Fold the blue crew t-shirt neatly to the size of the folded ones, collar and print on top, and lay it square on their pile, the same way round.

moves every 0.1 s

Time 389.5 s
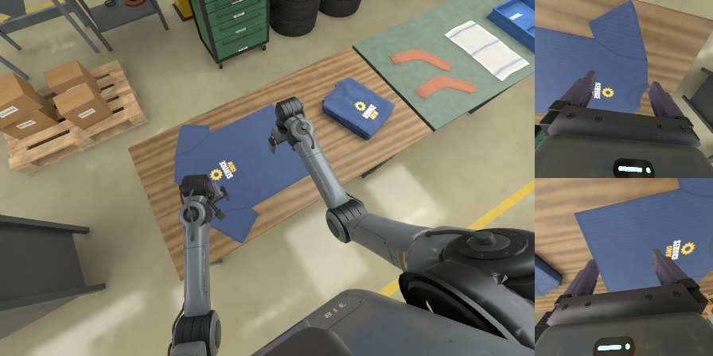C570 R518687358500600500413500451094e555642276 L451695301500600500412500452094e459645211 E470570

hold
B503496500
B510485500
B518473500
B522468500
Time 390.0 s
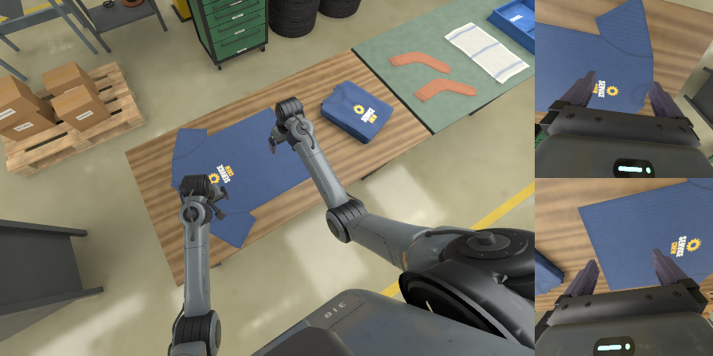C570 R518687358500600500413500451094e554642274 L451695301500600500412500452094e458645209 E470570

B519472500
B509484500
hold
hold
hold
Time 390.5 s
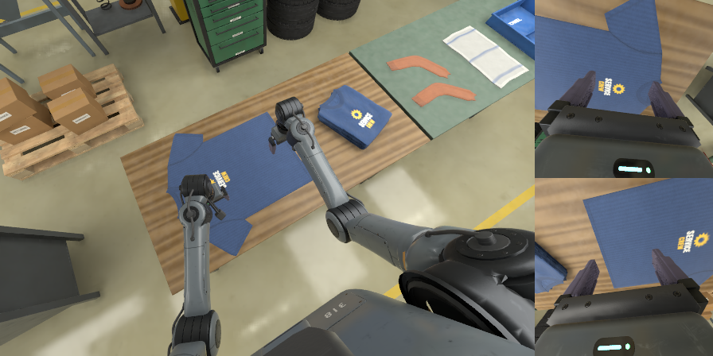C570 R518687358500600500413500451094e555642276 L451695301500600500412500452094e459645211 E470570

hold
hold
hold
hold
R500501500 L500502500
R500506500e500506500 L500506500e500506500
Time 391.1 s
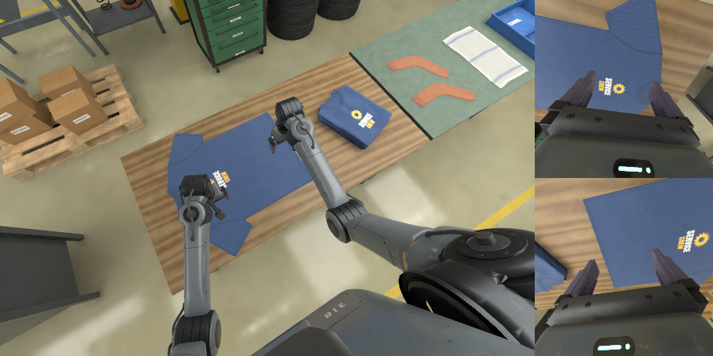C570 R518687358500600500413500451094e555642276 L451695301500600500412500452094e459645211 E470570

R500512500e500512500 L500511500e500512500
R500516499e500517500 L500516500e500517500
R500520500e500519500 L500520500e500519500
R500525500e500520500 L500525500e500520500
R500524500e500520500 L500524500e500520500
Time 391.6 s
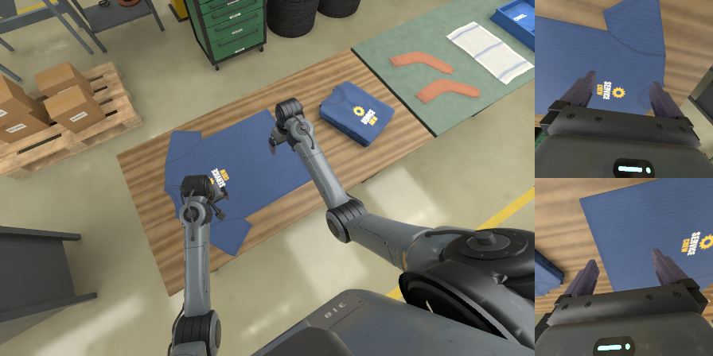C570 R518689358500600500413500451094e555642276 L451697301500600500412500452094e459645211 E470570

R500521500e500520500 L500520500e500520500
R500519500e500520500 L500519500e500520500
R500519500e500520500 L500520500e500520500
R500520500e500520500 L500521500e500520500
R500519500e500520500 L500519500e500520500
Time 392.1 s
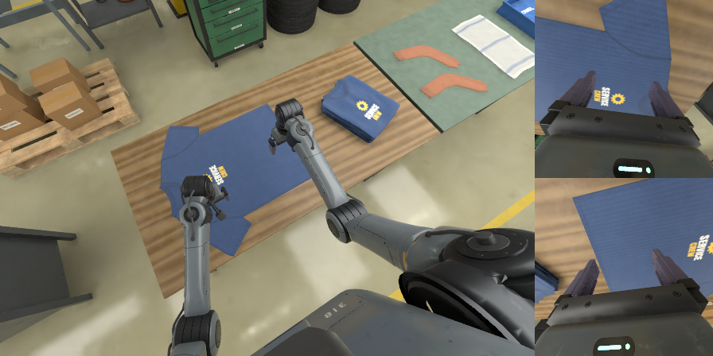C570 R518689358500600500413500451094e555642276 L451697301500600500412500452094e459645211 E470570

R500520500e500520500 L500519500e500520500
R500521500e500520500 L500520500e500520500
R500519500e500520500 L500519500e500520500
R500518500e500520500 L500519500e500520500
R500519500e500520500 L500519500e500520500
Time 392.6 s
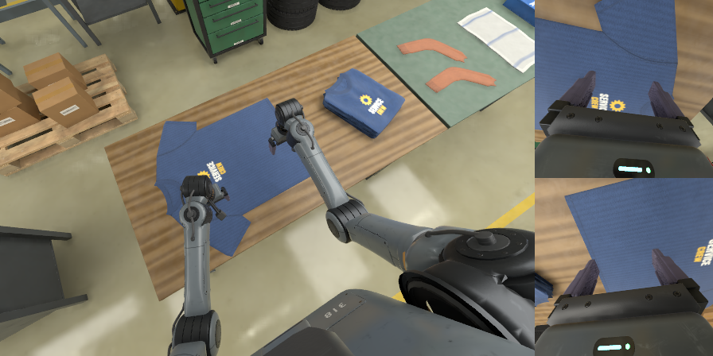C570 R518689358500600500413500451094e555642276 L451697301500600500412500452094e459645211 E470570

R500520500e500520500 L500520500e500520500
R500520500e500520500 L500520500e500520500
R500520500e500520500 L500520500e500520500
R500520500e500520500 L500519500e500520500
R500518500e500520500 L500518500e500520500
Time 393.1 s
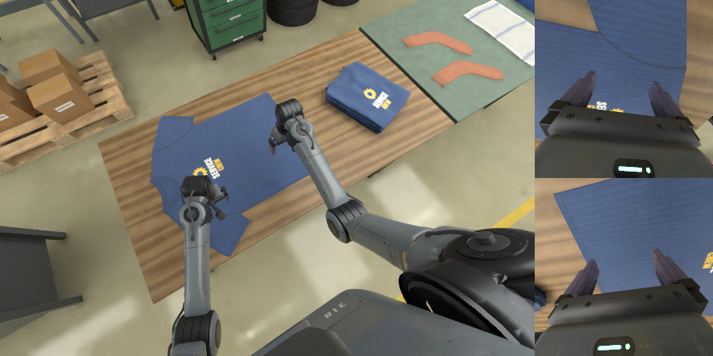C570 R518689358500600500413500451094e555642276 L451697301500600500412500452094e459645211 E470570

R500515500e500520500 L500515500e500520500
R500510500e500515500 L500510500e500515500
Re500507500 Le500507500
hold
hold
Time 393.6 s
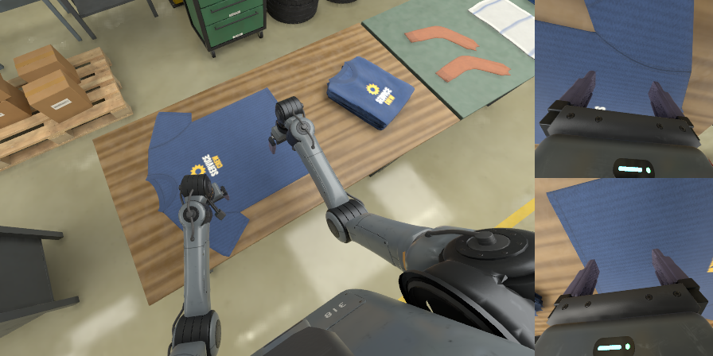C570 R518687358500600500413500451094e555642276 L451695301500600500412500452094e459645211 E470570

L500501500
hold
R500501500500499500500 L499501500500501500500
R504503502500494500500 L495502499500506500500
R508505503500488500496 L489503497500512500496
R509506503500485500500 L487503496500515500500
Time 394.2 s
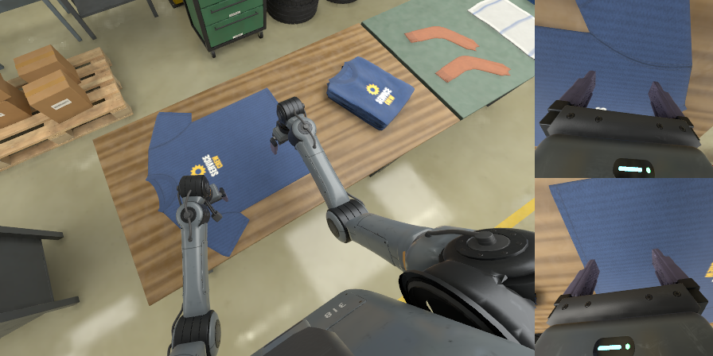C570 R520688359500600500418500443094e555642276 L448695301500600500408500460094e458645211 E470570

R509506503500484500494 L486503497500516500494
R509506503500484500500 L486504497500516500500
R510506503500485500497 L486504497500515500500
R510506503500485500500 L487503497500515500497
R509506503500485500500 L487503497500515500495
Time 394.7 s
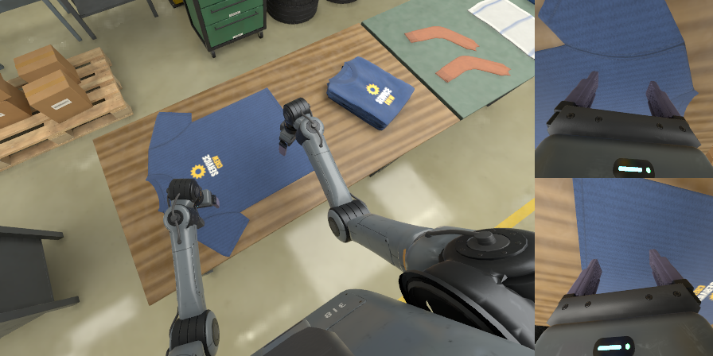C570 R525691360500600500438500421085e556642276 L441697299500600500401500489085e457645211 E470570

R509506504500485500500 L486503497500515500500
R510506504500484500496 L485503497500516500500
R510506504500484500500 L486503497500516500500
R509506503500485500500 L487504497500515500496
R509505503500485500500 L486504496500515500500
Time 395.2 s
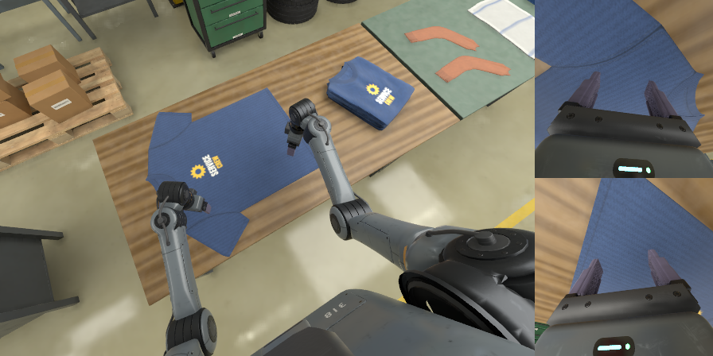C570 R530695362500600500464500407081e557642277 L433699298500600500402500519079e455644211 E470570

R509505503500485500496 L486503496500515500500
R509506504501485500500 L487503497500515500500
R510506504501484500500 L487503497500516500496
R510506503500484500500 L486503497500516500500
R509506503500485500495 L486503497500515500500
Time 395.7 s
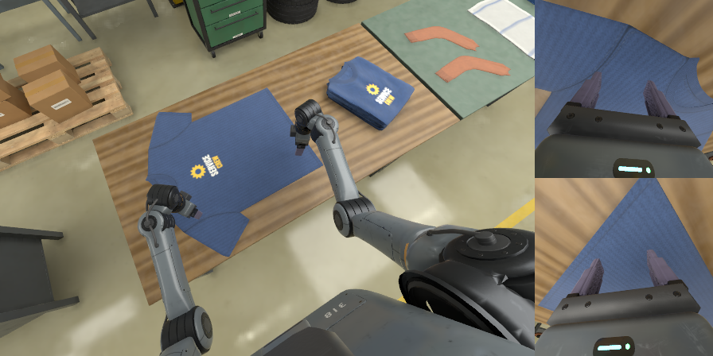C570 R536698364500600500494500400077e560641279 L425701296501600500412500548075e452644212 E470570

R509506504500485500500 L486503497500515500500
R510505504500485500500 L487503497500515500495
R510506503500485500500 L487503497500515500500
R509506503500484500496 L486503497500515500500
R509506503500484500500 L486503497500515500500
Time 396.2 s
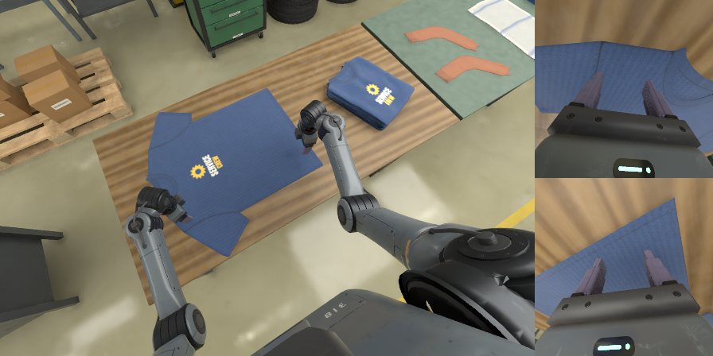C570 R541701366500600500524500403068e563640281 L418702294501600500430500571070e448643214 E470570

R509505504500485500500 L486504497500516500496
R510506503500485500500 L487503497500516500500
R509506503500485500500 L487503497500514500500
R506504502500491500500 L491502498500509500500
R501501501500497500497
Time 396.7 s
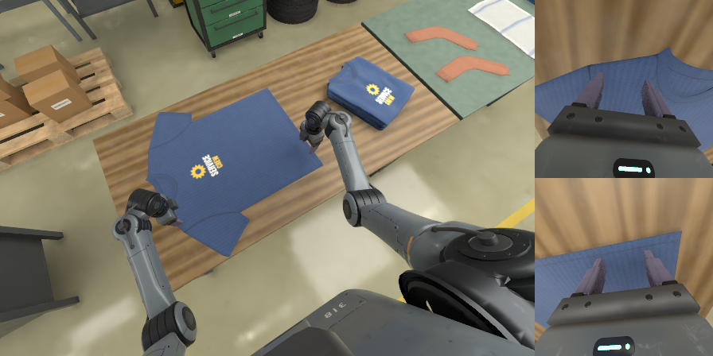C570 R546704367500600500548500412068e566639284 L411704293501600500451501587066e443642215 E470570

R500500500500499500497
R500499500500500500497
R500500500500501500497
R500500500
R500500500500500500500
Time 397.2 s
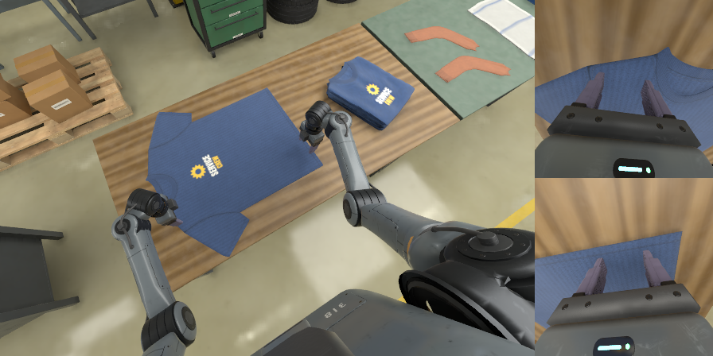C570 R546704367500600500548500412065e566639284 L411704293500600500451501587066e443642215 E470570

hold
hold
R501507502 L498506499
R502513503 L497512499
R502513502 L497513499501500501500
R500510501 L498511500
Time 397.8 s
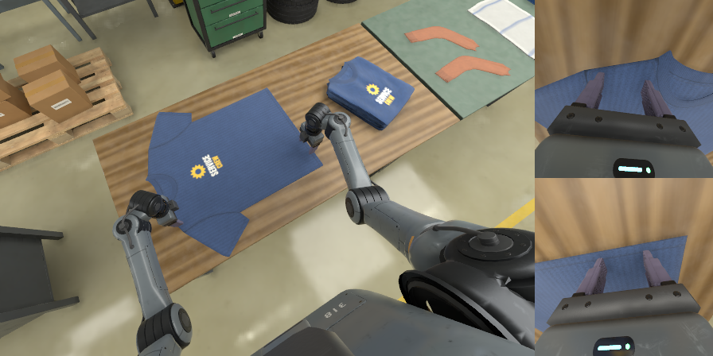C570 R546708368500600500548500412065e568638286 L410708293500600500451500587066e440641214 E470570

R500509501 L499509499500501500500
R501507501 L500507500
R501505500 L500505501
R500505499 L500505500
R499505499 L500504500
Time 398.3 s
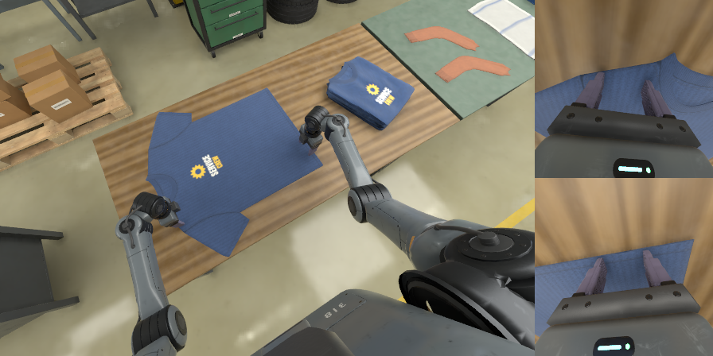C570 R546712368500600500548500412065e570638287 L410712293500600500452500588066e438641213 E470570

L500503500
hold
hold
R500503499500499500494 L500503499500499500493
R499504499500499501490 L500504498500499500490
R499504499500500501490 L501504498499499500490
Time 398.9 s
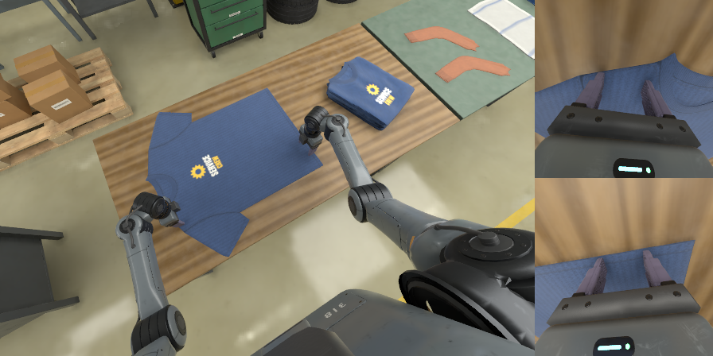C570 R546712369500600500549500413065e570638287 L410712293500600501451499587063e438641213 E470570

R500504498500500500490 L501504498499500500490
hold
R500504497500500500496
L501504497500500500496
hold
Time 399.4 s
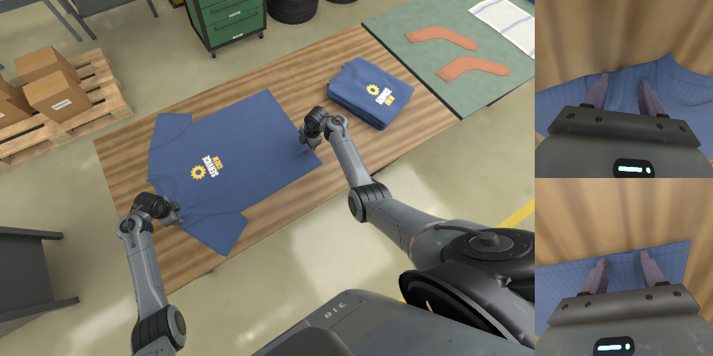C570 R546712369500600500549500413056e570638287 L410712293500600501452499587052e438641213 E470570

hold
hold
hold
R501504497499500501491 L501504497499500500492
hold
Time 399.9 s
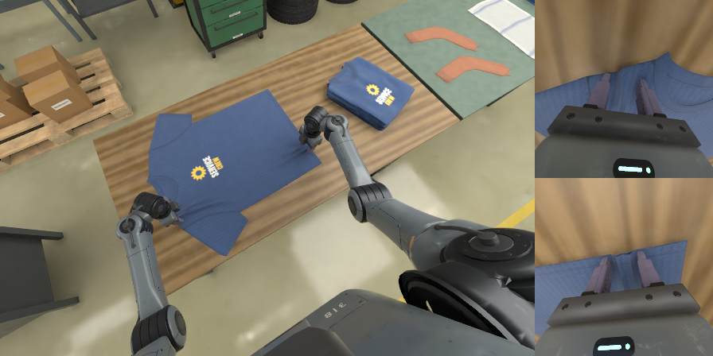C570 R546712369500600500549500413044e570638287 L410712293500600500452500587045e438641213 E470570

R500504498500500500500
hold
R501504497500500500493 L501504497500499500492
hold
hold
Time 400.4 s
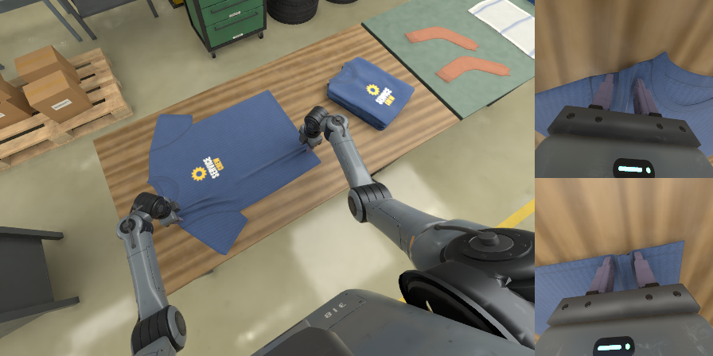C570 R546712369500600500548500413037e570638287 L410712293500600501451499587037e438641213 E470570

hold
R501504497499500500492 L501504497499500500492
hold
hold
hold
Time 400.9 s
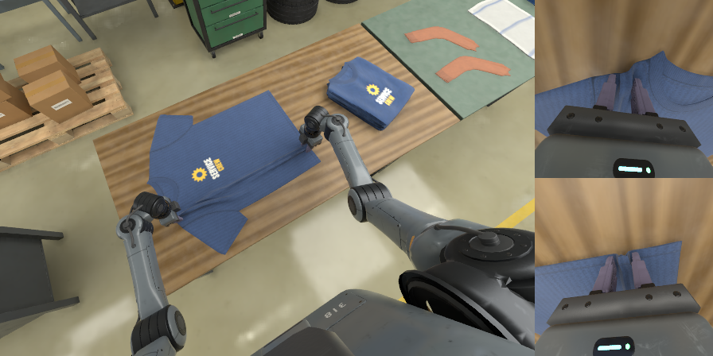C570 R546712369500600500548500413030e570638287 L410712293500600500451499587029e438641213 E470570

R500504497500500500492 L501504497499500500492
hold
R501504497
hold
R501504497500499500492 L501504497500500499492
hold
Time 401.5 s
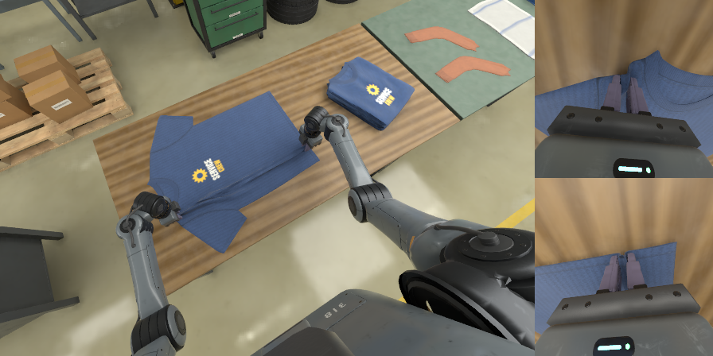C570 R546712369500600501549501413015e570638287 L410712293500600501451499587015e438641213 E470570

R501504497499500500500
hold
R501504497499500500494 L501504496499500500494
hold
R501504497500500500500
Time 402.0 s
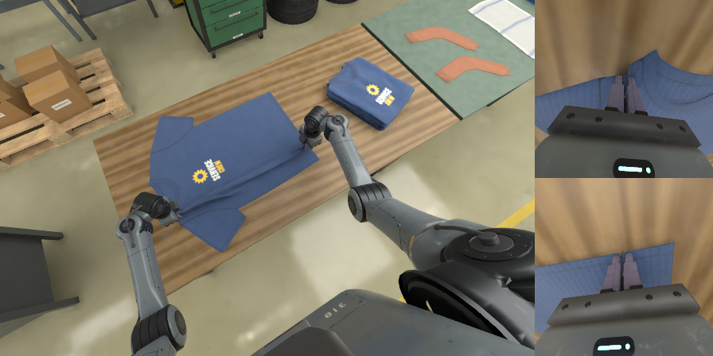C570 R546712369500600500549500413009e570638287 L410712293500600501451500587009e438641213 E470570

hold
hold
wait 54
R501501498 L500502496
R501498498 L500499496
R501494499499500500495 L500495498499500500500
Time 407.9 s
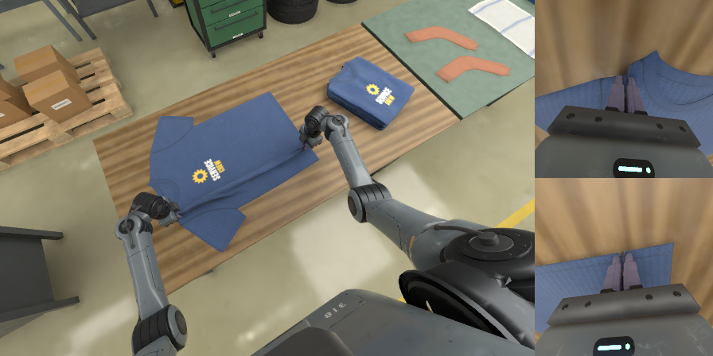C570 R546711368500600500549500413008e570638287 L410711293500600500451500587008e438641213 E470570

R500490501 L499490500499500500495
R498485504502500501500 L497485503501500501500
R498482505504500502500 L497482504504500503500
R498478505504500503500 L496479504505500503500
R497474507505501503500 L495474507505500502500
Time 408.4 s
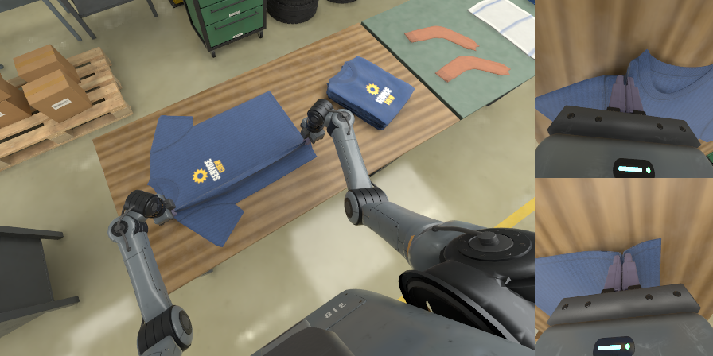C570 R545701371496600505549506413006e567639285 L408702295497600505451494587005e441642213 E470570

R495470510505501503500 L494470510504500503500
R495468511505500502500 L494469510504500503500
R495468511504500502500 L494469510505500503500
R495469510504500503500 L494468510505500503500
R495471510505500503500 L494470509504500503500
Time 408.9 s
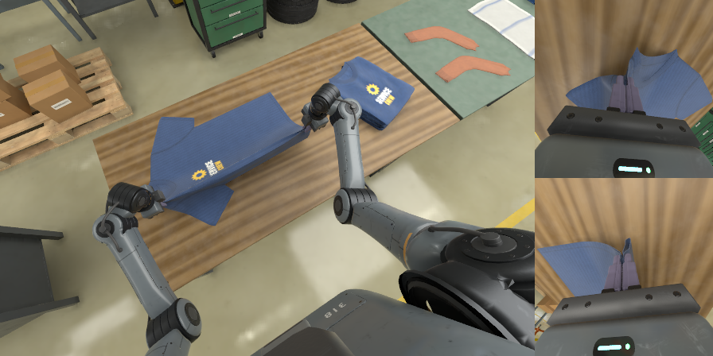C570 R542684376491599514548517414006e560638285 L405684300492599514452483586005e446641216 E470570

R495474509505500502500 L495473509504500502500
R496475508505500502500 L495476508504500502500
R495477508504500503500 L495477508505500503500
R496479507504500503500 L495478508505500503500
R496479508505500502500 L496479508504500503500
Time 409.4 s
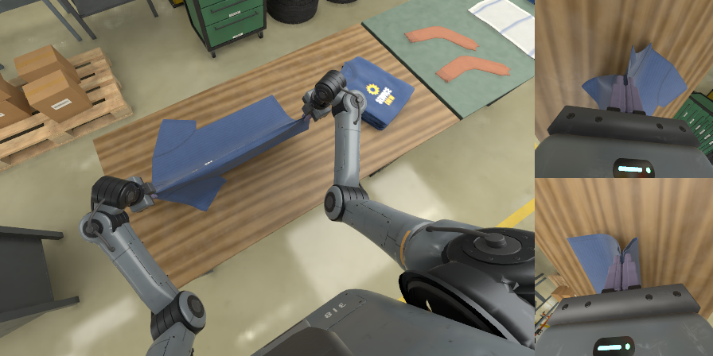C570 R540671381487596523547526416006e553637286 L402671305487597523453474584005e448640221 E470570

R496479508504500502500 L496480507504500503500
R496480507504500503500 L496480507504500502500
R496481507505500503500 L496481507504500502500
R496482507505500502500 L496482506504500503500
R497482507504500502500 L496482506505500503500
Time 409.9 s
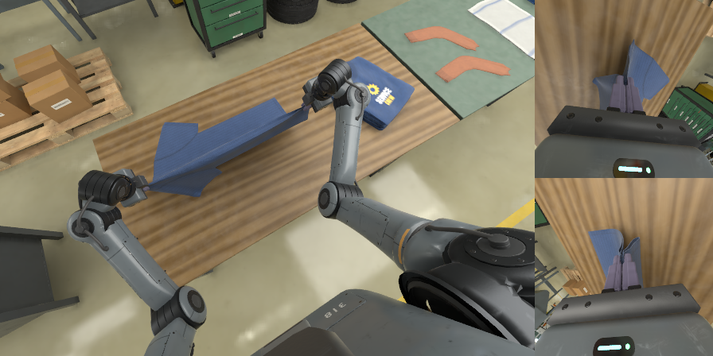C570 R538660385483594531546535418006e549635288 L400660308483594530455465582005e449639224 E470570

R497482506504500502500 L496482507505500503500
R497483506504500503500 L496484507504500502500
R496486506504500503500 L496486506504500502500
R498491504 L498491503
R500497501
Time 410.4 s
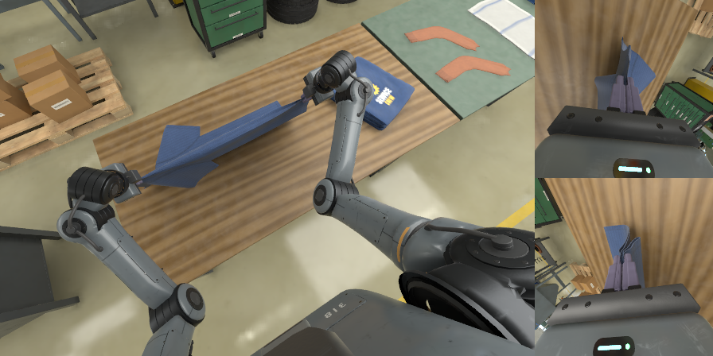C570 R536653387479591536544542421006e545633289 L399653311480591536456459580005e448638225 E470570

L500500500
hold
hold
hold
hold
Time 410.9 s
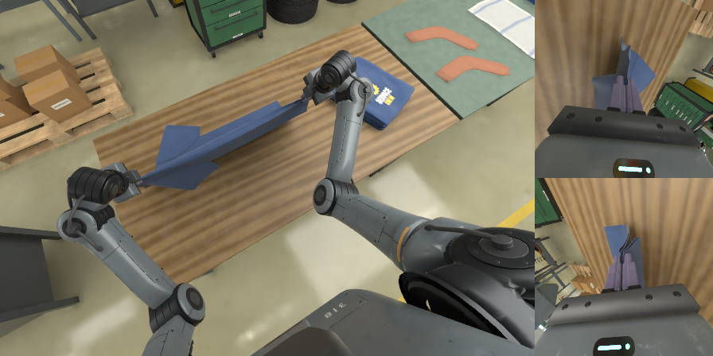C570 R536653387479591536544542421006e545633289 L399653311480591536456459580005e448638225 E470570

hold
hold
hold
hold
hold
hold
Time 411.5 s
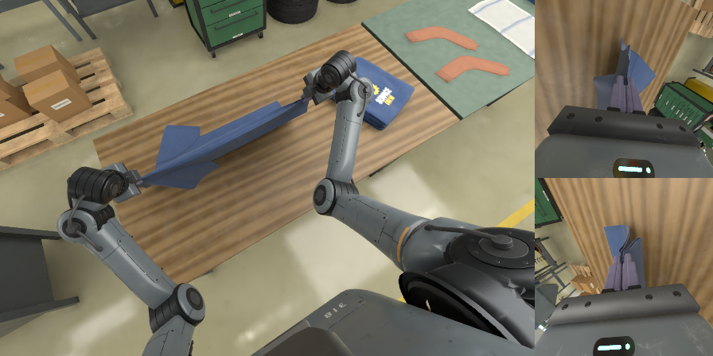C570 R536653387479591536544542421006e545633289 L399653311480591536456459580005e448638225 E470570

hold
hold
hold
hold
hold
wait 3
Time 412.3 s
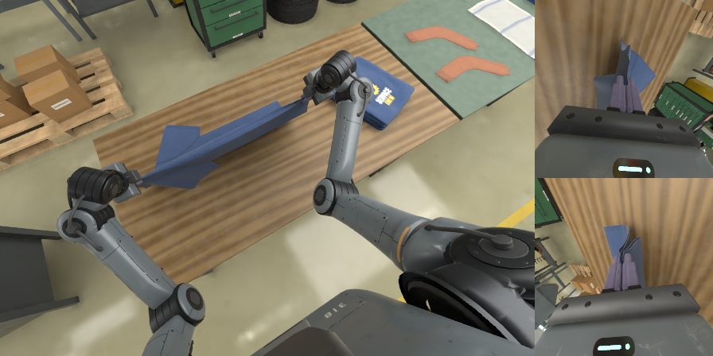C570 R536653387479591536544542421006e545633289 L399653311480591536456459580005e448638225 E470570

R498493505501501500500 L497493504
R495487509 L495486509
R495486510501500500500 L494485510501500501500
R496488507 L496489506
R498493502 L498493502
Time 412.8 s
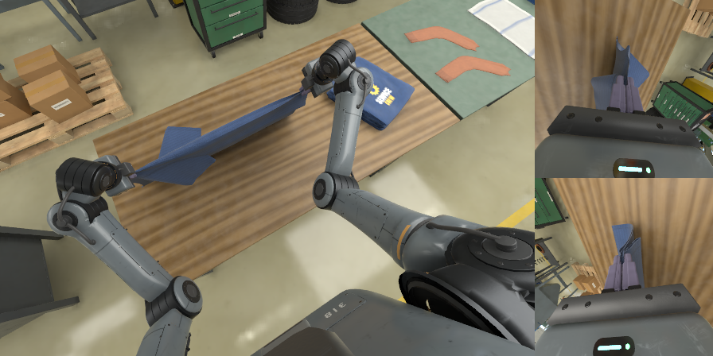C570 R534647391479591537544542421006e545630293 L397647315479591537456458579005e447635229 E470570

R499496501 L499495502
R501499499 L500498499
R503503496 L502502496500499500500
R505507492 L505506492
R506508489 L506509488
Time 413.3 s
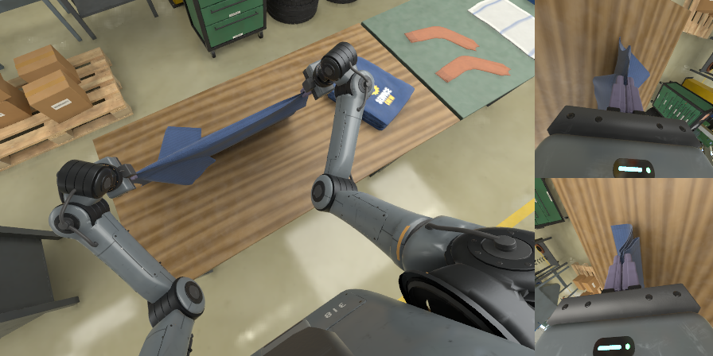C570 R536648389479591537544542421006e544631292 L398648313479591537456458579005e448636229 E470570

R508510487 L508511486
R509512485 L508512485
R509512485 L508512485
R509513486 L508512486
R508512487502500501500 L508512486502500501500
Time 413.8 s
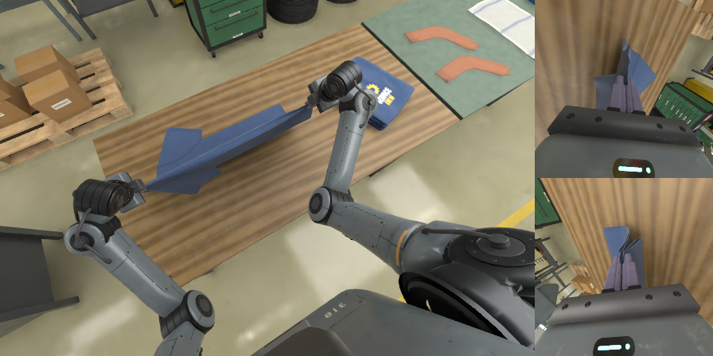C570 R540655381479590537544543421006e542635284 L403655305479590537456457579005e454641221 E470570

R508513486503500501500 L508513486503500502500
R508515485504500502500 L508515485503500502500
R508515486504501502500 L507515486503500502500
R508516486504500502500 L508516486504500502500
R509518485503500502500 L509518485504500502500
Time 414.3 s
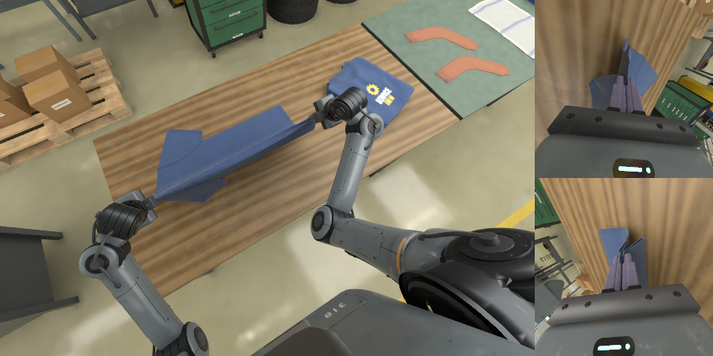C570 R545664373476587544542550424006e544640272 L407663296475587543457451576005e450646203 E470570

R510519484503500502500 L509519483504500502500
R509519484504500502500 L509519483504501502500
R509520483504500502500 L509520484503501502500
R510521483504500502500e515509470 L509521484503500502500
R510521484504500502500e515507470 L510521483504500502500
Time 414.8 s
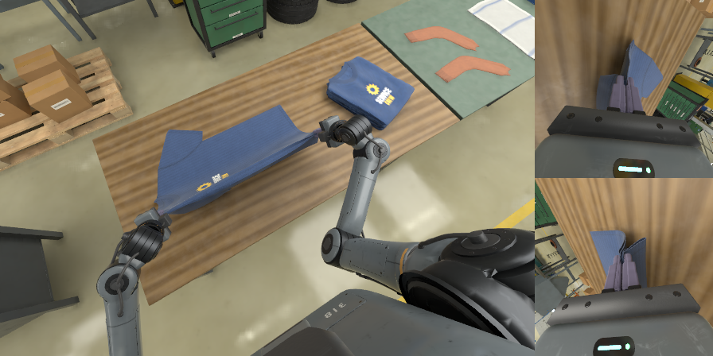C570 R550675363473583549540556427005e550646258 L412674287472583548460444573005e429641176 E470570

R509521483503500502500e517505470 L509521482504500502500
R510520483504500502500e516504471 L509522482504500501500
R511520484504500502500e515503471 L509521483504500502500
R511521484504500502500e522502472 L509520484504500502500
R510520484504501502500e523500473 L508519484504500502500
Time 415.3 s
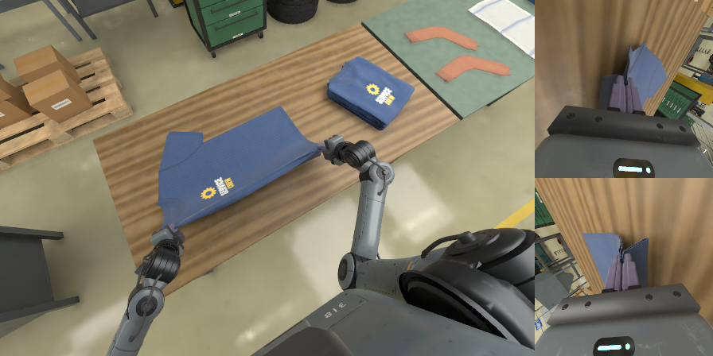C570 R555687354470578554538562431005e560648242 L418686278470579554461438569005e410627163 E470570

R510519484503500502500 L509520484503500502500
R509518485504500502500 L508519484503500503500
R508517486504500502500e512496478 L507517485504500503500
R509517485503500502500e518496479 L507516485504500502500
R509516486503500502500e513496482 L508515486503500502500
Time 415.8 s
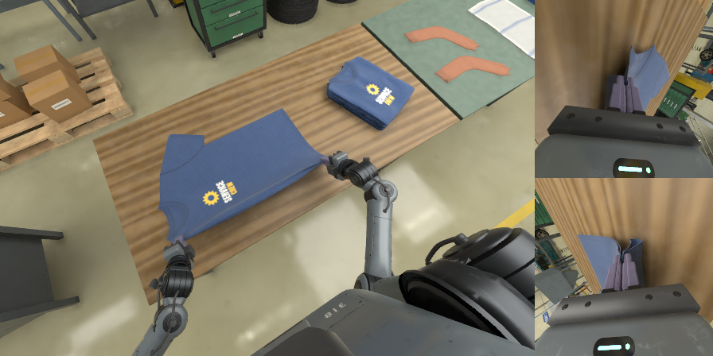C570 R560697345467574559536567435005e568646229 L422696269467574559464433565005e409625159 E470570

R508514487504500502500 L508514487503499502500
R506512488504500502500 L507512488504499502500
R507512488503500502500 L506512488503500502500
R507511489503500502500 L506511489503500502500
R506510490503501502500 L506510490503500502500
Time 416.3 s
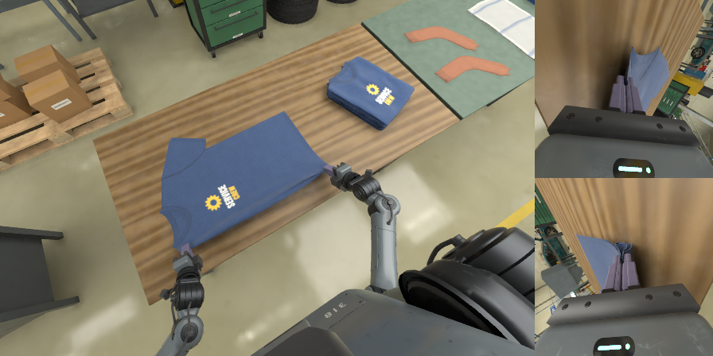C570 R563703339465569564533573440005e570645222 L426703262465569563467427560005e413627156 E470570

R506510490503501502500e506497489 L506510489503500502500
R506510489503500501500e514496489 L506509490503500502500
R505509490503500501500e511496490 L507509490503500502500
R505507491503500502500e505497493 L506508492503499502500
R502504495 L502505495
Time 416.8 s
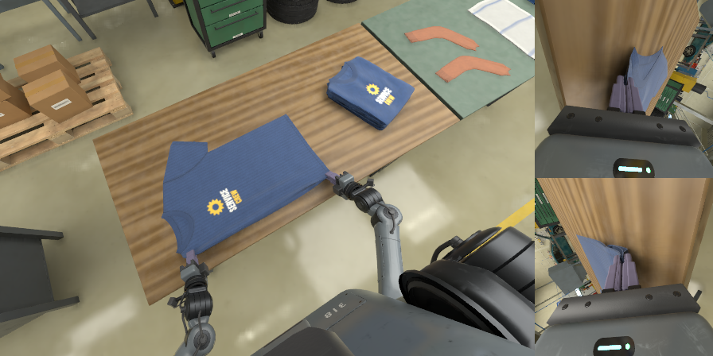C570 R566708333463564567531577444005e574643217 L429708257462564567469423556005e418629154 E470570

R501501499
hold
hold
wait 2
R500500500
hold
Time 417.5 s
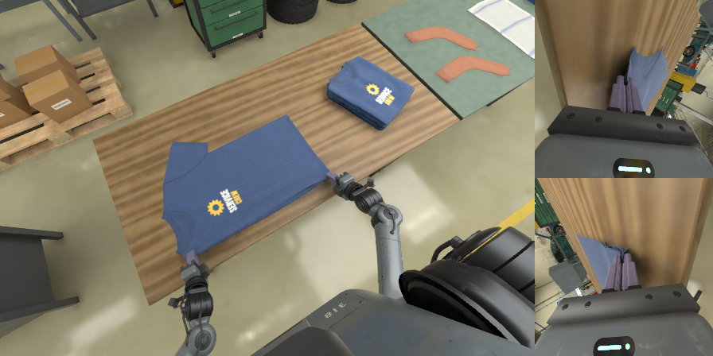C570 R566708333463564567531577444005e574642216 L429708257462564567469423556005e418629154 E470570

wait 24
R500500500501500500523 L500500500500500500523
hold
R500500500500500500500
hold
hold
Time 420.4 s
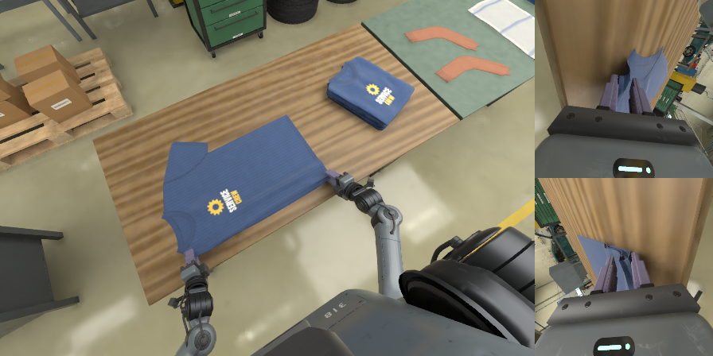C570 R566708333463564568531577444028e574642216 L429708257462564567469423556028e418629154 E470570

hold
R501500498 L502499498
R504498493 L505498493
R506496489 L506496489500500500503
R506494489500500500503 L506494489
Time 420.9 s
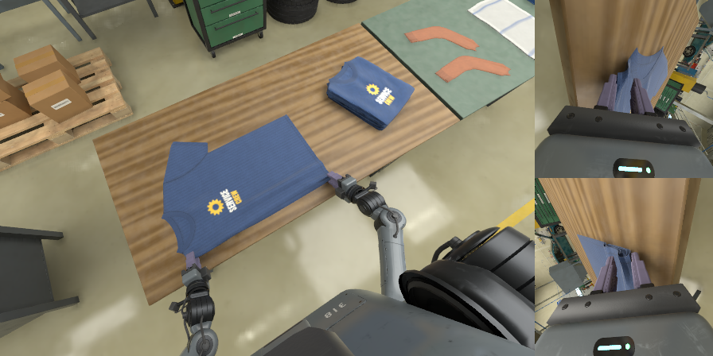C570 R568707330463564567531577444028e575641214 L431706254462564567469423556028e419629152 E470570

R504493492 L504493493500500500504
R503492495 L503492496
R502490497499500500508 L502490498499500499505
R500488499497500498500 L500488499497500498500
R498486502495500497504 L498485501496500498504
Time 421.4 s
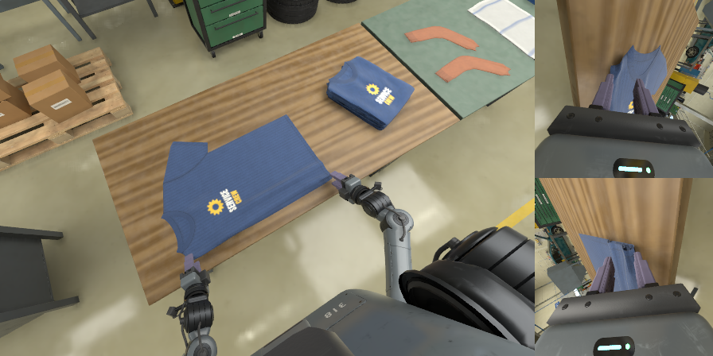C570 R569701328464567566532575442040e576640211 L432701252463567565467426558041e417626150 E470570

R497483504495500497500e501502504 L498483504495500497500
R498483505495500497505e501503506 L498484505495500497504
R497487505495500497500 L497487506495500497500
R497492505496500498500 L497492505496500497500
R499497503497500499500 L498496503498500499500
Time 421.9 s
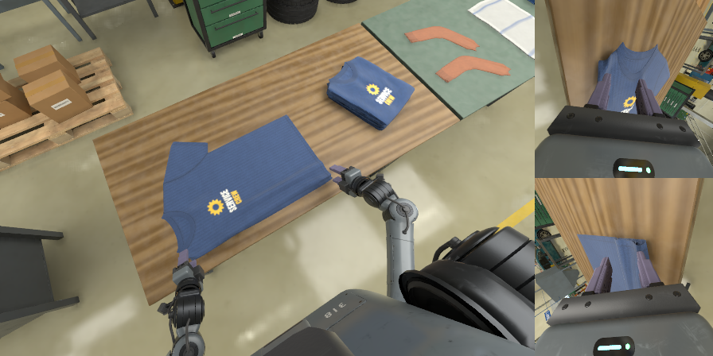C570 R568694331468574559535568435045e577641214 L431694255467574559464433564045e412623151 E470570

R500499501
hold
hold
R491501514497500498503 L492501515496500497503
R483502527493500496506 L485502529493500495506
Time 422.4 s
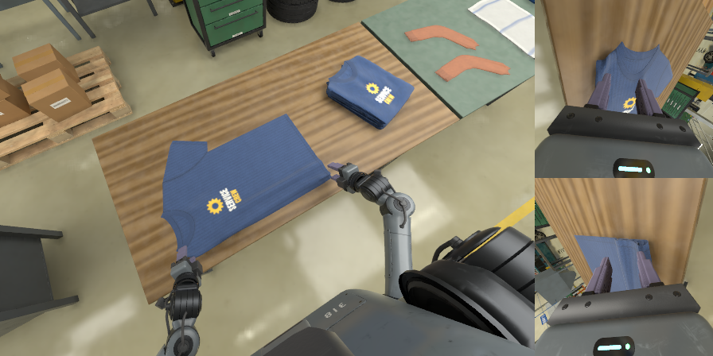C570 R565695334469577556537564433045e577642218 L429694259469577555462436567045e411623153 E470570

R479500535492500495500e496512541 L480500536492500495500
R481501532492500495509e493510543 L482501532491500495509
R483502528491500495500e494508543 L484502528491501495500
R484501528491500495503e493506543 L484502528491501495503
R484500528492500495500e491503542 L485502528491500495500
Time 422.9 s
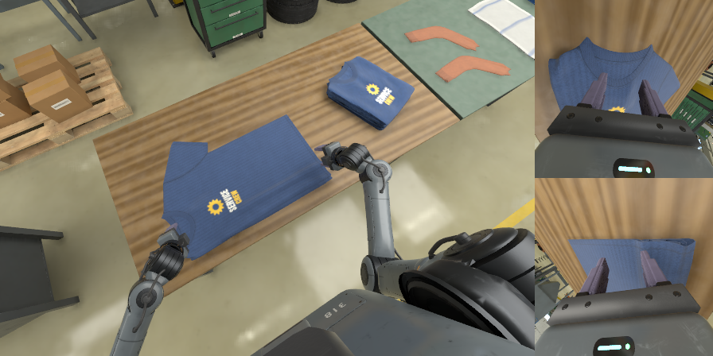C570 R555695352477587543542549423057e575648241 L419695276476587542457451576057e415631164 E470570

R484501526492500495503 L486502526491500495503
R485502524491500495500 L487502524491501495500
R485501524491500495503 L487502523491501495503
R485500524492500495500 L487502523492500495500
R487501522492500495503 L487502523492500495503
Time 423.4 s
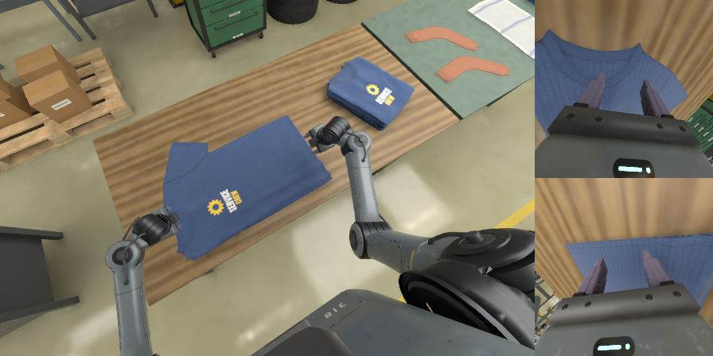C570 R547696365485595528546531417066e570646263 L411696290484595527453468583066e430643188 E470570

R488502520492500496500 L488502521491500495500
R487502521492500496500 L489501521491500495500
R488503521493500496500 L489502521493500496500
R488504521494500496500 L488504521494500497500
R488507520494500496500 L488508519494500497500
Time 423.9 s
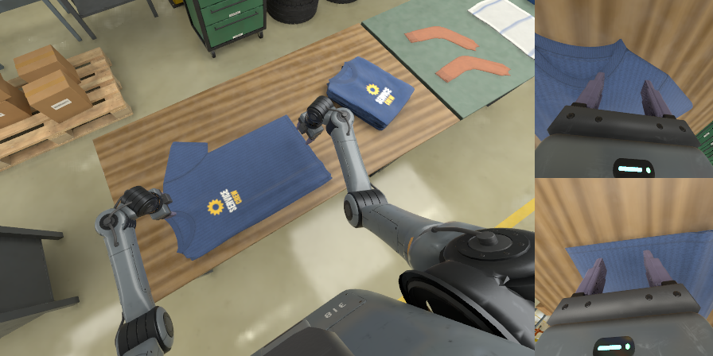C570 R541698377493599514548515414066e567639284 L405698302492599513452485586066e432639213 E470570

R488510520494500497500 L489510521494500497500
R489511519494500497500 L489511519494500497500
R491512516494500497500 L490512516494500497500
R493512511495500497500 L492513511494500497500
R496512507495500497500 L495512507495500497500
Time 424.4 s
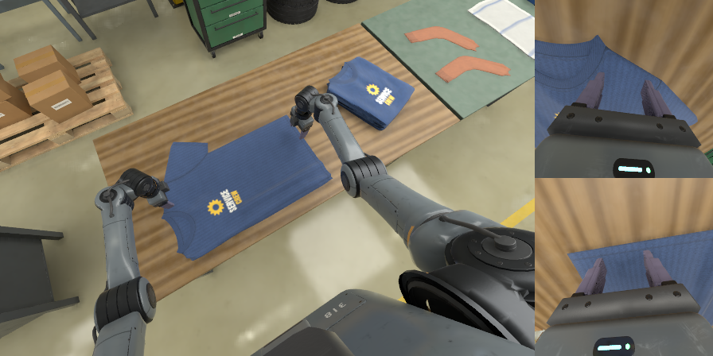C570 R536705386499600502548503412066e563627302 L400705311498600501451498587066e425627231 E470570

R497512504497500498500 L498512503497500498500
R499511502 L499511501
R500511500 L500511500
R500511500 L500510500
R499508501 L500508501
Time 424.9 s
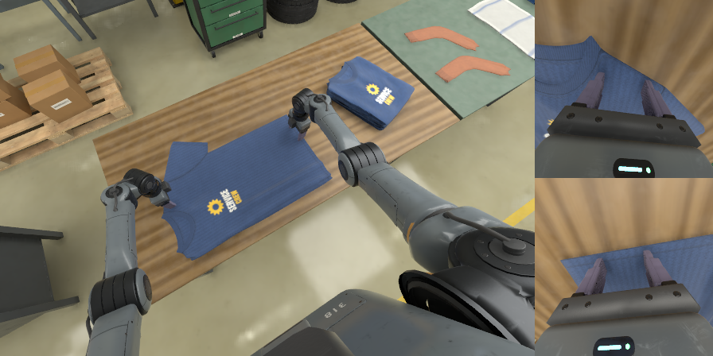C570 R536711387500600501548500412066e560621308 L400711311500600500451500587066e424622236 E470570

R500506501 L500506500
R501505499 L500505499
R500504499 L500504500
L500503500
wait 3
R500502499500500500493 L500502498500500500494
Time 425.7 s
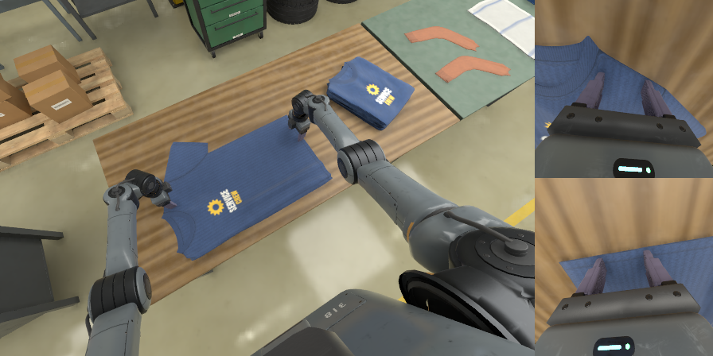C570 R536712387500600501548500412066e560620309 L400712312500600500451500587066e424622236 E470570

R501502498 L501502497
R502502497500500500490 L502502496500500500490
R502502496500500500490 L502503495500500500490
R503502495500500500490 L503503495500500500490
R502503495500500501490 L503502495500500500490
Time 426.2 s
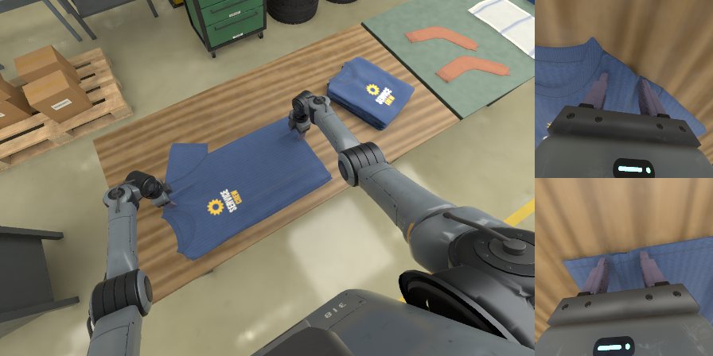C570 R536712386500600501548500412054e561621308 L400712311500600500451500587054e424623235 E470570

R503502495500500500490 L503503495500500500490
R503502494500500500495 L502503495500500500496
R502503495500500500490 L502503494499500500491
R502503495 L503503494
R502502495499500500495 L503503495500500500495
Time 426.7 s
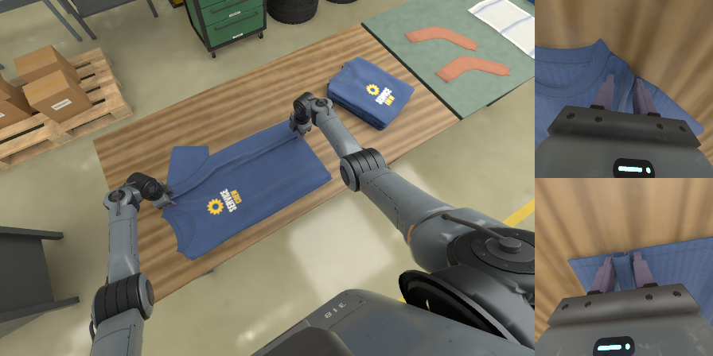C570 R537712385500600501548501412034e562624305 L401712309500600500451500587034e424625233 E470570

R503503494 L503503494
R503503494500500500494 L503502494500500500494
R503502494 L503503494
R503502494500500500494 L502503494499500500494
R502503495 L502503494
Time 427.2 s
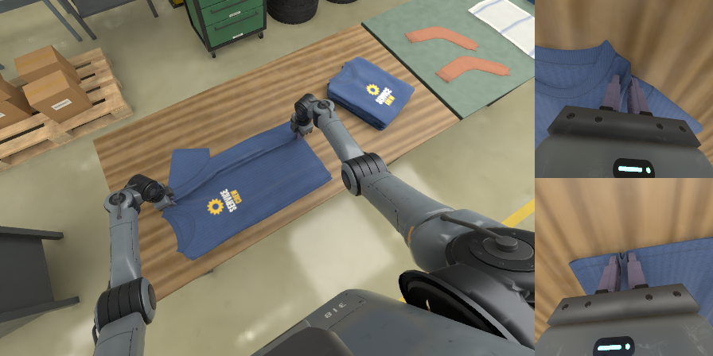C570 R538712383500600501548501412018e564626303 L402712307499600500451499587018e425627230 E470570

R502503495499500500493 L502503494500500500494
R503503494 L502503494
R503503495500500500494 L502503494499500500494
R502502495500500500495 L502503495499500500494
L502503496
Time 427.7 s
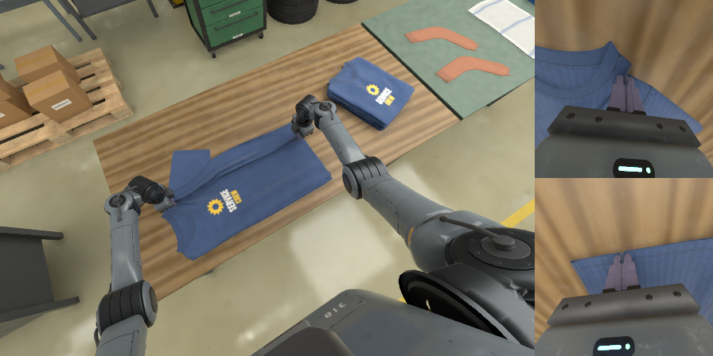C570 R539712381500600501548501412004e565628301 L403712306499600501451499587005e425628228 E470570

hold
hold
L501503497499500499490
hold
hold
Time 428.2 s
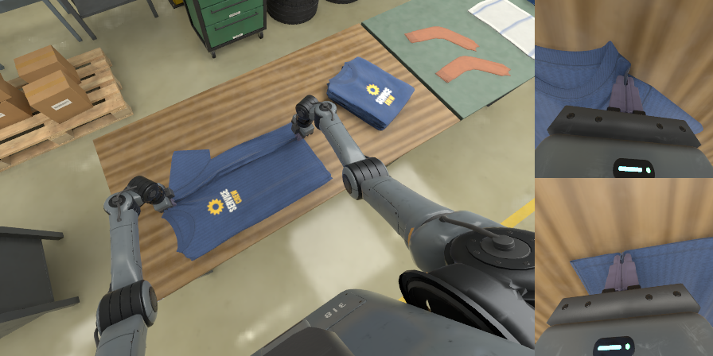C570 R539712381500600501548501412004e565628301 L403712306500600500452500587005e425628229 E470570

hold
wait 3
Le493495501
Le487490504
L501502497500500500500e486487506
Le484483509
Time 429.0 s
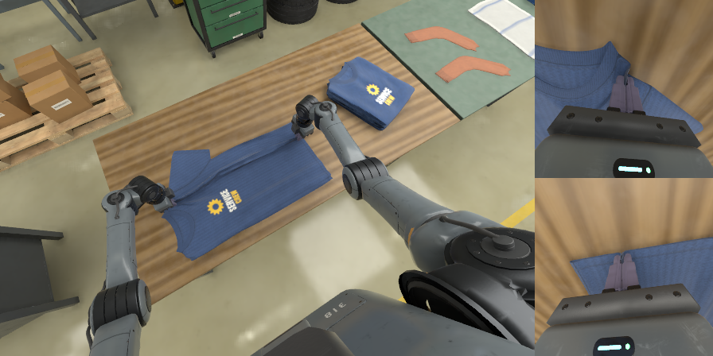C570 R539712381500600501548501412004e565628301 L403712306500600501452499588005e422625230 E470570

Le488485509
Le490486509
Le491487509
Le493488509
Le494488508
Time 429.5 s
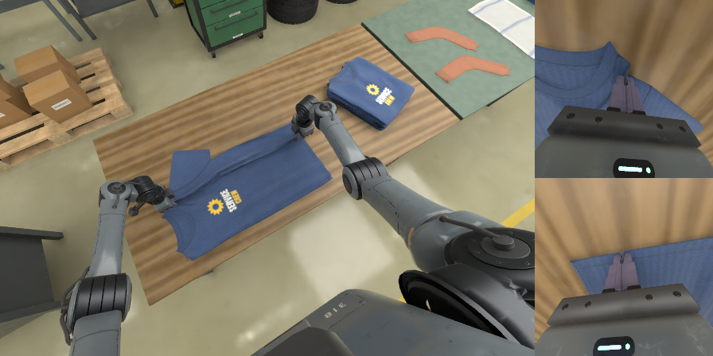C570 R539712381500600501548501412004e565628301 L403712306500600501452499587005e416617235 E470570

R501503498 Le495488508
Le496489508
Le497489508
Le497489508
Le497490507
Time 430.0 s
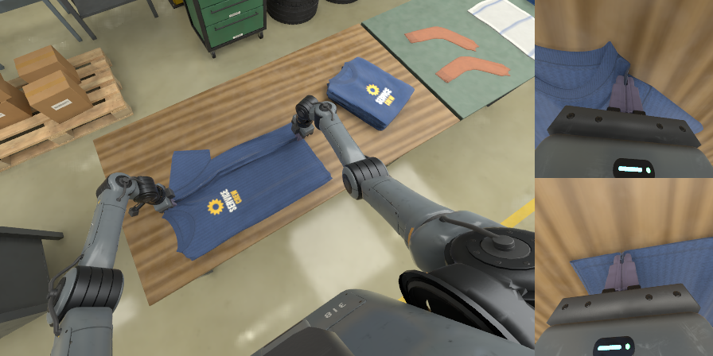C570 R539712381500600501548501412004e565628301 L403712306500600501451499587005e414611239 E470570

Le498491507
Le498491507
Le497490506
Le498491506
Le499491506
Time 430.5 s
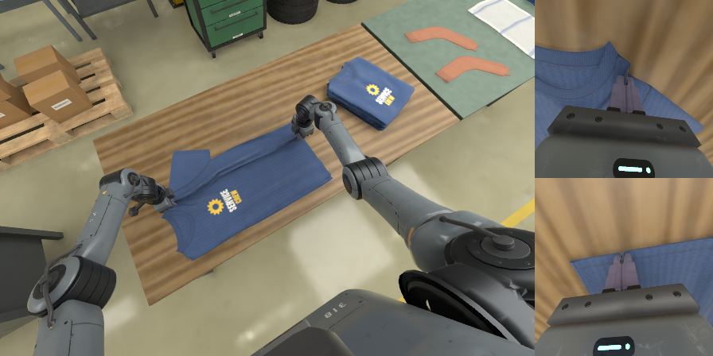C570 R539712381500600501548501412004e565628301 L403712306500600500451500587005e412605242 E470570

hold
Re505494509
Re507489514
Re505487514
Re504486514
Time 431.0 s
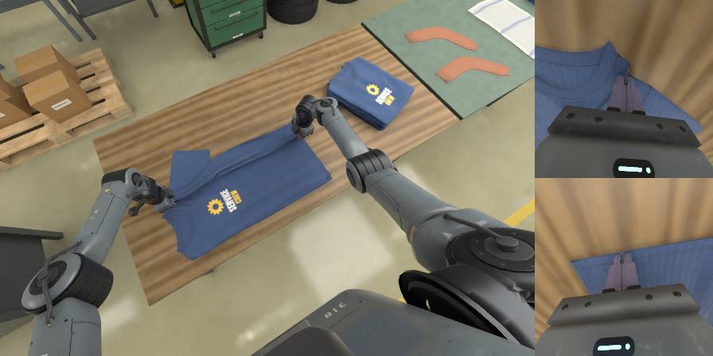C570 R539712381500600501548501412004e567624306 L403712306500600501451500587005e412604243 E470570

Re502486514
Re500486514
Re499485513
Re497486512
Re495486512
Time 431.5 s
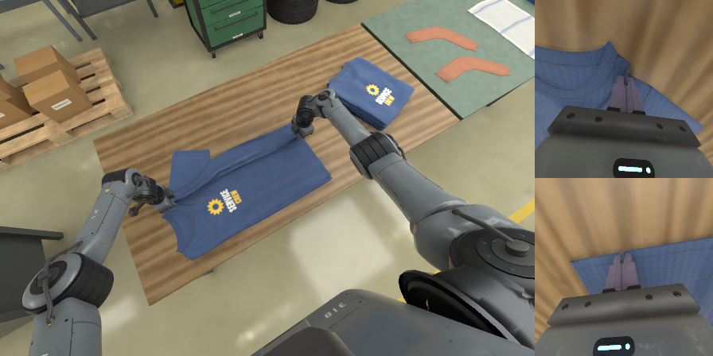C570 R539712381500600501548501412004e567616313 L403712306500600500451500587005e412604243 E470570

Re494487510
Re492487509
R500503497e491488508
Re490489507
Re488490506
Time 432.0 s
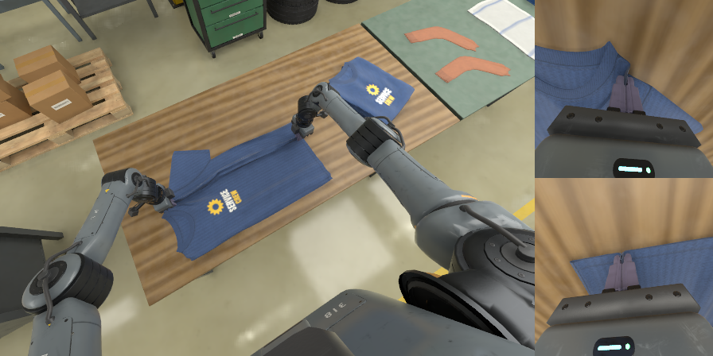C570 R539712381500600501548501412004e564609318 L403712306500600500451500587005e412604243 E470570

Re486491505
Re485492503
hold
Re484494501
R500497500 L501498497
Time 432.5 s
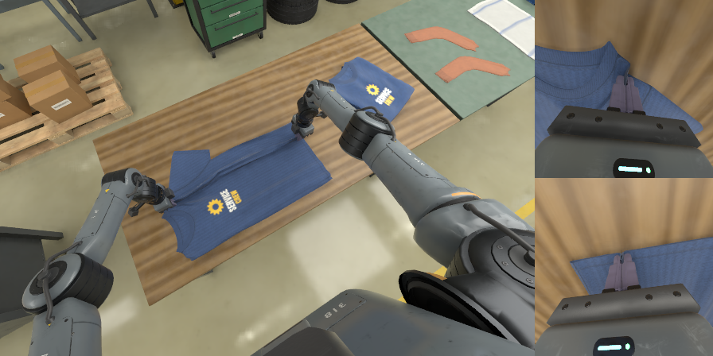C570 R539712381500600501548501412004e557605320 L403712306500600500451500587005e412604243 E470570

R501492497 L501492496
R503488494e541500506 L502488497
R506486494 L504485497
R502484494 L503484496
R503484494 L501484495e487491492
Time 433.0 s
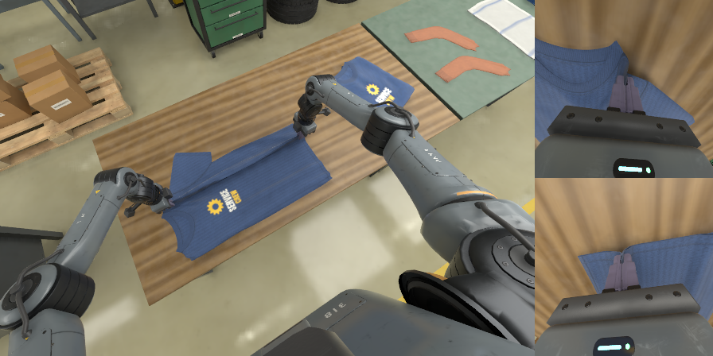C570 R540705379500600501548501412004e572603321 L404705304500600500451500587004e405601239 E470570

R504484494 L503483494e486488492
R504482494501500501500 L504482493501500501500
R505481492 L504482491502500501500
R507482489501500501500e530491498 L506481490502500501500
R507481489502500501500 L506480489502500501500
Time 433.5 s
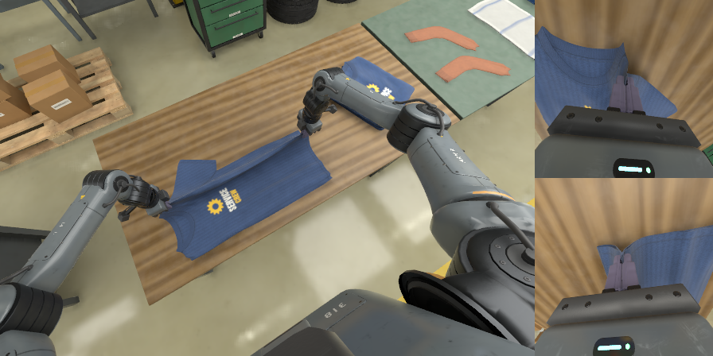C570 R543695375499600503548503412004e587600321 L406695299498600503451497587004e396596231 E470570

R508479488502500501500 L507480488502500501500
R508480486502500501500 L507480486
R508480486502500502500 L508480485501500501500
R509480486 L508480485502500501500
R510480485501500501500 L509480485502500501500e489488486
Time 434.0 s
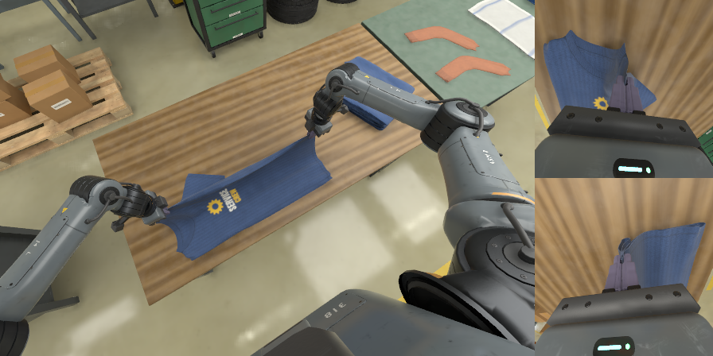C570 R547684367496600507548508413004e603595317 L410684291496600506452493587004e389592222 E470570

R509481485502500501500 L508480485502500501500e489483489
R509481486502500501500 L508481486502500501500e490481491
R508481486501500501500 L508482485502500501500e491480492
R508481485501500501500 L509481486502500501500e492481492
R509482484502500501500 L509481485501500501500e492480492
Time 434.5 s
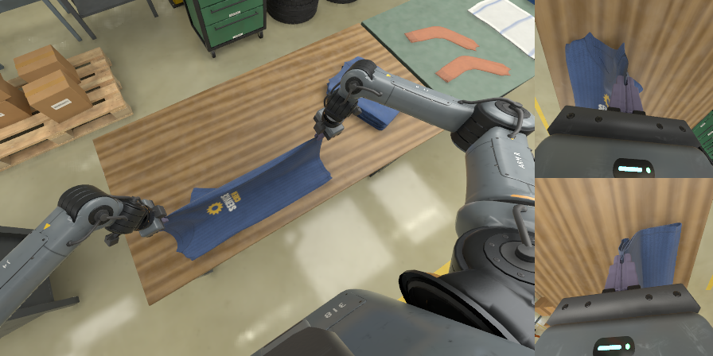C570 R552673359495599511548512413004e615589313 L415673283494599511452488587004e383582216 E470570

R510482484502500501500 L509481484501500501500e494480494
R509482484502500501500 L509482484502500501500e495482493
R509482484501500501500 L509482484502500501500e495480493
R510482484501500501500 L510483483502500501500e496479494
R509483484502500502500 L510483484502500501500e497485493
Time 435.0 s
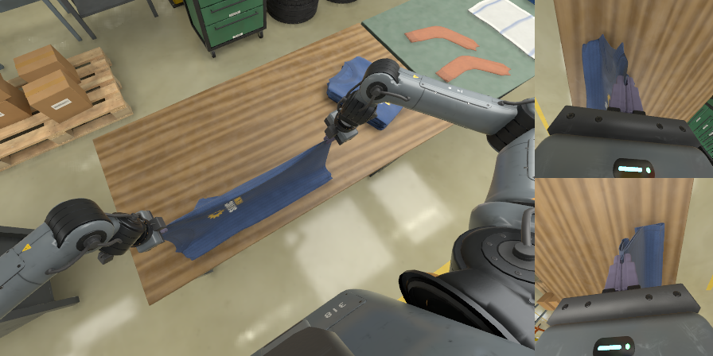C570 R557663350493599514547516413004e625581307 L420663274492599514452484586004e380571212 E470570

R509485484 L509484485502500501500e498486494
R509486486502500501500 L508486486e497483496
R508486487502500501500 L507486487501500501500e498485497
R507487488502500501500 L507487488502500501500e498487496
R507489488502500501500 L507489488502500501500e499487498
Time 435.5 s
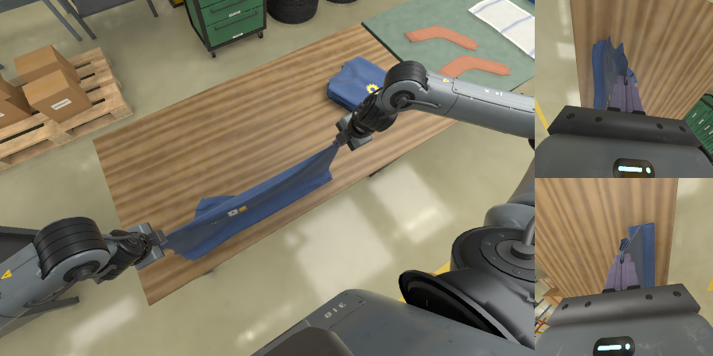C570 R561655342490598519547521414004e633573300 L424655266490598518452480586004e378563209 E470570

R507489488 L507489488502500502500e500488500
R507490489501500501500 L507490489e500492497
R506491490502500502500 L506491490502500501500e500491498
R506491490502500502500 L506492490502500501500e501488500
R506491491502500501500 L505492491502500501500e501487500
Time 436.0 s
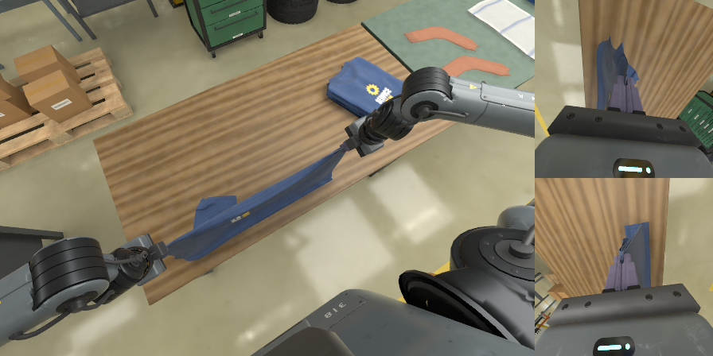C570 R565650335488597522546525415004e639564294 L428649260488597521453475585004e378557209 E470570

R504494494 L504494493501500501500e501493501
R501498497 Le500497500
hold
hold
hold
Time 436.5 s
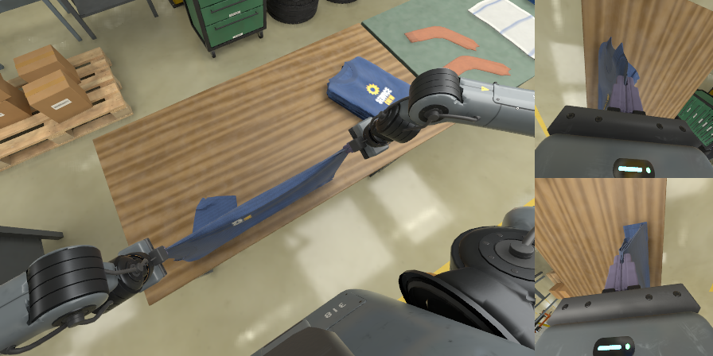C570 R566648334488597523546526415004e640562292 L429648258487597522453474585004e379554209 E470570

hold
hold
hold
hold
hold
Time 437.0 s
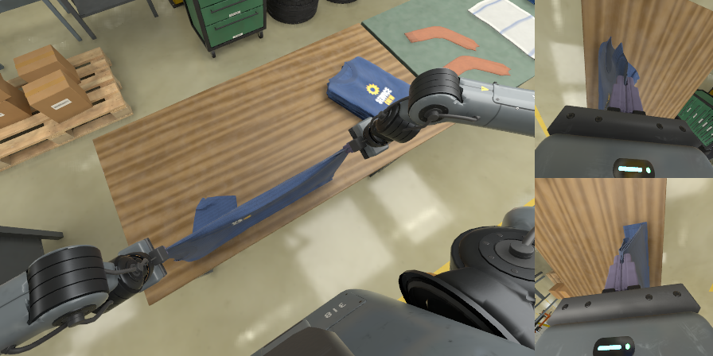C570 R566648334488597523546526415004e640562292 L429648258487597522453474585004e379554209 E470570

hold
hold
hold
hold
hold
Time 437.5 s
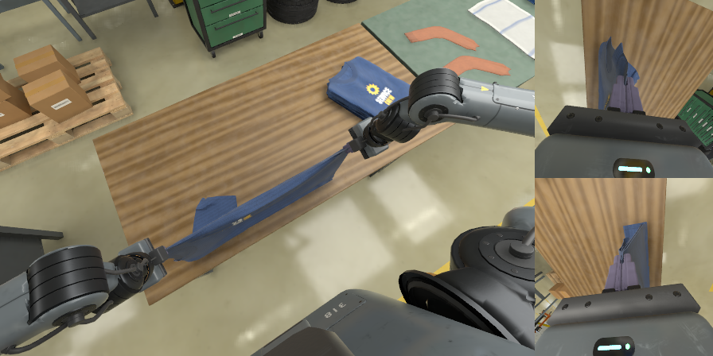C570 R565648334488597523546526415004e640562292 L429648258487597522453474585004e379554209 E470570

hold
hold
hold
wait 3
R498503504499500499500 L498503504499500499500
R496507507498500499500 L496507507498500499500
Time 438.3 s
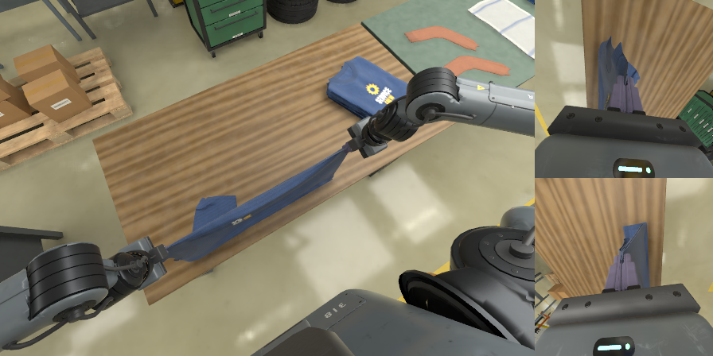C570 R565649335488597522547524415004e639563293 L428649259488597521453476585004e379555209 E470570

R494509509497500499500 L494509509497500499500
R496509509496500498500 L495509508497500498500
R495509509497500497500 L495509509497500498500
R494510509497500498500 L494510509497500498500
R495511510497500498500 L494511510496500498500
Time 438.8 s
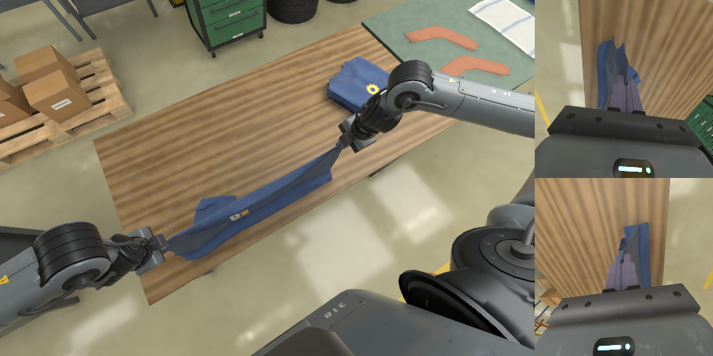C570 R562654340492598515547517414004e634572300 L425654264491599515452483586004e379557211 E470570

R495511510497500498500 L494511510496500498500
R494512510496500497500 L494511510496500497500
R494512510494500497500 L494512510495500497500
R494513510494500497500e480510516 L493512511495500497500
R494513512495500496500e479506517 L494513511495500497500
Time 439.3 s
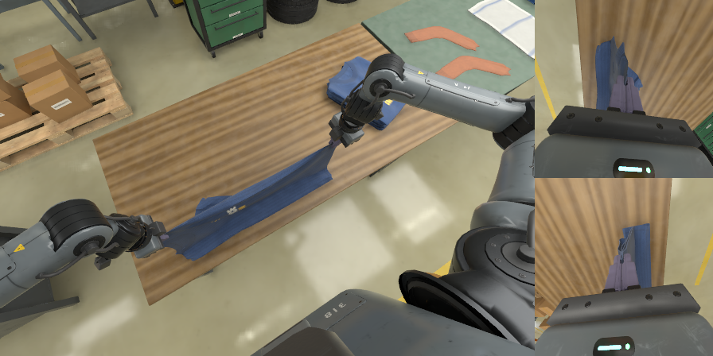C570 R559661345497600505548506413004e625580308 L422661270497600505452494587004e380560216 E470570

R494513513495500496500e477506517 L493514511494500496500e505503515
R493515512494500496500e477505516 L493515512494500496500
R493515512494500497500e476502516 L493515512494500497500
R494514511494500497500e476502515 L494515511494500497500
R494514511495500496500e474502515 L494514511495500497500
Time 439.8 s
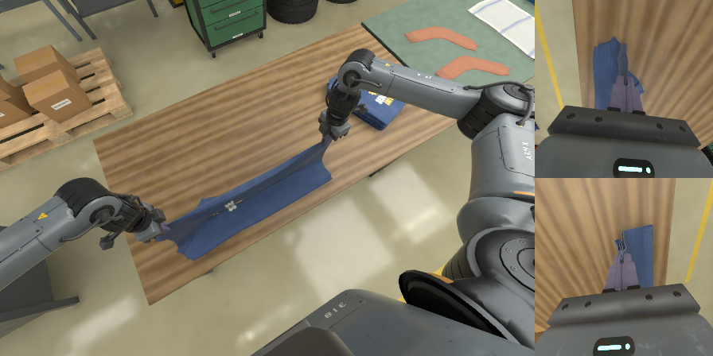C570 R555670352504600494548493413004e612582317 L419670276503600493452507587004e384564225 E470570

R494514510495500496500e474500514 L494513510495500497500
R494513510495500497500e476498512 L494513510495500497500
R494512510496500498500e477498511 L494513510495500497500
R494512510496500498500e476498510 L494513509495500497500
R495513509496500497500e473499510 L494512509496500498500
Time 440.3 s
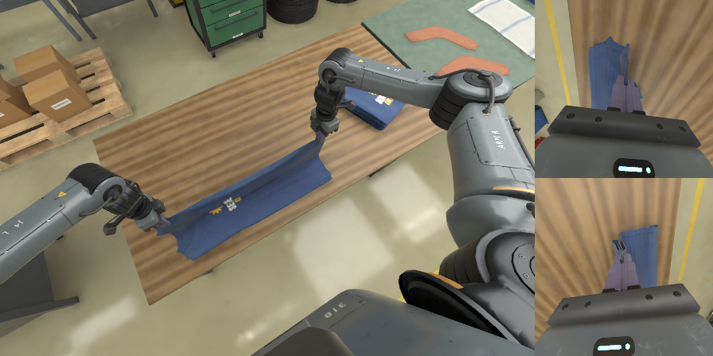C570 R552677358509598485548482414004e598582324 L415677282509598484452518586004e389568233 E470570

R495512509496500497500e472500509 L495512509496500498500
R495512509496500498500e472499508 L495512509496500498500
R495512509496500498500e470500507 L495512509496500498500
R495512509496500497500e466501506 L495512508496500498500
R495512509496500497500e462503505 L494512508496500498500
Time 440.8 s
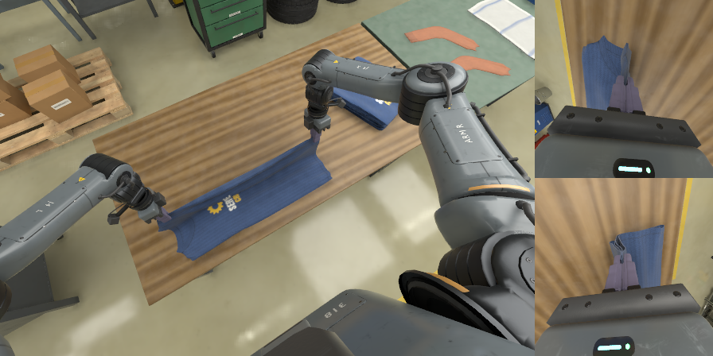C570 R550684363513596476546473416004e581582328 L413684287513596476453527584004e397574242 E470570

R495511509496500498500e463505502 L495511508496500498500
R497507505e477504501 L497507505
R499502502500500499500 L499502502499500499500
hold
hold
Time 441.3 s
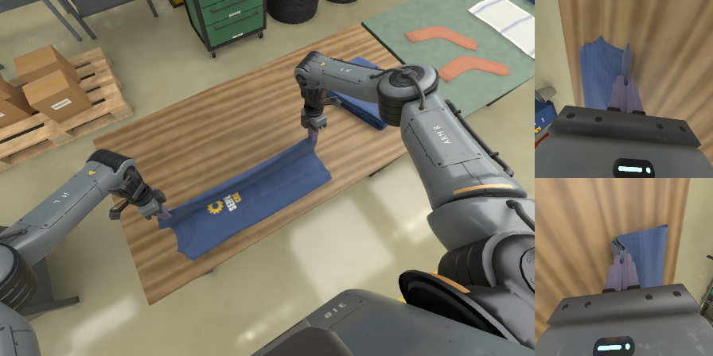C570 R548686365515595474546470416004e570583329 L412686289515595473454531583004e402577247 E470570

hold
hold
hold
hold
hold
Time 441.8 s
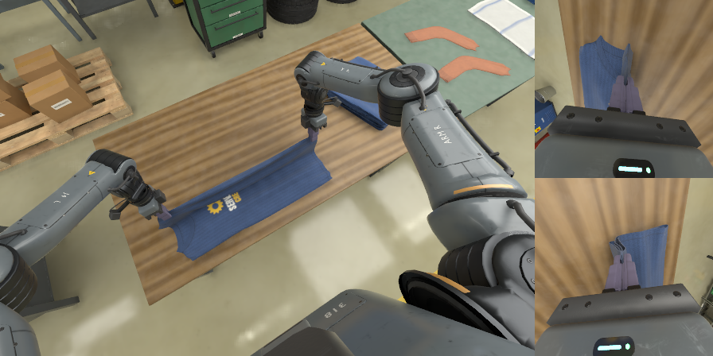C570 R548686365515595474546470416004e571583329 L412686289515595473454530583004e402577247 E470570

hold
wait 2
R499505502 L499504502
R498509504 L498509504
R497510504 L497510505
R497509506e481505498 L496509506
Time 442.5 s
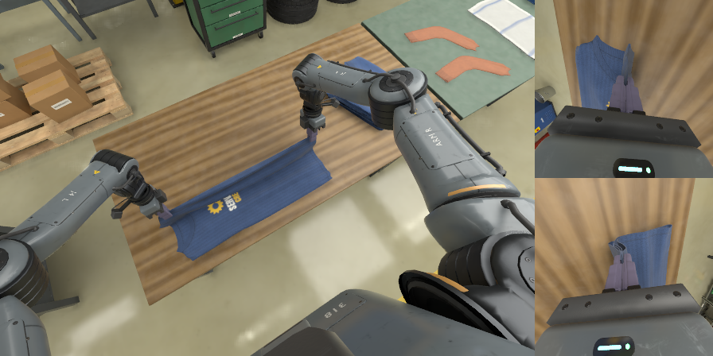C570 R548689366515595474546470416004e566586328 L411689290515595473454531583004e404579248 E470570

R496508507e478506497 L497508506
R496506507500500500500e477509495 L496507506
R497506506e481508494 L496505506
R496505507501500500500 L496504507501500501500
R496503507 L496503507
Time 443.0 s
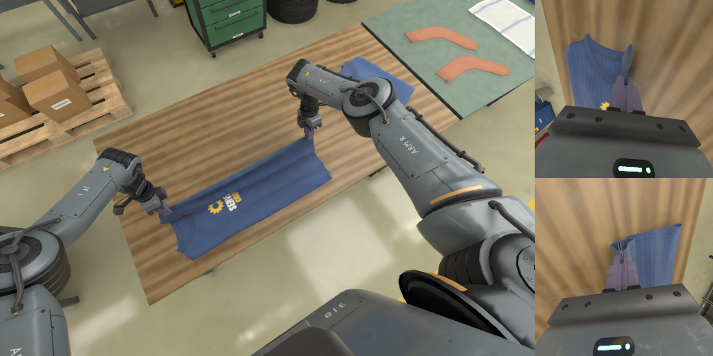C570 R546693370515595474546470416004e555590326 L409693294514595474454530583004e409583252 E470570

R496503508501500501500 L495503507501500501500
R496504508502500501500 L496503508
R496503508 L496503508501500501500
R496503508501500501500 L496503508502500501500
R495503507502500501500 L495504506502500501500
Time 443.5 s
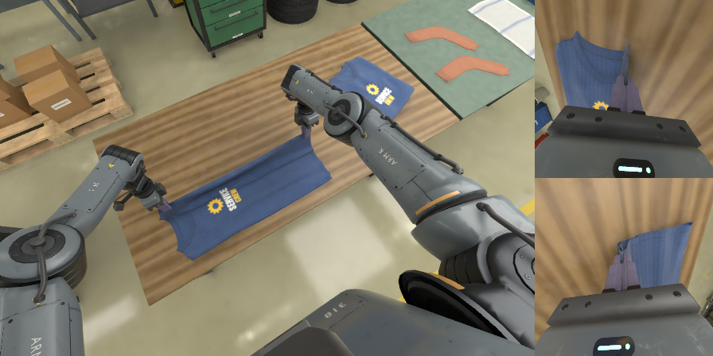C570 R543695374513596476546473416004e547594323 L406694298513596476453527584004e414585254 E470570

R496504507502500501500 L496504506502500501500
R496504507502500501500 L497504506
R497504506502500501500 L496504506502500501500
R497503506502500501500 L497503506502500501500
L497502504
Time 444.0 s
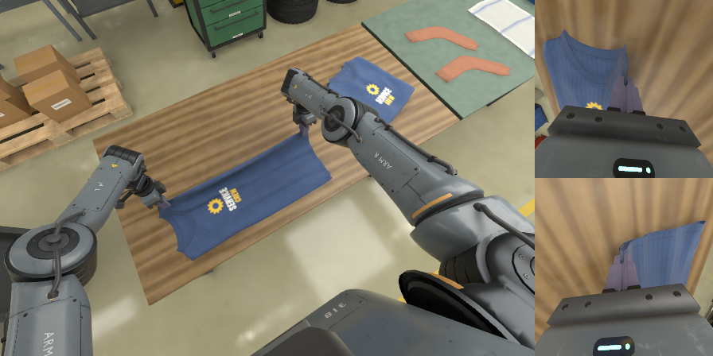C570 R541697377512597480547477415004e546596322 L404696301511597479453523585004e417588255 E470570

hold
R500500501 L500500500
hold
hold
R500500500
hold
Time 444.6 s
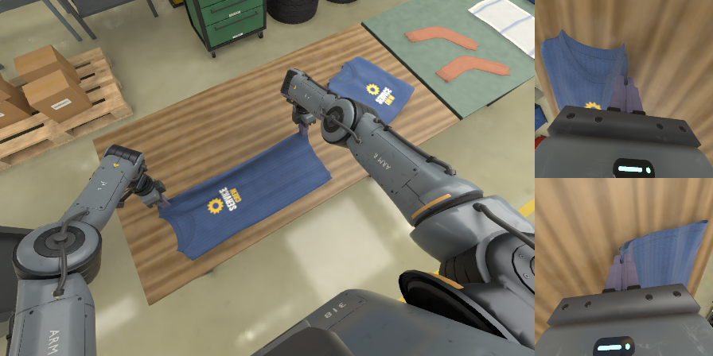C570 R541697378511597480547477415004e546596321 L404697302511597480453523585004e417588256 E470570

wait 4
R499503502501500501500 L499503502501500501500
R498506504502500501500 L498506504502500501500
R498508505502500501500 L498508504502500501500
R497508504502500502500e502502500 L498508504502500502500
R498508504503500502500e504499502 L498507504503500502500
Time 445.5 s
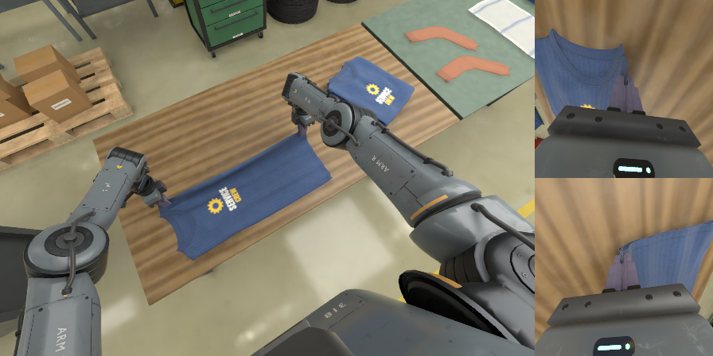C570 R540700379509598483547480414004e546598321 L403700303509598482452520586004e419591256 E470570

R499507504503500501500e504499501 L498507504503500501500
R499508503503500501500e503502500 L497508502502500501500
R499508503503500502500e502504499 L499508502503500502500
R499507503503500502500e502504499 L499508503503500502500
R498507502e502503499 L498507503503500501500
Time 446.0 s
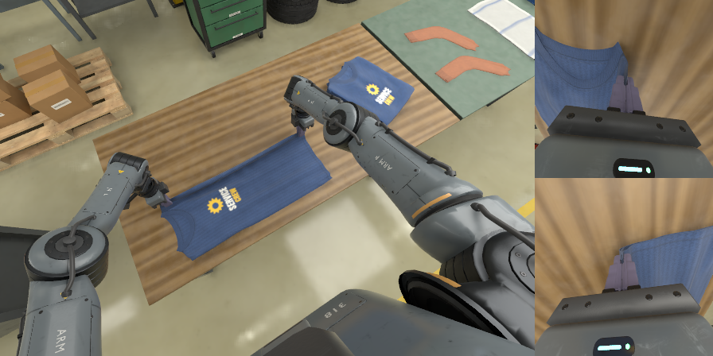C570 R540704381507599488548487413004e548599321 L402704305506599487452514586004e418593254 E470570

R499508502502500501500e502503499 L500508503503500501500
R498508501503500501500e502503499 L500507501502500502500
R499505501502500501500 L500505501
L500502501501500500500
hold
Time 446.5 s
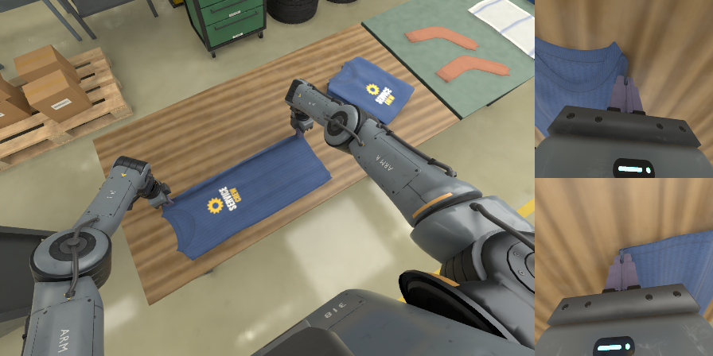C570 R539707382505599491548490413004e548600320 L403707306505599491452511587004e418594253 E470570

L499499500
hold
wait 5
R500500500500500500540 L500500500500500500540
R500500500500500500540 L500500500500500500540
R500500500500500500540 L500500500500500500540
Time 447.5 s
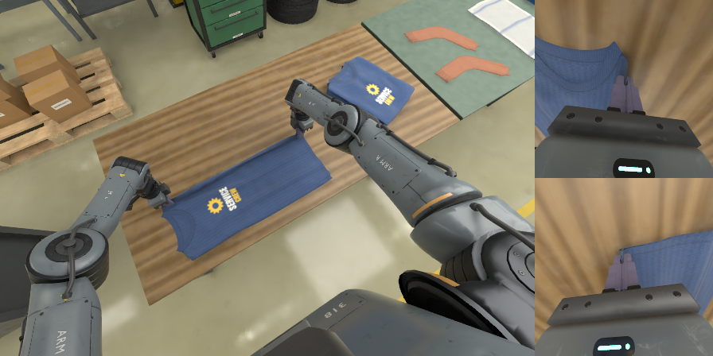C570 R539707382505599491548490413004e548600320 L402707306505599491452510587004e417594253 E470570

R500500500500500500540 L500500500500500500540
R500500500500500500540 L500500500500500500540
R500500500500500500533 L500500500500500500530
hold
hold
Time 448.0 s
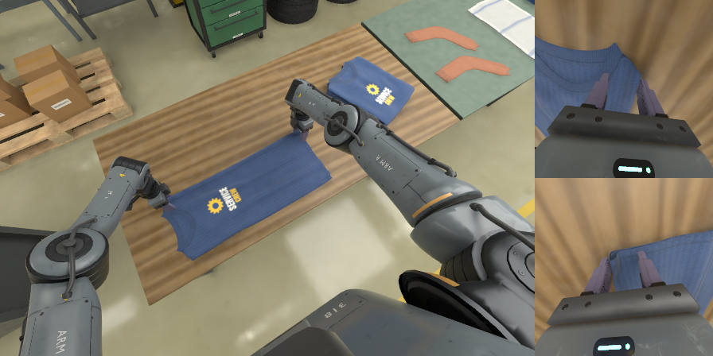C570 R539707382505599491548490413050e548600320 L402707306505599491452510587050e417594253 E470570

hold
hold
R499499502501500500500 L499500502501500501500
R497498505502500501500 L497498505502500502500
R496497507503500502504 L495497507503500502503
R496496507503500502500 L495496507503500501500
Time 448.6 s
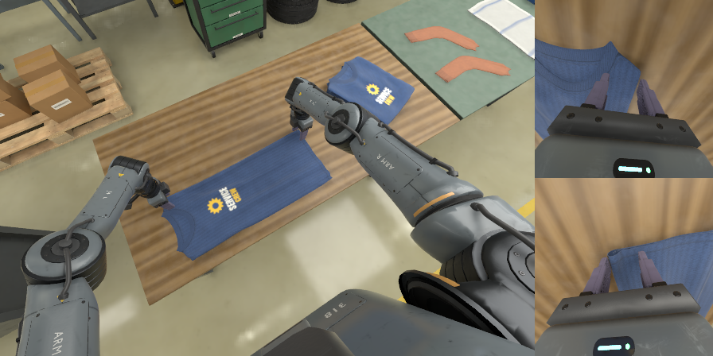C570 R538706383504600494548493413050e549599321 L401706308503600494452507587050e416593253 E470570

R498495506503500502505 L497495505503500502505
R498494504504500502500 L498494504503500502500
R499493503503500502506 L498493504503500502500
R499491503503500502500 L499491503503500502500
R498490501503500502500 L499490501503500502500
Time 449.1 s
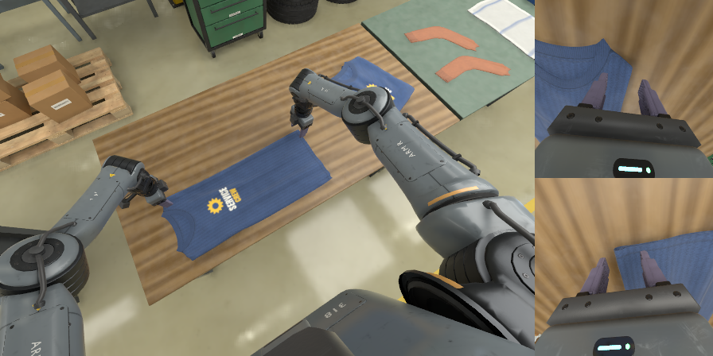C570 R537703386500600500548500412056e558593325 L400703310500600499451500587055e410589251 E470570

R499488501503500502500 L499489500503500501500
R499486501503500502500 L500487501503500501504
R499485501503500502500 L500485501503500502500
R500484501503500502504 L500484501503500502505
R500484500502500501500 L499483500503500501500
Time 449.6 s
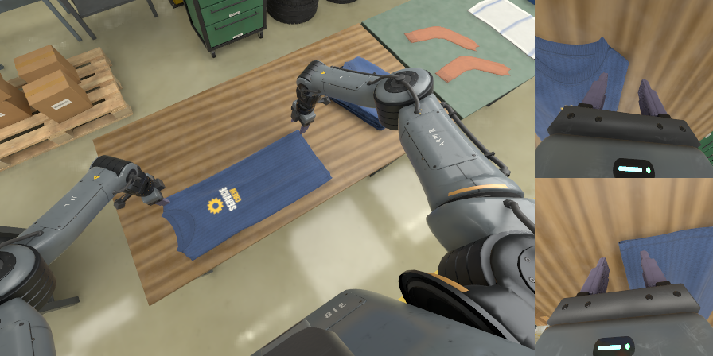C570 R536695386497600507548507413056e572585329 L400695310496600506452493587055e402582246 E470570

R500487500502500501500e514494502 L499486500502500501500
R499494500e508499500
hold
hold
hold
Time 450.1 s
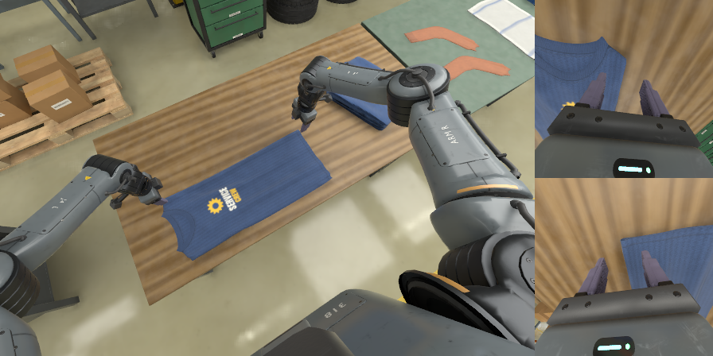C570 R536692386496600508548509413060e575583329 L400692310495600507452491587060e400580244 E470570

hold
hold
R484500489502494499500 L524500498503494499500e495498495
R468500478504488498503 L548500495506488498503e491500489
R463501474505486498500 L555501493507486497500e493505490
R465501476505486498504 L552501494507486497504e497508494
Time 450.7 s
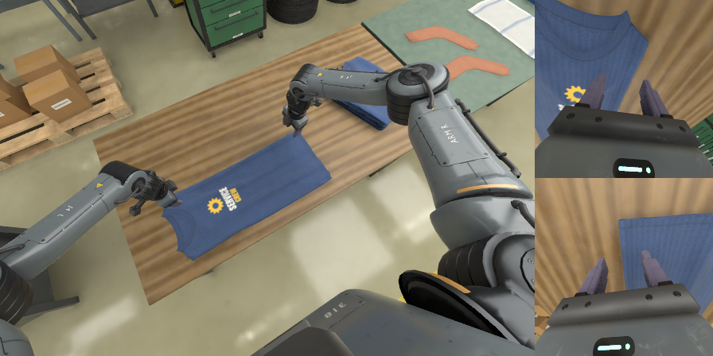C570 R525692379497599513560512421063e574582329 L416692308497599514439487578060e398580241 E470570

R466501477505486498500 L550501495507487497500
R467501477505486497500 L549502495506487497500
R468502477505486497500 L547502495506486497500
R470502479505486498503 L546502495507487497503
R471502481504486498500 L544502495507487497500e510513505
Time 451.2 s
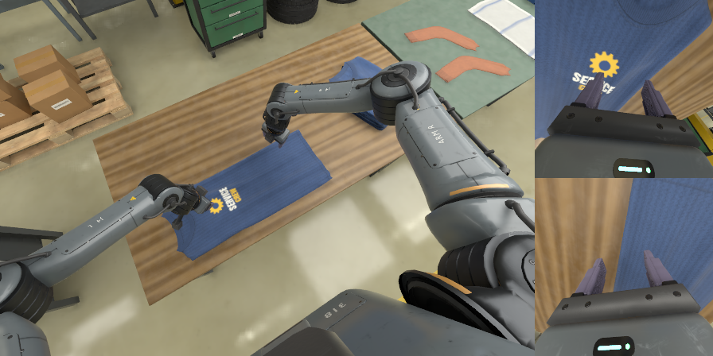C570 R507693367497598521580515442067e566582329 L443692305497597526421482558067e400588241 E470570

R471503481504486498500 L542502496507486497500
R472503482505486498500 L539503497507486497500
R474503482505487498503 L538504496506487497503
R475503483505487498500 L536503495506487498500
R477503484505486498500e479499497 L534503497507487498500e518517507
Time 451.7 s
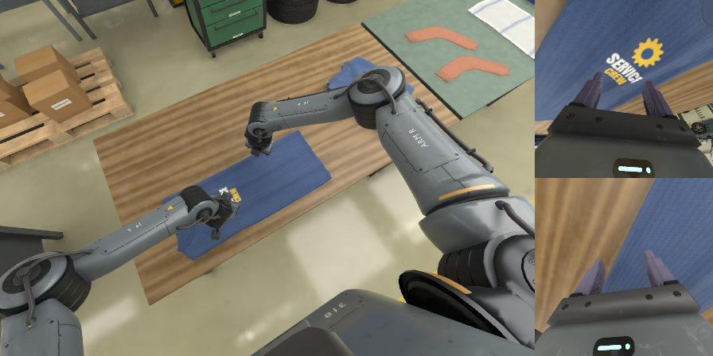C570 R492694357494596529593516466070e555584328 L464694302493593536408481533070e408598244 E470570

R478503485505486498500 L532503497507487497500e519517506
R479503486505486498500 L530503497507487497503e520519504
R480504487505486497500 L528504497507486497500e520521502
R482504488505486497504 L526504497507486497500e521521501
R483503490505486498500 L523504497506487498500
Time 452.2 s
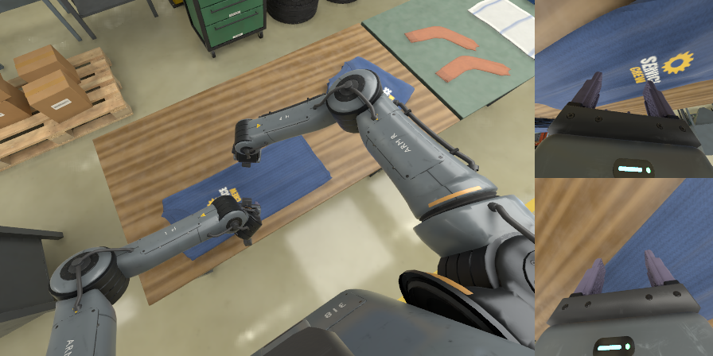C570 R480696350490593536599513494070e545583326 L481696300488588546401484505073e419608246 E470570

R485504491505486498505 L520504498506487498500
R486504491505487498500 L518504499507487497500
R487505492505487498500 L516505498507487497504
R488505493505486498500e493504496 L514505498507486498500
R491505495505486498503e499506498 L512505499507486498505
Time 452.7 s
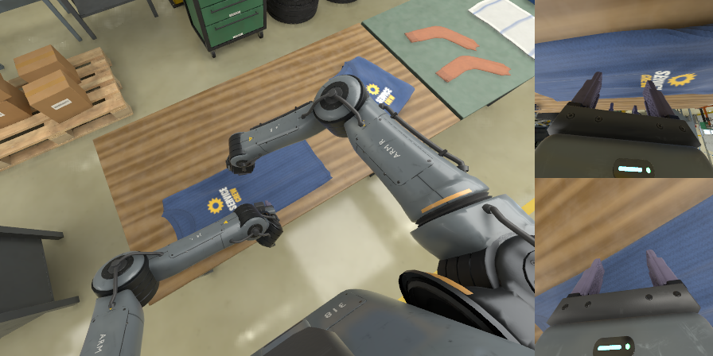C570 R472699345484590541597507521075e539585323 L490698299479582552403490477073e429618243 E470570

R492504495505486498500e501504499 L510504499507487497500
R494505496505486498500e501505499 L506504499507487497507
R495505498505486498500e505506500 L503505500506487498500
R498506499504487498500e506508500 L502506500506488498500
R499506500502492499500e505506500 L502507500504493498500
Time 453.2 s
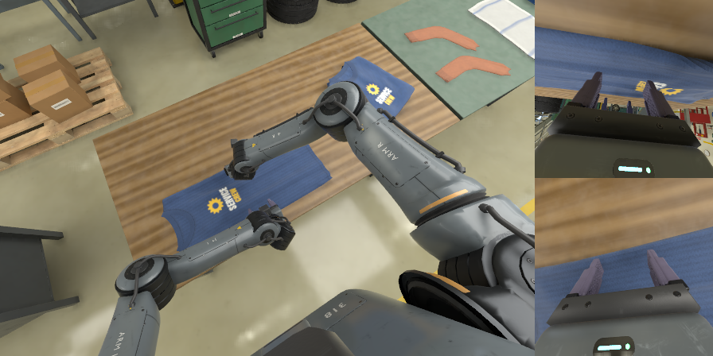C570 R469701344477587544589500547078e540588323 L494701299469577556412499453075e436623242 E470570

R499508500501498500500 L500508500
R499510500 L499509500
R499510499 L500510500500500500500
R500510500 L500510500
R501510500e502510497 L500509500
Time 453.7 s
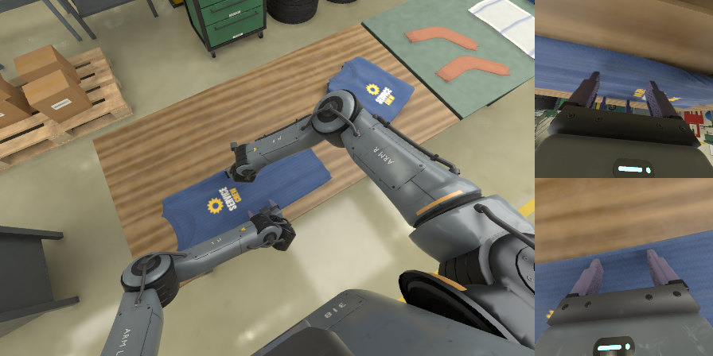C570 R469706344476586544588500548078e539592321 L494706299469576556413500451080e438622243 E470570

R500508500e504510497 L500508500
R501506500e504509498 L500507500
R500505501 L500505500
R500505500 L500505500
R500504499 L500504500
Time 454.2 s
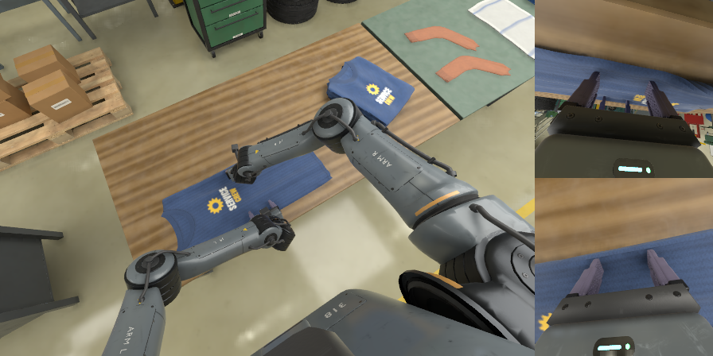C570 R469710344476586544588500548078e540596320 L494709299469576556413500451080e440622244 E470570

R500504499 L500505499
R500504499
hold
R501504499
hold
R501504499500500500496 L500505499499500500494
R500504498 L499504499
R498504498499500500490 L498504498500500500490
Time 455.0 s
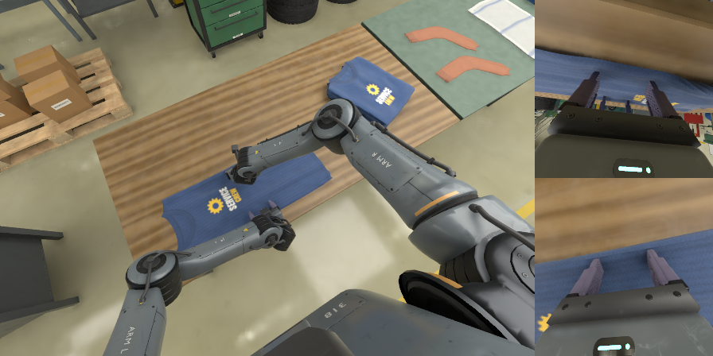C570 R469710344476586545588500548078e540596320 L494709299468576556413500451080e440622244 E470570

R497504497 L496504497
R498504497500500500494 L495504497499500500490
R497504496 L496504496499500500490
R498504496499500500494 L496504496499500500490
R497504496 L494504496499500500490
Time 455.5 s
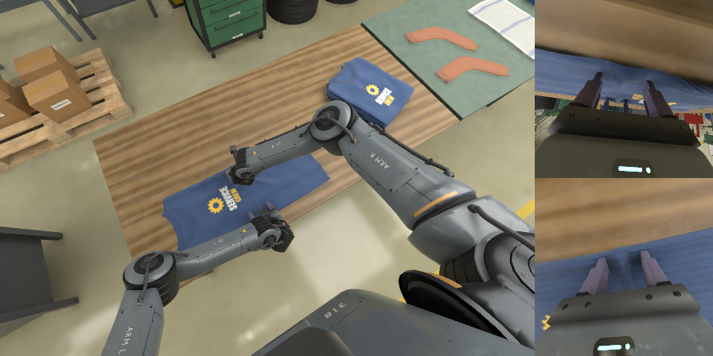C570 R468710343476586545588500548057e539597319 L493709299468576557413500451067e438622244 E470570

R497504496499499500495 L494504496499500500490
R496504495 L495504496499500500491
R497504495500500500494 L495504496499500500490
R496504495 L495504496
R497504495499500500494 L496504496499500500494
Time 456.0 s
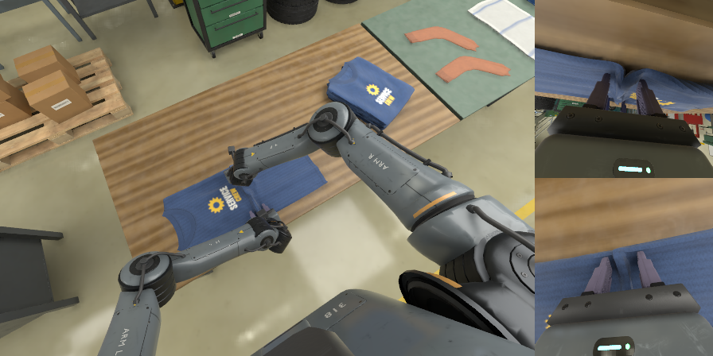C570 R466710343476586545588499548047e538597318 L491709298469576556413500451047e437622243 E470570

R496504495 L495504496
R497504495499500500494 L495504496499501500494
R497504495 L495504495
R498504496500500500495 L495504496500500501495
R497504495 L495504496
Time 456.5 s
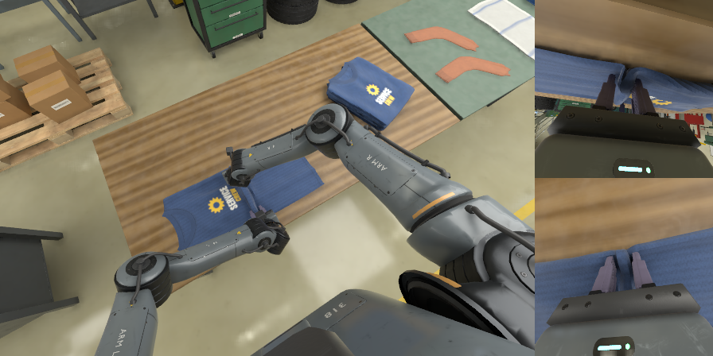C570 R464710342476586545588500548031e537597317 L489709297469576557413500451030e435621243 E470570

R497504495499500500494 L495504496499500500494
R497504495 L495504495
R498504495499500500494 L495504495499500500494
R497504495 L495504495
R497504495499499500494 L496504496499500500494
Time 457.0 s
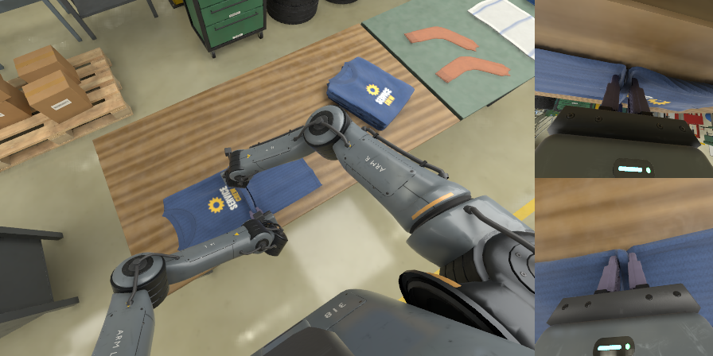C570 R463710341476586545588500548020e536598317 L488709296469576557413501451019e433621243 E470570

R496504495 L495504496
R497504495500500500493 L495504496499500501492
R497504495500500500493 L495504495499500501493
R499504496499500500495 L496504496499500500495
R499504496499500500495 L497504496499500500495
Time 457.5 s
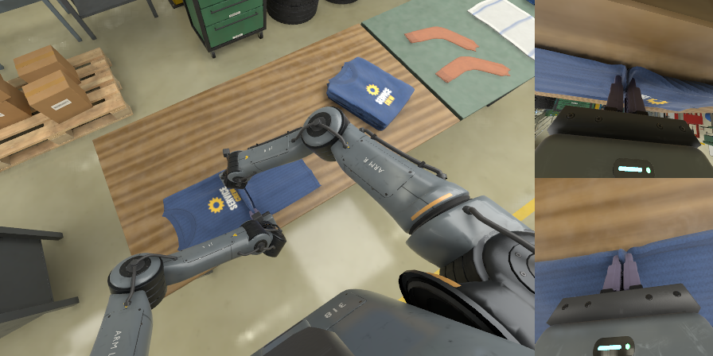C570 R462710340476586545588500548008e535598316 L487709295469576557413501451010e432621243 E470570

L497504496499500501495
hold
L498504497499500500495
hold
hold
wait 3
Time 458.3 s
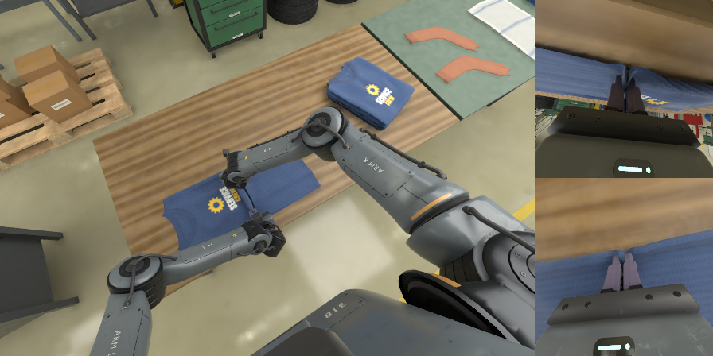C570 R462710340476586545588499548008e535598316 L487709295469576557413501451009e432621242 E470570

Le497504493
Le495507488
Le495507489
Le496507490
R499503497 L497503497e496506490
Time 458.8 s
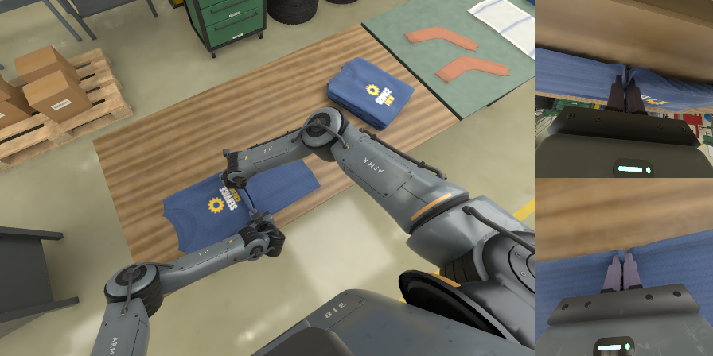C570 R462710340476586545588499548008e534598316 L487709295469576556413501451009e430624238 E470570

R498498496 L495497496
R495491494 L494492495
R493486496 L494487496
R494485498 L493485497
R493485498 L493485496
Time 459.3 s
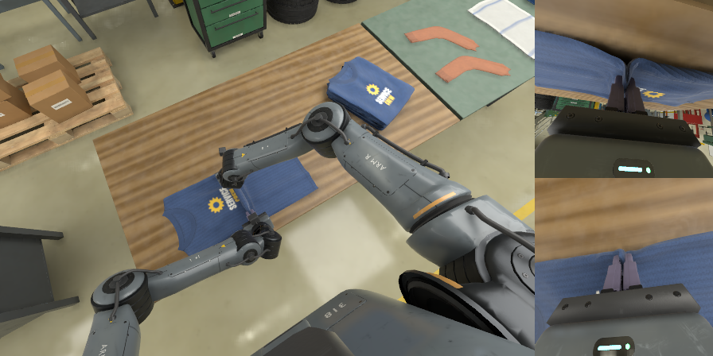C570 R459704338476586544588500548008e534596317 L483704293469577556413500451009e425624234 E470570

R492484496 L492485496
R491484495 L491484496
R490484495 L490484495
R488483495 L489484494500501501500
R487483494 L488483494
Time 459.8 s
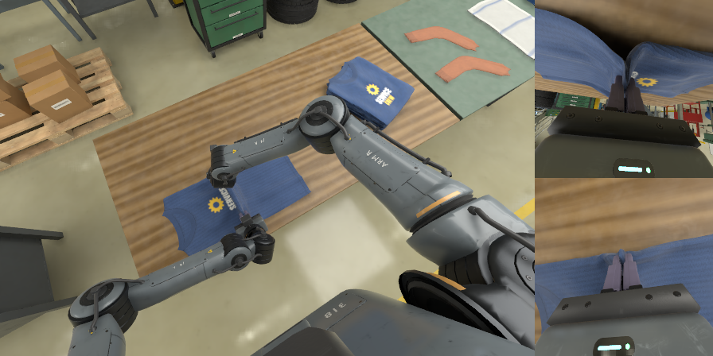C570 R453695336476586544588500548008e532592318 L478695290469576556412500452009e417622230 E470570

R486483494500501500500 L486483495
R485483494 L485483493
R484483494 L484483493
R484483494 L483483493
R484482494 L483482494
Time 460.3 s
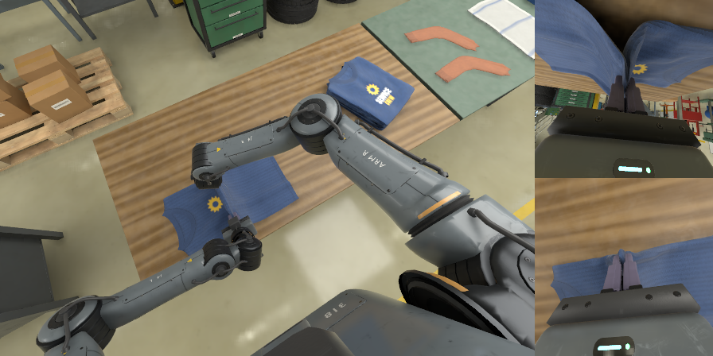C570 R445685332476586544588500548008e526588316 L469685287469576556412500452009e408620222 E470570

R483481494 L483481494
R484481494500501500500 L483482494500501500500
R484482494 L484482494
R484482495 L484481494
R485481496 L484481495
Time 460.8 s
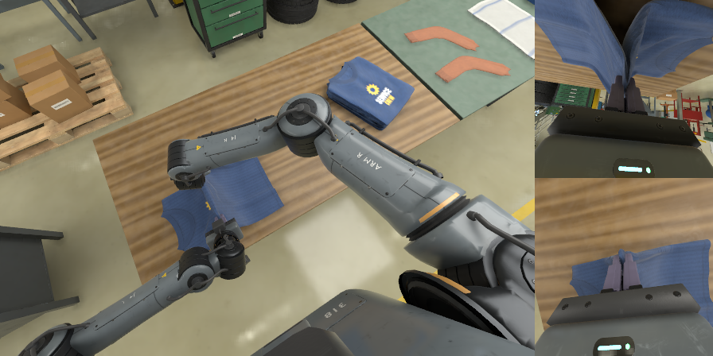C570 R436675329476586545588500547008e520584313 L460674284470577557412500453009e400618210 E470570

R486480497500501500500e486488493 L484481496500501500500
R485480497500502500500 L484480496
R484480497 L484479496500501500500
R484479498500501500500 L483479498500502500500
R484478499500502500500 L482478499
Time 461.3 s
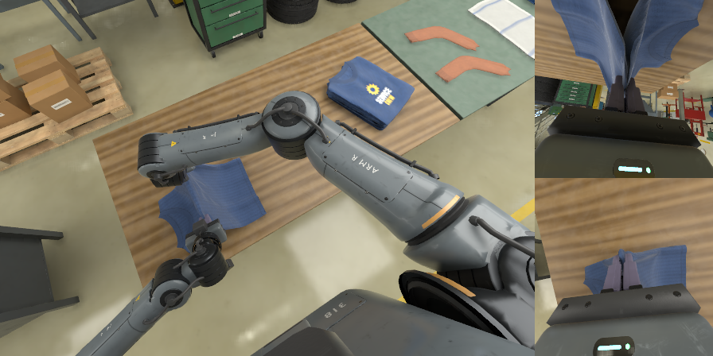C570 R427663328477586545589500545008e512578309 L451663282471577557411500455009e399622193 E470570

R484478500 L482477499501502501500
R484479501500502500500 L483478500
R484479502 L482477502501501501500e530522471
R485479502501501500500 L483478502500501500500e541527473
R488480503501502500500 L483479502500502500500e542524480
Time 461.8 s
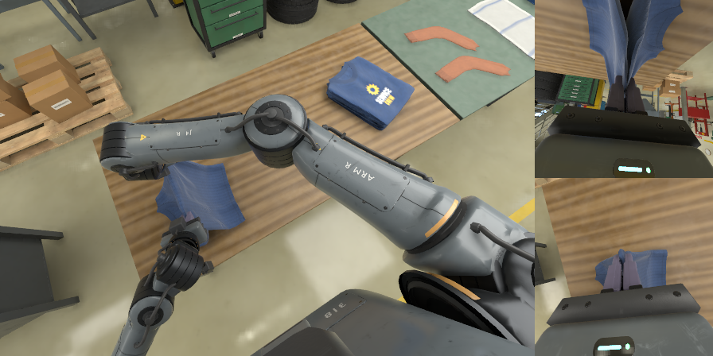C570 R419651329479586546591500542008e505573302 L441651282473577558409500458009e414633175 E470570

R488480504500502500500 L483480504e542522490
R489481506500502500500 L483480505501501501500
R490482507500502500500 L485481505501502501500
R491483508500502500500 L486482505500503501500
R490484508500502500500 L486484506
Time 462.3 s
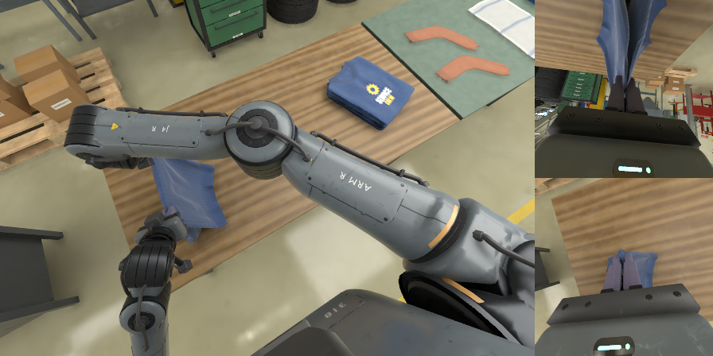C570 R413641333481587546592500539007e499568295 L433641285475577559408500461009e441645174 E470570

R489483508501503501500e490503486 L487485507500502500500
R489486507e496514492 L488487507500503500500
R495492507500502500500e502519500 L492490506
R497493508500502500500e505516504 L492490506500501501500
R494489510501502500500e504514504 L489488507500502501500
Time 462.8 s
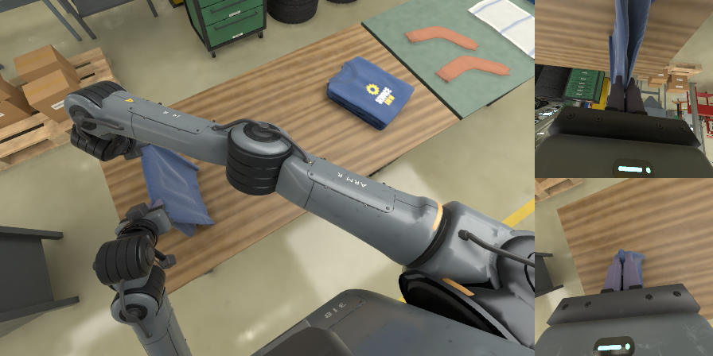C570 R409635337482586547594500535007e497573292 L427634288477577560407500465009e455648185 E470570

R491486512501503500500e503516503 L488487509500503500500
R493488512500503500500e504518501 L489488511500503500500
R492488512501502501500e506524500 L490489510500502500500
R494490510501502500500e506527498 L491491508500502500500
R499496505e503517497
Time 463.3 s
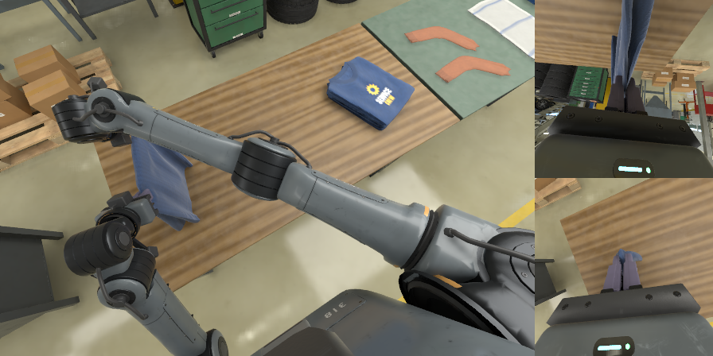C570 R406630342485587547595499531007e499584291 L422629293480577561405500469009e463647199 E470570

hold
R499499500
hold
hold
hold
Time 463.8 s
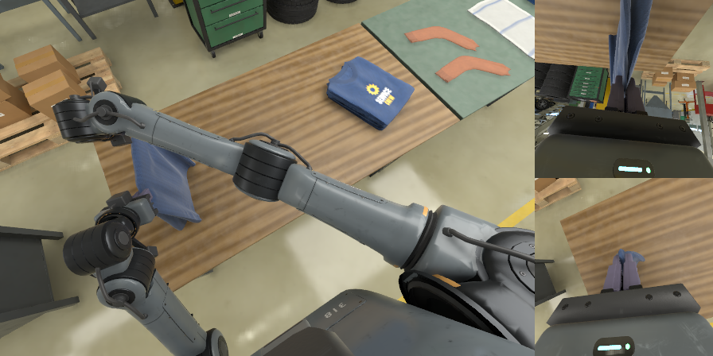C570 R406629342485586548595500531007e499586291 L422629293480577561405500469009e463647199 E470570

hold
hold
hold
hold
hold
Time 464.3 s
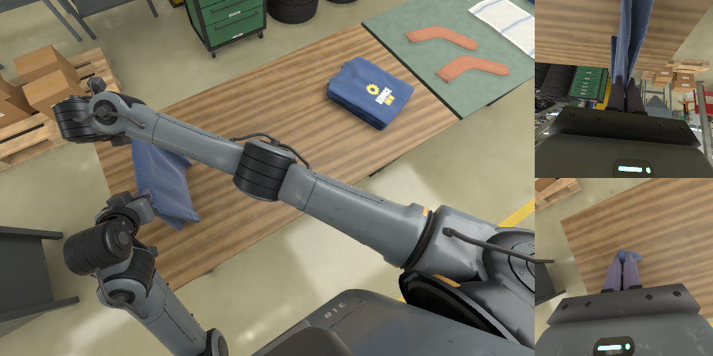C570 R406629342485586548595500531007e499586291 L422629293480577561405500469009e463647199 E470570

hold
hold
hold
hold
hold
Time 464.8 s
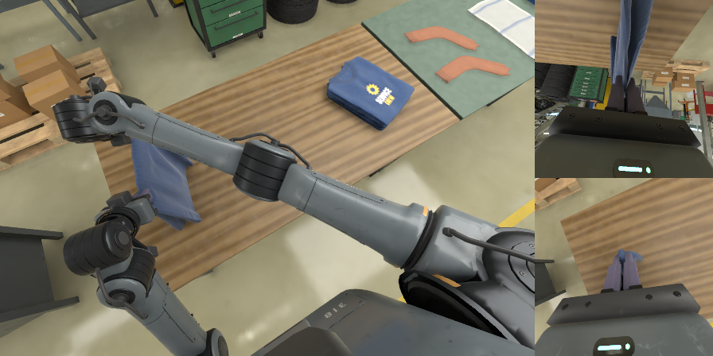C570 R406629342485586548595500531007e499585291 L422629293480577561405500469009e463647199 E470570

hold
hold
hold
hold
hold
R501505501 L501505501
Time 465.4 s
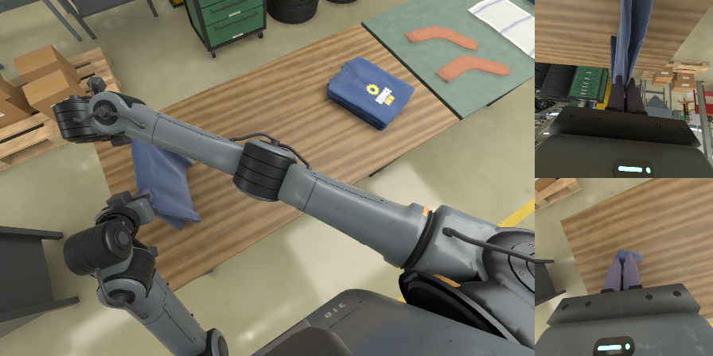C570 R406630342485586548595500531007e499586291 L422629293480577561405500469009e463647199 E470570

R503510501500501500500 L502510501
R506512502 L504512501500501500500
R507511502500501500500 L505512501
R508511503 L506511502500501500500
R508510503 L507510502
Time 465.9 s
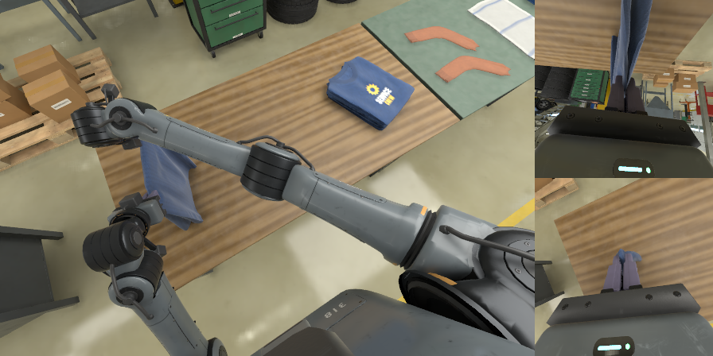C570 R409636343485586548595500530007e502590293 L424635294481577561405500470009e463648194 E470570

R510509504499501501500 L510509503500501501500
R512508505 L511508504
R515507505500500501500 L514507505500501501500
R518507506500500502500 L518506506500501501500
R520507507 L520506507500500501500
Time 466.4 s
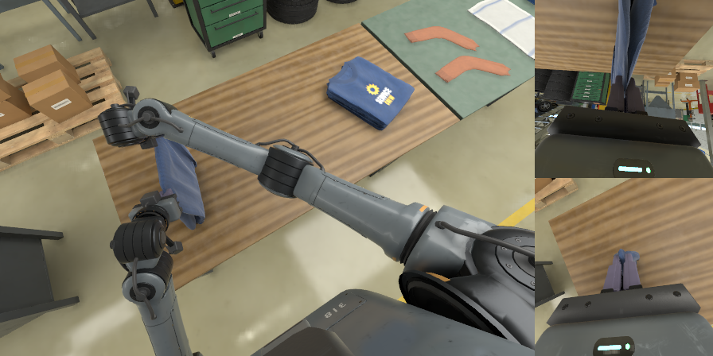C570 R418640346483586548596502529007e510600296 L432640297479576561405498470009e452648188 E470570

R520506507499500501500 L521506507500500501500
R521507507 L521506507500501501500
R522508507500501501500 L523507508499501501500
R521508507500501501500 L522508507499500501500
R519508507499500501500 L519508507500500501500
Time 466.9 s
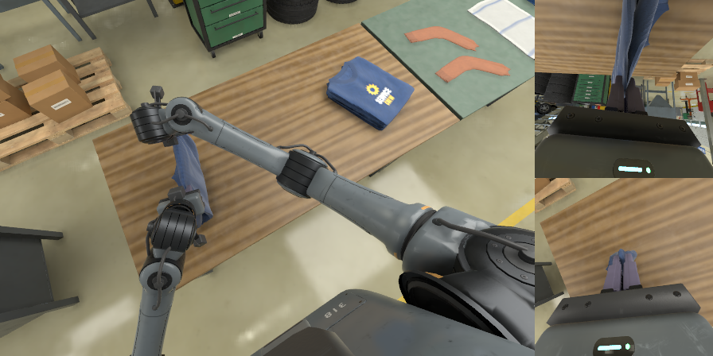C570 R429644350482586547596504529007e520610299 L444644300477576560405495470009e430643190 E470570

R517509506499500502500 L519509506500501501500
R517511506 L519511506499501501500
R517512506500500501500 L517512505499500501500
R517512506499500501500 L516512505499500501500
R516514505499500502500 L516513505500501502500
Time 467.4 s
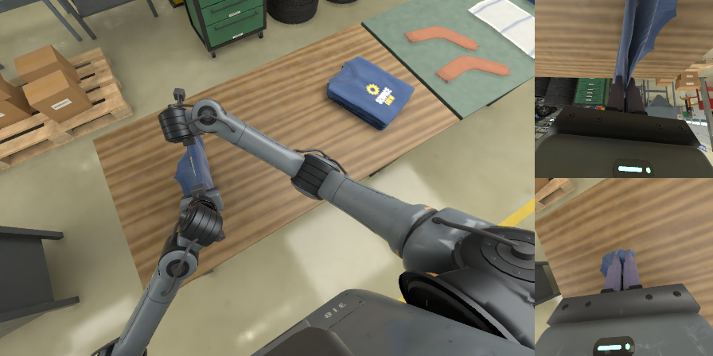C570 R439651353479586546595508529007e530617299 L454650303475576560405492470008e419637199 E470570

R516514505 L517515505
R516515505500500501500 L516515506499500501500
R515515505499500502500 L516515505499500501500
R516517506 L516516505
R515516505e518510499 L515516505499501501500
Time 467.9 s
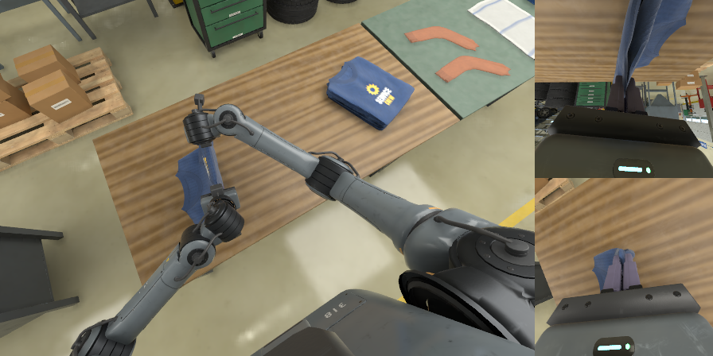C570 R448659355477586546595510529007e540623300 L462659306473576559405489470008e414631209 E470570

R516516505500500502500 L516516505499501502500
R516517505 L517517505
R516517506499501502500 L515516506500500501500
R515516505 L515516505499500501500
R516516505499500501500 L516516504499500502500
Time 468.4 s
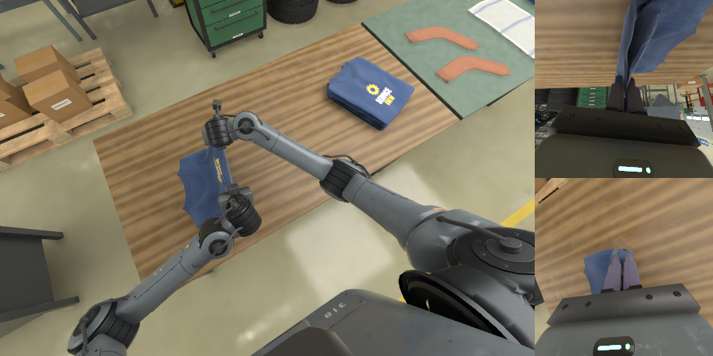C570 R456669358475586545595513528007e550627300 L471668309471576558405486471008e416628219 E470570

R516515505 L517516505
R516515506500500502500 L516515506500500501500
R516515505 L515515505499500501500
R516515505499500502500 L516515505499501501500
R516515505 L516515505500501501500
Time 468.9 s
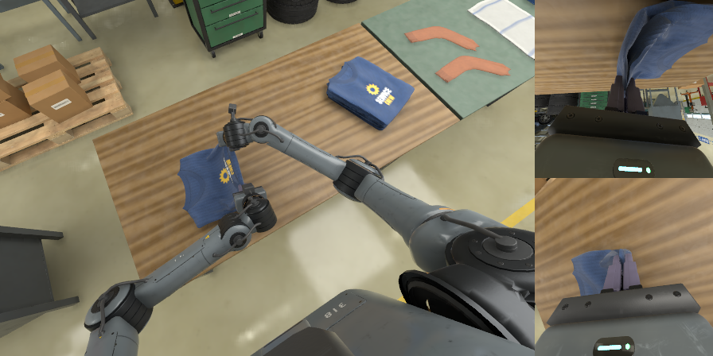C570 R465677361472585544594516529007e559628300 L480677311469576558406484471008e422627228 E470570

R516516506500500501500 L516515505500500502500
R516515505500500501500 L516515505
R517515505499500502500 L517515505499500501500
R516515505 L516515505499500501500
R516515506 L516515505
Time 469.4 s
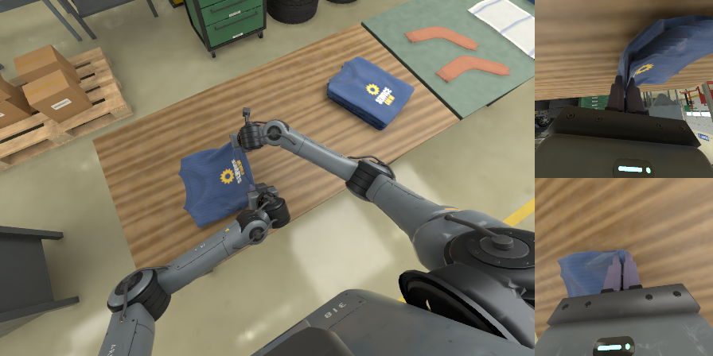C570 R474686364470585543594519529007e568629300 L489685314467575557406481471008e431627235 E470570

R516516506500500501500 L516515505500501501500
R516516505500500502500 L516515505499501502500
R516515505 L516515505499500502500
R516515505499501502500 L517515505
R516515505e510503495 L516515505500500501500
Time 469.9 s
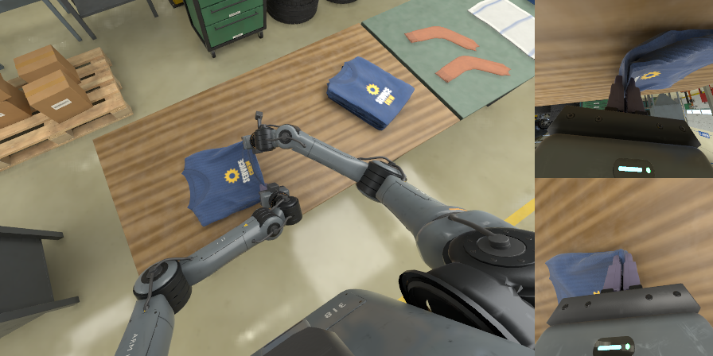C570 R483695366468584543594522528007e575629299 L498694317465575557407478471008e443628239 E470570

R516515505500500501500 L516515505
R515514505500500501500 L515514505499500501500
R510509503 L509509503
hold
R498500500
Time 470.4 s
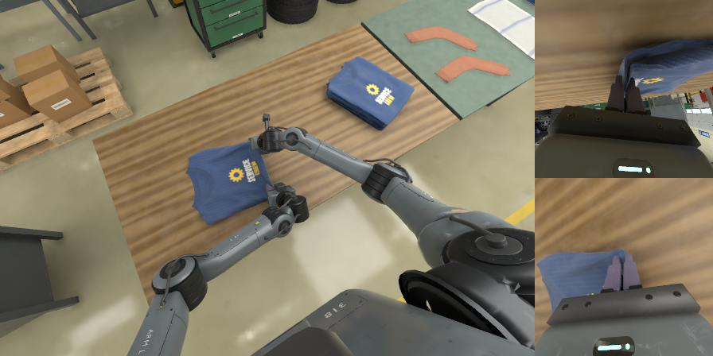C570 R488699368467584543593523528007e579630298 L503699318464575556407477471008e451628241 E470570

R499500500
hold
hold
hold
hold
R493493497 L493493498
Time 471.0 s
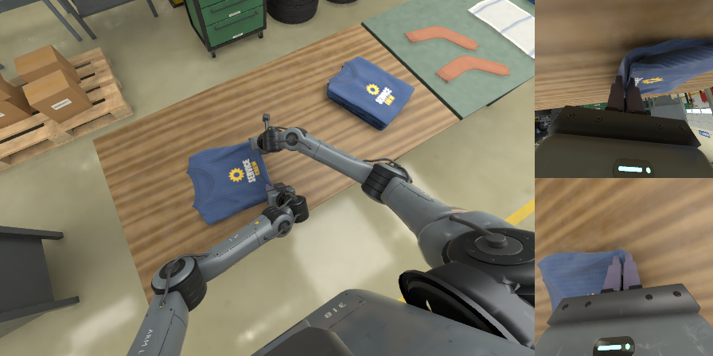C570 R488699368467584543593522528007e579630298 L503699318464575556407477471008e451628241 E470570

R485487494500499499500 L487487495501500499500
R481484494501499498500 L482485494501500498500
R482485493 L483485493
R484485494500500498500 L484485493501499499500
R483485494500499498500 L484485494501499498500
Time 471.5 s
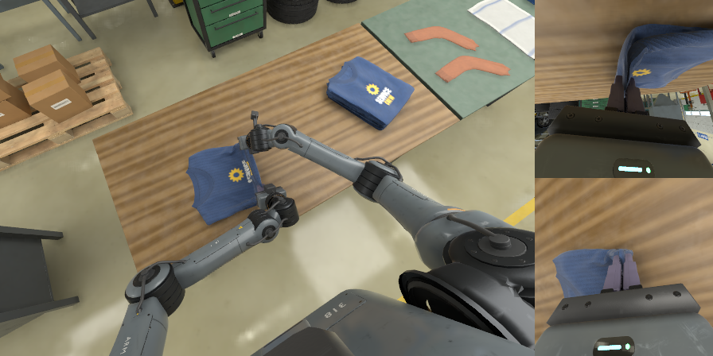C570 R479690364469585543594519529007e573630299 L494690315466575557407481470008e439628238 E470570

R483485494501499498500 L483485495501499498500
R483485493501500498500 L484485494
R483485493500500498500 L485484494500500498500
R483484494500500498500 L484485494500500498500
R483484494501499498500 L484485494501499498500
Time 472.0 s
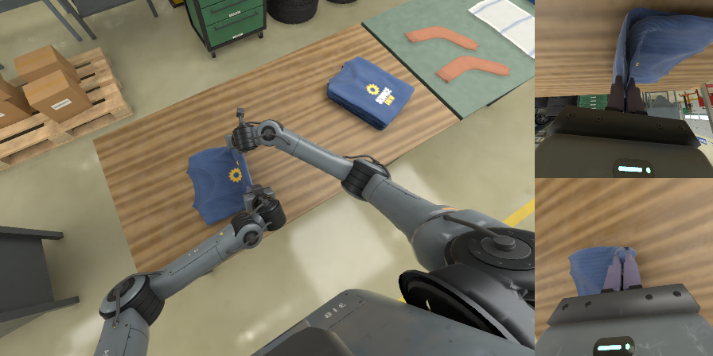C570 R469682361472585544594515531007e565629300 L485682312469576557406485469008e428627232 E470570

R483485494501499498500 L484484495
R483485494501500498500 L484484495501499498500
R482484494500500498500 L484485494
R483485493500499498500e481499497 L484485494501500499500
R483484494501499498500e482499497 L484485494501499498500
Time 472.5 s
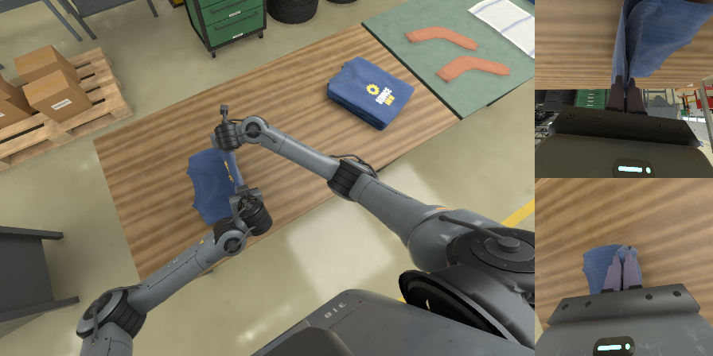C570 R460673358475586544594511532007e555627300 L476673309471576558406489468008e419627225 E470570

R483484494501500498500 L484484494
R483484494501500498500 L484484494500499499500
R482484494 L484484494501499498500
R482484494500499499500 L484484494
R482485493500499498500 L483484495501500499500
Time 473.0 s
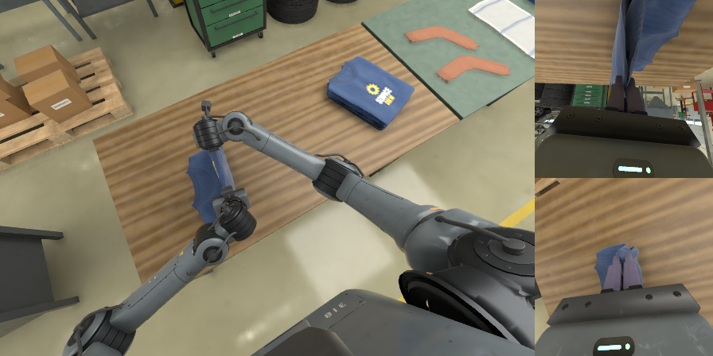C570 R450664354477586545594508533007e544625300 L467664306472576558406492466008e414628216 E470570

R482484494501499498500 L483484495501499499500
R482484494501499498500 L484484494501499498500
R482483494 L484484495
R482484494501499499500 L484484495500499499500
R482483494501499498500 L484483495501499499500e508510481
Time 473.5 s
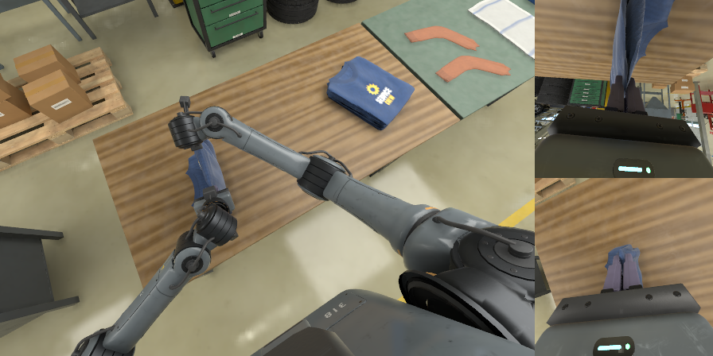C570 R440655351479586546594504535007e534620299 L458655303474576559407495465008e414632205 E470570

R482484494 L484483494501499498500e510510480
R482484494500499499500 L484484494e511509482
R483484494501499498500 L485484495501499499500e512509485
R484483494 L485484495501499499500e512509487
R483483494501499499500 L484484495501499498500e515510488
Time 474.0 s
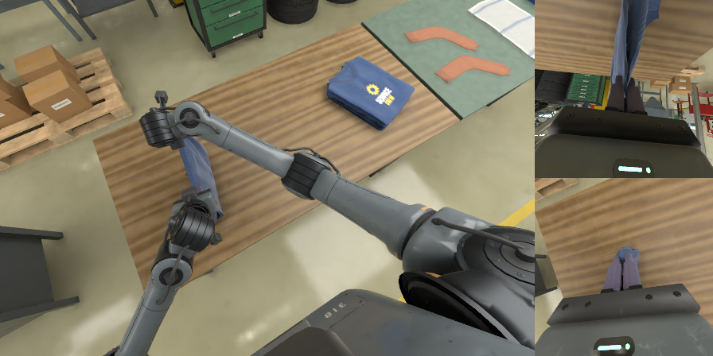C570 R430646348481586547593501536007e523613298 L449646300475577559407498463008e421638195 E470570

R484484494501499498500 L485484495e516509491
R484484494 L486484494500499500500e514506494
R484484494500499500500 L486483494500498500500
R484484494 L486484495
R485484494500499500500 L486484495
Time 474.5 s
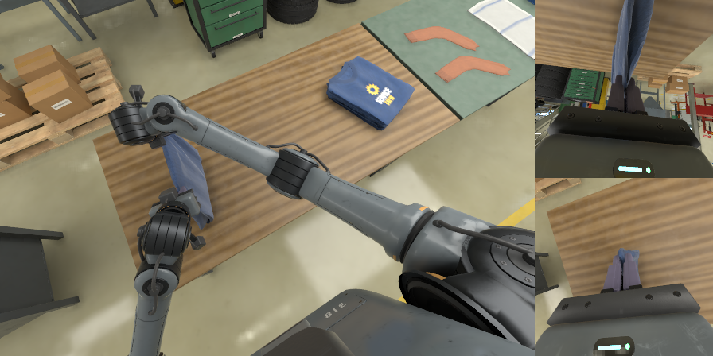C570 R421638345481586547592500538007e515606297 L441637297475577559408500461008e430642191 E470570

R485484494500499500500 L486485495500499500500
R485484494500499500500 L487484495
R486484495500499500500 L487484495500499500500
R486484495 L487484495500498500500
R486485494500499500500 L488484495
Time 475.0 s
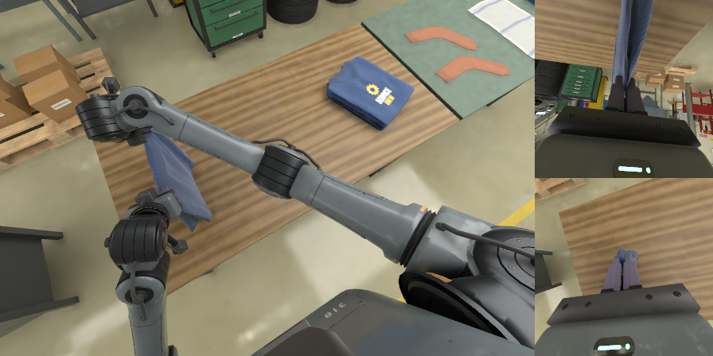C570 R413629342480586546592500540007e507597295 L433628294474577559409500459008e436644193 E470570

R487485494 L488485495
R492491497 L493492497500499500500
R498497499
hold
R500500500
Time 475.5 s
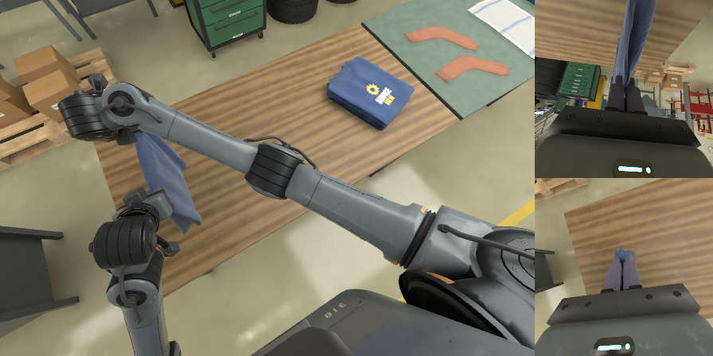C570 R410626340480586546592500540007e504593294 L431625293473577558409500459008e437645195 E470570

hold
L500499500
B500501500
B500506500
B500514500
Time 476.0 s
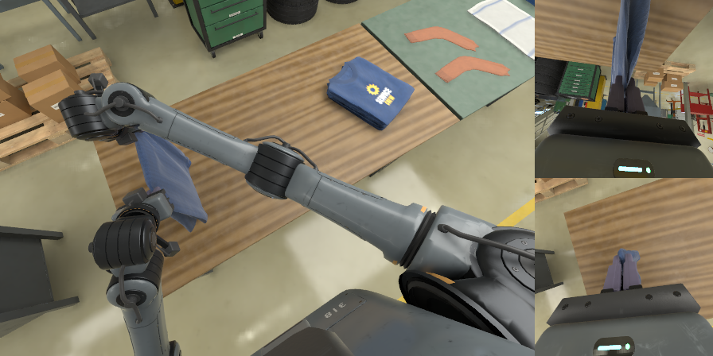C570 R410626341480586546592500540007e505593294 L431625293473577558409500459008e438645195 E470570

B500525500
B500535500
B500544499
B500551499
B500556500
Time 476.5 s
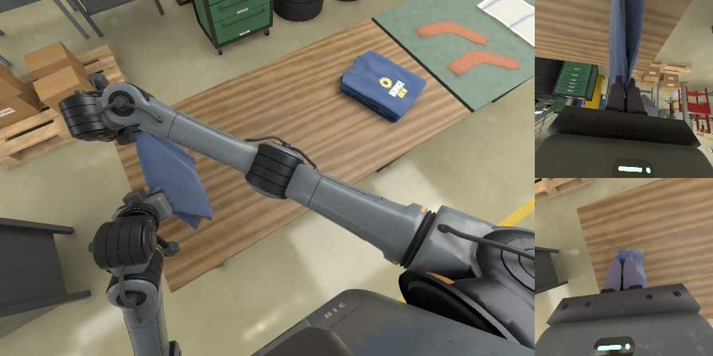C570 R410626341480586546592500540007e507593296 L431625293473577558409500459008e440645197 E470570

B499561500
B499565499
B500566499
L500500500 B500565500
B500564500
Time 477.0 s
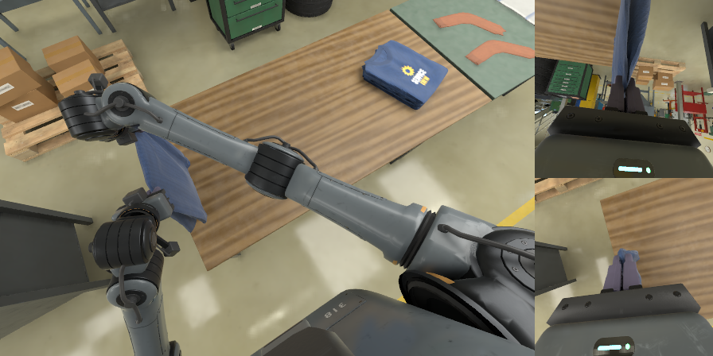C570 R410626341480586546592500540007e507593296 L431625293473577558409500459008e441645197 E470570

B500560499
B500555499
B500549500
B500542500
B500533500
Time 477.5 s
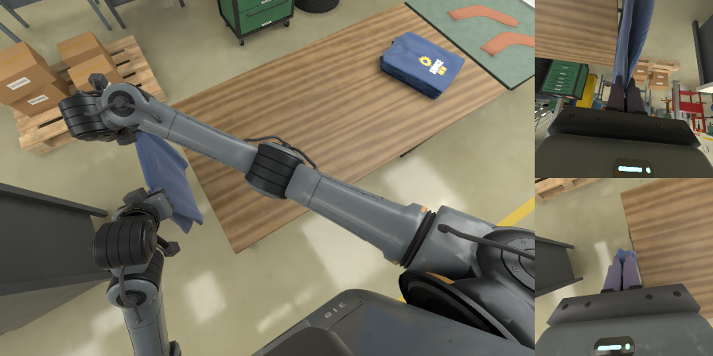C570 R410626340480586546592500540007e506593295 L431625293473577558409499459008e439645196 E470570

B500523500
B500513500
hold
hold
B500500500
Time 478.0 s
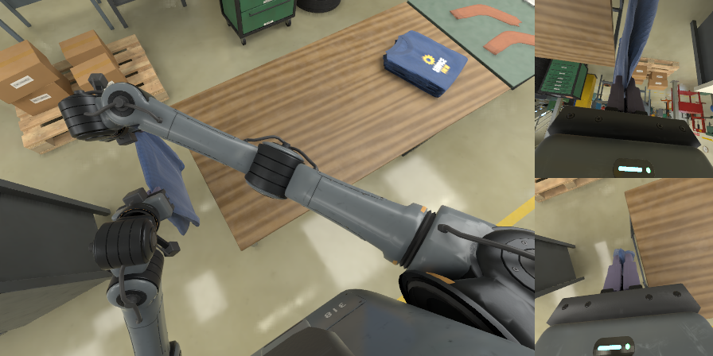C570 R410626341480586546592500540007e504593294 L431625293473577558409500459008e437645195 E470570

hold
hold
hold
hold
hold
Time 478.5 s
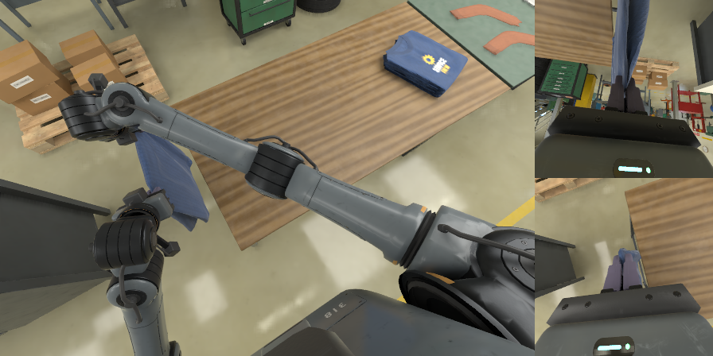C570 R410626340480586546592500540007e504593294 L431625293473577558409500459008e437645195 E470570

hold
hold
hold
hold
hold
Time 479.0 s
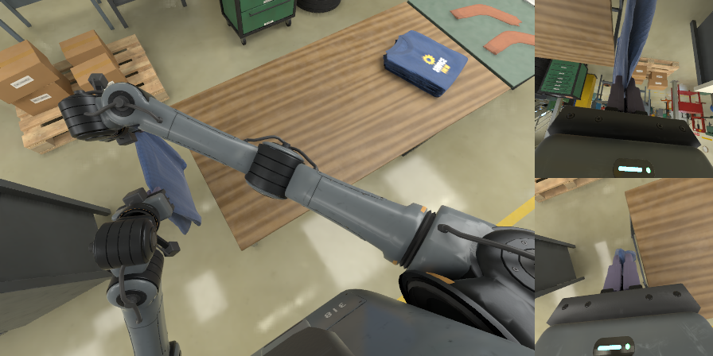C570 R410626340480586546592500540007e504593294 L431625293473577558409500459008e437645195 E470570

hold
hold
hold
hold
hold
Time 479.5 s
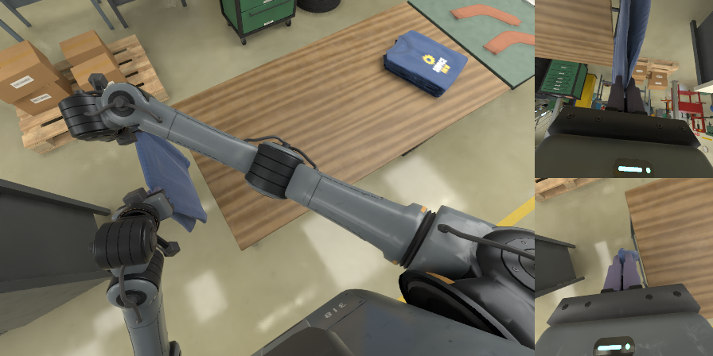C570 R410626340480586546592500540007e504593294 L431625293473577558409500459008e437645195 E470570

hold
hold
hold
hold
hold
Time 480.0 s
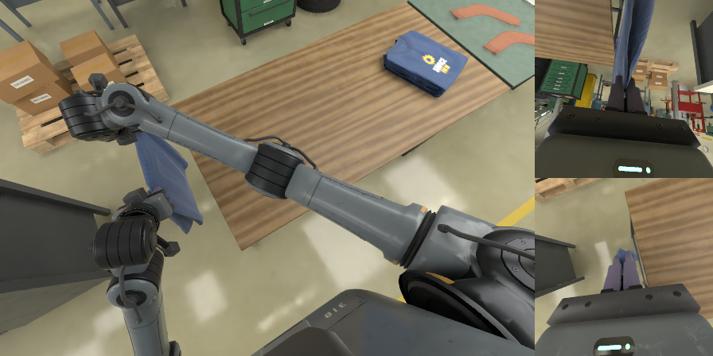C570 R410626340480586546592500540007e504593294 L431625293473577558409500459008e437645195 E470570

hold
hold
hold
hold
hold
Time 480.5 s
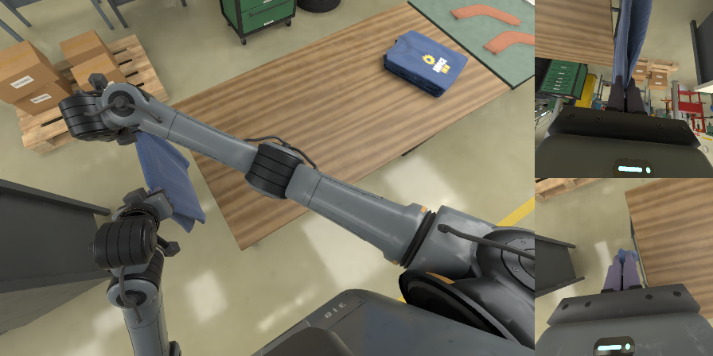C570 R410626340480586546592500540007e504593294 L431625293473577558409500459008e437645195 E470570

hold
hold
hold
hold
hold
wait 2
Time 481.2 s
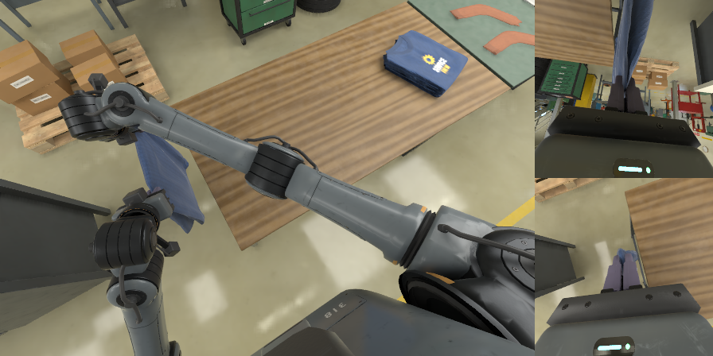C570 R410626340480586546592500540007e504593294 L431625293473577558409500459008e437645195 E470570

hold
hold
R498503497500499500500 L500503498500499500500
R495506493500498500500 L500506496500498500500
R494509491500497500500 L500509495500498500500
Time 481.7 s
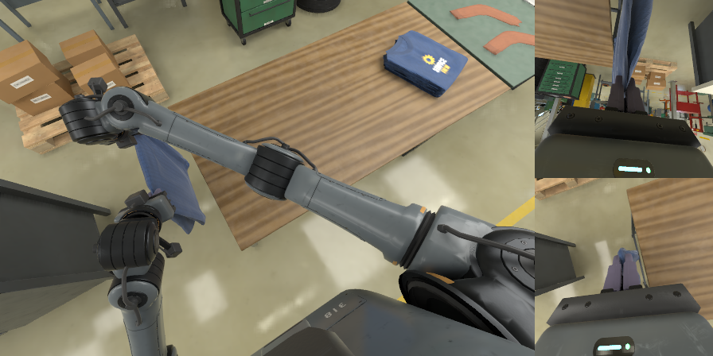C570 R409628339479586546591500542007e504593294 L431627292472577558410499457008e436644193 E470570

R495510492500497500500 L500511496500498499500
R497512494500497500500 L500513497501498500500
R497513495500497500500 L501514497501498500500
R498515496500497500500 L500515497500498500500
R499516497 L501516498500498500500
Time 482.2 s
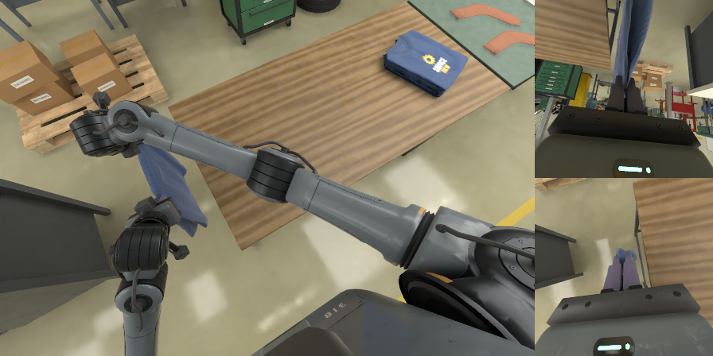C570 R407635336476586544588500547007e505595293 L431635290470576557412500453008e431643186 E470570

R501519498500499500500 L502519498
R501522498 L501522498
R502525499 L502526499500500499500
R502528500 L502528499
R502531500 L503531500
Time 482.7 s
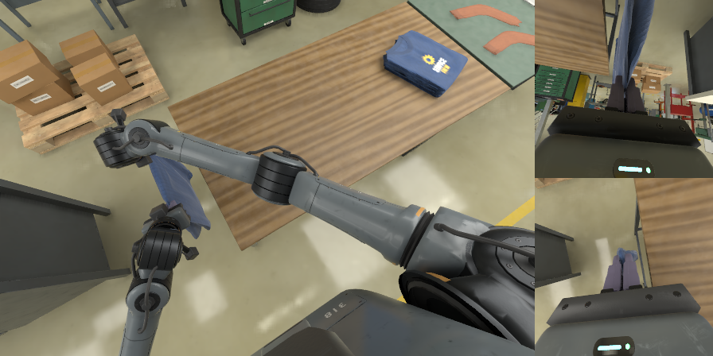C570 R408649335476586544588500547007e506599292 L432649289470577557412500453008e423639178 E470570

R503533499 L503532500
R503534500 L503533500
R503534501 L504533500
R503532501 L504533501
R504530501 L504531501500500500500
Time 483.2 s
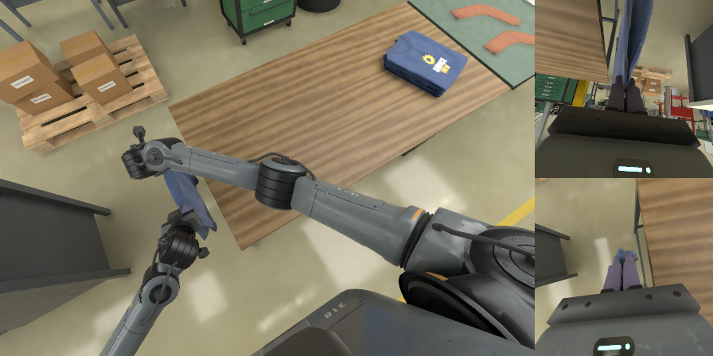C570 R409668335476586544588500547007e507603291 L434667290470577557412500453008e407629179 E470570

R505530501499499501500 L505530501499500501500
R505530501498499502500 L506530502499500502500
R507530503498500503500 L507530502498500503500
R508530504498500504500 L507530503498500503500
R509530505498500503500 L510530504498500503500e500498528
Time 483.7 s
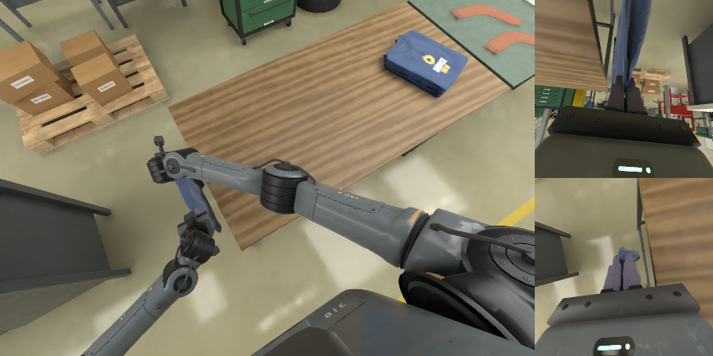C570 R413685336472587541588506547007e509607289 L437684291466576555412494453008e400623192 E470570

R510529505499500503500 L512529505498500503500
R509525505499500504500 L510526506498500503500
R512525506498500503500 L512525505498500503500
R513522507498500503500 L513522505498500503500
R512518507498500504500 L512518507498500503500
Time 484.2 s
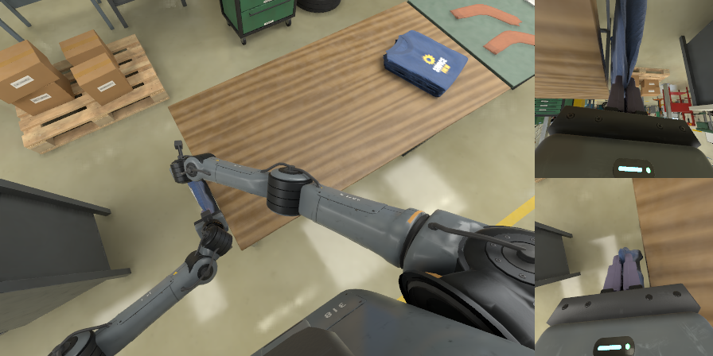C570 R420698340467586539588513547007e513612289 L444698294461576552413487453008e405625205 E470570

R512515507497500505500 L513515507497500505500
R513513508496500507500 L514513507496500507500
R515511509496499508500 L514511509496500508500
R516510510496499508500 L516510510495500508500
R515508509495500508500e526514505 L516507509495500508500
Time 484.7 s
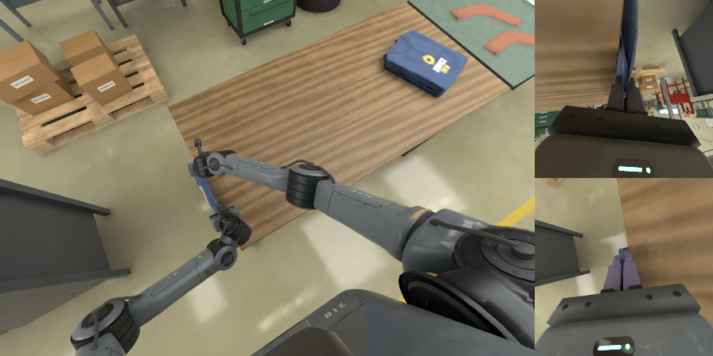C570 R428705344455583533585527546007e525619294 L452705299451574547415472455008e416628219 E470570

R514504509496500508500e524513505 L515504508496500507500
R514502508498500505500 L514502508498500504500
R514501508 L514501508
R514500509 L513500508
R514500508500500499500 L514499508
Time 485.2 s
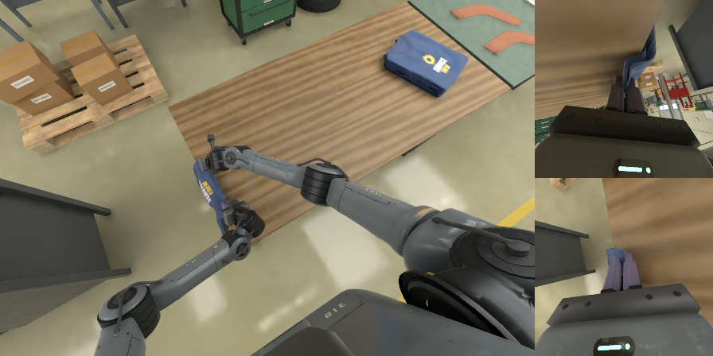C570 R435706348450581530583534545007e535624296 L459706303447572545417466455008e426630226 E470570

R515501509 L515500508500500499500
R514501508 L515500508
R514501508500500499500 L514500508501500499500
R513500508501500499500 L513500508
R513499508 L513500508
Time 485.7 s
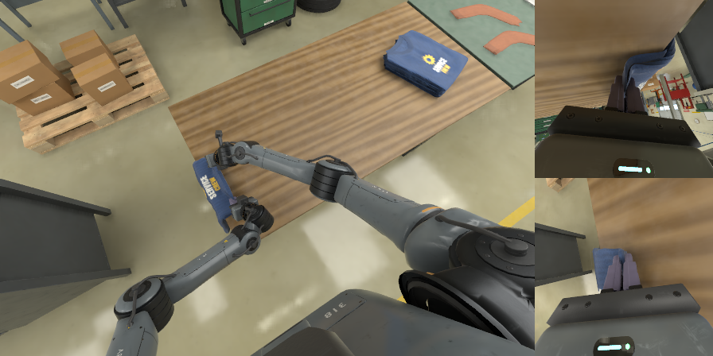C570 R443706353452582531583532545007e542625299 L466706307448572545417468455008e432631229 E470570

R514500508 L513500508
R514500509500501499500 L515500508501501499500
R513500508 L513500507
R512500507 L513500507500500499500
R514501507501500499500 L513500507500500499500
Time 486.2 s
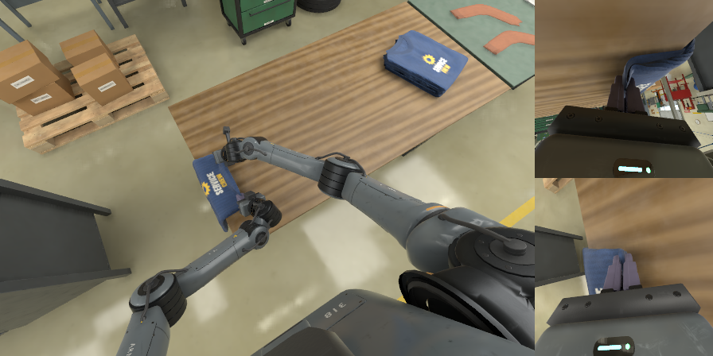C570 R450706357453582532584531544007e548625301 L474706311449573545416469455008e439632232 E470570

R513500508 L514500508
R513500507 L512500507
R512500507500500499500 L512500507500500499500
R512500508 L512500507
R511499507 L511500507501501499500
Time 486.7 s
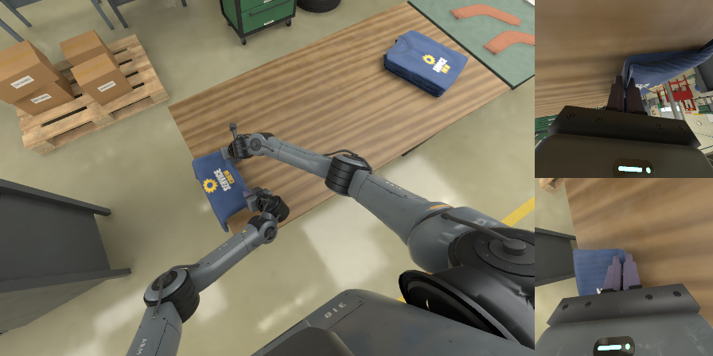C570 R456706360454583532584530545007e552625303 L481706315450573546416470455008e446632234 E470570

R512500507 L511500507
R511501506501500499500 L511500506
R511500507 L511500506500500499500
R511500507 L510500506
R510500506 L511500506501500499500
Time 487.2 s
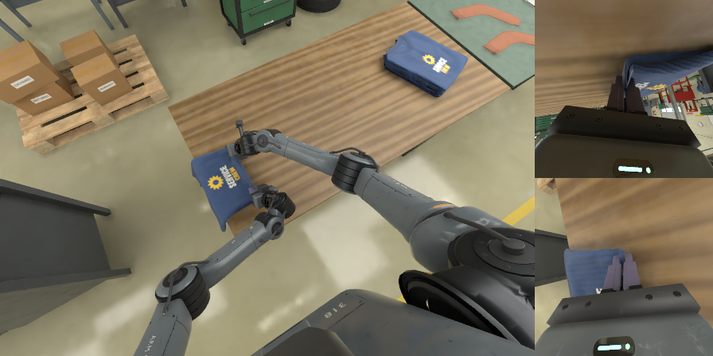C570 R462706364454583533585529545007e557625304 L486706318451574547415472456008e452632236 E470570

R510500506500500499500 L511500506
R511500506 L510500505
R510500506501501499500 L510499506
R510500506 L509500505500500499500
R508500505 L508500505
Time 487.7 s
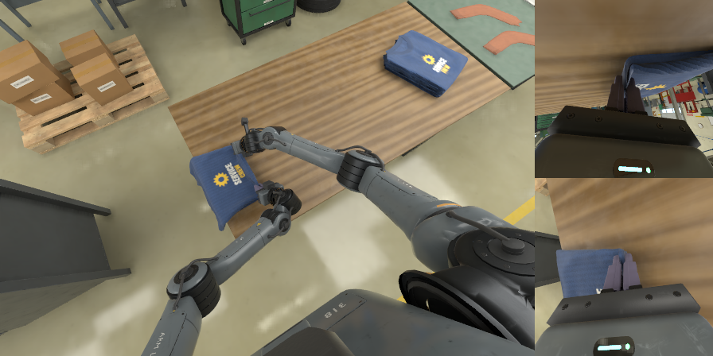C570 R468706367456583534585527544007e560624305 L491706321452574547415473455008e458632237 E470570

R508500505 L508500505501501499500
R509500505500500499500e505502499 L509500505
R508500504 L508500504
R507500504 L507500504
R507500505501500499500 L507500504500500499500e505496504
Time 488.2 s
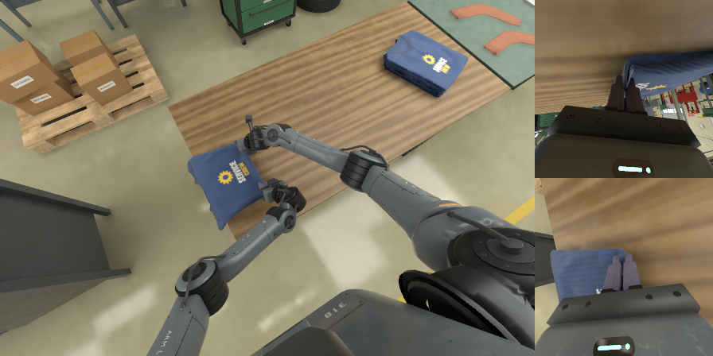C570 R472706369457584534586526544007e563624305 L496706323453574548414474456008e463631238 E470570

R505500503 L504500503
hold
hold
hold
hold
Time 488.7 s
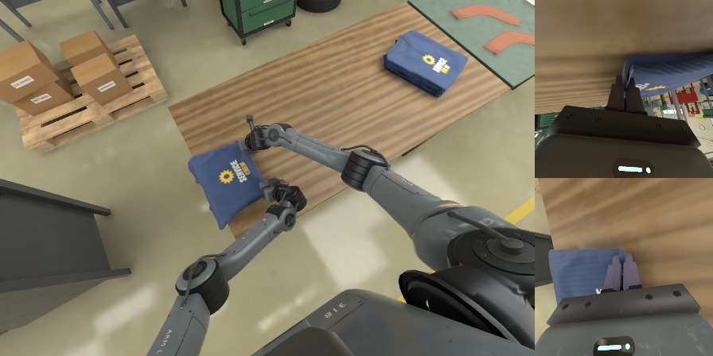C570 R473706369457584534586526544007e564624305 L496706324453574548414474456008e464630239 E470570

hold
hold
hold
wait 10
B500496500
B500487500
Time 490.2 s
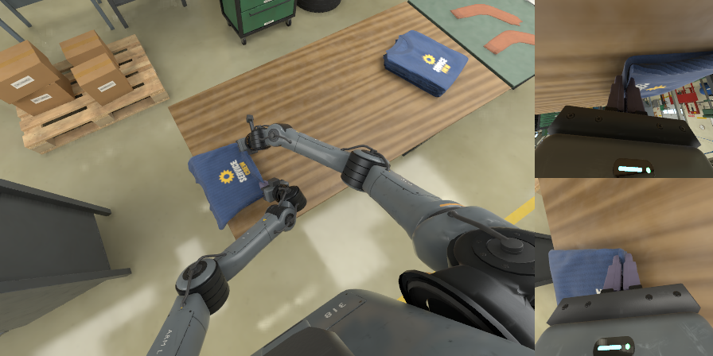C570 R472706369457584534586526544007e563624305 L496706323453574548414474456008e463630239 E470570

B500476500
B500465500
B500457500
B500450500
B500444500
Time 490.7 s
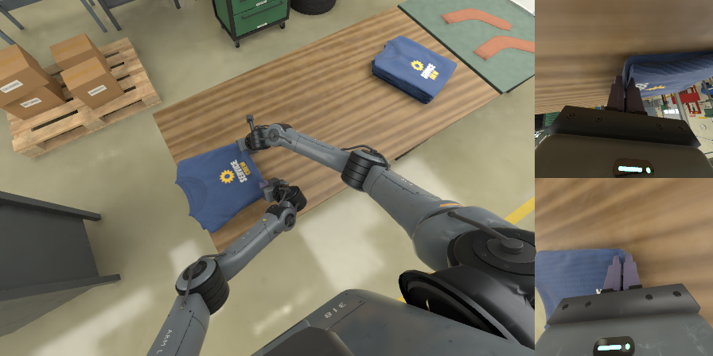C570 R473706369457584534586526544007e561624304 L496706324453574548414474456008e461630238 E470570

B500439500
B500435500
B501434501
B501435501
B500437500
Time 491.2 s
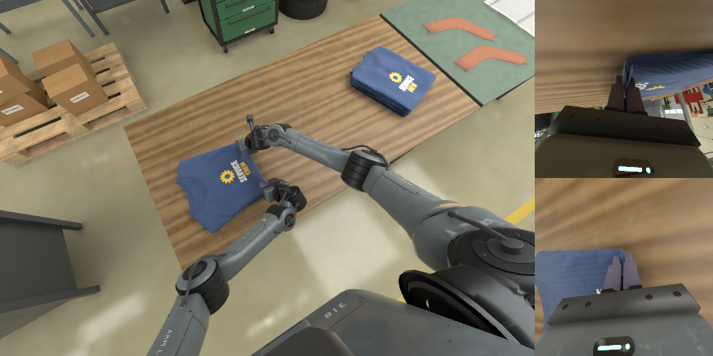C570 R473706370457584534586526544007e560624303 L496706324453574548414474456008e461630237 E470570

B500439500
B500444500
B500451500
B500459500
B500467500
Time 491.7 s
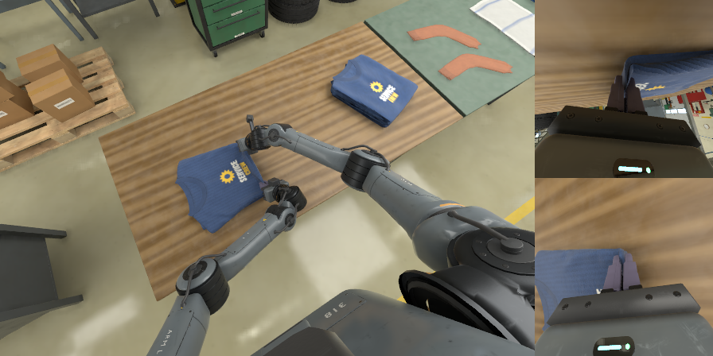C570 R473706370457584534586526544007e562624304 L496706324453574548414474456008e462630238 E470570

B500477500
B500487500
hold
hold
hold
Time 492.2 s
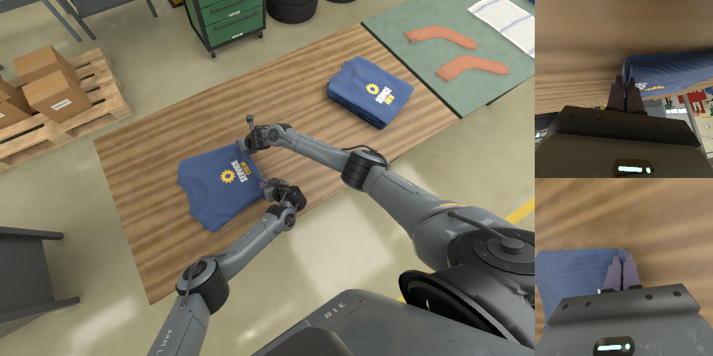C570 R473706369457584534586526544007e564624305 L496706324453574548414474456008e464630239 E470570

hold
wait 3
R500500500500500500533 L500500500500500500532
hold
hold
hold
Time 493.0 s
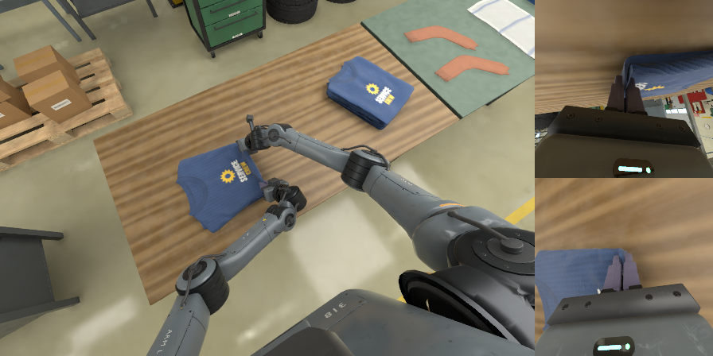C570 R473706369457584534586526544007e564624305 L496706324453574548414474456008e464630239 E470570

hold
hold
hold
hold
R501497500 L502497500
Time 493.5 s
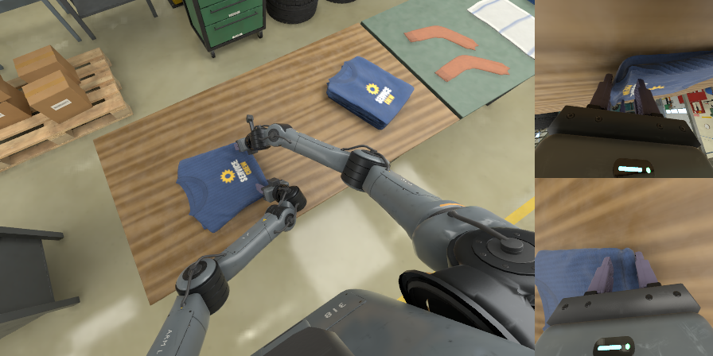C570 R473706369457584534586526544040e564624305 L496706324453574548414474456040e464630239 E470570

R504489501 L505489501
R507482502 L508483501500500500505
R507479502500500500503 L508481501
R506481500 L506482500500500500507
R504483499 L504483499
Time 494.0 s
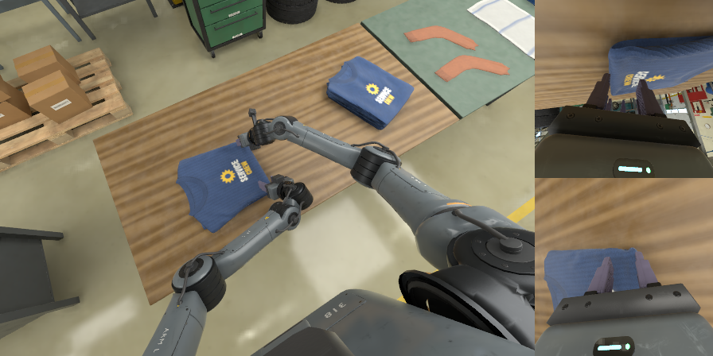C570 R476697370457584535586525544040e570623307 L500697324453574548414474456047e462629241 E470570

R504486498500500500505 L503485498500500500503
R504490497 L502489498
R504494496499501501500 L502493497499501501500
R502497495498505503500 L502495497497505501500
R502499495498508505500 L501497497495509501500
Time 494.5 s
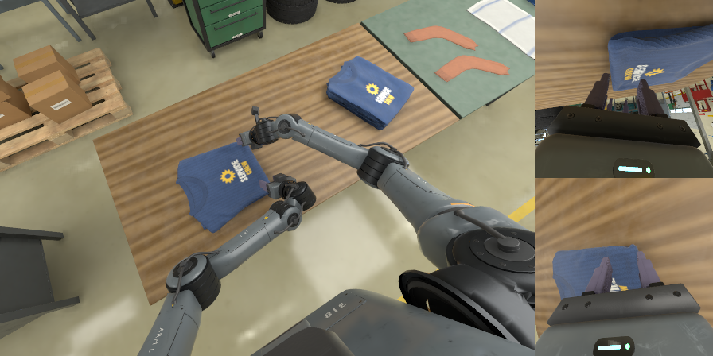C570 R478692368457583535587529540045e574623306 L501692322455575548412472461050e459628241 E470570

R501500493498509506500 L498498496495510501500
R501500492498509506500 L497499495495510501503
R500500491498509506500 L497498494494510501500
R500500490498509506500 L496498493494510501500
R500500488498509506500 L493499493495510501500
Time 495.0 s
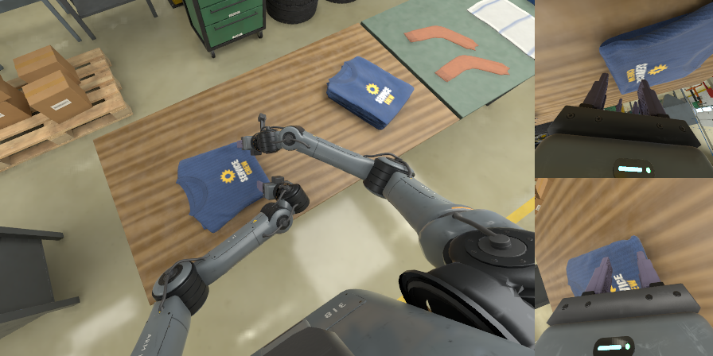C570 R478692363454579540589540523045e579627301 L499691319463580548407467482053e451631238 E470570

R500500486498509506500 L492499492495510501500
R499500485498508506500 L491499491494510501500
R499500485499508506500 L489499490494510501500
R499500483499509506500 L487499489495510502500
R498500481498509506500 L486499488495509502500
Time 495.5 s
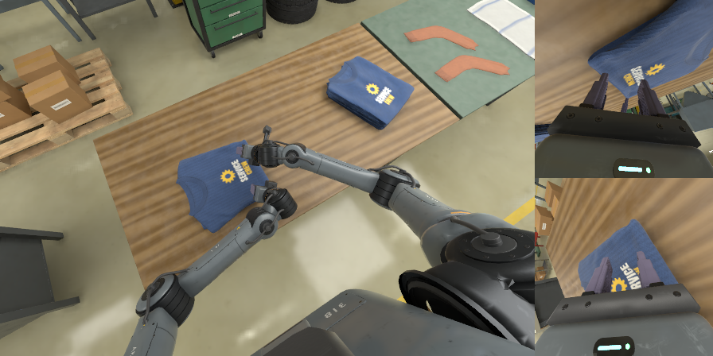C570 R478692354452575546586551507045e584632294 L493690314470583546407464504053e442634231 E470570

R497500480498509506500 L485499487495509501500
R497500479498509506500 L484499486494510501503
R497501477498509506500 L482499486494510501500
R497500477498509506500e503509483 L481500485495510501500
R496500476498509506500 L480500484495510501500
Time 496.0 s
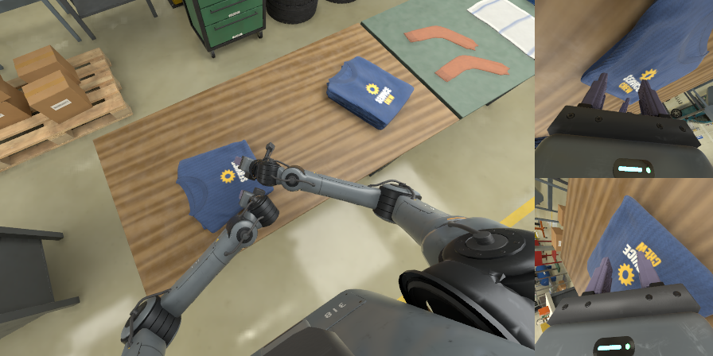C570 R476692342452571551579560490045e587636286 L483690306477588542410464526056e435638219 E470570

R495501474498508506500 L479499483494510501500
R496501473498508505500 L477499483494509501500
R496500472498509505500 L476500483495509501500
R494501470498509506500 L474500482495510502500
R493501469498509506500 L473499480495510502500
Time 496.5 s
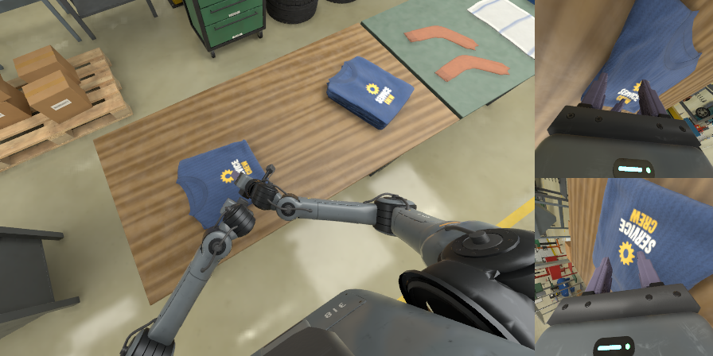C570 R473693326453568556569568475045e586640278 L470689296482591537418465546056e432642202 E470570

R494502468498509506500 L472499480494510501500
R493502467499509506500 L470500479494510501503
R493502466499509506500 L469500478495509501500
R493502465498509506500 L467500478495509501500
R493502464498509505500 L466500477494510502500
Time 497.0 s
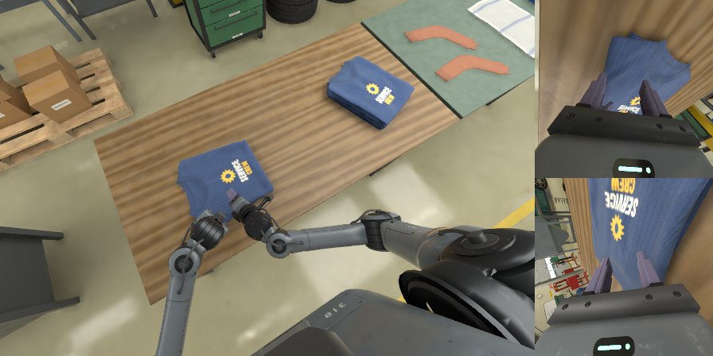C570 R469694307455565561555574462045e578644269 L452689285487594530429470564059e441646183 E470570

R492502463498509505500 L466500477494510502500
R490502461498510506500 L463499476495509501500
R490502460498510506500 L461500475495509501500
R491503458498509506500 L460500474494510502500
R490503457498509506500e478501458 L459499474494510502500
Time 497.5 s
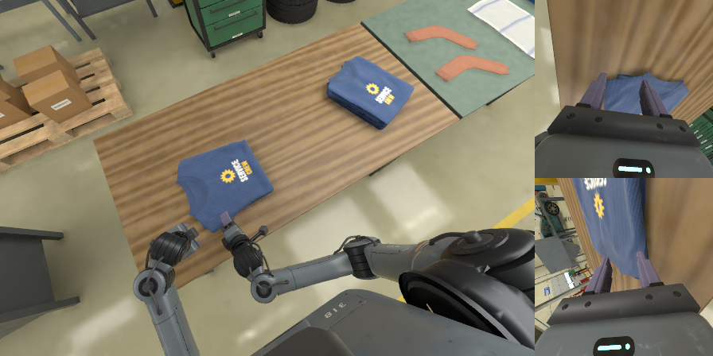C570 R463695285459563567539578450045e566648252 L431689271489597522444476579059e463648178 E470570

R489503456498509505500e479498445 L458499474495509502500
R491502462499507504500e484495447 L463500477495508502500
R495501480500504502500e492496470 L480500488
hold
R501500503 L500499503
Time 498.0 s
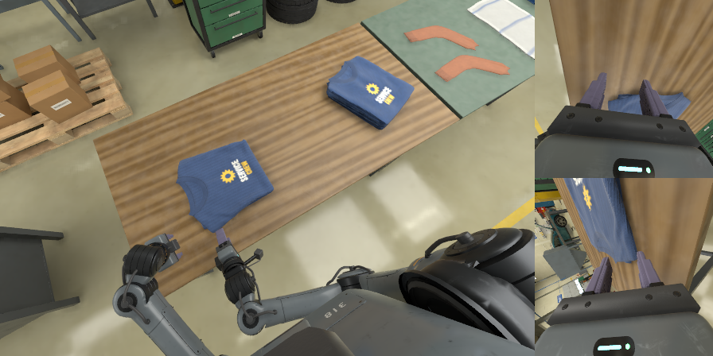C570 R460695272462561569530579447045e558647233 L419689263490598518452479585059e472647185 E470570

L499499501500500500500
hold
hold
hold
hold
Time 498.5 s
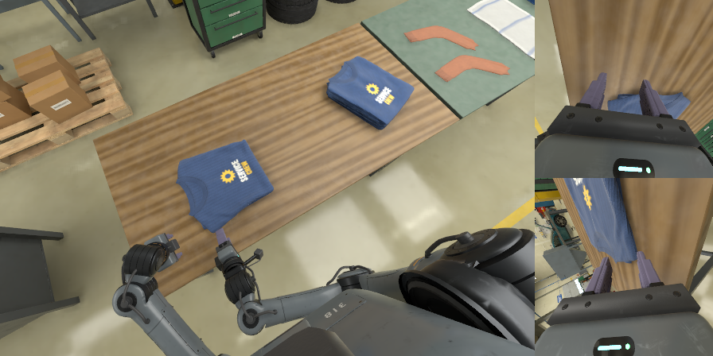C570 R460695272462561569530579447045e558647233 L419689263490598518452479585059e473647186 E470570

Re500501506
Re498502513
Re497502517
R498501502497500499500 L496499499
R493503504492500496500 L491499496
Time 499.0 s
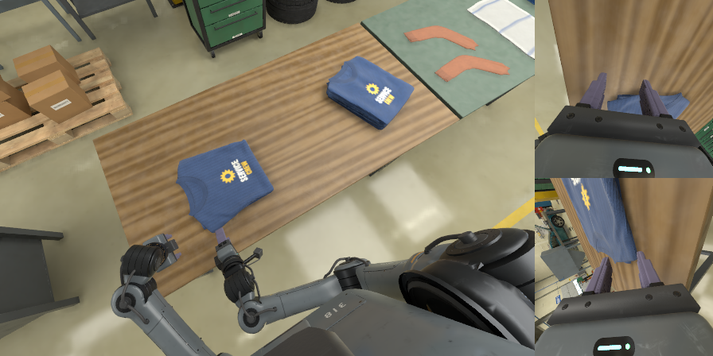C570 R459696273463564567531577444045e557647239 L418689263490598518452479585059e473647186 E470570

R489503506489500494500 L489499495
R489503507489500494500 L488499495
R491504506489500494500 L488499494499500500500
R492504505489500493500e484497511 L490499494
R493502504491500495500e487498513 L493499497
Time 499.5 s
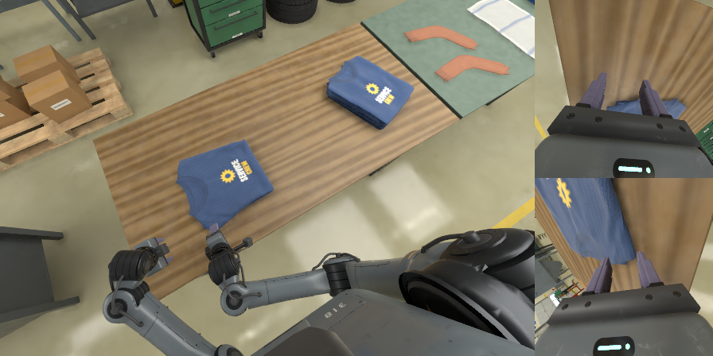C570 R454698276471581552539559430045e549646241 L412688260490598517452480586059e474647190 E470570

Re495499507 L496499499e500500497
Le499500488
Le498500484
Le497501485
Le497501486
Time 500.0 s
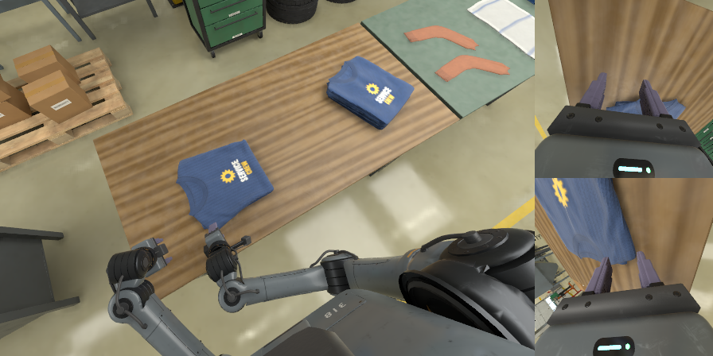C570 R453698276472582550540557428045e548646243 L411688260490598517452480586059e474647185 E470570

Le496500487
Le495500488
L500500500500500500500e494500489
L500500500e494500491
Re499500514 Le495500494
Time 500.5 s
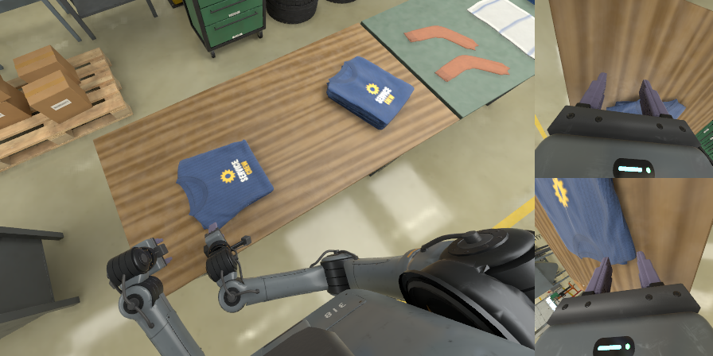C570 R453698276472582550540557428045e548646243 L411688260490598517452480586059e471647180 E470570

Re498499532
Re497497540
R500500501e497495540
Re496494539
Re496492536
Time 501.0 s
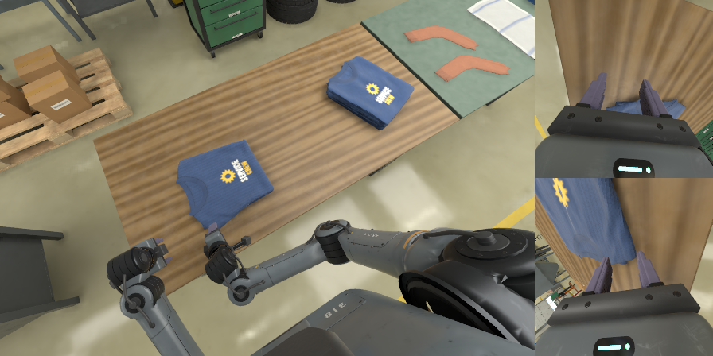C570 R453698276472582551540558429045e547644263 L411688260490598517452480586059e470647179 E470570

Re498491533
Re499491529
Re500491525
Re501492522
Re502493519
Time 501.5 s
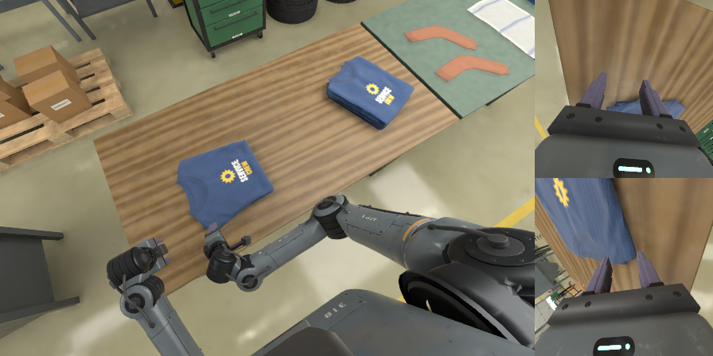C570 R453698276472582551540558429045e546639278 L411688260490598517452480586059e471647179 E470570

Re503493517
Re503493515
Re502494513
Re502495511
Re501496509
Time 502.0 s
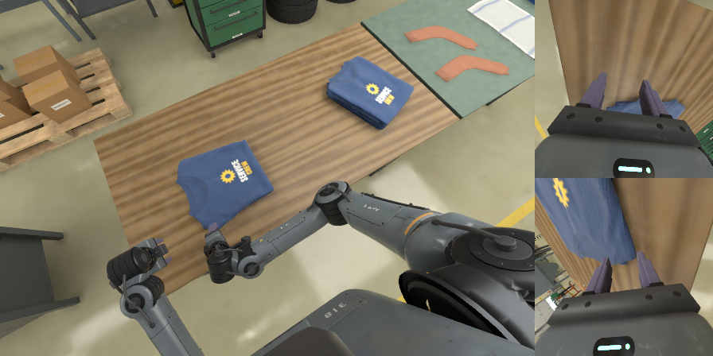C570 R453698276472582551540558429045e547635287 L411688260490598517452480586059e470647179 E470570

R498502501497500498500 L497500499
R495503503492500495500e509511484 L494499497
R493505503489500494500e510515474 L492499495499500499500
R494505504489500494500 L491499496
R495505502489500494500 L492500497
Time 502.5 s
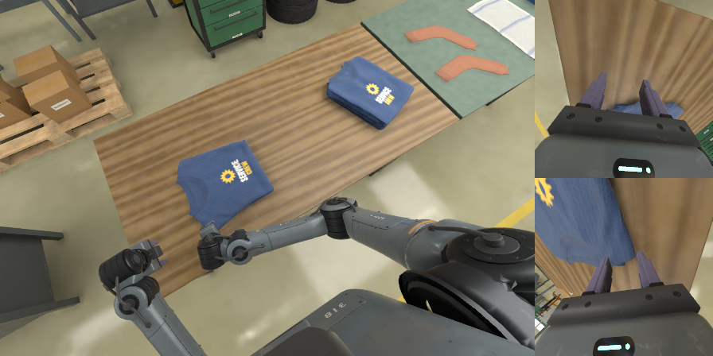C570 R451700278480591536544541420045e550640278 L408688258491598516452481586059e471647182 E470570

R495505502489500494500 L493500496
R496505501489500494500 L494499496
R498505501489500494500 L495499498499500500500
R499505500489500494500 L496499498
R500505499490500493500 L496500498
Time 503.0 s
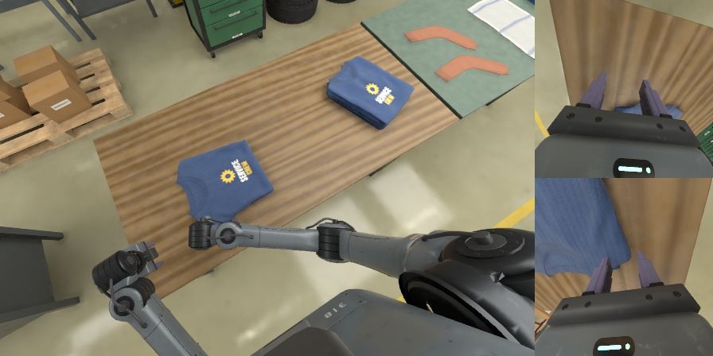C570 R449703278491598516547518414045e545643262 L405688257491598515452482586059e471647183 E470570

R500505498492500495500 L497500498
R500505499 L498500499
R500505501
R500506501500500500500 L499500500
R500507500 L498500499
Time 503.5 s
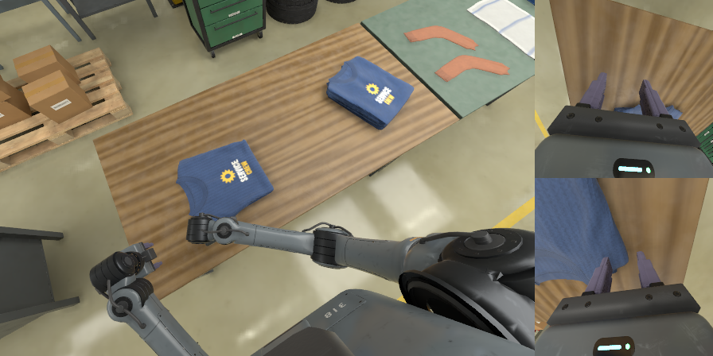C570 R449706278494599510548511413045e542643259 L404688256491598515452482586059e471647184 E470570

R499507500
R500508500
R500508500 L500500500
R500509500499500499500 L499500499
R500509500
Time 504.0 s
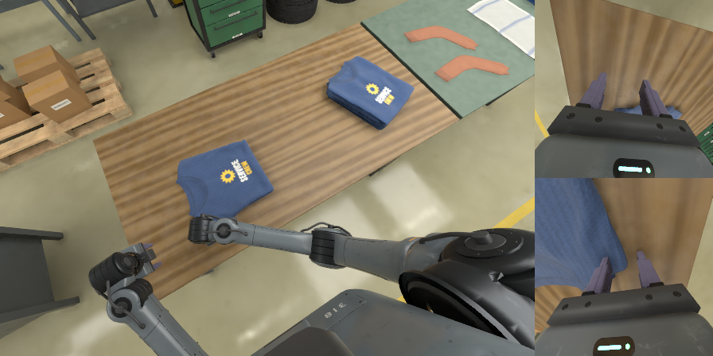C570 R449711278495599509548510413045e540643259 L403688256491598515452482586059e471647184 E470570

R500506500
R500503500
hold
R500501500
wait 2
Re500499504
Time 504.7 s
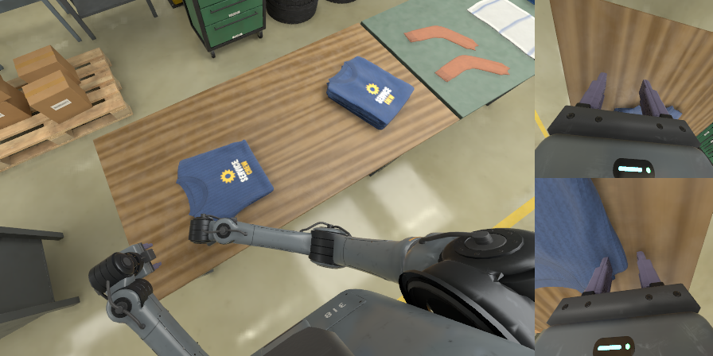C570 R449712278495599509548511413045e540642259 L403688256491598515452482586059e471647184 E470570

hold
Re498498508
R500501499499500500494
R500501501498500499500
R500502500e494497503
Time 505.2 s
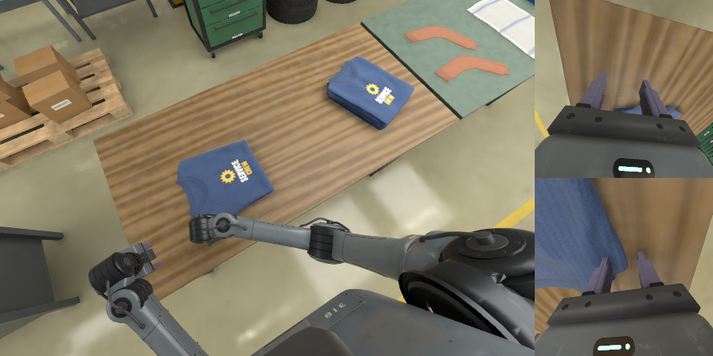C570 R449712278496600508548510413043e539642262 L403688256491598515452482586059e471647184 E470570

Re495497506
hold
R500502500499500500495e496498505
R500502501
R500502502499500499495
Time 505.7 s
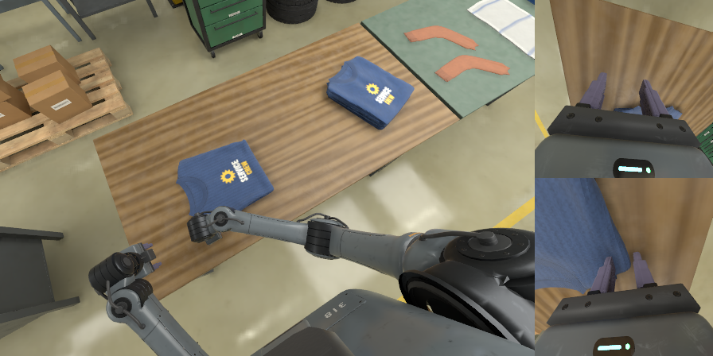C570 R449712279496600508548509413034e538640265 L403688256491598515452482586059e471647184 E470570

R499502502498500499500
R499502502498500499495
R499502502e495497504
R500502501499500499495e495496506
R499503502e495496505
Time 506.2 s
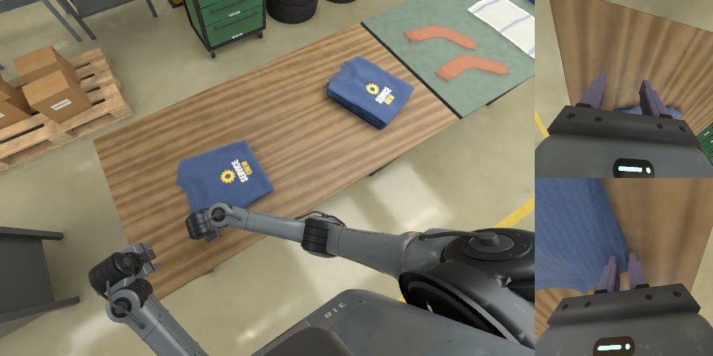C570 R448712280497600507548507413020e535639266 L403688256491598515452482586059e471647184 E470570

R499503502499500500495e495497504
R499503502499500500500e496497504
R500503502499500499495e495497503
R499503503499500499500e495497504
R500503502498500499495e495497504
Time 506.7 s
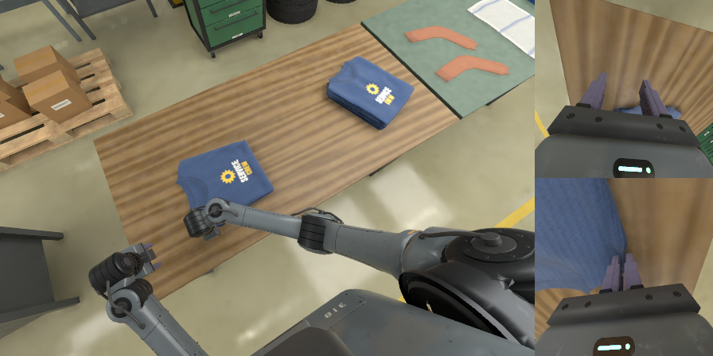C570 R447712281497600506548506413010e533637268 L403688256491598515452482586059e471647184 E470570

R500503502499500500495
R500504501
hold
hold
R501503501499500500490
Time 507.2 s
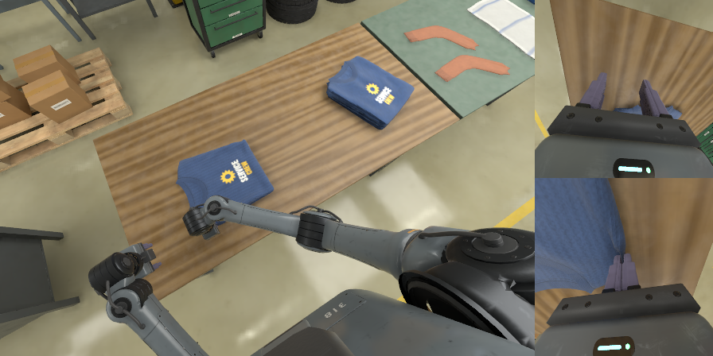C570 R447712282497600505548506413005e532637269 L403688256491598515452482586059e471647184 E470570

hold
hold
hold
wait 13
R501498500501501500500
R502492501502502501500 L501500501
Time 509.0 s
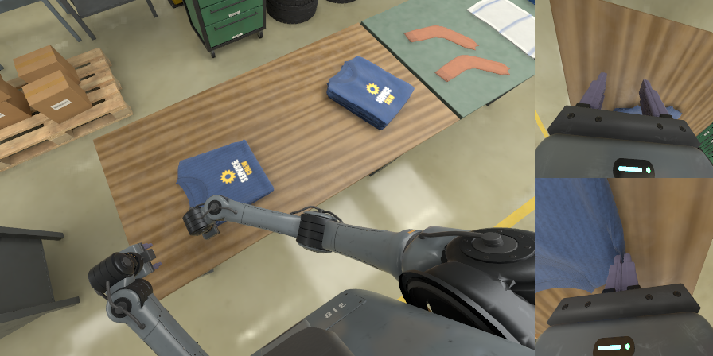C570 R447711282497600505548506412004e532637269 L403688256491598515452482586059e471647184 E470570

R503488502502502501500 L501500502499500499500
R504485502502502501500 L501501502
R504485502502503501500 L502501502
R504485502502503502500 L503501502
R505484502503505503500 L503501503
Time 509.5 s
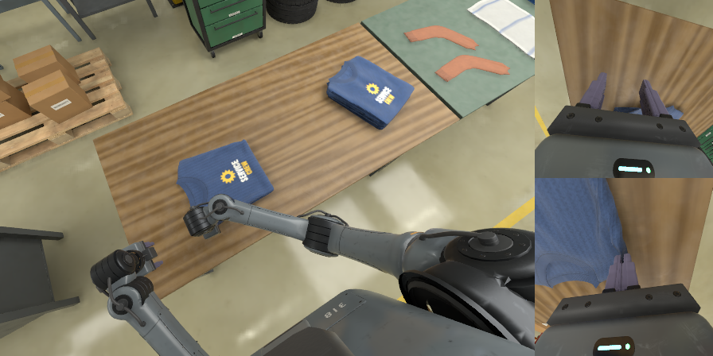C570 R449702283494599510543511410004e537640267 L404688257492599515452483586059e470648184 E470570

R506484504504508505500 L503501503
R508484505504510506500 L504501503
R509483505504511506500 L505501503499500500497
R510481505505510506500 L505501503
R511481506505510506500 L504501503
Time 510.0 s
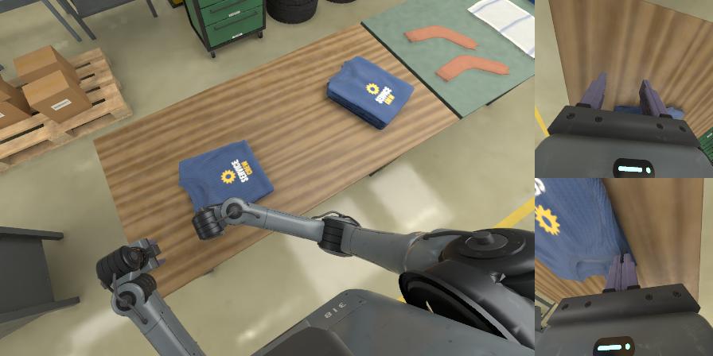C570 R454692286486597520523523406004e547643266 L407688259492599514452484586059e469648183 E470570

R513482506504510506500 L505502504
R514482506504510506500 L505502504
R514482507505510506500 L505502504
R514482507505510506500 L506502505499500499500
R515482508504510506500 L507502506
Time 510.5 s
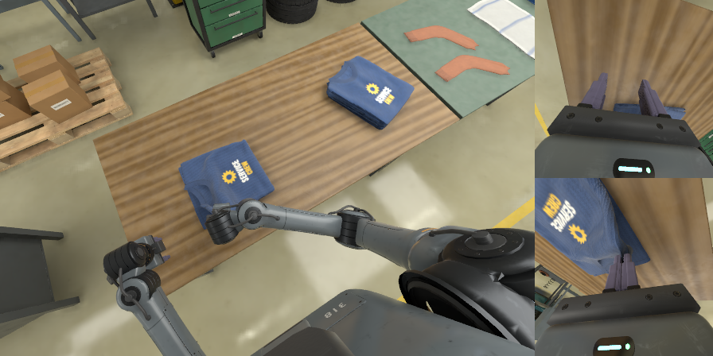C570 R462682289480593532502533406004e559644271 L410689261493599513452485586056e468648183 E470570

R515483508504510506500 L507502506499500499500
R515484508504510506500 L509503506499500499497
R514485508504510506500 L510504507
R514486508503510506500 L511504508499500500500
R513486508502509507500 L512504508
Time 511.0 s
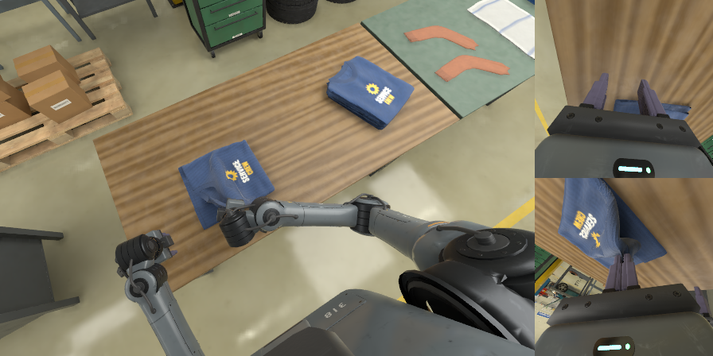C570 R470673294476587542480538410004e569642279 L415691265493599511452487587053e465648182 E470570

R513487508502509508500 L513504509499500499500
R514488508502509509500 L514505510
R515488509501509509500 L514506511499500499500
R515488508501509508500 L515506510499500499497
R515488508501509508500 L516506510
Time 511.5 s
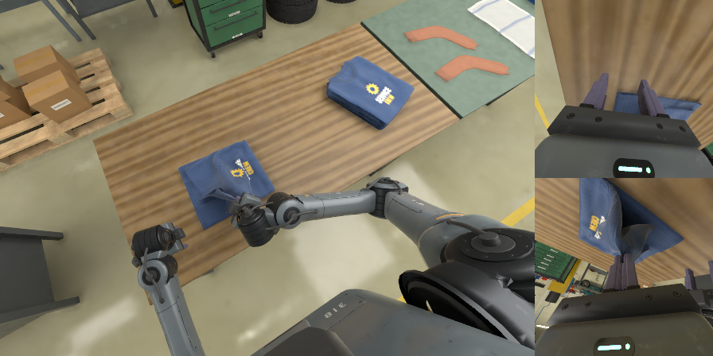C570 R478667298470581550459536416004e580636289 L423694270495599509451490587053e463648183 E470570

R515488509501510509500 L516506511499500500500
R515489510501510509500 L517507512499500499500
R515490510501509508500 L517507513499500499500
R516490509501509508500 L519507513
R517491509501509508500 L519507512499500499500
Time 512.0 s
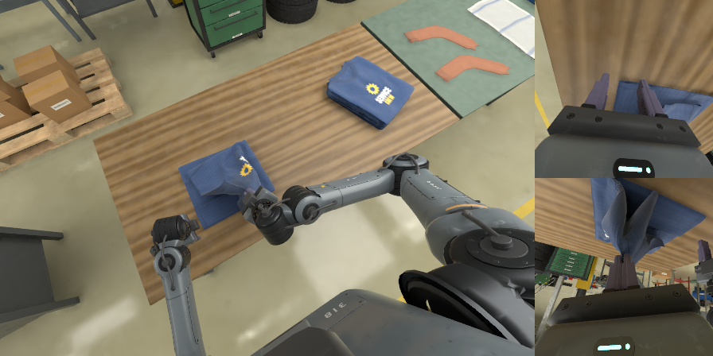C570 R487660303467575558439529426004e589624302 L433698277496600507451492587050e459648185 E470570

R516491510501509508500 L519507513
R515492510501508508500 L518507513
R509495506501505505500 L511505508
R503499502
L499500499499500500500
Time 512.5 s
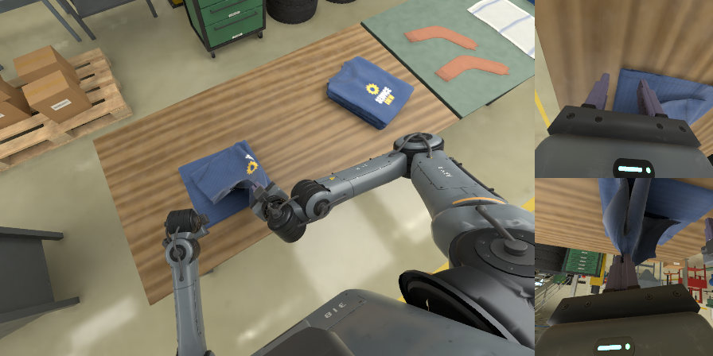C570 R492658306466571562430525433004e592614310 L439701281496600506451493587050e458648189 E470570

R500500499
hold
hold
hold
hold
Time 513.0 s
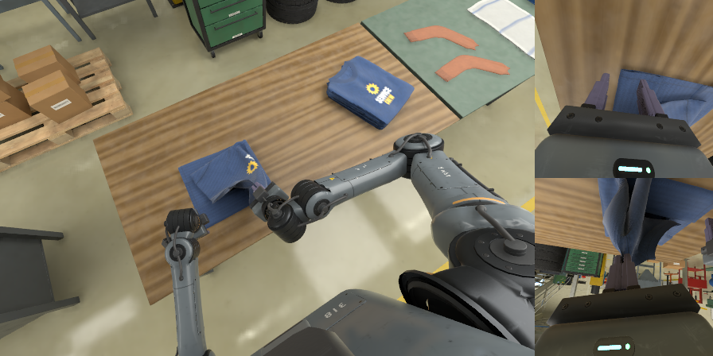C570 R492658306466571562430525433004e592614310 L439701281496600506451493587050e458648189 E470570

hold
hold
hold
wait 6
L502506501
L504512503
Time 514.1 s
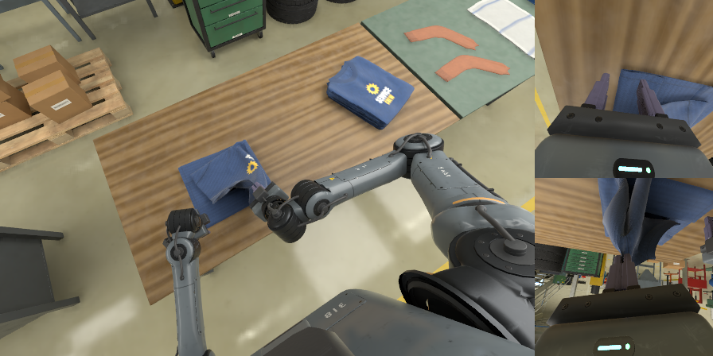C570 R492658306466571562430525433004e592614310 L440703281496600506451493587050e458648189 E470570

L504514503500500499500
L503513502
L502511502499500500500
L501510501499500500500
L500509501
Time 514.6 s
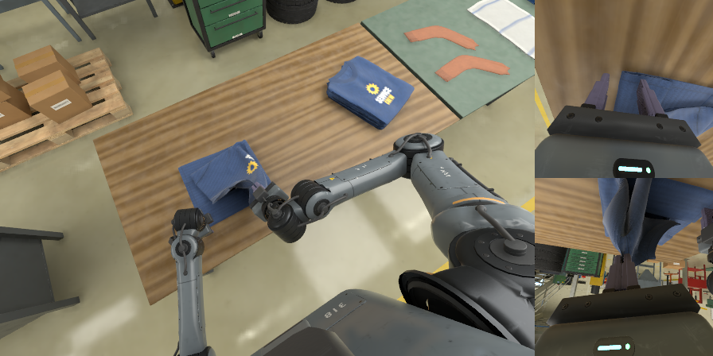C570 R492658306466571562430525433004e592614310 L441709282497600504451495587050e458648191 E470570

L501509500
L501508500
L500506500500500500493
L499504501499500499500
L499503501498500499489
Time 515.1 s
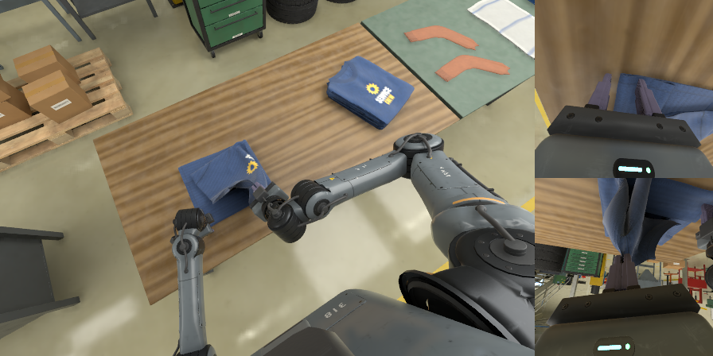C570 R492658306466571562430525433004e592614310 L441712283498600504451495587039e458648192 E470570

L500503501
L500503500499500499495
L499503501
L500503501499500500496
L499503501
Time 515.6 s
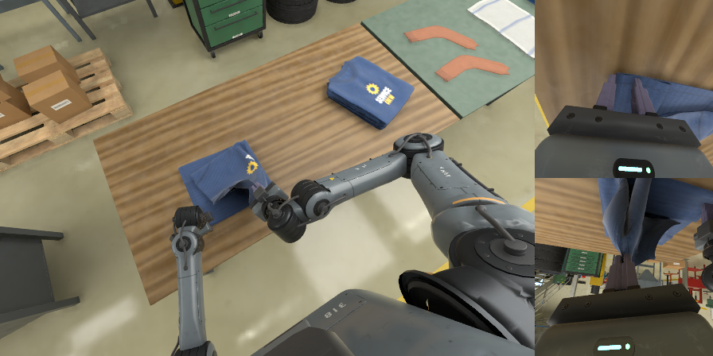C570 R492658306466571562430525433004e592614310 L440712284497600503451496587029e457648193 E470570

L499503500500500500494
L499503501
L499503501499500499495
L499503501
L499503501500501500494
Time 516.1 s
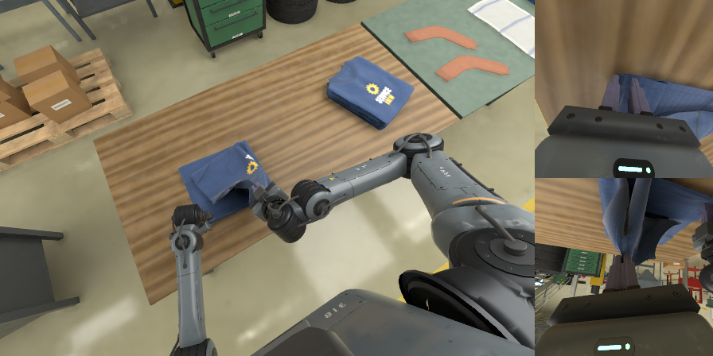C570 R492658306466571562430525433004e592614310 L440712285498600503451496587015e457648195 E470570

L499503501500501500500
L499503501499500500495
L498503502
L498503502500500499494
L499503501500500499494
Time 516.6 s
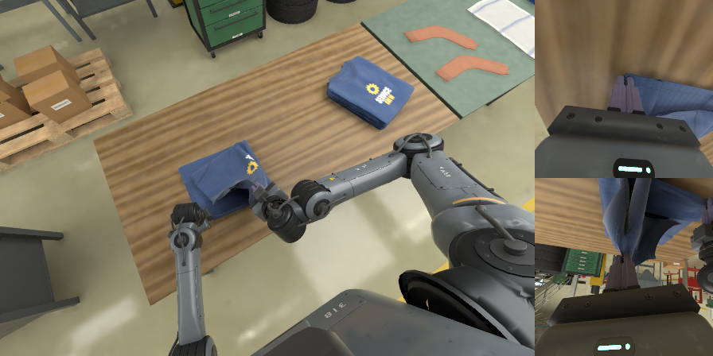C570 R492658306466571562430525433004e592614310 L439712287498600503451496587004e457648196 E470570

L499504500
hold
L500503500
hold
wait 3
R503498502498504503500 L499497499501500501500
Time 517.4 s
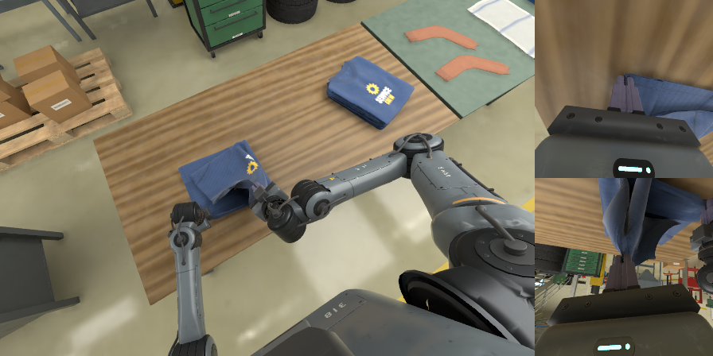C570 R492658306466571562430525433004e592614310 L439712287498600503451496587004e457647197 E470570

R505496504496507506500 L498490499502500501500
R506495504496508507500 L498486499503500501500
R505494505496508507500 L497484499503500502500
R505493507496508507500 L495483499502500502500
R506494507496508507500 L495482498502500502500
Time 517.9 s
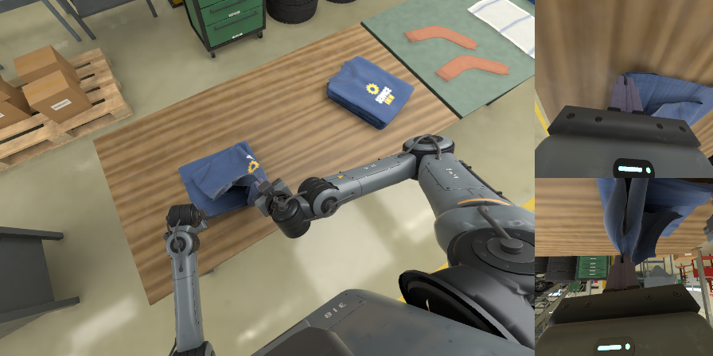C570 R495655309466571562419510443004e598613308 L437704286495600508451491587004e456648193 E470570

R506493507496509508500 L495481498504500502500
R506492508496510509500 L493481498505500503500
R506493510496510509500 L490480498506500503500
R506492512496510509500 L489480498506500503500
R506492512495509509500 L487479498505500503500
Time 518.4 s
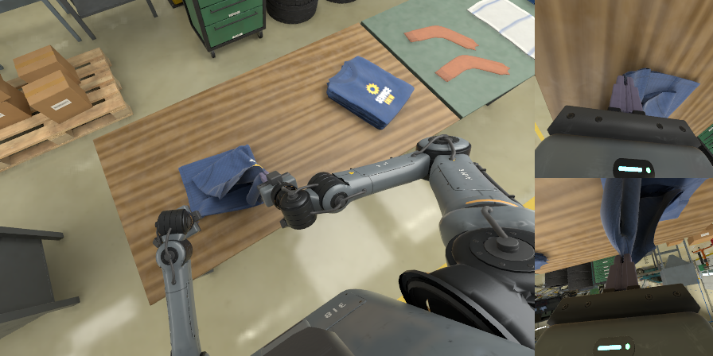C570 R499651314466570562409493458004e604611307 L433693285490598517452480585004e455648187 E470570

R506492513495509509500 L485478497505500503500
R506492515496510509500 L484478496506500504500
R505490516496510509500 L483477497506500504500
R505490516496510509500 L482477497505500503500
R505490516496509509500 L482477497505500503500
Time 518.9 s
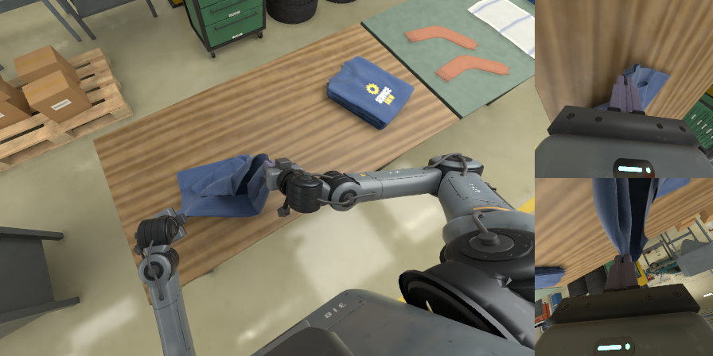C570 R502647321465570562406473477004e611617296 L424680284484595528454468583004e456648184 E470570

R504488519496509509500 L481476498506500503500
R504490517495510509500 L480475497506500504500e503500498
R504489518496510509500 L481476497505500504500e502499499
R503488520497510509500 L482476499505500503500e505500503
R503489520496510509500 L482475500506500503500e507500506
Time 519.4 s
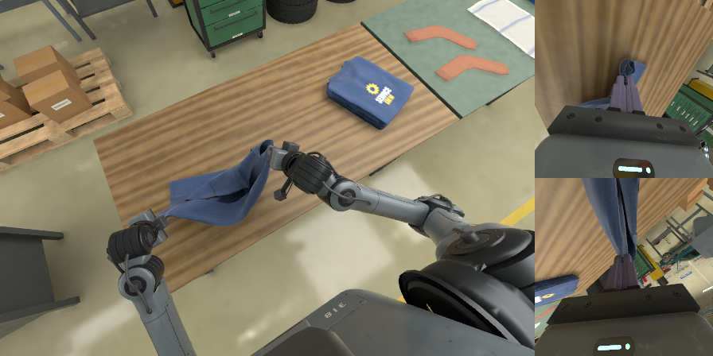C570 R504641331464569563410456497004e606634274 L413667283479590538456457579004e459648184 E470570

R503489518496510509500 L482475500506500504500e507501507
R501489515496510509500 L483476499506500504500
R501487518496510508500 L485476502506500503500
R501486517496508508500 L486475504505500503500
R499486515498507507500 L485475503504499503500
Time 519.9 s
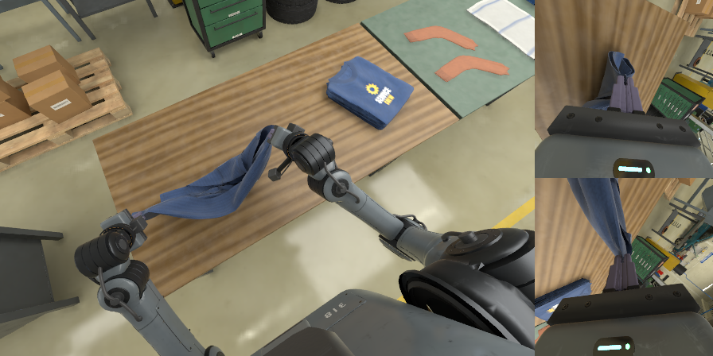C570 R505634340464568564420443516004e588644263 L404653283474584548459446573004e464648190 E470570

R498486514498506507500 L484474503504499503500
R499482517498506507500 L485474506505500503500
R496481516498506507500 L484473507505500503500
R497480518499506507500 L483472507504500503500
R498480518498506507500 L483472509504500503500
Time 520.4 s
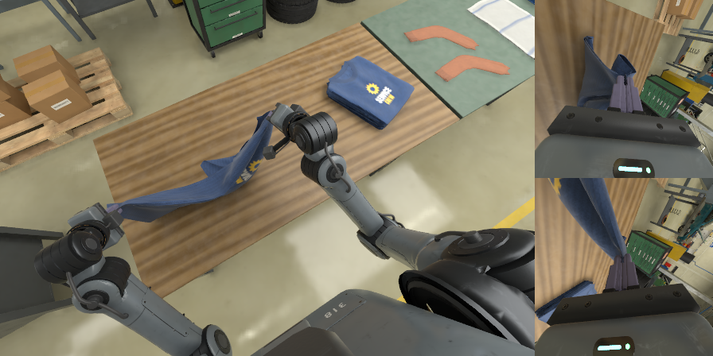C570 R504624349462565566430433526004e575646266 L396639287469578554462438568004e463647202 E470570

R496479516498506507500 L482472509505500503500
R496478518498506507500 L482472510505500503500
R496478519498506507500 L483473512505500502500
R495478518498506507500 L482473512504500503500
R495478518499505507500 L482473512504500503500
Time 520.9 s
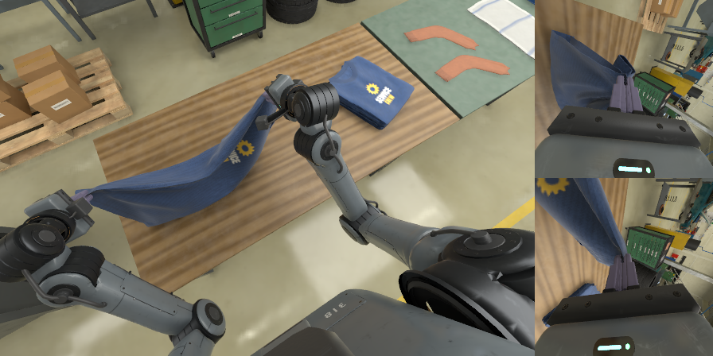C570 R502613359461563568443426536004e564643276 L386623293466572561465430563004e459643217 E470570

R494478518498505507500 L482473513505500503500
R494478519498506507500 L482474514505499503500
R494479520499506507500 L483476515505499503500
R494480519498506507500 L484477515505500503500
R493481518498506507500 L484478516504500502500
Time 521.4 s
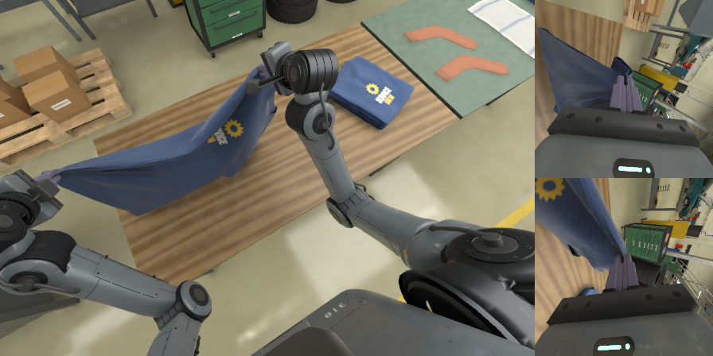C570 R499601370460560570458421544004e555637287 L376609301462564567469423556004e451637228 E470570

R492481519498506507500 L485479517504500502500
R491483520498506507500 L485481516505500503500
R492485520499505507500 L486483516505500503500
R492486520501503505500 L487484518504500503500
R490487520503501503500 L487485518504500502500
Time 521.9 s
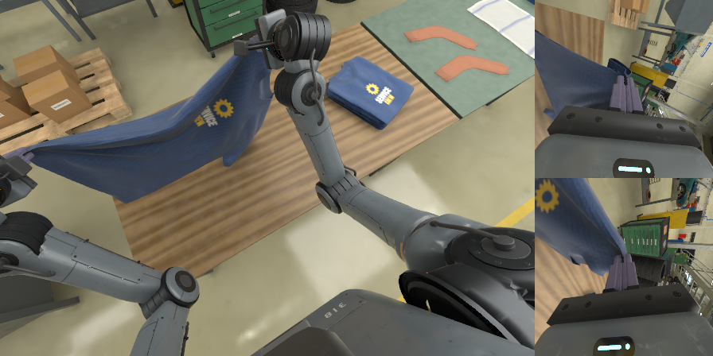C570 R494592381460557572472418549004e546630294 L369599310459557572473418550004e445631235 E470570

R490487520503500502500 L487485518504500502500
R490487521503500502500 L487485519504500502500
R489486522504500502500 L486486520503500502500
R489487523504500502500 L485487521503500502500
R489488523504501502500 L486487521504500502500
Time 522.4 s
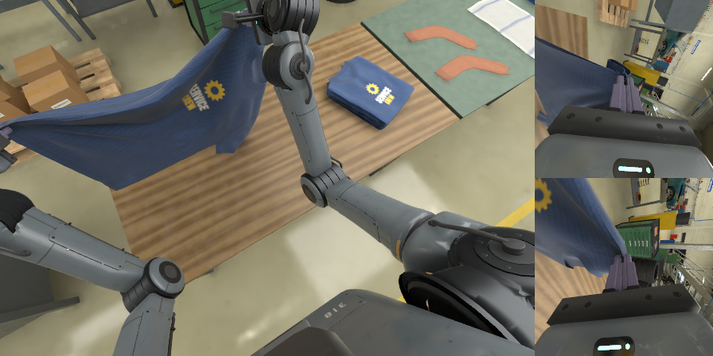C570 R489585393458551575475414544004e535623297 L361591321458551575475414544004e438625241 E470570

R488488523504501502500 L486487522504500502500
R488488524504500502500 L485488522503500502500
R487488525503500502500 L484488523503500502500e490486509
R487489525503500502500 L485489523504499502500e491485510
R488489525504500503500 L485490524504499502500
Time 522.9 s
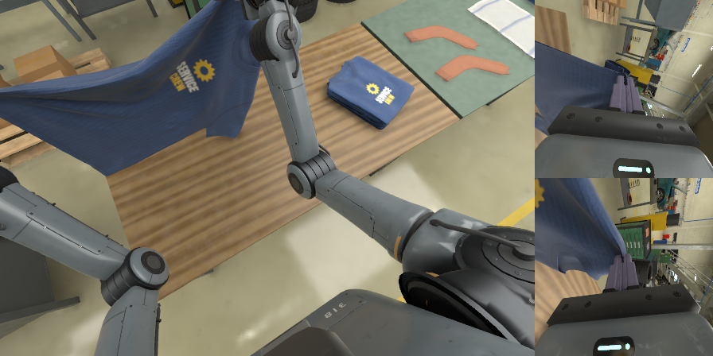C570 R482578407457545578478410539004e526614300 L353585334456544578478410538004e432617246 E470570

R487490525504500503500 L484491524503500503500
R486491525504500502500 L484490525503500503500
R486491526504500502500 L485491526504500502500
R486491527503501502500e497480512 L485493525504500502500
R485492527503501502500 L484494526504500502500
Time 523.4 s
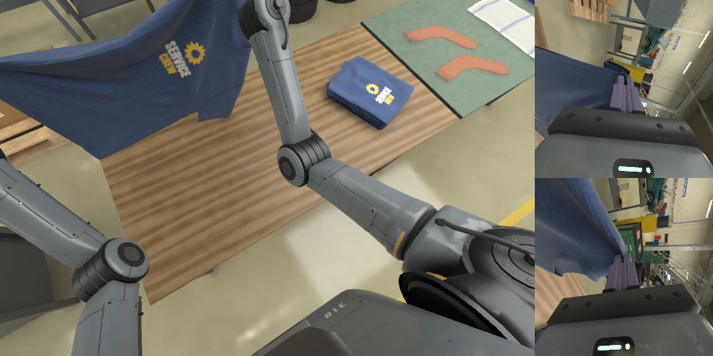C570 R474574421455538581482407533004e521603305 L345580349454537581482407533004e425607250 E470570

R487493525504500502500 L485494525503500502500
R492495515 L491496515502500501500
L497499504
hold
R500501500
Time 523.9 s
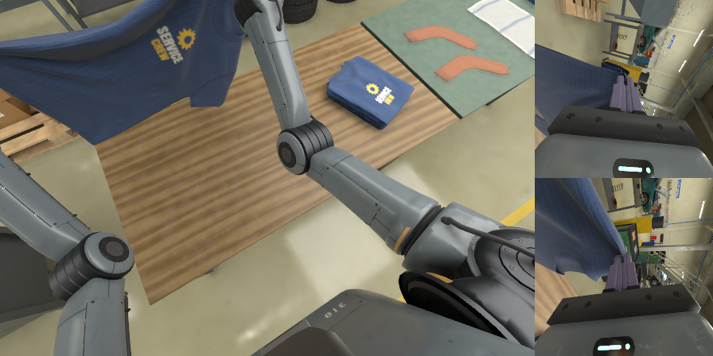C570 R471572428454534582483406530004e520597308 L341579356454534582483406530004e422601252 E470570

hold
L500500500
hold
hold
hold
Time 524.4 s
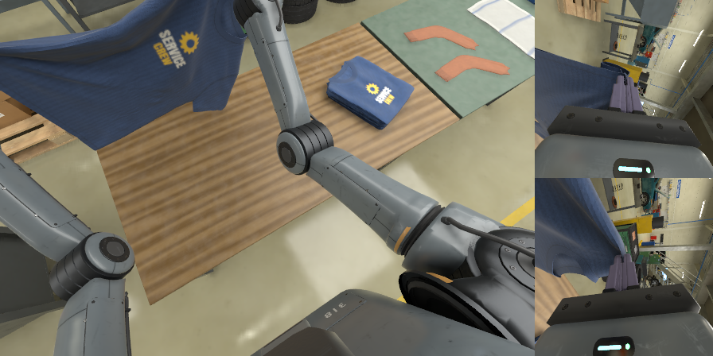C570 R470572428454534582483406530004e520597308 L341579355454534582484406530004e422601252 E470570

hold
hold
hold
hold
hold
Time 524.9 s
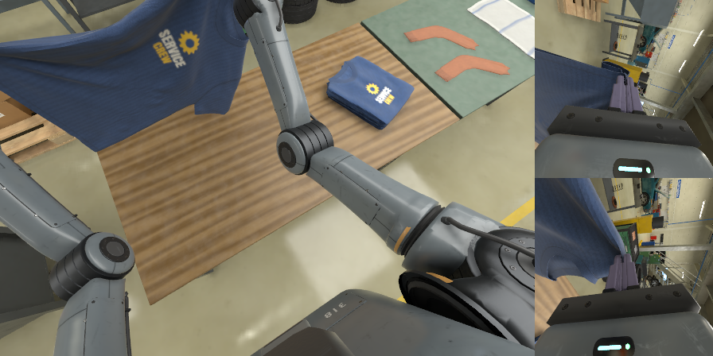C570 R470572428454534582483406530004e520597308 L341579355454534582484406530004e422601252 E470570

hold
hold
hold
hold
hold
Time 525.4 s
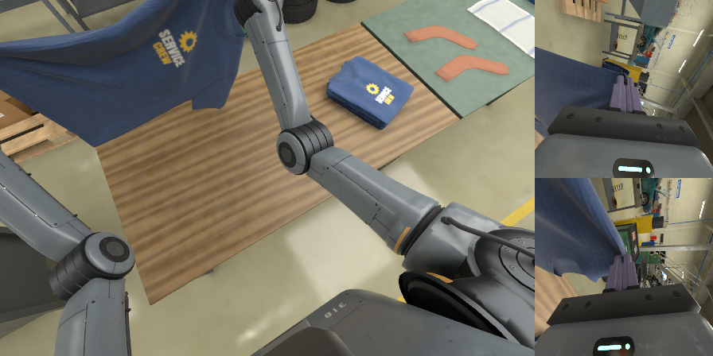C570 R470572428454534582483406530004e520597308 L341579355454534582484406530004e422601252 E470570

hold
hold
hold
hold
hold
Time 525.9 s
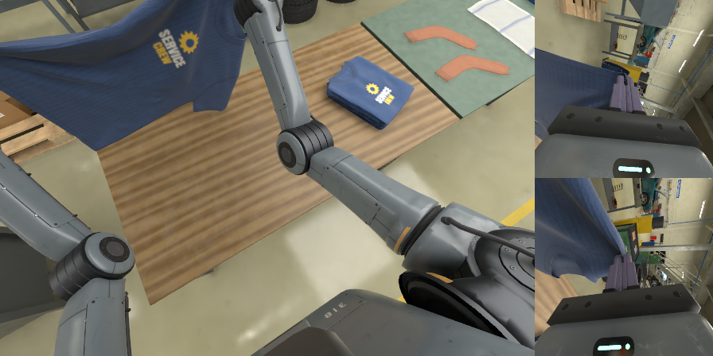C570 R470572428454534582483406530004e520597308 L341579355454534582484406530004e422601252 E470570

hold
hold
hold
hold
hold
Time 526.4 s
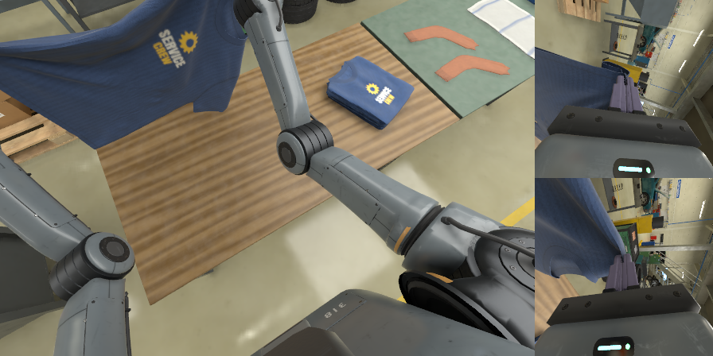C570 R470572428454534582483406530004e520597308 L341579355454534582484406530004e422601252 E470570

hold
hold
hold
hold
hold
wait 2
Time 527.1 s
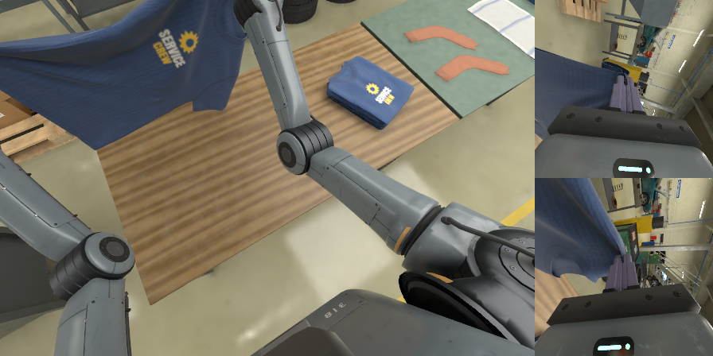C570 R470572428454534582483406530004e520597308 L341579355454534582484406530004e422601252 E470570

hold
hold
hold
hold
hold
R503501497 L500500496499500500500
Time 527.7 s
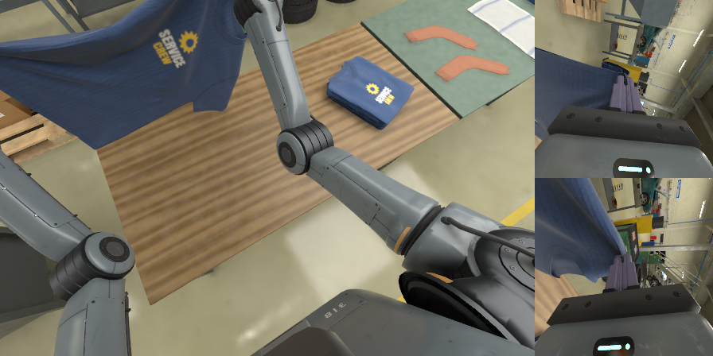C570 R471572428454534582483406530004e520597308 L341579355454534582484406530004e422601252 E470570

R506501494499500500500 L501501491499500499500
R508503492498500499500 L502503489499500499500e505506499
R508503492 L503503490499500499500e506507499
R508504492499500499500 L503503489498500499500e504507498
R507505491498500499500 L503505488
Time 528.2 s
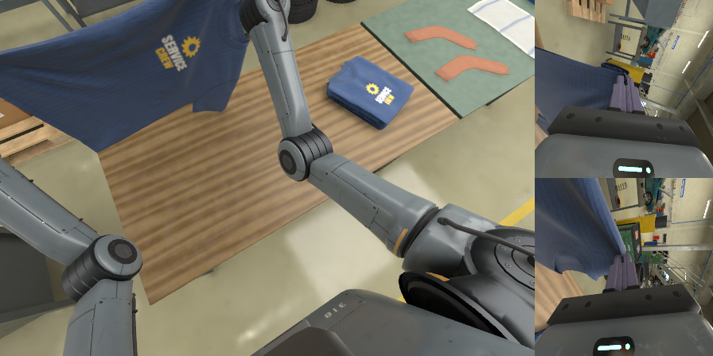C570 R475574424455537581482407532004e521601306 L342581349455537581482407533004e424605251 E470570

R507505491 L504504489499500499500
R507506490499500499500 L506505489499500499500
R507507489498500499500 L506507488498500499500
R508510488497500499500 L507509488497500499500
R508511487497501499500 L508511487497500498500
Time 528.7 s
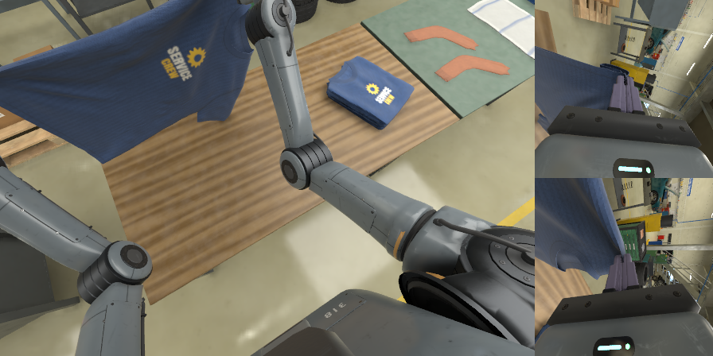C570 R479578417455541579480409536004e522607303 L345585343455541579480409536004e426610249 E470570

R508513486498501498500 L508513486497500498500
R509515486498500498500 L508515486497500498500
R509516486497500498500 L508516485498500499500
R508517485497500499500 L508517485498500499500
R509518485497500499500 L509518485497500498500
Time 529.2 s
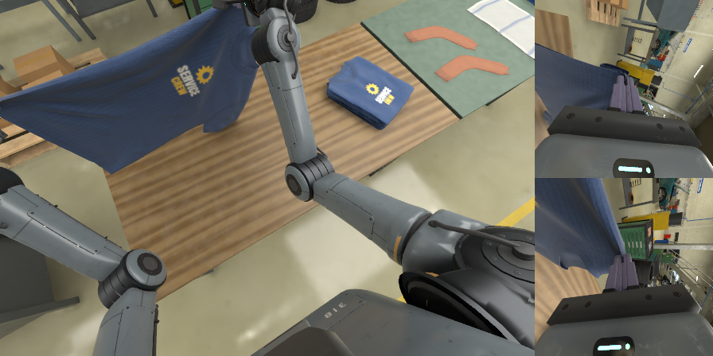C570 R483587409457547577477412541004e526615299 L350593334457546577478411541004e431618245 E470570

R509518485497500498500 L509518485497500498500
R509517485497500498500 L509517485497500498500
R509517485497500498500 L509517485497500498500
R509518485496500498500 L508517485496500498500
R509517486496500498500 L508517485496500498500
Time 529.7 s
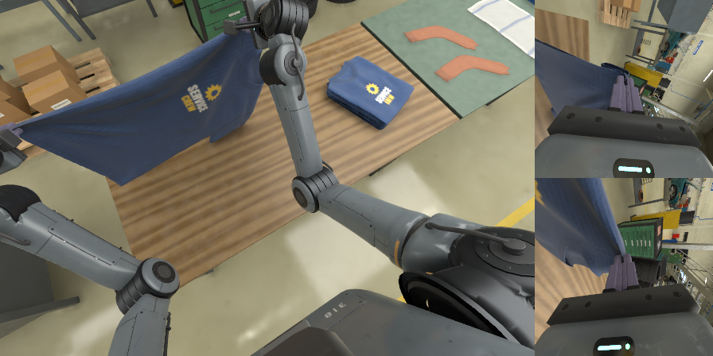C570 R488597400459553574474415546004e530623293 L355603326459553574474415546004e436625240 E470570

R509517486496500498500 L509516485496500498500
R509517485496500497500 L509518485496500498500
R509518485496500497500 L509518485496500498500
R509518485496500498500 L509518485496500497500
R509518485496500498500 L508518484496500497500
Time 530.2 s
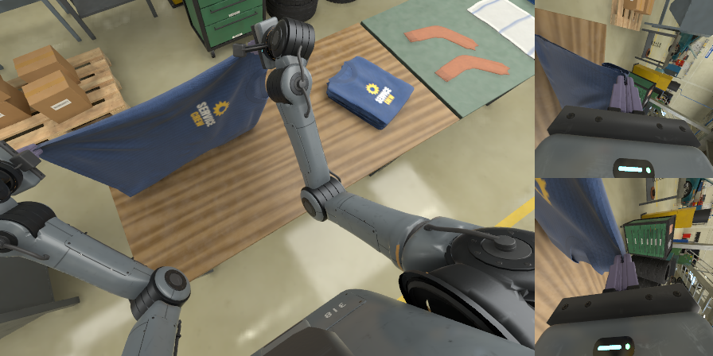C570 R493606392461560570471420552004e537630289 L360613317461560570471420553004e441630235 E470570

R509518485496500498500 L508518484496500498500
R509519485496500498500 L509518485496500498500
R509519484496500497500 L509519485496500498500
R509519484496501497500 L509519484496500497500
R510519485496500498500 L509519484496500497500
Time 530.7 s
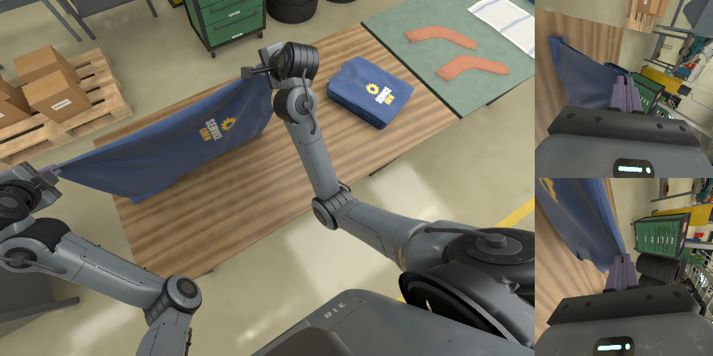C570 R498617383464567565467425558004e545636284 L364623308464567565467426558004e446635230 E470570

R510519485496500498500 L509519484496500498500
R509520484495500498500 L509519484496500498500
R510520484496500497500 L510520484496500498500
R509519484496500497500 L509520484496499498500
R509520484496500498500 L509521484496499497500
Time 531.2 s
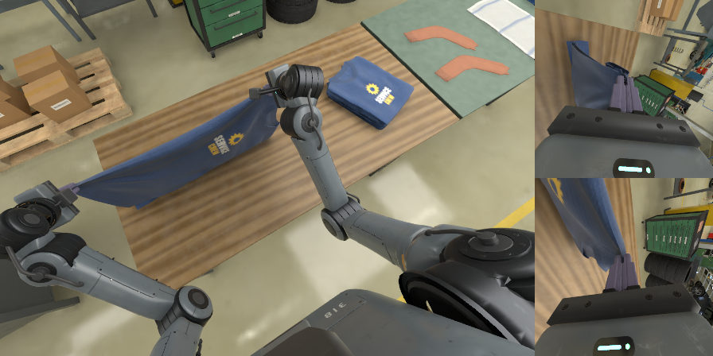C570 R503628374467573560464432564004e552640278 L369635299466573559464432564004e452639224 E470570

R509521484496500498500 L509520484496500497500
R510520484496500498500 L509520484496500498500
R511520484496500497500 L510521484496500498500
R509520484496500497500 L509520485496500498500
R505512491 L505512490
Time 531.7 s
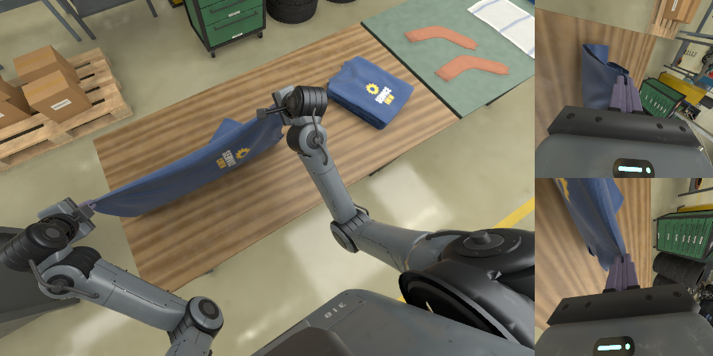C570 R508639365470578554461438568004e558644270 L374646290469579554462438569004e458642217 E470570

R501504498499500500500
L499499501
hold
hold
hold
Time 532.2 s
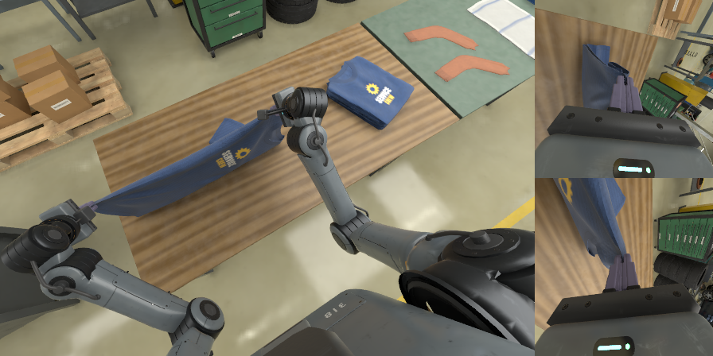C570 R508639365470579554462438569004e558644269 L374646290469579554462438569004e459643217 E470570

hold
hold
hold
hold
hold
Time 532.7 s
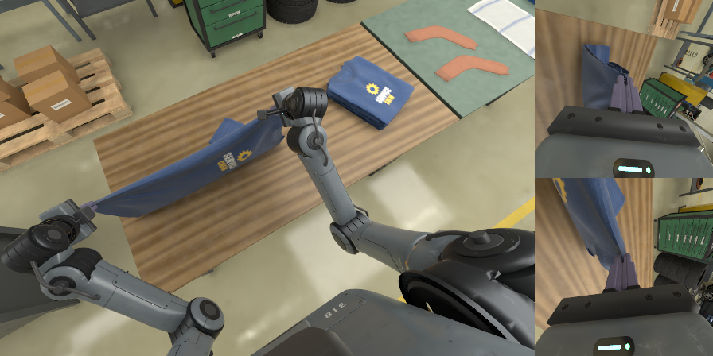C570 R508639365470579554462438568004e558644269 L374646290469579554462438568004e459643217 E470570

hold
hold
hold
hold
hold
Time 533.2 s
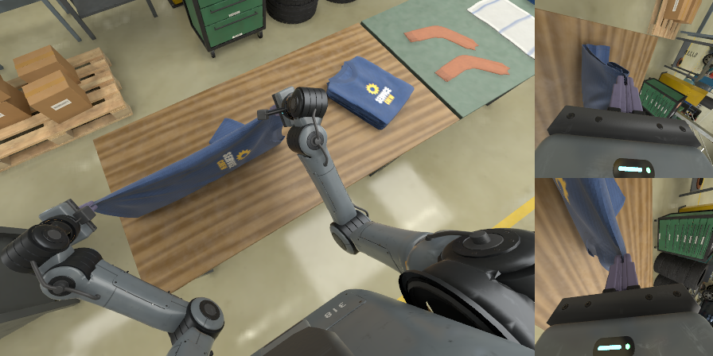C570 R508639365470578554462438568004e558644269 L374646290469578554462438568004e459643217 E470570

hold
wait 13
Le499498506
Le497497508
Le496496510
Le494495513
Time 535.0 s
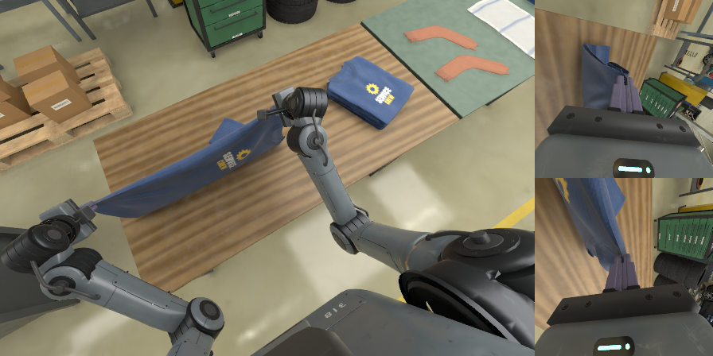C570 R508639365470579554462438568004e558644269 L374646290469579554462438568004e459643217 E470570

Re500500498 Le493494514
Re498501495 Le492494514
Re496501493 Le492494514
Re495501493 Le492494514
Re494501494 Le492494514
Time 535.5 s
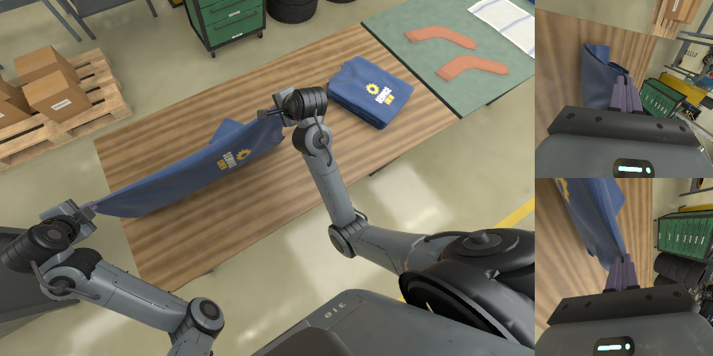C570 R508639365470579554462438569004e557645267 L374646290469579554462438568004e459643217 E470570

Re494500495 Le492494514
Re493500496 Le492494514
R501504500499500499500 L500504499499500499500e492495511
R501514499498500499500 L502514497e491498504
R500522499498500499500 L503524494498500498500
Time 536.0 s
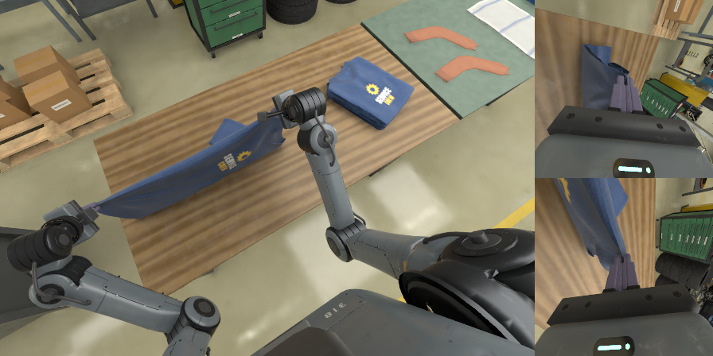C570 R508643365471580553461440570004e555645264 L375649289470579553461439569004e457642217 E470570

R501525497497500498500 L504527492497500498500
R503523497497500498500 L505525494497501498500
R502521498498500499500 L504522494497500498500
R501521497498500499500 L504521492497500498500
R503520495497500498500 L505520491
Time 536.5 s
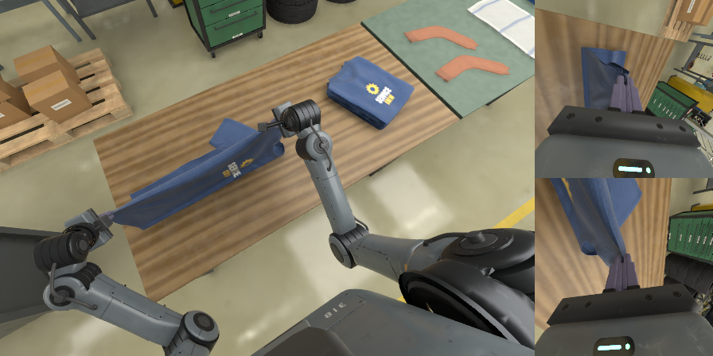C570 R509656363473583548459444573003e557646260 L377662285473583548459444573004e456645209 E470570

R504519495497500498500 L506519491498500499500
R503517496497500498500 L506518490497500498500
R502517495 L505517490497500498500
R503516495498501498500 L506516490497500498500
R505515493498500499500 L506515489
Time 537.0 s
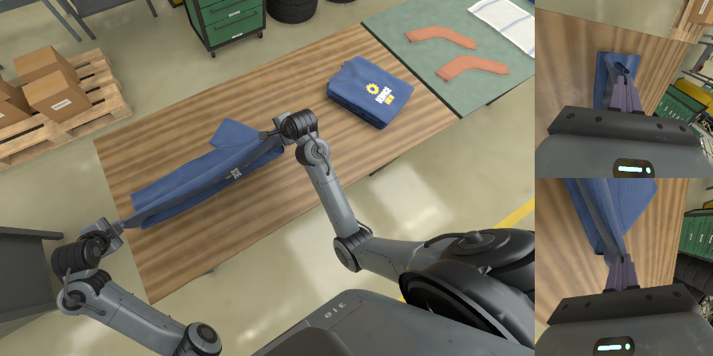C570 R511665360476586545458449575003e560647258 L380672280475586544458449575003e457647202 E470570

R505512492499500500500 L507513489
R506511489 L507511487501500501500
R508510487501500500500e512502484 L508510485
R509510485502500501500e512502480 L509509485501500501500
R509510485e510501479 L509510486
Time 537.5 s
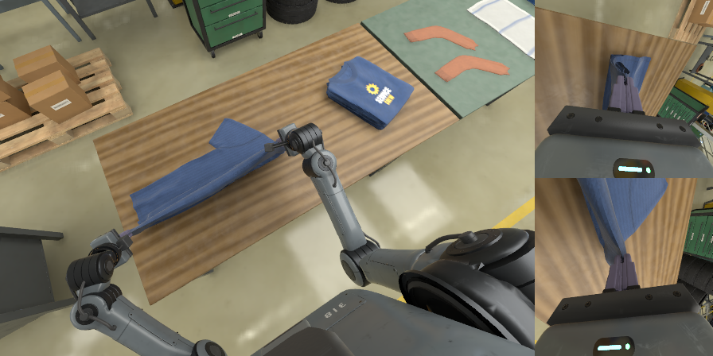C570 R515671353475585546459448574003e563648249 L385678272474585545458448574003e462648193 E470570

R508511485501500501500e508500479 L508511485502500501500e513500483
R508512487502500501500e510500479 L507512487e513500481
R509512487502500501500e510500480 L508513487502500501500
R508513488502500501500e509499480 L507512487503500502500
R506514488503500501500e509498481 L506513487503500502500
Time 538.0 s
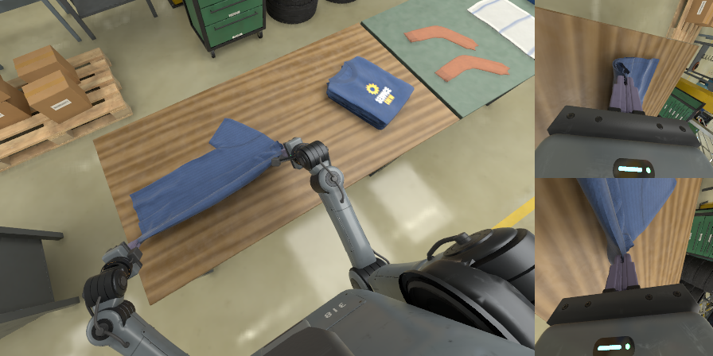C570 R519678346473583549460444572003e568648238 L388685265472583549460444572003e468648181 E470570

R506514488503500502500e510497481 L507515488502500501500
R507515489502500502500e509497482 L507516488502500501500
R508516489502500501500e511497484 L507516489502500502500
R506516488502500501500e515496486 L507516488502500502500
R506516489502500501500e515496487 L506516488503500501500
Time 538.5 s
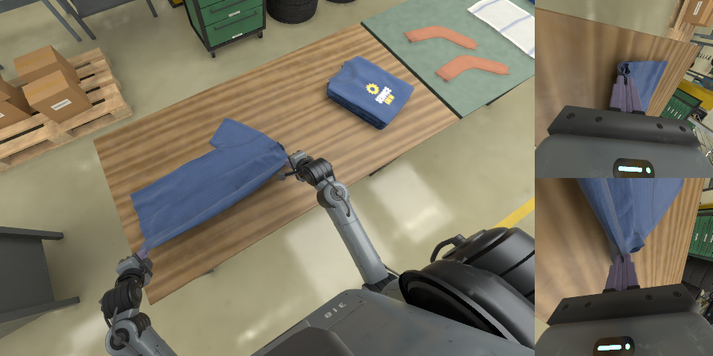C570 R522687339471580553461440570003e574646228 L392694258470580552461440570003e473646171 E470570

R506514492502500501500 L506514491502500501500
R503508496 L503508495501500501500
hold
hold
hold
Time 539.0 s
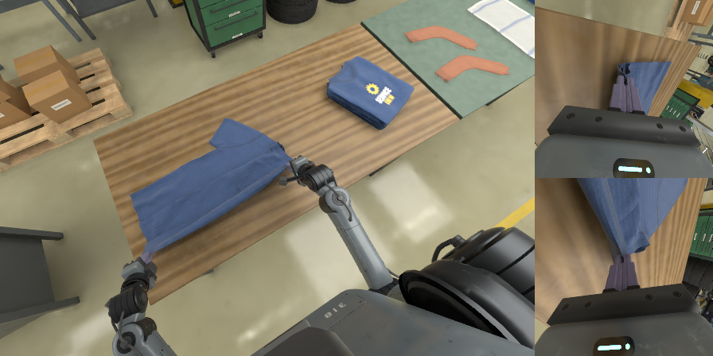C570 R523690338470579554461439569003e576645225 L393697256470579554462438569003e476645168 E470570

hold
hold
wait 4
Le490499489
Le477497476
L498499499e469495470
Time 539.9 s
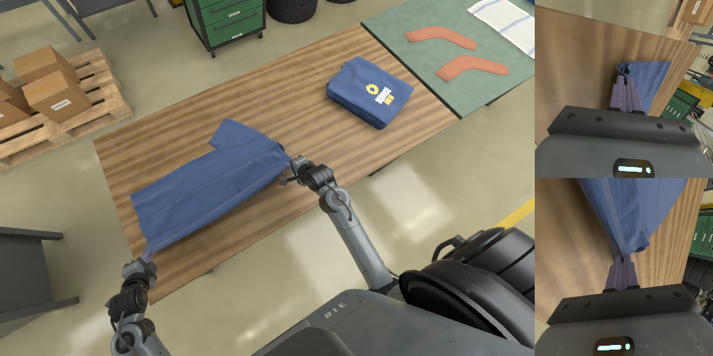C570 R523690338470579554461439569003e576645225 L393697256470579554462438569003e471644163 E470570

L499499500e466493471
Le465490473
Le464488475
Le462487478
Le461486481
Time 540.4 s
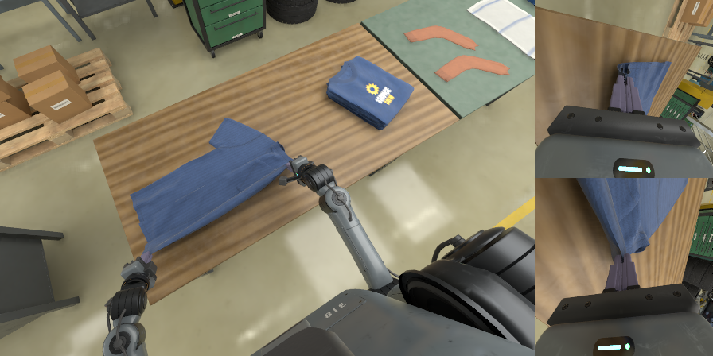C570 R523690338470579554461439569003e576645226 L393697256470579554462438569003e451638149 E470570

Le461484484
Le461482487
Le461481490
Le461480493
Le461479496
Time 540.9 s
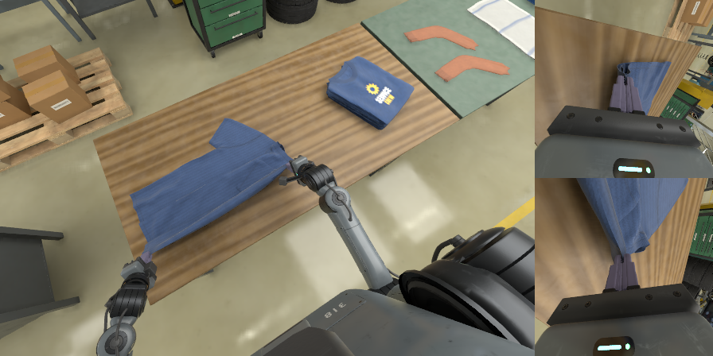C570 R523690338470579554461439569003e576645225 L393697256470579554462438569003e429629142 E470570

Le462478499
Le464478502
Le466478505
Le468479507
L500500500e470479509
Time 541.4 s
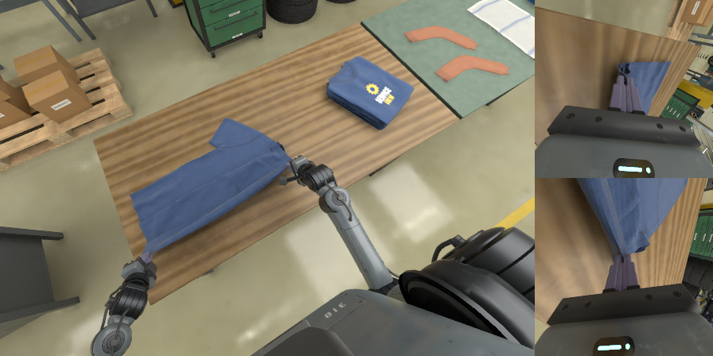C570 R523690338470579554461439569003e576645225 L393697256470579554462438569003e410616144 E470570

Le473480510
Le475481511
Le478482512
Le481483512
Le483485512
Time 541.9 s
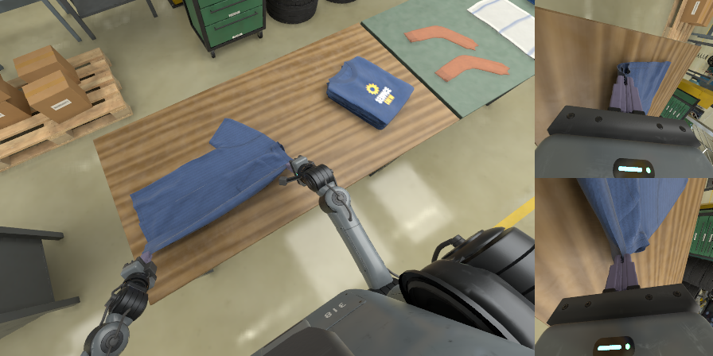C570 R523690338470579554461439569003e576645225 L393697256470579554462438569003e397606151 E470570

Le484486512
Le486487512
R500495500 L499495500
R500489500499500500500 L499489501499500499500e492488503
R500484500498500499500 L499484502498500499500
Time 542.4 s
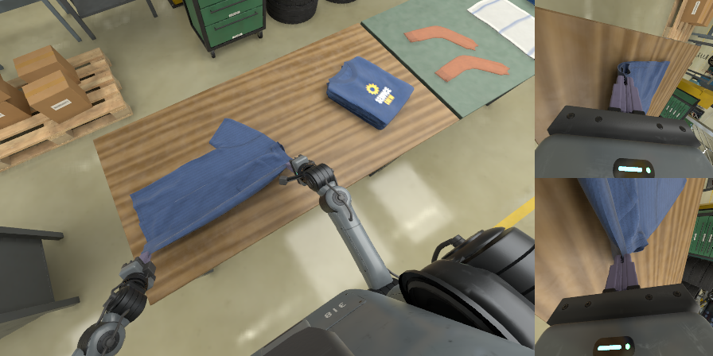C570 R523688338470579553461439569003e576645226 L393694256470579553461439569003e390599155 E470570

R499482501498500499500 L498482503497500499500
R499483501498500499500 L498483503
R499484501498500498500 L498483504498500499500
R499483502498500498500 L497484505498500498500
R499483503498500499500 L497483506498500498500
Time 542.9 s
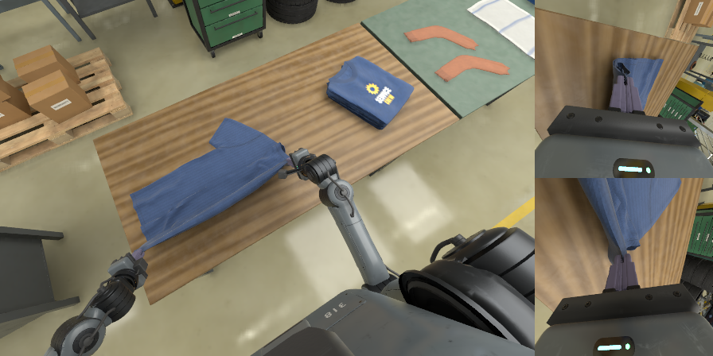C570 R523678338472582550460443571003e573646228 L392685259472582550460443571003e387594156 E470570

R498483503498500499500 L497483506498500499500
R498482503498500499500 L496482507498500499500
R499481504497500499500 L495481509497500498500
R497481505497500498500 L494481509497500498500
R495481507498501498500 L493480511498500499500
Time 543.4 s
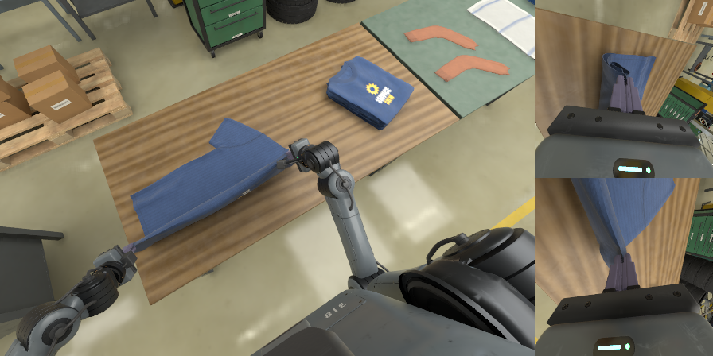C570 R521668340474585546459447574003e566647234 L390675263474585546459447574003e385592160 E470570

R497480508498500498500 L495481512498500499500
R496481508497500499500 L494482512497500498500
R494483509497500499500 L491483512497500499500
R494486510498500498500 L492485513497500499500
R495488510498500498500 L493488513497500498500
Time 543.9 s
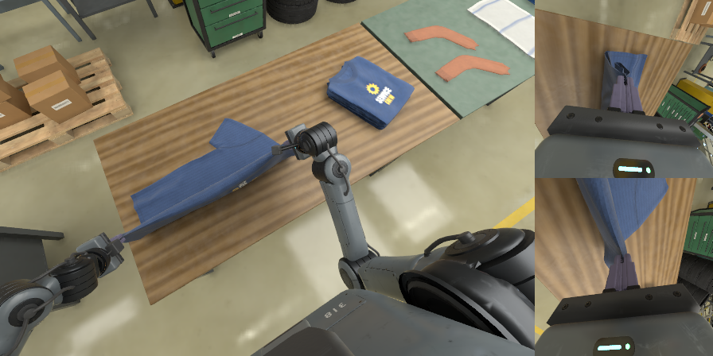C570 R519658345477587542457452576003e562648245 L386665269476587542458451576003e384594167 E470570

R495490510497500499500 L493490513497500498500
R493492511496500498500 L492492513497500498500e497503521
R492493513496500498500 L492494514496500498500e497503524
R493494515496500498500 L492495515496500498500
R492496515496500498500 L492496514496500498500
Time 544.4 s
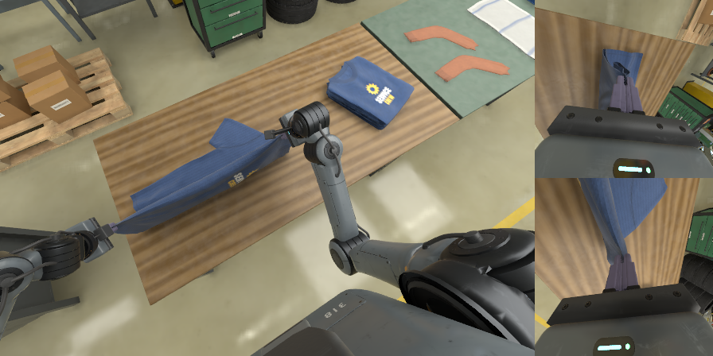C570 R515654352479591536456458579003e556647257 L382661277480591537456458579003e383597179 E470570

R491497515497500497500 L492497513496500498500
R491498515497500498500 L492499514496499498500e497496522
R491500516497500498500 L491500516e496491521
R490501517498500499500 L489500516498500499500e497492519
R490502518498500499500 L490502516498500499500e499496520
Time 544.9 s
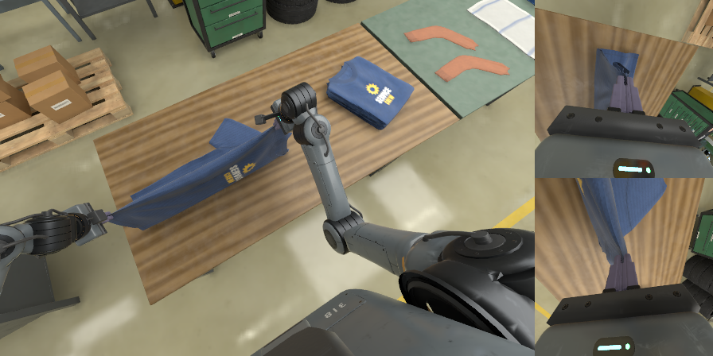C570 R510654361483594531454465582003e552643270 L377660286482593531454464581003e382596191 E470570

R490502517 L491503516498500499500e499496519
R491502516499500499500 L492503515498500499500e499494518
R493503512498500499500 L493503511498500499500e500494515
R495504508498500499500 L495504507498500499500
R498506503 L498506503
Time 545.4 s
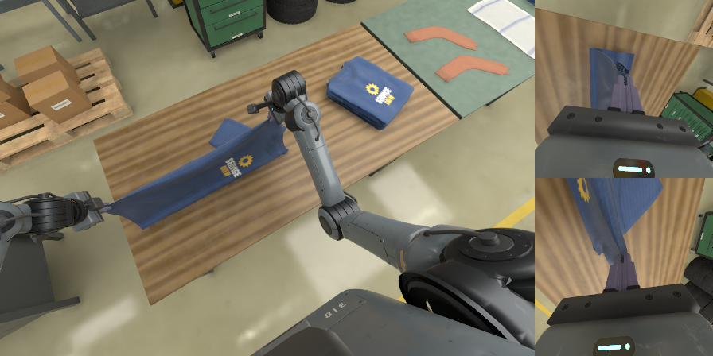C570 R506655368484595528454468583003e549640278 L373662293484595527454468583003e382593201 E470570

R501508499 L501507498500500500500
R503510495501500500500 L503510494501500501500
R505513492 L505513491502500501500
R507515488501500501500 L508515487
R509517485502500501500 L509517484501500501500
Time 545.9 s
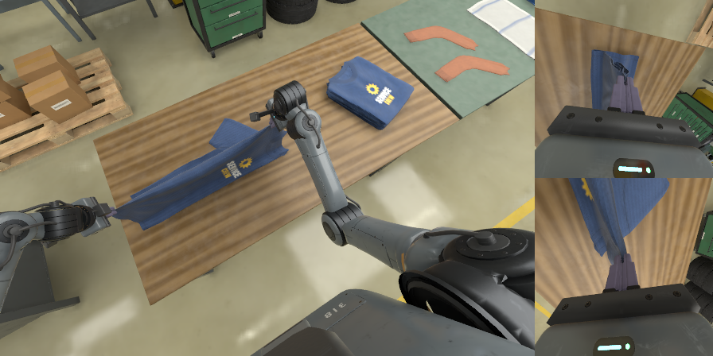C570 R508662365484594529454467582003e552642273 L375668289484594529454467582003e382595196 E470570

R507513488 L507513487501500501500
R503506495 L503506494501500500500
hold
L499499501
hold
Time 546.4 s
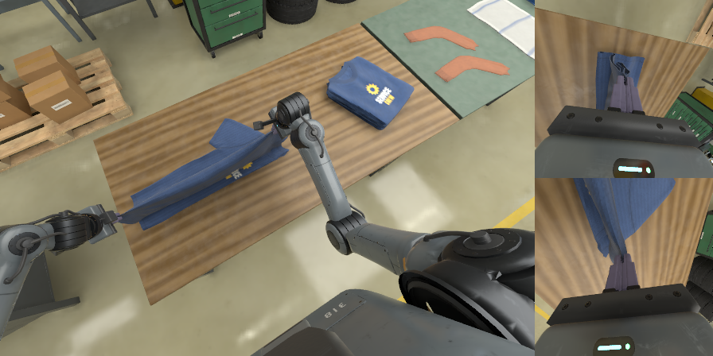C570 R509665362484594530454466582003e555644268 L377672286483594530454465582003e382596192 E470570

hold
hold
hold
hold
hold
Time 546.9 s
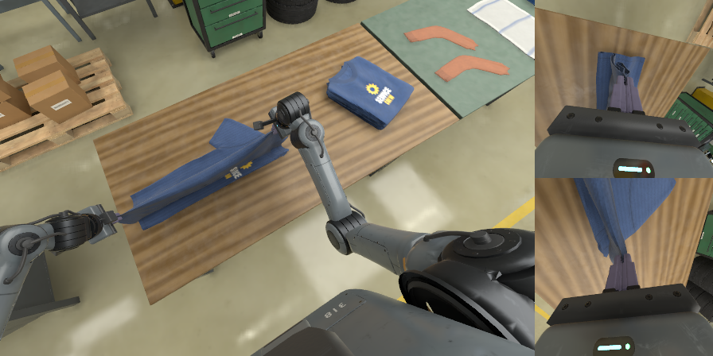C570 R509665362484594530454466582003e555644269 L377672286483594530454465582003e382596192 E470570

hold
hold
hold
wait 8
R504493494501500501500 L503493496501500501500
R507486489502500501500 L505487491502500501500
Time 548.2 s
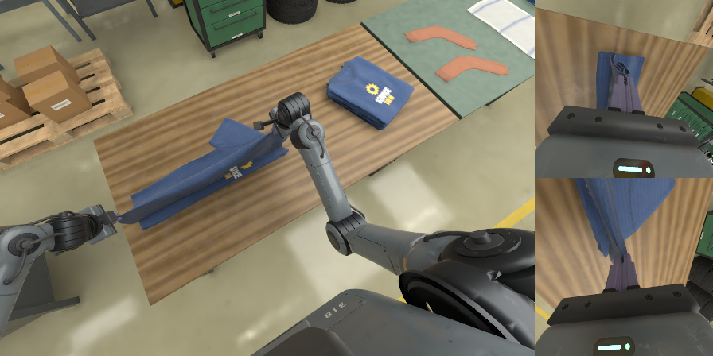C570 R510664361483594531454465582003e555645267 L377670285482594531454465582003e382596191 E470570

R508486486502500501500 L506486488502500501500
R507489487502500501500 L506488489502500501500
R507490488502500501500 L506490490502500501500
R508493488502500501500e500503485 L506493490502500501500
R508495488502500502500e500503483 L506495489502500502500
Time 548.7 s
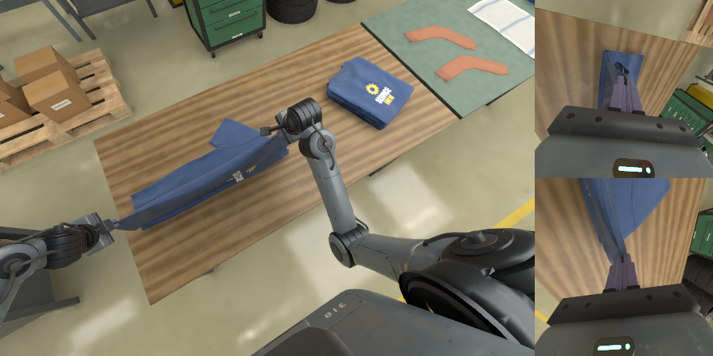C570 R514658354481592535455460580003e556646260 L381664279481592534455460580003e381592183 E470570

R507496488502500502500e503503484 L506496489503500502500
R507497488502500501500e505503485 L506497489503500501500
R507499488503500501500e506502484 L506499489502500501500
R507502489503501501500 L507501490502500501500
R506505489503500501500 L507505489503500502500
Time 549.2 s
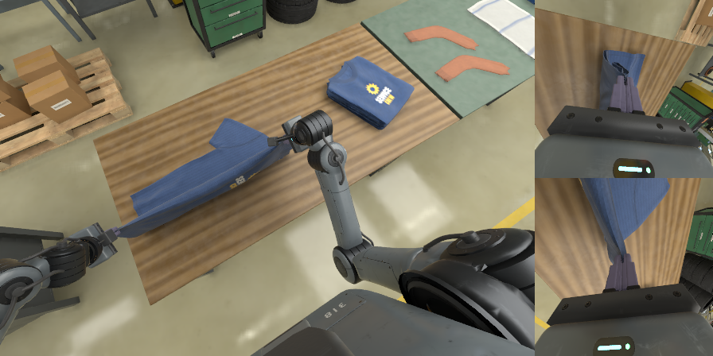C570 R518657347479589539456455578003e559648250 L384663273478590539456455578003e380589175 E470570

R506508489503500502500 L506509489503500502500
R506512489503500502500 L506512489503500501500
R507515490503500502500 L506514489503500502500
R507515490503500502500 L507516489503500502500
R506516489503500502500 L506516489503500502500
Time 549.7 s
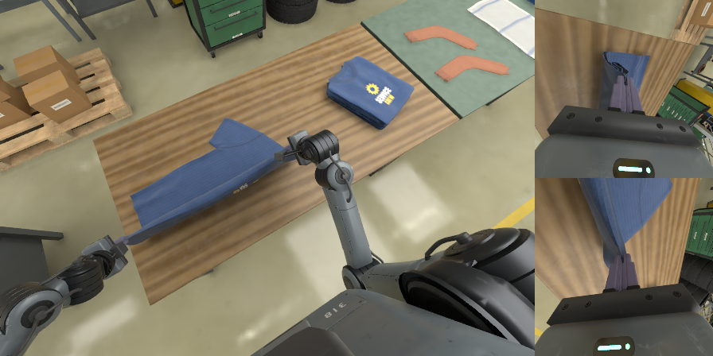C570 R521663341475586544458449575003e564648237 L388670267475586544458450575003e381588167 E470570

R506516489503500501500 L506515489503500502500
R506514489503500501500 L506514489503500501500
R507513489503500502500 L507514489503500501500
R507513489502500502500 L506513489503500502500
R506513489502500501500 L506513488503501502500
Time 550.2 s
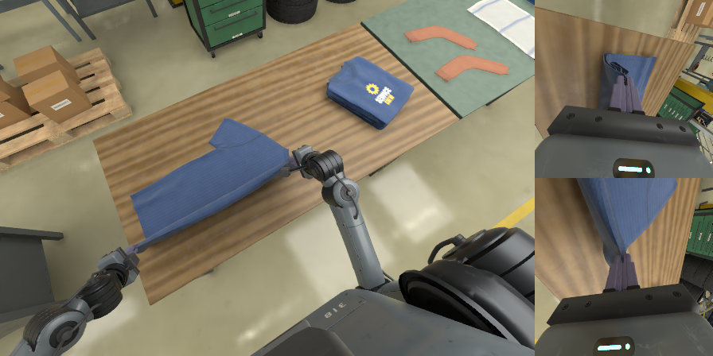C570 R525671335473583548459444573003e569645225 L391678261472583548459444572003e383587161 E470570

R507513489503500501500e518495484 L507514489
R508514489503500501500e516494483 L507514489502500501500
R507514489503500502500e511493482 L507513489503500502500
R506514488502500502500e510492483 L506513488503500502500
R507513488502500501500e510492483 L506513488503500502500
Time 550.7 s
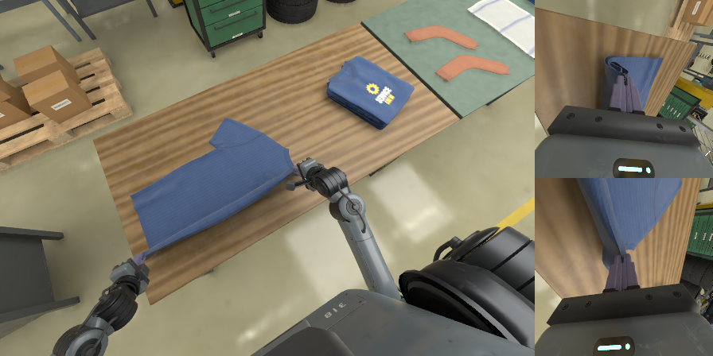C570 R528679328471580552461440570003e576642216 L395686254471580552461440570003e385588157 E470570

R507513489503500501500e509492484 L506513489503500502500
R506514489503500502500e508492484 L506513489
R506514489503500502500 L507513489502500501500
R507514489503500501500 L507513490503500502500
R508515488502500501500 L506513490503500502500
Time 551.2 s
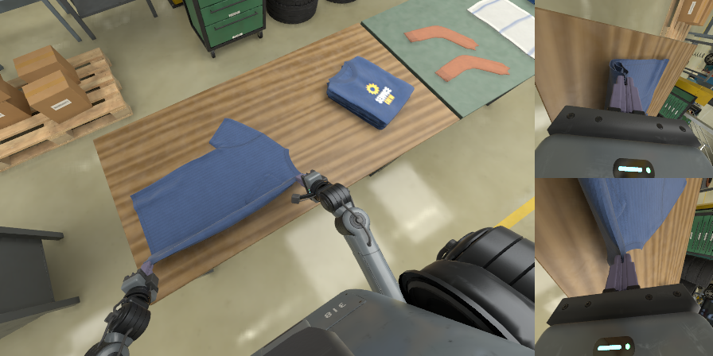C570 R532687322469577556462436567003e580637207 L398693248468577556463436567003e387592155 E470570

R507515488502500502500 L505512490503500501500
R507514488503500502500 L505511491503499501500
R507515487503500501500 L505511491503499502500
R508516487503500501500 L506511491503500502500
R507516488503501502500 L505511491503500502500
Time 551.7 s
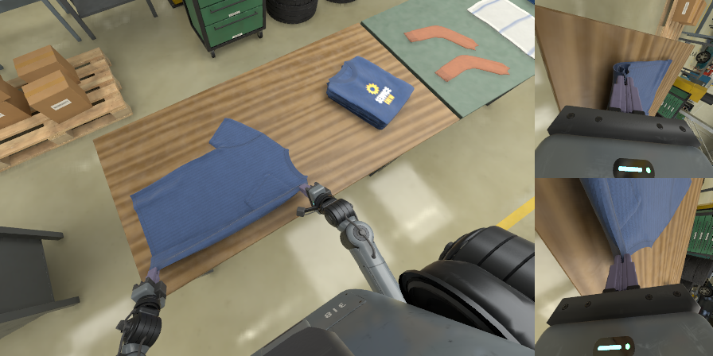C570 R536695315467573560464432563003e583633200 L401699243466573560464431563003e390598154 E470570

R508516487503501502500 L504511492503500502500
R508516487503500502500 L505510492503500502500
R508516487503500502500 L505509492503500502500
R508517487503500502500 L505510492503500502500
R507516487503500501500 L503509494
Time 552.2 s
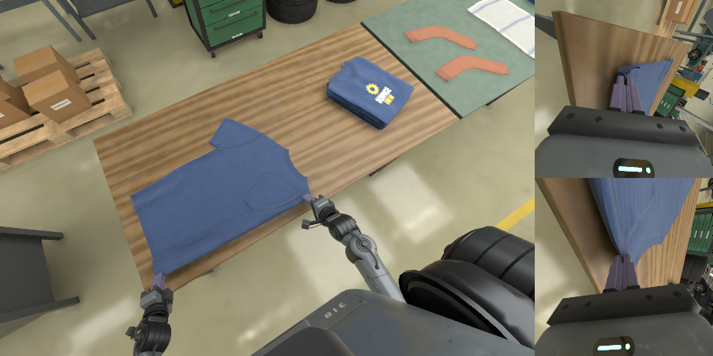C570 R540704308464568564467427560003e585629195 L403705238464568564467426559003e394604153 E470570

R504509493 L502505496501500501500
L500501499
R500500500
hold
hold
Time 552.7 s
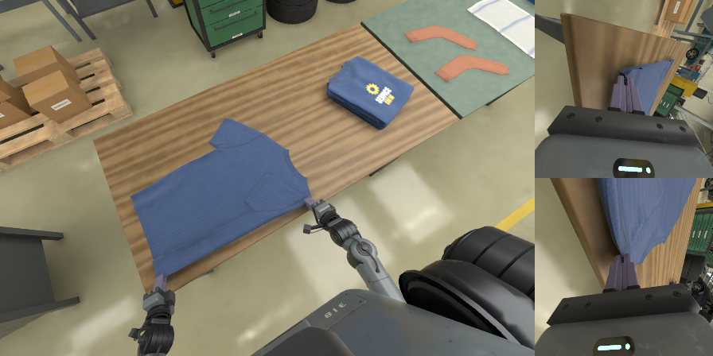C570 R541707306464567565467426558003e585628194 L404706237463567565468426558003e395605153 E470570

hold
hold
R500500500500500501525 L500500500500500500525
hold
hold
hold
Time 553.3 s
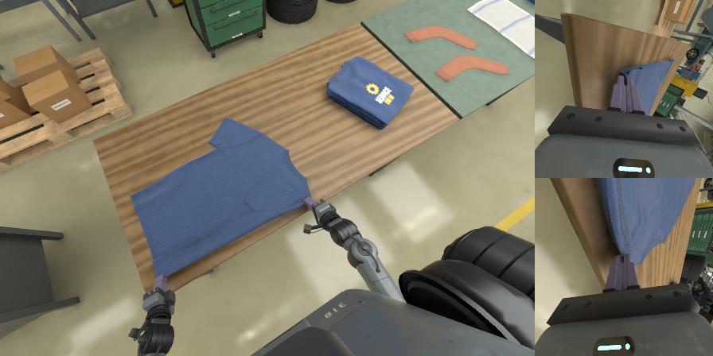C570 R541707306464567565468426559003e586628194 L404706237463567565468426558005e395605153 E470570

hold
hold
hold
hold
R501499498 L502499497
R504497493 L505497492
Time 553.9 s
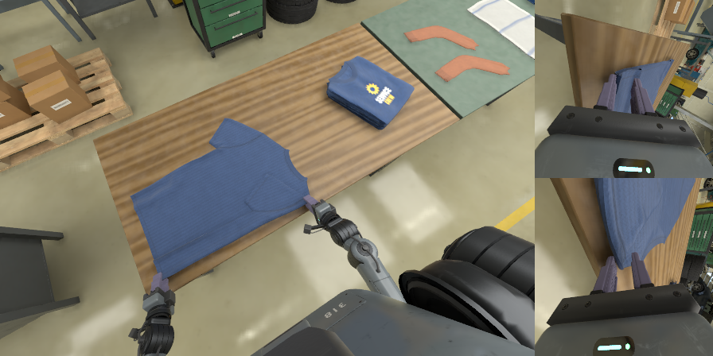C570 R541706305464567565468426558028e586628194 L404706237463567565468426558028e395605153 E470570

R506495489500500500503 L506495489500500500503
R506493490 L506494489
R504492493 L504493493
R503492496 L503492496
R501492498500499499504 L502491498500500499507
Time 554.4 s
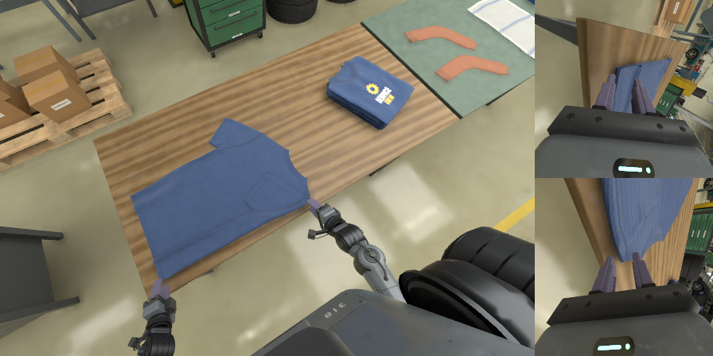C570 R544703301464567565468426558031e587623189 L407703232463567565468426558031e394602150 E470570

R500490499499498497500 L500490499498500499500
R498487501498498497503 L498488502497500499503
R497485503498498497500 L498487504497500498500
R496485504498498496503 L497486505497500498503
R496486505498498496500 L496486506497500498500
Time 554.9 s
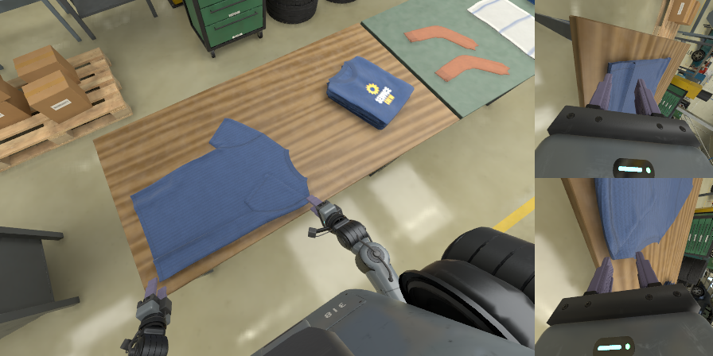C570 R543696302466571562461430559042e588622189 L406696233465571561466429562041e391595150 E470570

R495488506498498497504 L496487507498500498504
R494491506498498497500 L497490507498500498500
R494496505498496496500 L497493507497500498500
R493500505497491494500 L495496507496500498500
R492501506496488492505 L495497509496500498500
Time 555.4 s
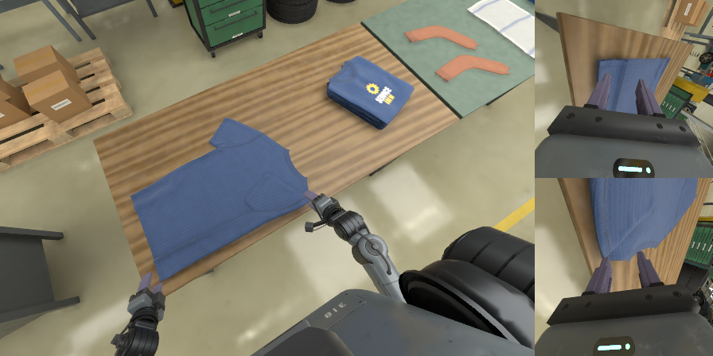C570 R539692305466576555451436559046e589626193 L404691237468575557463434566045e388589151 E470570

R491501507496487491500 L496497510496500497500
R490502506496487492503 L494497510496500497504
R489502506496487492500 L493497510496500498500
R489502507495487492500 L493498512496500498505
R488502508495487492500 L493498513496500498500
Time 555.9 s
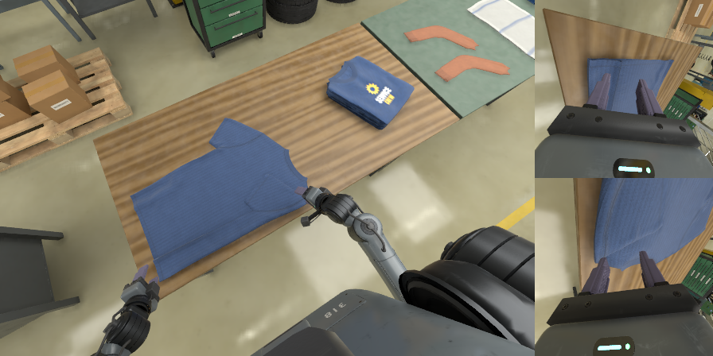C570 R534693308467586540428450548054e593635208 L401690243471581551460441570051e386587153 E470570

R487502509496487492505 L492498515496500498500
R485503508496487492500 L492498515496500497500
R485504509496487492503 L491498516496500497503e495501511
R484504510495487492500 L490498517496500498500
R483504511495487492503 L490498518496501498500
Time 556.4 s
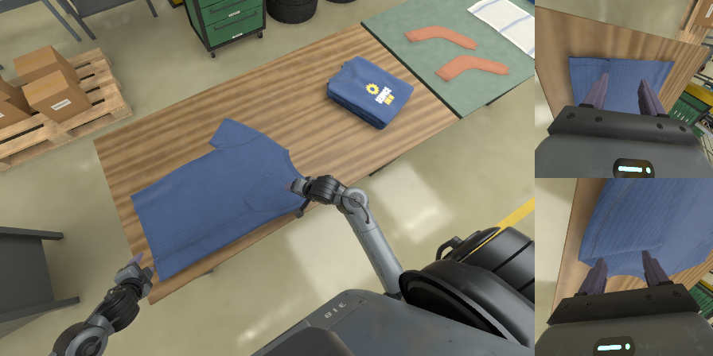C570 R526695314473593525411466531062e582644224 L396689252474585545458448574053e384588159 E470570

R482505511496487492500 L490499518496501497500
R482506511496487492500 L489499519496500497500
R481506512496487491500 L489499520496500498500
R479506513496487492505 L488499522496500498504
R479507514496487492500 L488499522496500498500
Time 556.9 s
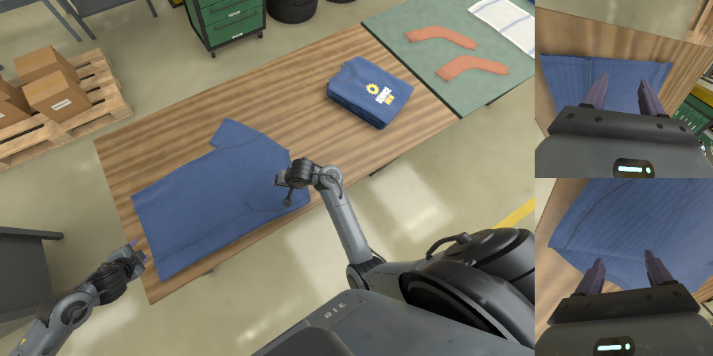C570 R516698321484598512402482509069e564648241 L390688263478590539456456578053e384594168 E470570

R479508514495487492503 L488500523496500497505
R479508515496487491500 L487500524495500497500
R477509515496487492500 L487500525496500498507
R478511516496487492500 L486500525496500498500
R483509512497490494500 L490500519
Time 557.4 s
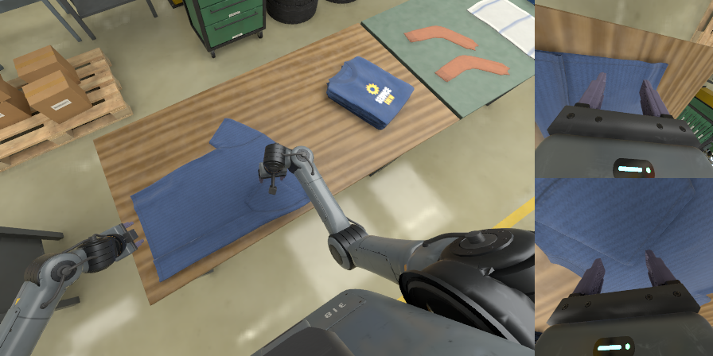C570 R504703329498600501401498485072e555646262 L383688276483593531455464582060e384601183 E470570

R492504507 L495499510
R499501500499499500503 L500501500499500500500
R501500497500500500500
hold
R500500501
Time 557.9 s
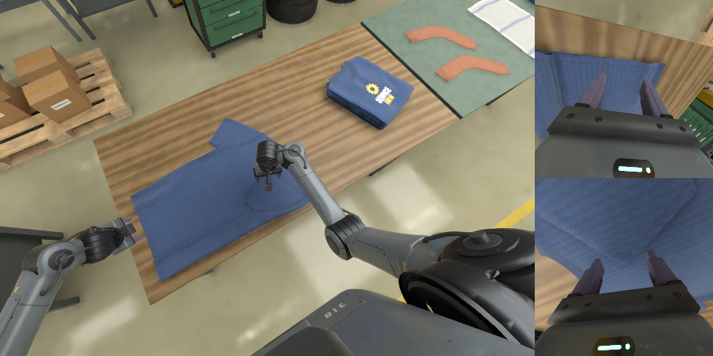C570 R502704331500600500402500481075e554645266 L382688279483594530454466582060e385602186 E470570

hold
hold
hold
R499505500500500500497
R498509501500500500496
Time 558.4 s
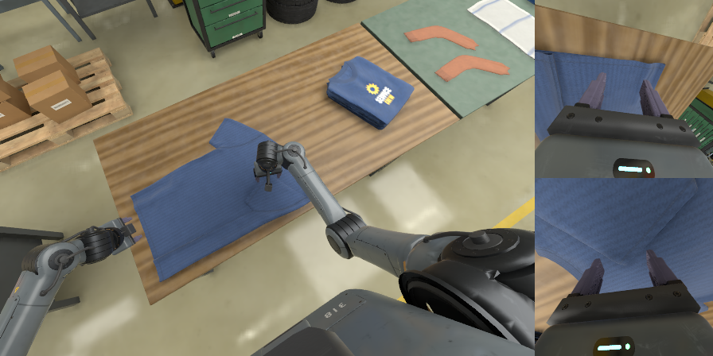C570 R502706331500600500402500481075e555645266 L382688279483594530455466582060e385602186 E470570

R498510501
R499509501e505498510
R499508500
R500507501
R500506500
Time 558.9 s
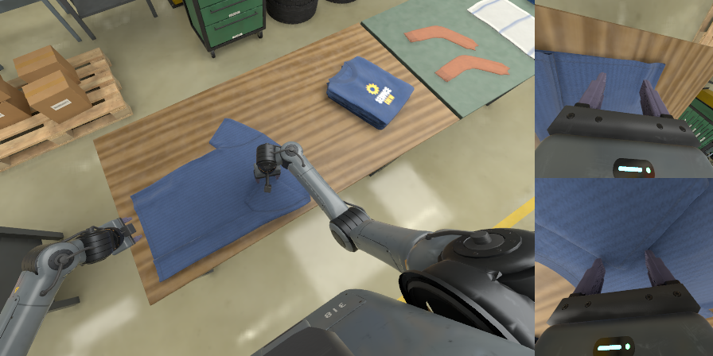C570 R501710331500600500402500481071e558644271 L382688279483594530455466582060e385602186 E470570

R500505500
R500504500
R500503500500500500497
hold
hold
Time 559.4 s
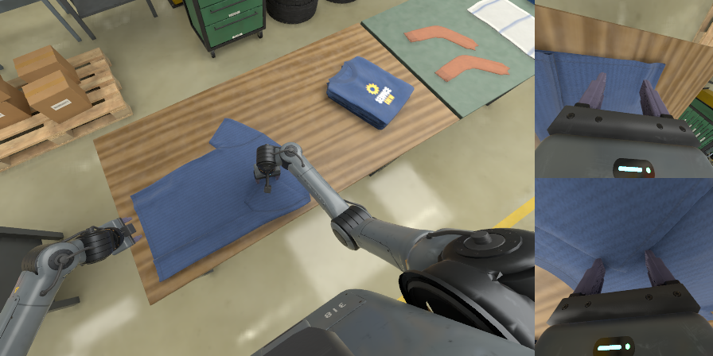C570 R501712331500600500402500481071e559644272 L382688279483594530455466582060e385602186 E470570

R500500500500500500490
hold
hold
hold
R500500500500500500493
hold
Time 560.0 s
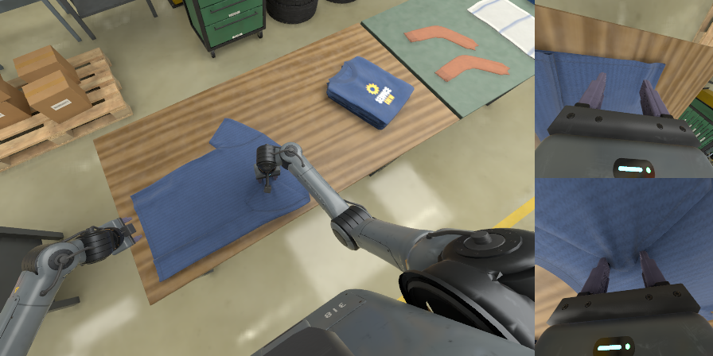C570 R501712331500600500402500481055e559644272 L382688279483594530455466582060e385602186 E470570

hold
hold
R500501500500500500493
hold
R500500500
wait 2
R500500500500500500492
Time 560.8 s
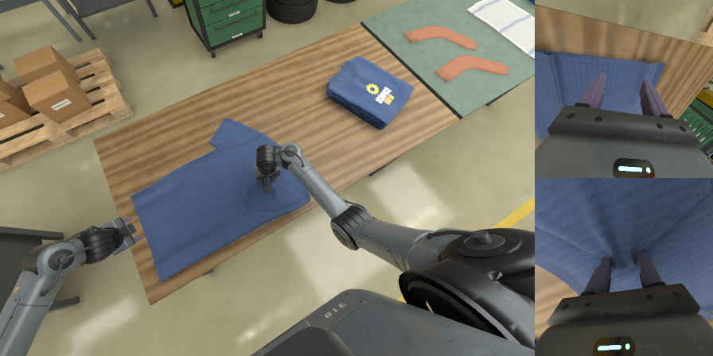C570 R501712331500600500402500481041e559644272 L382688279483594530455466582060e385602186 E470570

hold
hold
hold
R500500500500500500493
hold
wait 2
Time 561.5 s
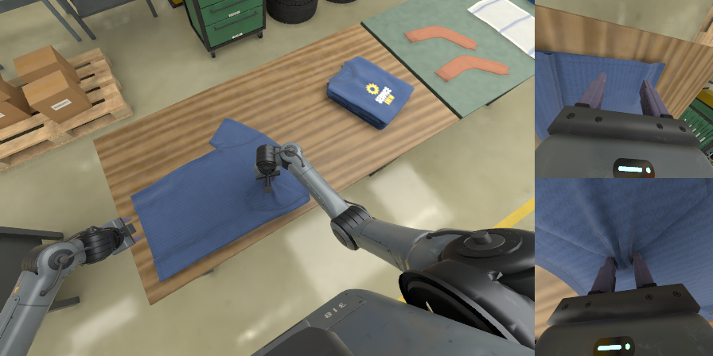C570 R501712331500600500402500481033e559644272 L382688279483594530455466582060e385602186 E470570

R500501500500500500493
hold
R501500500
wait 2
R500500500500500500492
hold
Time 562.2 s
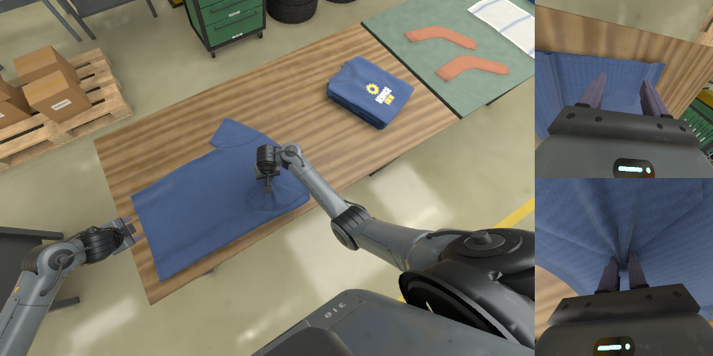C570 R501712331500600500402500481018e559644272 L382688279483594530455466582060e385602186 E470570

hold
hold
R500500500500500500493
hold
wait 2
R500501500500500500494
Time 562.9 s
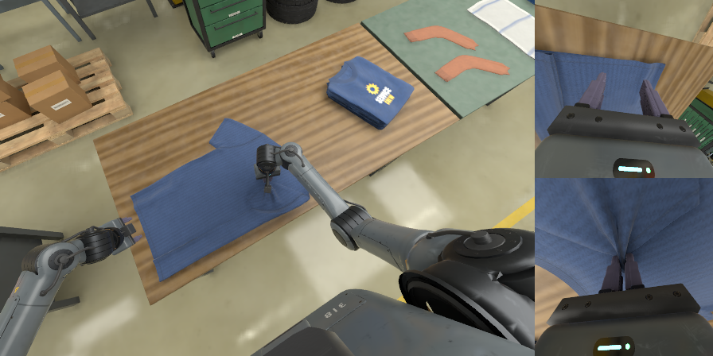C570 R501712331500600500402500481011e558644271 L382688279483594530455466582060e385602186 E470570

R500501500500500500494
hold
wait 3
R500492500
R499485501
R498484501
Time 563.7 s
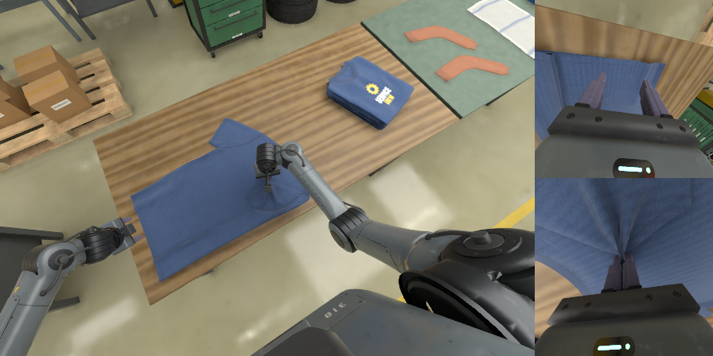C570 R501709331500600500402500481007e556644270 L382688279483594530455466582060e385602186 E470570

R497484502
R497486503
R497489503
R497492503
R496495503
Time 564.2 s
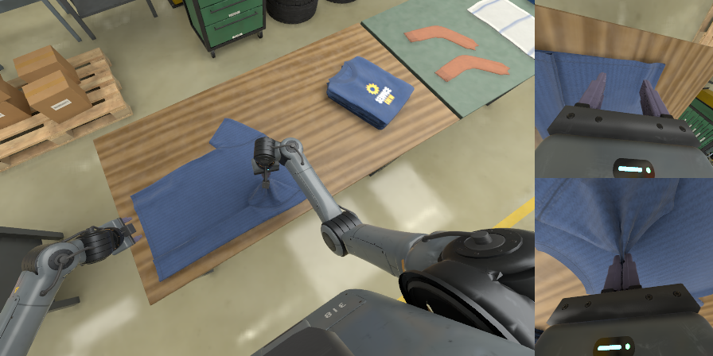C570 R499702333500600500402500481007e551644268 L382688279483594530455466582060e385602186 E470570

R495497504500499500500
R494499504
R494500505500498500500
R493501506
R492500507500498500500
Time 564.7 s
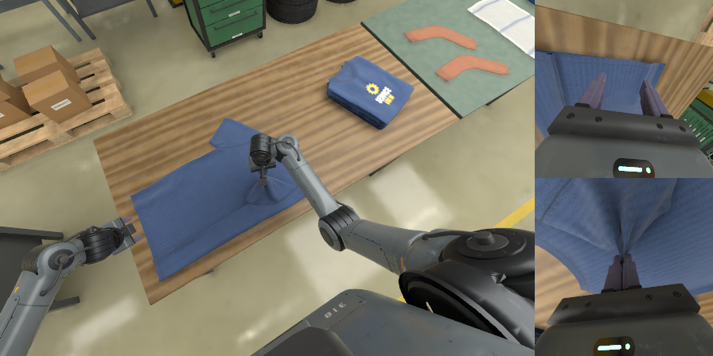C570 R496701335500600500402500479007e549642272 L382688279483594530455466582060e385602186 E470570

R491500507
R491501507500498500500
R492501507
R494500505
hold
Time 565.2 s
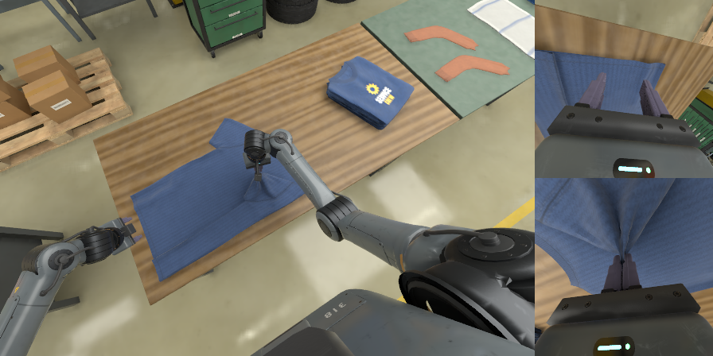C570 R492701339500600500403500476007e548640277 L382688279483594530455466582060e385602186 E470570

hold
hold
hold
hold
R499505500
R499509501
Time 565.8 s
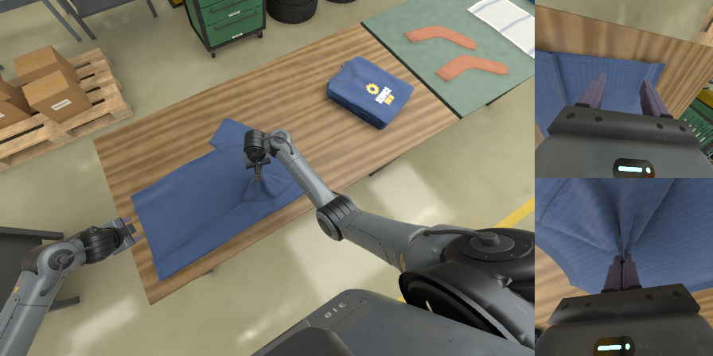C570 R491702339500600500403500476007e548640278 L382688279483594530455466582060e385602186 E470570

R499510502
R499509502
R498509502
R498510502
R499510502
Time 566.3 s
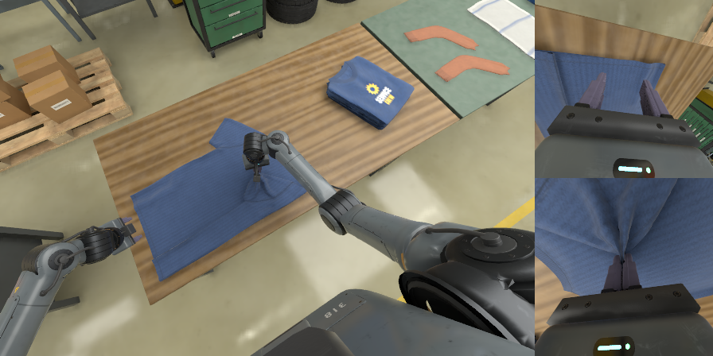C570 R491708340500600500403500476007e550638282 L382688279483594530455466582060e385602186 E470570

R499509501500499500540
R499505501500499500540
R500501501500500500540
R500500500500500500540
R500500499500500500533
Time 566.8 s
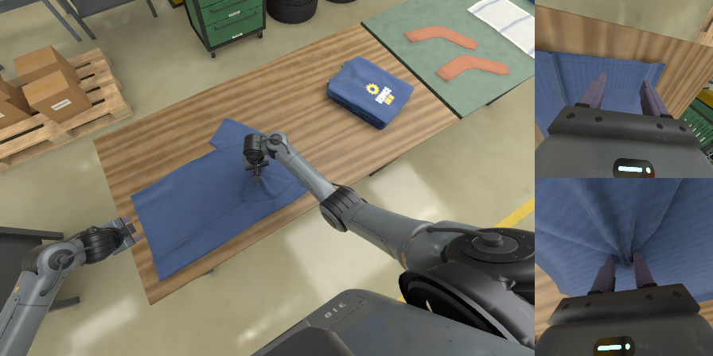C570 R490710340500600500403500476041e551638283 L382688279483594530455466582060e385602186 E470570

hold
R500500500
hold
hold
hold
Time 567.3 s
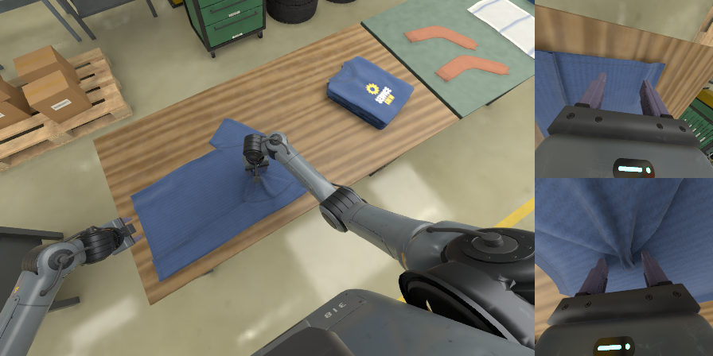C570 R490710340500600500403500476060e551638283 L382688279483594530455466582060e385602186 E470570

R500494501500497500500
R499488502500494500504
R498486502500492500500
R498487502500492500506e495497503
R498488502500493500500
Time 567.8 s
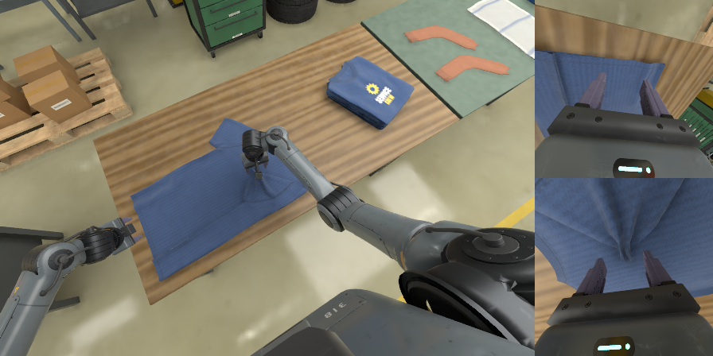C570 R490704341500600500407500464066e549637283 L382688279483594530455466582060e385602186 E470570

R499489503501492500500
R498490504502488499500
R498491505504485499500
R498491506505484499500
R498492506504484499500
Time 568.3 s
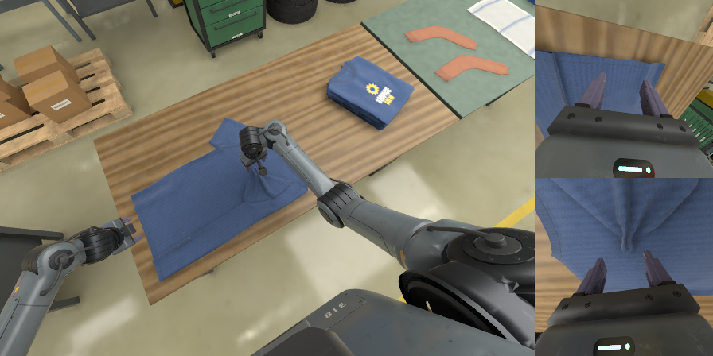C570 R489699344501600506419504442066e548636285 L382688279483594530455466582060e385602186 E470570

R496492507504483500500
R496492508505483500500
R497492508505483499500
R496492508505483499500
R495492509505484500500
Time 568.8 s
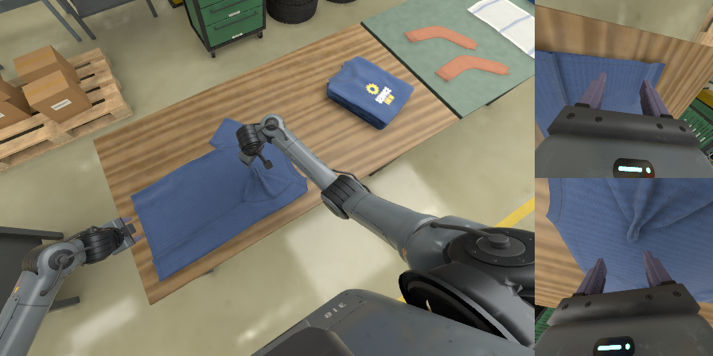C570 R487694348498599516442512419066e551634291 L382688279483594530455466582060e385602186 E470570

R495493510504484499500
R496494510504483499500
R495493511505483500500
R495494511505484500500
R494494512505484499500
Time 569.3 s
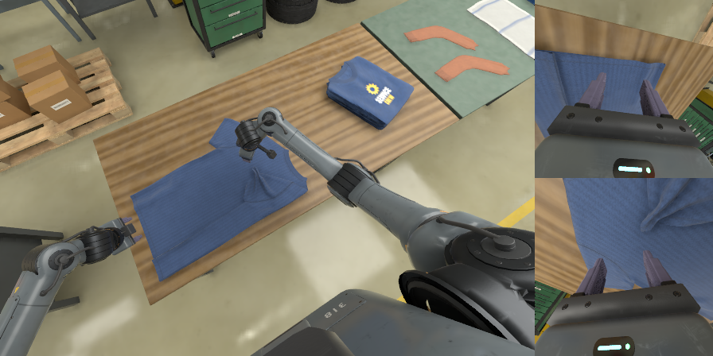C570 R484691354494597523470520407066e555630298 L382688279483594530455466582060e385602186 E470570

R493494512505483499500
R493495512504483500500
R493496513504484500500
R493497514505484500500
R493498514505483499500
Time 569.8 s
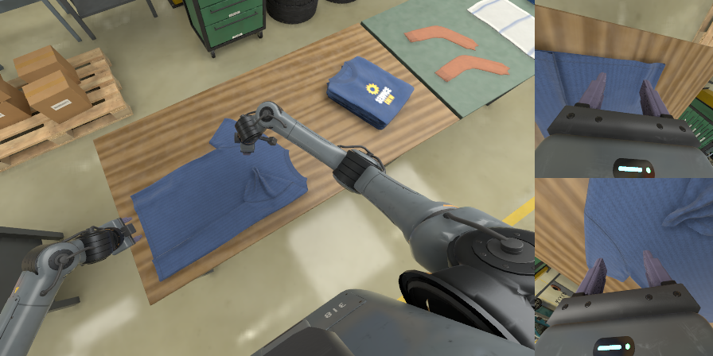C570 R480689362487595529502529404066e558624305 L382688279483594530455466582060e385602186 E470570

R493498513505484499500
R495498508503491500500
hold
R500500500
hold
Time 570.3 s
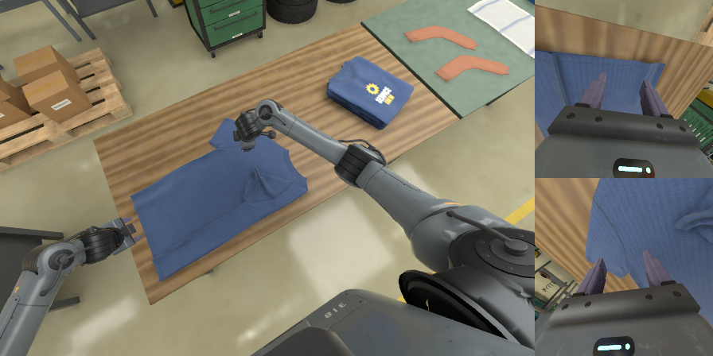C570 R479688364484594530513532406066e559622308 L382688279483594530455466582060e385602186 E470570

hold
R500499500 L500499500
Re500503502 Le498501500
Re500508503 Le497504500
Re499512502 Le497508499
Re498514502 Le497510499
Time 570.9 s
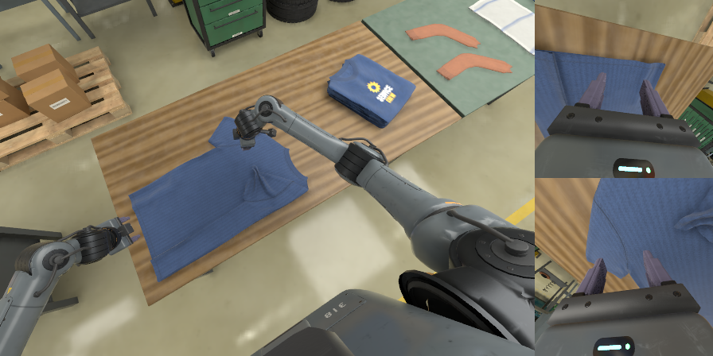C570 R479684364484594530513532406066e559621308 L382684279483594530455466582060e384600186 E470570

R499499499e497515502 Le497511499
Re496516502 Le497512500
Re495516502 Le497512500
Re494516502 Le497512500
R500500500e494514502 Le497512501
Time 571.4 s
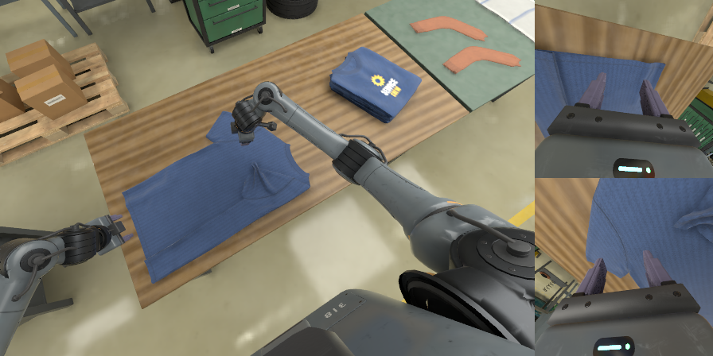C570 R478674364483594530513532406066e557619309 L382674279483594530455465582060e382596185 E470570

Re495512503 Le498511501
Re495510502 Le498509501
R500501500e496508502 Le499507501
Re497504501 L500501500
L500501500
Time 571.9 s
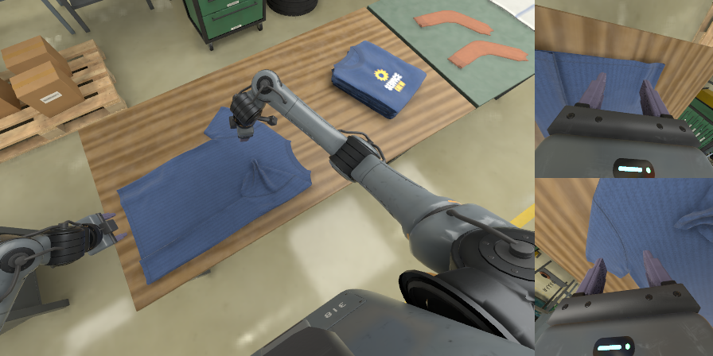C570 R479667364484594530513532406066e555617310 L382667279483594530455466582060e381594186 E470570

hold
hold
hold
R498500506503493497500 L498501505499500499500
R494499511506487494500 L495500510498500498497
R493498514507485493500 L493498513497500498500
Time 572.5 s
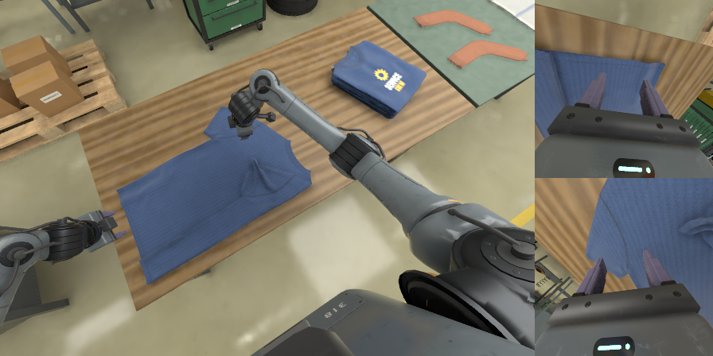C570 R477667367485593533523535409066e554615312 L381667281485595529454468583060e381594189 E470570

R493498513508485493500 L493498512497499499500
R493499512508485493500 L494500512497499499500
R493499512507485493500 L494500511497500498500e500497519
R493499513507485493500 L494499512497500498500e498491518
R492498512507485494500 L493498512497500499500e498488518
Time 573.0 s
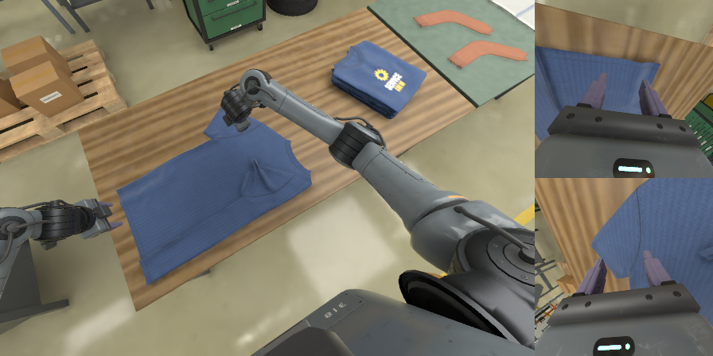C570 R473666374487590541553541426066e553609316 L377666287487597523453474584057e382593199 E470570

R493498512507485494500 L494499512497500499500e500490519
R493498512508485493503 L494499512497500498497e501491519
R492498512508485493500 L494499512498500498500e500488518
R492498512507485493500 L493498511498500499500e501489520
R493499512507485493500 L493499512497500499500e503491519
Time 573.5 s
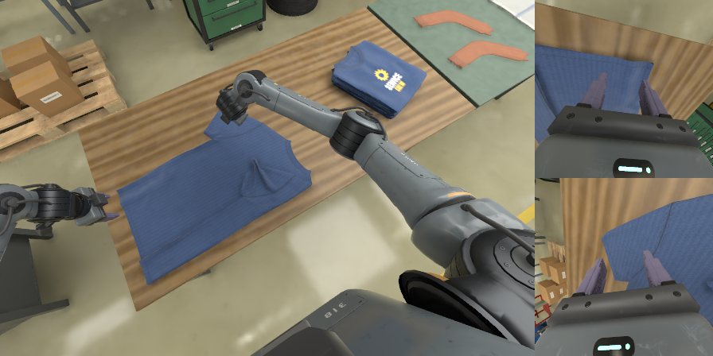C570 R469665381486586549577541451066e552603320 L374665294490598518452480585057e382587210 E470570

R493498513508485494500 L494499512497500498500e504491521
R492498512507485494500 L494499512497500498500e505491521
R491498511507485493500 L494499512497500499500e506490521
R491498512508485493500 L494498512497500499500e507491521
R492499512507485493500 L494498512498500499497
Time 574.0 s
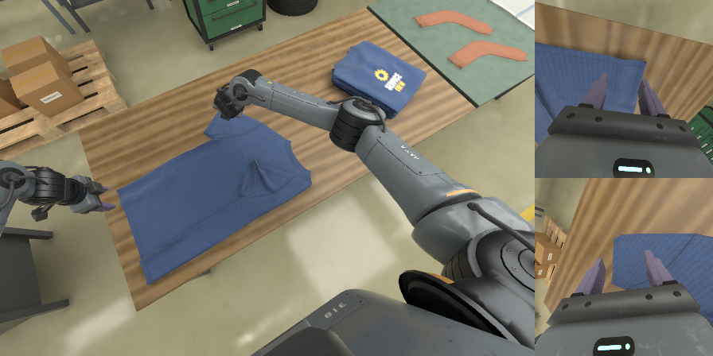C570 R465664388482580557592534482069e550598322 L371665301493599512452486586054e385582222 E470570

R493498512507485494500 L494499511497500498500
R492498511507485494500 L494499511497500498500
R492498512508486493500 L494499512497500499500
R491498511508485493500 L493500512497500499500
R492499511507485493500 L493499512497500498500
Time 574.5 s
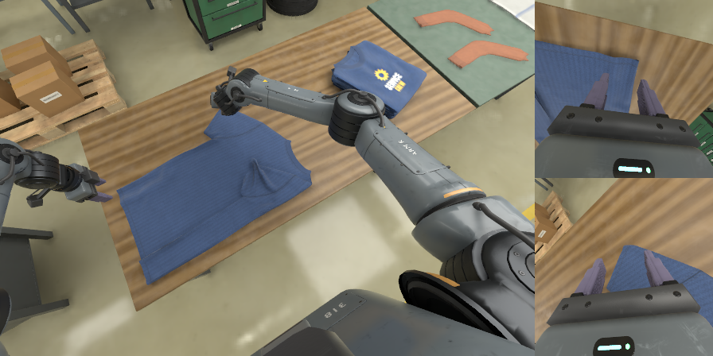C570 R460663394475575561597521513069e548593323 L367664307496600507451492587051e393579236 E470570

R493498511507486494500 L495500511497500498497
R493498508505489495500 L498503507498500499500
R496499505503493497500 L498502504498500499500
R496500503503495498500 L494496506500499501500
R499500505503495498500 L494490516503500503500e510493509
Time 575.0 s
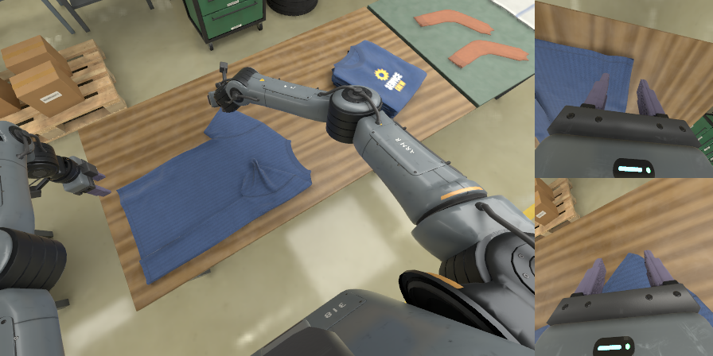C570 R458662399470572563594511533069e545590324 L365664312498600504451496587048e409577253 E470570

R497499504502495498500 L495496511501500501500e496490499
R496499504503494497500 L498505497497499498500e498495501
R495499506504491496500 L497506495495499497500e513506509
R494499508505489495500 L497500505497500498500e518511511
R495499507504492496500 L500497508499501499500e511508506
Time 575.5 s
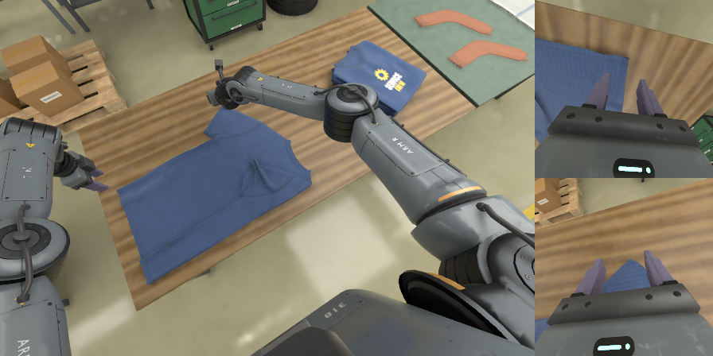C570 R455662402465570563588502547069e543589323 L364664315500600501451499587048e413577256 E470570

R498500502
hold
hold
hold
hold
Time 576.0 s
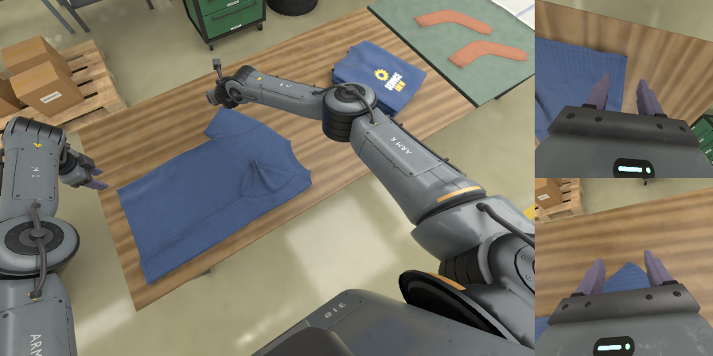C570 R455662402465570563587500549069e542588323 L364663316500600501451499587048e414578256 E470570

R500501500 L500501499
R500507500e500507500 L500507500e500507500
R500515500e501515500 L500515500e500515500
R500522499e500521500 L500522499e500521500
R500525499e499523499 L500525500e500524500
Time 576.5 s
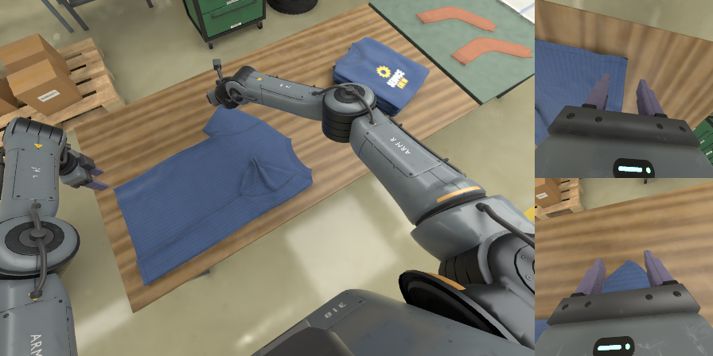C570 R455663402465570563587500549069e542589323 L364664316500600501451500587048e414578256 E470570

R500526500e499524499 L500526500e501524500
R500522500e500522499 L500522500e500522500
R499520500e500520500 L500520500e500520500
R499518500e501519501 L500518501e500519500
R500513500e503516502 L500513500e500515501
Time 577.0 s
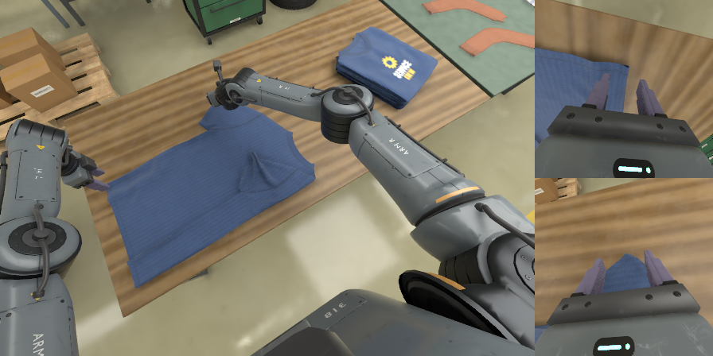C570 R455663402465570563587500549069e542589323 L364664316500600501451499587048e414579256 E470570

L500505500
hold
hold
hold
hold
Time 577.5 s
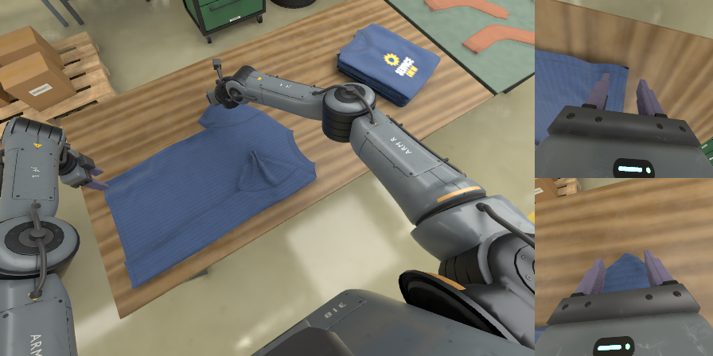C570 R455662402465570563587500549069e542588323 L364663316500600501451499587048e414578256 E470570

R500501500 L500501500
R500506500e500506500 L500506500e500506500
R500513500e501513500 L500513500e500513500
R500516499e501516501 L500516499e500516500
R500512500e501512501 L500512500e500512500
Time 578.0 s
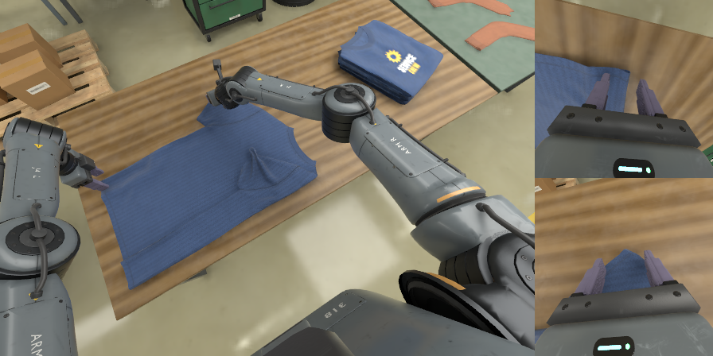C570 R455662402465570562587500549069e542588323 L364664315500600501451500587048e414578256 E470570

hold
hold
hold
hold
hold
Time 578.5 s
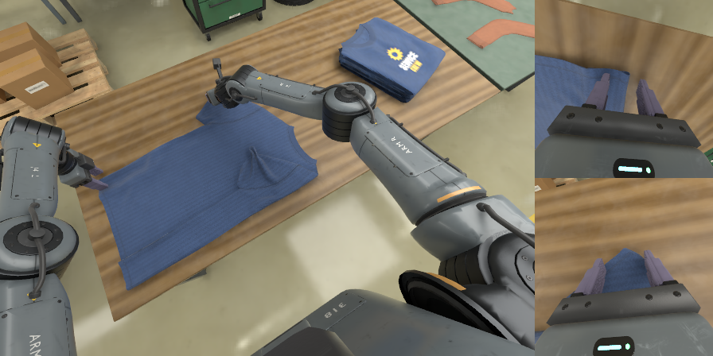C570 R455662403465570563587500549069e542588323 L364663316500600501451499587048e414578256 E470570

hold
hold
hold
R498502501 L501503499
R497504503 L501506498e497499498
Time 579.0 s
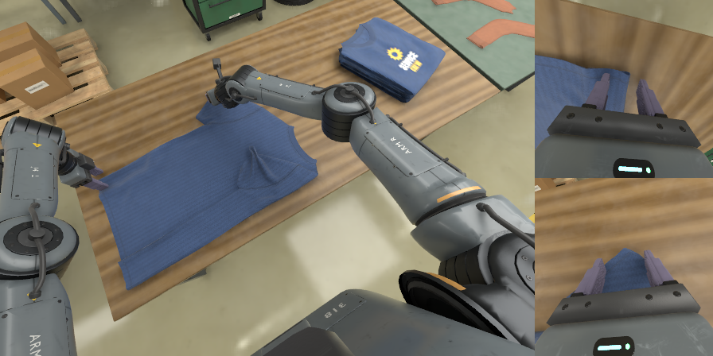C570 R455662403465570563587500549069e541588323 L364664316500600501451499587048e414578256 E470570

R496504504 L500506497499500500500e495496497
R496504504500501500500 L499505498e495496497
L500504499e498499498
R500503499500500500494 L501503498500500500495
hold
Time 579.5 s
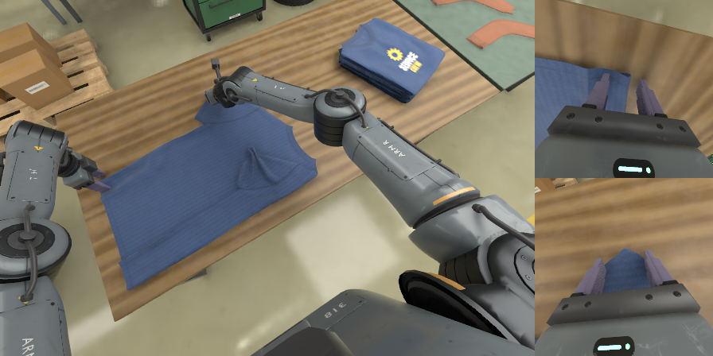C570 R453663404465569563587500549069e538589321 L364665315500600500451500587048e412577255 E470570

R501503499500500500490 L502503497500501500490
R501503499500500500490 L502503496
R501503499500500500490 L502503497500500500493
L502503497
R501503499500500499490 L502503497500500500495
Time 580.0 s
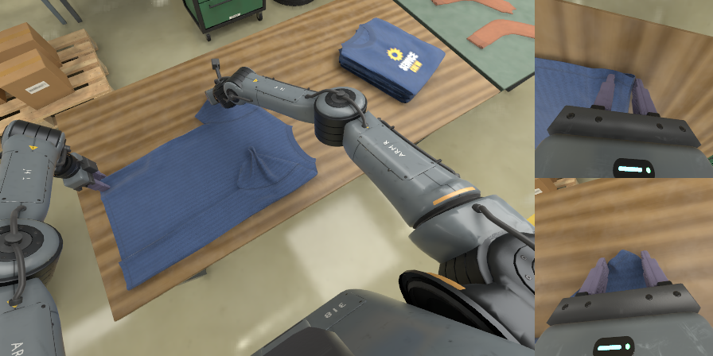C570 R453663405464569563587500549059e538589321 L364665314500600500451500587033e411575255 E470570

L502503497
R501503498499500499490 L502503497500500500495
R502503498499500500490 L503503496
R502503499500500500490 L502503496501500500495
L502503496
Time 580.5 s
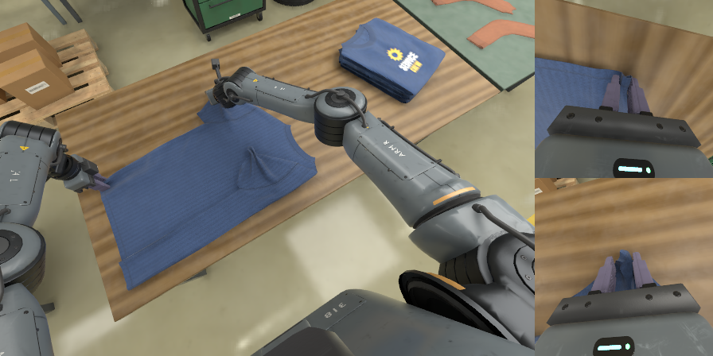C570 R453663405464569563587500549029e538589321 L365665312500600500451500587018e407573252 E470570

R501503498500500499490 L502503496500500500496
R502503499499500499490 L503503496
R502503499499500499494 L503503496500500500496
L503503496
R502503499500500500495 L502503496500500499497
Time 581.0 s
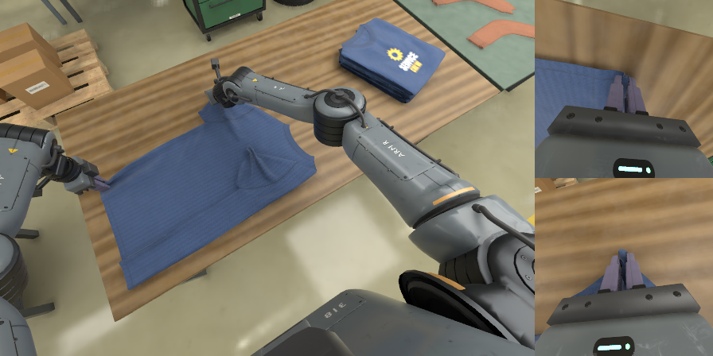C570 R453663404465569563587500549014e537589321 L366665311500600500451500587010e404571250 E470570

L503503496
R502503499500500499497
L502503497
R502503499500500500504
hold
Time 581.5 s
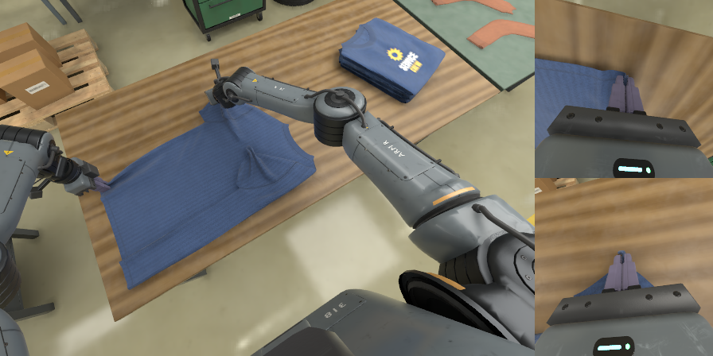C570 R453663404464569563587500549005e538589321 L366665310501600500451500587006e403570249 E470570

R502503499499501499495
hold
R502503499500500500500
hold
hold
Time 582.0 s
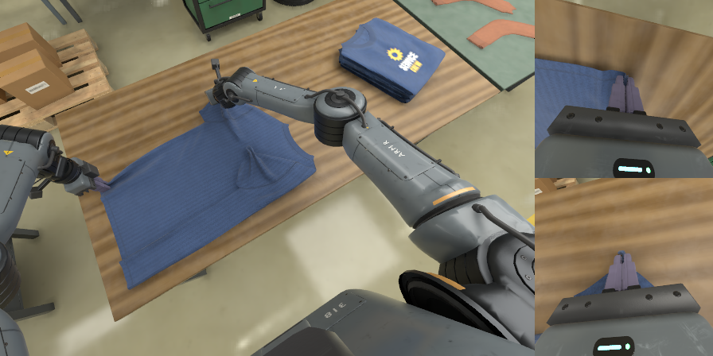C570 R453663405464569563587500549004e538589321 L366665310501600500451500587006e403570249 E470570

hold
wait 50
R505494494 L501502498
R507485490 L501501498500500501500
R508479489 L501500498501500501495
R507477487 L500498499
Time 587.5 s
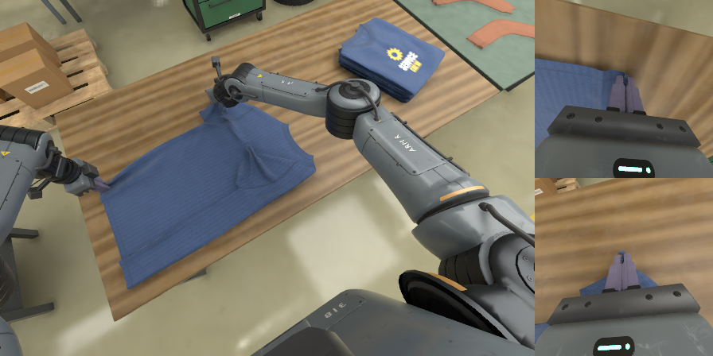C570 R455657401465569563587500548004e545586325 L366665310500600501451499587006e401569247 E470570

R508477486 L499496499501500500500
R509478486 L500495499501500501500
R509478485 L500495499501500501500
R509479484 L500496499501500501500
R510479483 L501495498502500501500
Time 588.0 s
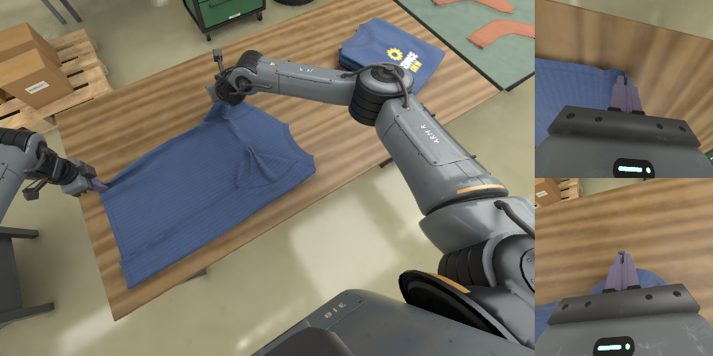C570 R460645392465569563587500548004e557581329 L366663309498600503451497587003e398566244 E470570

R511478481 L501493497503500501500
R511477479 L501492497503500501500
R512477478 L502492496503500502500
R513477478 L503492495503500502500
R514479477 L504491494503500501500
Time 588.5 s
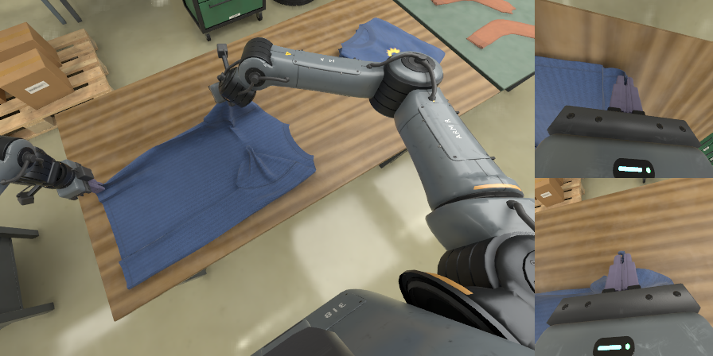C570 R466632381465569563587500549004e567577330 L367659307495600508451490587003e391561235 E470570

R513482477 L503492494503500501500
R513485479 L503493494503500502500
R512487480499500499500 L504494494503500502500
R511490480 L504494494504500503500
R510491481498500499500 L503494494505500503500
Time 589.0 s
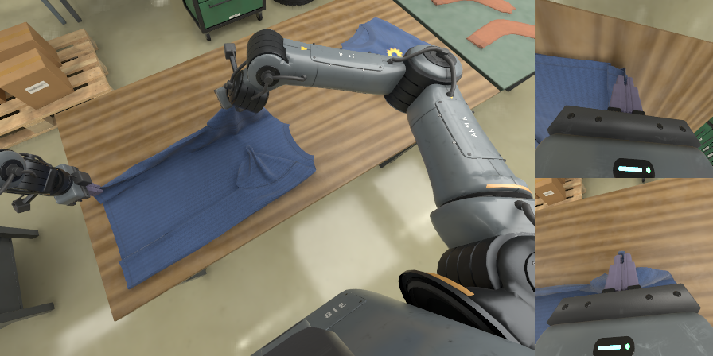C570 R473624369465569563587500549004e572575331 L369655304492599515452483586003e385558226 E470570

R511492481 L504495492505500503500
R511492482e503487500 L505495492505500502500
R510494482499500499500e502480502 L505495493505500502500
R510496482e502481501 L504497493505500503500
R511498482498500499500e501483501 L504498492505500503500
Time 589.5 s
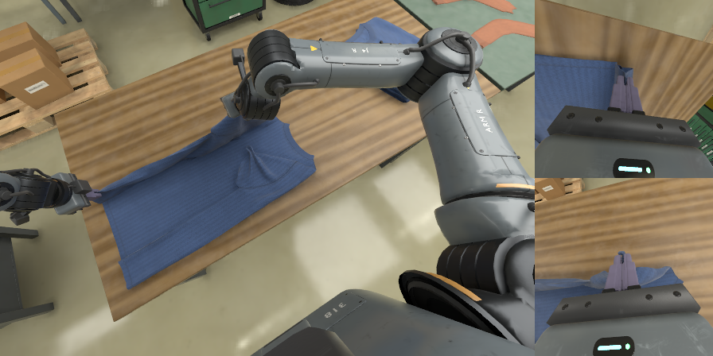C570 R479619358465571561587500549004e574567331 L372651299487596524453472584003e380556214 E470570

R510500482498500499500e501482500 L504499492506500503500e494499481
R511502483498501498500e500484499 L504500493506500503500e495498482
R510503483498500499500e500483500 L504499495506500503500e495498484
R510507483498500498500e500485499 L504503493505500503500e496505483
R510507482498500498500e498485499 L504502493506500504500e496506483
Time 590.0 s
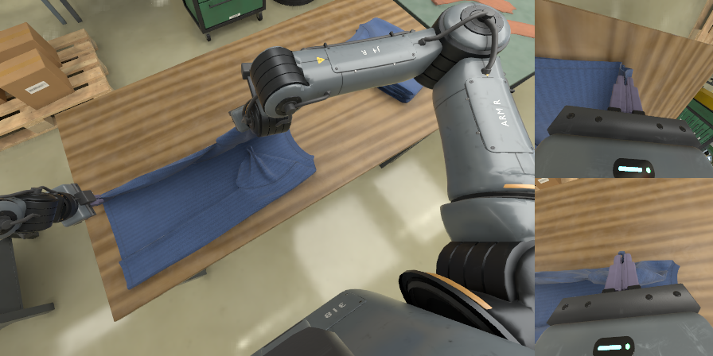C570 R484621348467574559587500549004e575558331 L374652296481592534455461580003e377558204 E470570

R509508483498500499500e499486499 L504502493506500504500e497504483
R509508484497500499500e498487499 L504502493506500503500
R509507485e498488499 L503501495506500503500
R506505490499500499500e498491499 L502501497
L501501499501500501500
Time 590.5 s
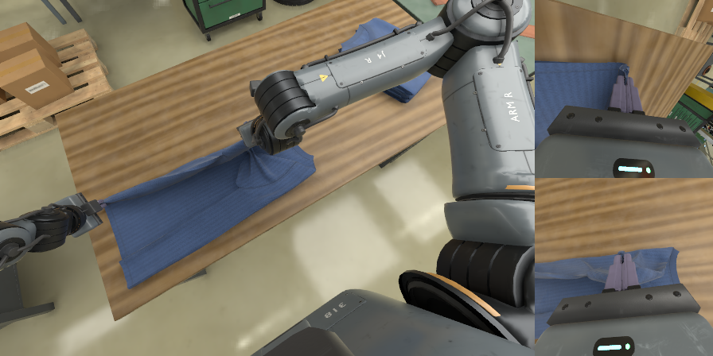C570 R489625340469576557587500549004e574552331 L376653293476587543457451576003e376560197 E470570

hold
hold
hold
hold
hold
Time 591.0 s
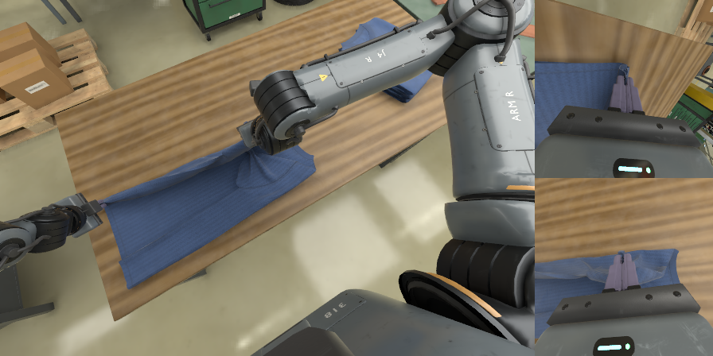C570 R489625340469576557587500549004e574552330 L376653293476587543457450576003e376560197 E470570

hold
hold
hold
R497499506e500494499
R493499512e497488498
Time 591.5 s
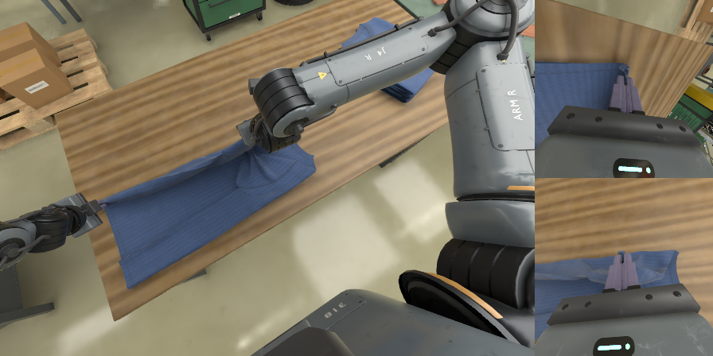C570 R488625342469576557587500549004e574550330 L376652293476587543457450576003e376560197 E470570

R491498514e498492499 L500499500
R492498514e500499500
R492499514e500500500
R492500514e499501500
R492499514
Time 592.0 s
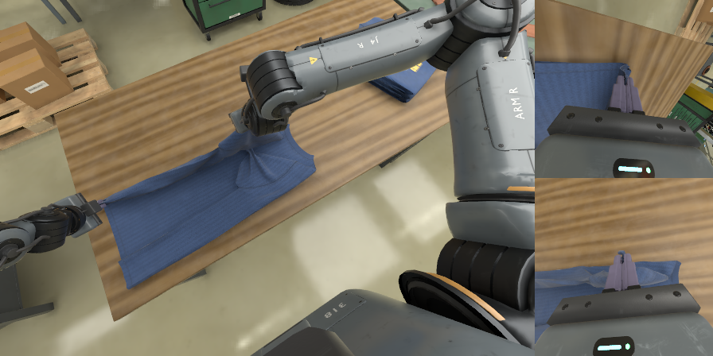C570 R483624350469577556587500549004e573548330 L376652292476587543457450576003e376559197 E470570

R492499514
R492500515
R491501515
R491502514
R491503514e498508501
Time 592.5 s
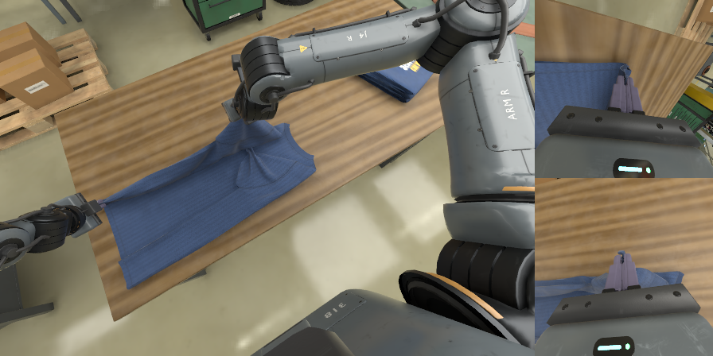C570 R479625358469577556587500549004e571550330 L376652292476587543457450576003e376560197 E470570

R492504515
R492504515
R492504514
R492505514
R492506513
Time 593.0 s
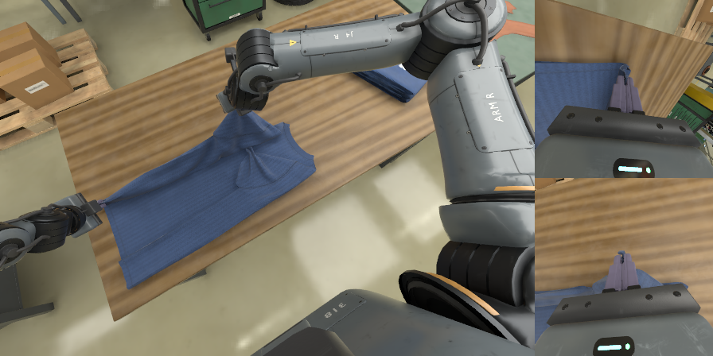C570 R474627366469576556587500549004e568553331 L376652292476587543457450576003e376560197 E470570

R492507513
R492508513
R493508513
R493509512
R493509512
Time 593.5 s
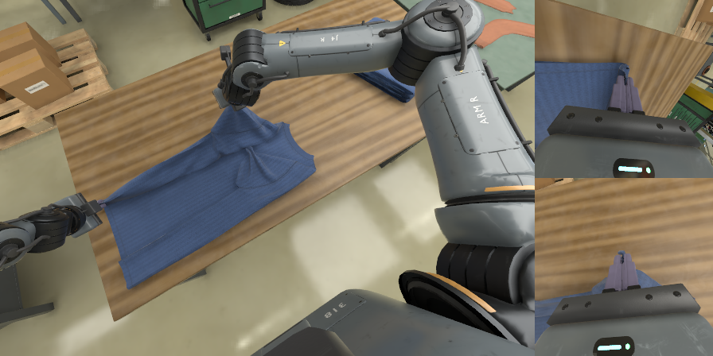C570 R470632373469577556587500548004e564557331 L376652292476587543457450576003e376560197 E470570

R496505507
R499501502
hold
hold
hold
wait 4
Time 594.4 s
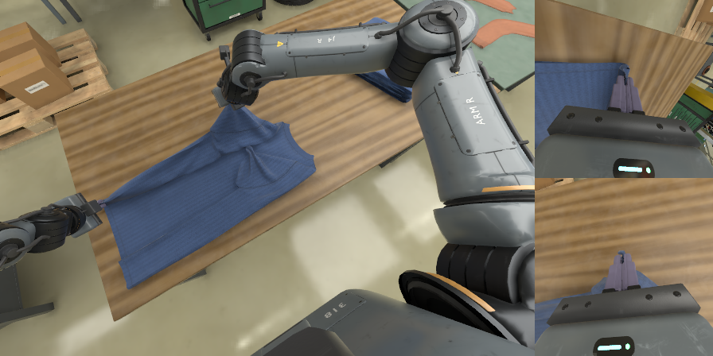C570 R470633375469576557587500549004e563557331 L376652292476587543457450576003e376560197 E470570

R497501505
R493502511
R492503513501500501500
R493503513
R494503512501500501500
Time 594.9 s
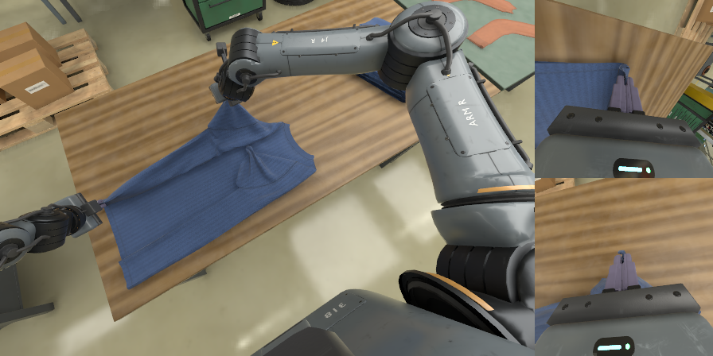C570 R467634380468576557587500548004e560559331 L376652292476587543457450576003e376560197 E470570

R493503512502500501500
R493504512
R493504512
R493505511501500501500
R494505511
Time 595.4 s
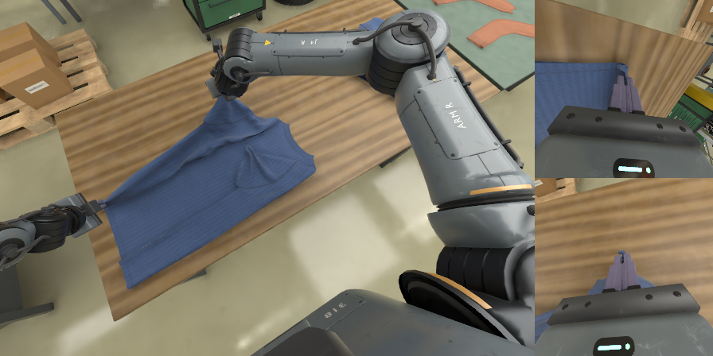C570 R463636386467574559587500548004e556561330 L376652292476587543457450576003e376560197 E470570

R494506511
R493506511501500501500
R494507511502500501500
R494508510
R494508510
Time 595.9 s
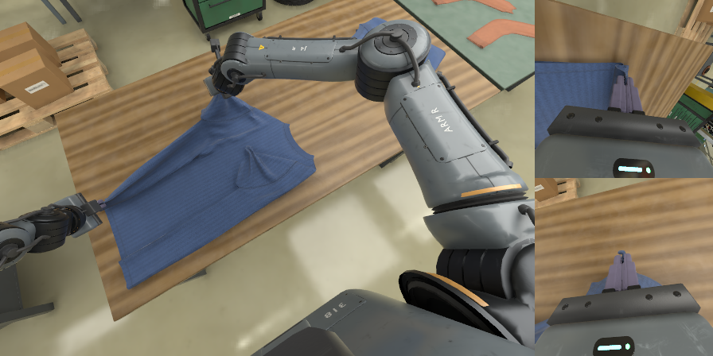C570 R460640392467573560587500549004e551565330 L376652292476587543457450576003e376560197 E470570

R494507510501500501500
R497505506
R499502502
hold
hold
hold
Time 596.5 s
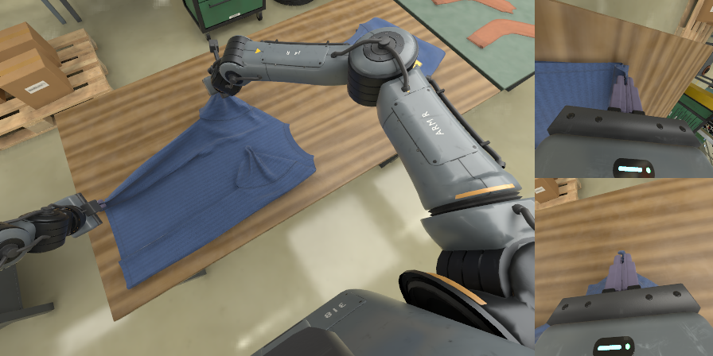C570 R458642395466572561587500549004e549567329 L376652292476587543457450576003e376560197 E470570

hold
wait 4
R504499494
R508498487e511492503
R510498484e513492504
R509499484
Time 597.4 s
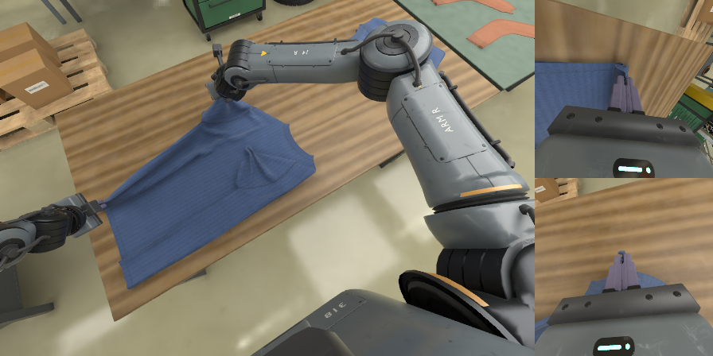C570 R461642390466572561587500549004e553564330 L376652292476587543457450576003e376559197 E470570

R509499484
R510497483
R510498482500500499500
R511498482
R511497481499500499500
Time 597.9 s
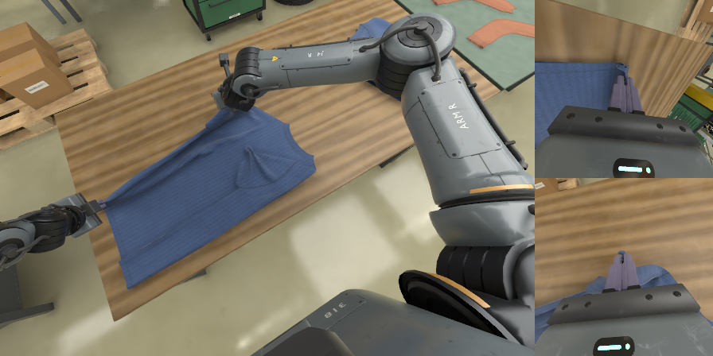C570 R467640380466572561587500548004e560563331 L376652292476587543457450576003e376560197 E470570

R511497481
R511498480499500500500
R512499480499500500500
R511499481499500499500
R511499481499500499500
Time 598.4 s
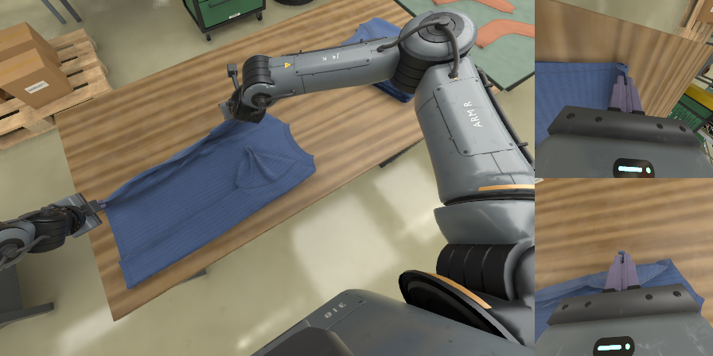C570 R473639369467573559587500549004e566562331 L376652292476587543457450576003e376560197 E470570

R511499480498500499500
R511500481e506495500
R511501481499500499500 L500500500502500501500
R511501481498500499500 L500501499503500502500
R511502481498500499500 L501502498503500502500
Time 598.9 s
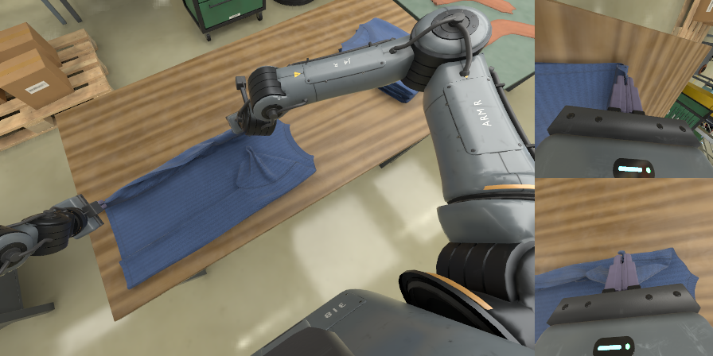C570 R479640358468575557587500549004e570560331 L376653292474585546458448574003e376560195 E470570

R511502482498500499500 L501501498503500501500
R510503482498500499500 L501501497503500501500
R509504482498500498500 L502502496503500502500
R510505483498500498500 L502502497503500502500
R509505485498500499500 L502502497503500502500
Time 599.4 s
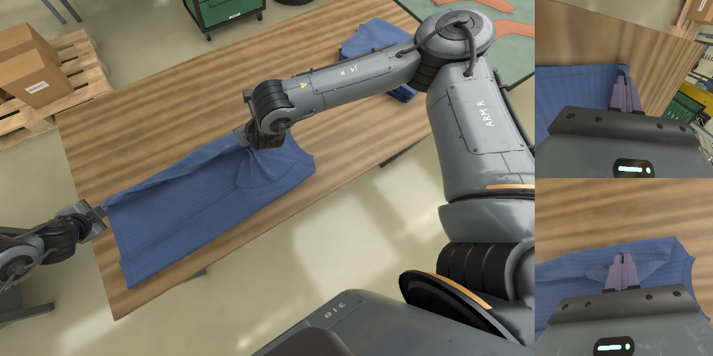C570 R484642348470578555587500549004e572561331 L377654291472582550460443571003e375562192 E470570

R508505486498500499500 L501502498503500502500
R508506487498500499500 L501502498503500502500
R507506487498500499500 L501503497503500502500
R507506488 L502503497503500502500
R507507488499500499500e498499500 L501502497504500502500
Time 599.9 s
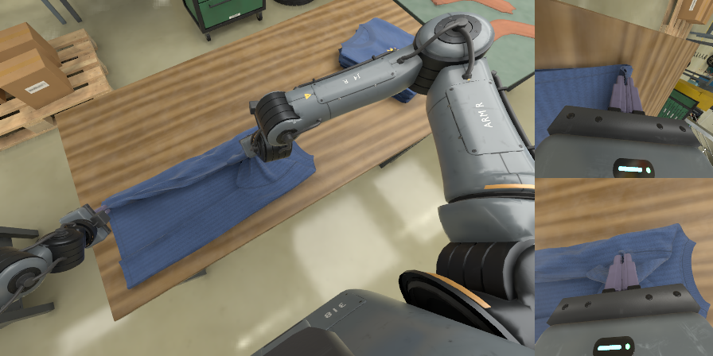C570 R489645341471580552587500549004e573562331 L377655289469578555462437568003e375564188 E470570

R506508489498500499500 L501502498504500501500
R505508490498500499500 L502503498503500501500
R505508491 L501503498502500502500
R503505495499500499500
L501500499501500500500
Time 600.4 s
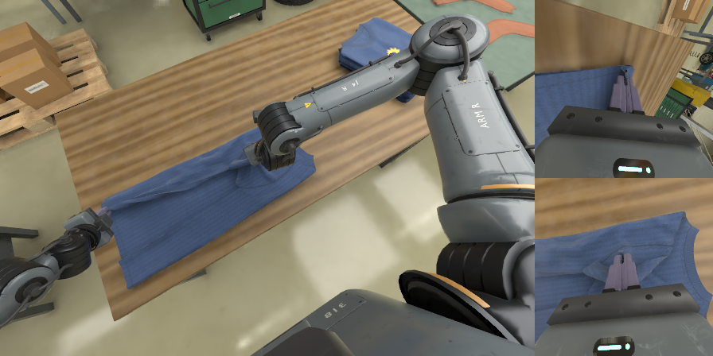C570 R491648336472582550587500549004e572563331 L378656288467575558463434565003e375565185 E470570

hold
L500500500
hold
hold
R503504495 L501501498501500501500
R506507490 L503503495
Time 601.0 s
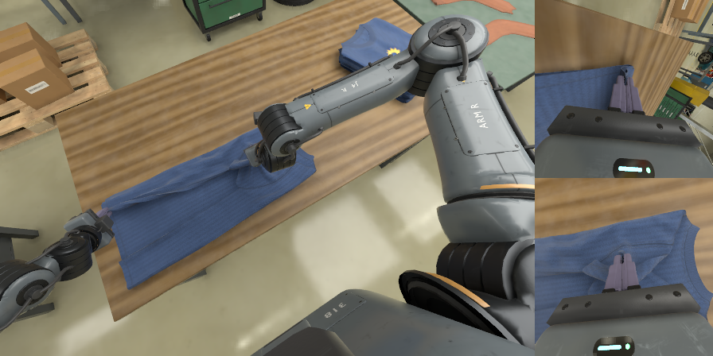C570 R492649335472582550587500549004e573564331 L378656287467574559464433564003e375566184 E470570

R508509487 L504505493501500501500
R507509488 L503504494502500501500
R506508489 L502503495
R506508489 L502502495e500505491
R506508490 L503503495501500501500e501507492
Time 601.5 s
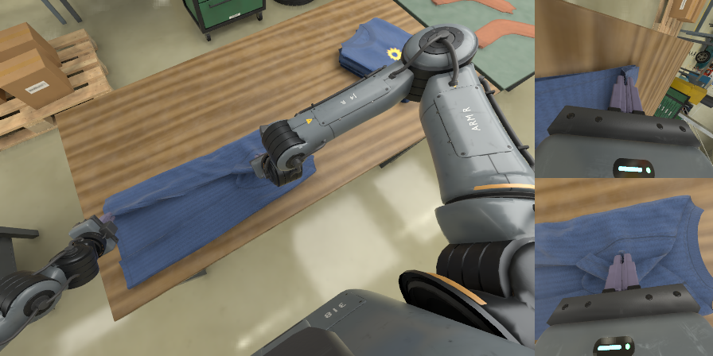C570 R495654329472582550587500549004e572567331 L380659284466573560464431563003e376568181 E470570

R506507489 L503503495
R506507489 L503502495501500500500
R506507490 L502503495501500500500
R506507490 L503503495501500501500
R506507491 L503502496
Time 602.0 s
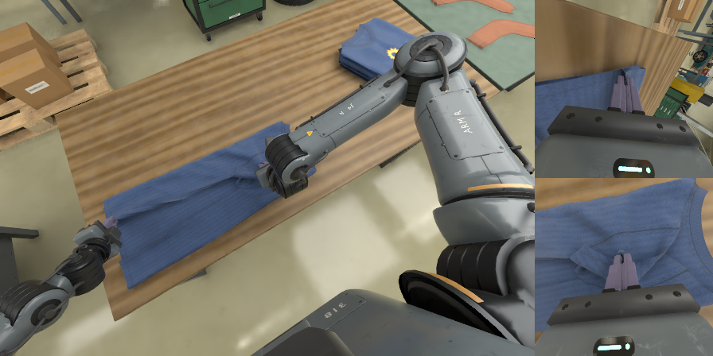C570 R498658323472582550587500549004e571570331 L382660281466571561465430562003e376570178 E470570

R503504495 L502501497
hold
R500500500
hold
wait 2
L502500497
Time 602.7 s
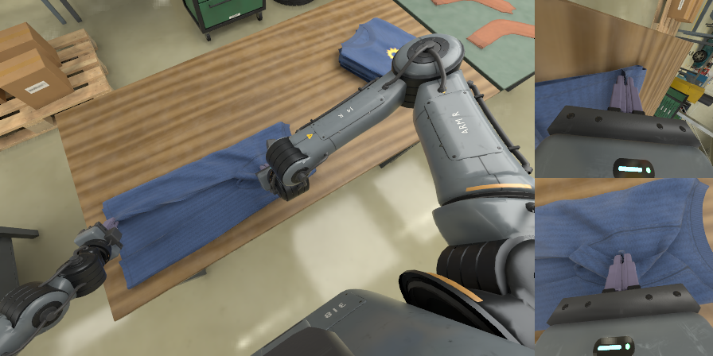C570 R499659322472582550587500549004e571571331 L382660281466571561465430562003e376570177 E470570

L504500494
L504501492
L505501492
L505500492
L504500493
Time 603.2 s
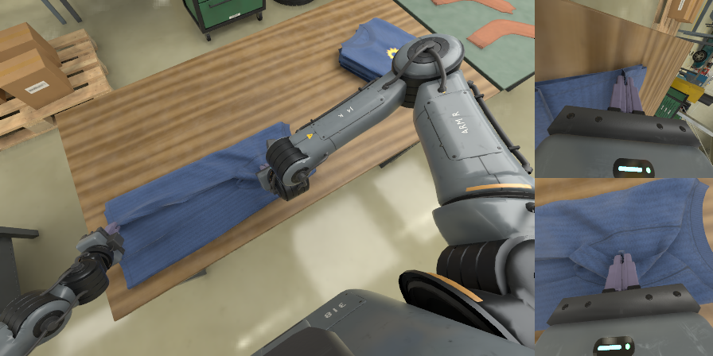C570 R499659322472582550587500549004e571571331 L384660277465571561465430562003e377570174 E470570

L503501495
hold
hold
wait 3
R500500500500500500510 L500499500500500500510
R500500500500500500506 L500499500500500500505
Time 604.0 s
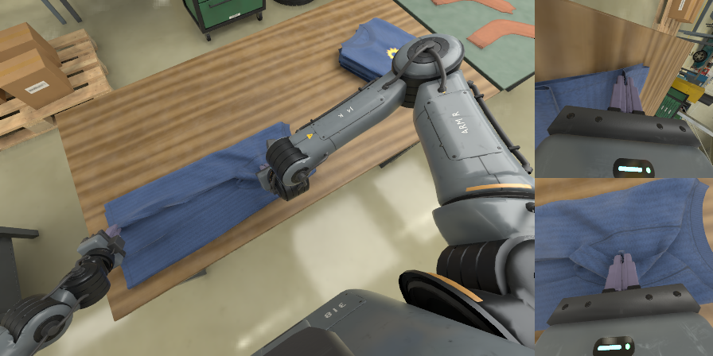C570 R499659322472582550587500549004e571571331 L385661276466571561465430562003e377570173 E470570

hold
hold
hold
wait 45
R500500500500500500510 L500500500500500500506
L500499500
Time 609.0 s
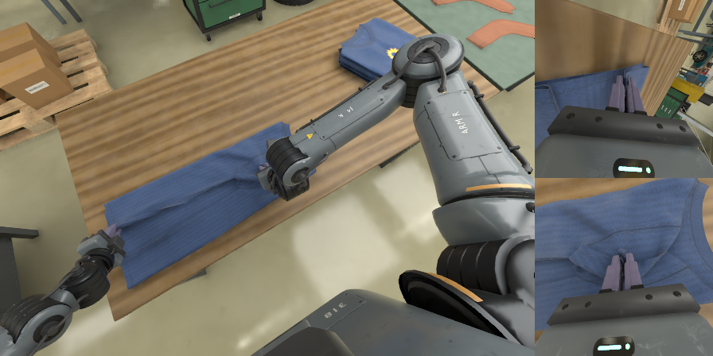C570 R499659322472582550587500549010e571571331 L385660276466571561465430562007e377570173 E470570

hold
R500499500
hold
hold
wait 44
R500500499500500500510 L500500500500500500507
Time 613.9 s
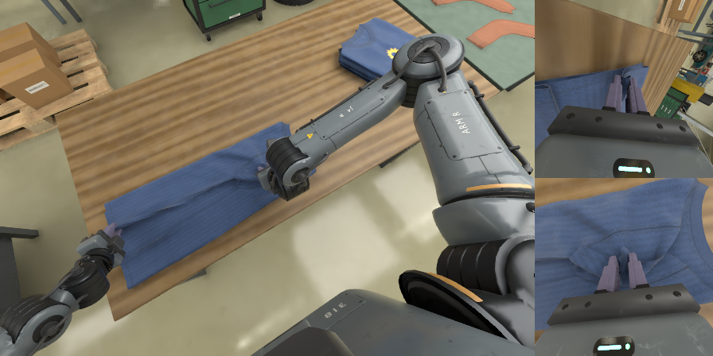C570 R499658322472582550587500549020e571571331 L385660276466571561465430562013e377570173 E470570

L500499500
R500499500500500500516 L500499500500500500509
R501498499 L501499498
R502496498500500500509 L502498496500500500507
R502494496e494490501 L504498492
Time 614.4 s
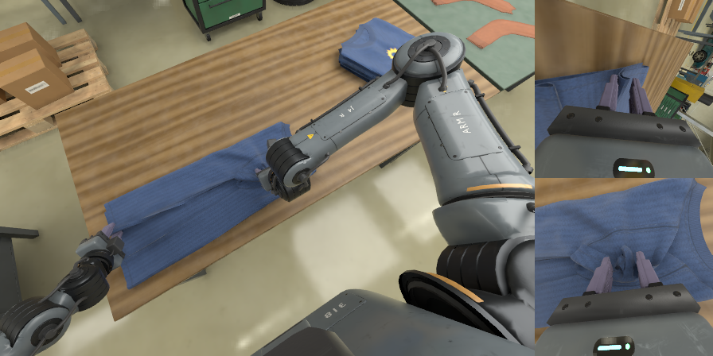C570 R499657321472582550587500549043e571570331 L385659274466571561465430562024e377570171 E470570

R502492495500500500507e491487500 L506498490
R502491496e492487500 L506498489
R503490497500500500503e493484500 L506497490500500500507
R503489499e494479500 L507495491e503499490
R503486501499500499503e498475499 L507492491499500499504
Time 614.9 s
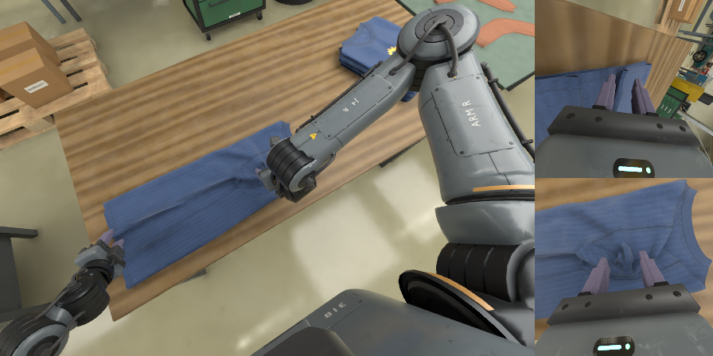C570 R501651320472582550587500549056e567561331 L389657269466571561465430562035e378570165 E470570

R503483504e505478499 L507488492498500498500
R505483506498500499504 L507485493498500499505
R506480508 L509481494498500499500
R506479509499500499500 L509481494498500499500
R504486506 L504488497
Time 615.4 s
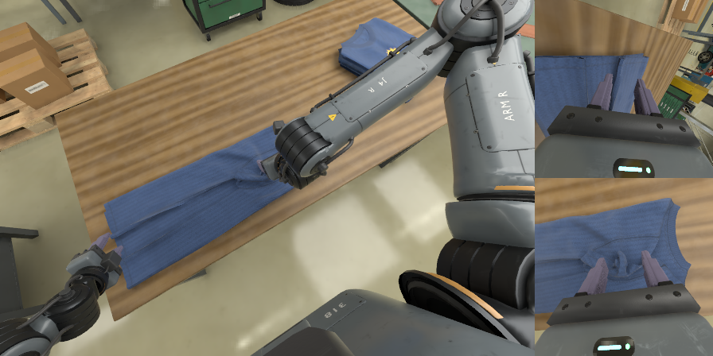C570 R504641323473584548587500549060e574552330 L393648265467574559464433565040e380567160 E470570

L500496499
hold
hold
B500500499
B500500491
B500499477
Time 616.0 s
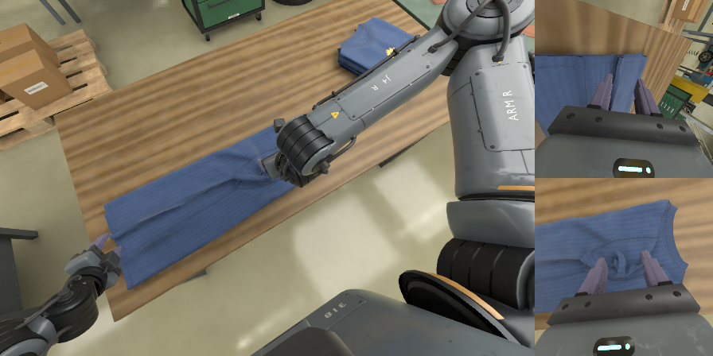C570 R504641323473584548587500549060e575551330 L393648265467574559464433565040e380567160 E470570

B500499462
B500498448
B500497439
B501497434
B501498433
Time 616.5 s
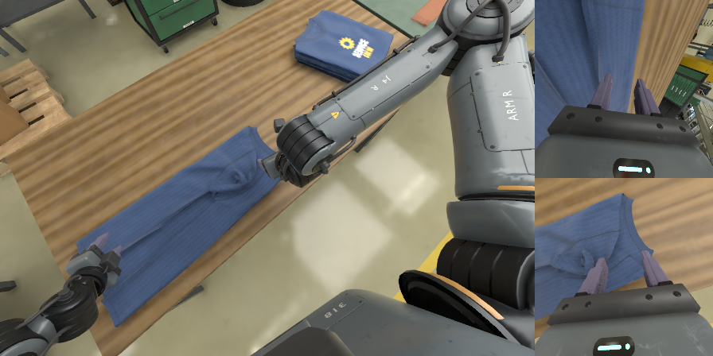C570 R504641323473584548587500549060e575551330 L393648265467574558464433565040e380567160 E470570

L500500500 B500499437
B500500445
B500500456
B500500471
B500500486
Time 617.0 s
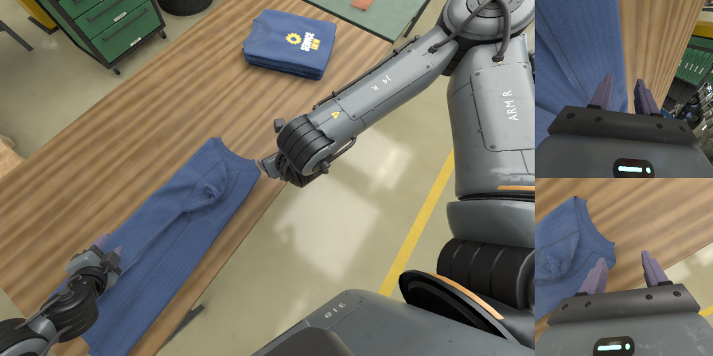C570 R504641323473584548587500549060e575551330 L393648265467574558464433565040e380567160 E470570

hold
hold
hold
hold
R495503500499497500500 L506497514497504502500
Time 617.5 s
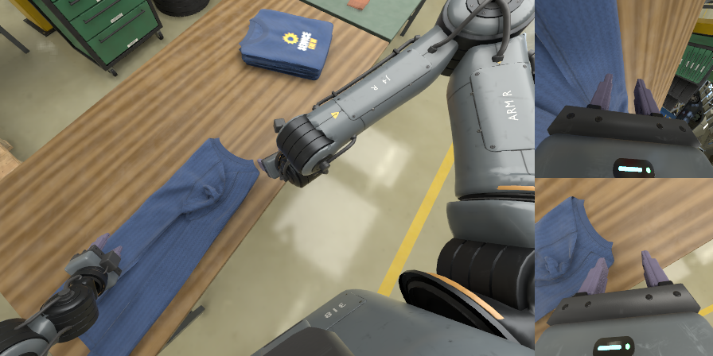C570 R504641323473584548587500549060e575551330 L393648265467574558464433565040e380567160 E470570

R489506500498494499500 L511493528494508503503
R487505502498493499500 L512491535493509504500
R488505501497493499497 L513492533492508504504
R489506499497494500500 L514495530492508504500
R489506500497494500500 L514495531492509504500e501488554
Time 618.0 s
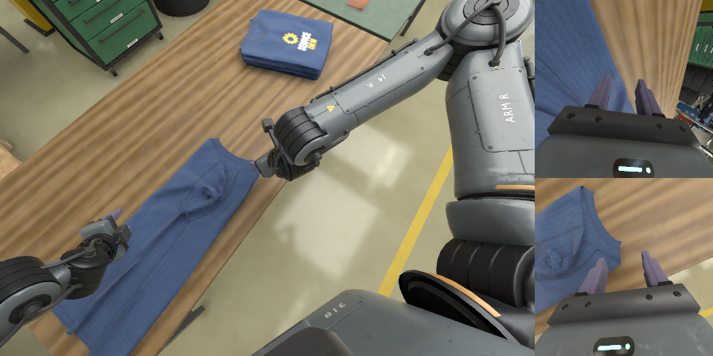C570 R497644324469586541581501559060e577554331 L400644281470579553480440577044e375563188 E470570

R490505500497493499500 L515496531492509504500e504487554
R490505500498493499500 L515496531492509504503
R491505499498493500500 L515497530493509504500
R492504499497493500500 L516498530493509504500
R493504500497493500500 L517499529492509504500
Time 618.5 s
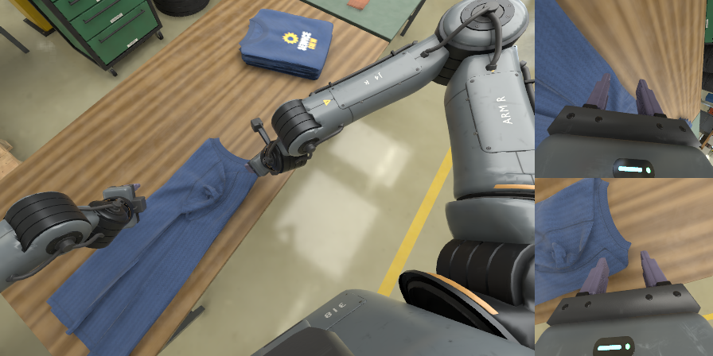C570 R492647323466588532572503569057e578556331 L409642298473584547499451587047e380557215 E470570

R494504500498493500497 L517498529493508504503
R495504499498494499500 L517499529493508504500e520492541
R496504498497494499500 L518500527492509504500
R496504499497493500500 L519501527493509504500
R498504499498494500500 L520502527493509504500
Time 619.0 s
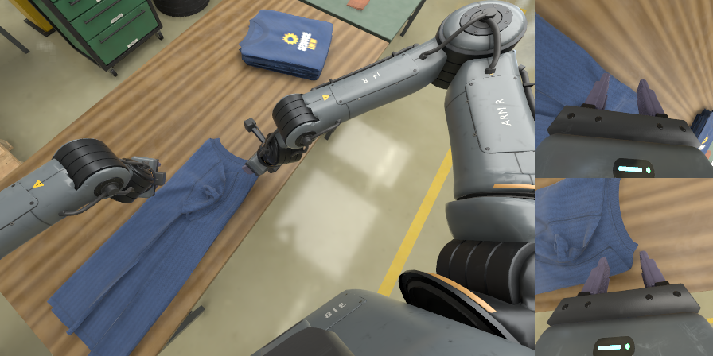C570 R489649323463590523563506577054e580559330 L419643314473588539517465592050e392555236 E470570

R500503499499496500500 L520502527493509504500
R500503500 L520503527493509504500
R500503500 L520504527492509504500
R500503500 L520505527492509504503
R501503500 L520506527493508504500
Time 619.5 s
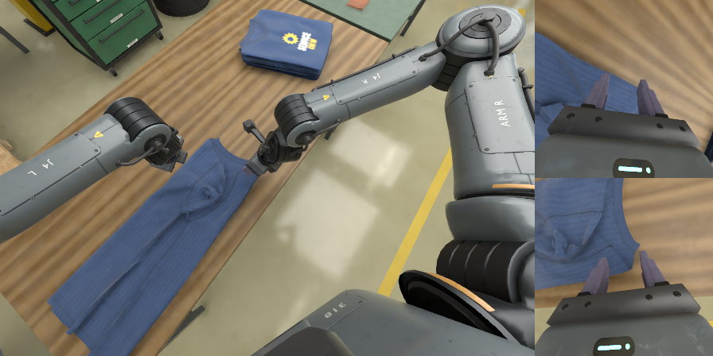C570 R489651323462590521560507579054e581560330 L430645329472591530535481591050e409555254 E470570

R501503500 L520507527493508504500
R500503500 L519508527493509504500
R500502500 L519509527493509504500
R500502500 L520509527493509504500
R500502500 L519508526494508504500
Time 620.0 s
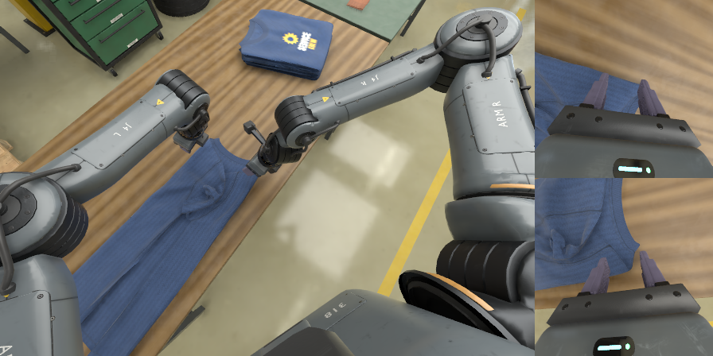C570 R489653323462590521560507579054e581561330 L442649343469593522551497586053e433560267 E470570

L512505516497505502500
Le507512502
Le496515499
Le494521498
Re499500500 L501500501500500500500e494528497
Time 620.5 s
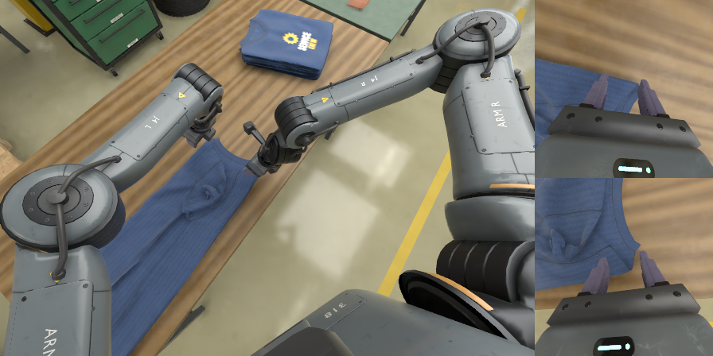C570 R489653323462590521560507579054e581561330 L445651347468593521555500583053e441562269 E470570

L501501502e497533499
L499505503497501501500e512518502
R500501499 L505505509497503502500e527507505
L511503514498504502500e538505507
L511500518499504502500e546508505
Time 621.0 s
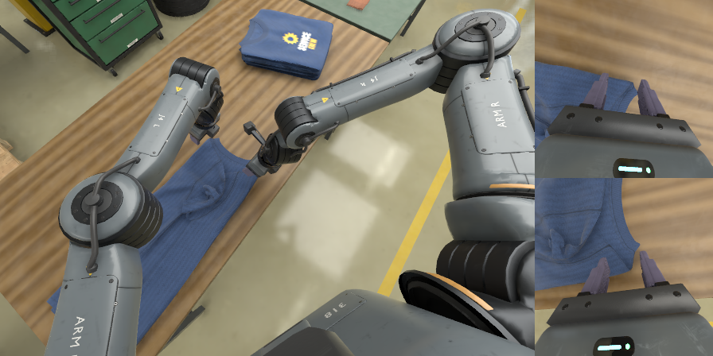C570 R489653323462590521560507579054e581561330 L447652351467593519558504581053e450572271 E470570

Re497497500 L507503509498503502500e539510502
L502506498497501501500e517506500
R499500500 Le504501500
hold
hold
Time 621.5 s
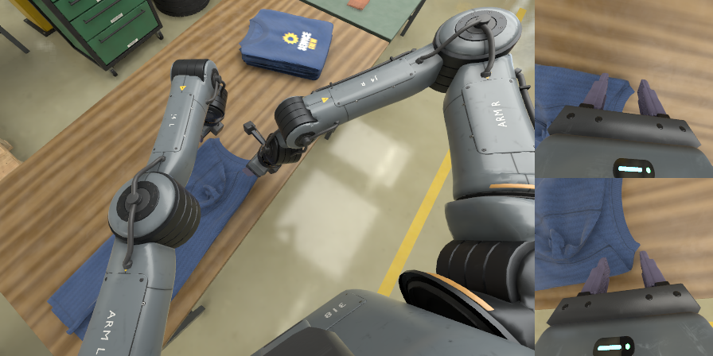C570 R489653323462590521560507579054e581561330 L449653353466593517560507579053e461574271 E470570

R501509500500500499503 L501509500501500500503
R500516500500500499504 L500517500502500501505e488513498
R499518499 L499518499502500502500
R499515500501500500505 L500515500502500501500
R500512501 L501512501503500501500
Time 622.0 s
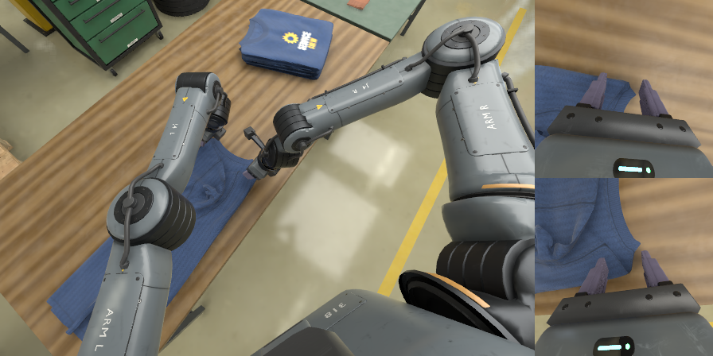C570 R489660323463590521560506579060e579564331 L450660353465591520560506579058e457579270 E470570

R500511500501500499500 L500511500
R500508500 L499508500501500501500
R500506500 L500506500501500500503
R501505500 L501505500500500500503
R500504500 L500504500500500500503
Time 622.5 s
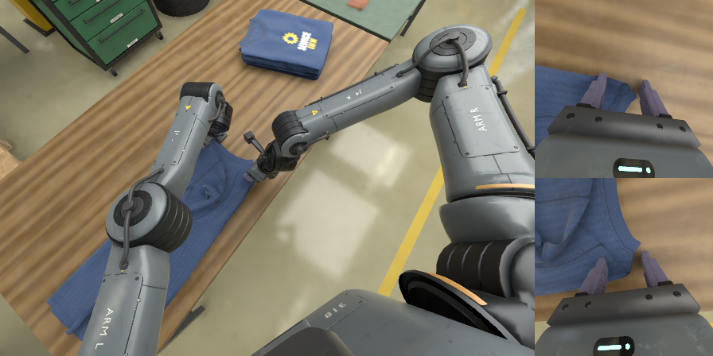C570 R489664323464591522560505580060e578567331 L449664353464590522560505580061e456582270 E470570

hold
R500502500500501500494 L500503499500500500493
R500502499 L500504498
R499502497500500500488 L499503497500500499487
R498502496 L498503496499500499500
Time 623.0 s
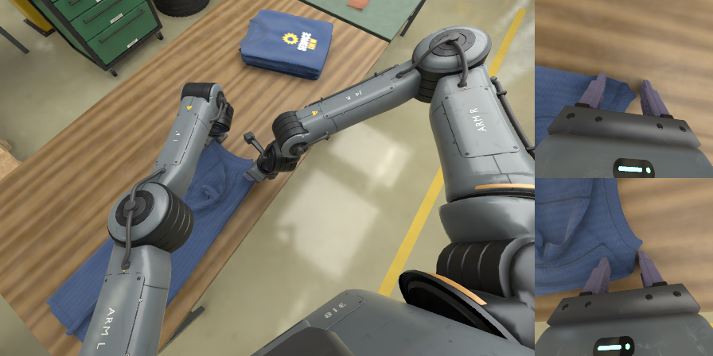C570 R489664323463590522561506579048e578567331 L449664353463590522560505580055e455582269 E470570

R499503497500500500494 L499503496499500500487
R499503497 L499504497
R500503497499500500493e496497500 L499504496500500500493
R499503496e496498500 L498503495
R499503496500500500494 L499504496499500500494
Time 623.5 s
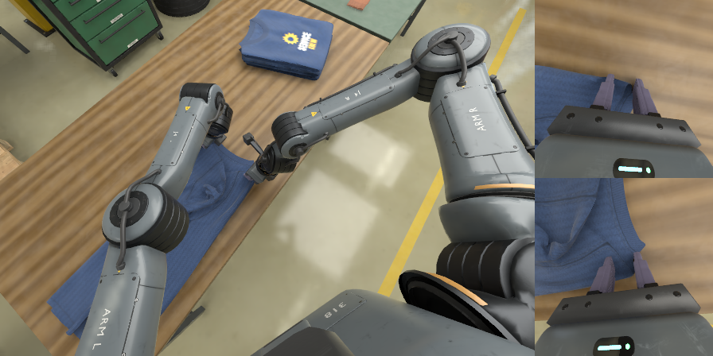C570 R488664321462590521561507579035e577567331 L448664352462590521560507579035e453582269 E470570

R498503495499500500500 L498504495
R499503496499500500494 L499504496499500500495
R498503495499500501500 L498504495498500500500
R499503495498500501494 L498504495498500501493
R499503495498500501500 L498504495498500501500
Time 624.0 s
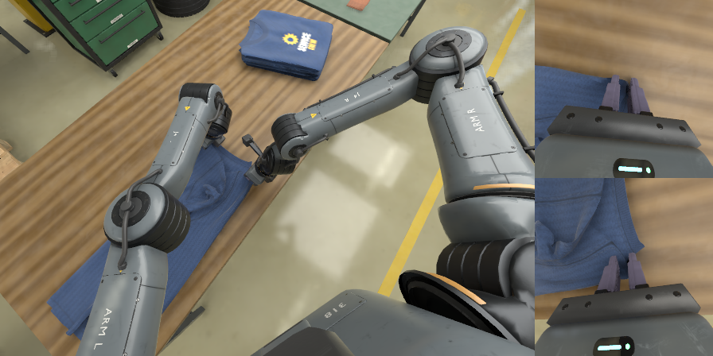C570 R486664320461590519560510579019e577568331 L447664350461590519560510579018e454582269 E470570

R499503495498500501492 L498504495498500501493
R499503495498500501500 L497504494498500501500
R499503496498500501496 L497504494498500501495
R498503495 L497504494498500501500
R499503495 L498504495
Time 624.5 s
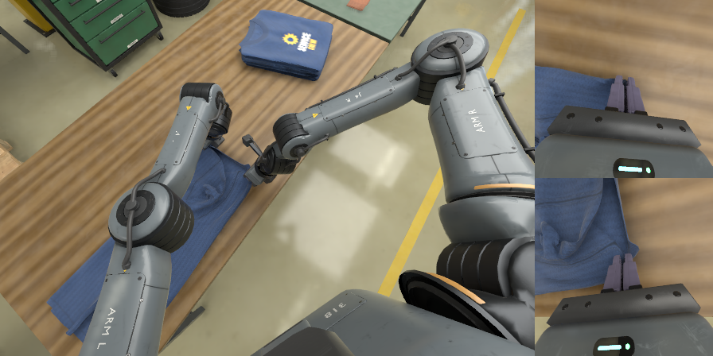C570 R485664319459590516560514579007e578568330 L446664349459590516560513579008e456582269 E470570

hold
hold
hold
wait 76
R498500494501500498500 L497501495501500499500
R497497492502500497500 L495498492503500498500
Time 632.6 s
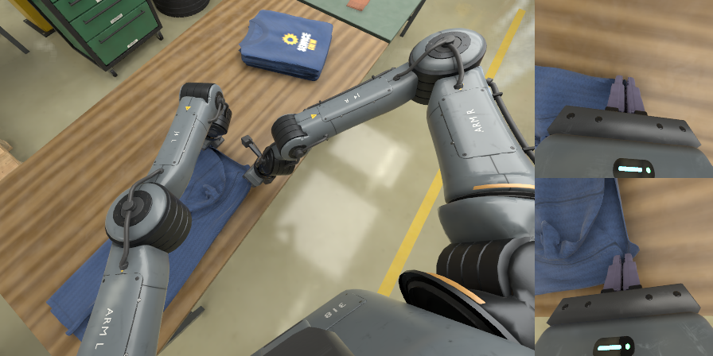C570 R485664318460590517561512579006e576568331 L446664348459590517560513579007e452582269 E470570

R494495491503500497500 L492495490503499497500
R494492492504500497495 L494493491503499497500
R494490492504500497500 L495491492504500497495e467505490
R494490492503500497500 L494490492504500497500
R493490490503500497500 L492489490503500497500e472499490
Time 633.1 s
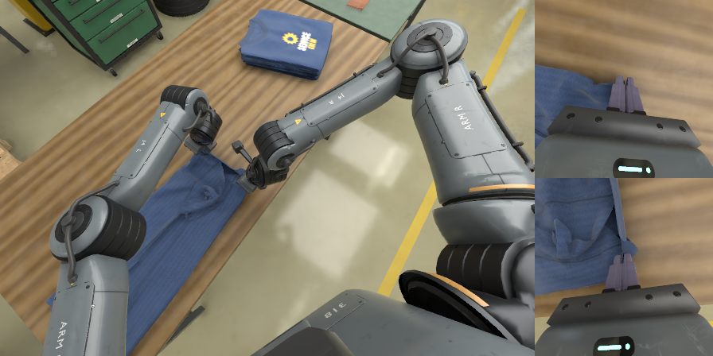C570 R482659313465591523561504579003e566565331 L442659344464591523560504580006e433583265 E470570

R493489490504500498500 L492488491504500497500e473492491
R492487490504500498500 L492487490504500497500e472488490
R491486489504500497500 L491487488503500498500e473486489
R491486488504500497500 L491486487503500498500e475485489
R491486488503500497500 L491486488503500497500e474485487
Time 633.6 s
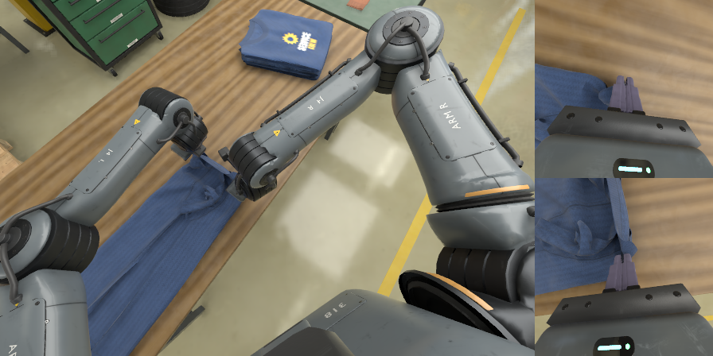C570 R477652308469590529561495579003e551559330 L438652338468590529560495580003e418577259 E470570

R491486488503500497500 L491486488503500497500e476484487
R491486488504500497500e469479488 L492486489503500497500e479482487
R492487489504500497500e468471485 L492487490503500497500e480482487
R493488490503500497500e472471484 L491488490503500498500e482482488
R493488489502500498500e476471483 L492488489503500498500e484482489
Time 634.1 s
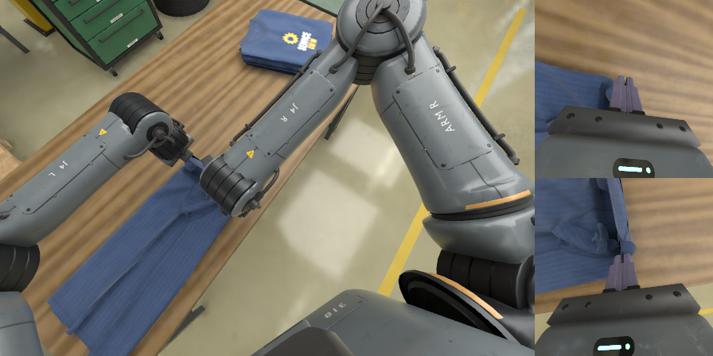C570 R472644301473590535560487579003e535547323 L433644332473590535560487579003e406568252 E470570

R493488489503500498500e476473481 L493488490502500498500e485481487
R493488490503500497500e477475480 L493488490502500498500e488481487
R492488490502500497500e481480481 L493488490503500498500e487482486
R492489490502500498500e483481480 L493488490503500498500e485487485
R493490491503500498500e483480479 L494489491502500498500
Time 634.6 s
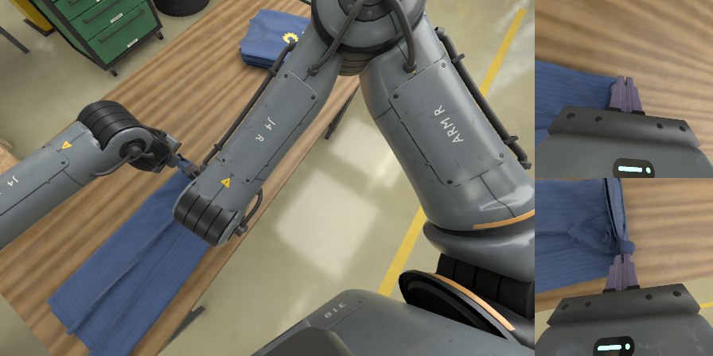C570 R468638296477589539560481578003e524534313 L429637326477589539559481578003e399558245 E470570

R496493494e489487486 L496494495
R499498498e497495496 L498498499501500499500
hold
hold
hold
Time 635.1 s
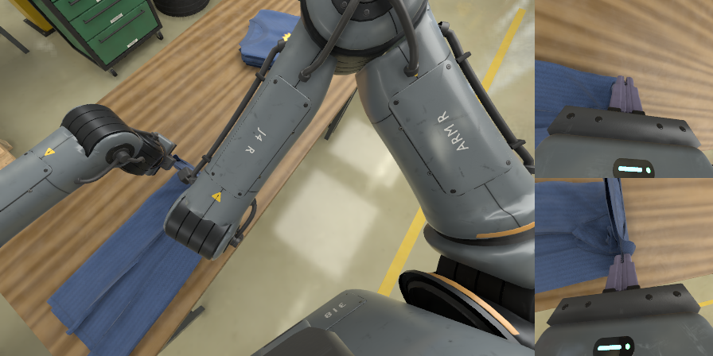C570 R467636294478589541559479578003e521531309 L427636324478589541559479578003e396558243 E470570

hold
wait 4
B499501500
B496508500
B491520500
B485534500
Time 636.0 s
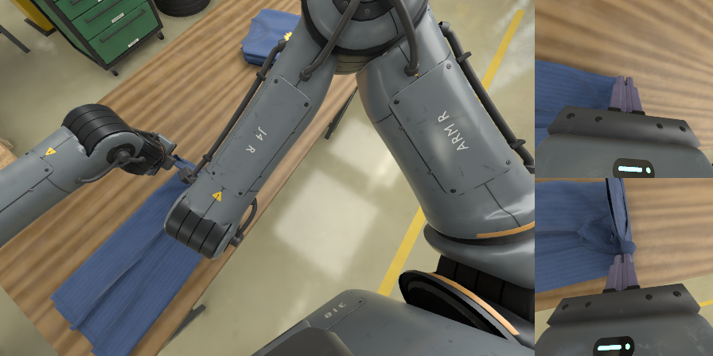C570 R467636295478589541559479578003e522531311 L428636325478589541559479578003e397558244 E470570

B481544499
B478549499
B478550499
B480546499
B484537500
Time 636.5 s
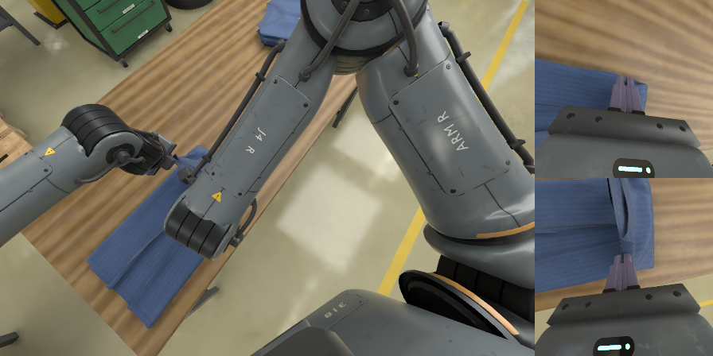C570 R467636294478589540559479578003e523531312 L427636324478589540559479578003e398557245 E470570

B489524500
B496510500
hold
hold
hold
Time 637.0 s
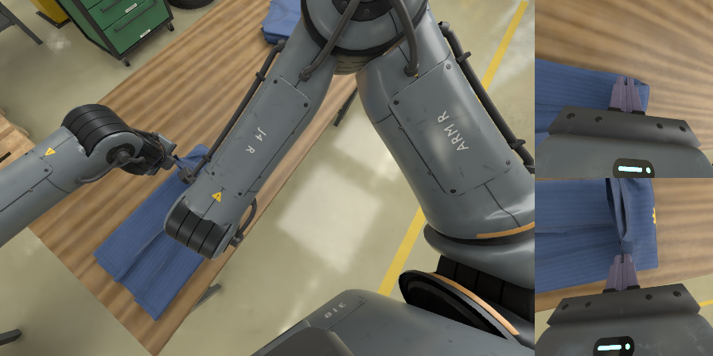C570 R467636295478589541559479578003e521531309 L428636325478589541559479578003e396558242 E470570

hold
hold
hold
hold
hold
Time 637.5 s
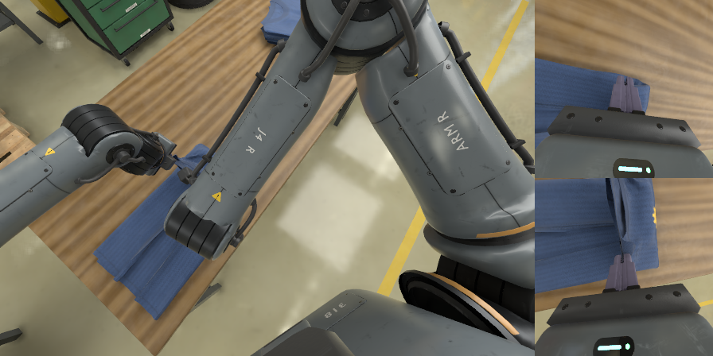C570 R467636294478589541559479578003e521531309 L427636325478589541559479578003e396558243 E470570

hold
B498506500
B493516500
B487528500
B482539500
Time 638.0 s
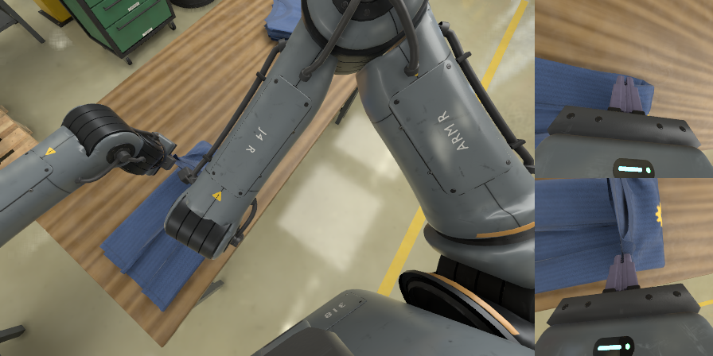C570 R467636294478589541559479578003e523531311 L428636325478589541559479578003e398558244 E470570

B479548500
B477553500
B476555500
B476555500
B477551500
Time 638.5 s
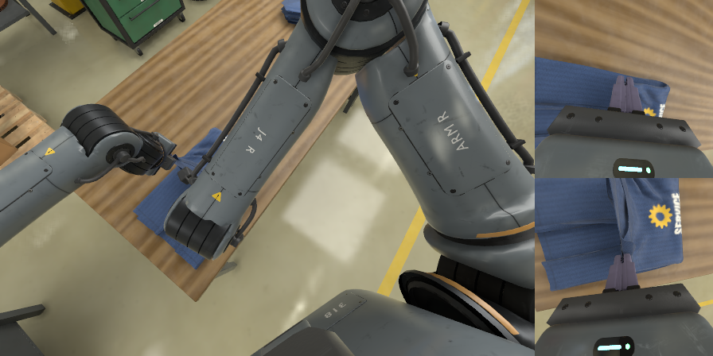C570 R467636294478589540559479578003e523531312 L427636324478589540559479578003e398558245 E470570

B480544500
B485535500
B490524500
B495512500
hold
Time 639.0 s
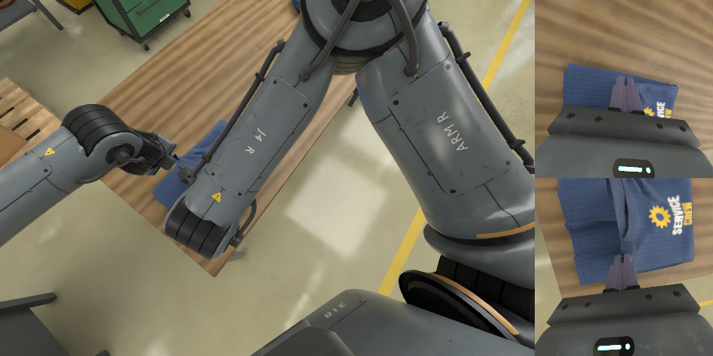C570 R467636294478589541559479578003e521531310 L427636324478589541559479578003e397558243 E470570

hold
hold
hold
hold
hold
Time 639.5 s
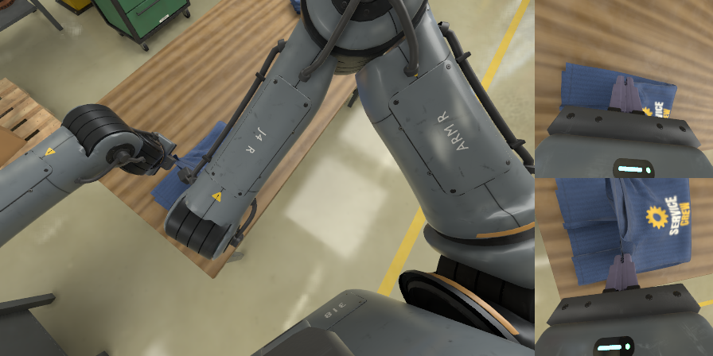C570 R467636294478589541559479578003e521531309 L427636325478589541559479578003e397558243 E470570

hold
hold
hold
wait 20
R501500502 L501500502 B499501500
R502500503 L502500503 B499503500
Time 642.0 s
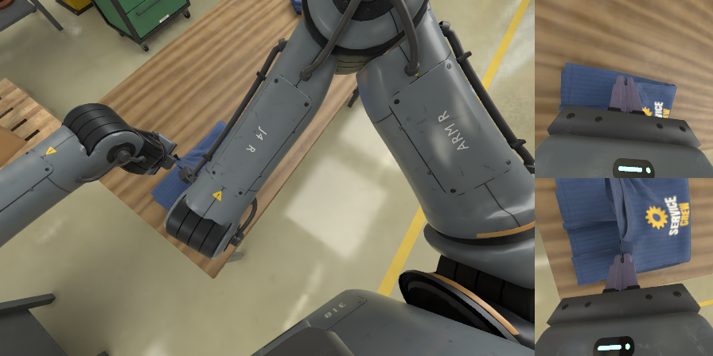C570 R467636295478589541559479578003e521531310 L428636325478589541559479578003e397558243 E470570

R503500503 L503500504 B498504500
R503500505 L503500505 B497505500
R505500507 L505500506 B497507500
R506500508 L506500507 B497508500
R505500508 L505500508 B496509500
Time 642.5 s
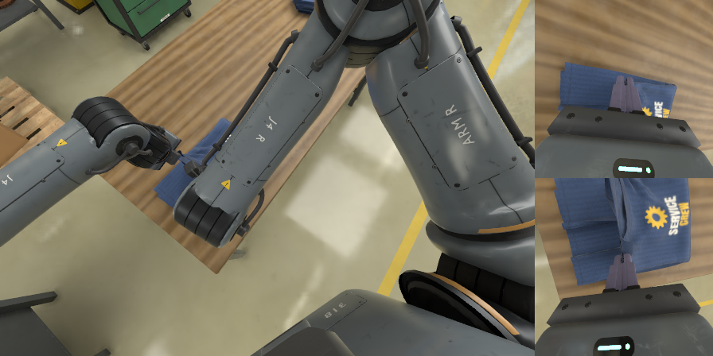C570 R470636298478589541559479578003e525530312 L430636328478589540559479578003e400558246 E470570

R507500509 L506500509 B495510500
R508500510 L508500510 B495511500
R508500511 L509500511 B495512500
R508500512 L509500512 B494513500
R509500512 L509500512 B494514500
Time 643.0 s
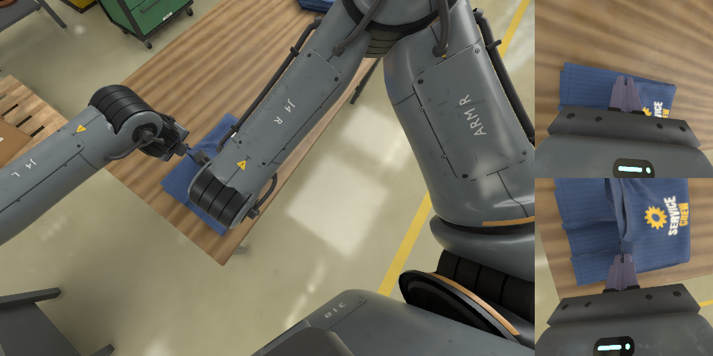C570 R474636304478589541559479578003e532530316 L435636334478589540559479578003e405558251 E470570

R510500512 L509500512 B494514500
R509499513 L509500513 B493514500
R510500514 L510499514 B493514500
R510501513 L511500513 B493515500
R510500513 L510500514 B493515500
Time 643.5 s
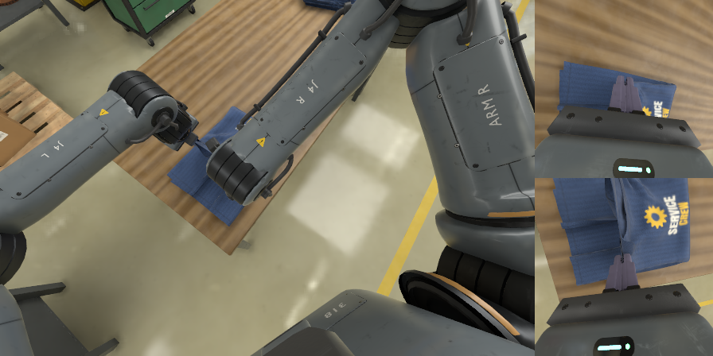C570 R480636311478589541559479578003e540530320 L441636342478589540559479578003e412559257 E470570

R509499514e516497505 L509500514 B493515500
R510500514 L510500513 B494514500
R510500513 L510500513 B494514500
R509499513 L509500513 B494514500
R508500511 L508500511 B494513500
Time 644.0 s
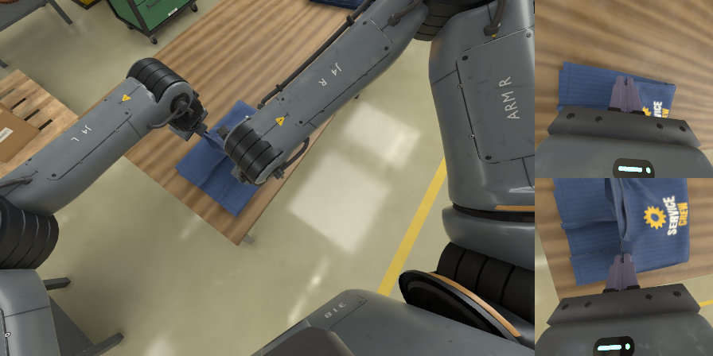C570 R485636319478589541559479578003e549530323 L446636349478589540559479578003e420559262 E470570

R508500510 L508500510 B494512501
R508500511 L508499511 B495511501
R507500510 L507499510 B495511500
R506500509 L506500509 B496510499
R506500507 L505500507 B496508500
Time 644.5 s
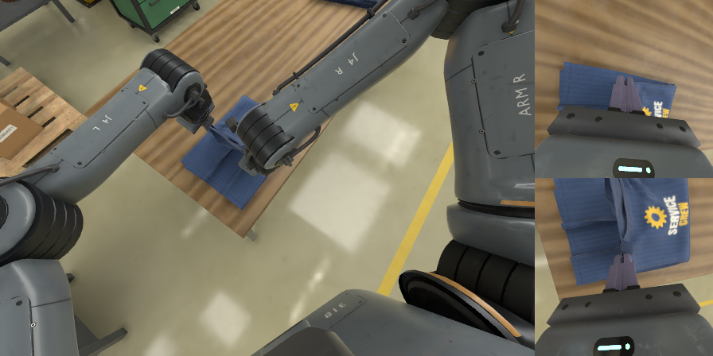C570 R489637324478589541559479578003e556531325 L450636354478589540559479578003e427560265 E470570

R505500507 L505500507 B497507500
R504499506 L505500506 B497506500
R503499504 L503500504 B498505500
R502500502 L502500503 B499503500
R501500502 B499502500
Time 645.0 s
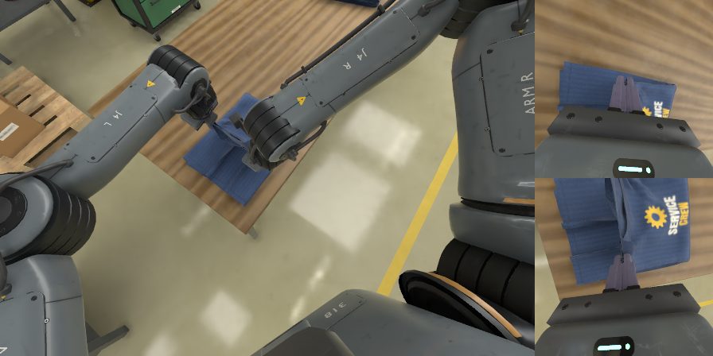C570 R491636326478589541559479578003e560531325 L452636356478589541559479578003e431560266 E470570

R501500502
hold
hold
L500499501
hold
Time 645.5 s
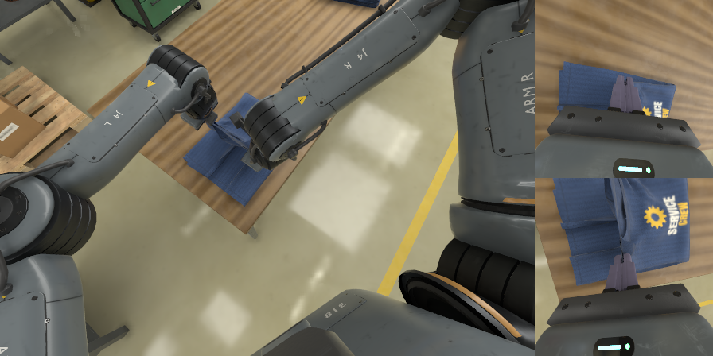C570 R491636326478589541559479578003e560531325 L452636357478589541559479578003e431560266 E470570

hold
hold
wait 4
R495504494502500499500 L495505494502500499500
R490509488503500498500 L490509488503500498500
R487511484503500498500 L486511484503500497500
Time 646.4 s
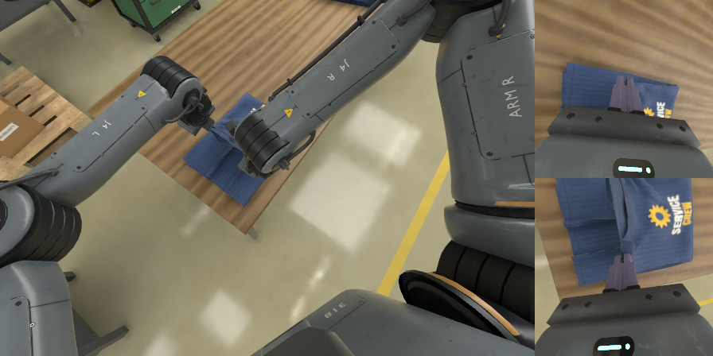C570 R488639323480588543559476577003e554532324 L449639353480588543559476577003e425561264 E470570

R489510485504500497500 L488510485504500497500
R490510487504500497500 L491510487504500497500
R490510488504500497500 L491511487504500497500
R491510488504500497500 L490511487504500497500
R490510487504500497500 L490511487503500497500
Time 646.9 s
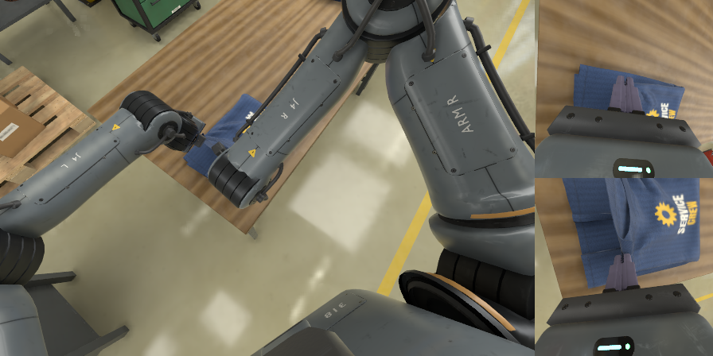C570 R483645316484586549557467575003e535536320 L443644346485586549557467575003e411566256 E470570

R491511487504500497500 L491511488504500497500
R492511488504500497500e468507483 L491511488505500497500
R492511488504500497500e467502478 L491511488505500497500
R491510488505500497500e466500474 L492511489504501497500
R492510489505500496500e469506476 L492511489504500496500
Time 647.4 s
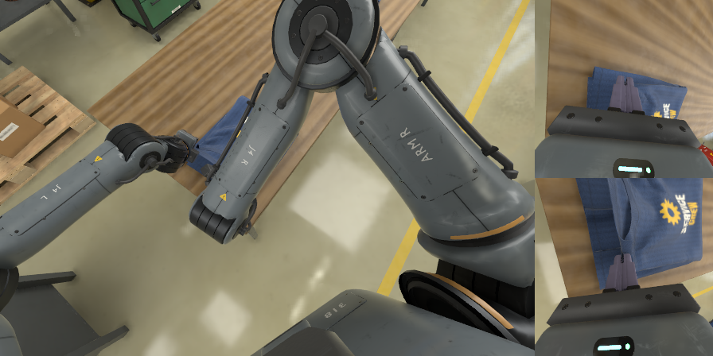C570 R478650309489582557555457572003e516539309 L438651339490582556555458572003e400570247 E470570

R493511490505500496500e473511479 L492510489505500496500
R493511490504500497500 L492511490505500497500
R493510490504500497500 L493511491505500497500
R496506494 L496506495
hold
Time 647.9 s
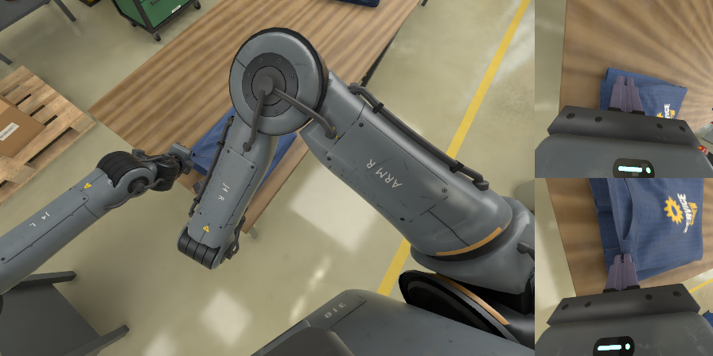C570 R474655305494579561553450569003e505545301 L435655335494578562552450569003e393575238 E470570

hold
L501500501
hold
hold
R500500500
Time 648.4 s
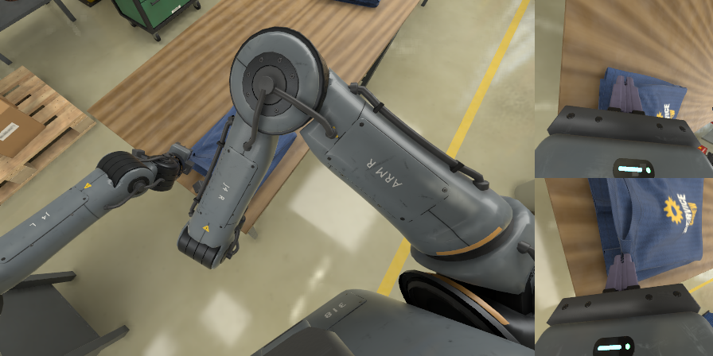C570 R474655305494579561553450569003e505545301 L435655335494578562552450569003e393575237 E470570

hold
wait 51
L500500499
R498502498501500499500 L498502498
R497505496 L497504496501500499500
R496506494 L496506494
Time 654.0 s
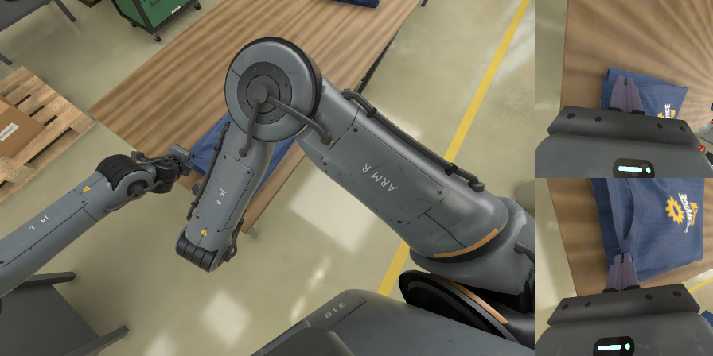C570 R474657304494578562552449569003e504546299 L434656334494578562552449569003e392575236 E470570

R496505494501500500500 L496506494501500499500
R496505495502500499500 L496505495
R496505495 L496505495501500500500
R497505495 L496505495501500499500
R497504495501500499500 L496505495501500499500
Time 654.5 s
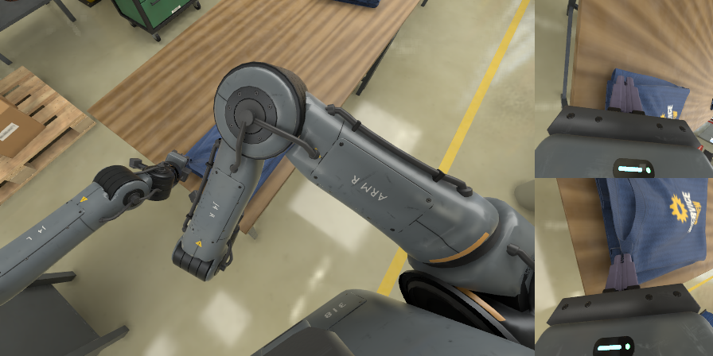C570 R472659301495577563552448568003e500549296 L432659331495577563551447568003e390577233 E470570

R498503497 L498503497
hold
R500500500
hold
hold
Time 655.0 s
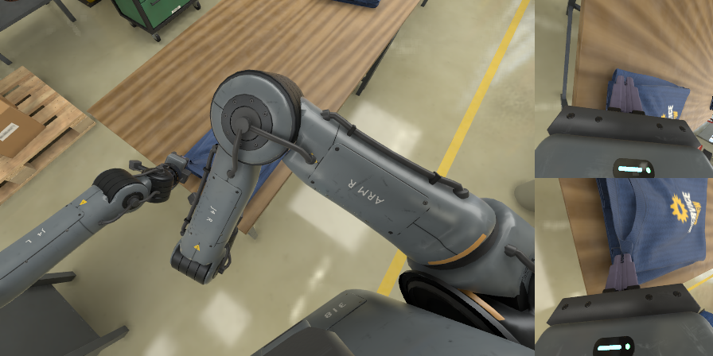C570 R471660301496577564551447567003e499550294 L432660331495577564551447568003e390577231 E470570

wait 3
R500500500500500500510 L500500500500500500510
R500500500500500500505 L500500500500500500505
R500499500500500500510 L500499500500500500510
hold
R500498500500500500513 L499498499500500500517
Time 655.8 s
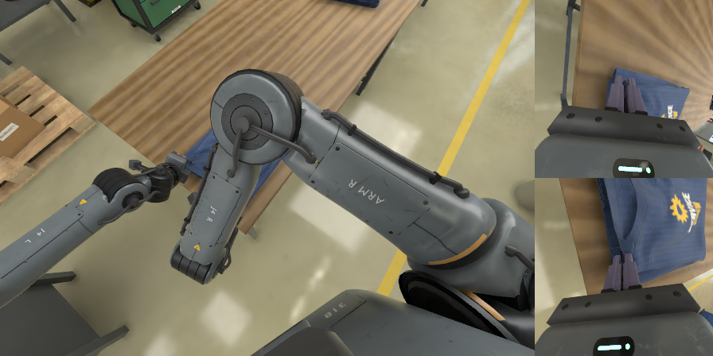C570 R471659301496577564551447567007e499550294 L432660331495577564551447568013e390577232 E470570

R500498500
R500498500500500500516 L500498500500500500509
R499498498499500500500 L499498498
R497498496499500501500 L497498496499500501505
R495498493499500501500 L495498493
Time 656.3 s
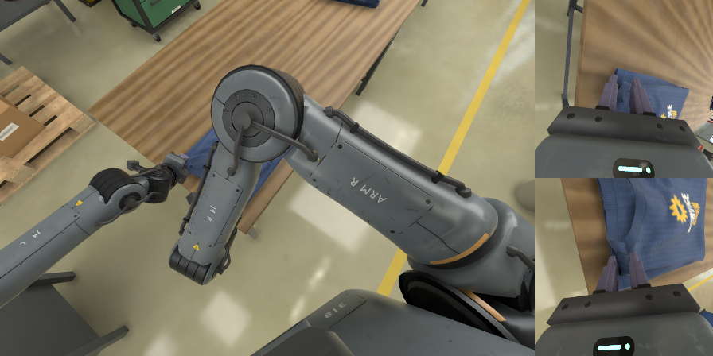C570 R471658300495577563552448568023e499549295 L431658330495577563552448568025e389576231 E470570

R493497490499500501505 L494497491499500501503e496493495
R493497490499500501500 L494497491498500501500
R494496492498500501504 L494496492498500501504
R495495495497500502500 L496495494497500502500
R496494496496500503505 L497494495496500503505
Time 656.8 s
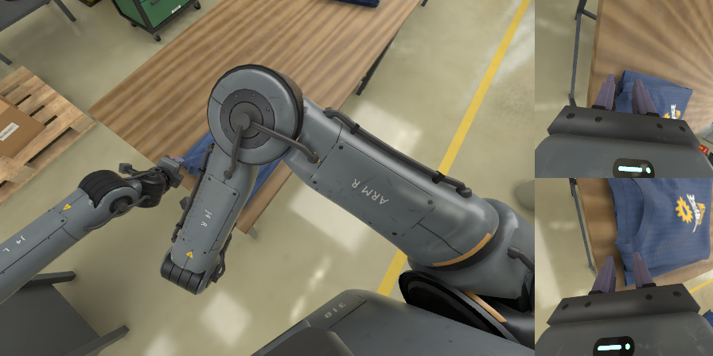C570 R467656295493579561553451570032e499548294 L428656325493579561553452570032e387573229 E470570

R497491496495500504500 L497491497495500504500
R498489496494500504504 L497489497494500504504
R498487497494500504500 L497487497494500504500
R497485497494500504504 L497485497494500504504
R498483497495500504500 L498483497494500504500
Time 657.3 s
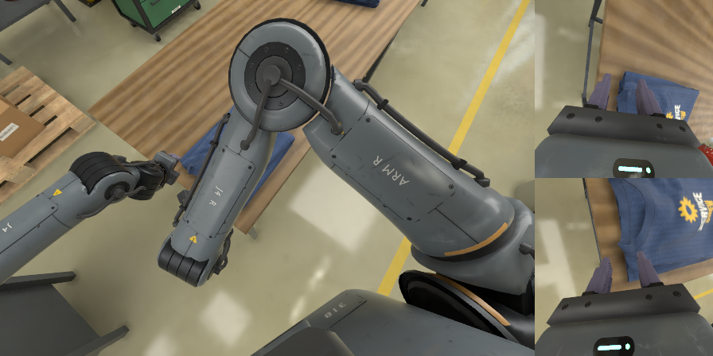C570 R465650293487584552556463574045e506542300 L426650323487584552556463574045e389567233 E470570

R499483498495500504500 L498483498495500504500
R499489499 L499489499497500503500
R500496500499500501500 L500496500
hold
hold
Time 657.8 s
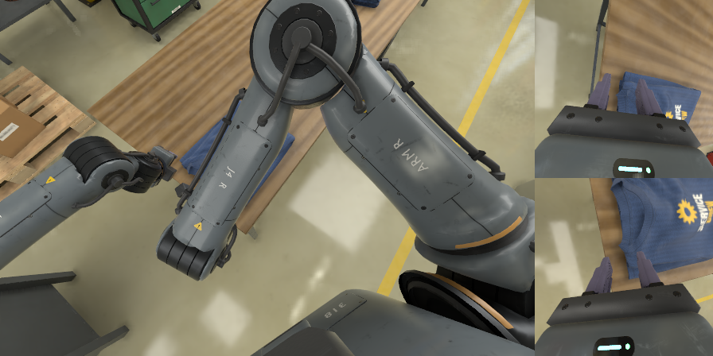C570 R465645293483586548558469576045e510538304 L425645323483586548558469576045e391564236 E470570

hold
B500496502
B501490507
B502482513
R501500501 B502474519
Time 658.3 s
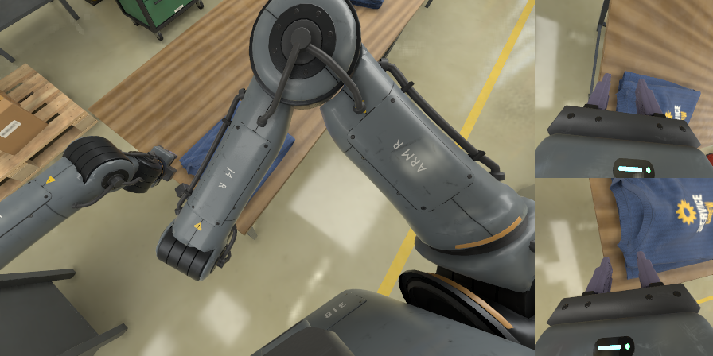C570 R465645293483586548558469576045e510538304 L425645323483586548558469576045e391564236 E470570

B503467524
B504460529
B504454533
B505448537
B506443541
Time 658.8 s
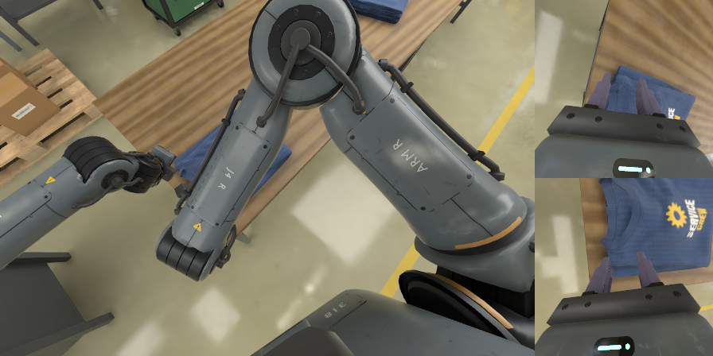C570 R465645292483586548558469576045e510539304 L425645323483586548558469575045e391564236 E470570

B506440544
B507436547
B507433548
B508431550
B508431550
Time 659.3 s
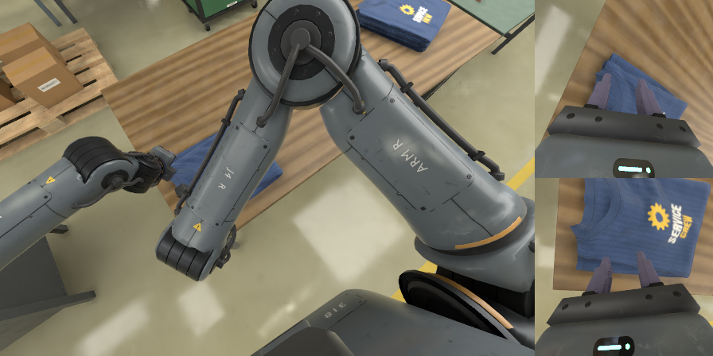C570 R465645292483586548558469576045e510538304 L426645323483586548558469575045e391564236 E470570

B508432550
B508432550
B507433548
B507436546
B507440544
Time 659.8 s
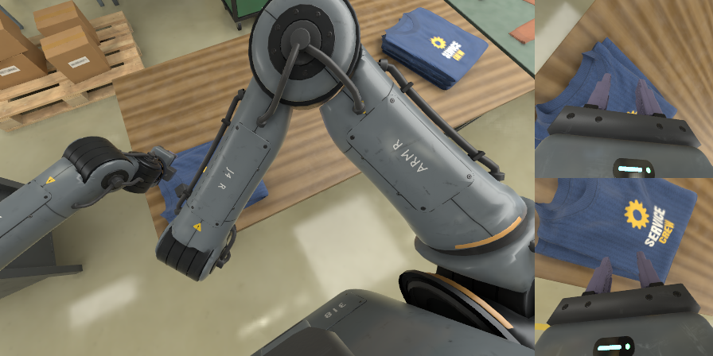C570 R465645293483586548558469576045e510539304 L426645323483586548558469575045e390564235 E470570

B506444541
B505449537
B504454533
B503460529
R499500500 B503467524
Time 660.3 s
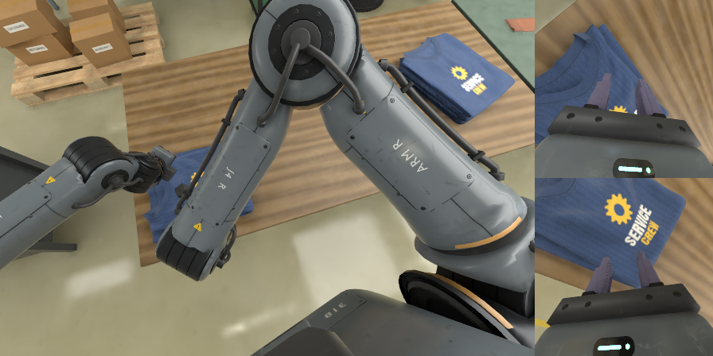C570 R465645293483586548558469576045e510539304 L426645323483586548558469575045e391564235 E470570

B503474519
B502482513
B500490508
hold
hold
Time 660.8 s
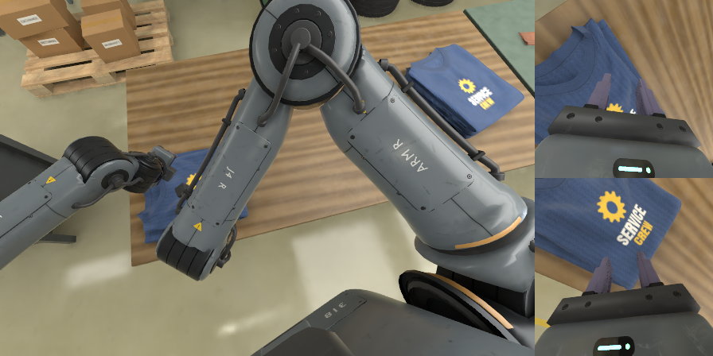C570 R465645293483586548558469576045e510539304 L426645323483586548558469576045e391564236 E470570

hold
hold
hold
hold
hold
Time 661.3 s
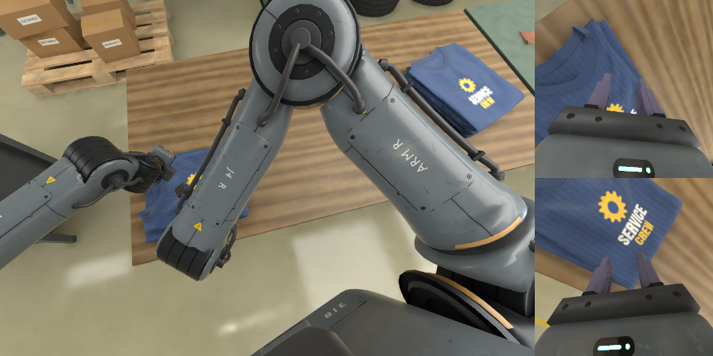C570 R465645293483586548558469576045e510539304 L426645323483586548558469576045e391564236 E470570

R501497511500504503503e504491500 L493493487498500501500
R502495522501508506505e508484501 L485487475497501502500
R501493525501509507500e511488505 L481484471497501503500
R501494524500509507507e513494509 L482485470496501503500
R502494525500509507500 L484484471496501503500
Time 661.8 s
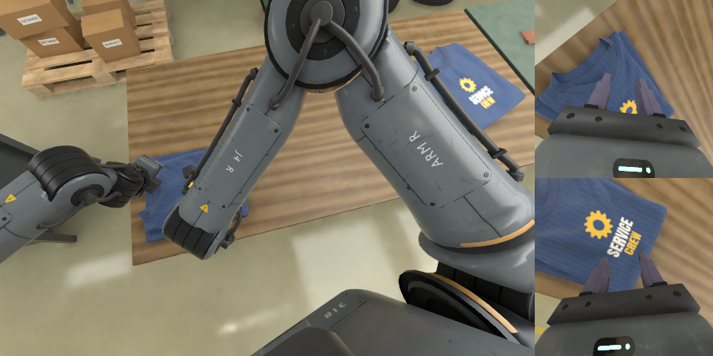C570 R466642303481584551570474567052e515533306 L418638311480587544560475576045e385559226 E470570

R502494525501509507500 L483485471496501503500
R502493524501509507500 L483485471496501503500
R502493524500509506504 L483484471496501503500e493483477
R502494526500510506500 L483485471496501502500e495475475
R502494526501510507500 L483485471496500502500e496477475
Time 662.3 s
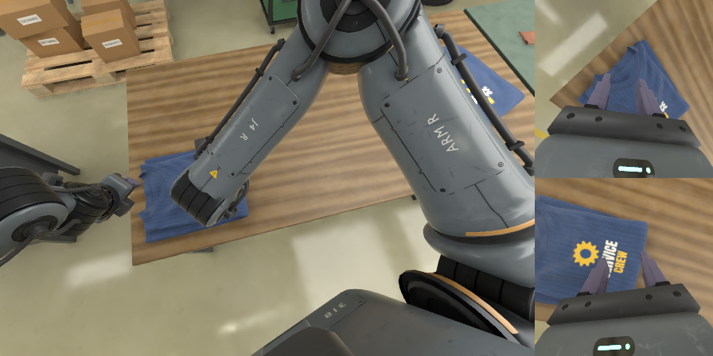C570 R467639317481581556583484553056e522533311 L408630295476589539563483576045e380550213 E470570

R502494524501509507500 L483485471496500503500e497480475
R502493524501509507505 L483485471496501503500e498480473
R502493525501509507500 L483484471496501503500e499481472
R502494525501509507500 L483484471496501503500e500485472
R502494525501509507500 L483485471496501503500e501487471
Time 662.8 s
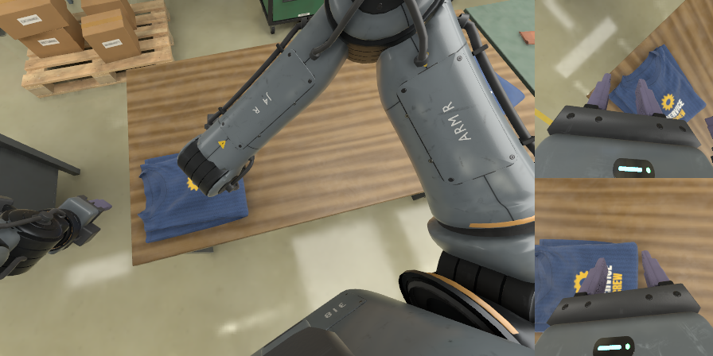C570 R469635331480577561593495537061e529532316 L399621279472590533565492576045e379540197 E470570

R502493524501509507504 L483485470496501502500e502490470
R502493525501509507500 L483484471496501502500
R502495523500508506500 L484485473496500503500
R502497514500505503500 L490491484
R501499505500502501500
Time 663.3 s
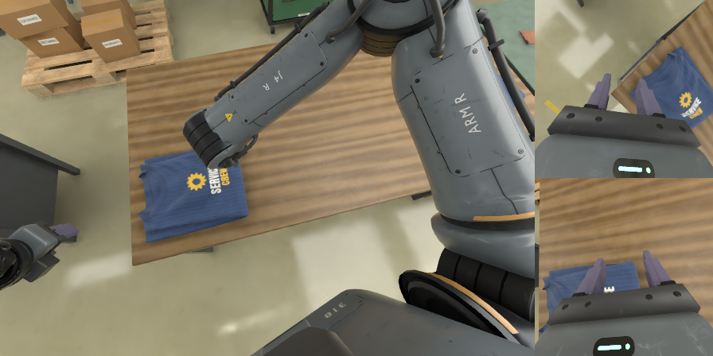C570 R470632342481574564597505523065e535533319 L390613265468591528565499576045e379539183 E470570

R500500500
L500501500
hold
hold
R500502500 L500502500
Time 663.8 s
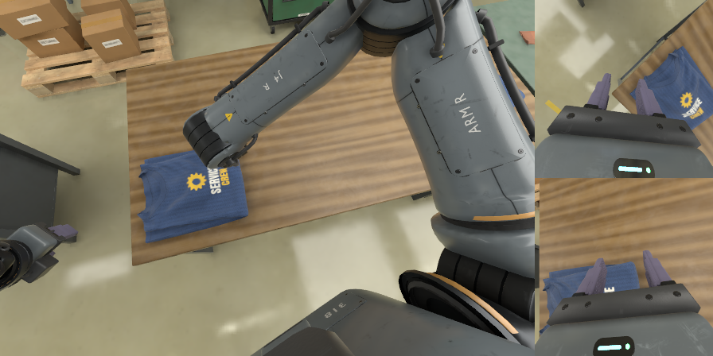C570 R470632342481574564597505522065e535533319 L390614265468591528565500576045e379539183 E470570

R500508500e499507499 L500507500e500507500
R500516500e499515499 L500515500e500516500
R500522500e499522500 L500522500e500521500
R500526500e498525501 L500526500e499523501
R500523500e499522500 L500523500e499521501
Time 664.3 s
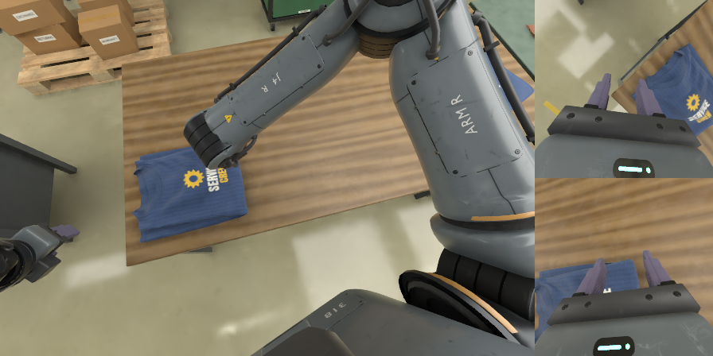C570 R470634342481574564597505522065e534534319 L390615265468591528565500576045e379539183 E470570

R500519500e500519500 L500520500e500519500
R500517500e500518500 L500518500e500519500
R500517500e500517500 L500516500e500518500
R500516500e500517500 L500516500e501517500
R500512500e502515499 L500513500e501516499
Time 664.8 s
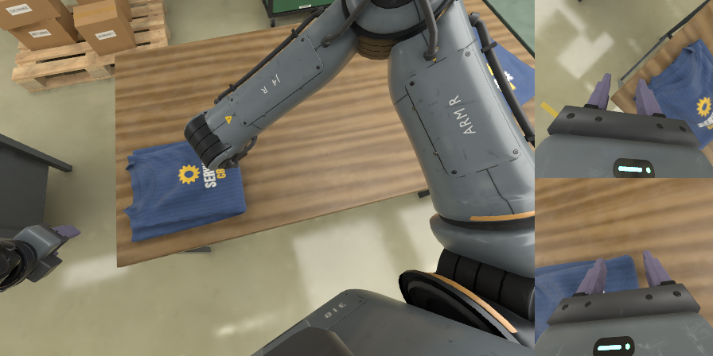C570 R470634342481574564597505522065e534534319 L390615265468591528565500576045e379539183 E470570

hold
hold
hold
hold
hold
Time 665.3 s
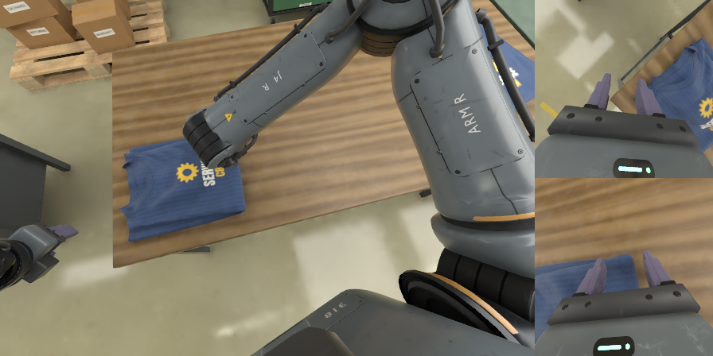C570 R470632342481574564597505522065e535533318 L390614265468591528565500576045e379539183 E470570

R502507498500500501500
R503513498500500502497
R503514497
R502512497500500501500
R501510498499500502500
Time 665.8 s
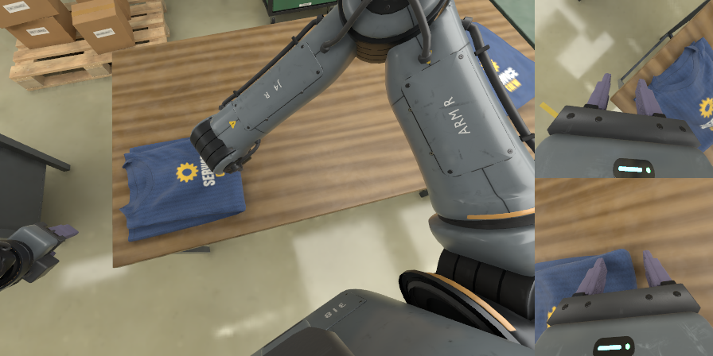C570 R471638341480574564597507522065e534536320 L390614265468591528565500576045e379539183 E470570

R501509499
R501508500
R500507500
R500506500
R500505500e502508503
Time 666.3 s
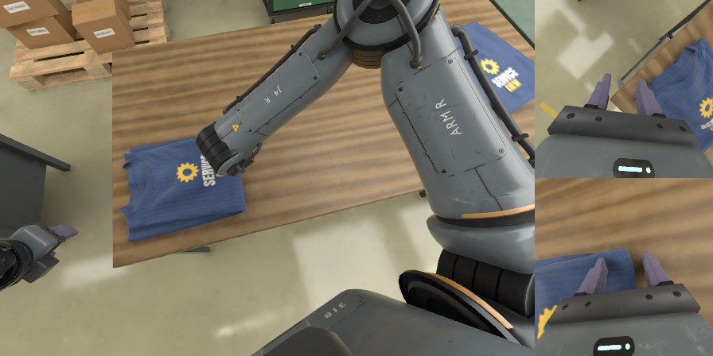C570 R471642341479574564597509522062e534539321 L390614265468591528565500576045e379539183 E470570

R500504499
R500503499500500500494
R499503499
R498503498499500500488
R496503498499500501500
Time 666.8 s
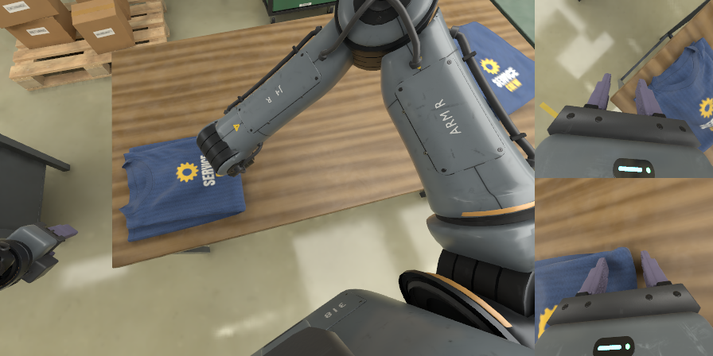C570 R470642341477573564597511522051e535540321 L390614265468591528565500576045e379539183 E470570

R498504499499500500492
R498503499499500500500
R498503499500500500493
R497503498500500501500
R498504499499500501493
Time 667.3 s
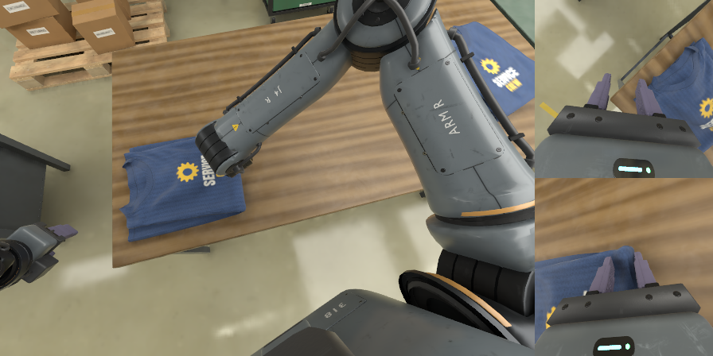C570 R469642341475573564597513522037e535541321 L390614265468591528565500576045e379539183 E470570

R497504498
R498503498499500499493
R497503498
R497503499500500499492
R497503498
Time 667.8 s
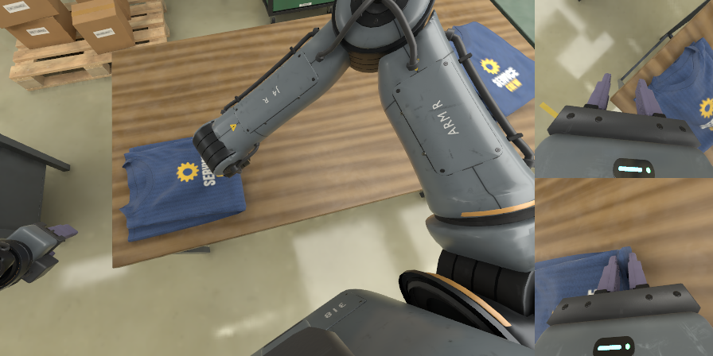C570 R467641340474573563596514522018e534541321 L390614265468591528565500576045e379539183 E470570

R498504499499500500493
R497503499499500500500
R497503498500500499493
R496503498
R496504498499500500494
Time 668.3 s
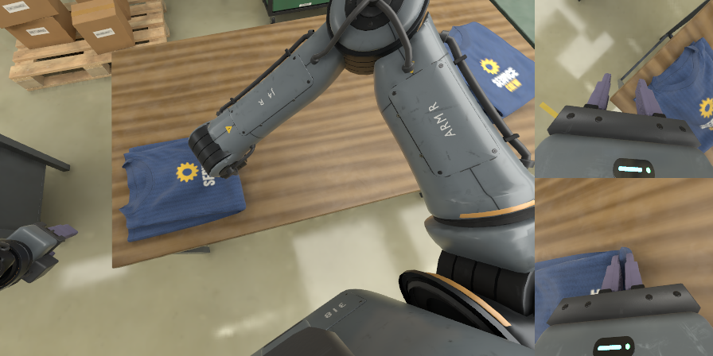C570 R465641340475573564596514522011e533541320 L390614265468591528565500576045e379539183 E470570

R498504498499500500494
R499504498499500500495
R499504498499500500495
R500504499499500499495
hold
hold
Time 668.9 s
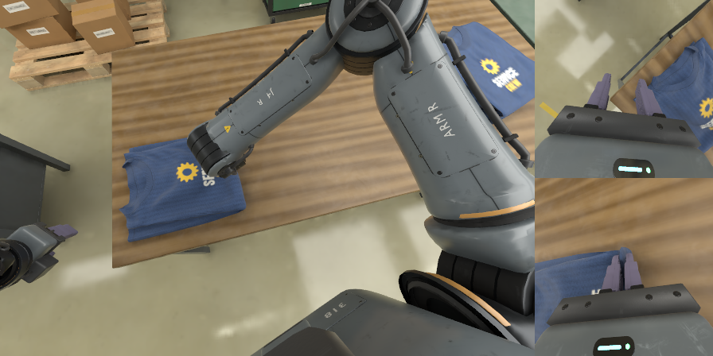C570 R465641340475573563597514522010e532541320 L390614265468591528565500576045e379539183 E470570

hold
R501501499499501502500
R503499500499501504500
R505498501498501504500
R507497503498502504500
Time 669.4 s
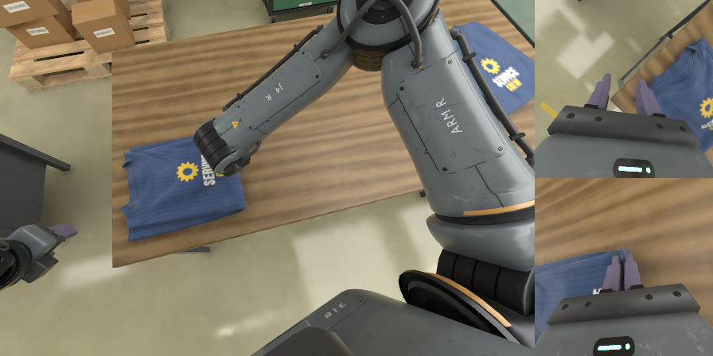C570 R466640340472573563596520520010e536541322 L390614265468591528565500576045e379539183 E470570

R509497505499502504500
R510497505499502504500
R512497506499503505500
R514498508500504505500
R517498509500505504500
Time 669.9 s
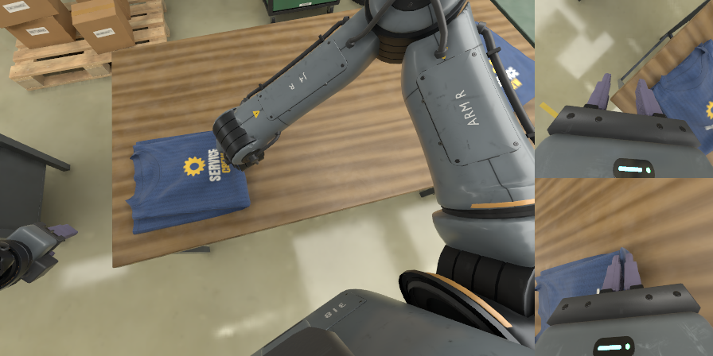C570 R473638343469571564595528514009e544540325 L390613265468591528565500576045e379539183 E470570

R520499510500505504500
R522499511500505505500e529509510
R523499511500505505500e533511510
R523499512500504504500
R523499512500504504500e531507505
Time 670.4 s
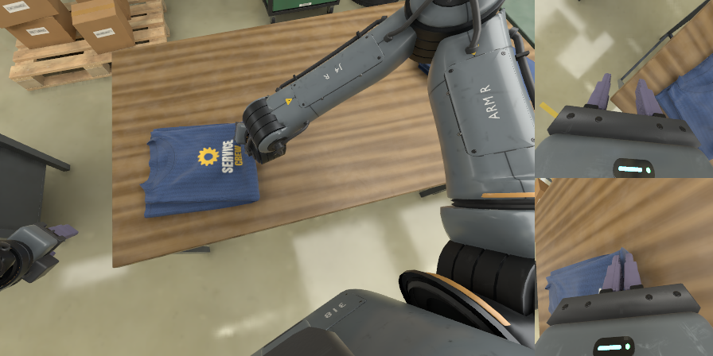C570 R485638349469568566593536506009e559544329 L390614265468591528565500576045e379539183 E470570

R523499512501504503500e533512505
R523500512501504502500
R523500513501503501500
R523500513501503501500e530508500
R524501513501503501500e535513499
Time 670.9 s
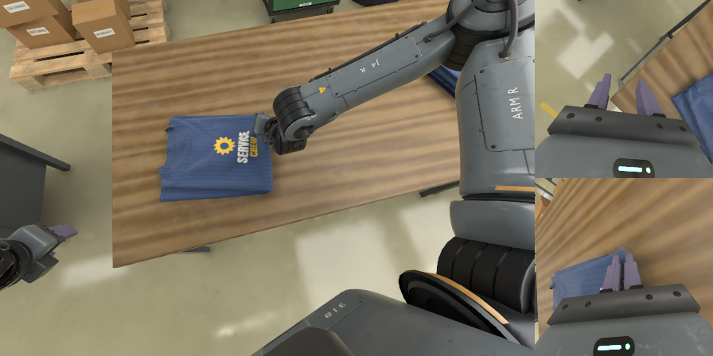C570 R498638356472566569592539501009e576548330 L390614265468591528565500576045e379539183 E470570

R524501513501503501500e534511497
R524500514501503501500e534510495
R524500515500503501500e535512494
R524500515501503501500
R523500515501503501500
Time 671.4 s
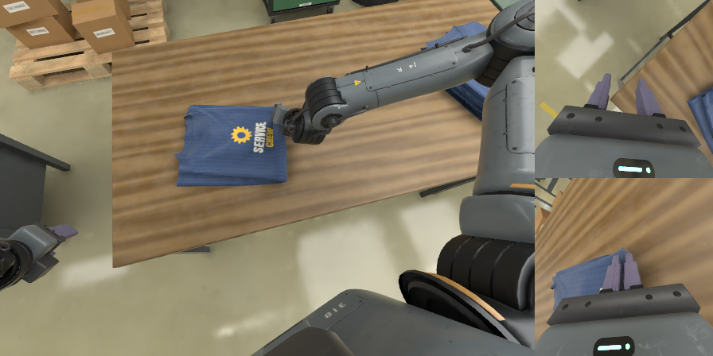C570 R512638363474565572591540496009e595554327 L390614265468591528565500576045e379539183 E470570

R522499514501502501500e530508490
R522500515e533512487
R523500515
R523500516
R522500517
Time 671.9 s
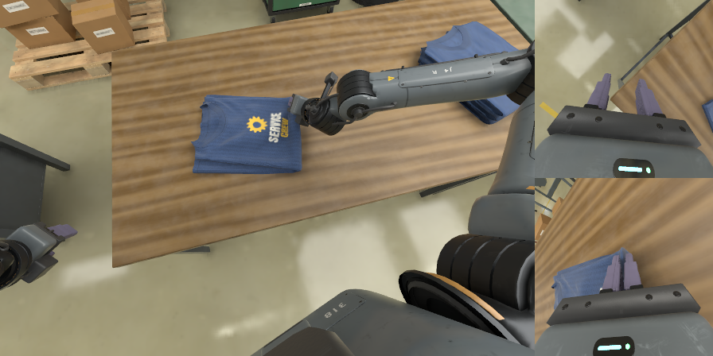C570 R524638372475564572591541496009e611558319 L390613265468591528565500576045e379539183 E470570

R521500517501501500500e523511486
R521500516
R522500516
R521500516
R520500516
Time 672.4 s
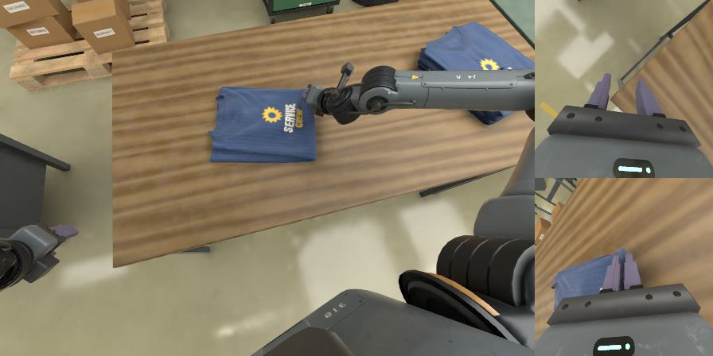C570 R536638380475564573591541495009e622562312 L390614265468591528565500576045e379539183 E470570

R519500516
R519500515501500500500
R519500515
R518500515
R517499515501500500500
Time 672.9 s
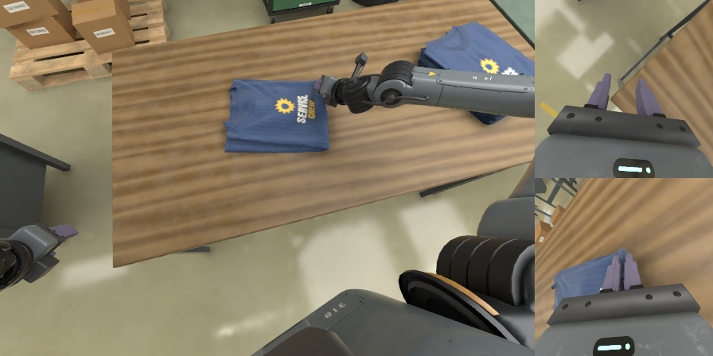C570 R546638389475563574591541496009e628563307 L390614265468591528565500576045e379539183 E470570

R517500515
R517500514
R516499514
R516499514501499500500
R514500514
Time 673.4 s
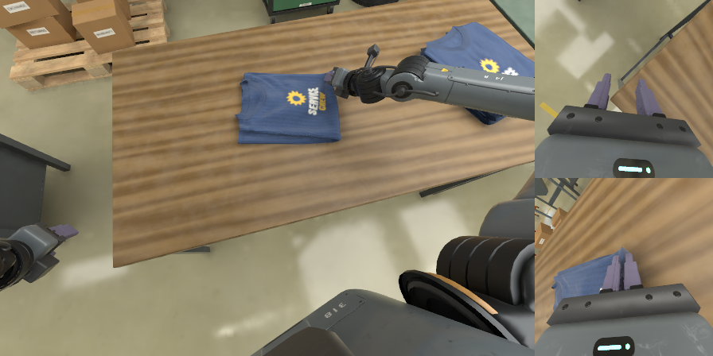C570 R556638396474562574591540498009e631564304 L390614265468591528565500576045e379539183 E470570

R509500508
hold
hold
hold
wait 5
E488494
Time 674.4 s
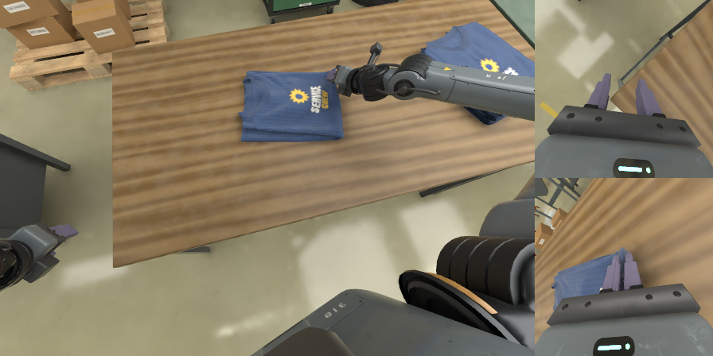C570 R557638398474562574591540498009e631564303 L390614265468591528565500576045e379539183 E470570

E462482
E429467
E403455
E394451
E406456
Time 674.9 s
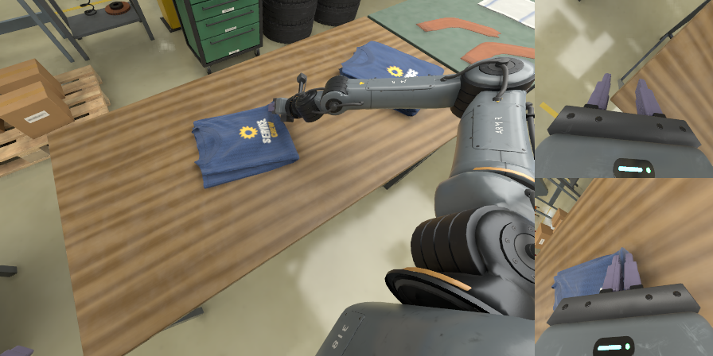C560 R497639404449562560586540531009e601566343 L390616220460591514534500594045e409540140 E449561

E435469
hold
hold
hold
hold
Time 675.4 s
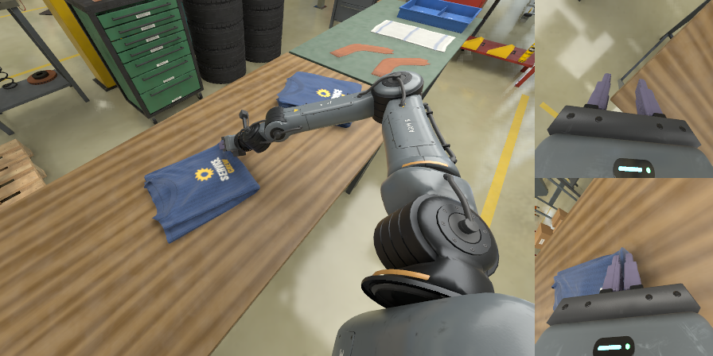C554 R460641397437562547577540549009e575567361 L397617194458591505512500599045e433542120 E436554

hold
hold
R502500510
R505500519
R507499523500500501500
R507499523
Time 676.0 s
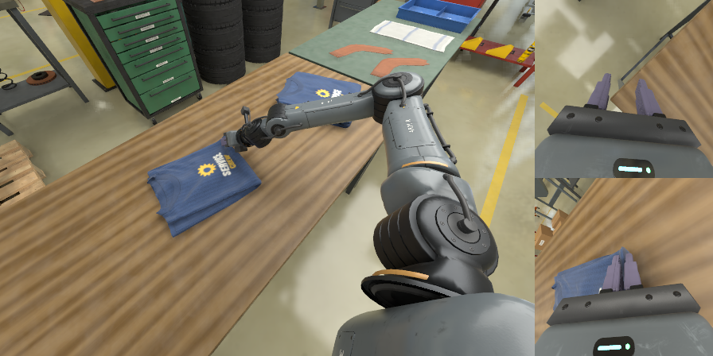C554 R462641404437562547577541549009e576567361 L397617194458591505512500599045e433542120 E436554

R507499522
R506499521501499500500
R506498521
R507498522
R508498522
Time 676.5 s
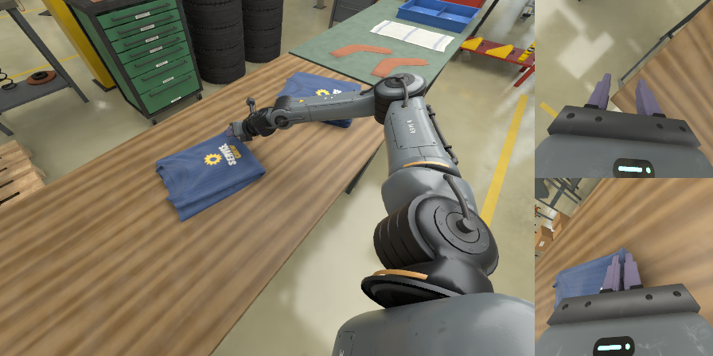C554 R466640416436561547576540551009e577568360 L397617194458591505512500599045e433542120 E436554

R508498522501501500500
R508497522501502500500
R508496521501502500500
R509496521
R509495522501502500500
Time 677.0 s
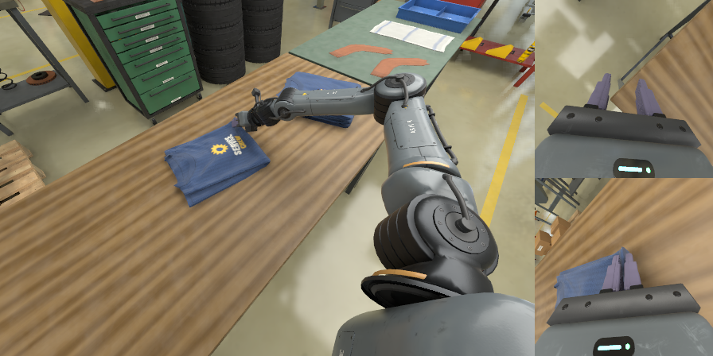C554 R471638427437561549577540550009e577568360 L397617194458591505512500599045e433542120 E436554

R509494521
R509494521501501500500e498496501 Le500501500
R510494521501502500500
R510492521501503500500
R512493520500503499500
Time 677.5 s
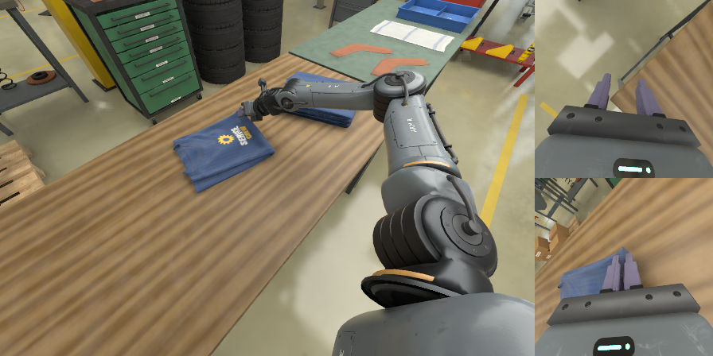C554 R476635439439560552579539548009e576566361 L397617194458591505512500599045e433542120 E436554

R511491521500503500500
R511490521501503500500
R512491520501503500500
R513491519501503500500
R514492518501503500500
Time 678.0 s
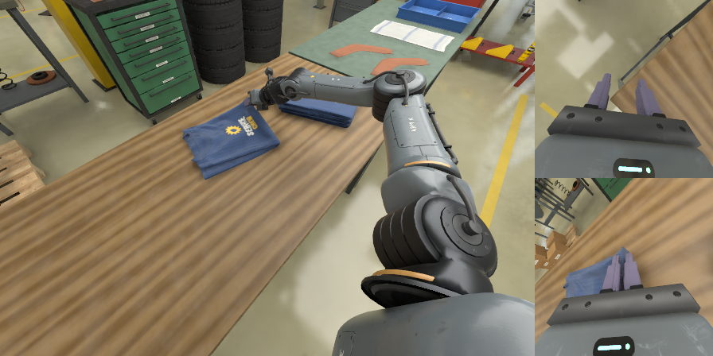C554 R483630450442559556581538544009e575566361 L397617194458591505512500599045e433542120 E436554

R514492518501503499500
R515493518501504499500
R515493517501504499500
R516494516501504499500
R515493516501504499500
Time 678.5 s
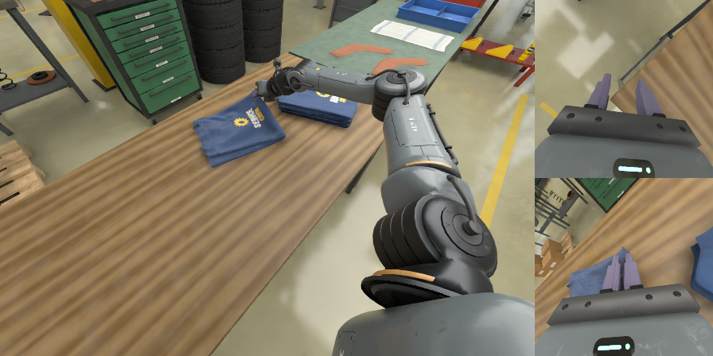C554 R492626459447559560585536539009e575566361 L397617194458591505512500599045e433542120 E436554

R515494517501504499500
R515495517501505500500
R516495516501505500500
R517496515501505499500
R517497514501505500500
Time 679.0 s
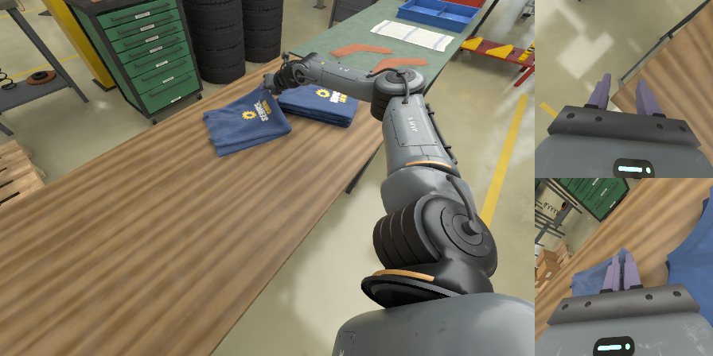C554 R501623468452559565588534533009e574566361 L397617194458591505512500599045e433542120 E436554

R518497513501506500500
R519497511501506500500
R519497510500506500500
R519498509500506500500
R511499506
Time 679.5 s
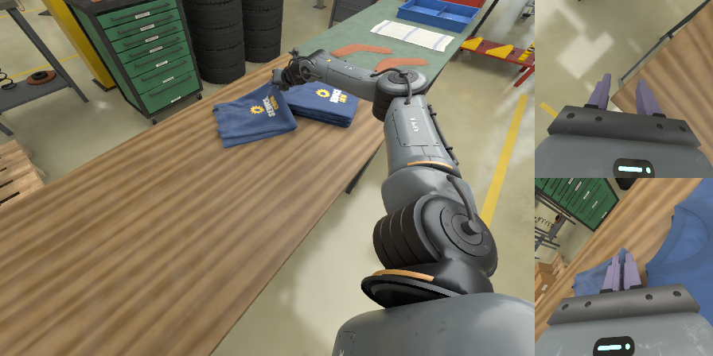C554 R511622474460558571591534524009e576566361 L397617194458591505512500599045e433542120 E436554

hold
R500500500
hold
hold
hold
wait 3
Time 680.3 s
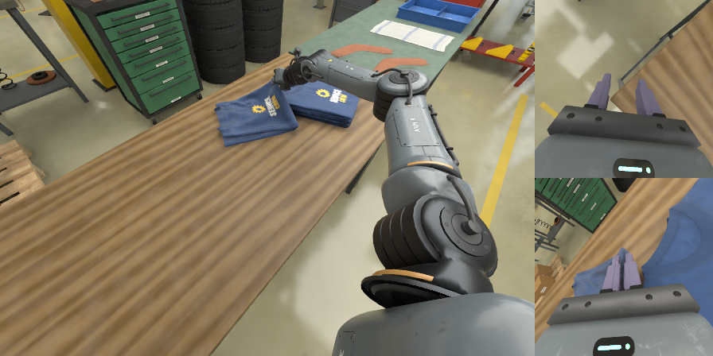C554 R512622474460558571591534523009e576566360 L397617194458591505512500599045e433542120 E436554

R506499503500501500500
R512497506500503500500
R515497506500503500500
R514497506500503500500
R514497506500503500500
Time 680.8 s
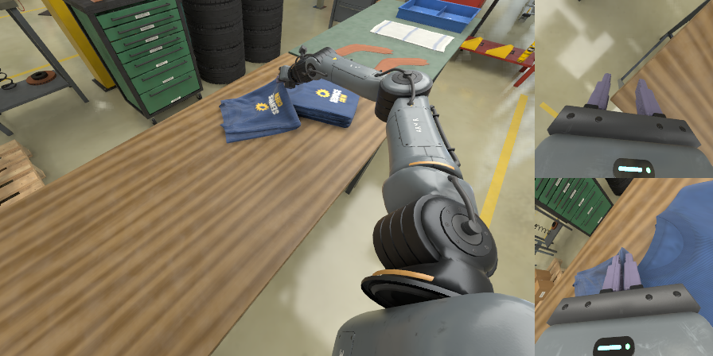C554 R518621477463558573592534519009e577566360 L397617194458591505512500599045e433542120 E436554

R514497505500503500500
R515498505501504500500
R514498505501504500500
R514498504500505500500
R515498504501505500500
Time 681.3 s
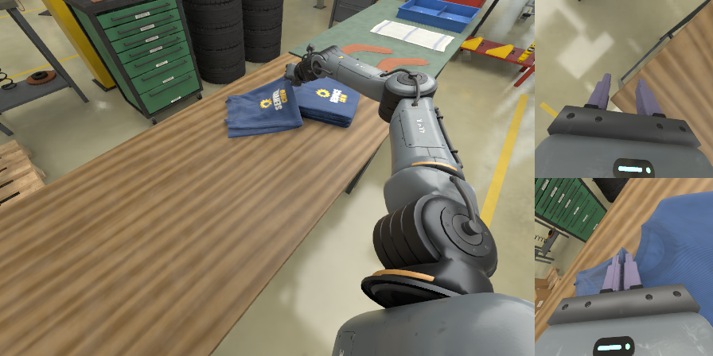C554 R526619479469557576593534512009e580566359 L397617194458591505512500599045e433542120 E436554

R515498504501505500500
R515499503501505500500
R515499504500505500500
R515499504500504500500
R516498503500504500500
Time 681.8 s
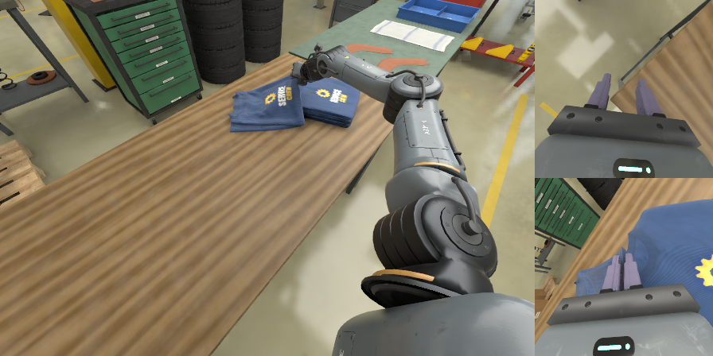C554 R535619481475557579594534505009e583567359 L397617194458591505512500599045e433542120 E436554

R516499503500505500500
R515500503500505500500
R514500502500504500500
R509499502500503500500
R504499501
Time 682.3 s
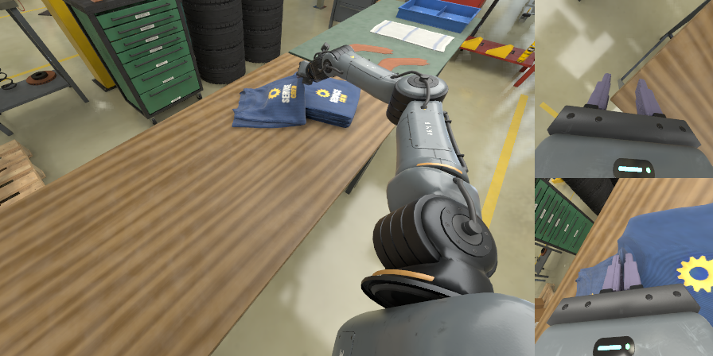C554 R541619482480556580594534499009e585567358 L397617194458591505512500599045e433542120 E436554

hold
R500500500
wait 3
R507500501500502500500
R513500502501504500500
R516500502501504500500
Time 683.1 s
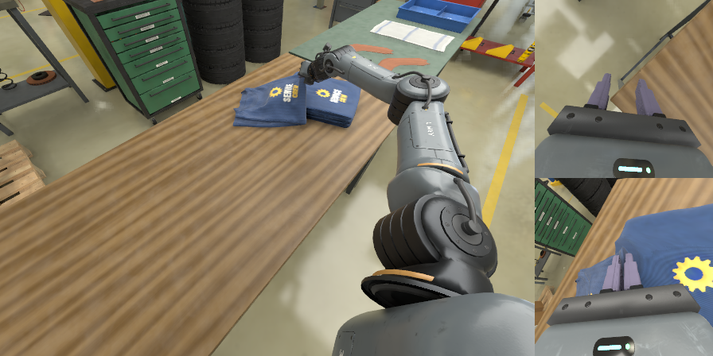C554 R544619482482556581594534497009e586567357 L397617194458591505512500599045e433542120 E436554

R516500502501504500500
R516500503501505500500
R516500502501505500500
R516500502500505500500
R516501502500504499500
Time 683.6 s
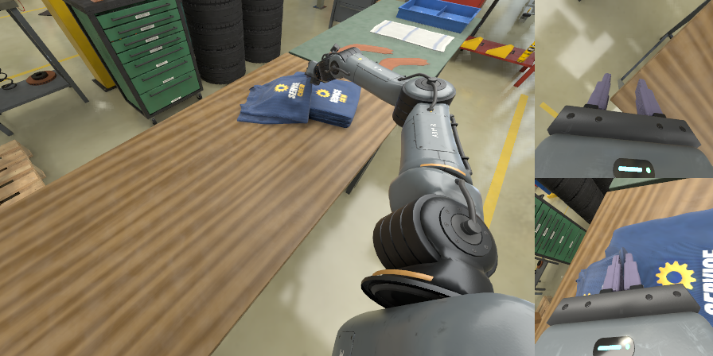C554 R552619483489555583593535489009e588568356 L397617194458591505512500599045e433542120 E436554

R515501502501504499500
R516501501501504500500
R516502501501504500500
R516502502501504500500
R515502502501504500500
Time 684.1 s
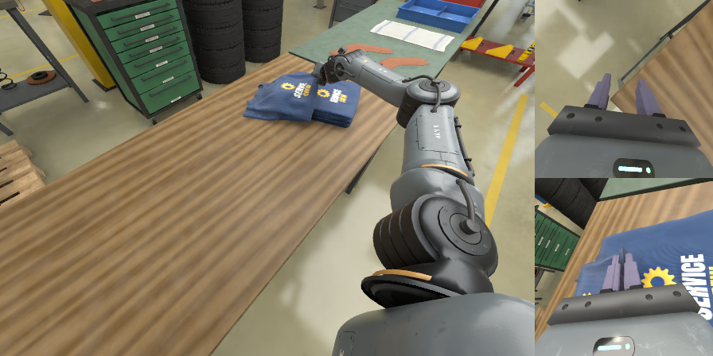C554 R561620483495554584592535484009e591568355 L397617194458591505512500599045e433542120 E436554

R515502501500504500500
R516502501500504499500
R516502501501504499500
R515502501501504500500
R514502500501503500500
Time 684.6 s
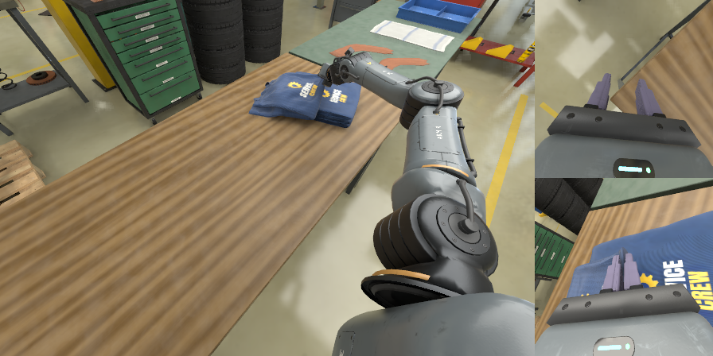C554 R569621484501553585591534478009e592569354 L397617194458591505512500599045e433542120 E436554

R509501500
R503501500500501500500
R500500501
hold
hold
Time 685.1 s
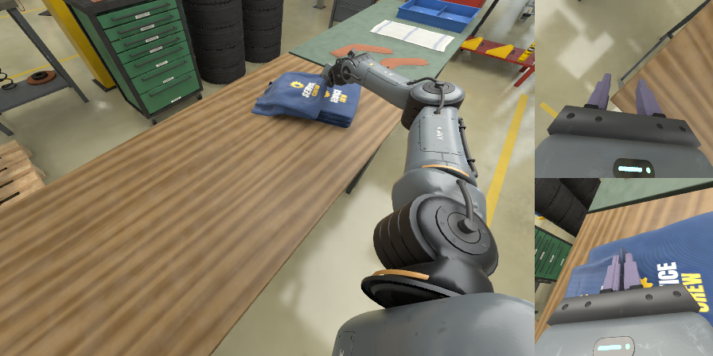C554 R571621484502552585591535476009e593569354 L397617194458591505512500599045e433542120 E436554

hold
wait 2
R506501500500501500500
R512502499
R515502499501502500500
R514502499
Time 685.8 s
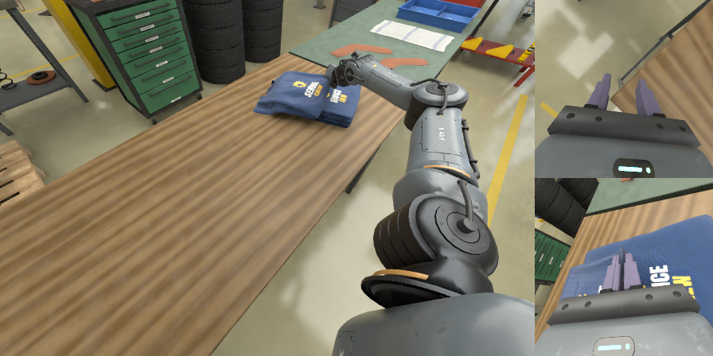C554 R576622483504552586590535475009e594569353 L397617194458591505512500599045e433542120 E436554

R514502499500502499500
R513502500500502499500
R513502501501502500500
R514502500501502500500
R514503499
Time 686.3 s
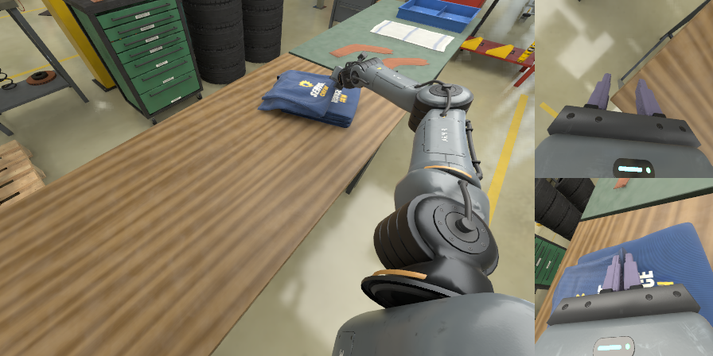C554 R583623483506551586590535473009e597569352 L397617194458591505512500599045e433542120 E436554

R513503500500502500500
R513502501501502500500
R512502501501502499500e502503498
R513503500500502499500e502504498
R513503500500502500500
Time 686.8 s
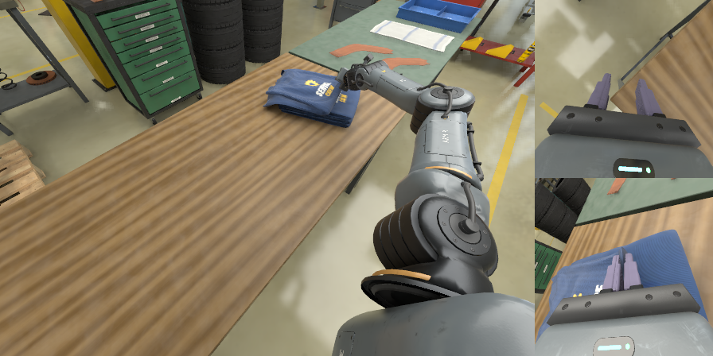C554 R590625483509550586589534470009e598570351 L397617194458591505512500599045e433542120 E436554

R513503501
R512503501501501500500
R507501500
R503501500500501499500
hold
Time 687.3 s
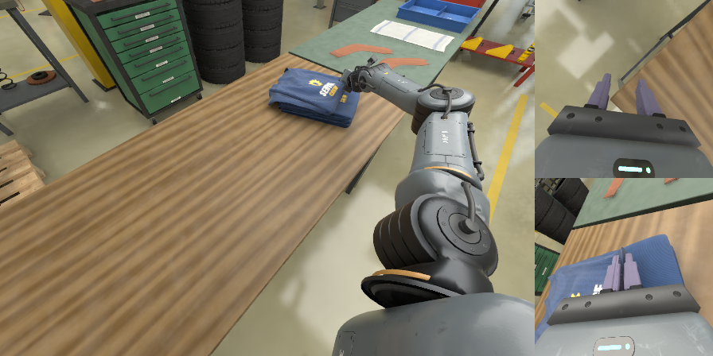C554 R594626483510549586589534470009e598571351 L397617194458591505512500599045e433542120 E436554

hold
hold
hold
hold
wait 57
R505501500500500501500
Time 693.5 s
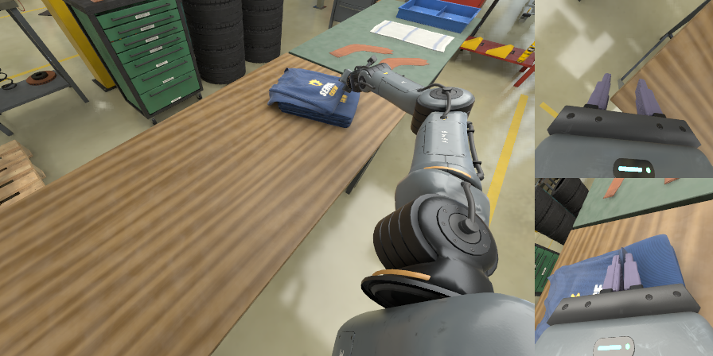C554 R594626483511550586589534470009e598570351 L397617194458591505512500599045e433542120 E436554

R509502500
R511503499500499502500
R510503499
R510503500499499501500
R510503500499499501500
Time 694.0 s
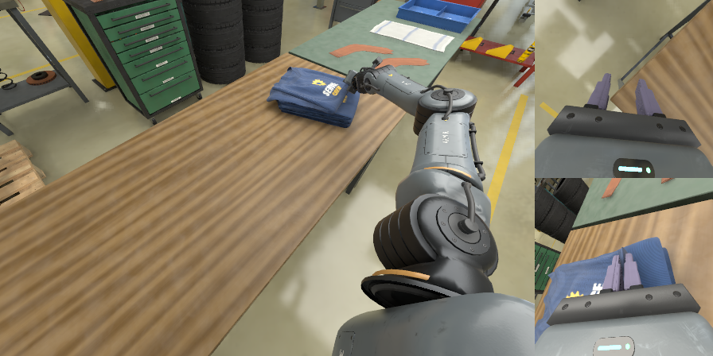C554 R598627483507550586588537471009e599571350 L397617194458591505512500599045e433542120 E436554

R510504500500500502500
R510504500500501502500
R510504499500501502500
R510504499500501502500
R510505499499501501500
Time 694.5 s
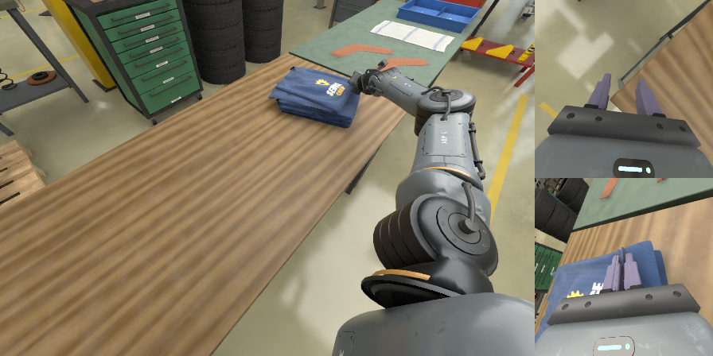C554 R603628483504550587586542472009e600571350 L397617194458591505512500599045e433542119 E436554

R510506499499501501500
hold
hold
hold
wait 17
R505502498499502498509
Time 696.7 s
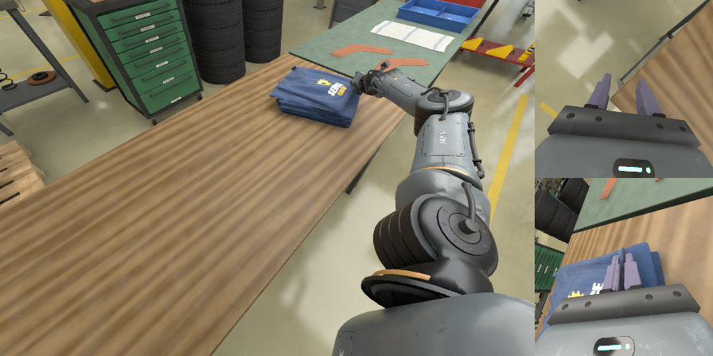C554 R604629483503550587585544472010e599572350 L397617194458591505512500599045e433542119 E436554

R505501498499501499510
R504500498499500499508
R503499499499501499517
R502499499499501499500
R500497500
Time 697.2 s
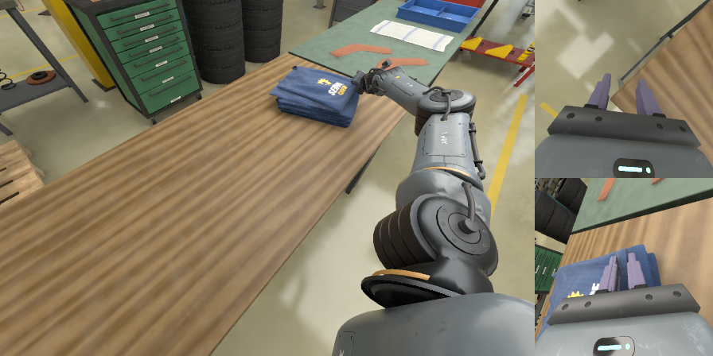C554 R606628483504551586585543470018e599571350 L397617194458591505512500599045e433542120 E436554

R503497499
R506498497500500499504
R509499495
R511499494500501500500
R514499493
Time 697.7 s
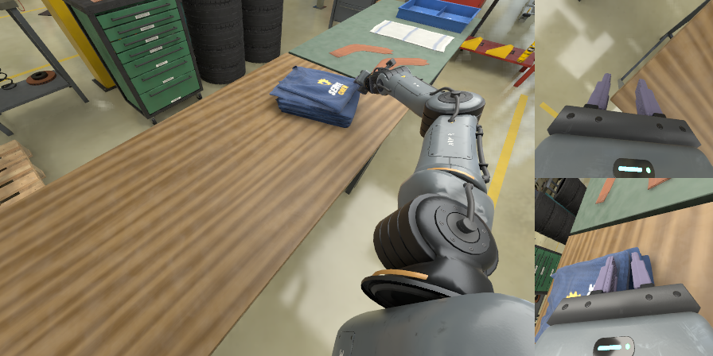C554 R610627481506551586586542470028e603571348 L397617194458591505512500599045e433542120 E436554

R514499493500500499500
R514499492
R511498492499501499505e511503491
R510497491498501498500e511502490
R507494489498501497508e512497491
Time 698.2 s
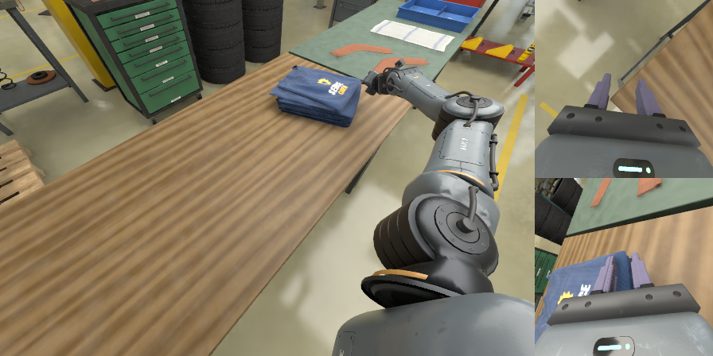C554 R616626476508552585586540468028e609571343 L397616194458591505512500599045e433542120 E436554

R505491487497501497500e513493489
R503489486497501496504e513493489
R501488485497501496500e513492488
R498489485497501497503
R495491485497501497500
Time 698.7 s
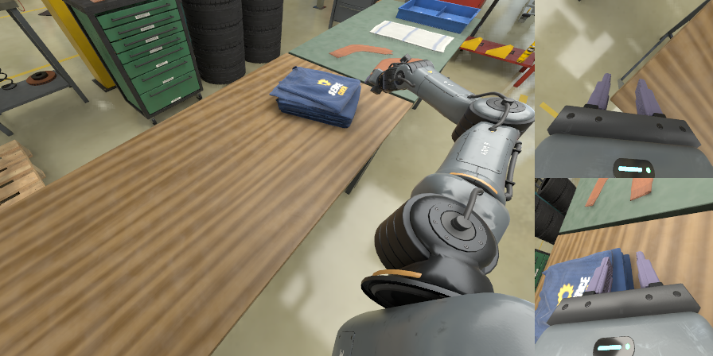C554 R617621468513556582588532464043e616568337 L397617194458591505512500599045e433542120 E436554

R492491485497500496504
R490491483496500496500
R488491481496500497504
R485492479496500497500
R484493477496501497504
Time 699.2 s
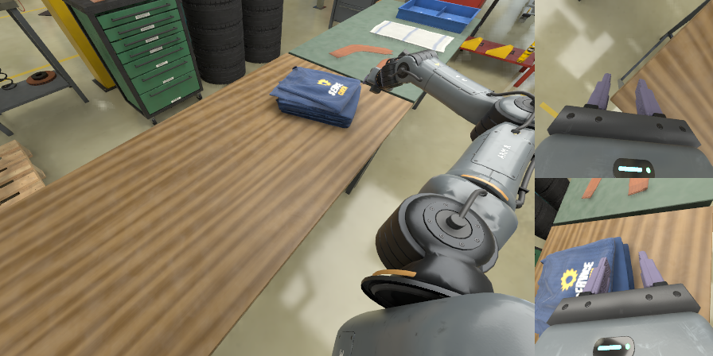C554 R611615458517560578590523462051e620564332 L397617194458591505512500599045e433542120 E436554

R481492476496500497500e506497492
R481493477496500497500e504498494
R488496486e502500498
hold
hold
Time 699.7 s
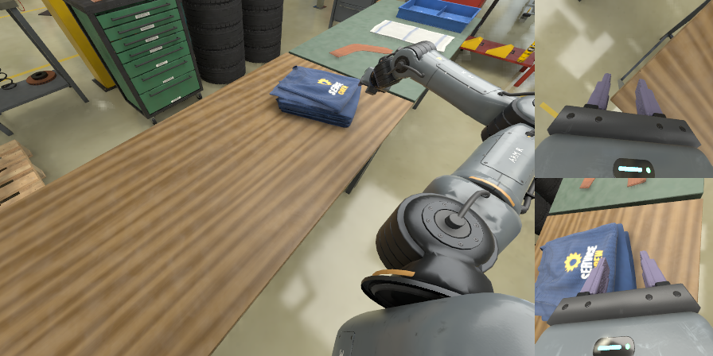C554 R604612449520563575590518461055e622562329 L397616194458591505512500599045e433542120 E436554

hold
R499500500
hold
R496502499499501500500
R489505498498502499500
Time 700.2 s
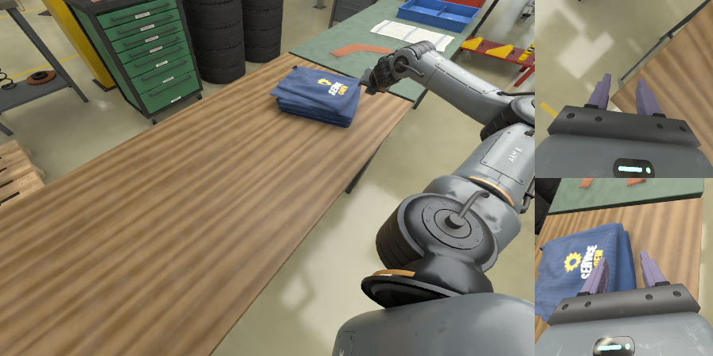C554 R603612449521564574590518460055e622562330 L397617194458591505512500599045e433542120 E436554

R484506497497502499503
R482507497496503500500
R483507497496503500500
R483507497497503500500
R483507496497503500500
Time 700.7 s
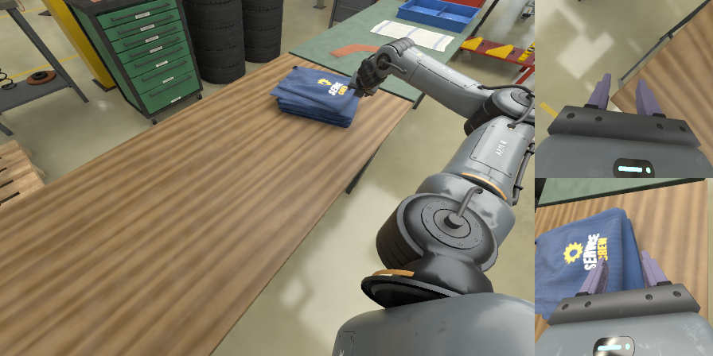C554 R594616447524568569588515455058e617562336 L397617194458591505512500599045e433542120 E436554

R483507496496503499500
R483507497496503499500
R483507497496503500500
R483507497496503500504
R483507496496503500500
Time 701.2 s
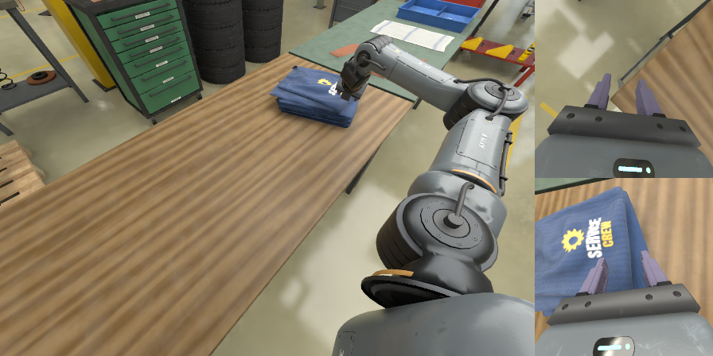C554 R584620445529573562585510449058e609563343 L397617194458591505512500599045e433542120 E436554

R487505497
R494502499
hold
hold
hold
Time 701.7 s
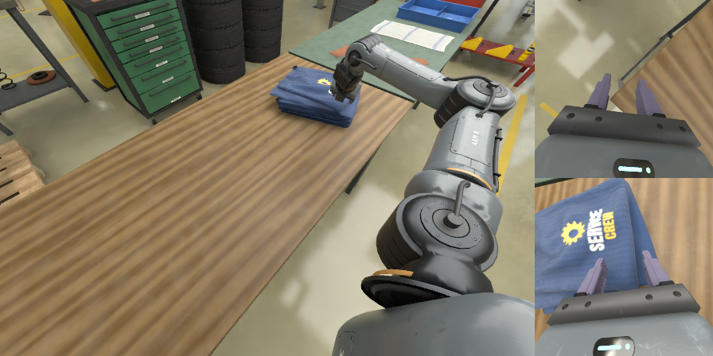C554 R581621445529574561584509447062e606563345 L397617194458591505512500599045e433542120 E436554

hold
hold
R501506497500501500500
R501511495500502500497
R501512494
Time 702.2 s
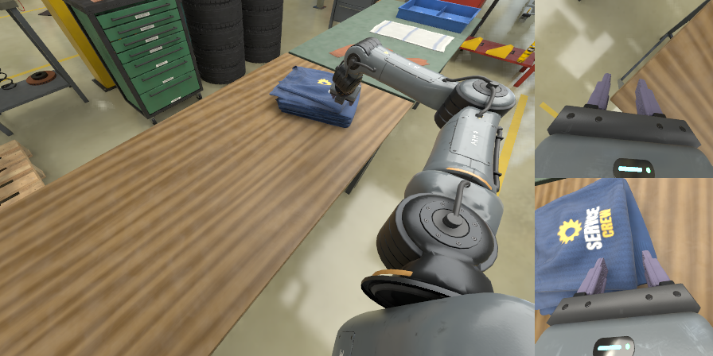C554 R581624444530574560584510446062e607563345 L397617194458591505512500599045e433542120 E436554

R502512495500501500500
R502510496500501500500
R501508498500502500500
R500506499
R500505500e500504500
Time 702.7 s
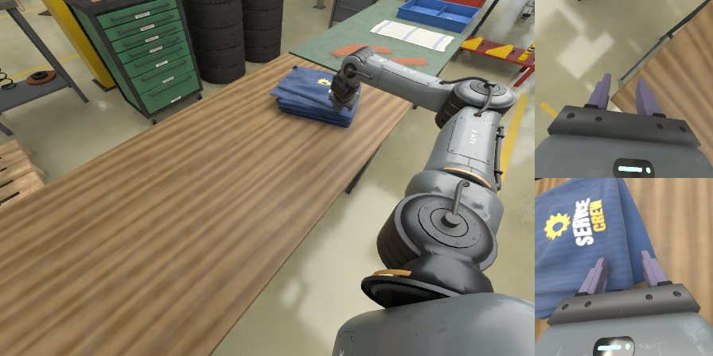C554 R581629442532574560582510444059e607563345 L397617194458591505512500599045e433542120 E436554

R500505500
R500505500
R500504499
R500504499
hold
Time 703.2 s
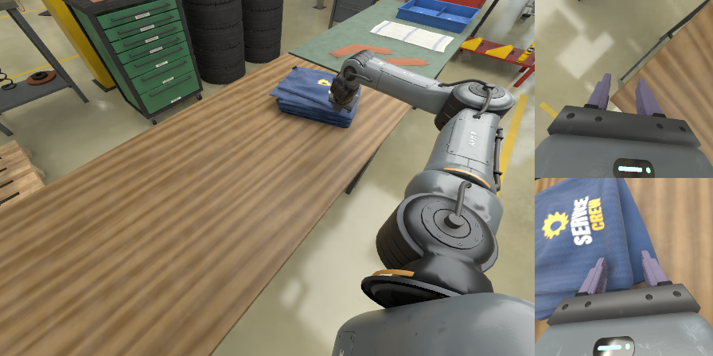C554 R581630442532573560582510444059e607564345 L397617194458591505512500599045e433542119 E436554

hold
hold
R499503500499500500493
R498503501499500501487
R497503501
R496502502500499501482
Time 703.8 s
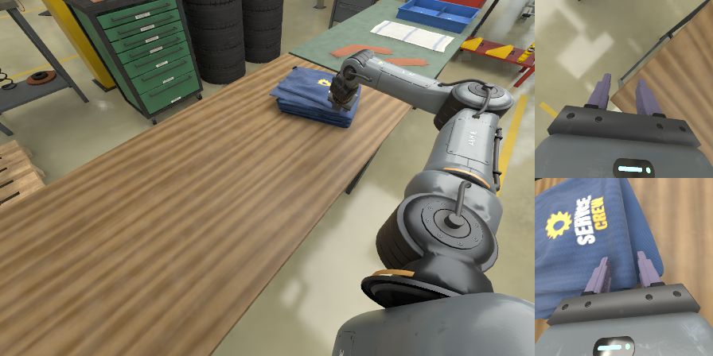C554 R580630443530574560582512444041e607565345 L397617194458591505512500599045e433542119 E436554

R498503501
R500503499500500500493
R499503500500500501500
R499503500500500501494
R498503500
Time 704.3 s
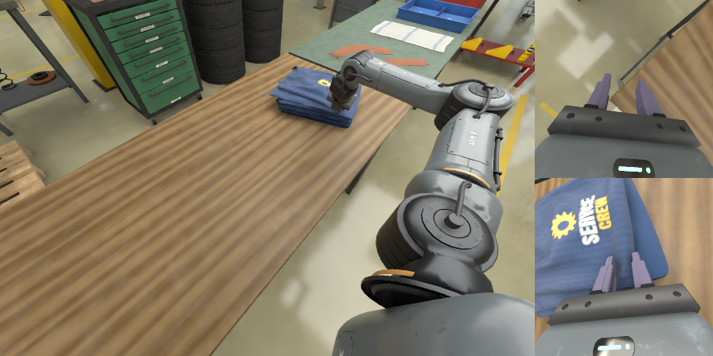C554 R579630444528573562582515445030e607565345 L397617194458591505512500599045e433542119 E436554

R498503500499500499493
R497503501
R498503501499500499493
R497503500
R497503500499500500493
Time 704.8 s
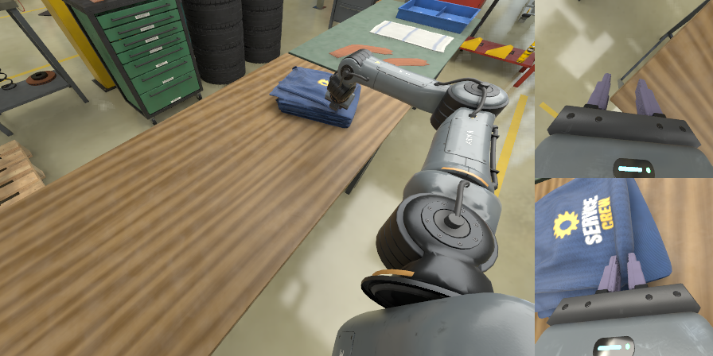C554 R578630445529573562582514445014e605565346 L397617194458591505512500599045e433542119 E436554

R497503501
R496503501500500500493
hold
R497503501499500500495
hold
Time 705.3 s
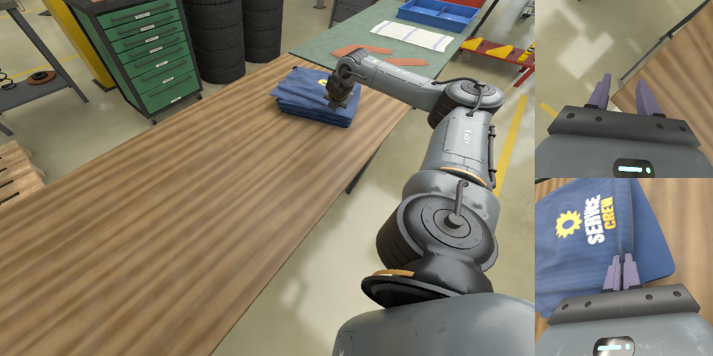C554 R577629445529574561582514444007e604565347 L397617194458591505512500599045e433542120 E436554

hold
hold
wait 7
R500503500500499500500
R500501499501499502500
R501499498502499504500
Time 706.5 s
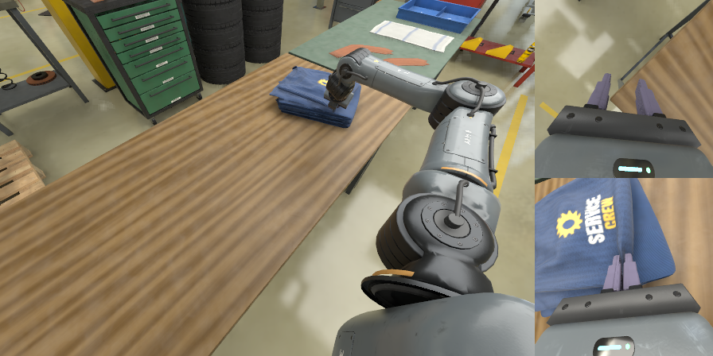C554 R576629445528573562582516445007e605565346 L397617194458591505512500599045e433542120 E436554

R503498498503498504500
R503497499503498504500
R504498498503498505500
R504498498502498505500
R505499498502498504500
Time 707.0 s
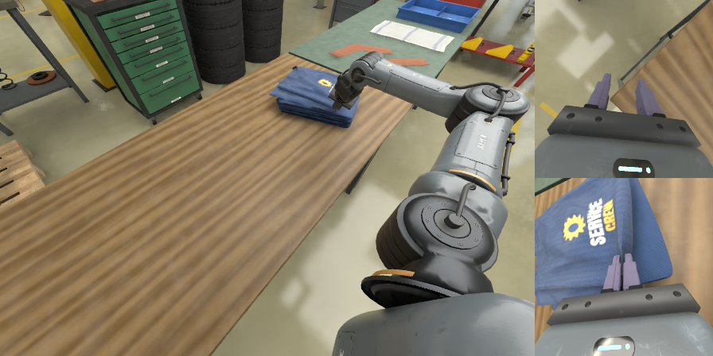C554 R578628444519572567582525449007e612564341 L397617194458591505512500599045e433542120 E436554

R505499498502498503500
R505499498502498503500
R506500498501498503500
R507500498501498503500
R507500497502497503500
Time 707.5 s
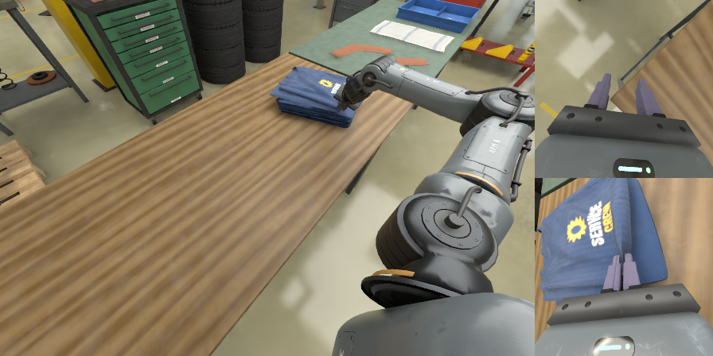C554 R581627443513571569582531453007e617564336 L397617194458591505512500599045e433542120 E436554

R507500497502497503500e511503487
R508500497502498503500
R508499497501498503500
R508499497501498502500
R506500499
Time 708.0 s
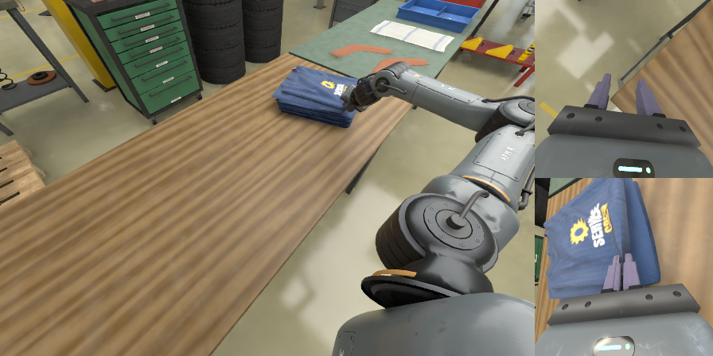C554 R585627442506569572582537457007e622564330 L397617194458591505512500599045e433542120 E436554

hold
R500500500
hold
hold
hold
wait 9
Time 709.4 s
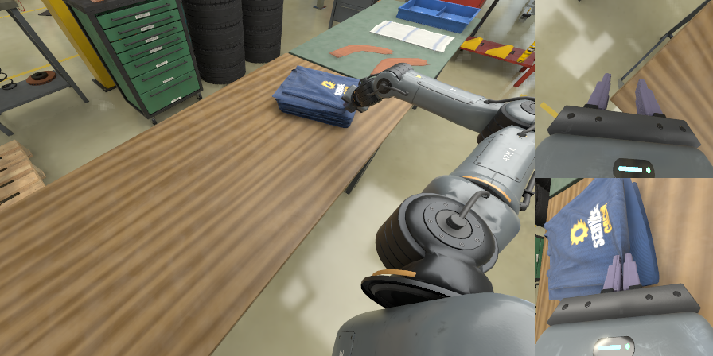C554 R586627442506569572582537457007e622564329 L397617194458591505512500599045e433542120 E436554

R502500499500499501500
R504500498501498501500
R505500497501498501500
R504500497
R504500497500499501500
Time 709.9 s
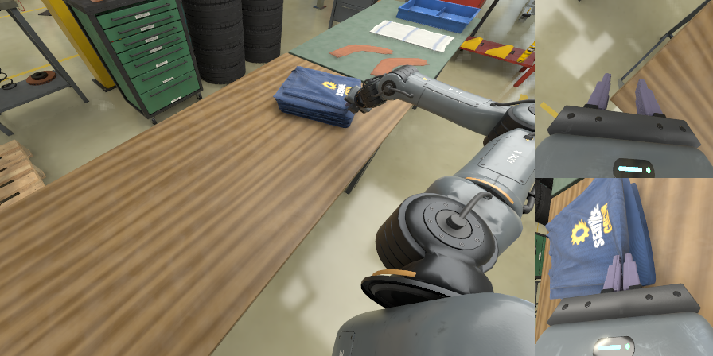C554 R588627441503568573583539460007e624564327 L397617194458591505512500599045e433542120 E436554

R504500497500498501500
R504501497500498501500
R504501497
R504500498501499501500
R504500498
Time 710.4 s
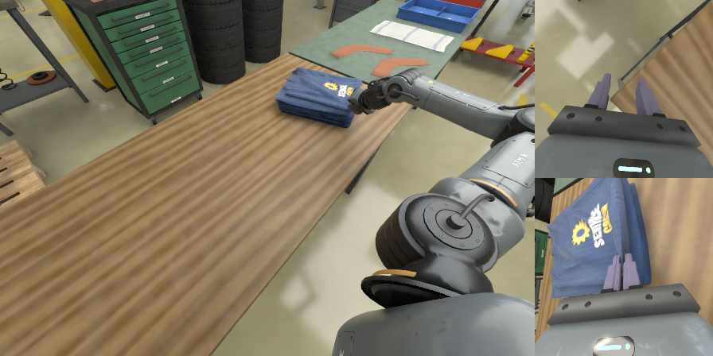C554 R590627439500568574583541462007e626564324 L397617194458591505512500599045e433542120 E436554

R503500498500499501500
hold
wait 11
R500500500500500500510
hold
R500499499
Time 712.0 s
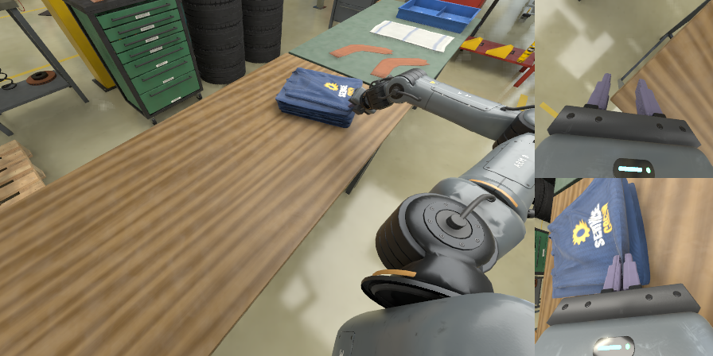C554 R590627439500568573583541462007e626564323 L397617194458591505512500599045e433542120 E436554

R500498499
R500499500500500500519
R500499500
R501499500
R503499499
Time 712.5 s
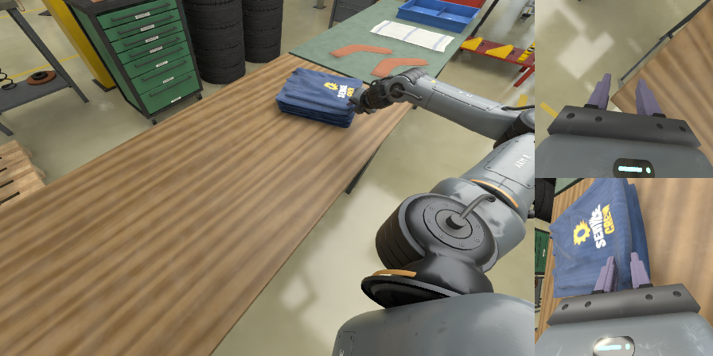C554 R590627439500568573583541463026e626564323 L397617194458591505512500599045e433542120 E436554

R507499498
R510499496e505503493
R513499495500500500503
R514499493
R514498493500500500504
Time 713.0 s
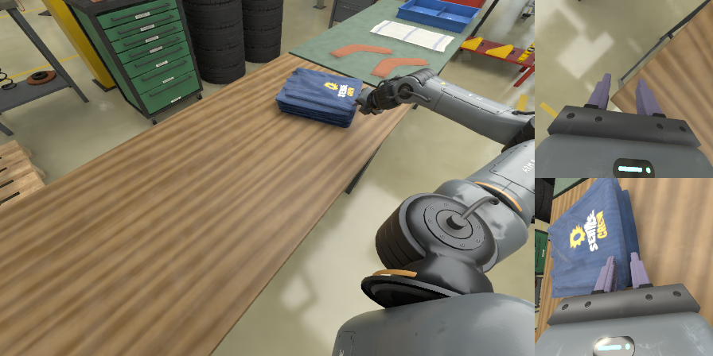C554 R596626437500568573583541462027e629564319 L397617194458591505512500599045e433542120 E436554

R513498493
R512497493500499499505
R510495492499499497500
R509492492498500496505
R509489493498500496500
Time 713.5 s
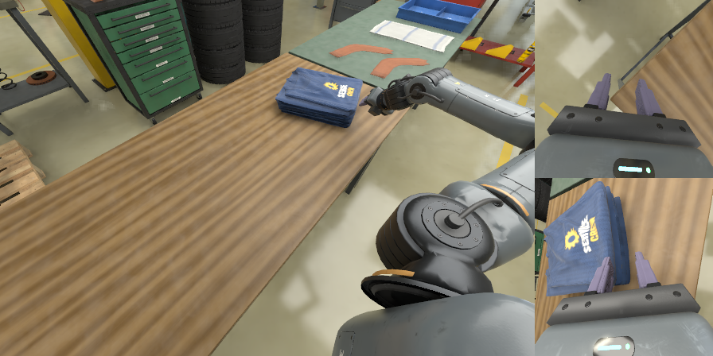C554 R602623432502569572585537462040e631561314 L397617194458591505512500599045e433542120 E436554

R508487493499499496505
R508486493499499496500
R507486493498499496503e501494497
R505486493498499496500
R504487493498499496503
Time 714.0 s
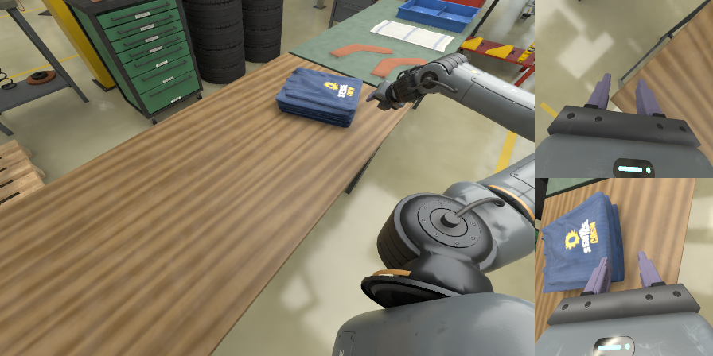C554 R606615428506571570588530463048e632557311 L397617194458591505512500599045e433542120 E436554

R502487492498499496500
R500486490498499496503
R499486489498499495500
R497486488499499496503
R496485487499500496500
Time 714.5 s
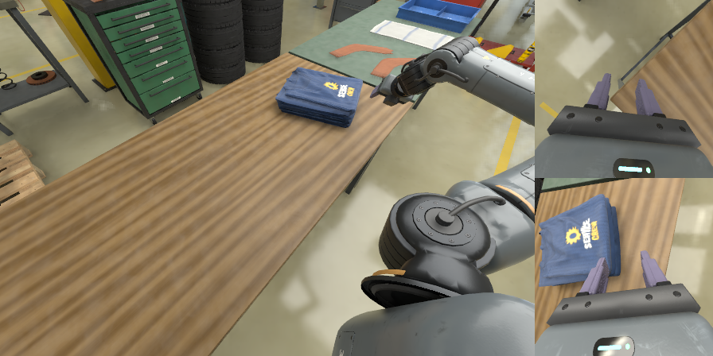C554 R606608422510573568591521464057e632551309 L397617194458591505512500599045e433542120 E436554

R495485487498500496503
R493485487498499496500
R494487489498499496500
R497493494e500499500
Re501503500
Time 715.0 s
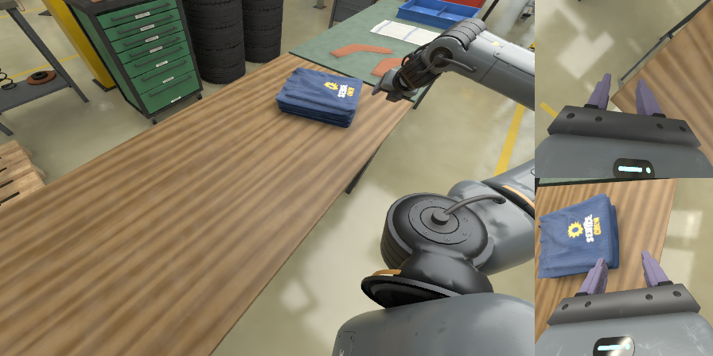C554 R603601416514574566592514464060e632546308 L397617194458591505512500599045e433542120 E436554

hold
hold
hold
hold
hold
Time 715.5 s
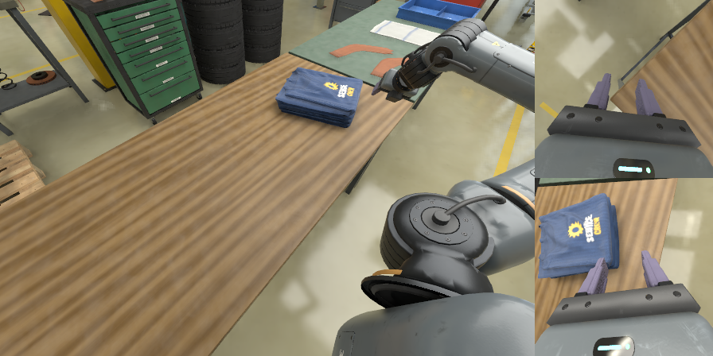C554 R603601416514574566592514464060e632547308 L397617194458591505512500599045e433542120 E436554

hold
hold
hold
hold
hold
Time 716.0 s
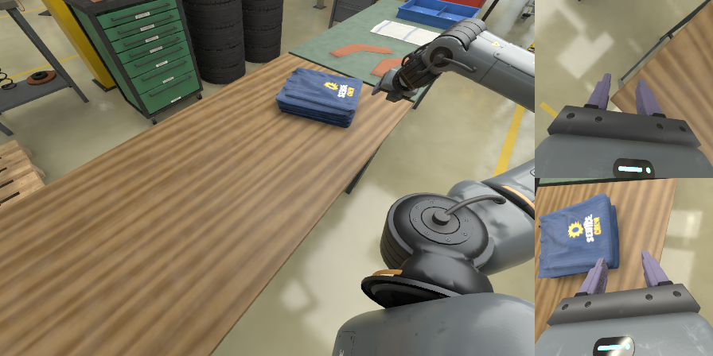C554 R603601416514574566592514464060e632547308 L397617194458591505512500599045e433542120 E436554

done
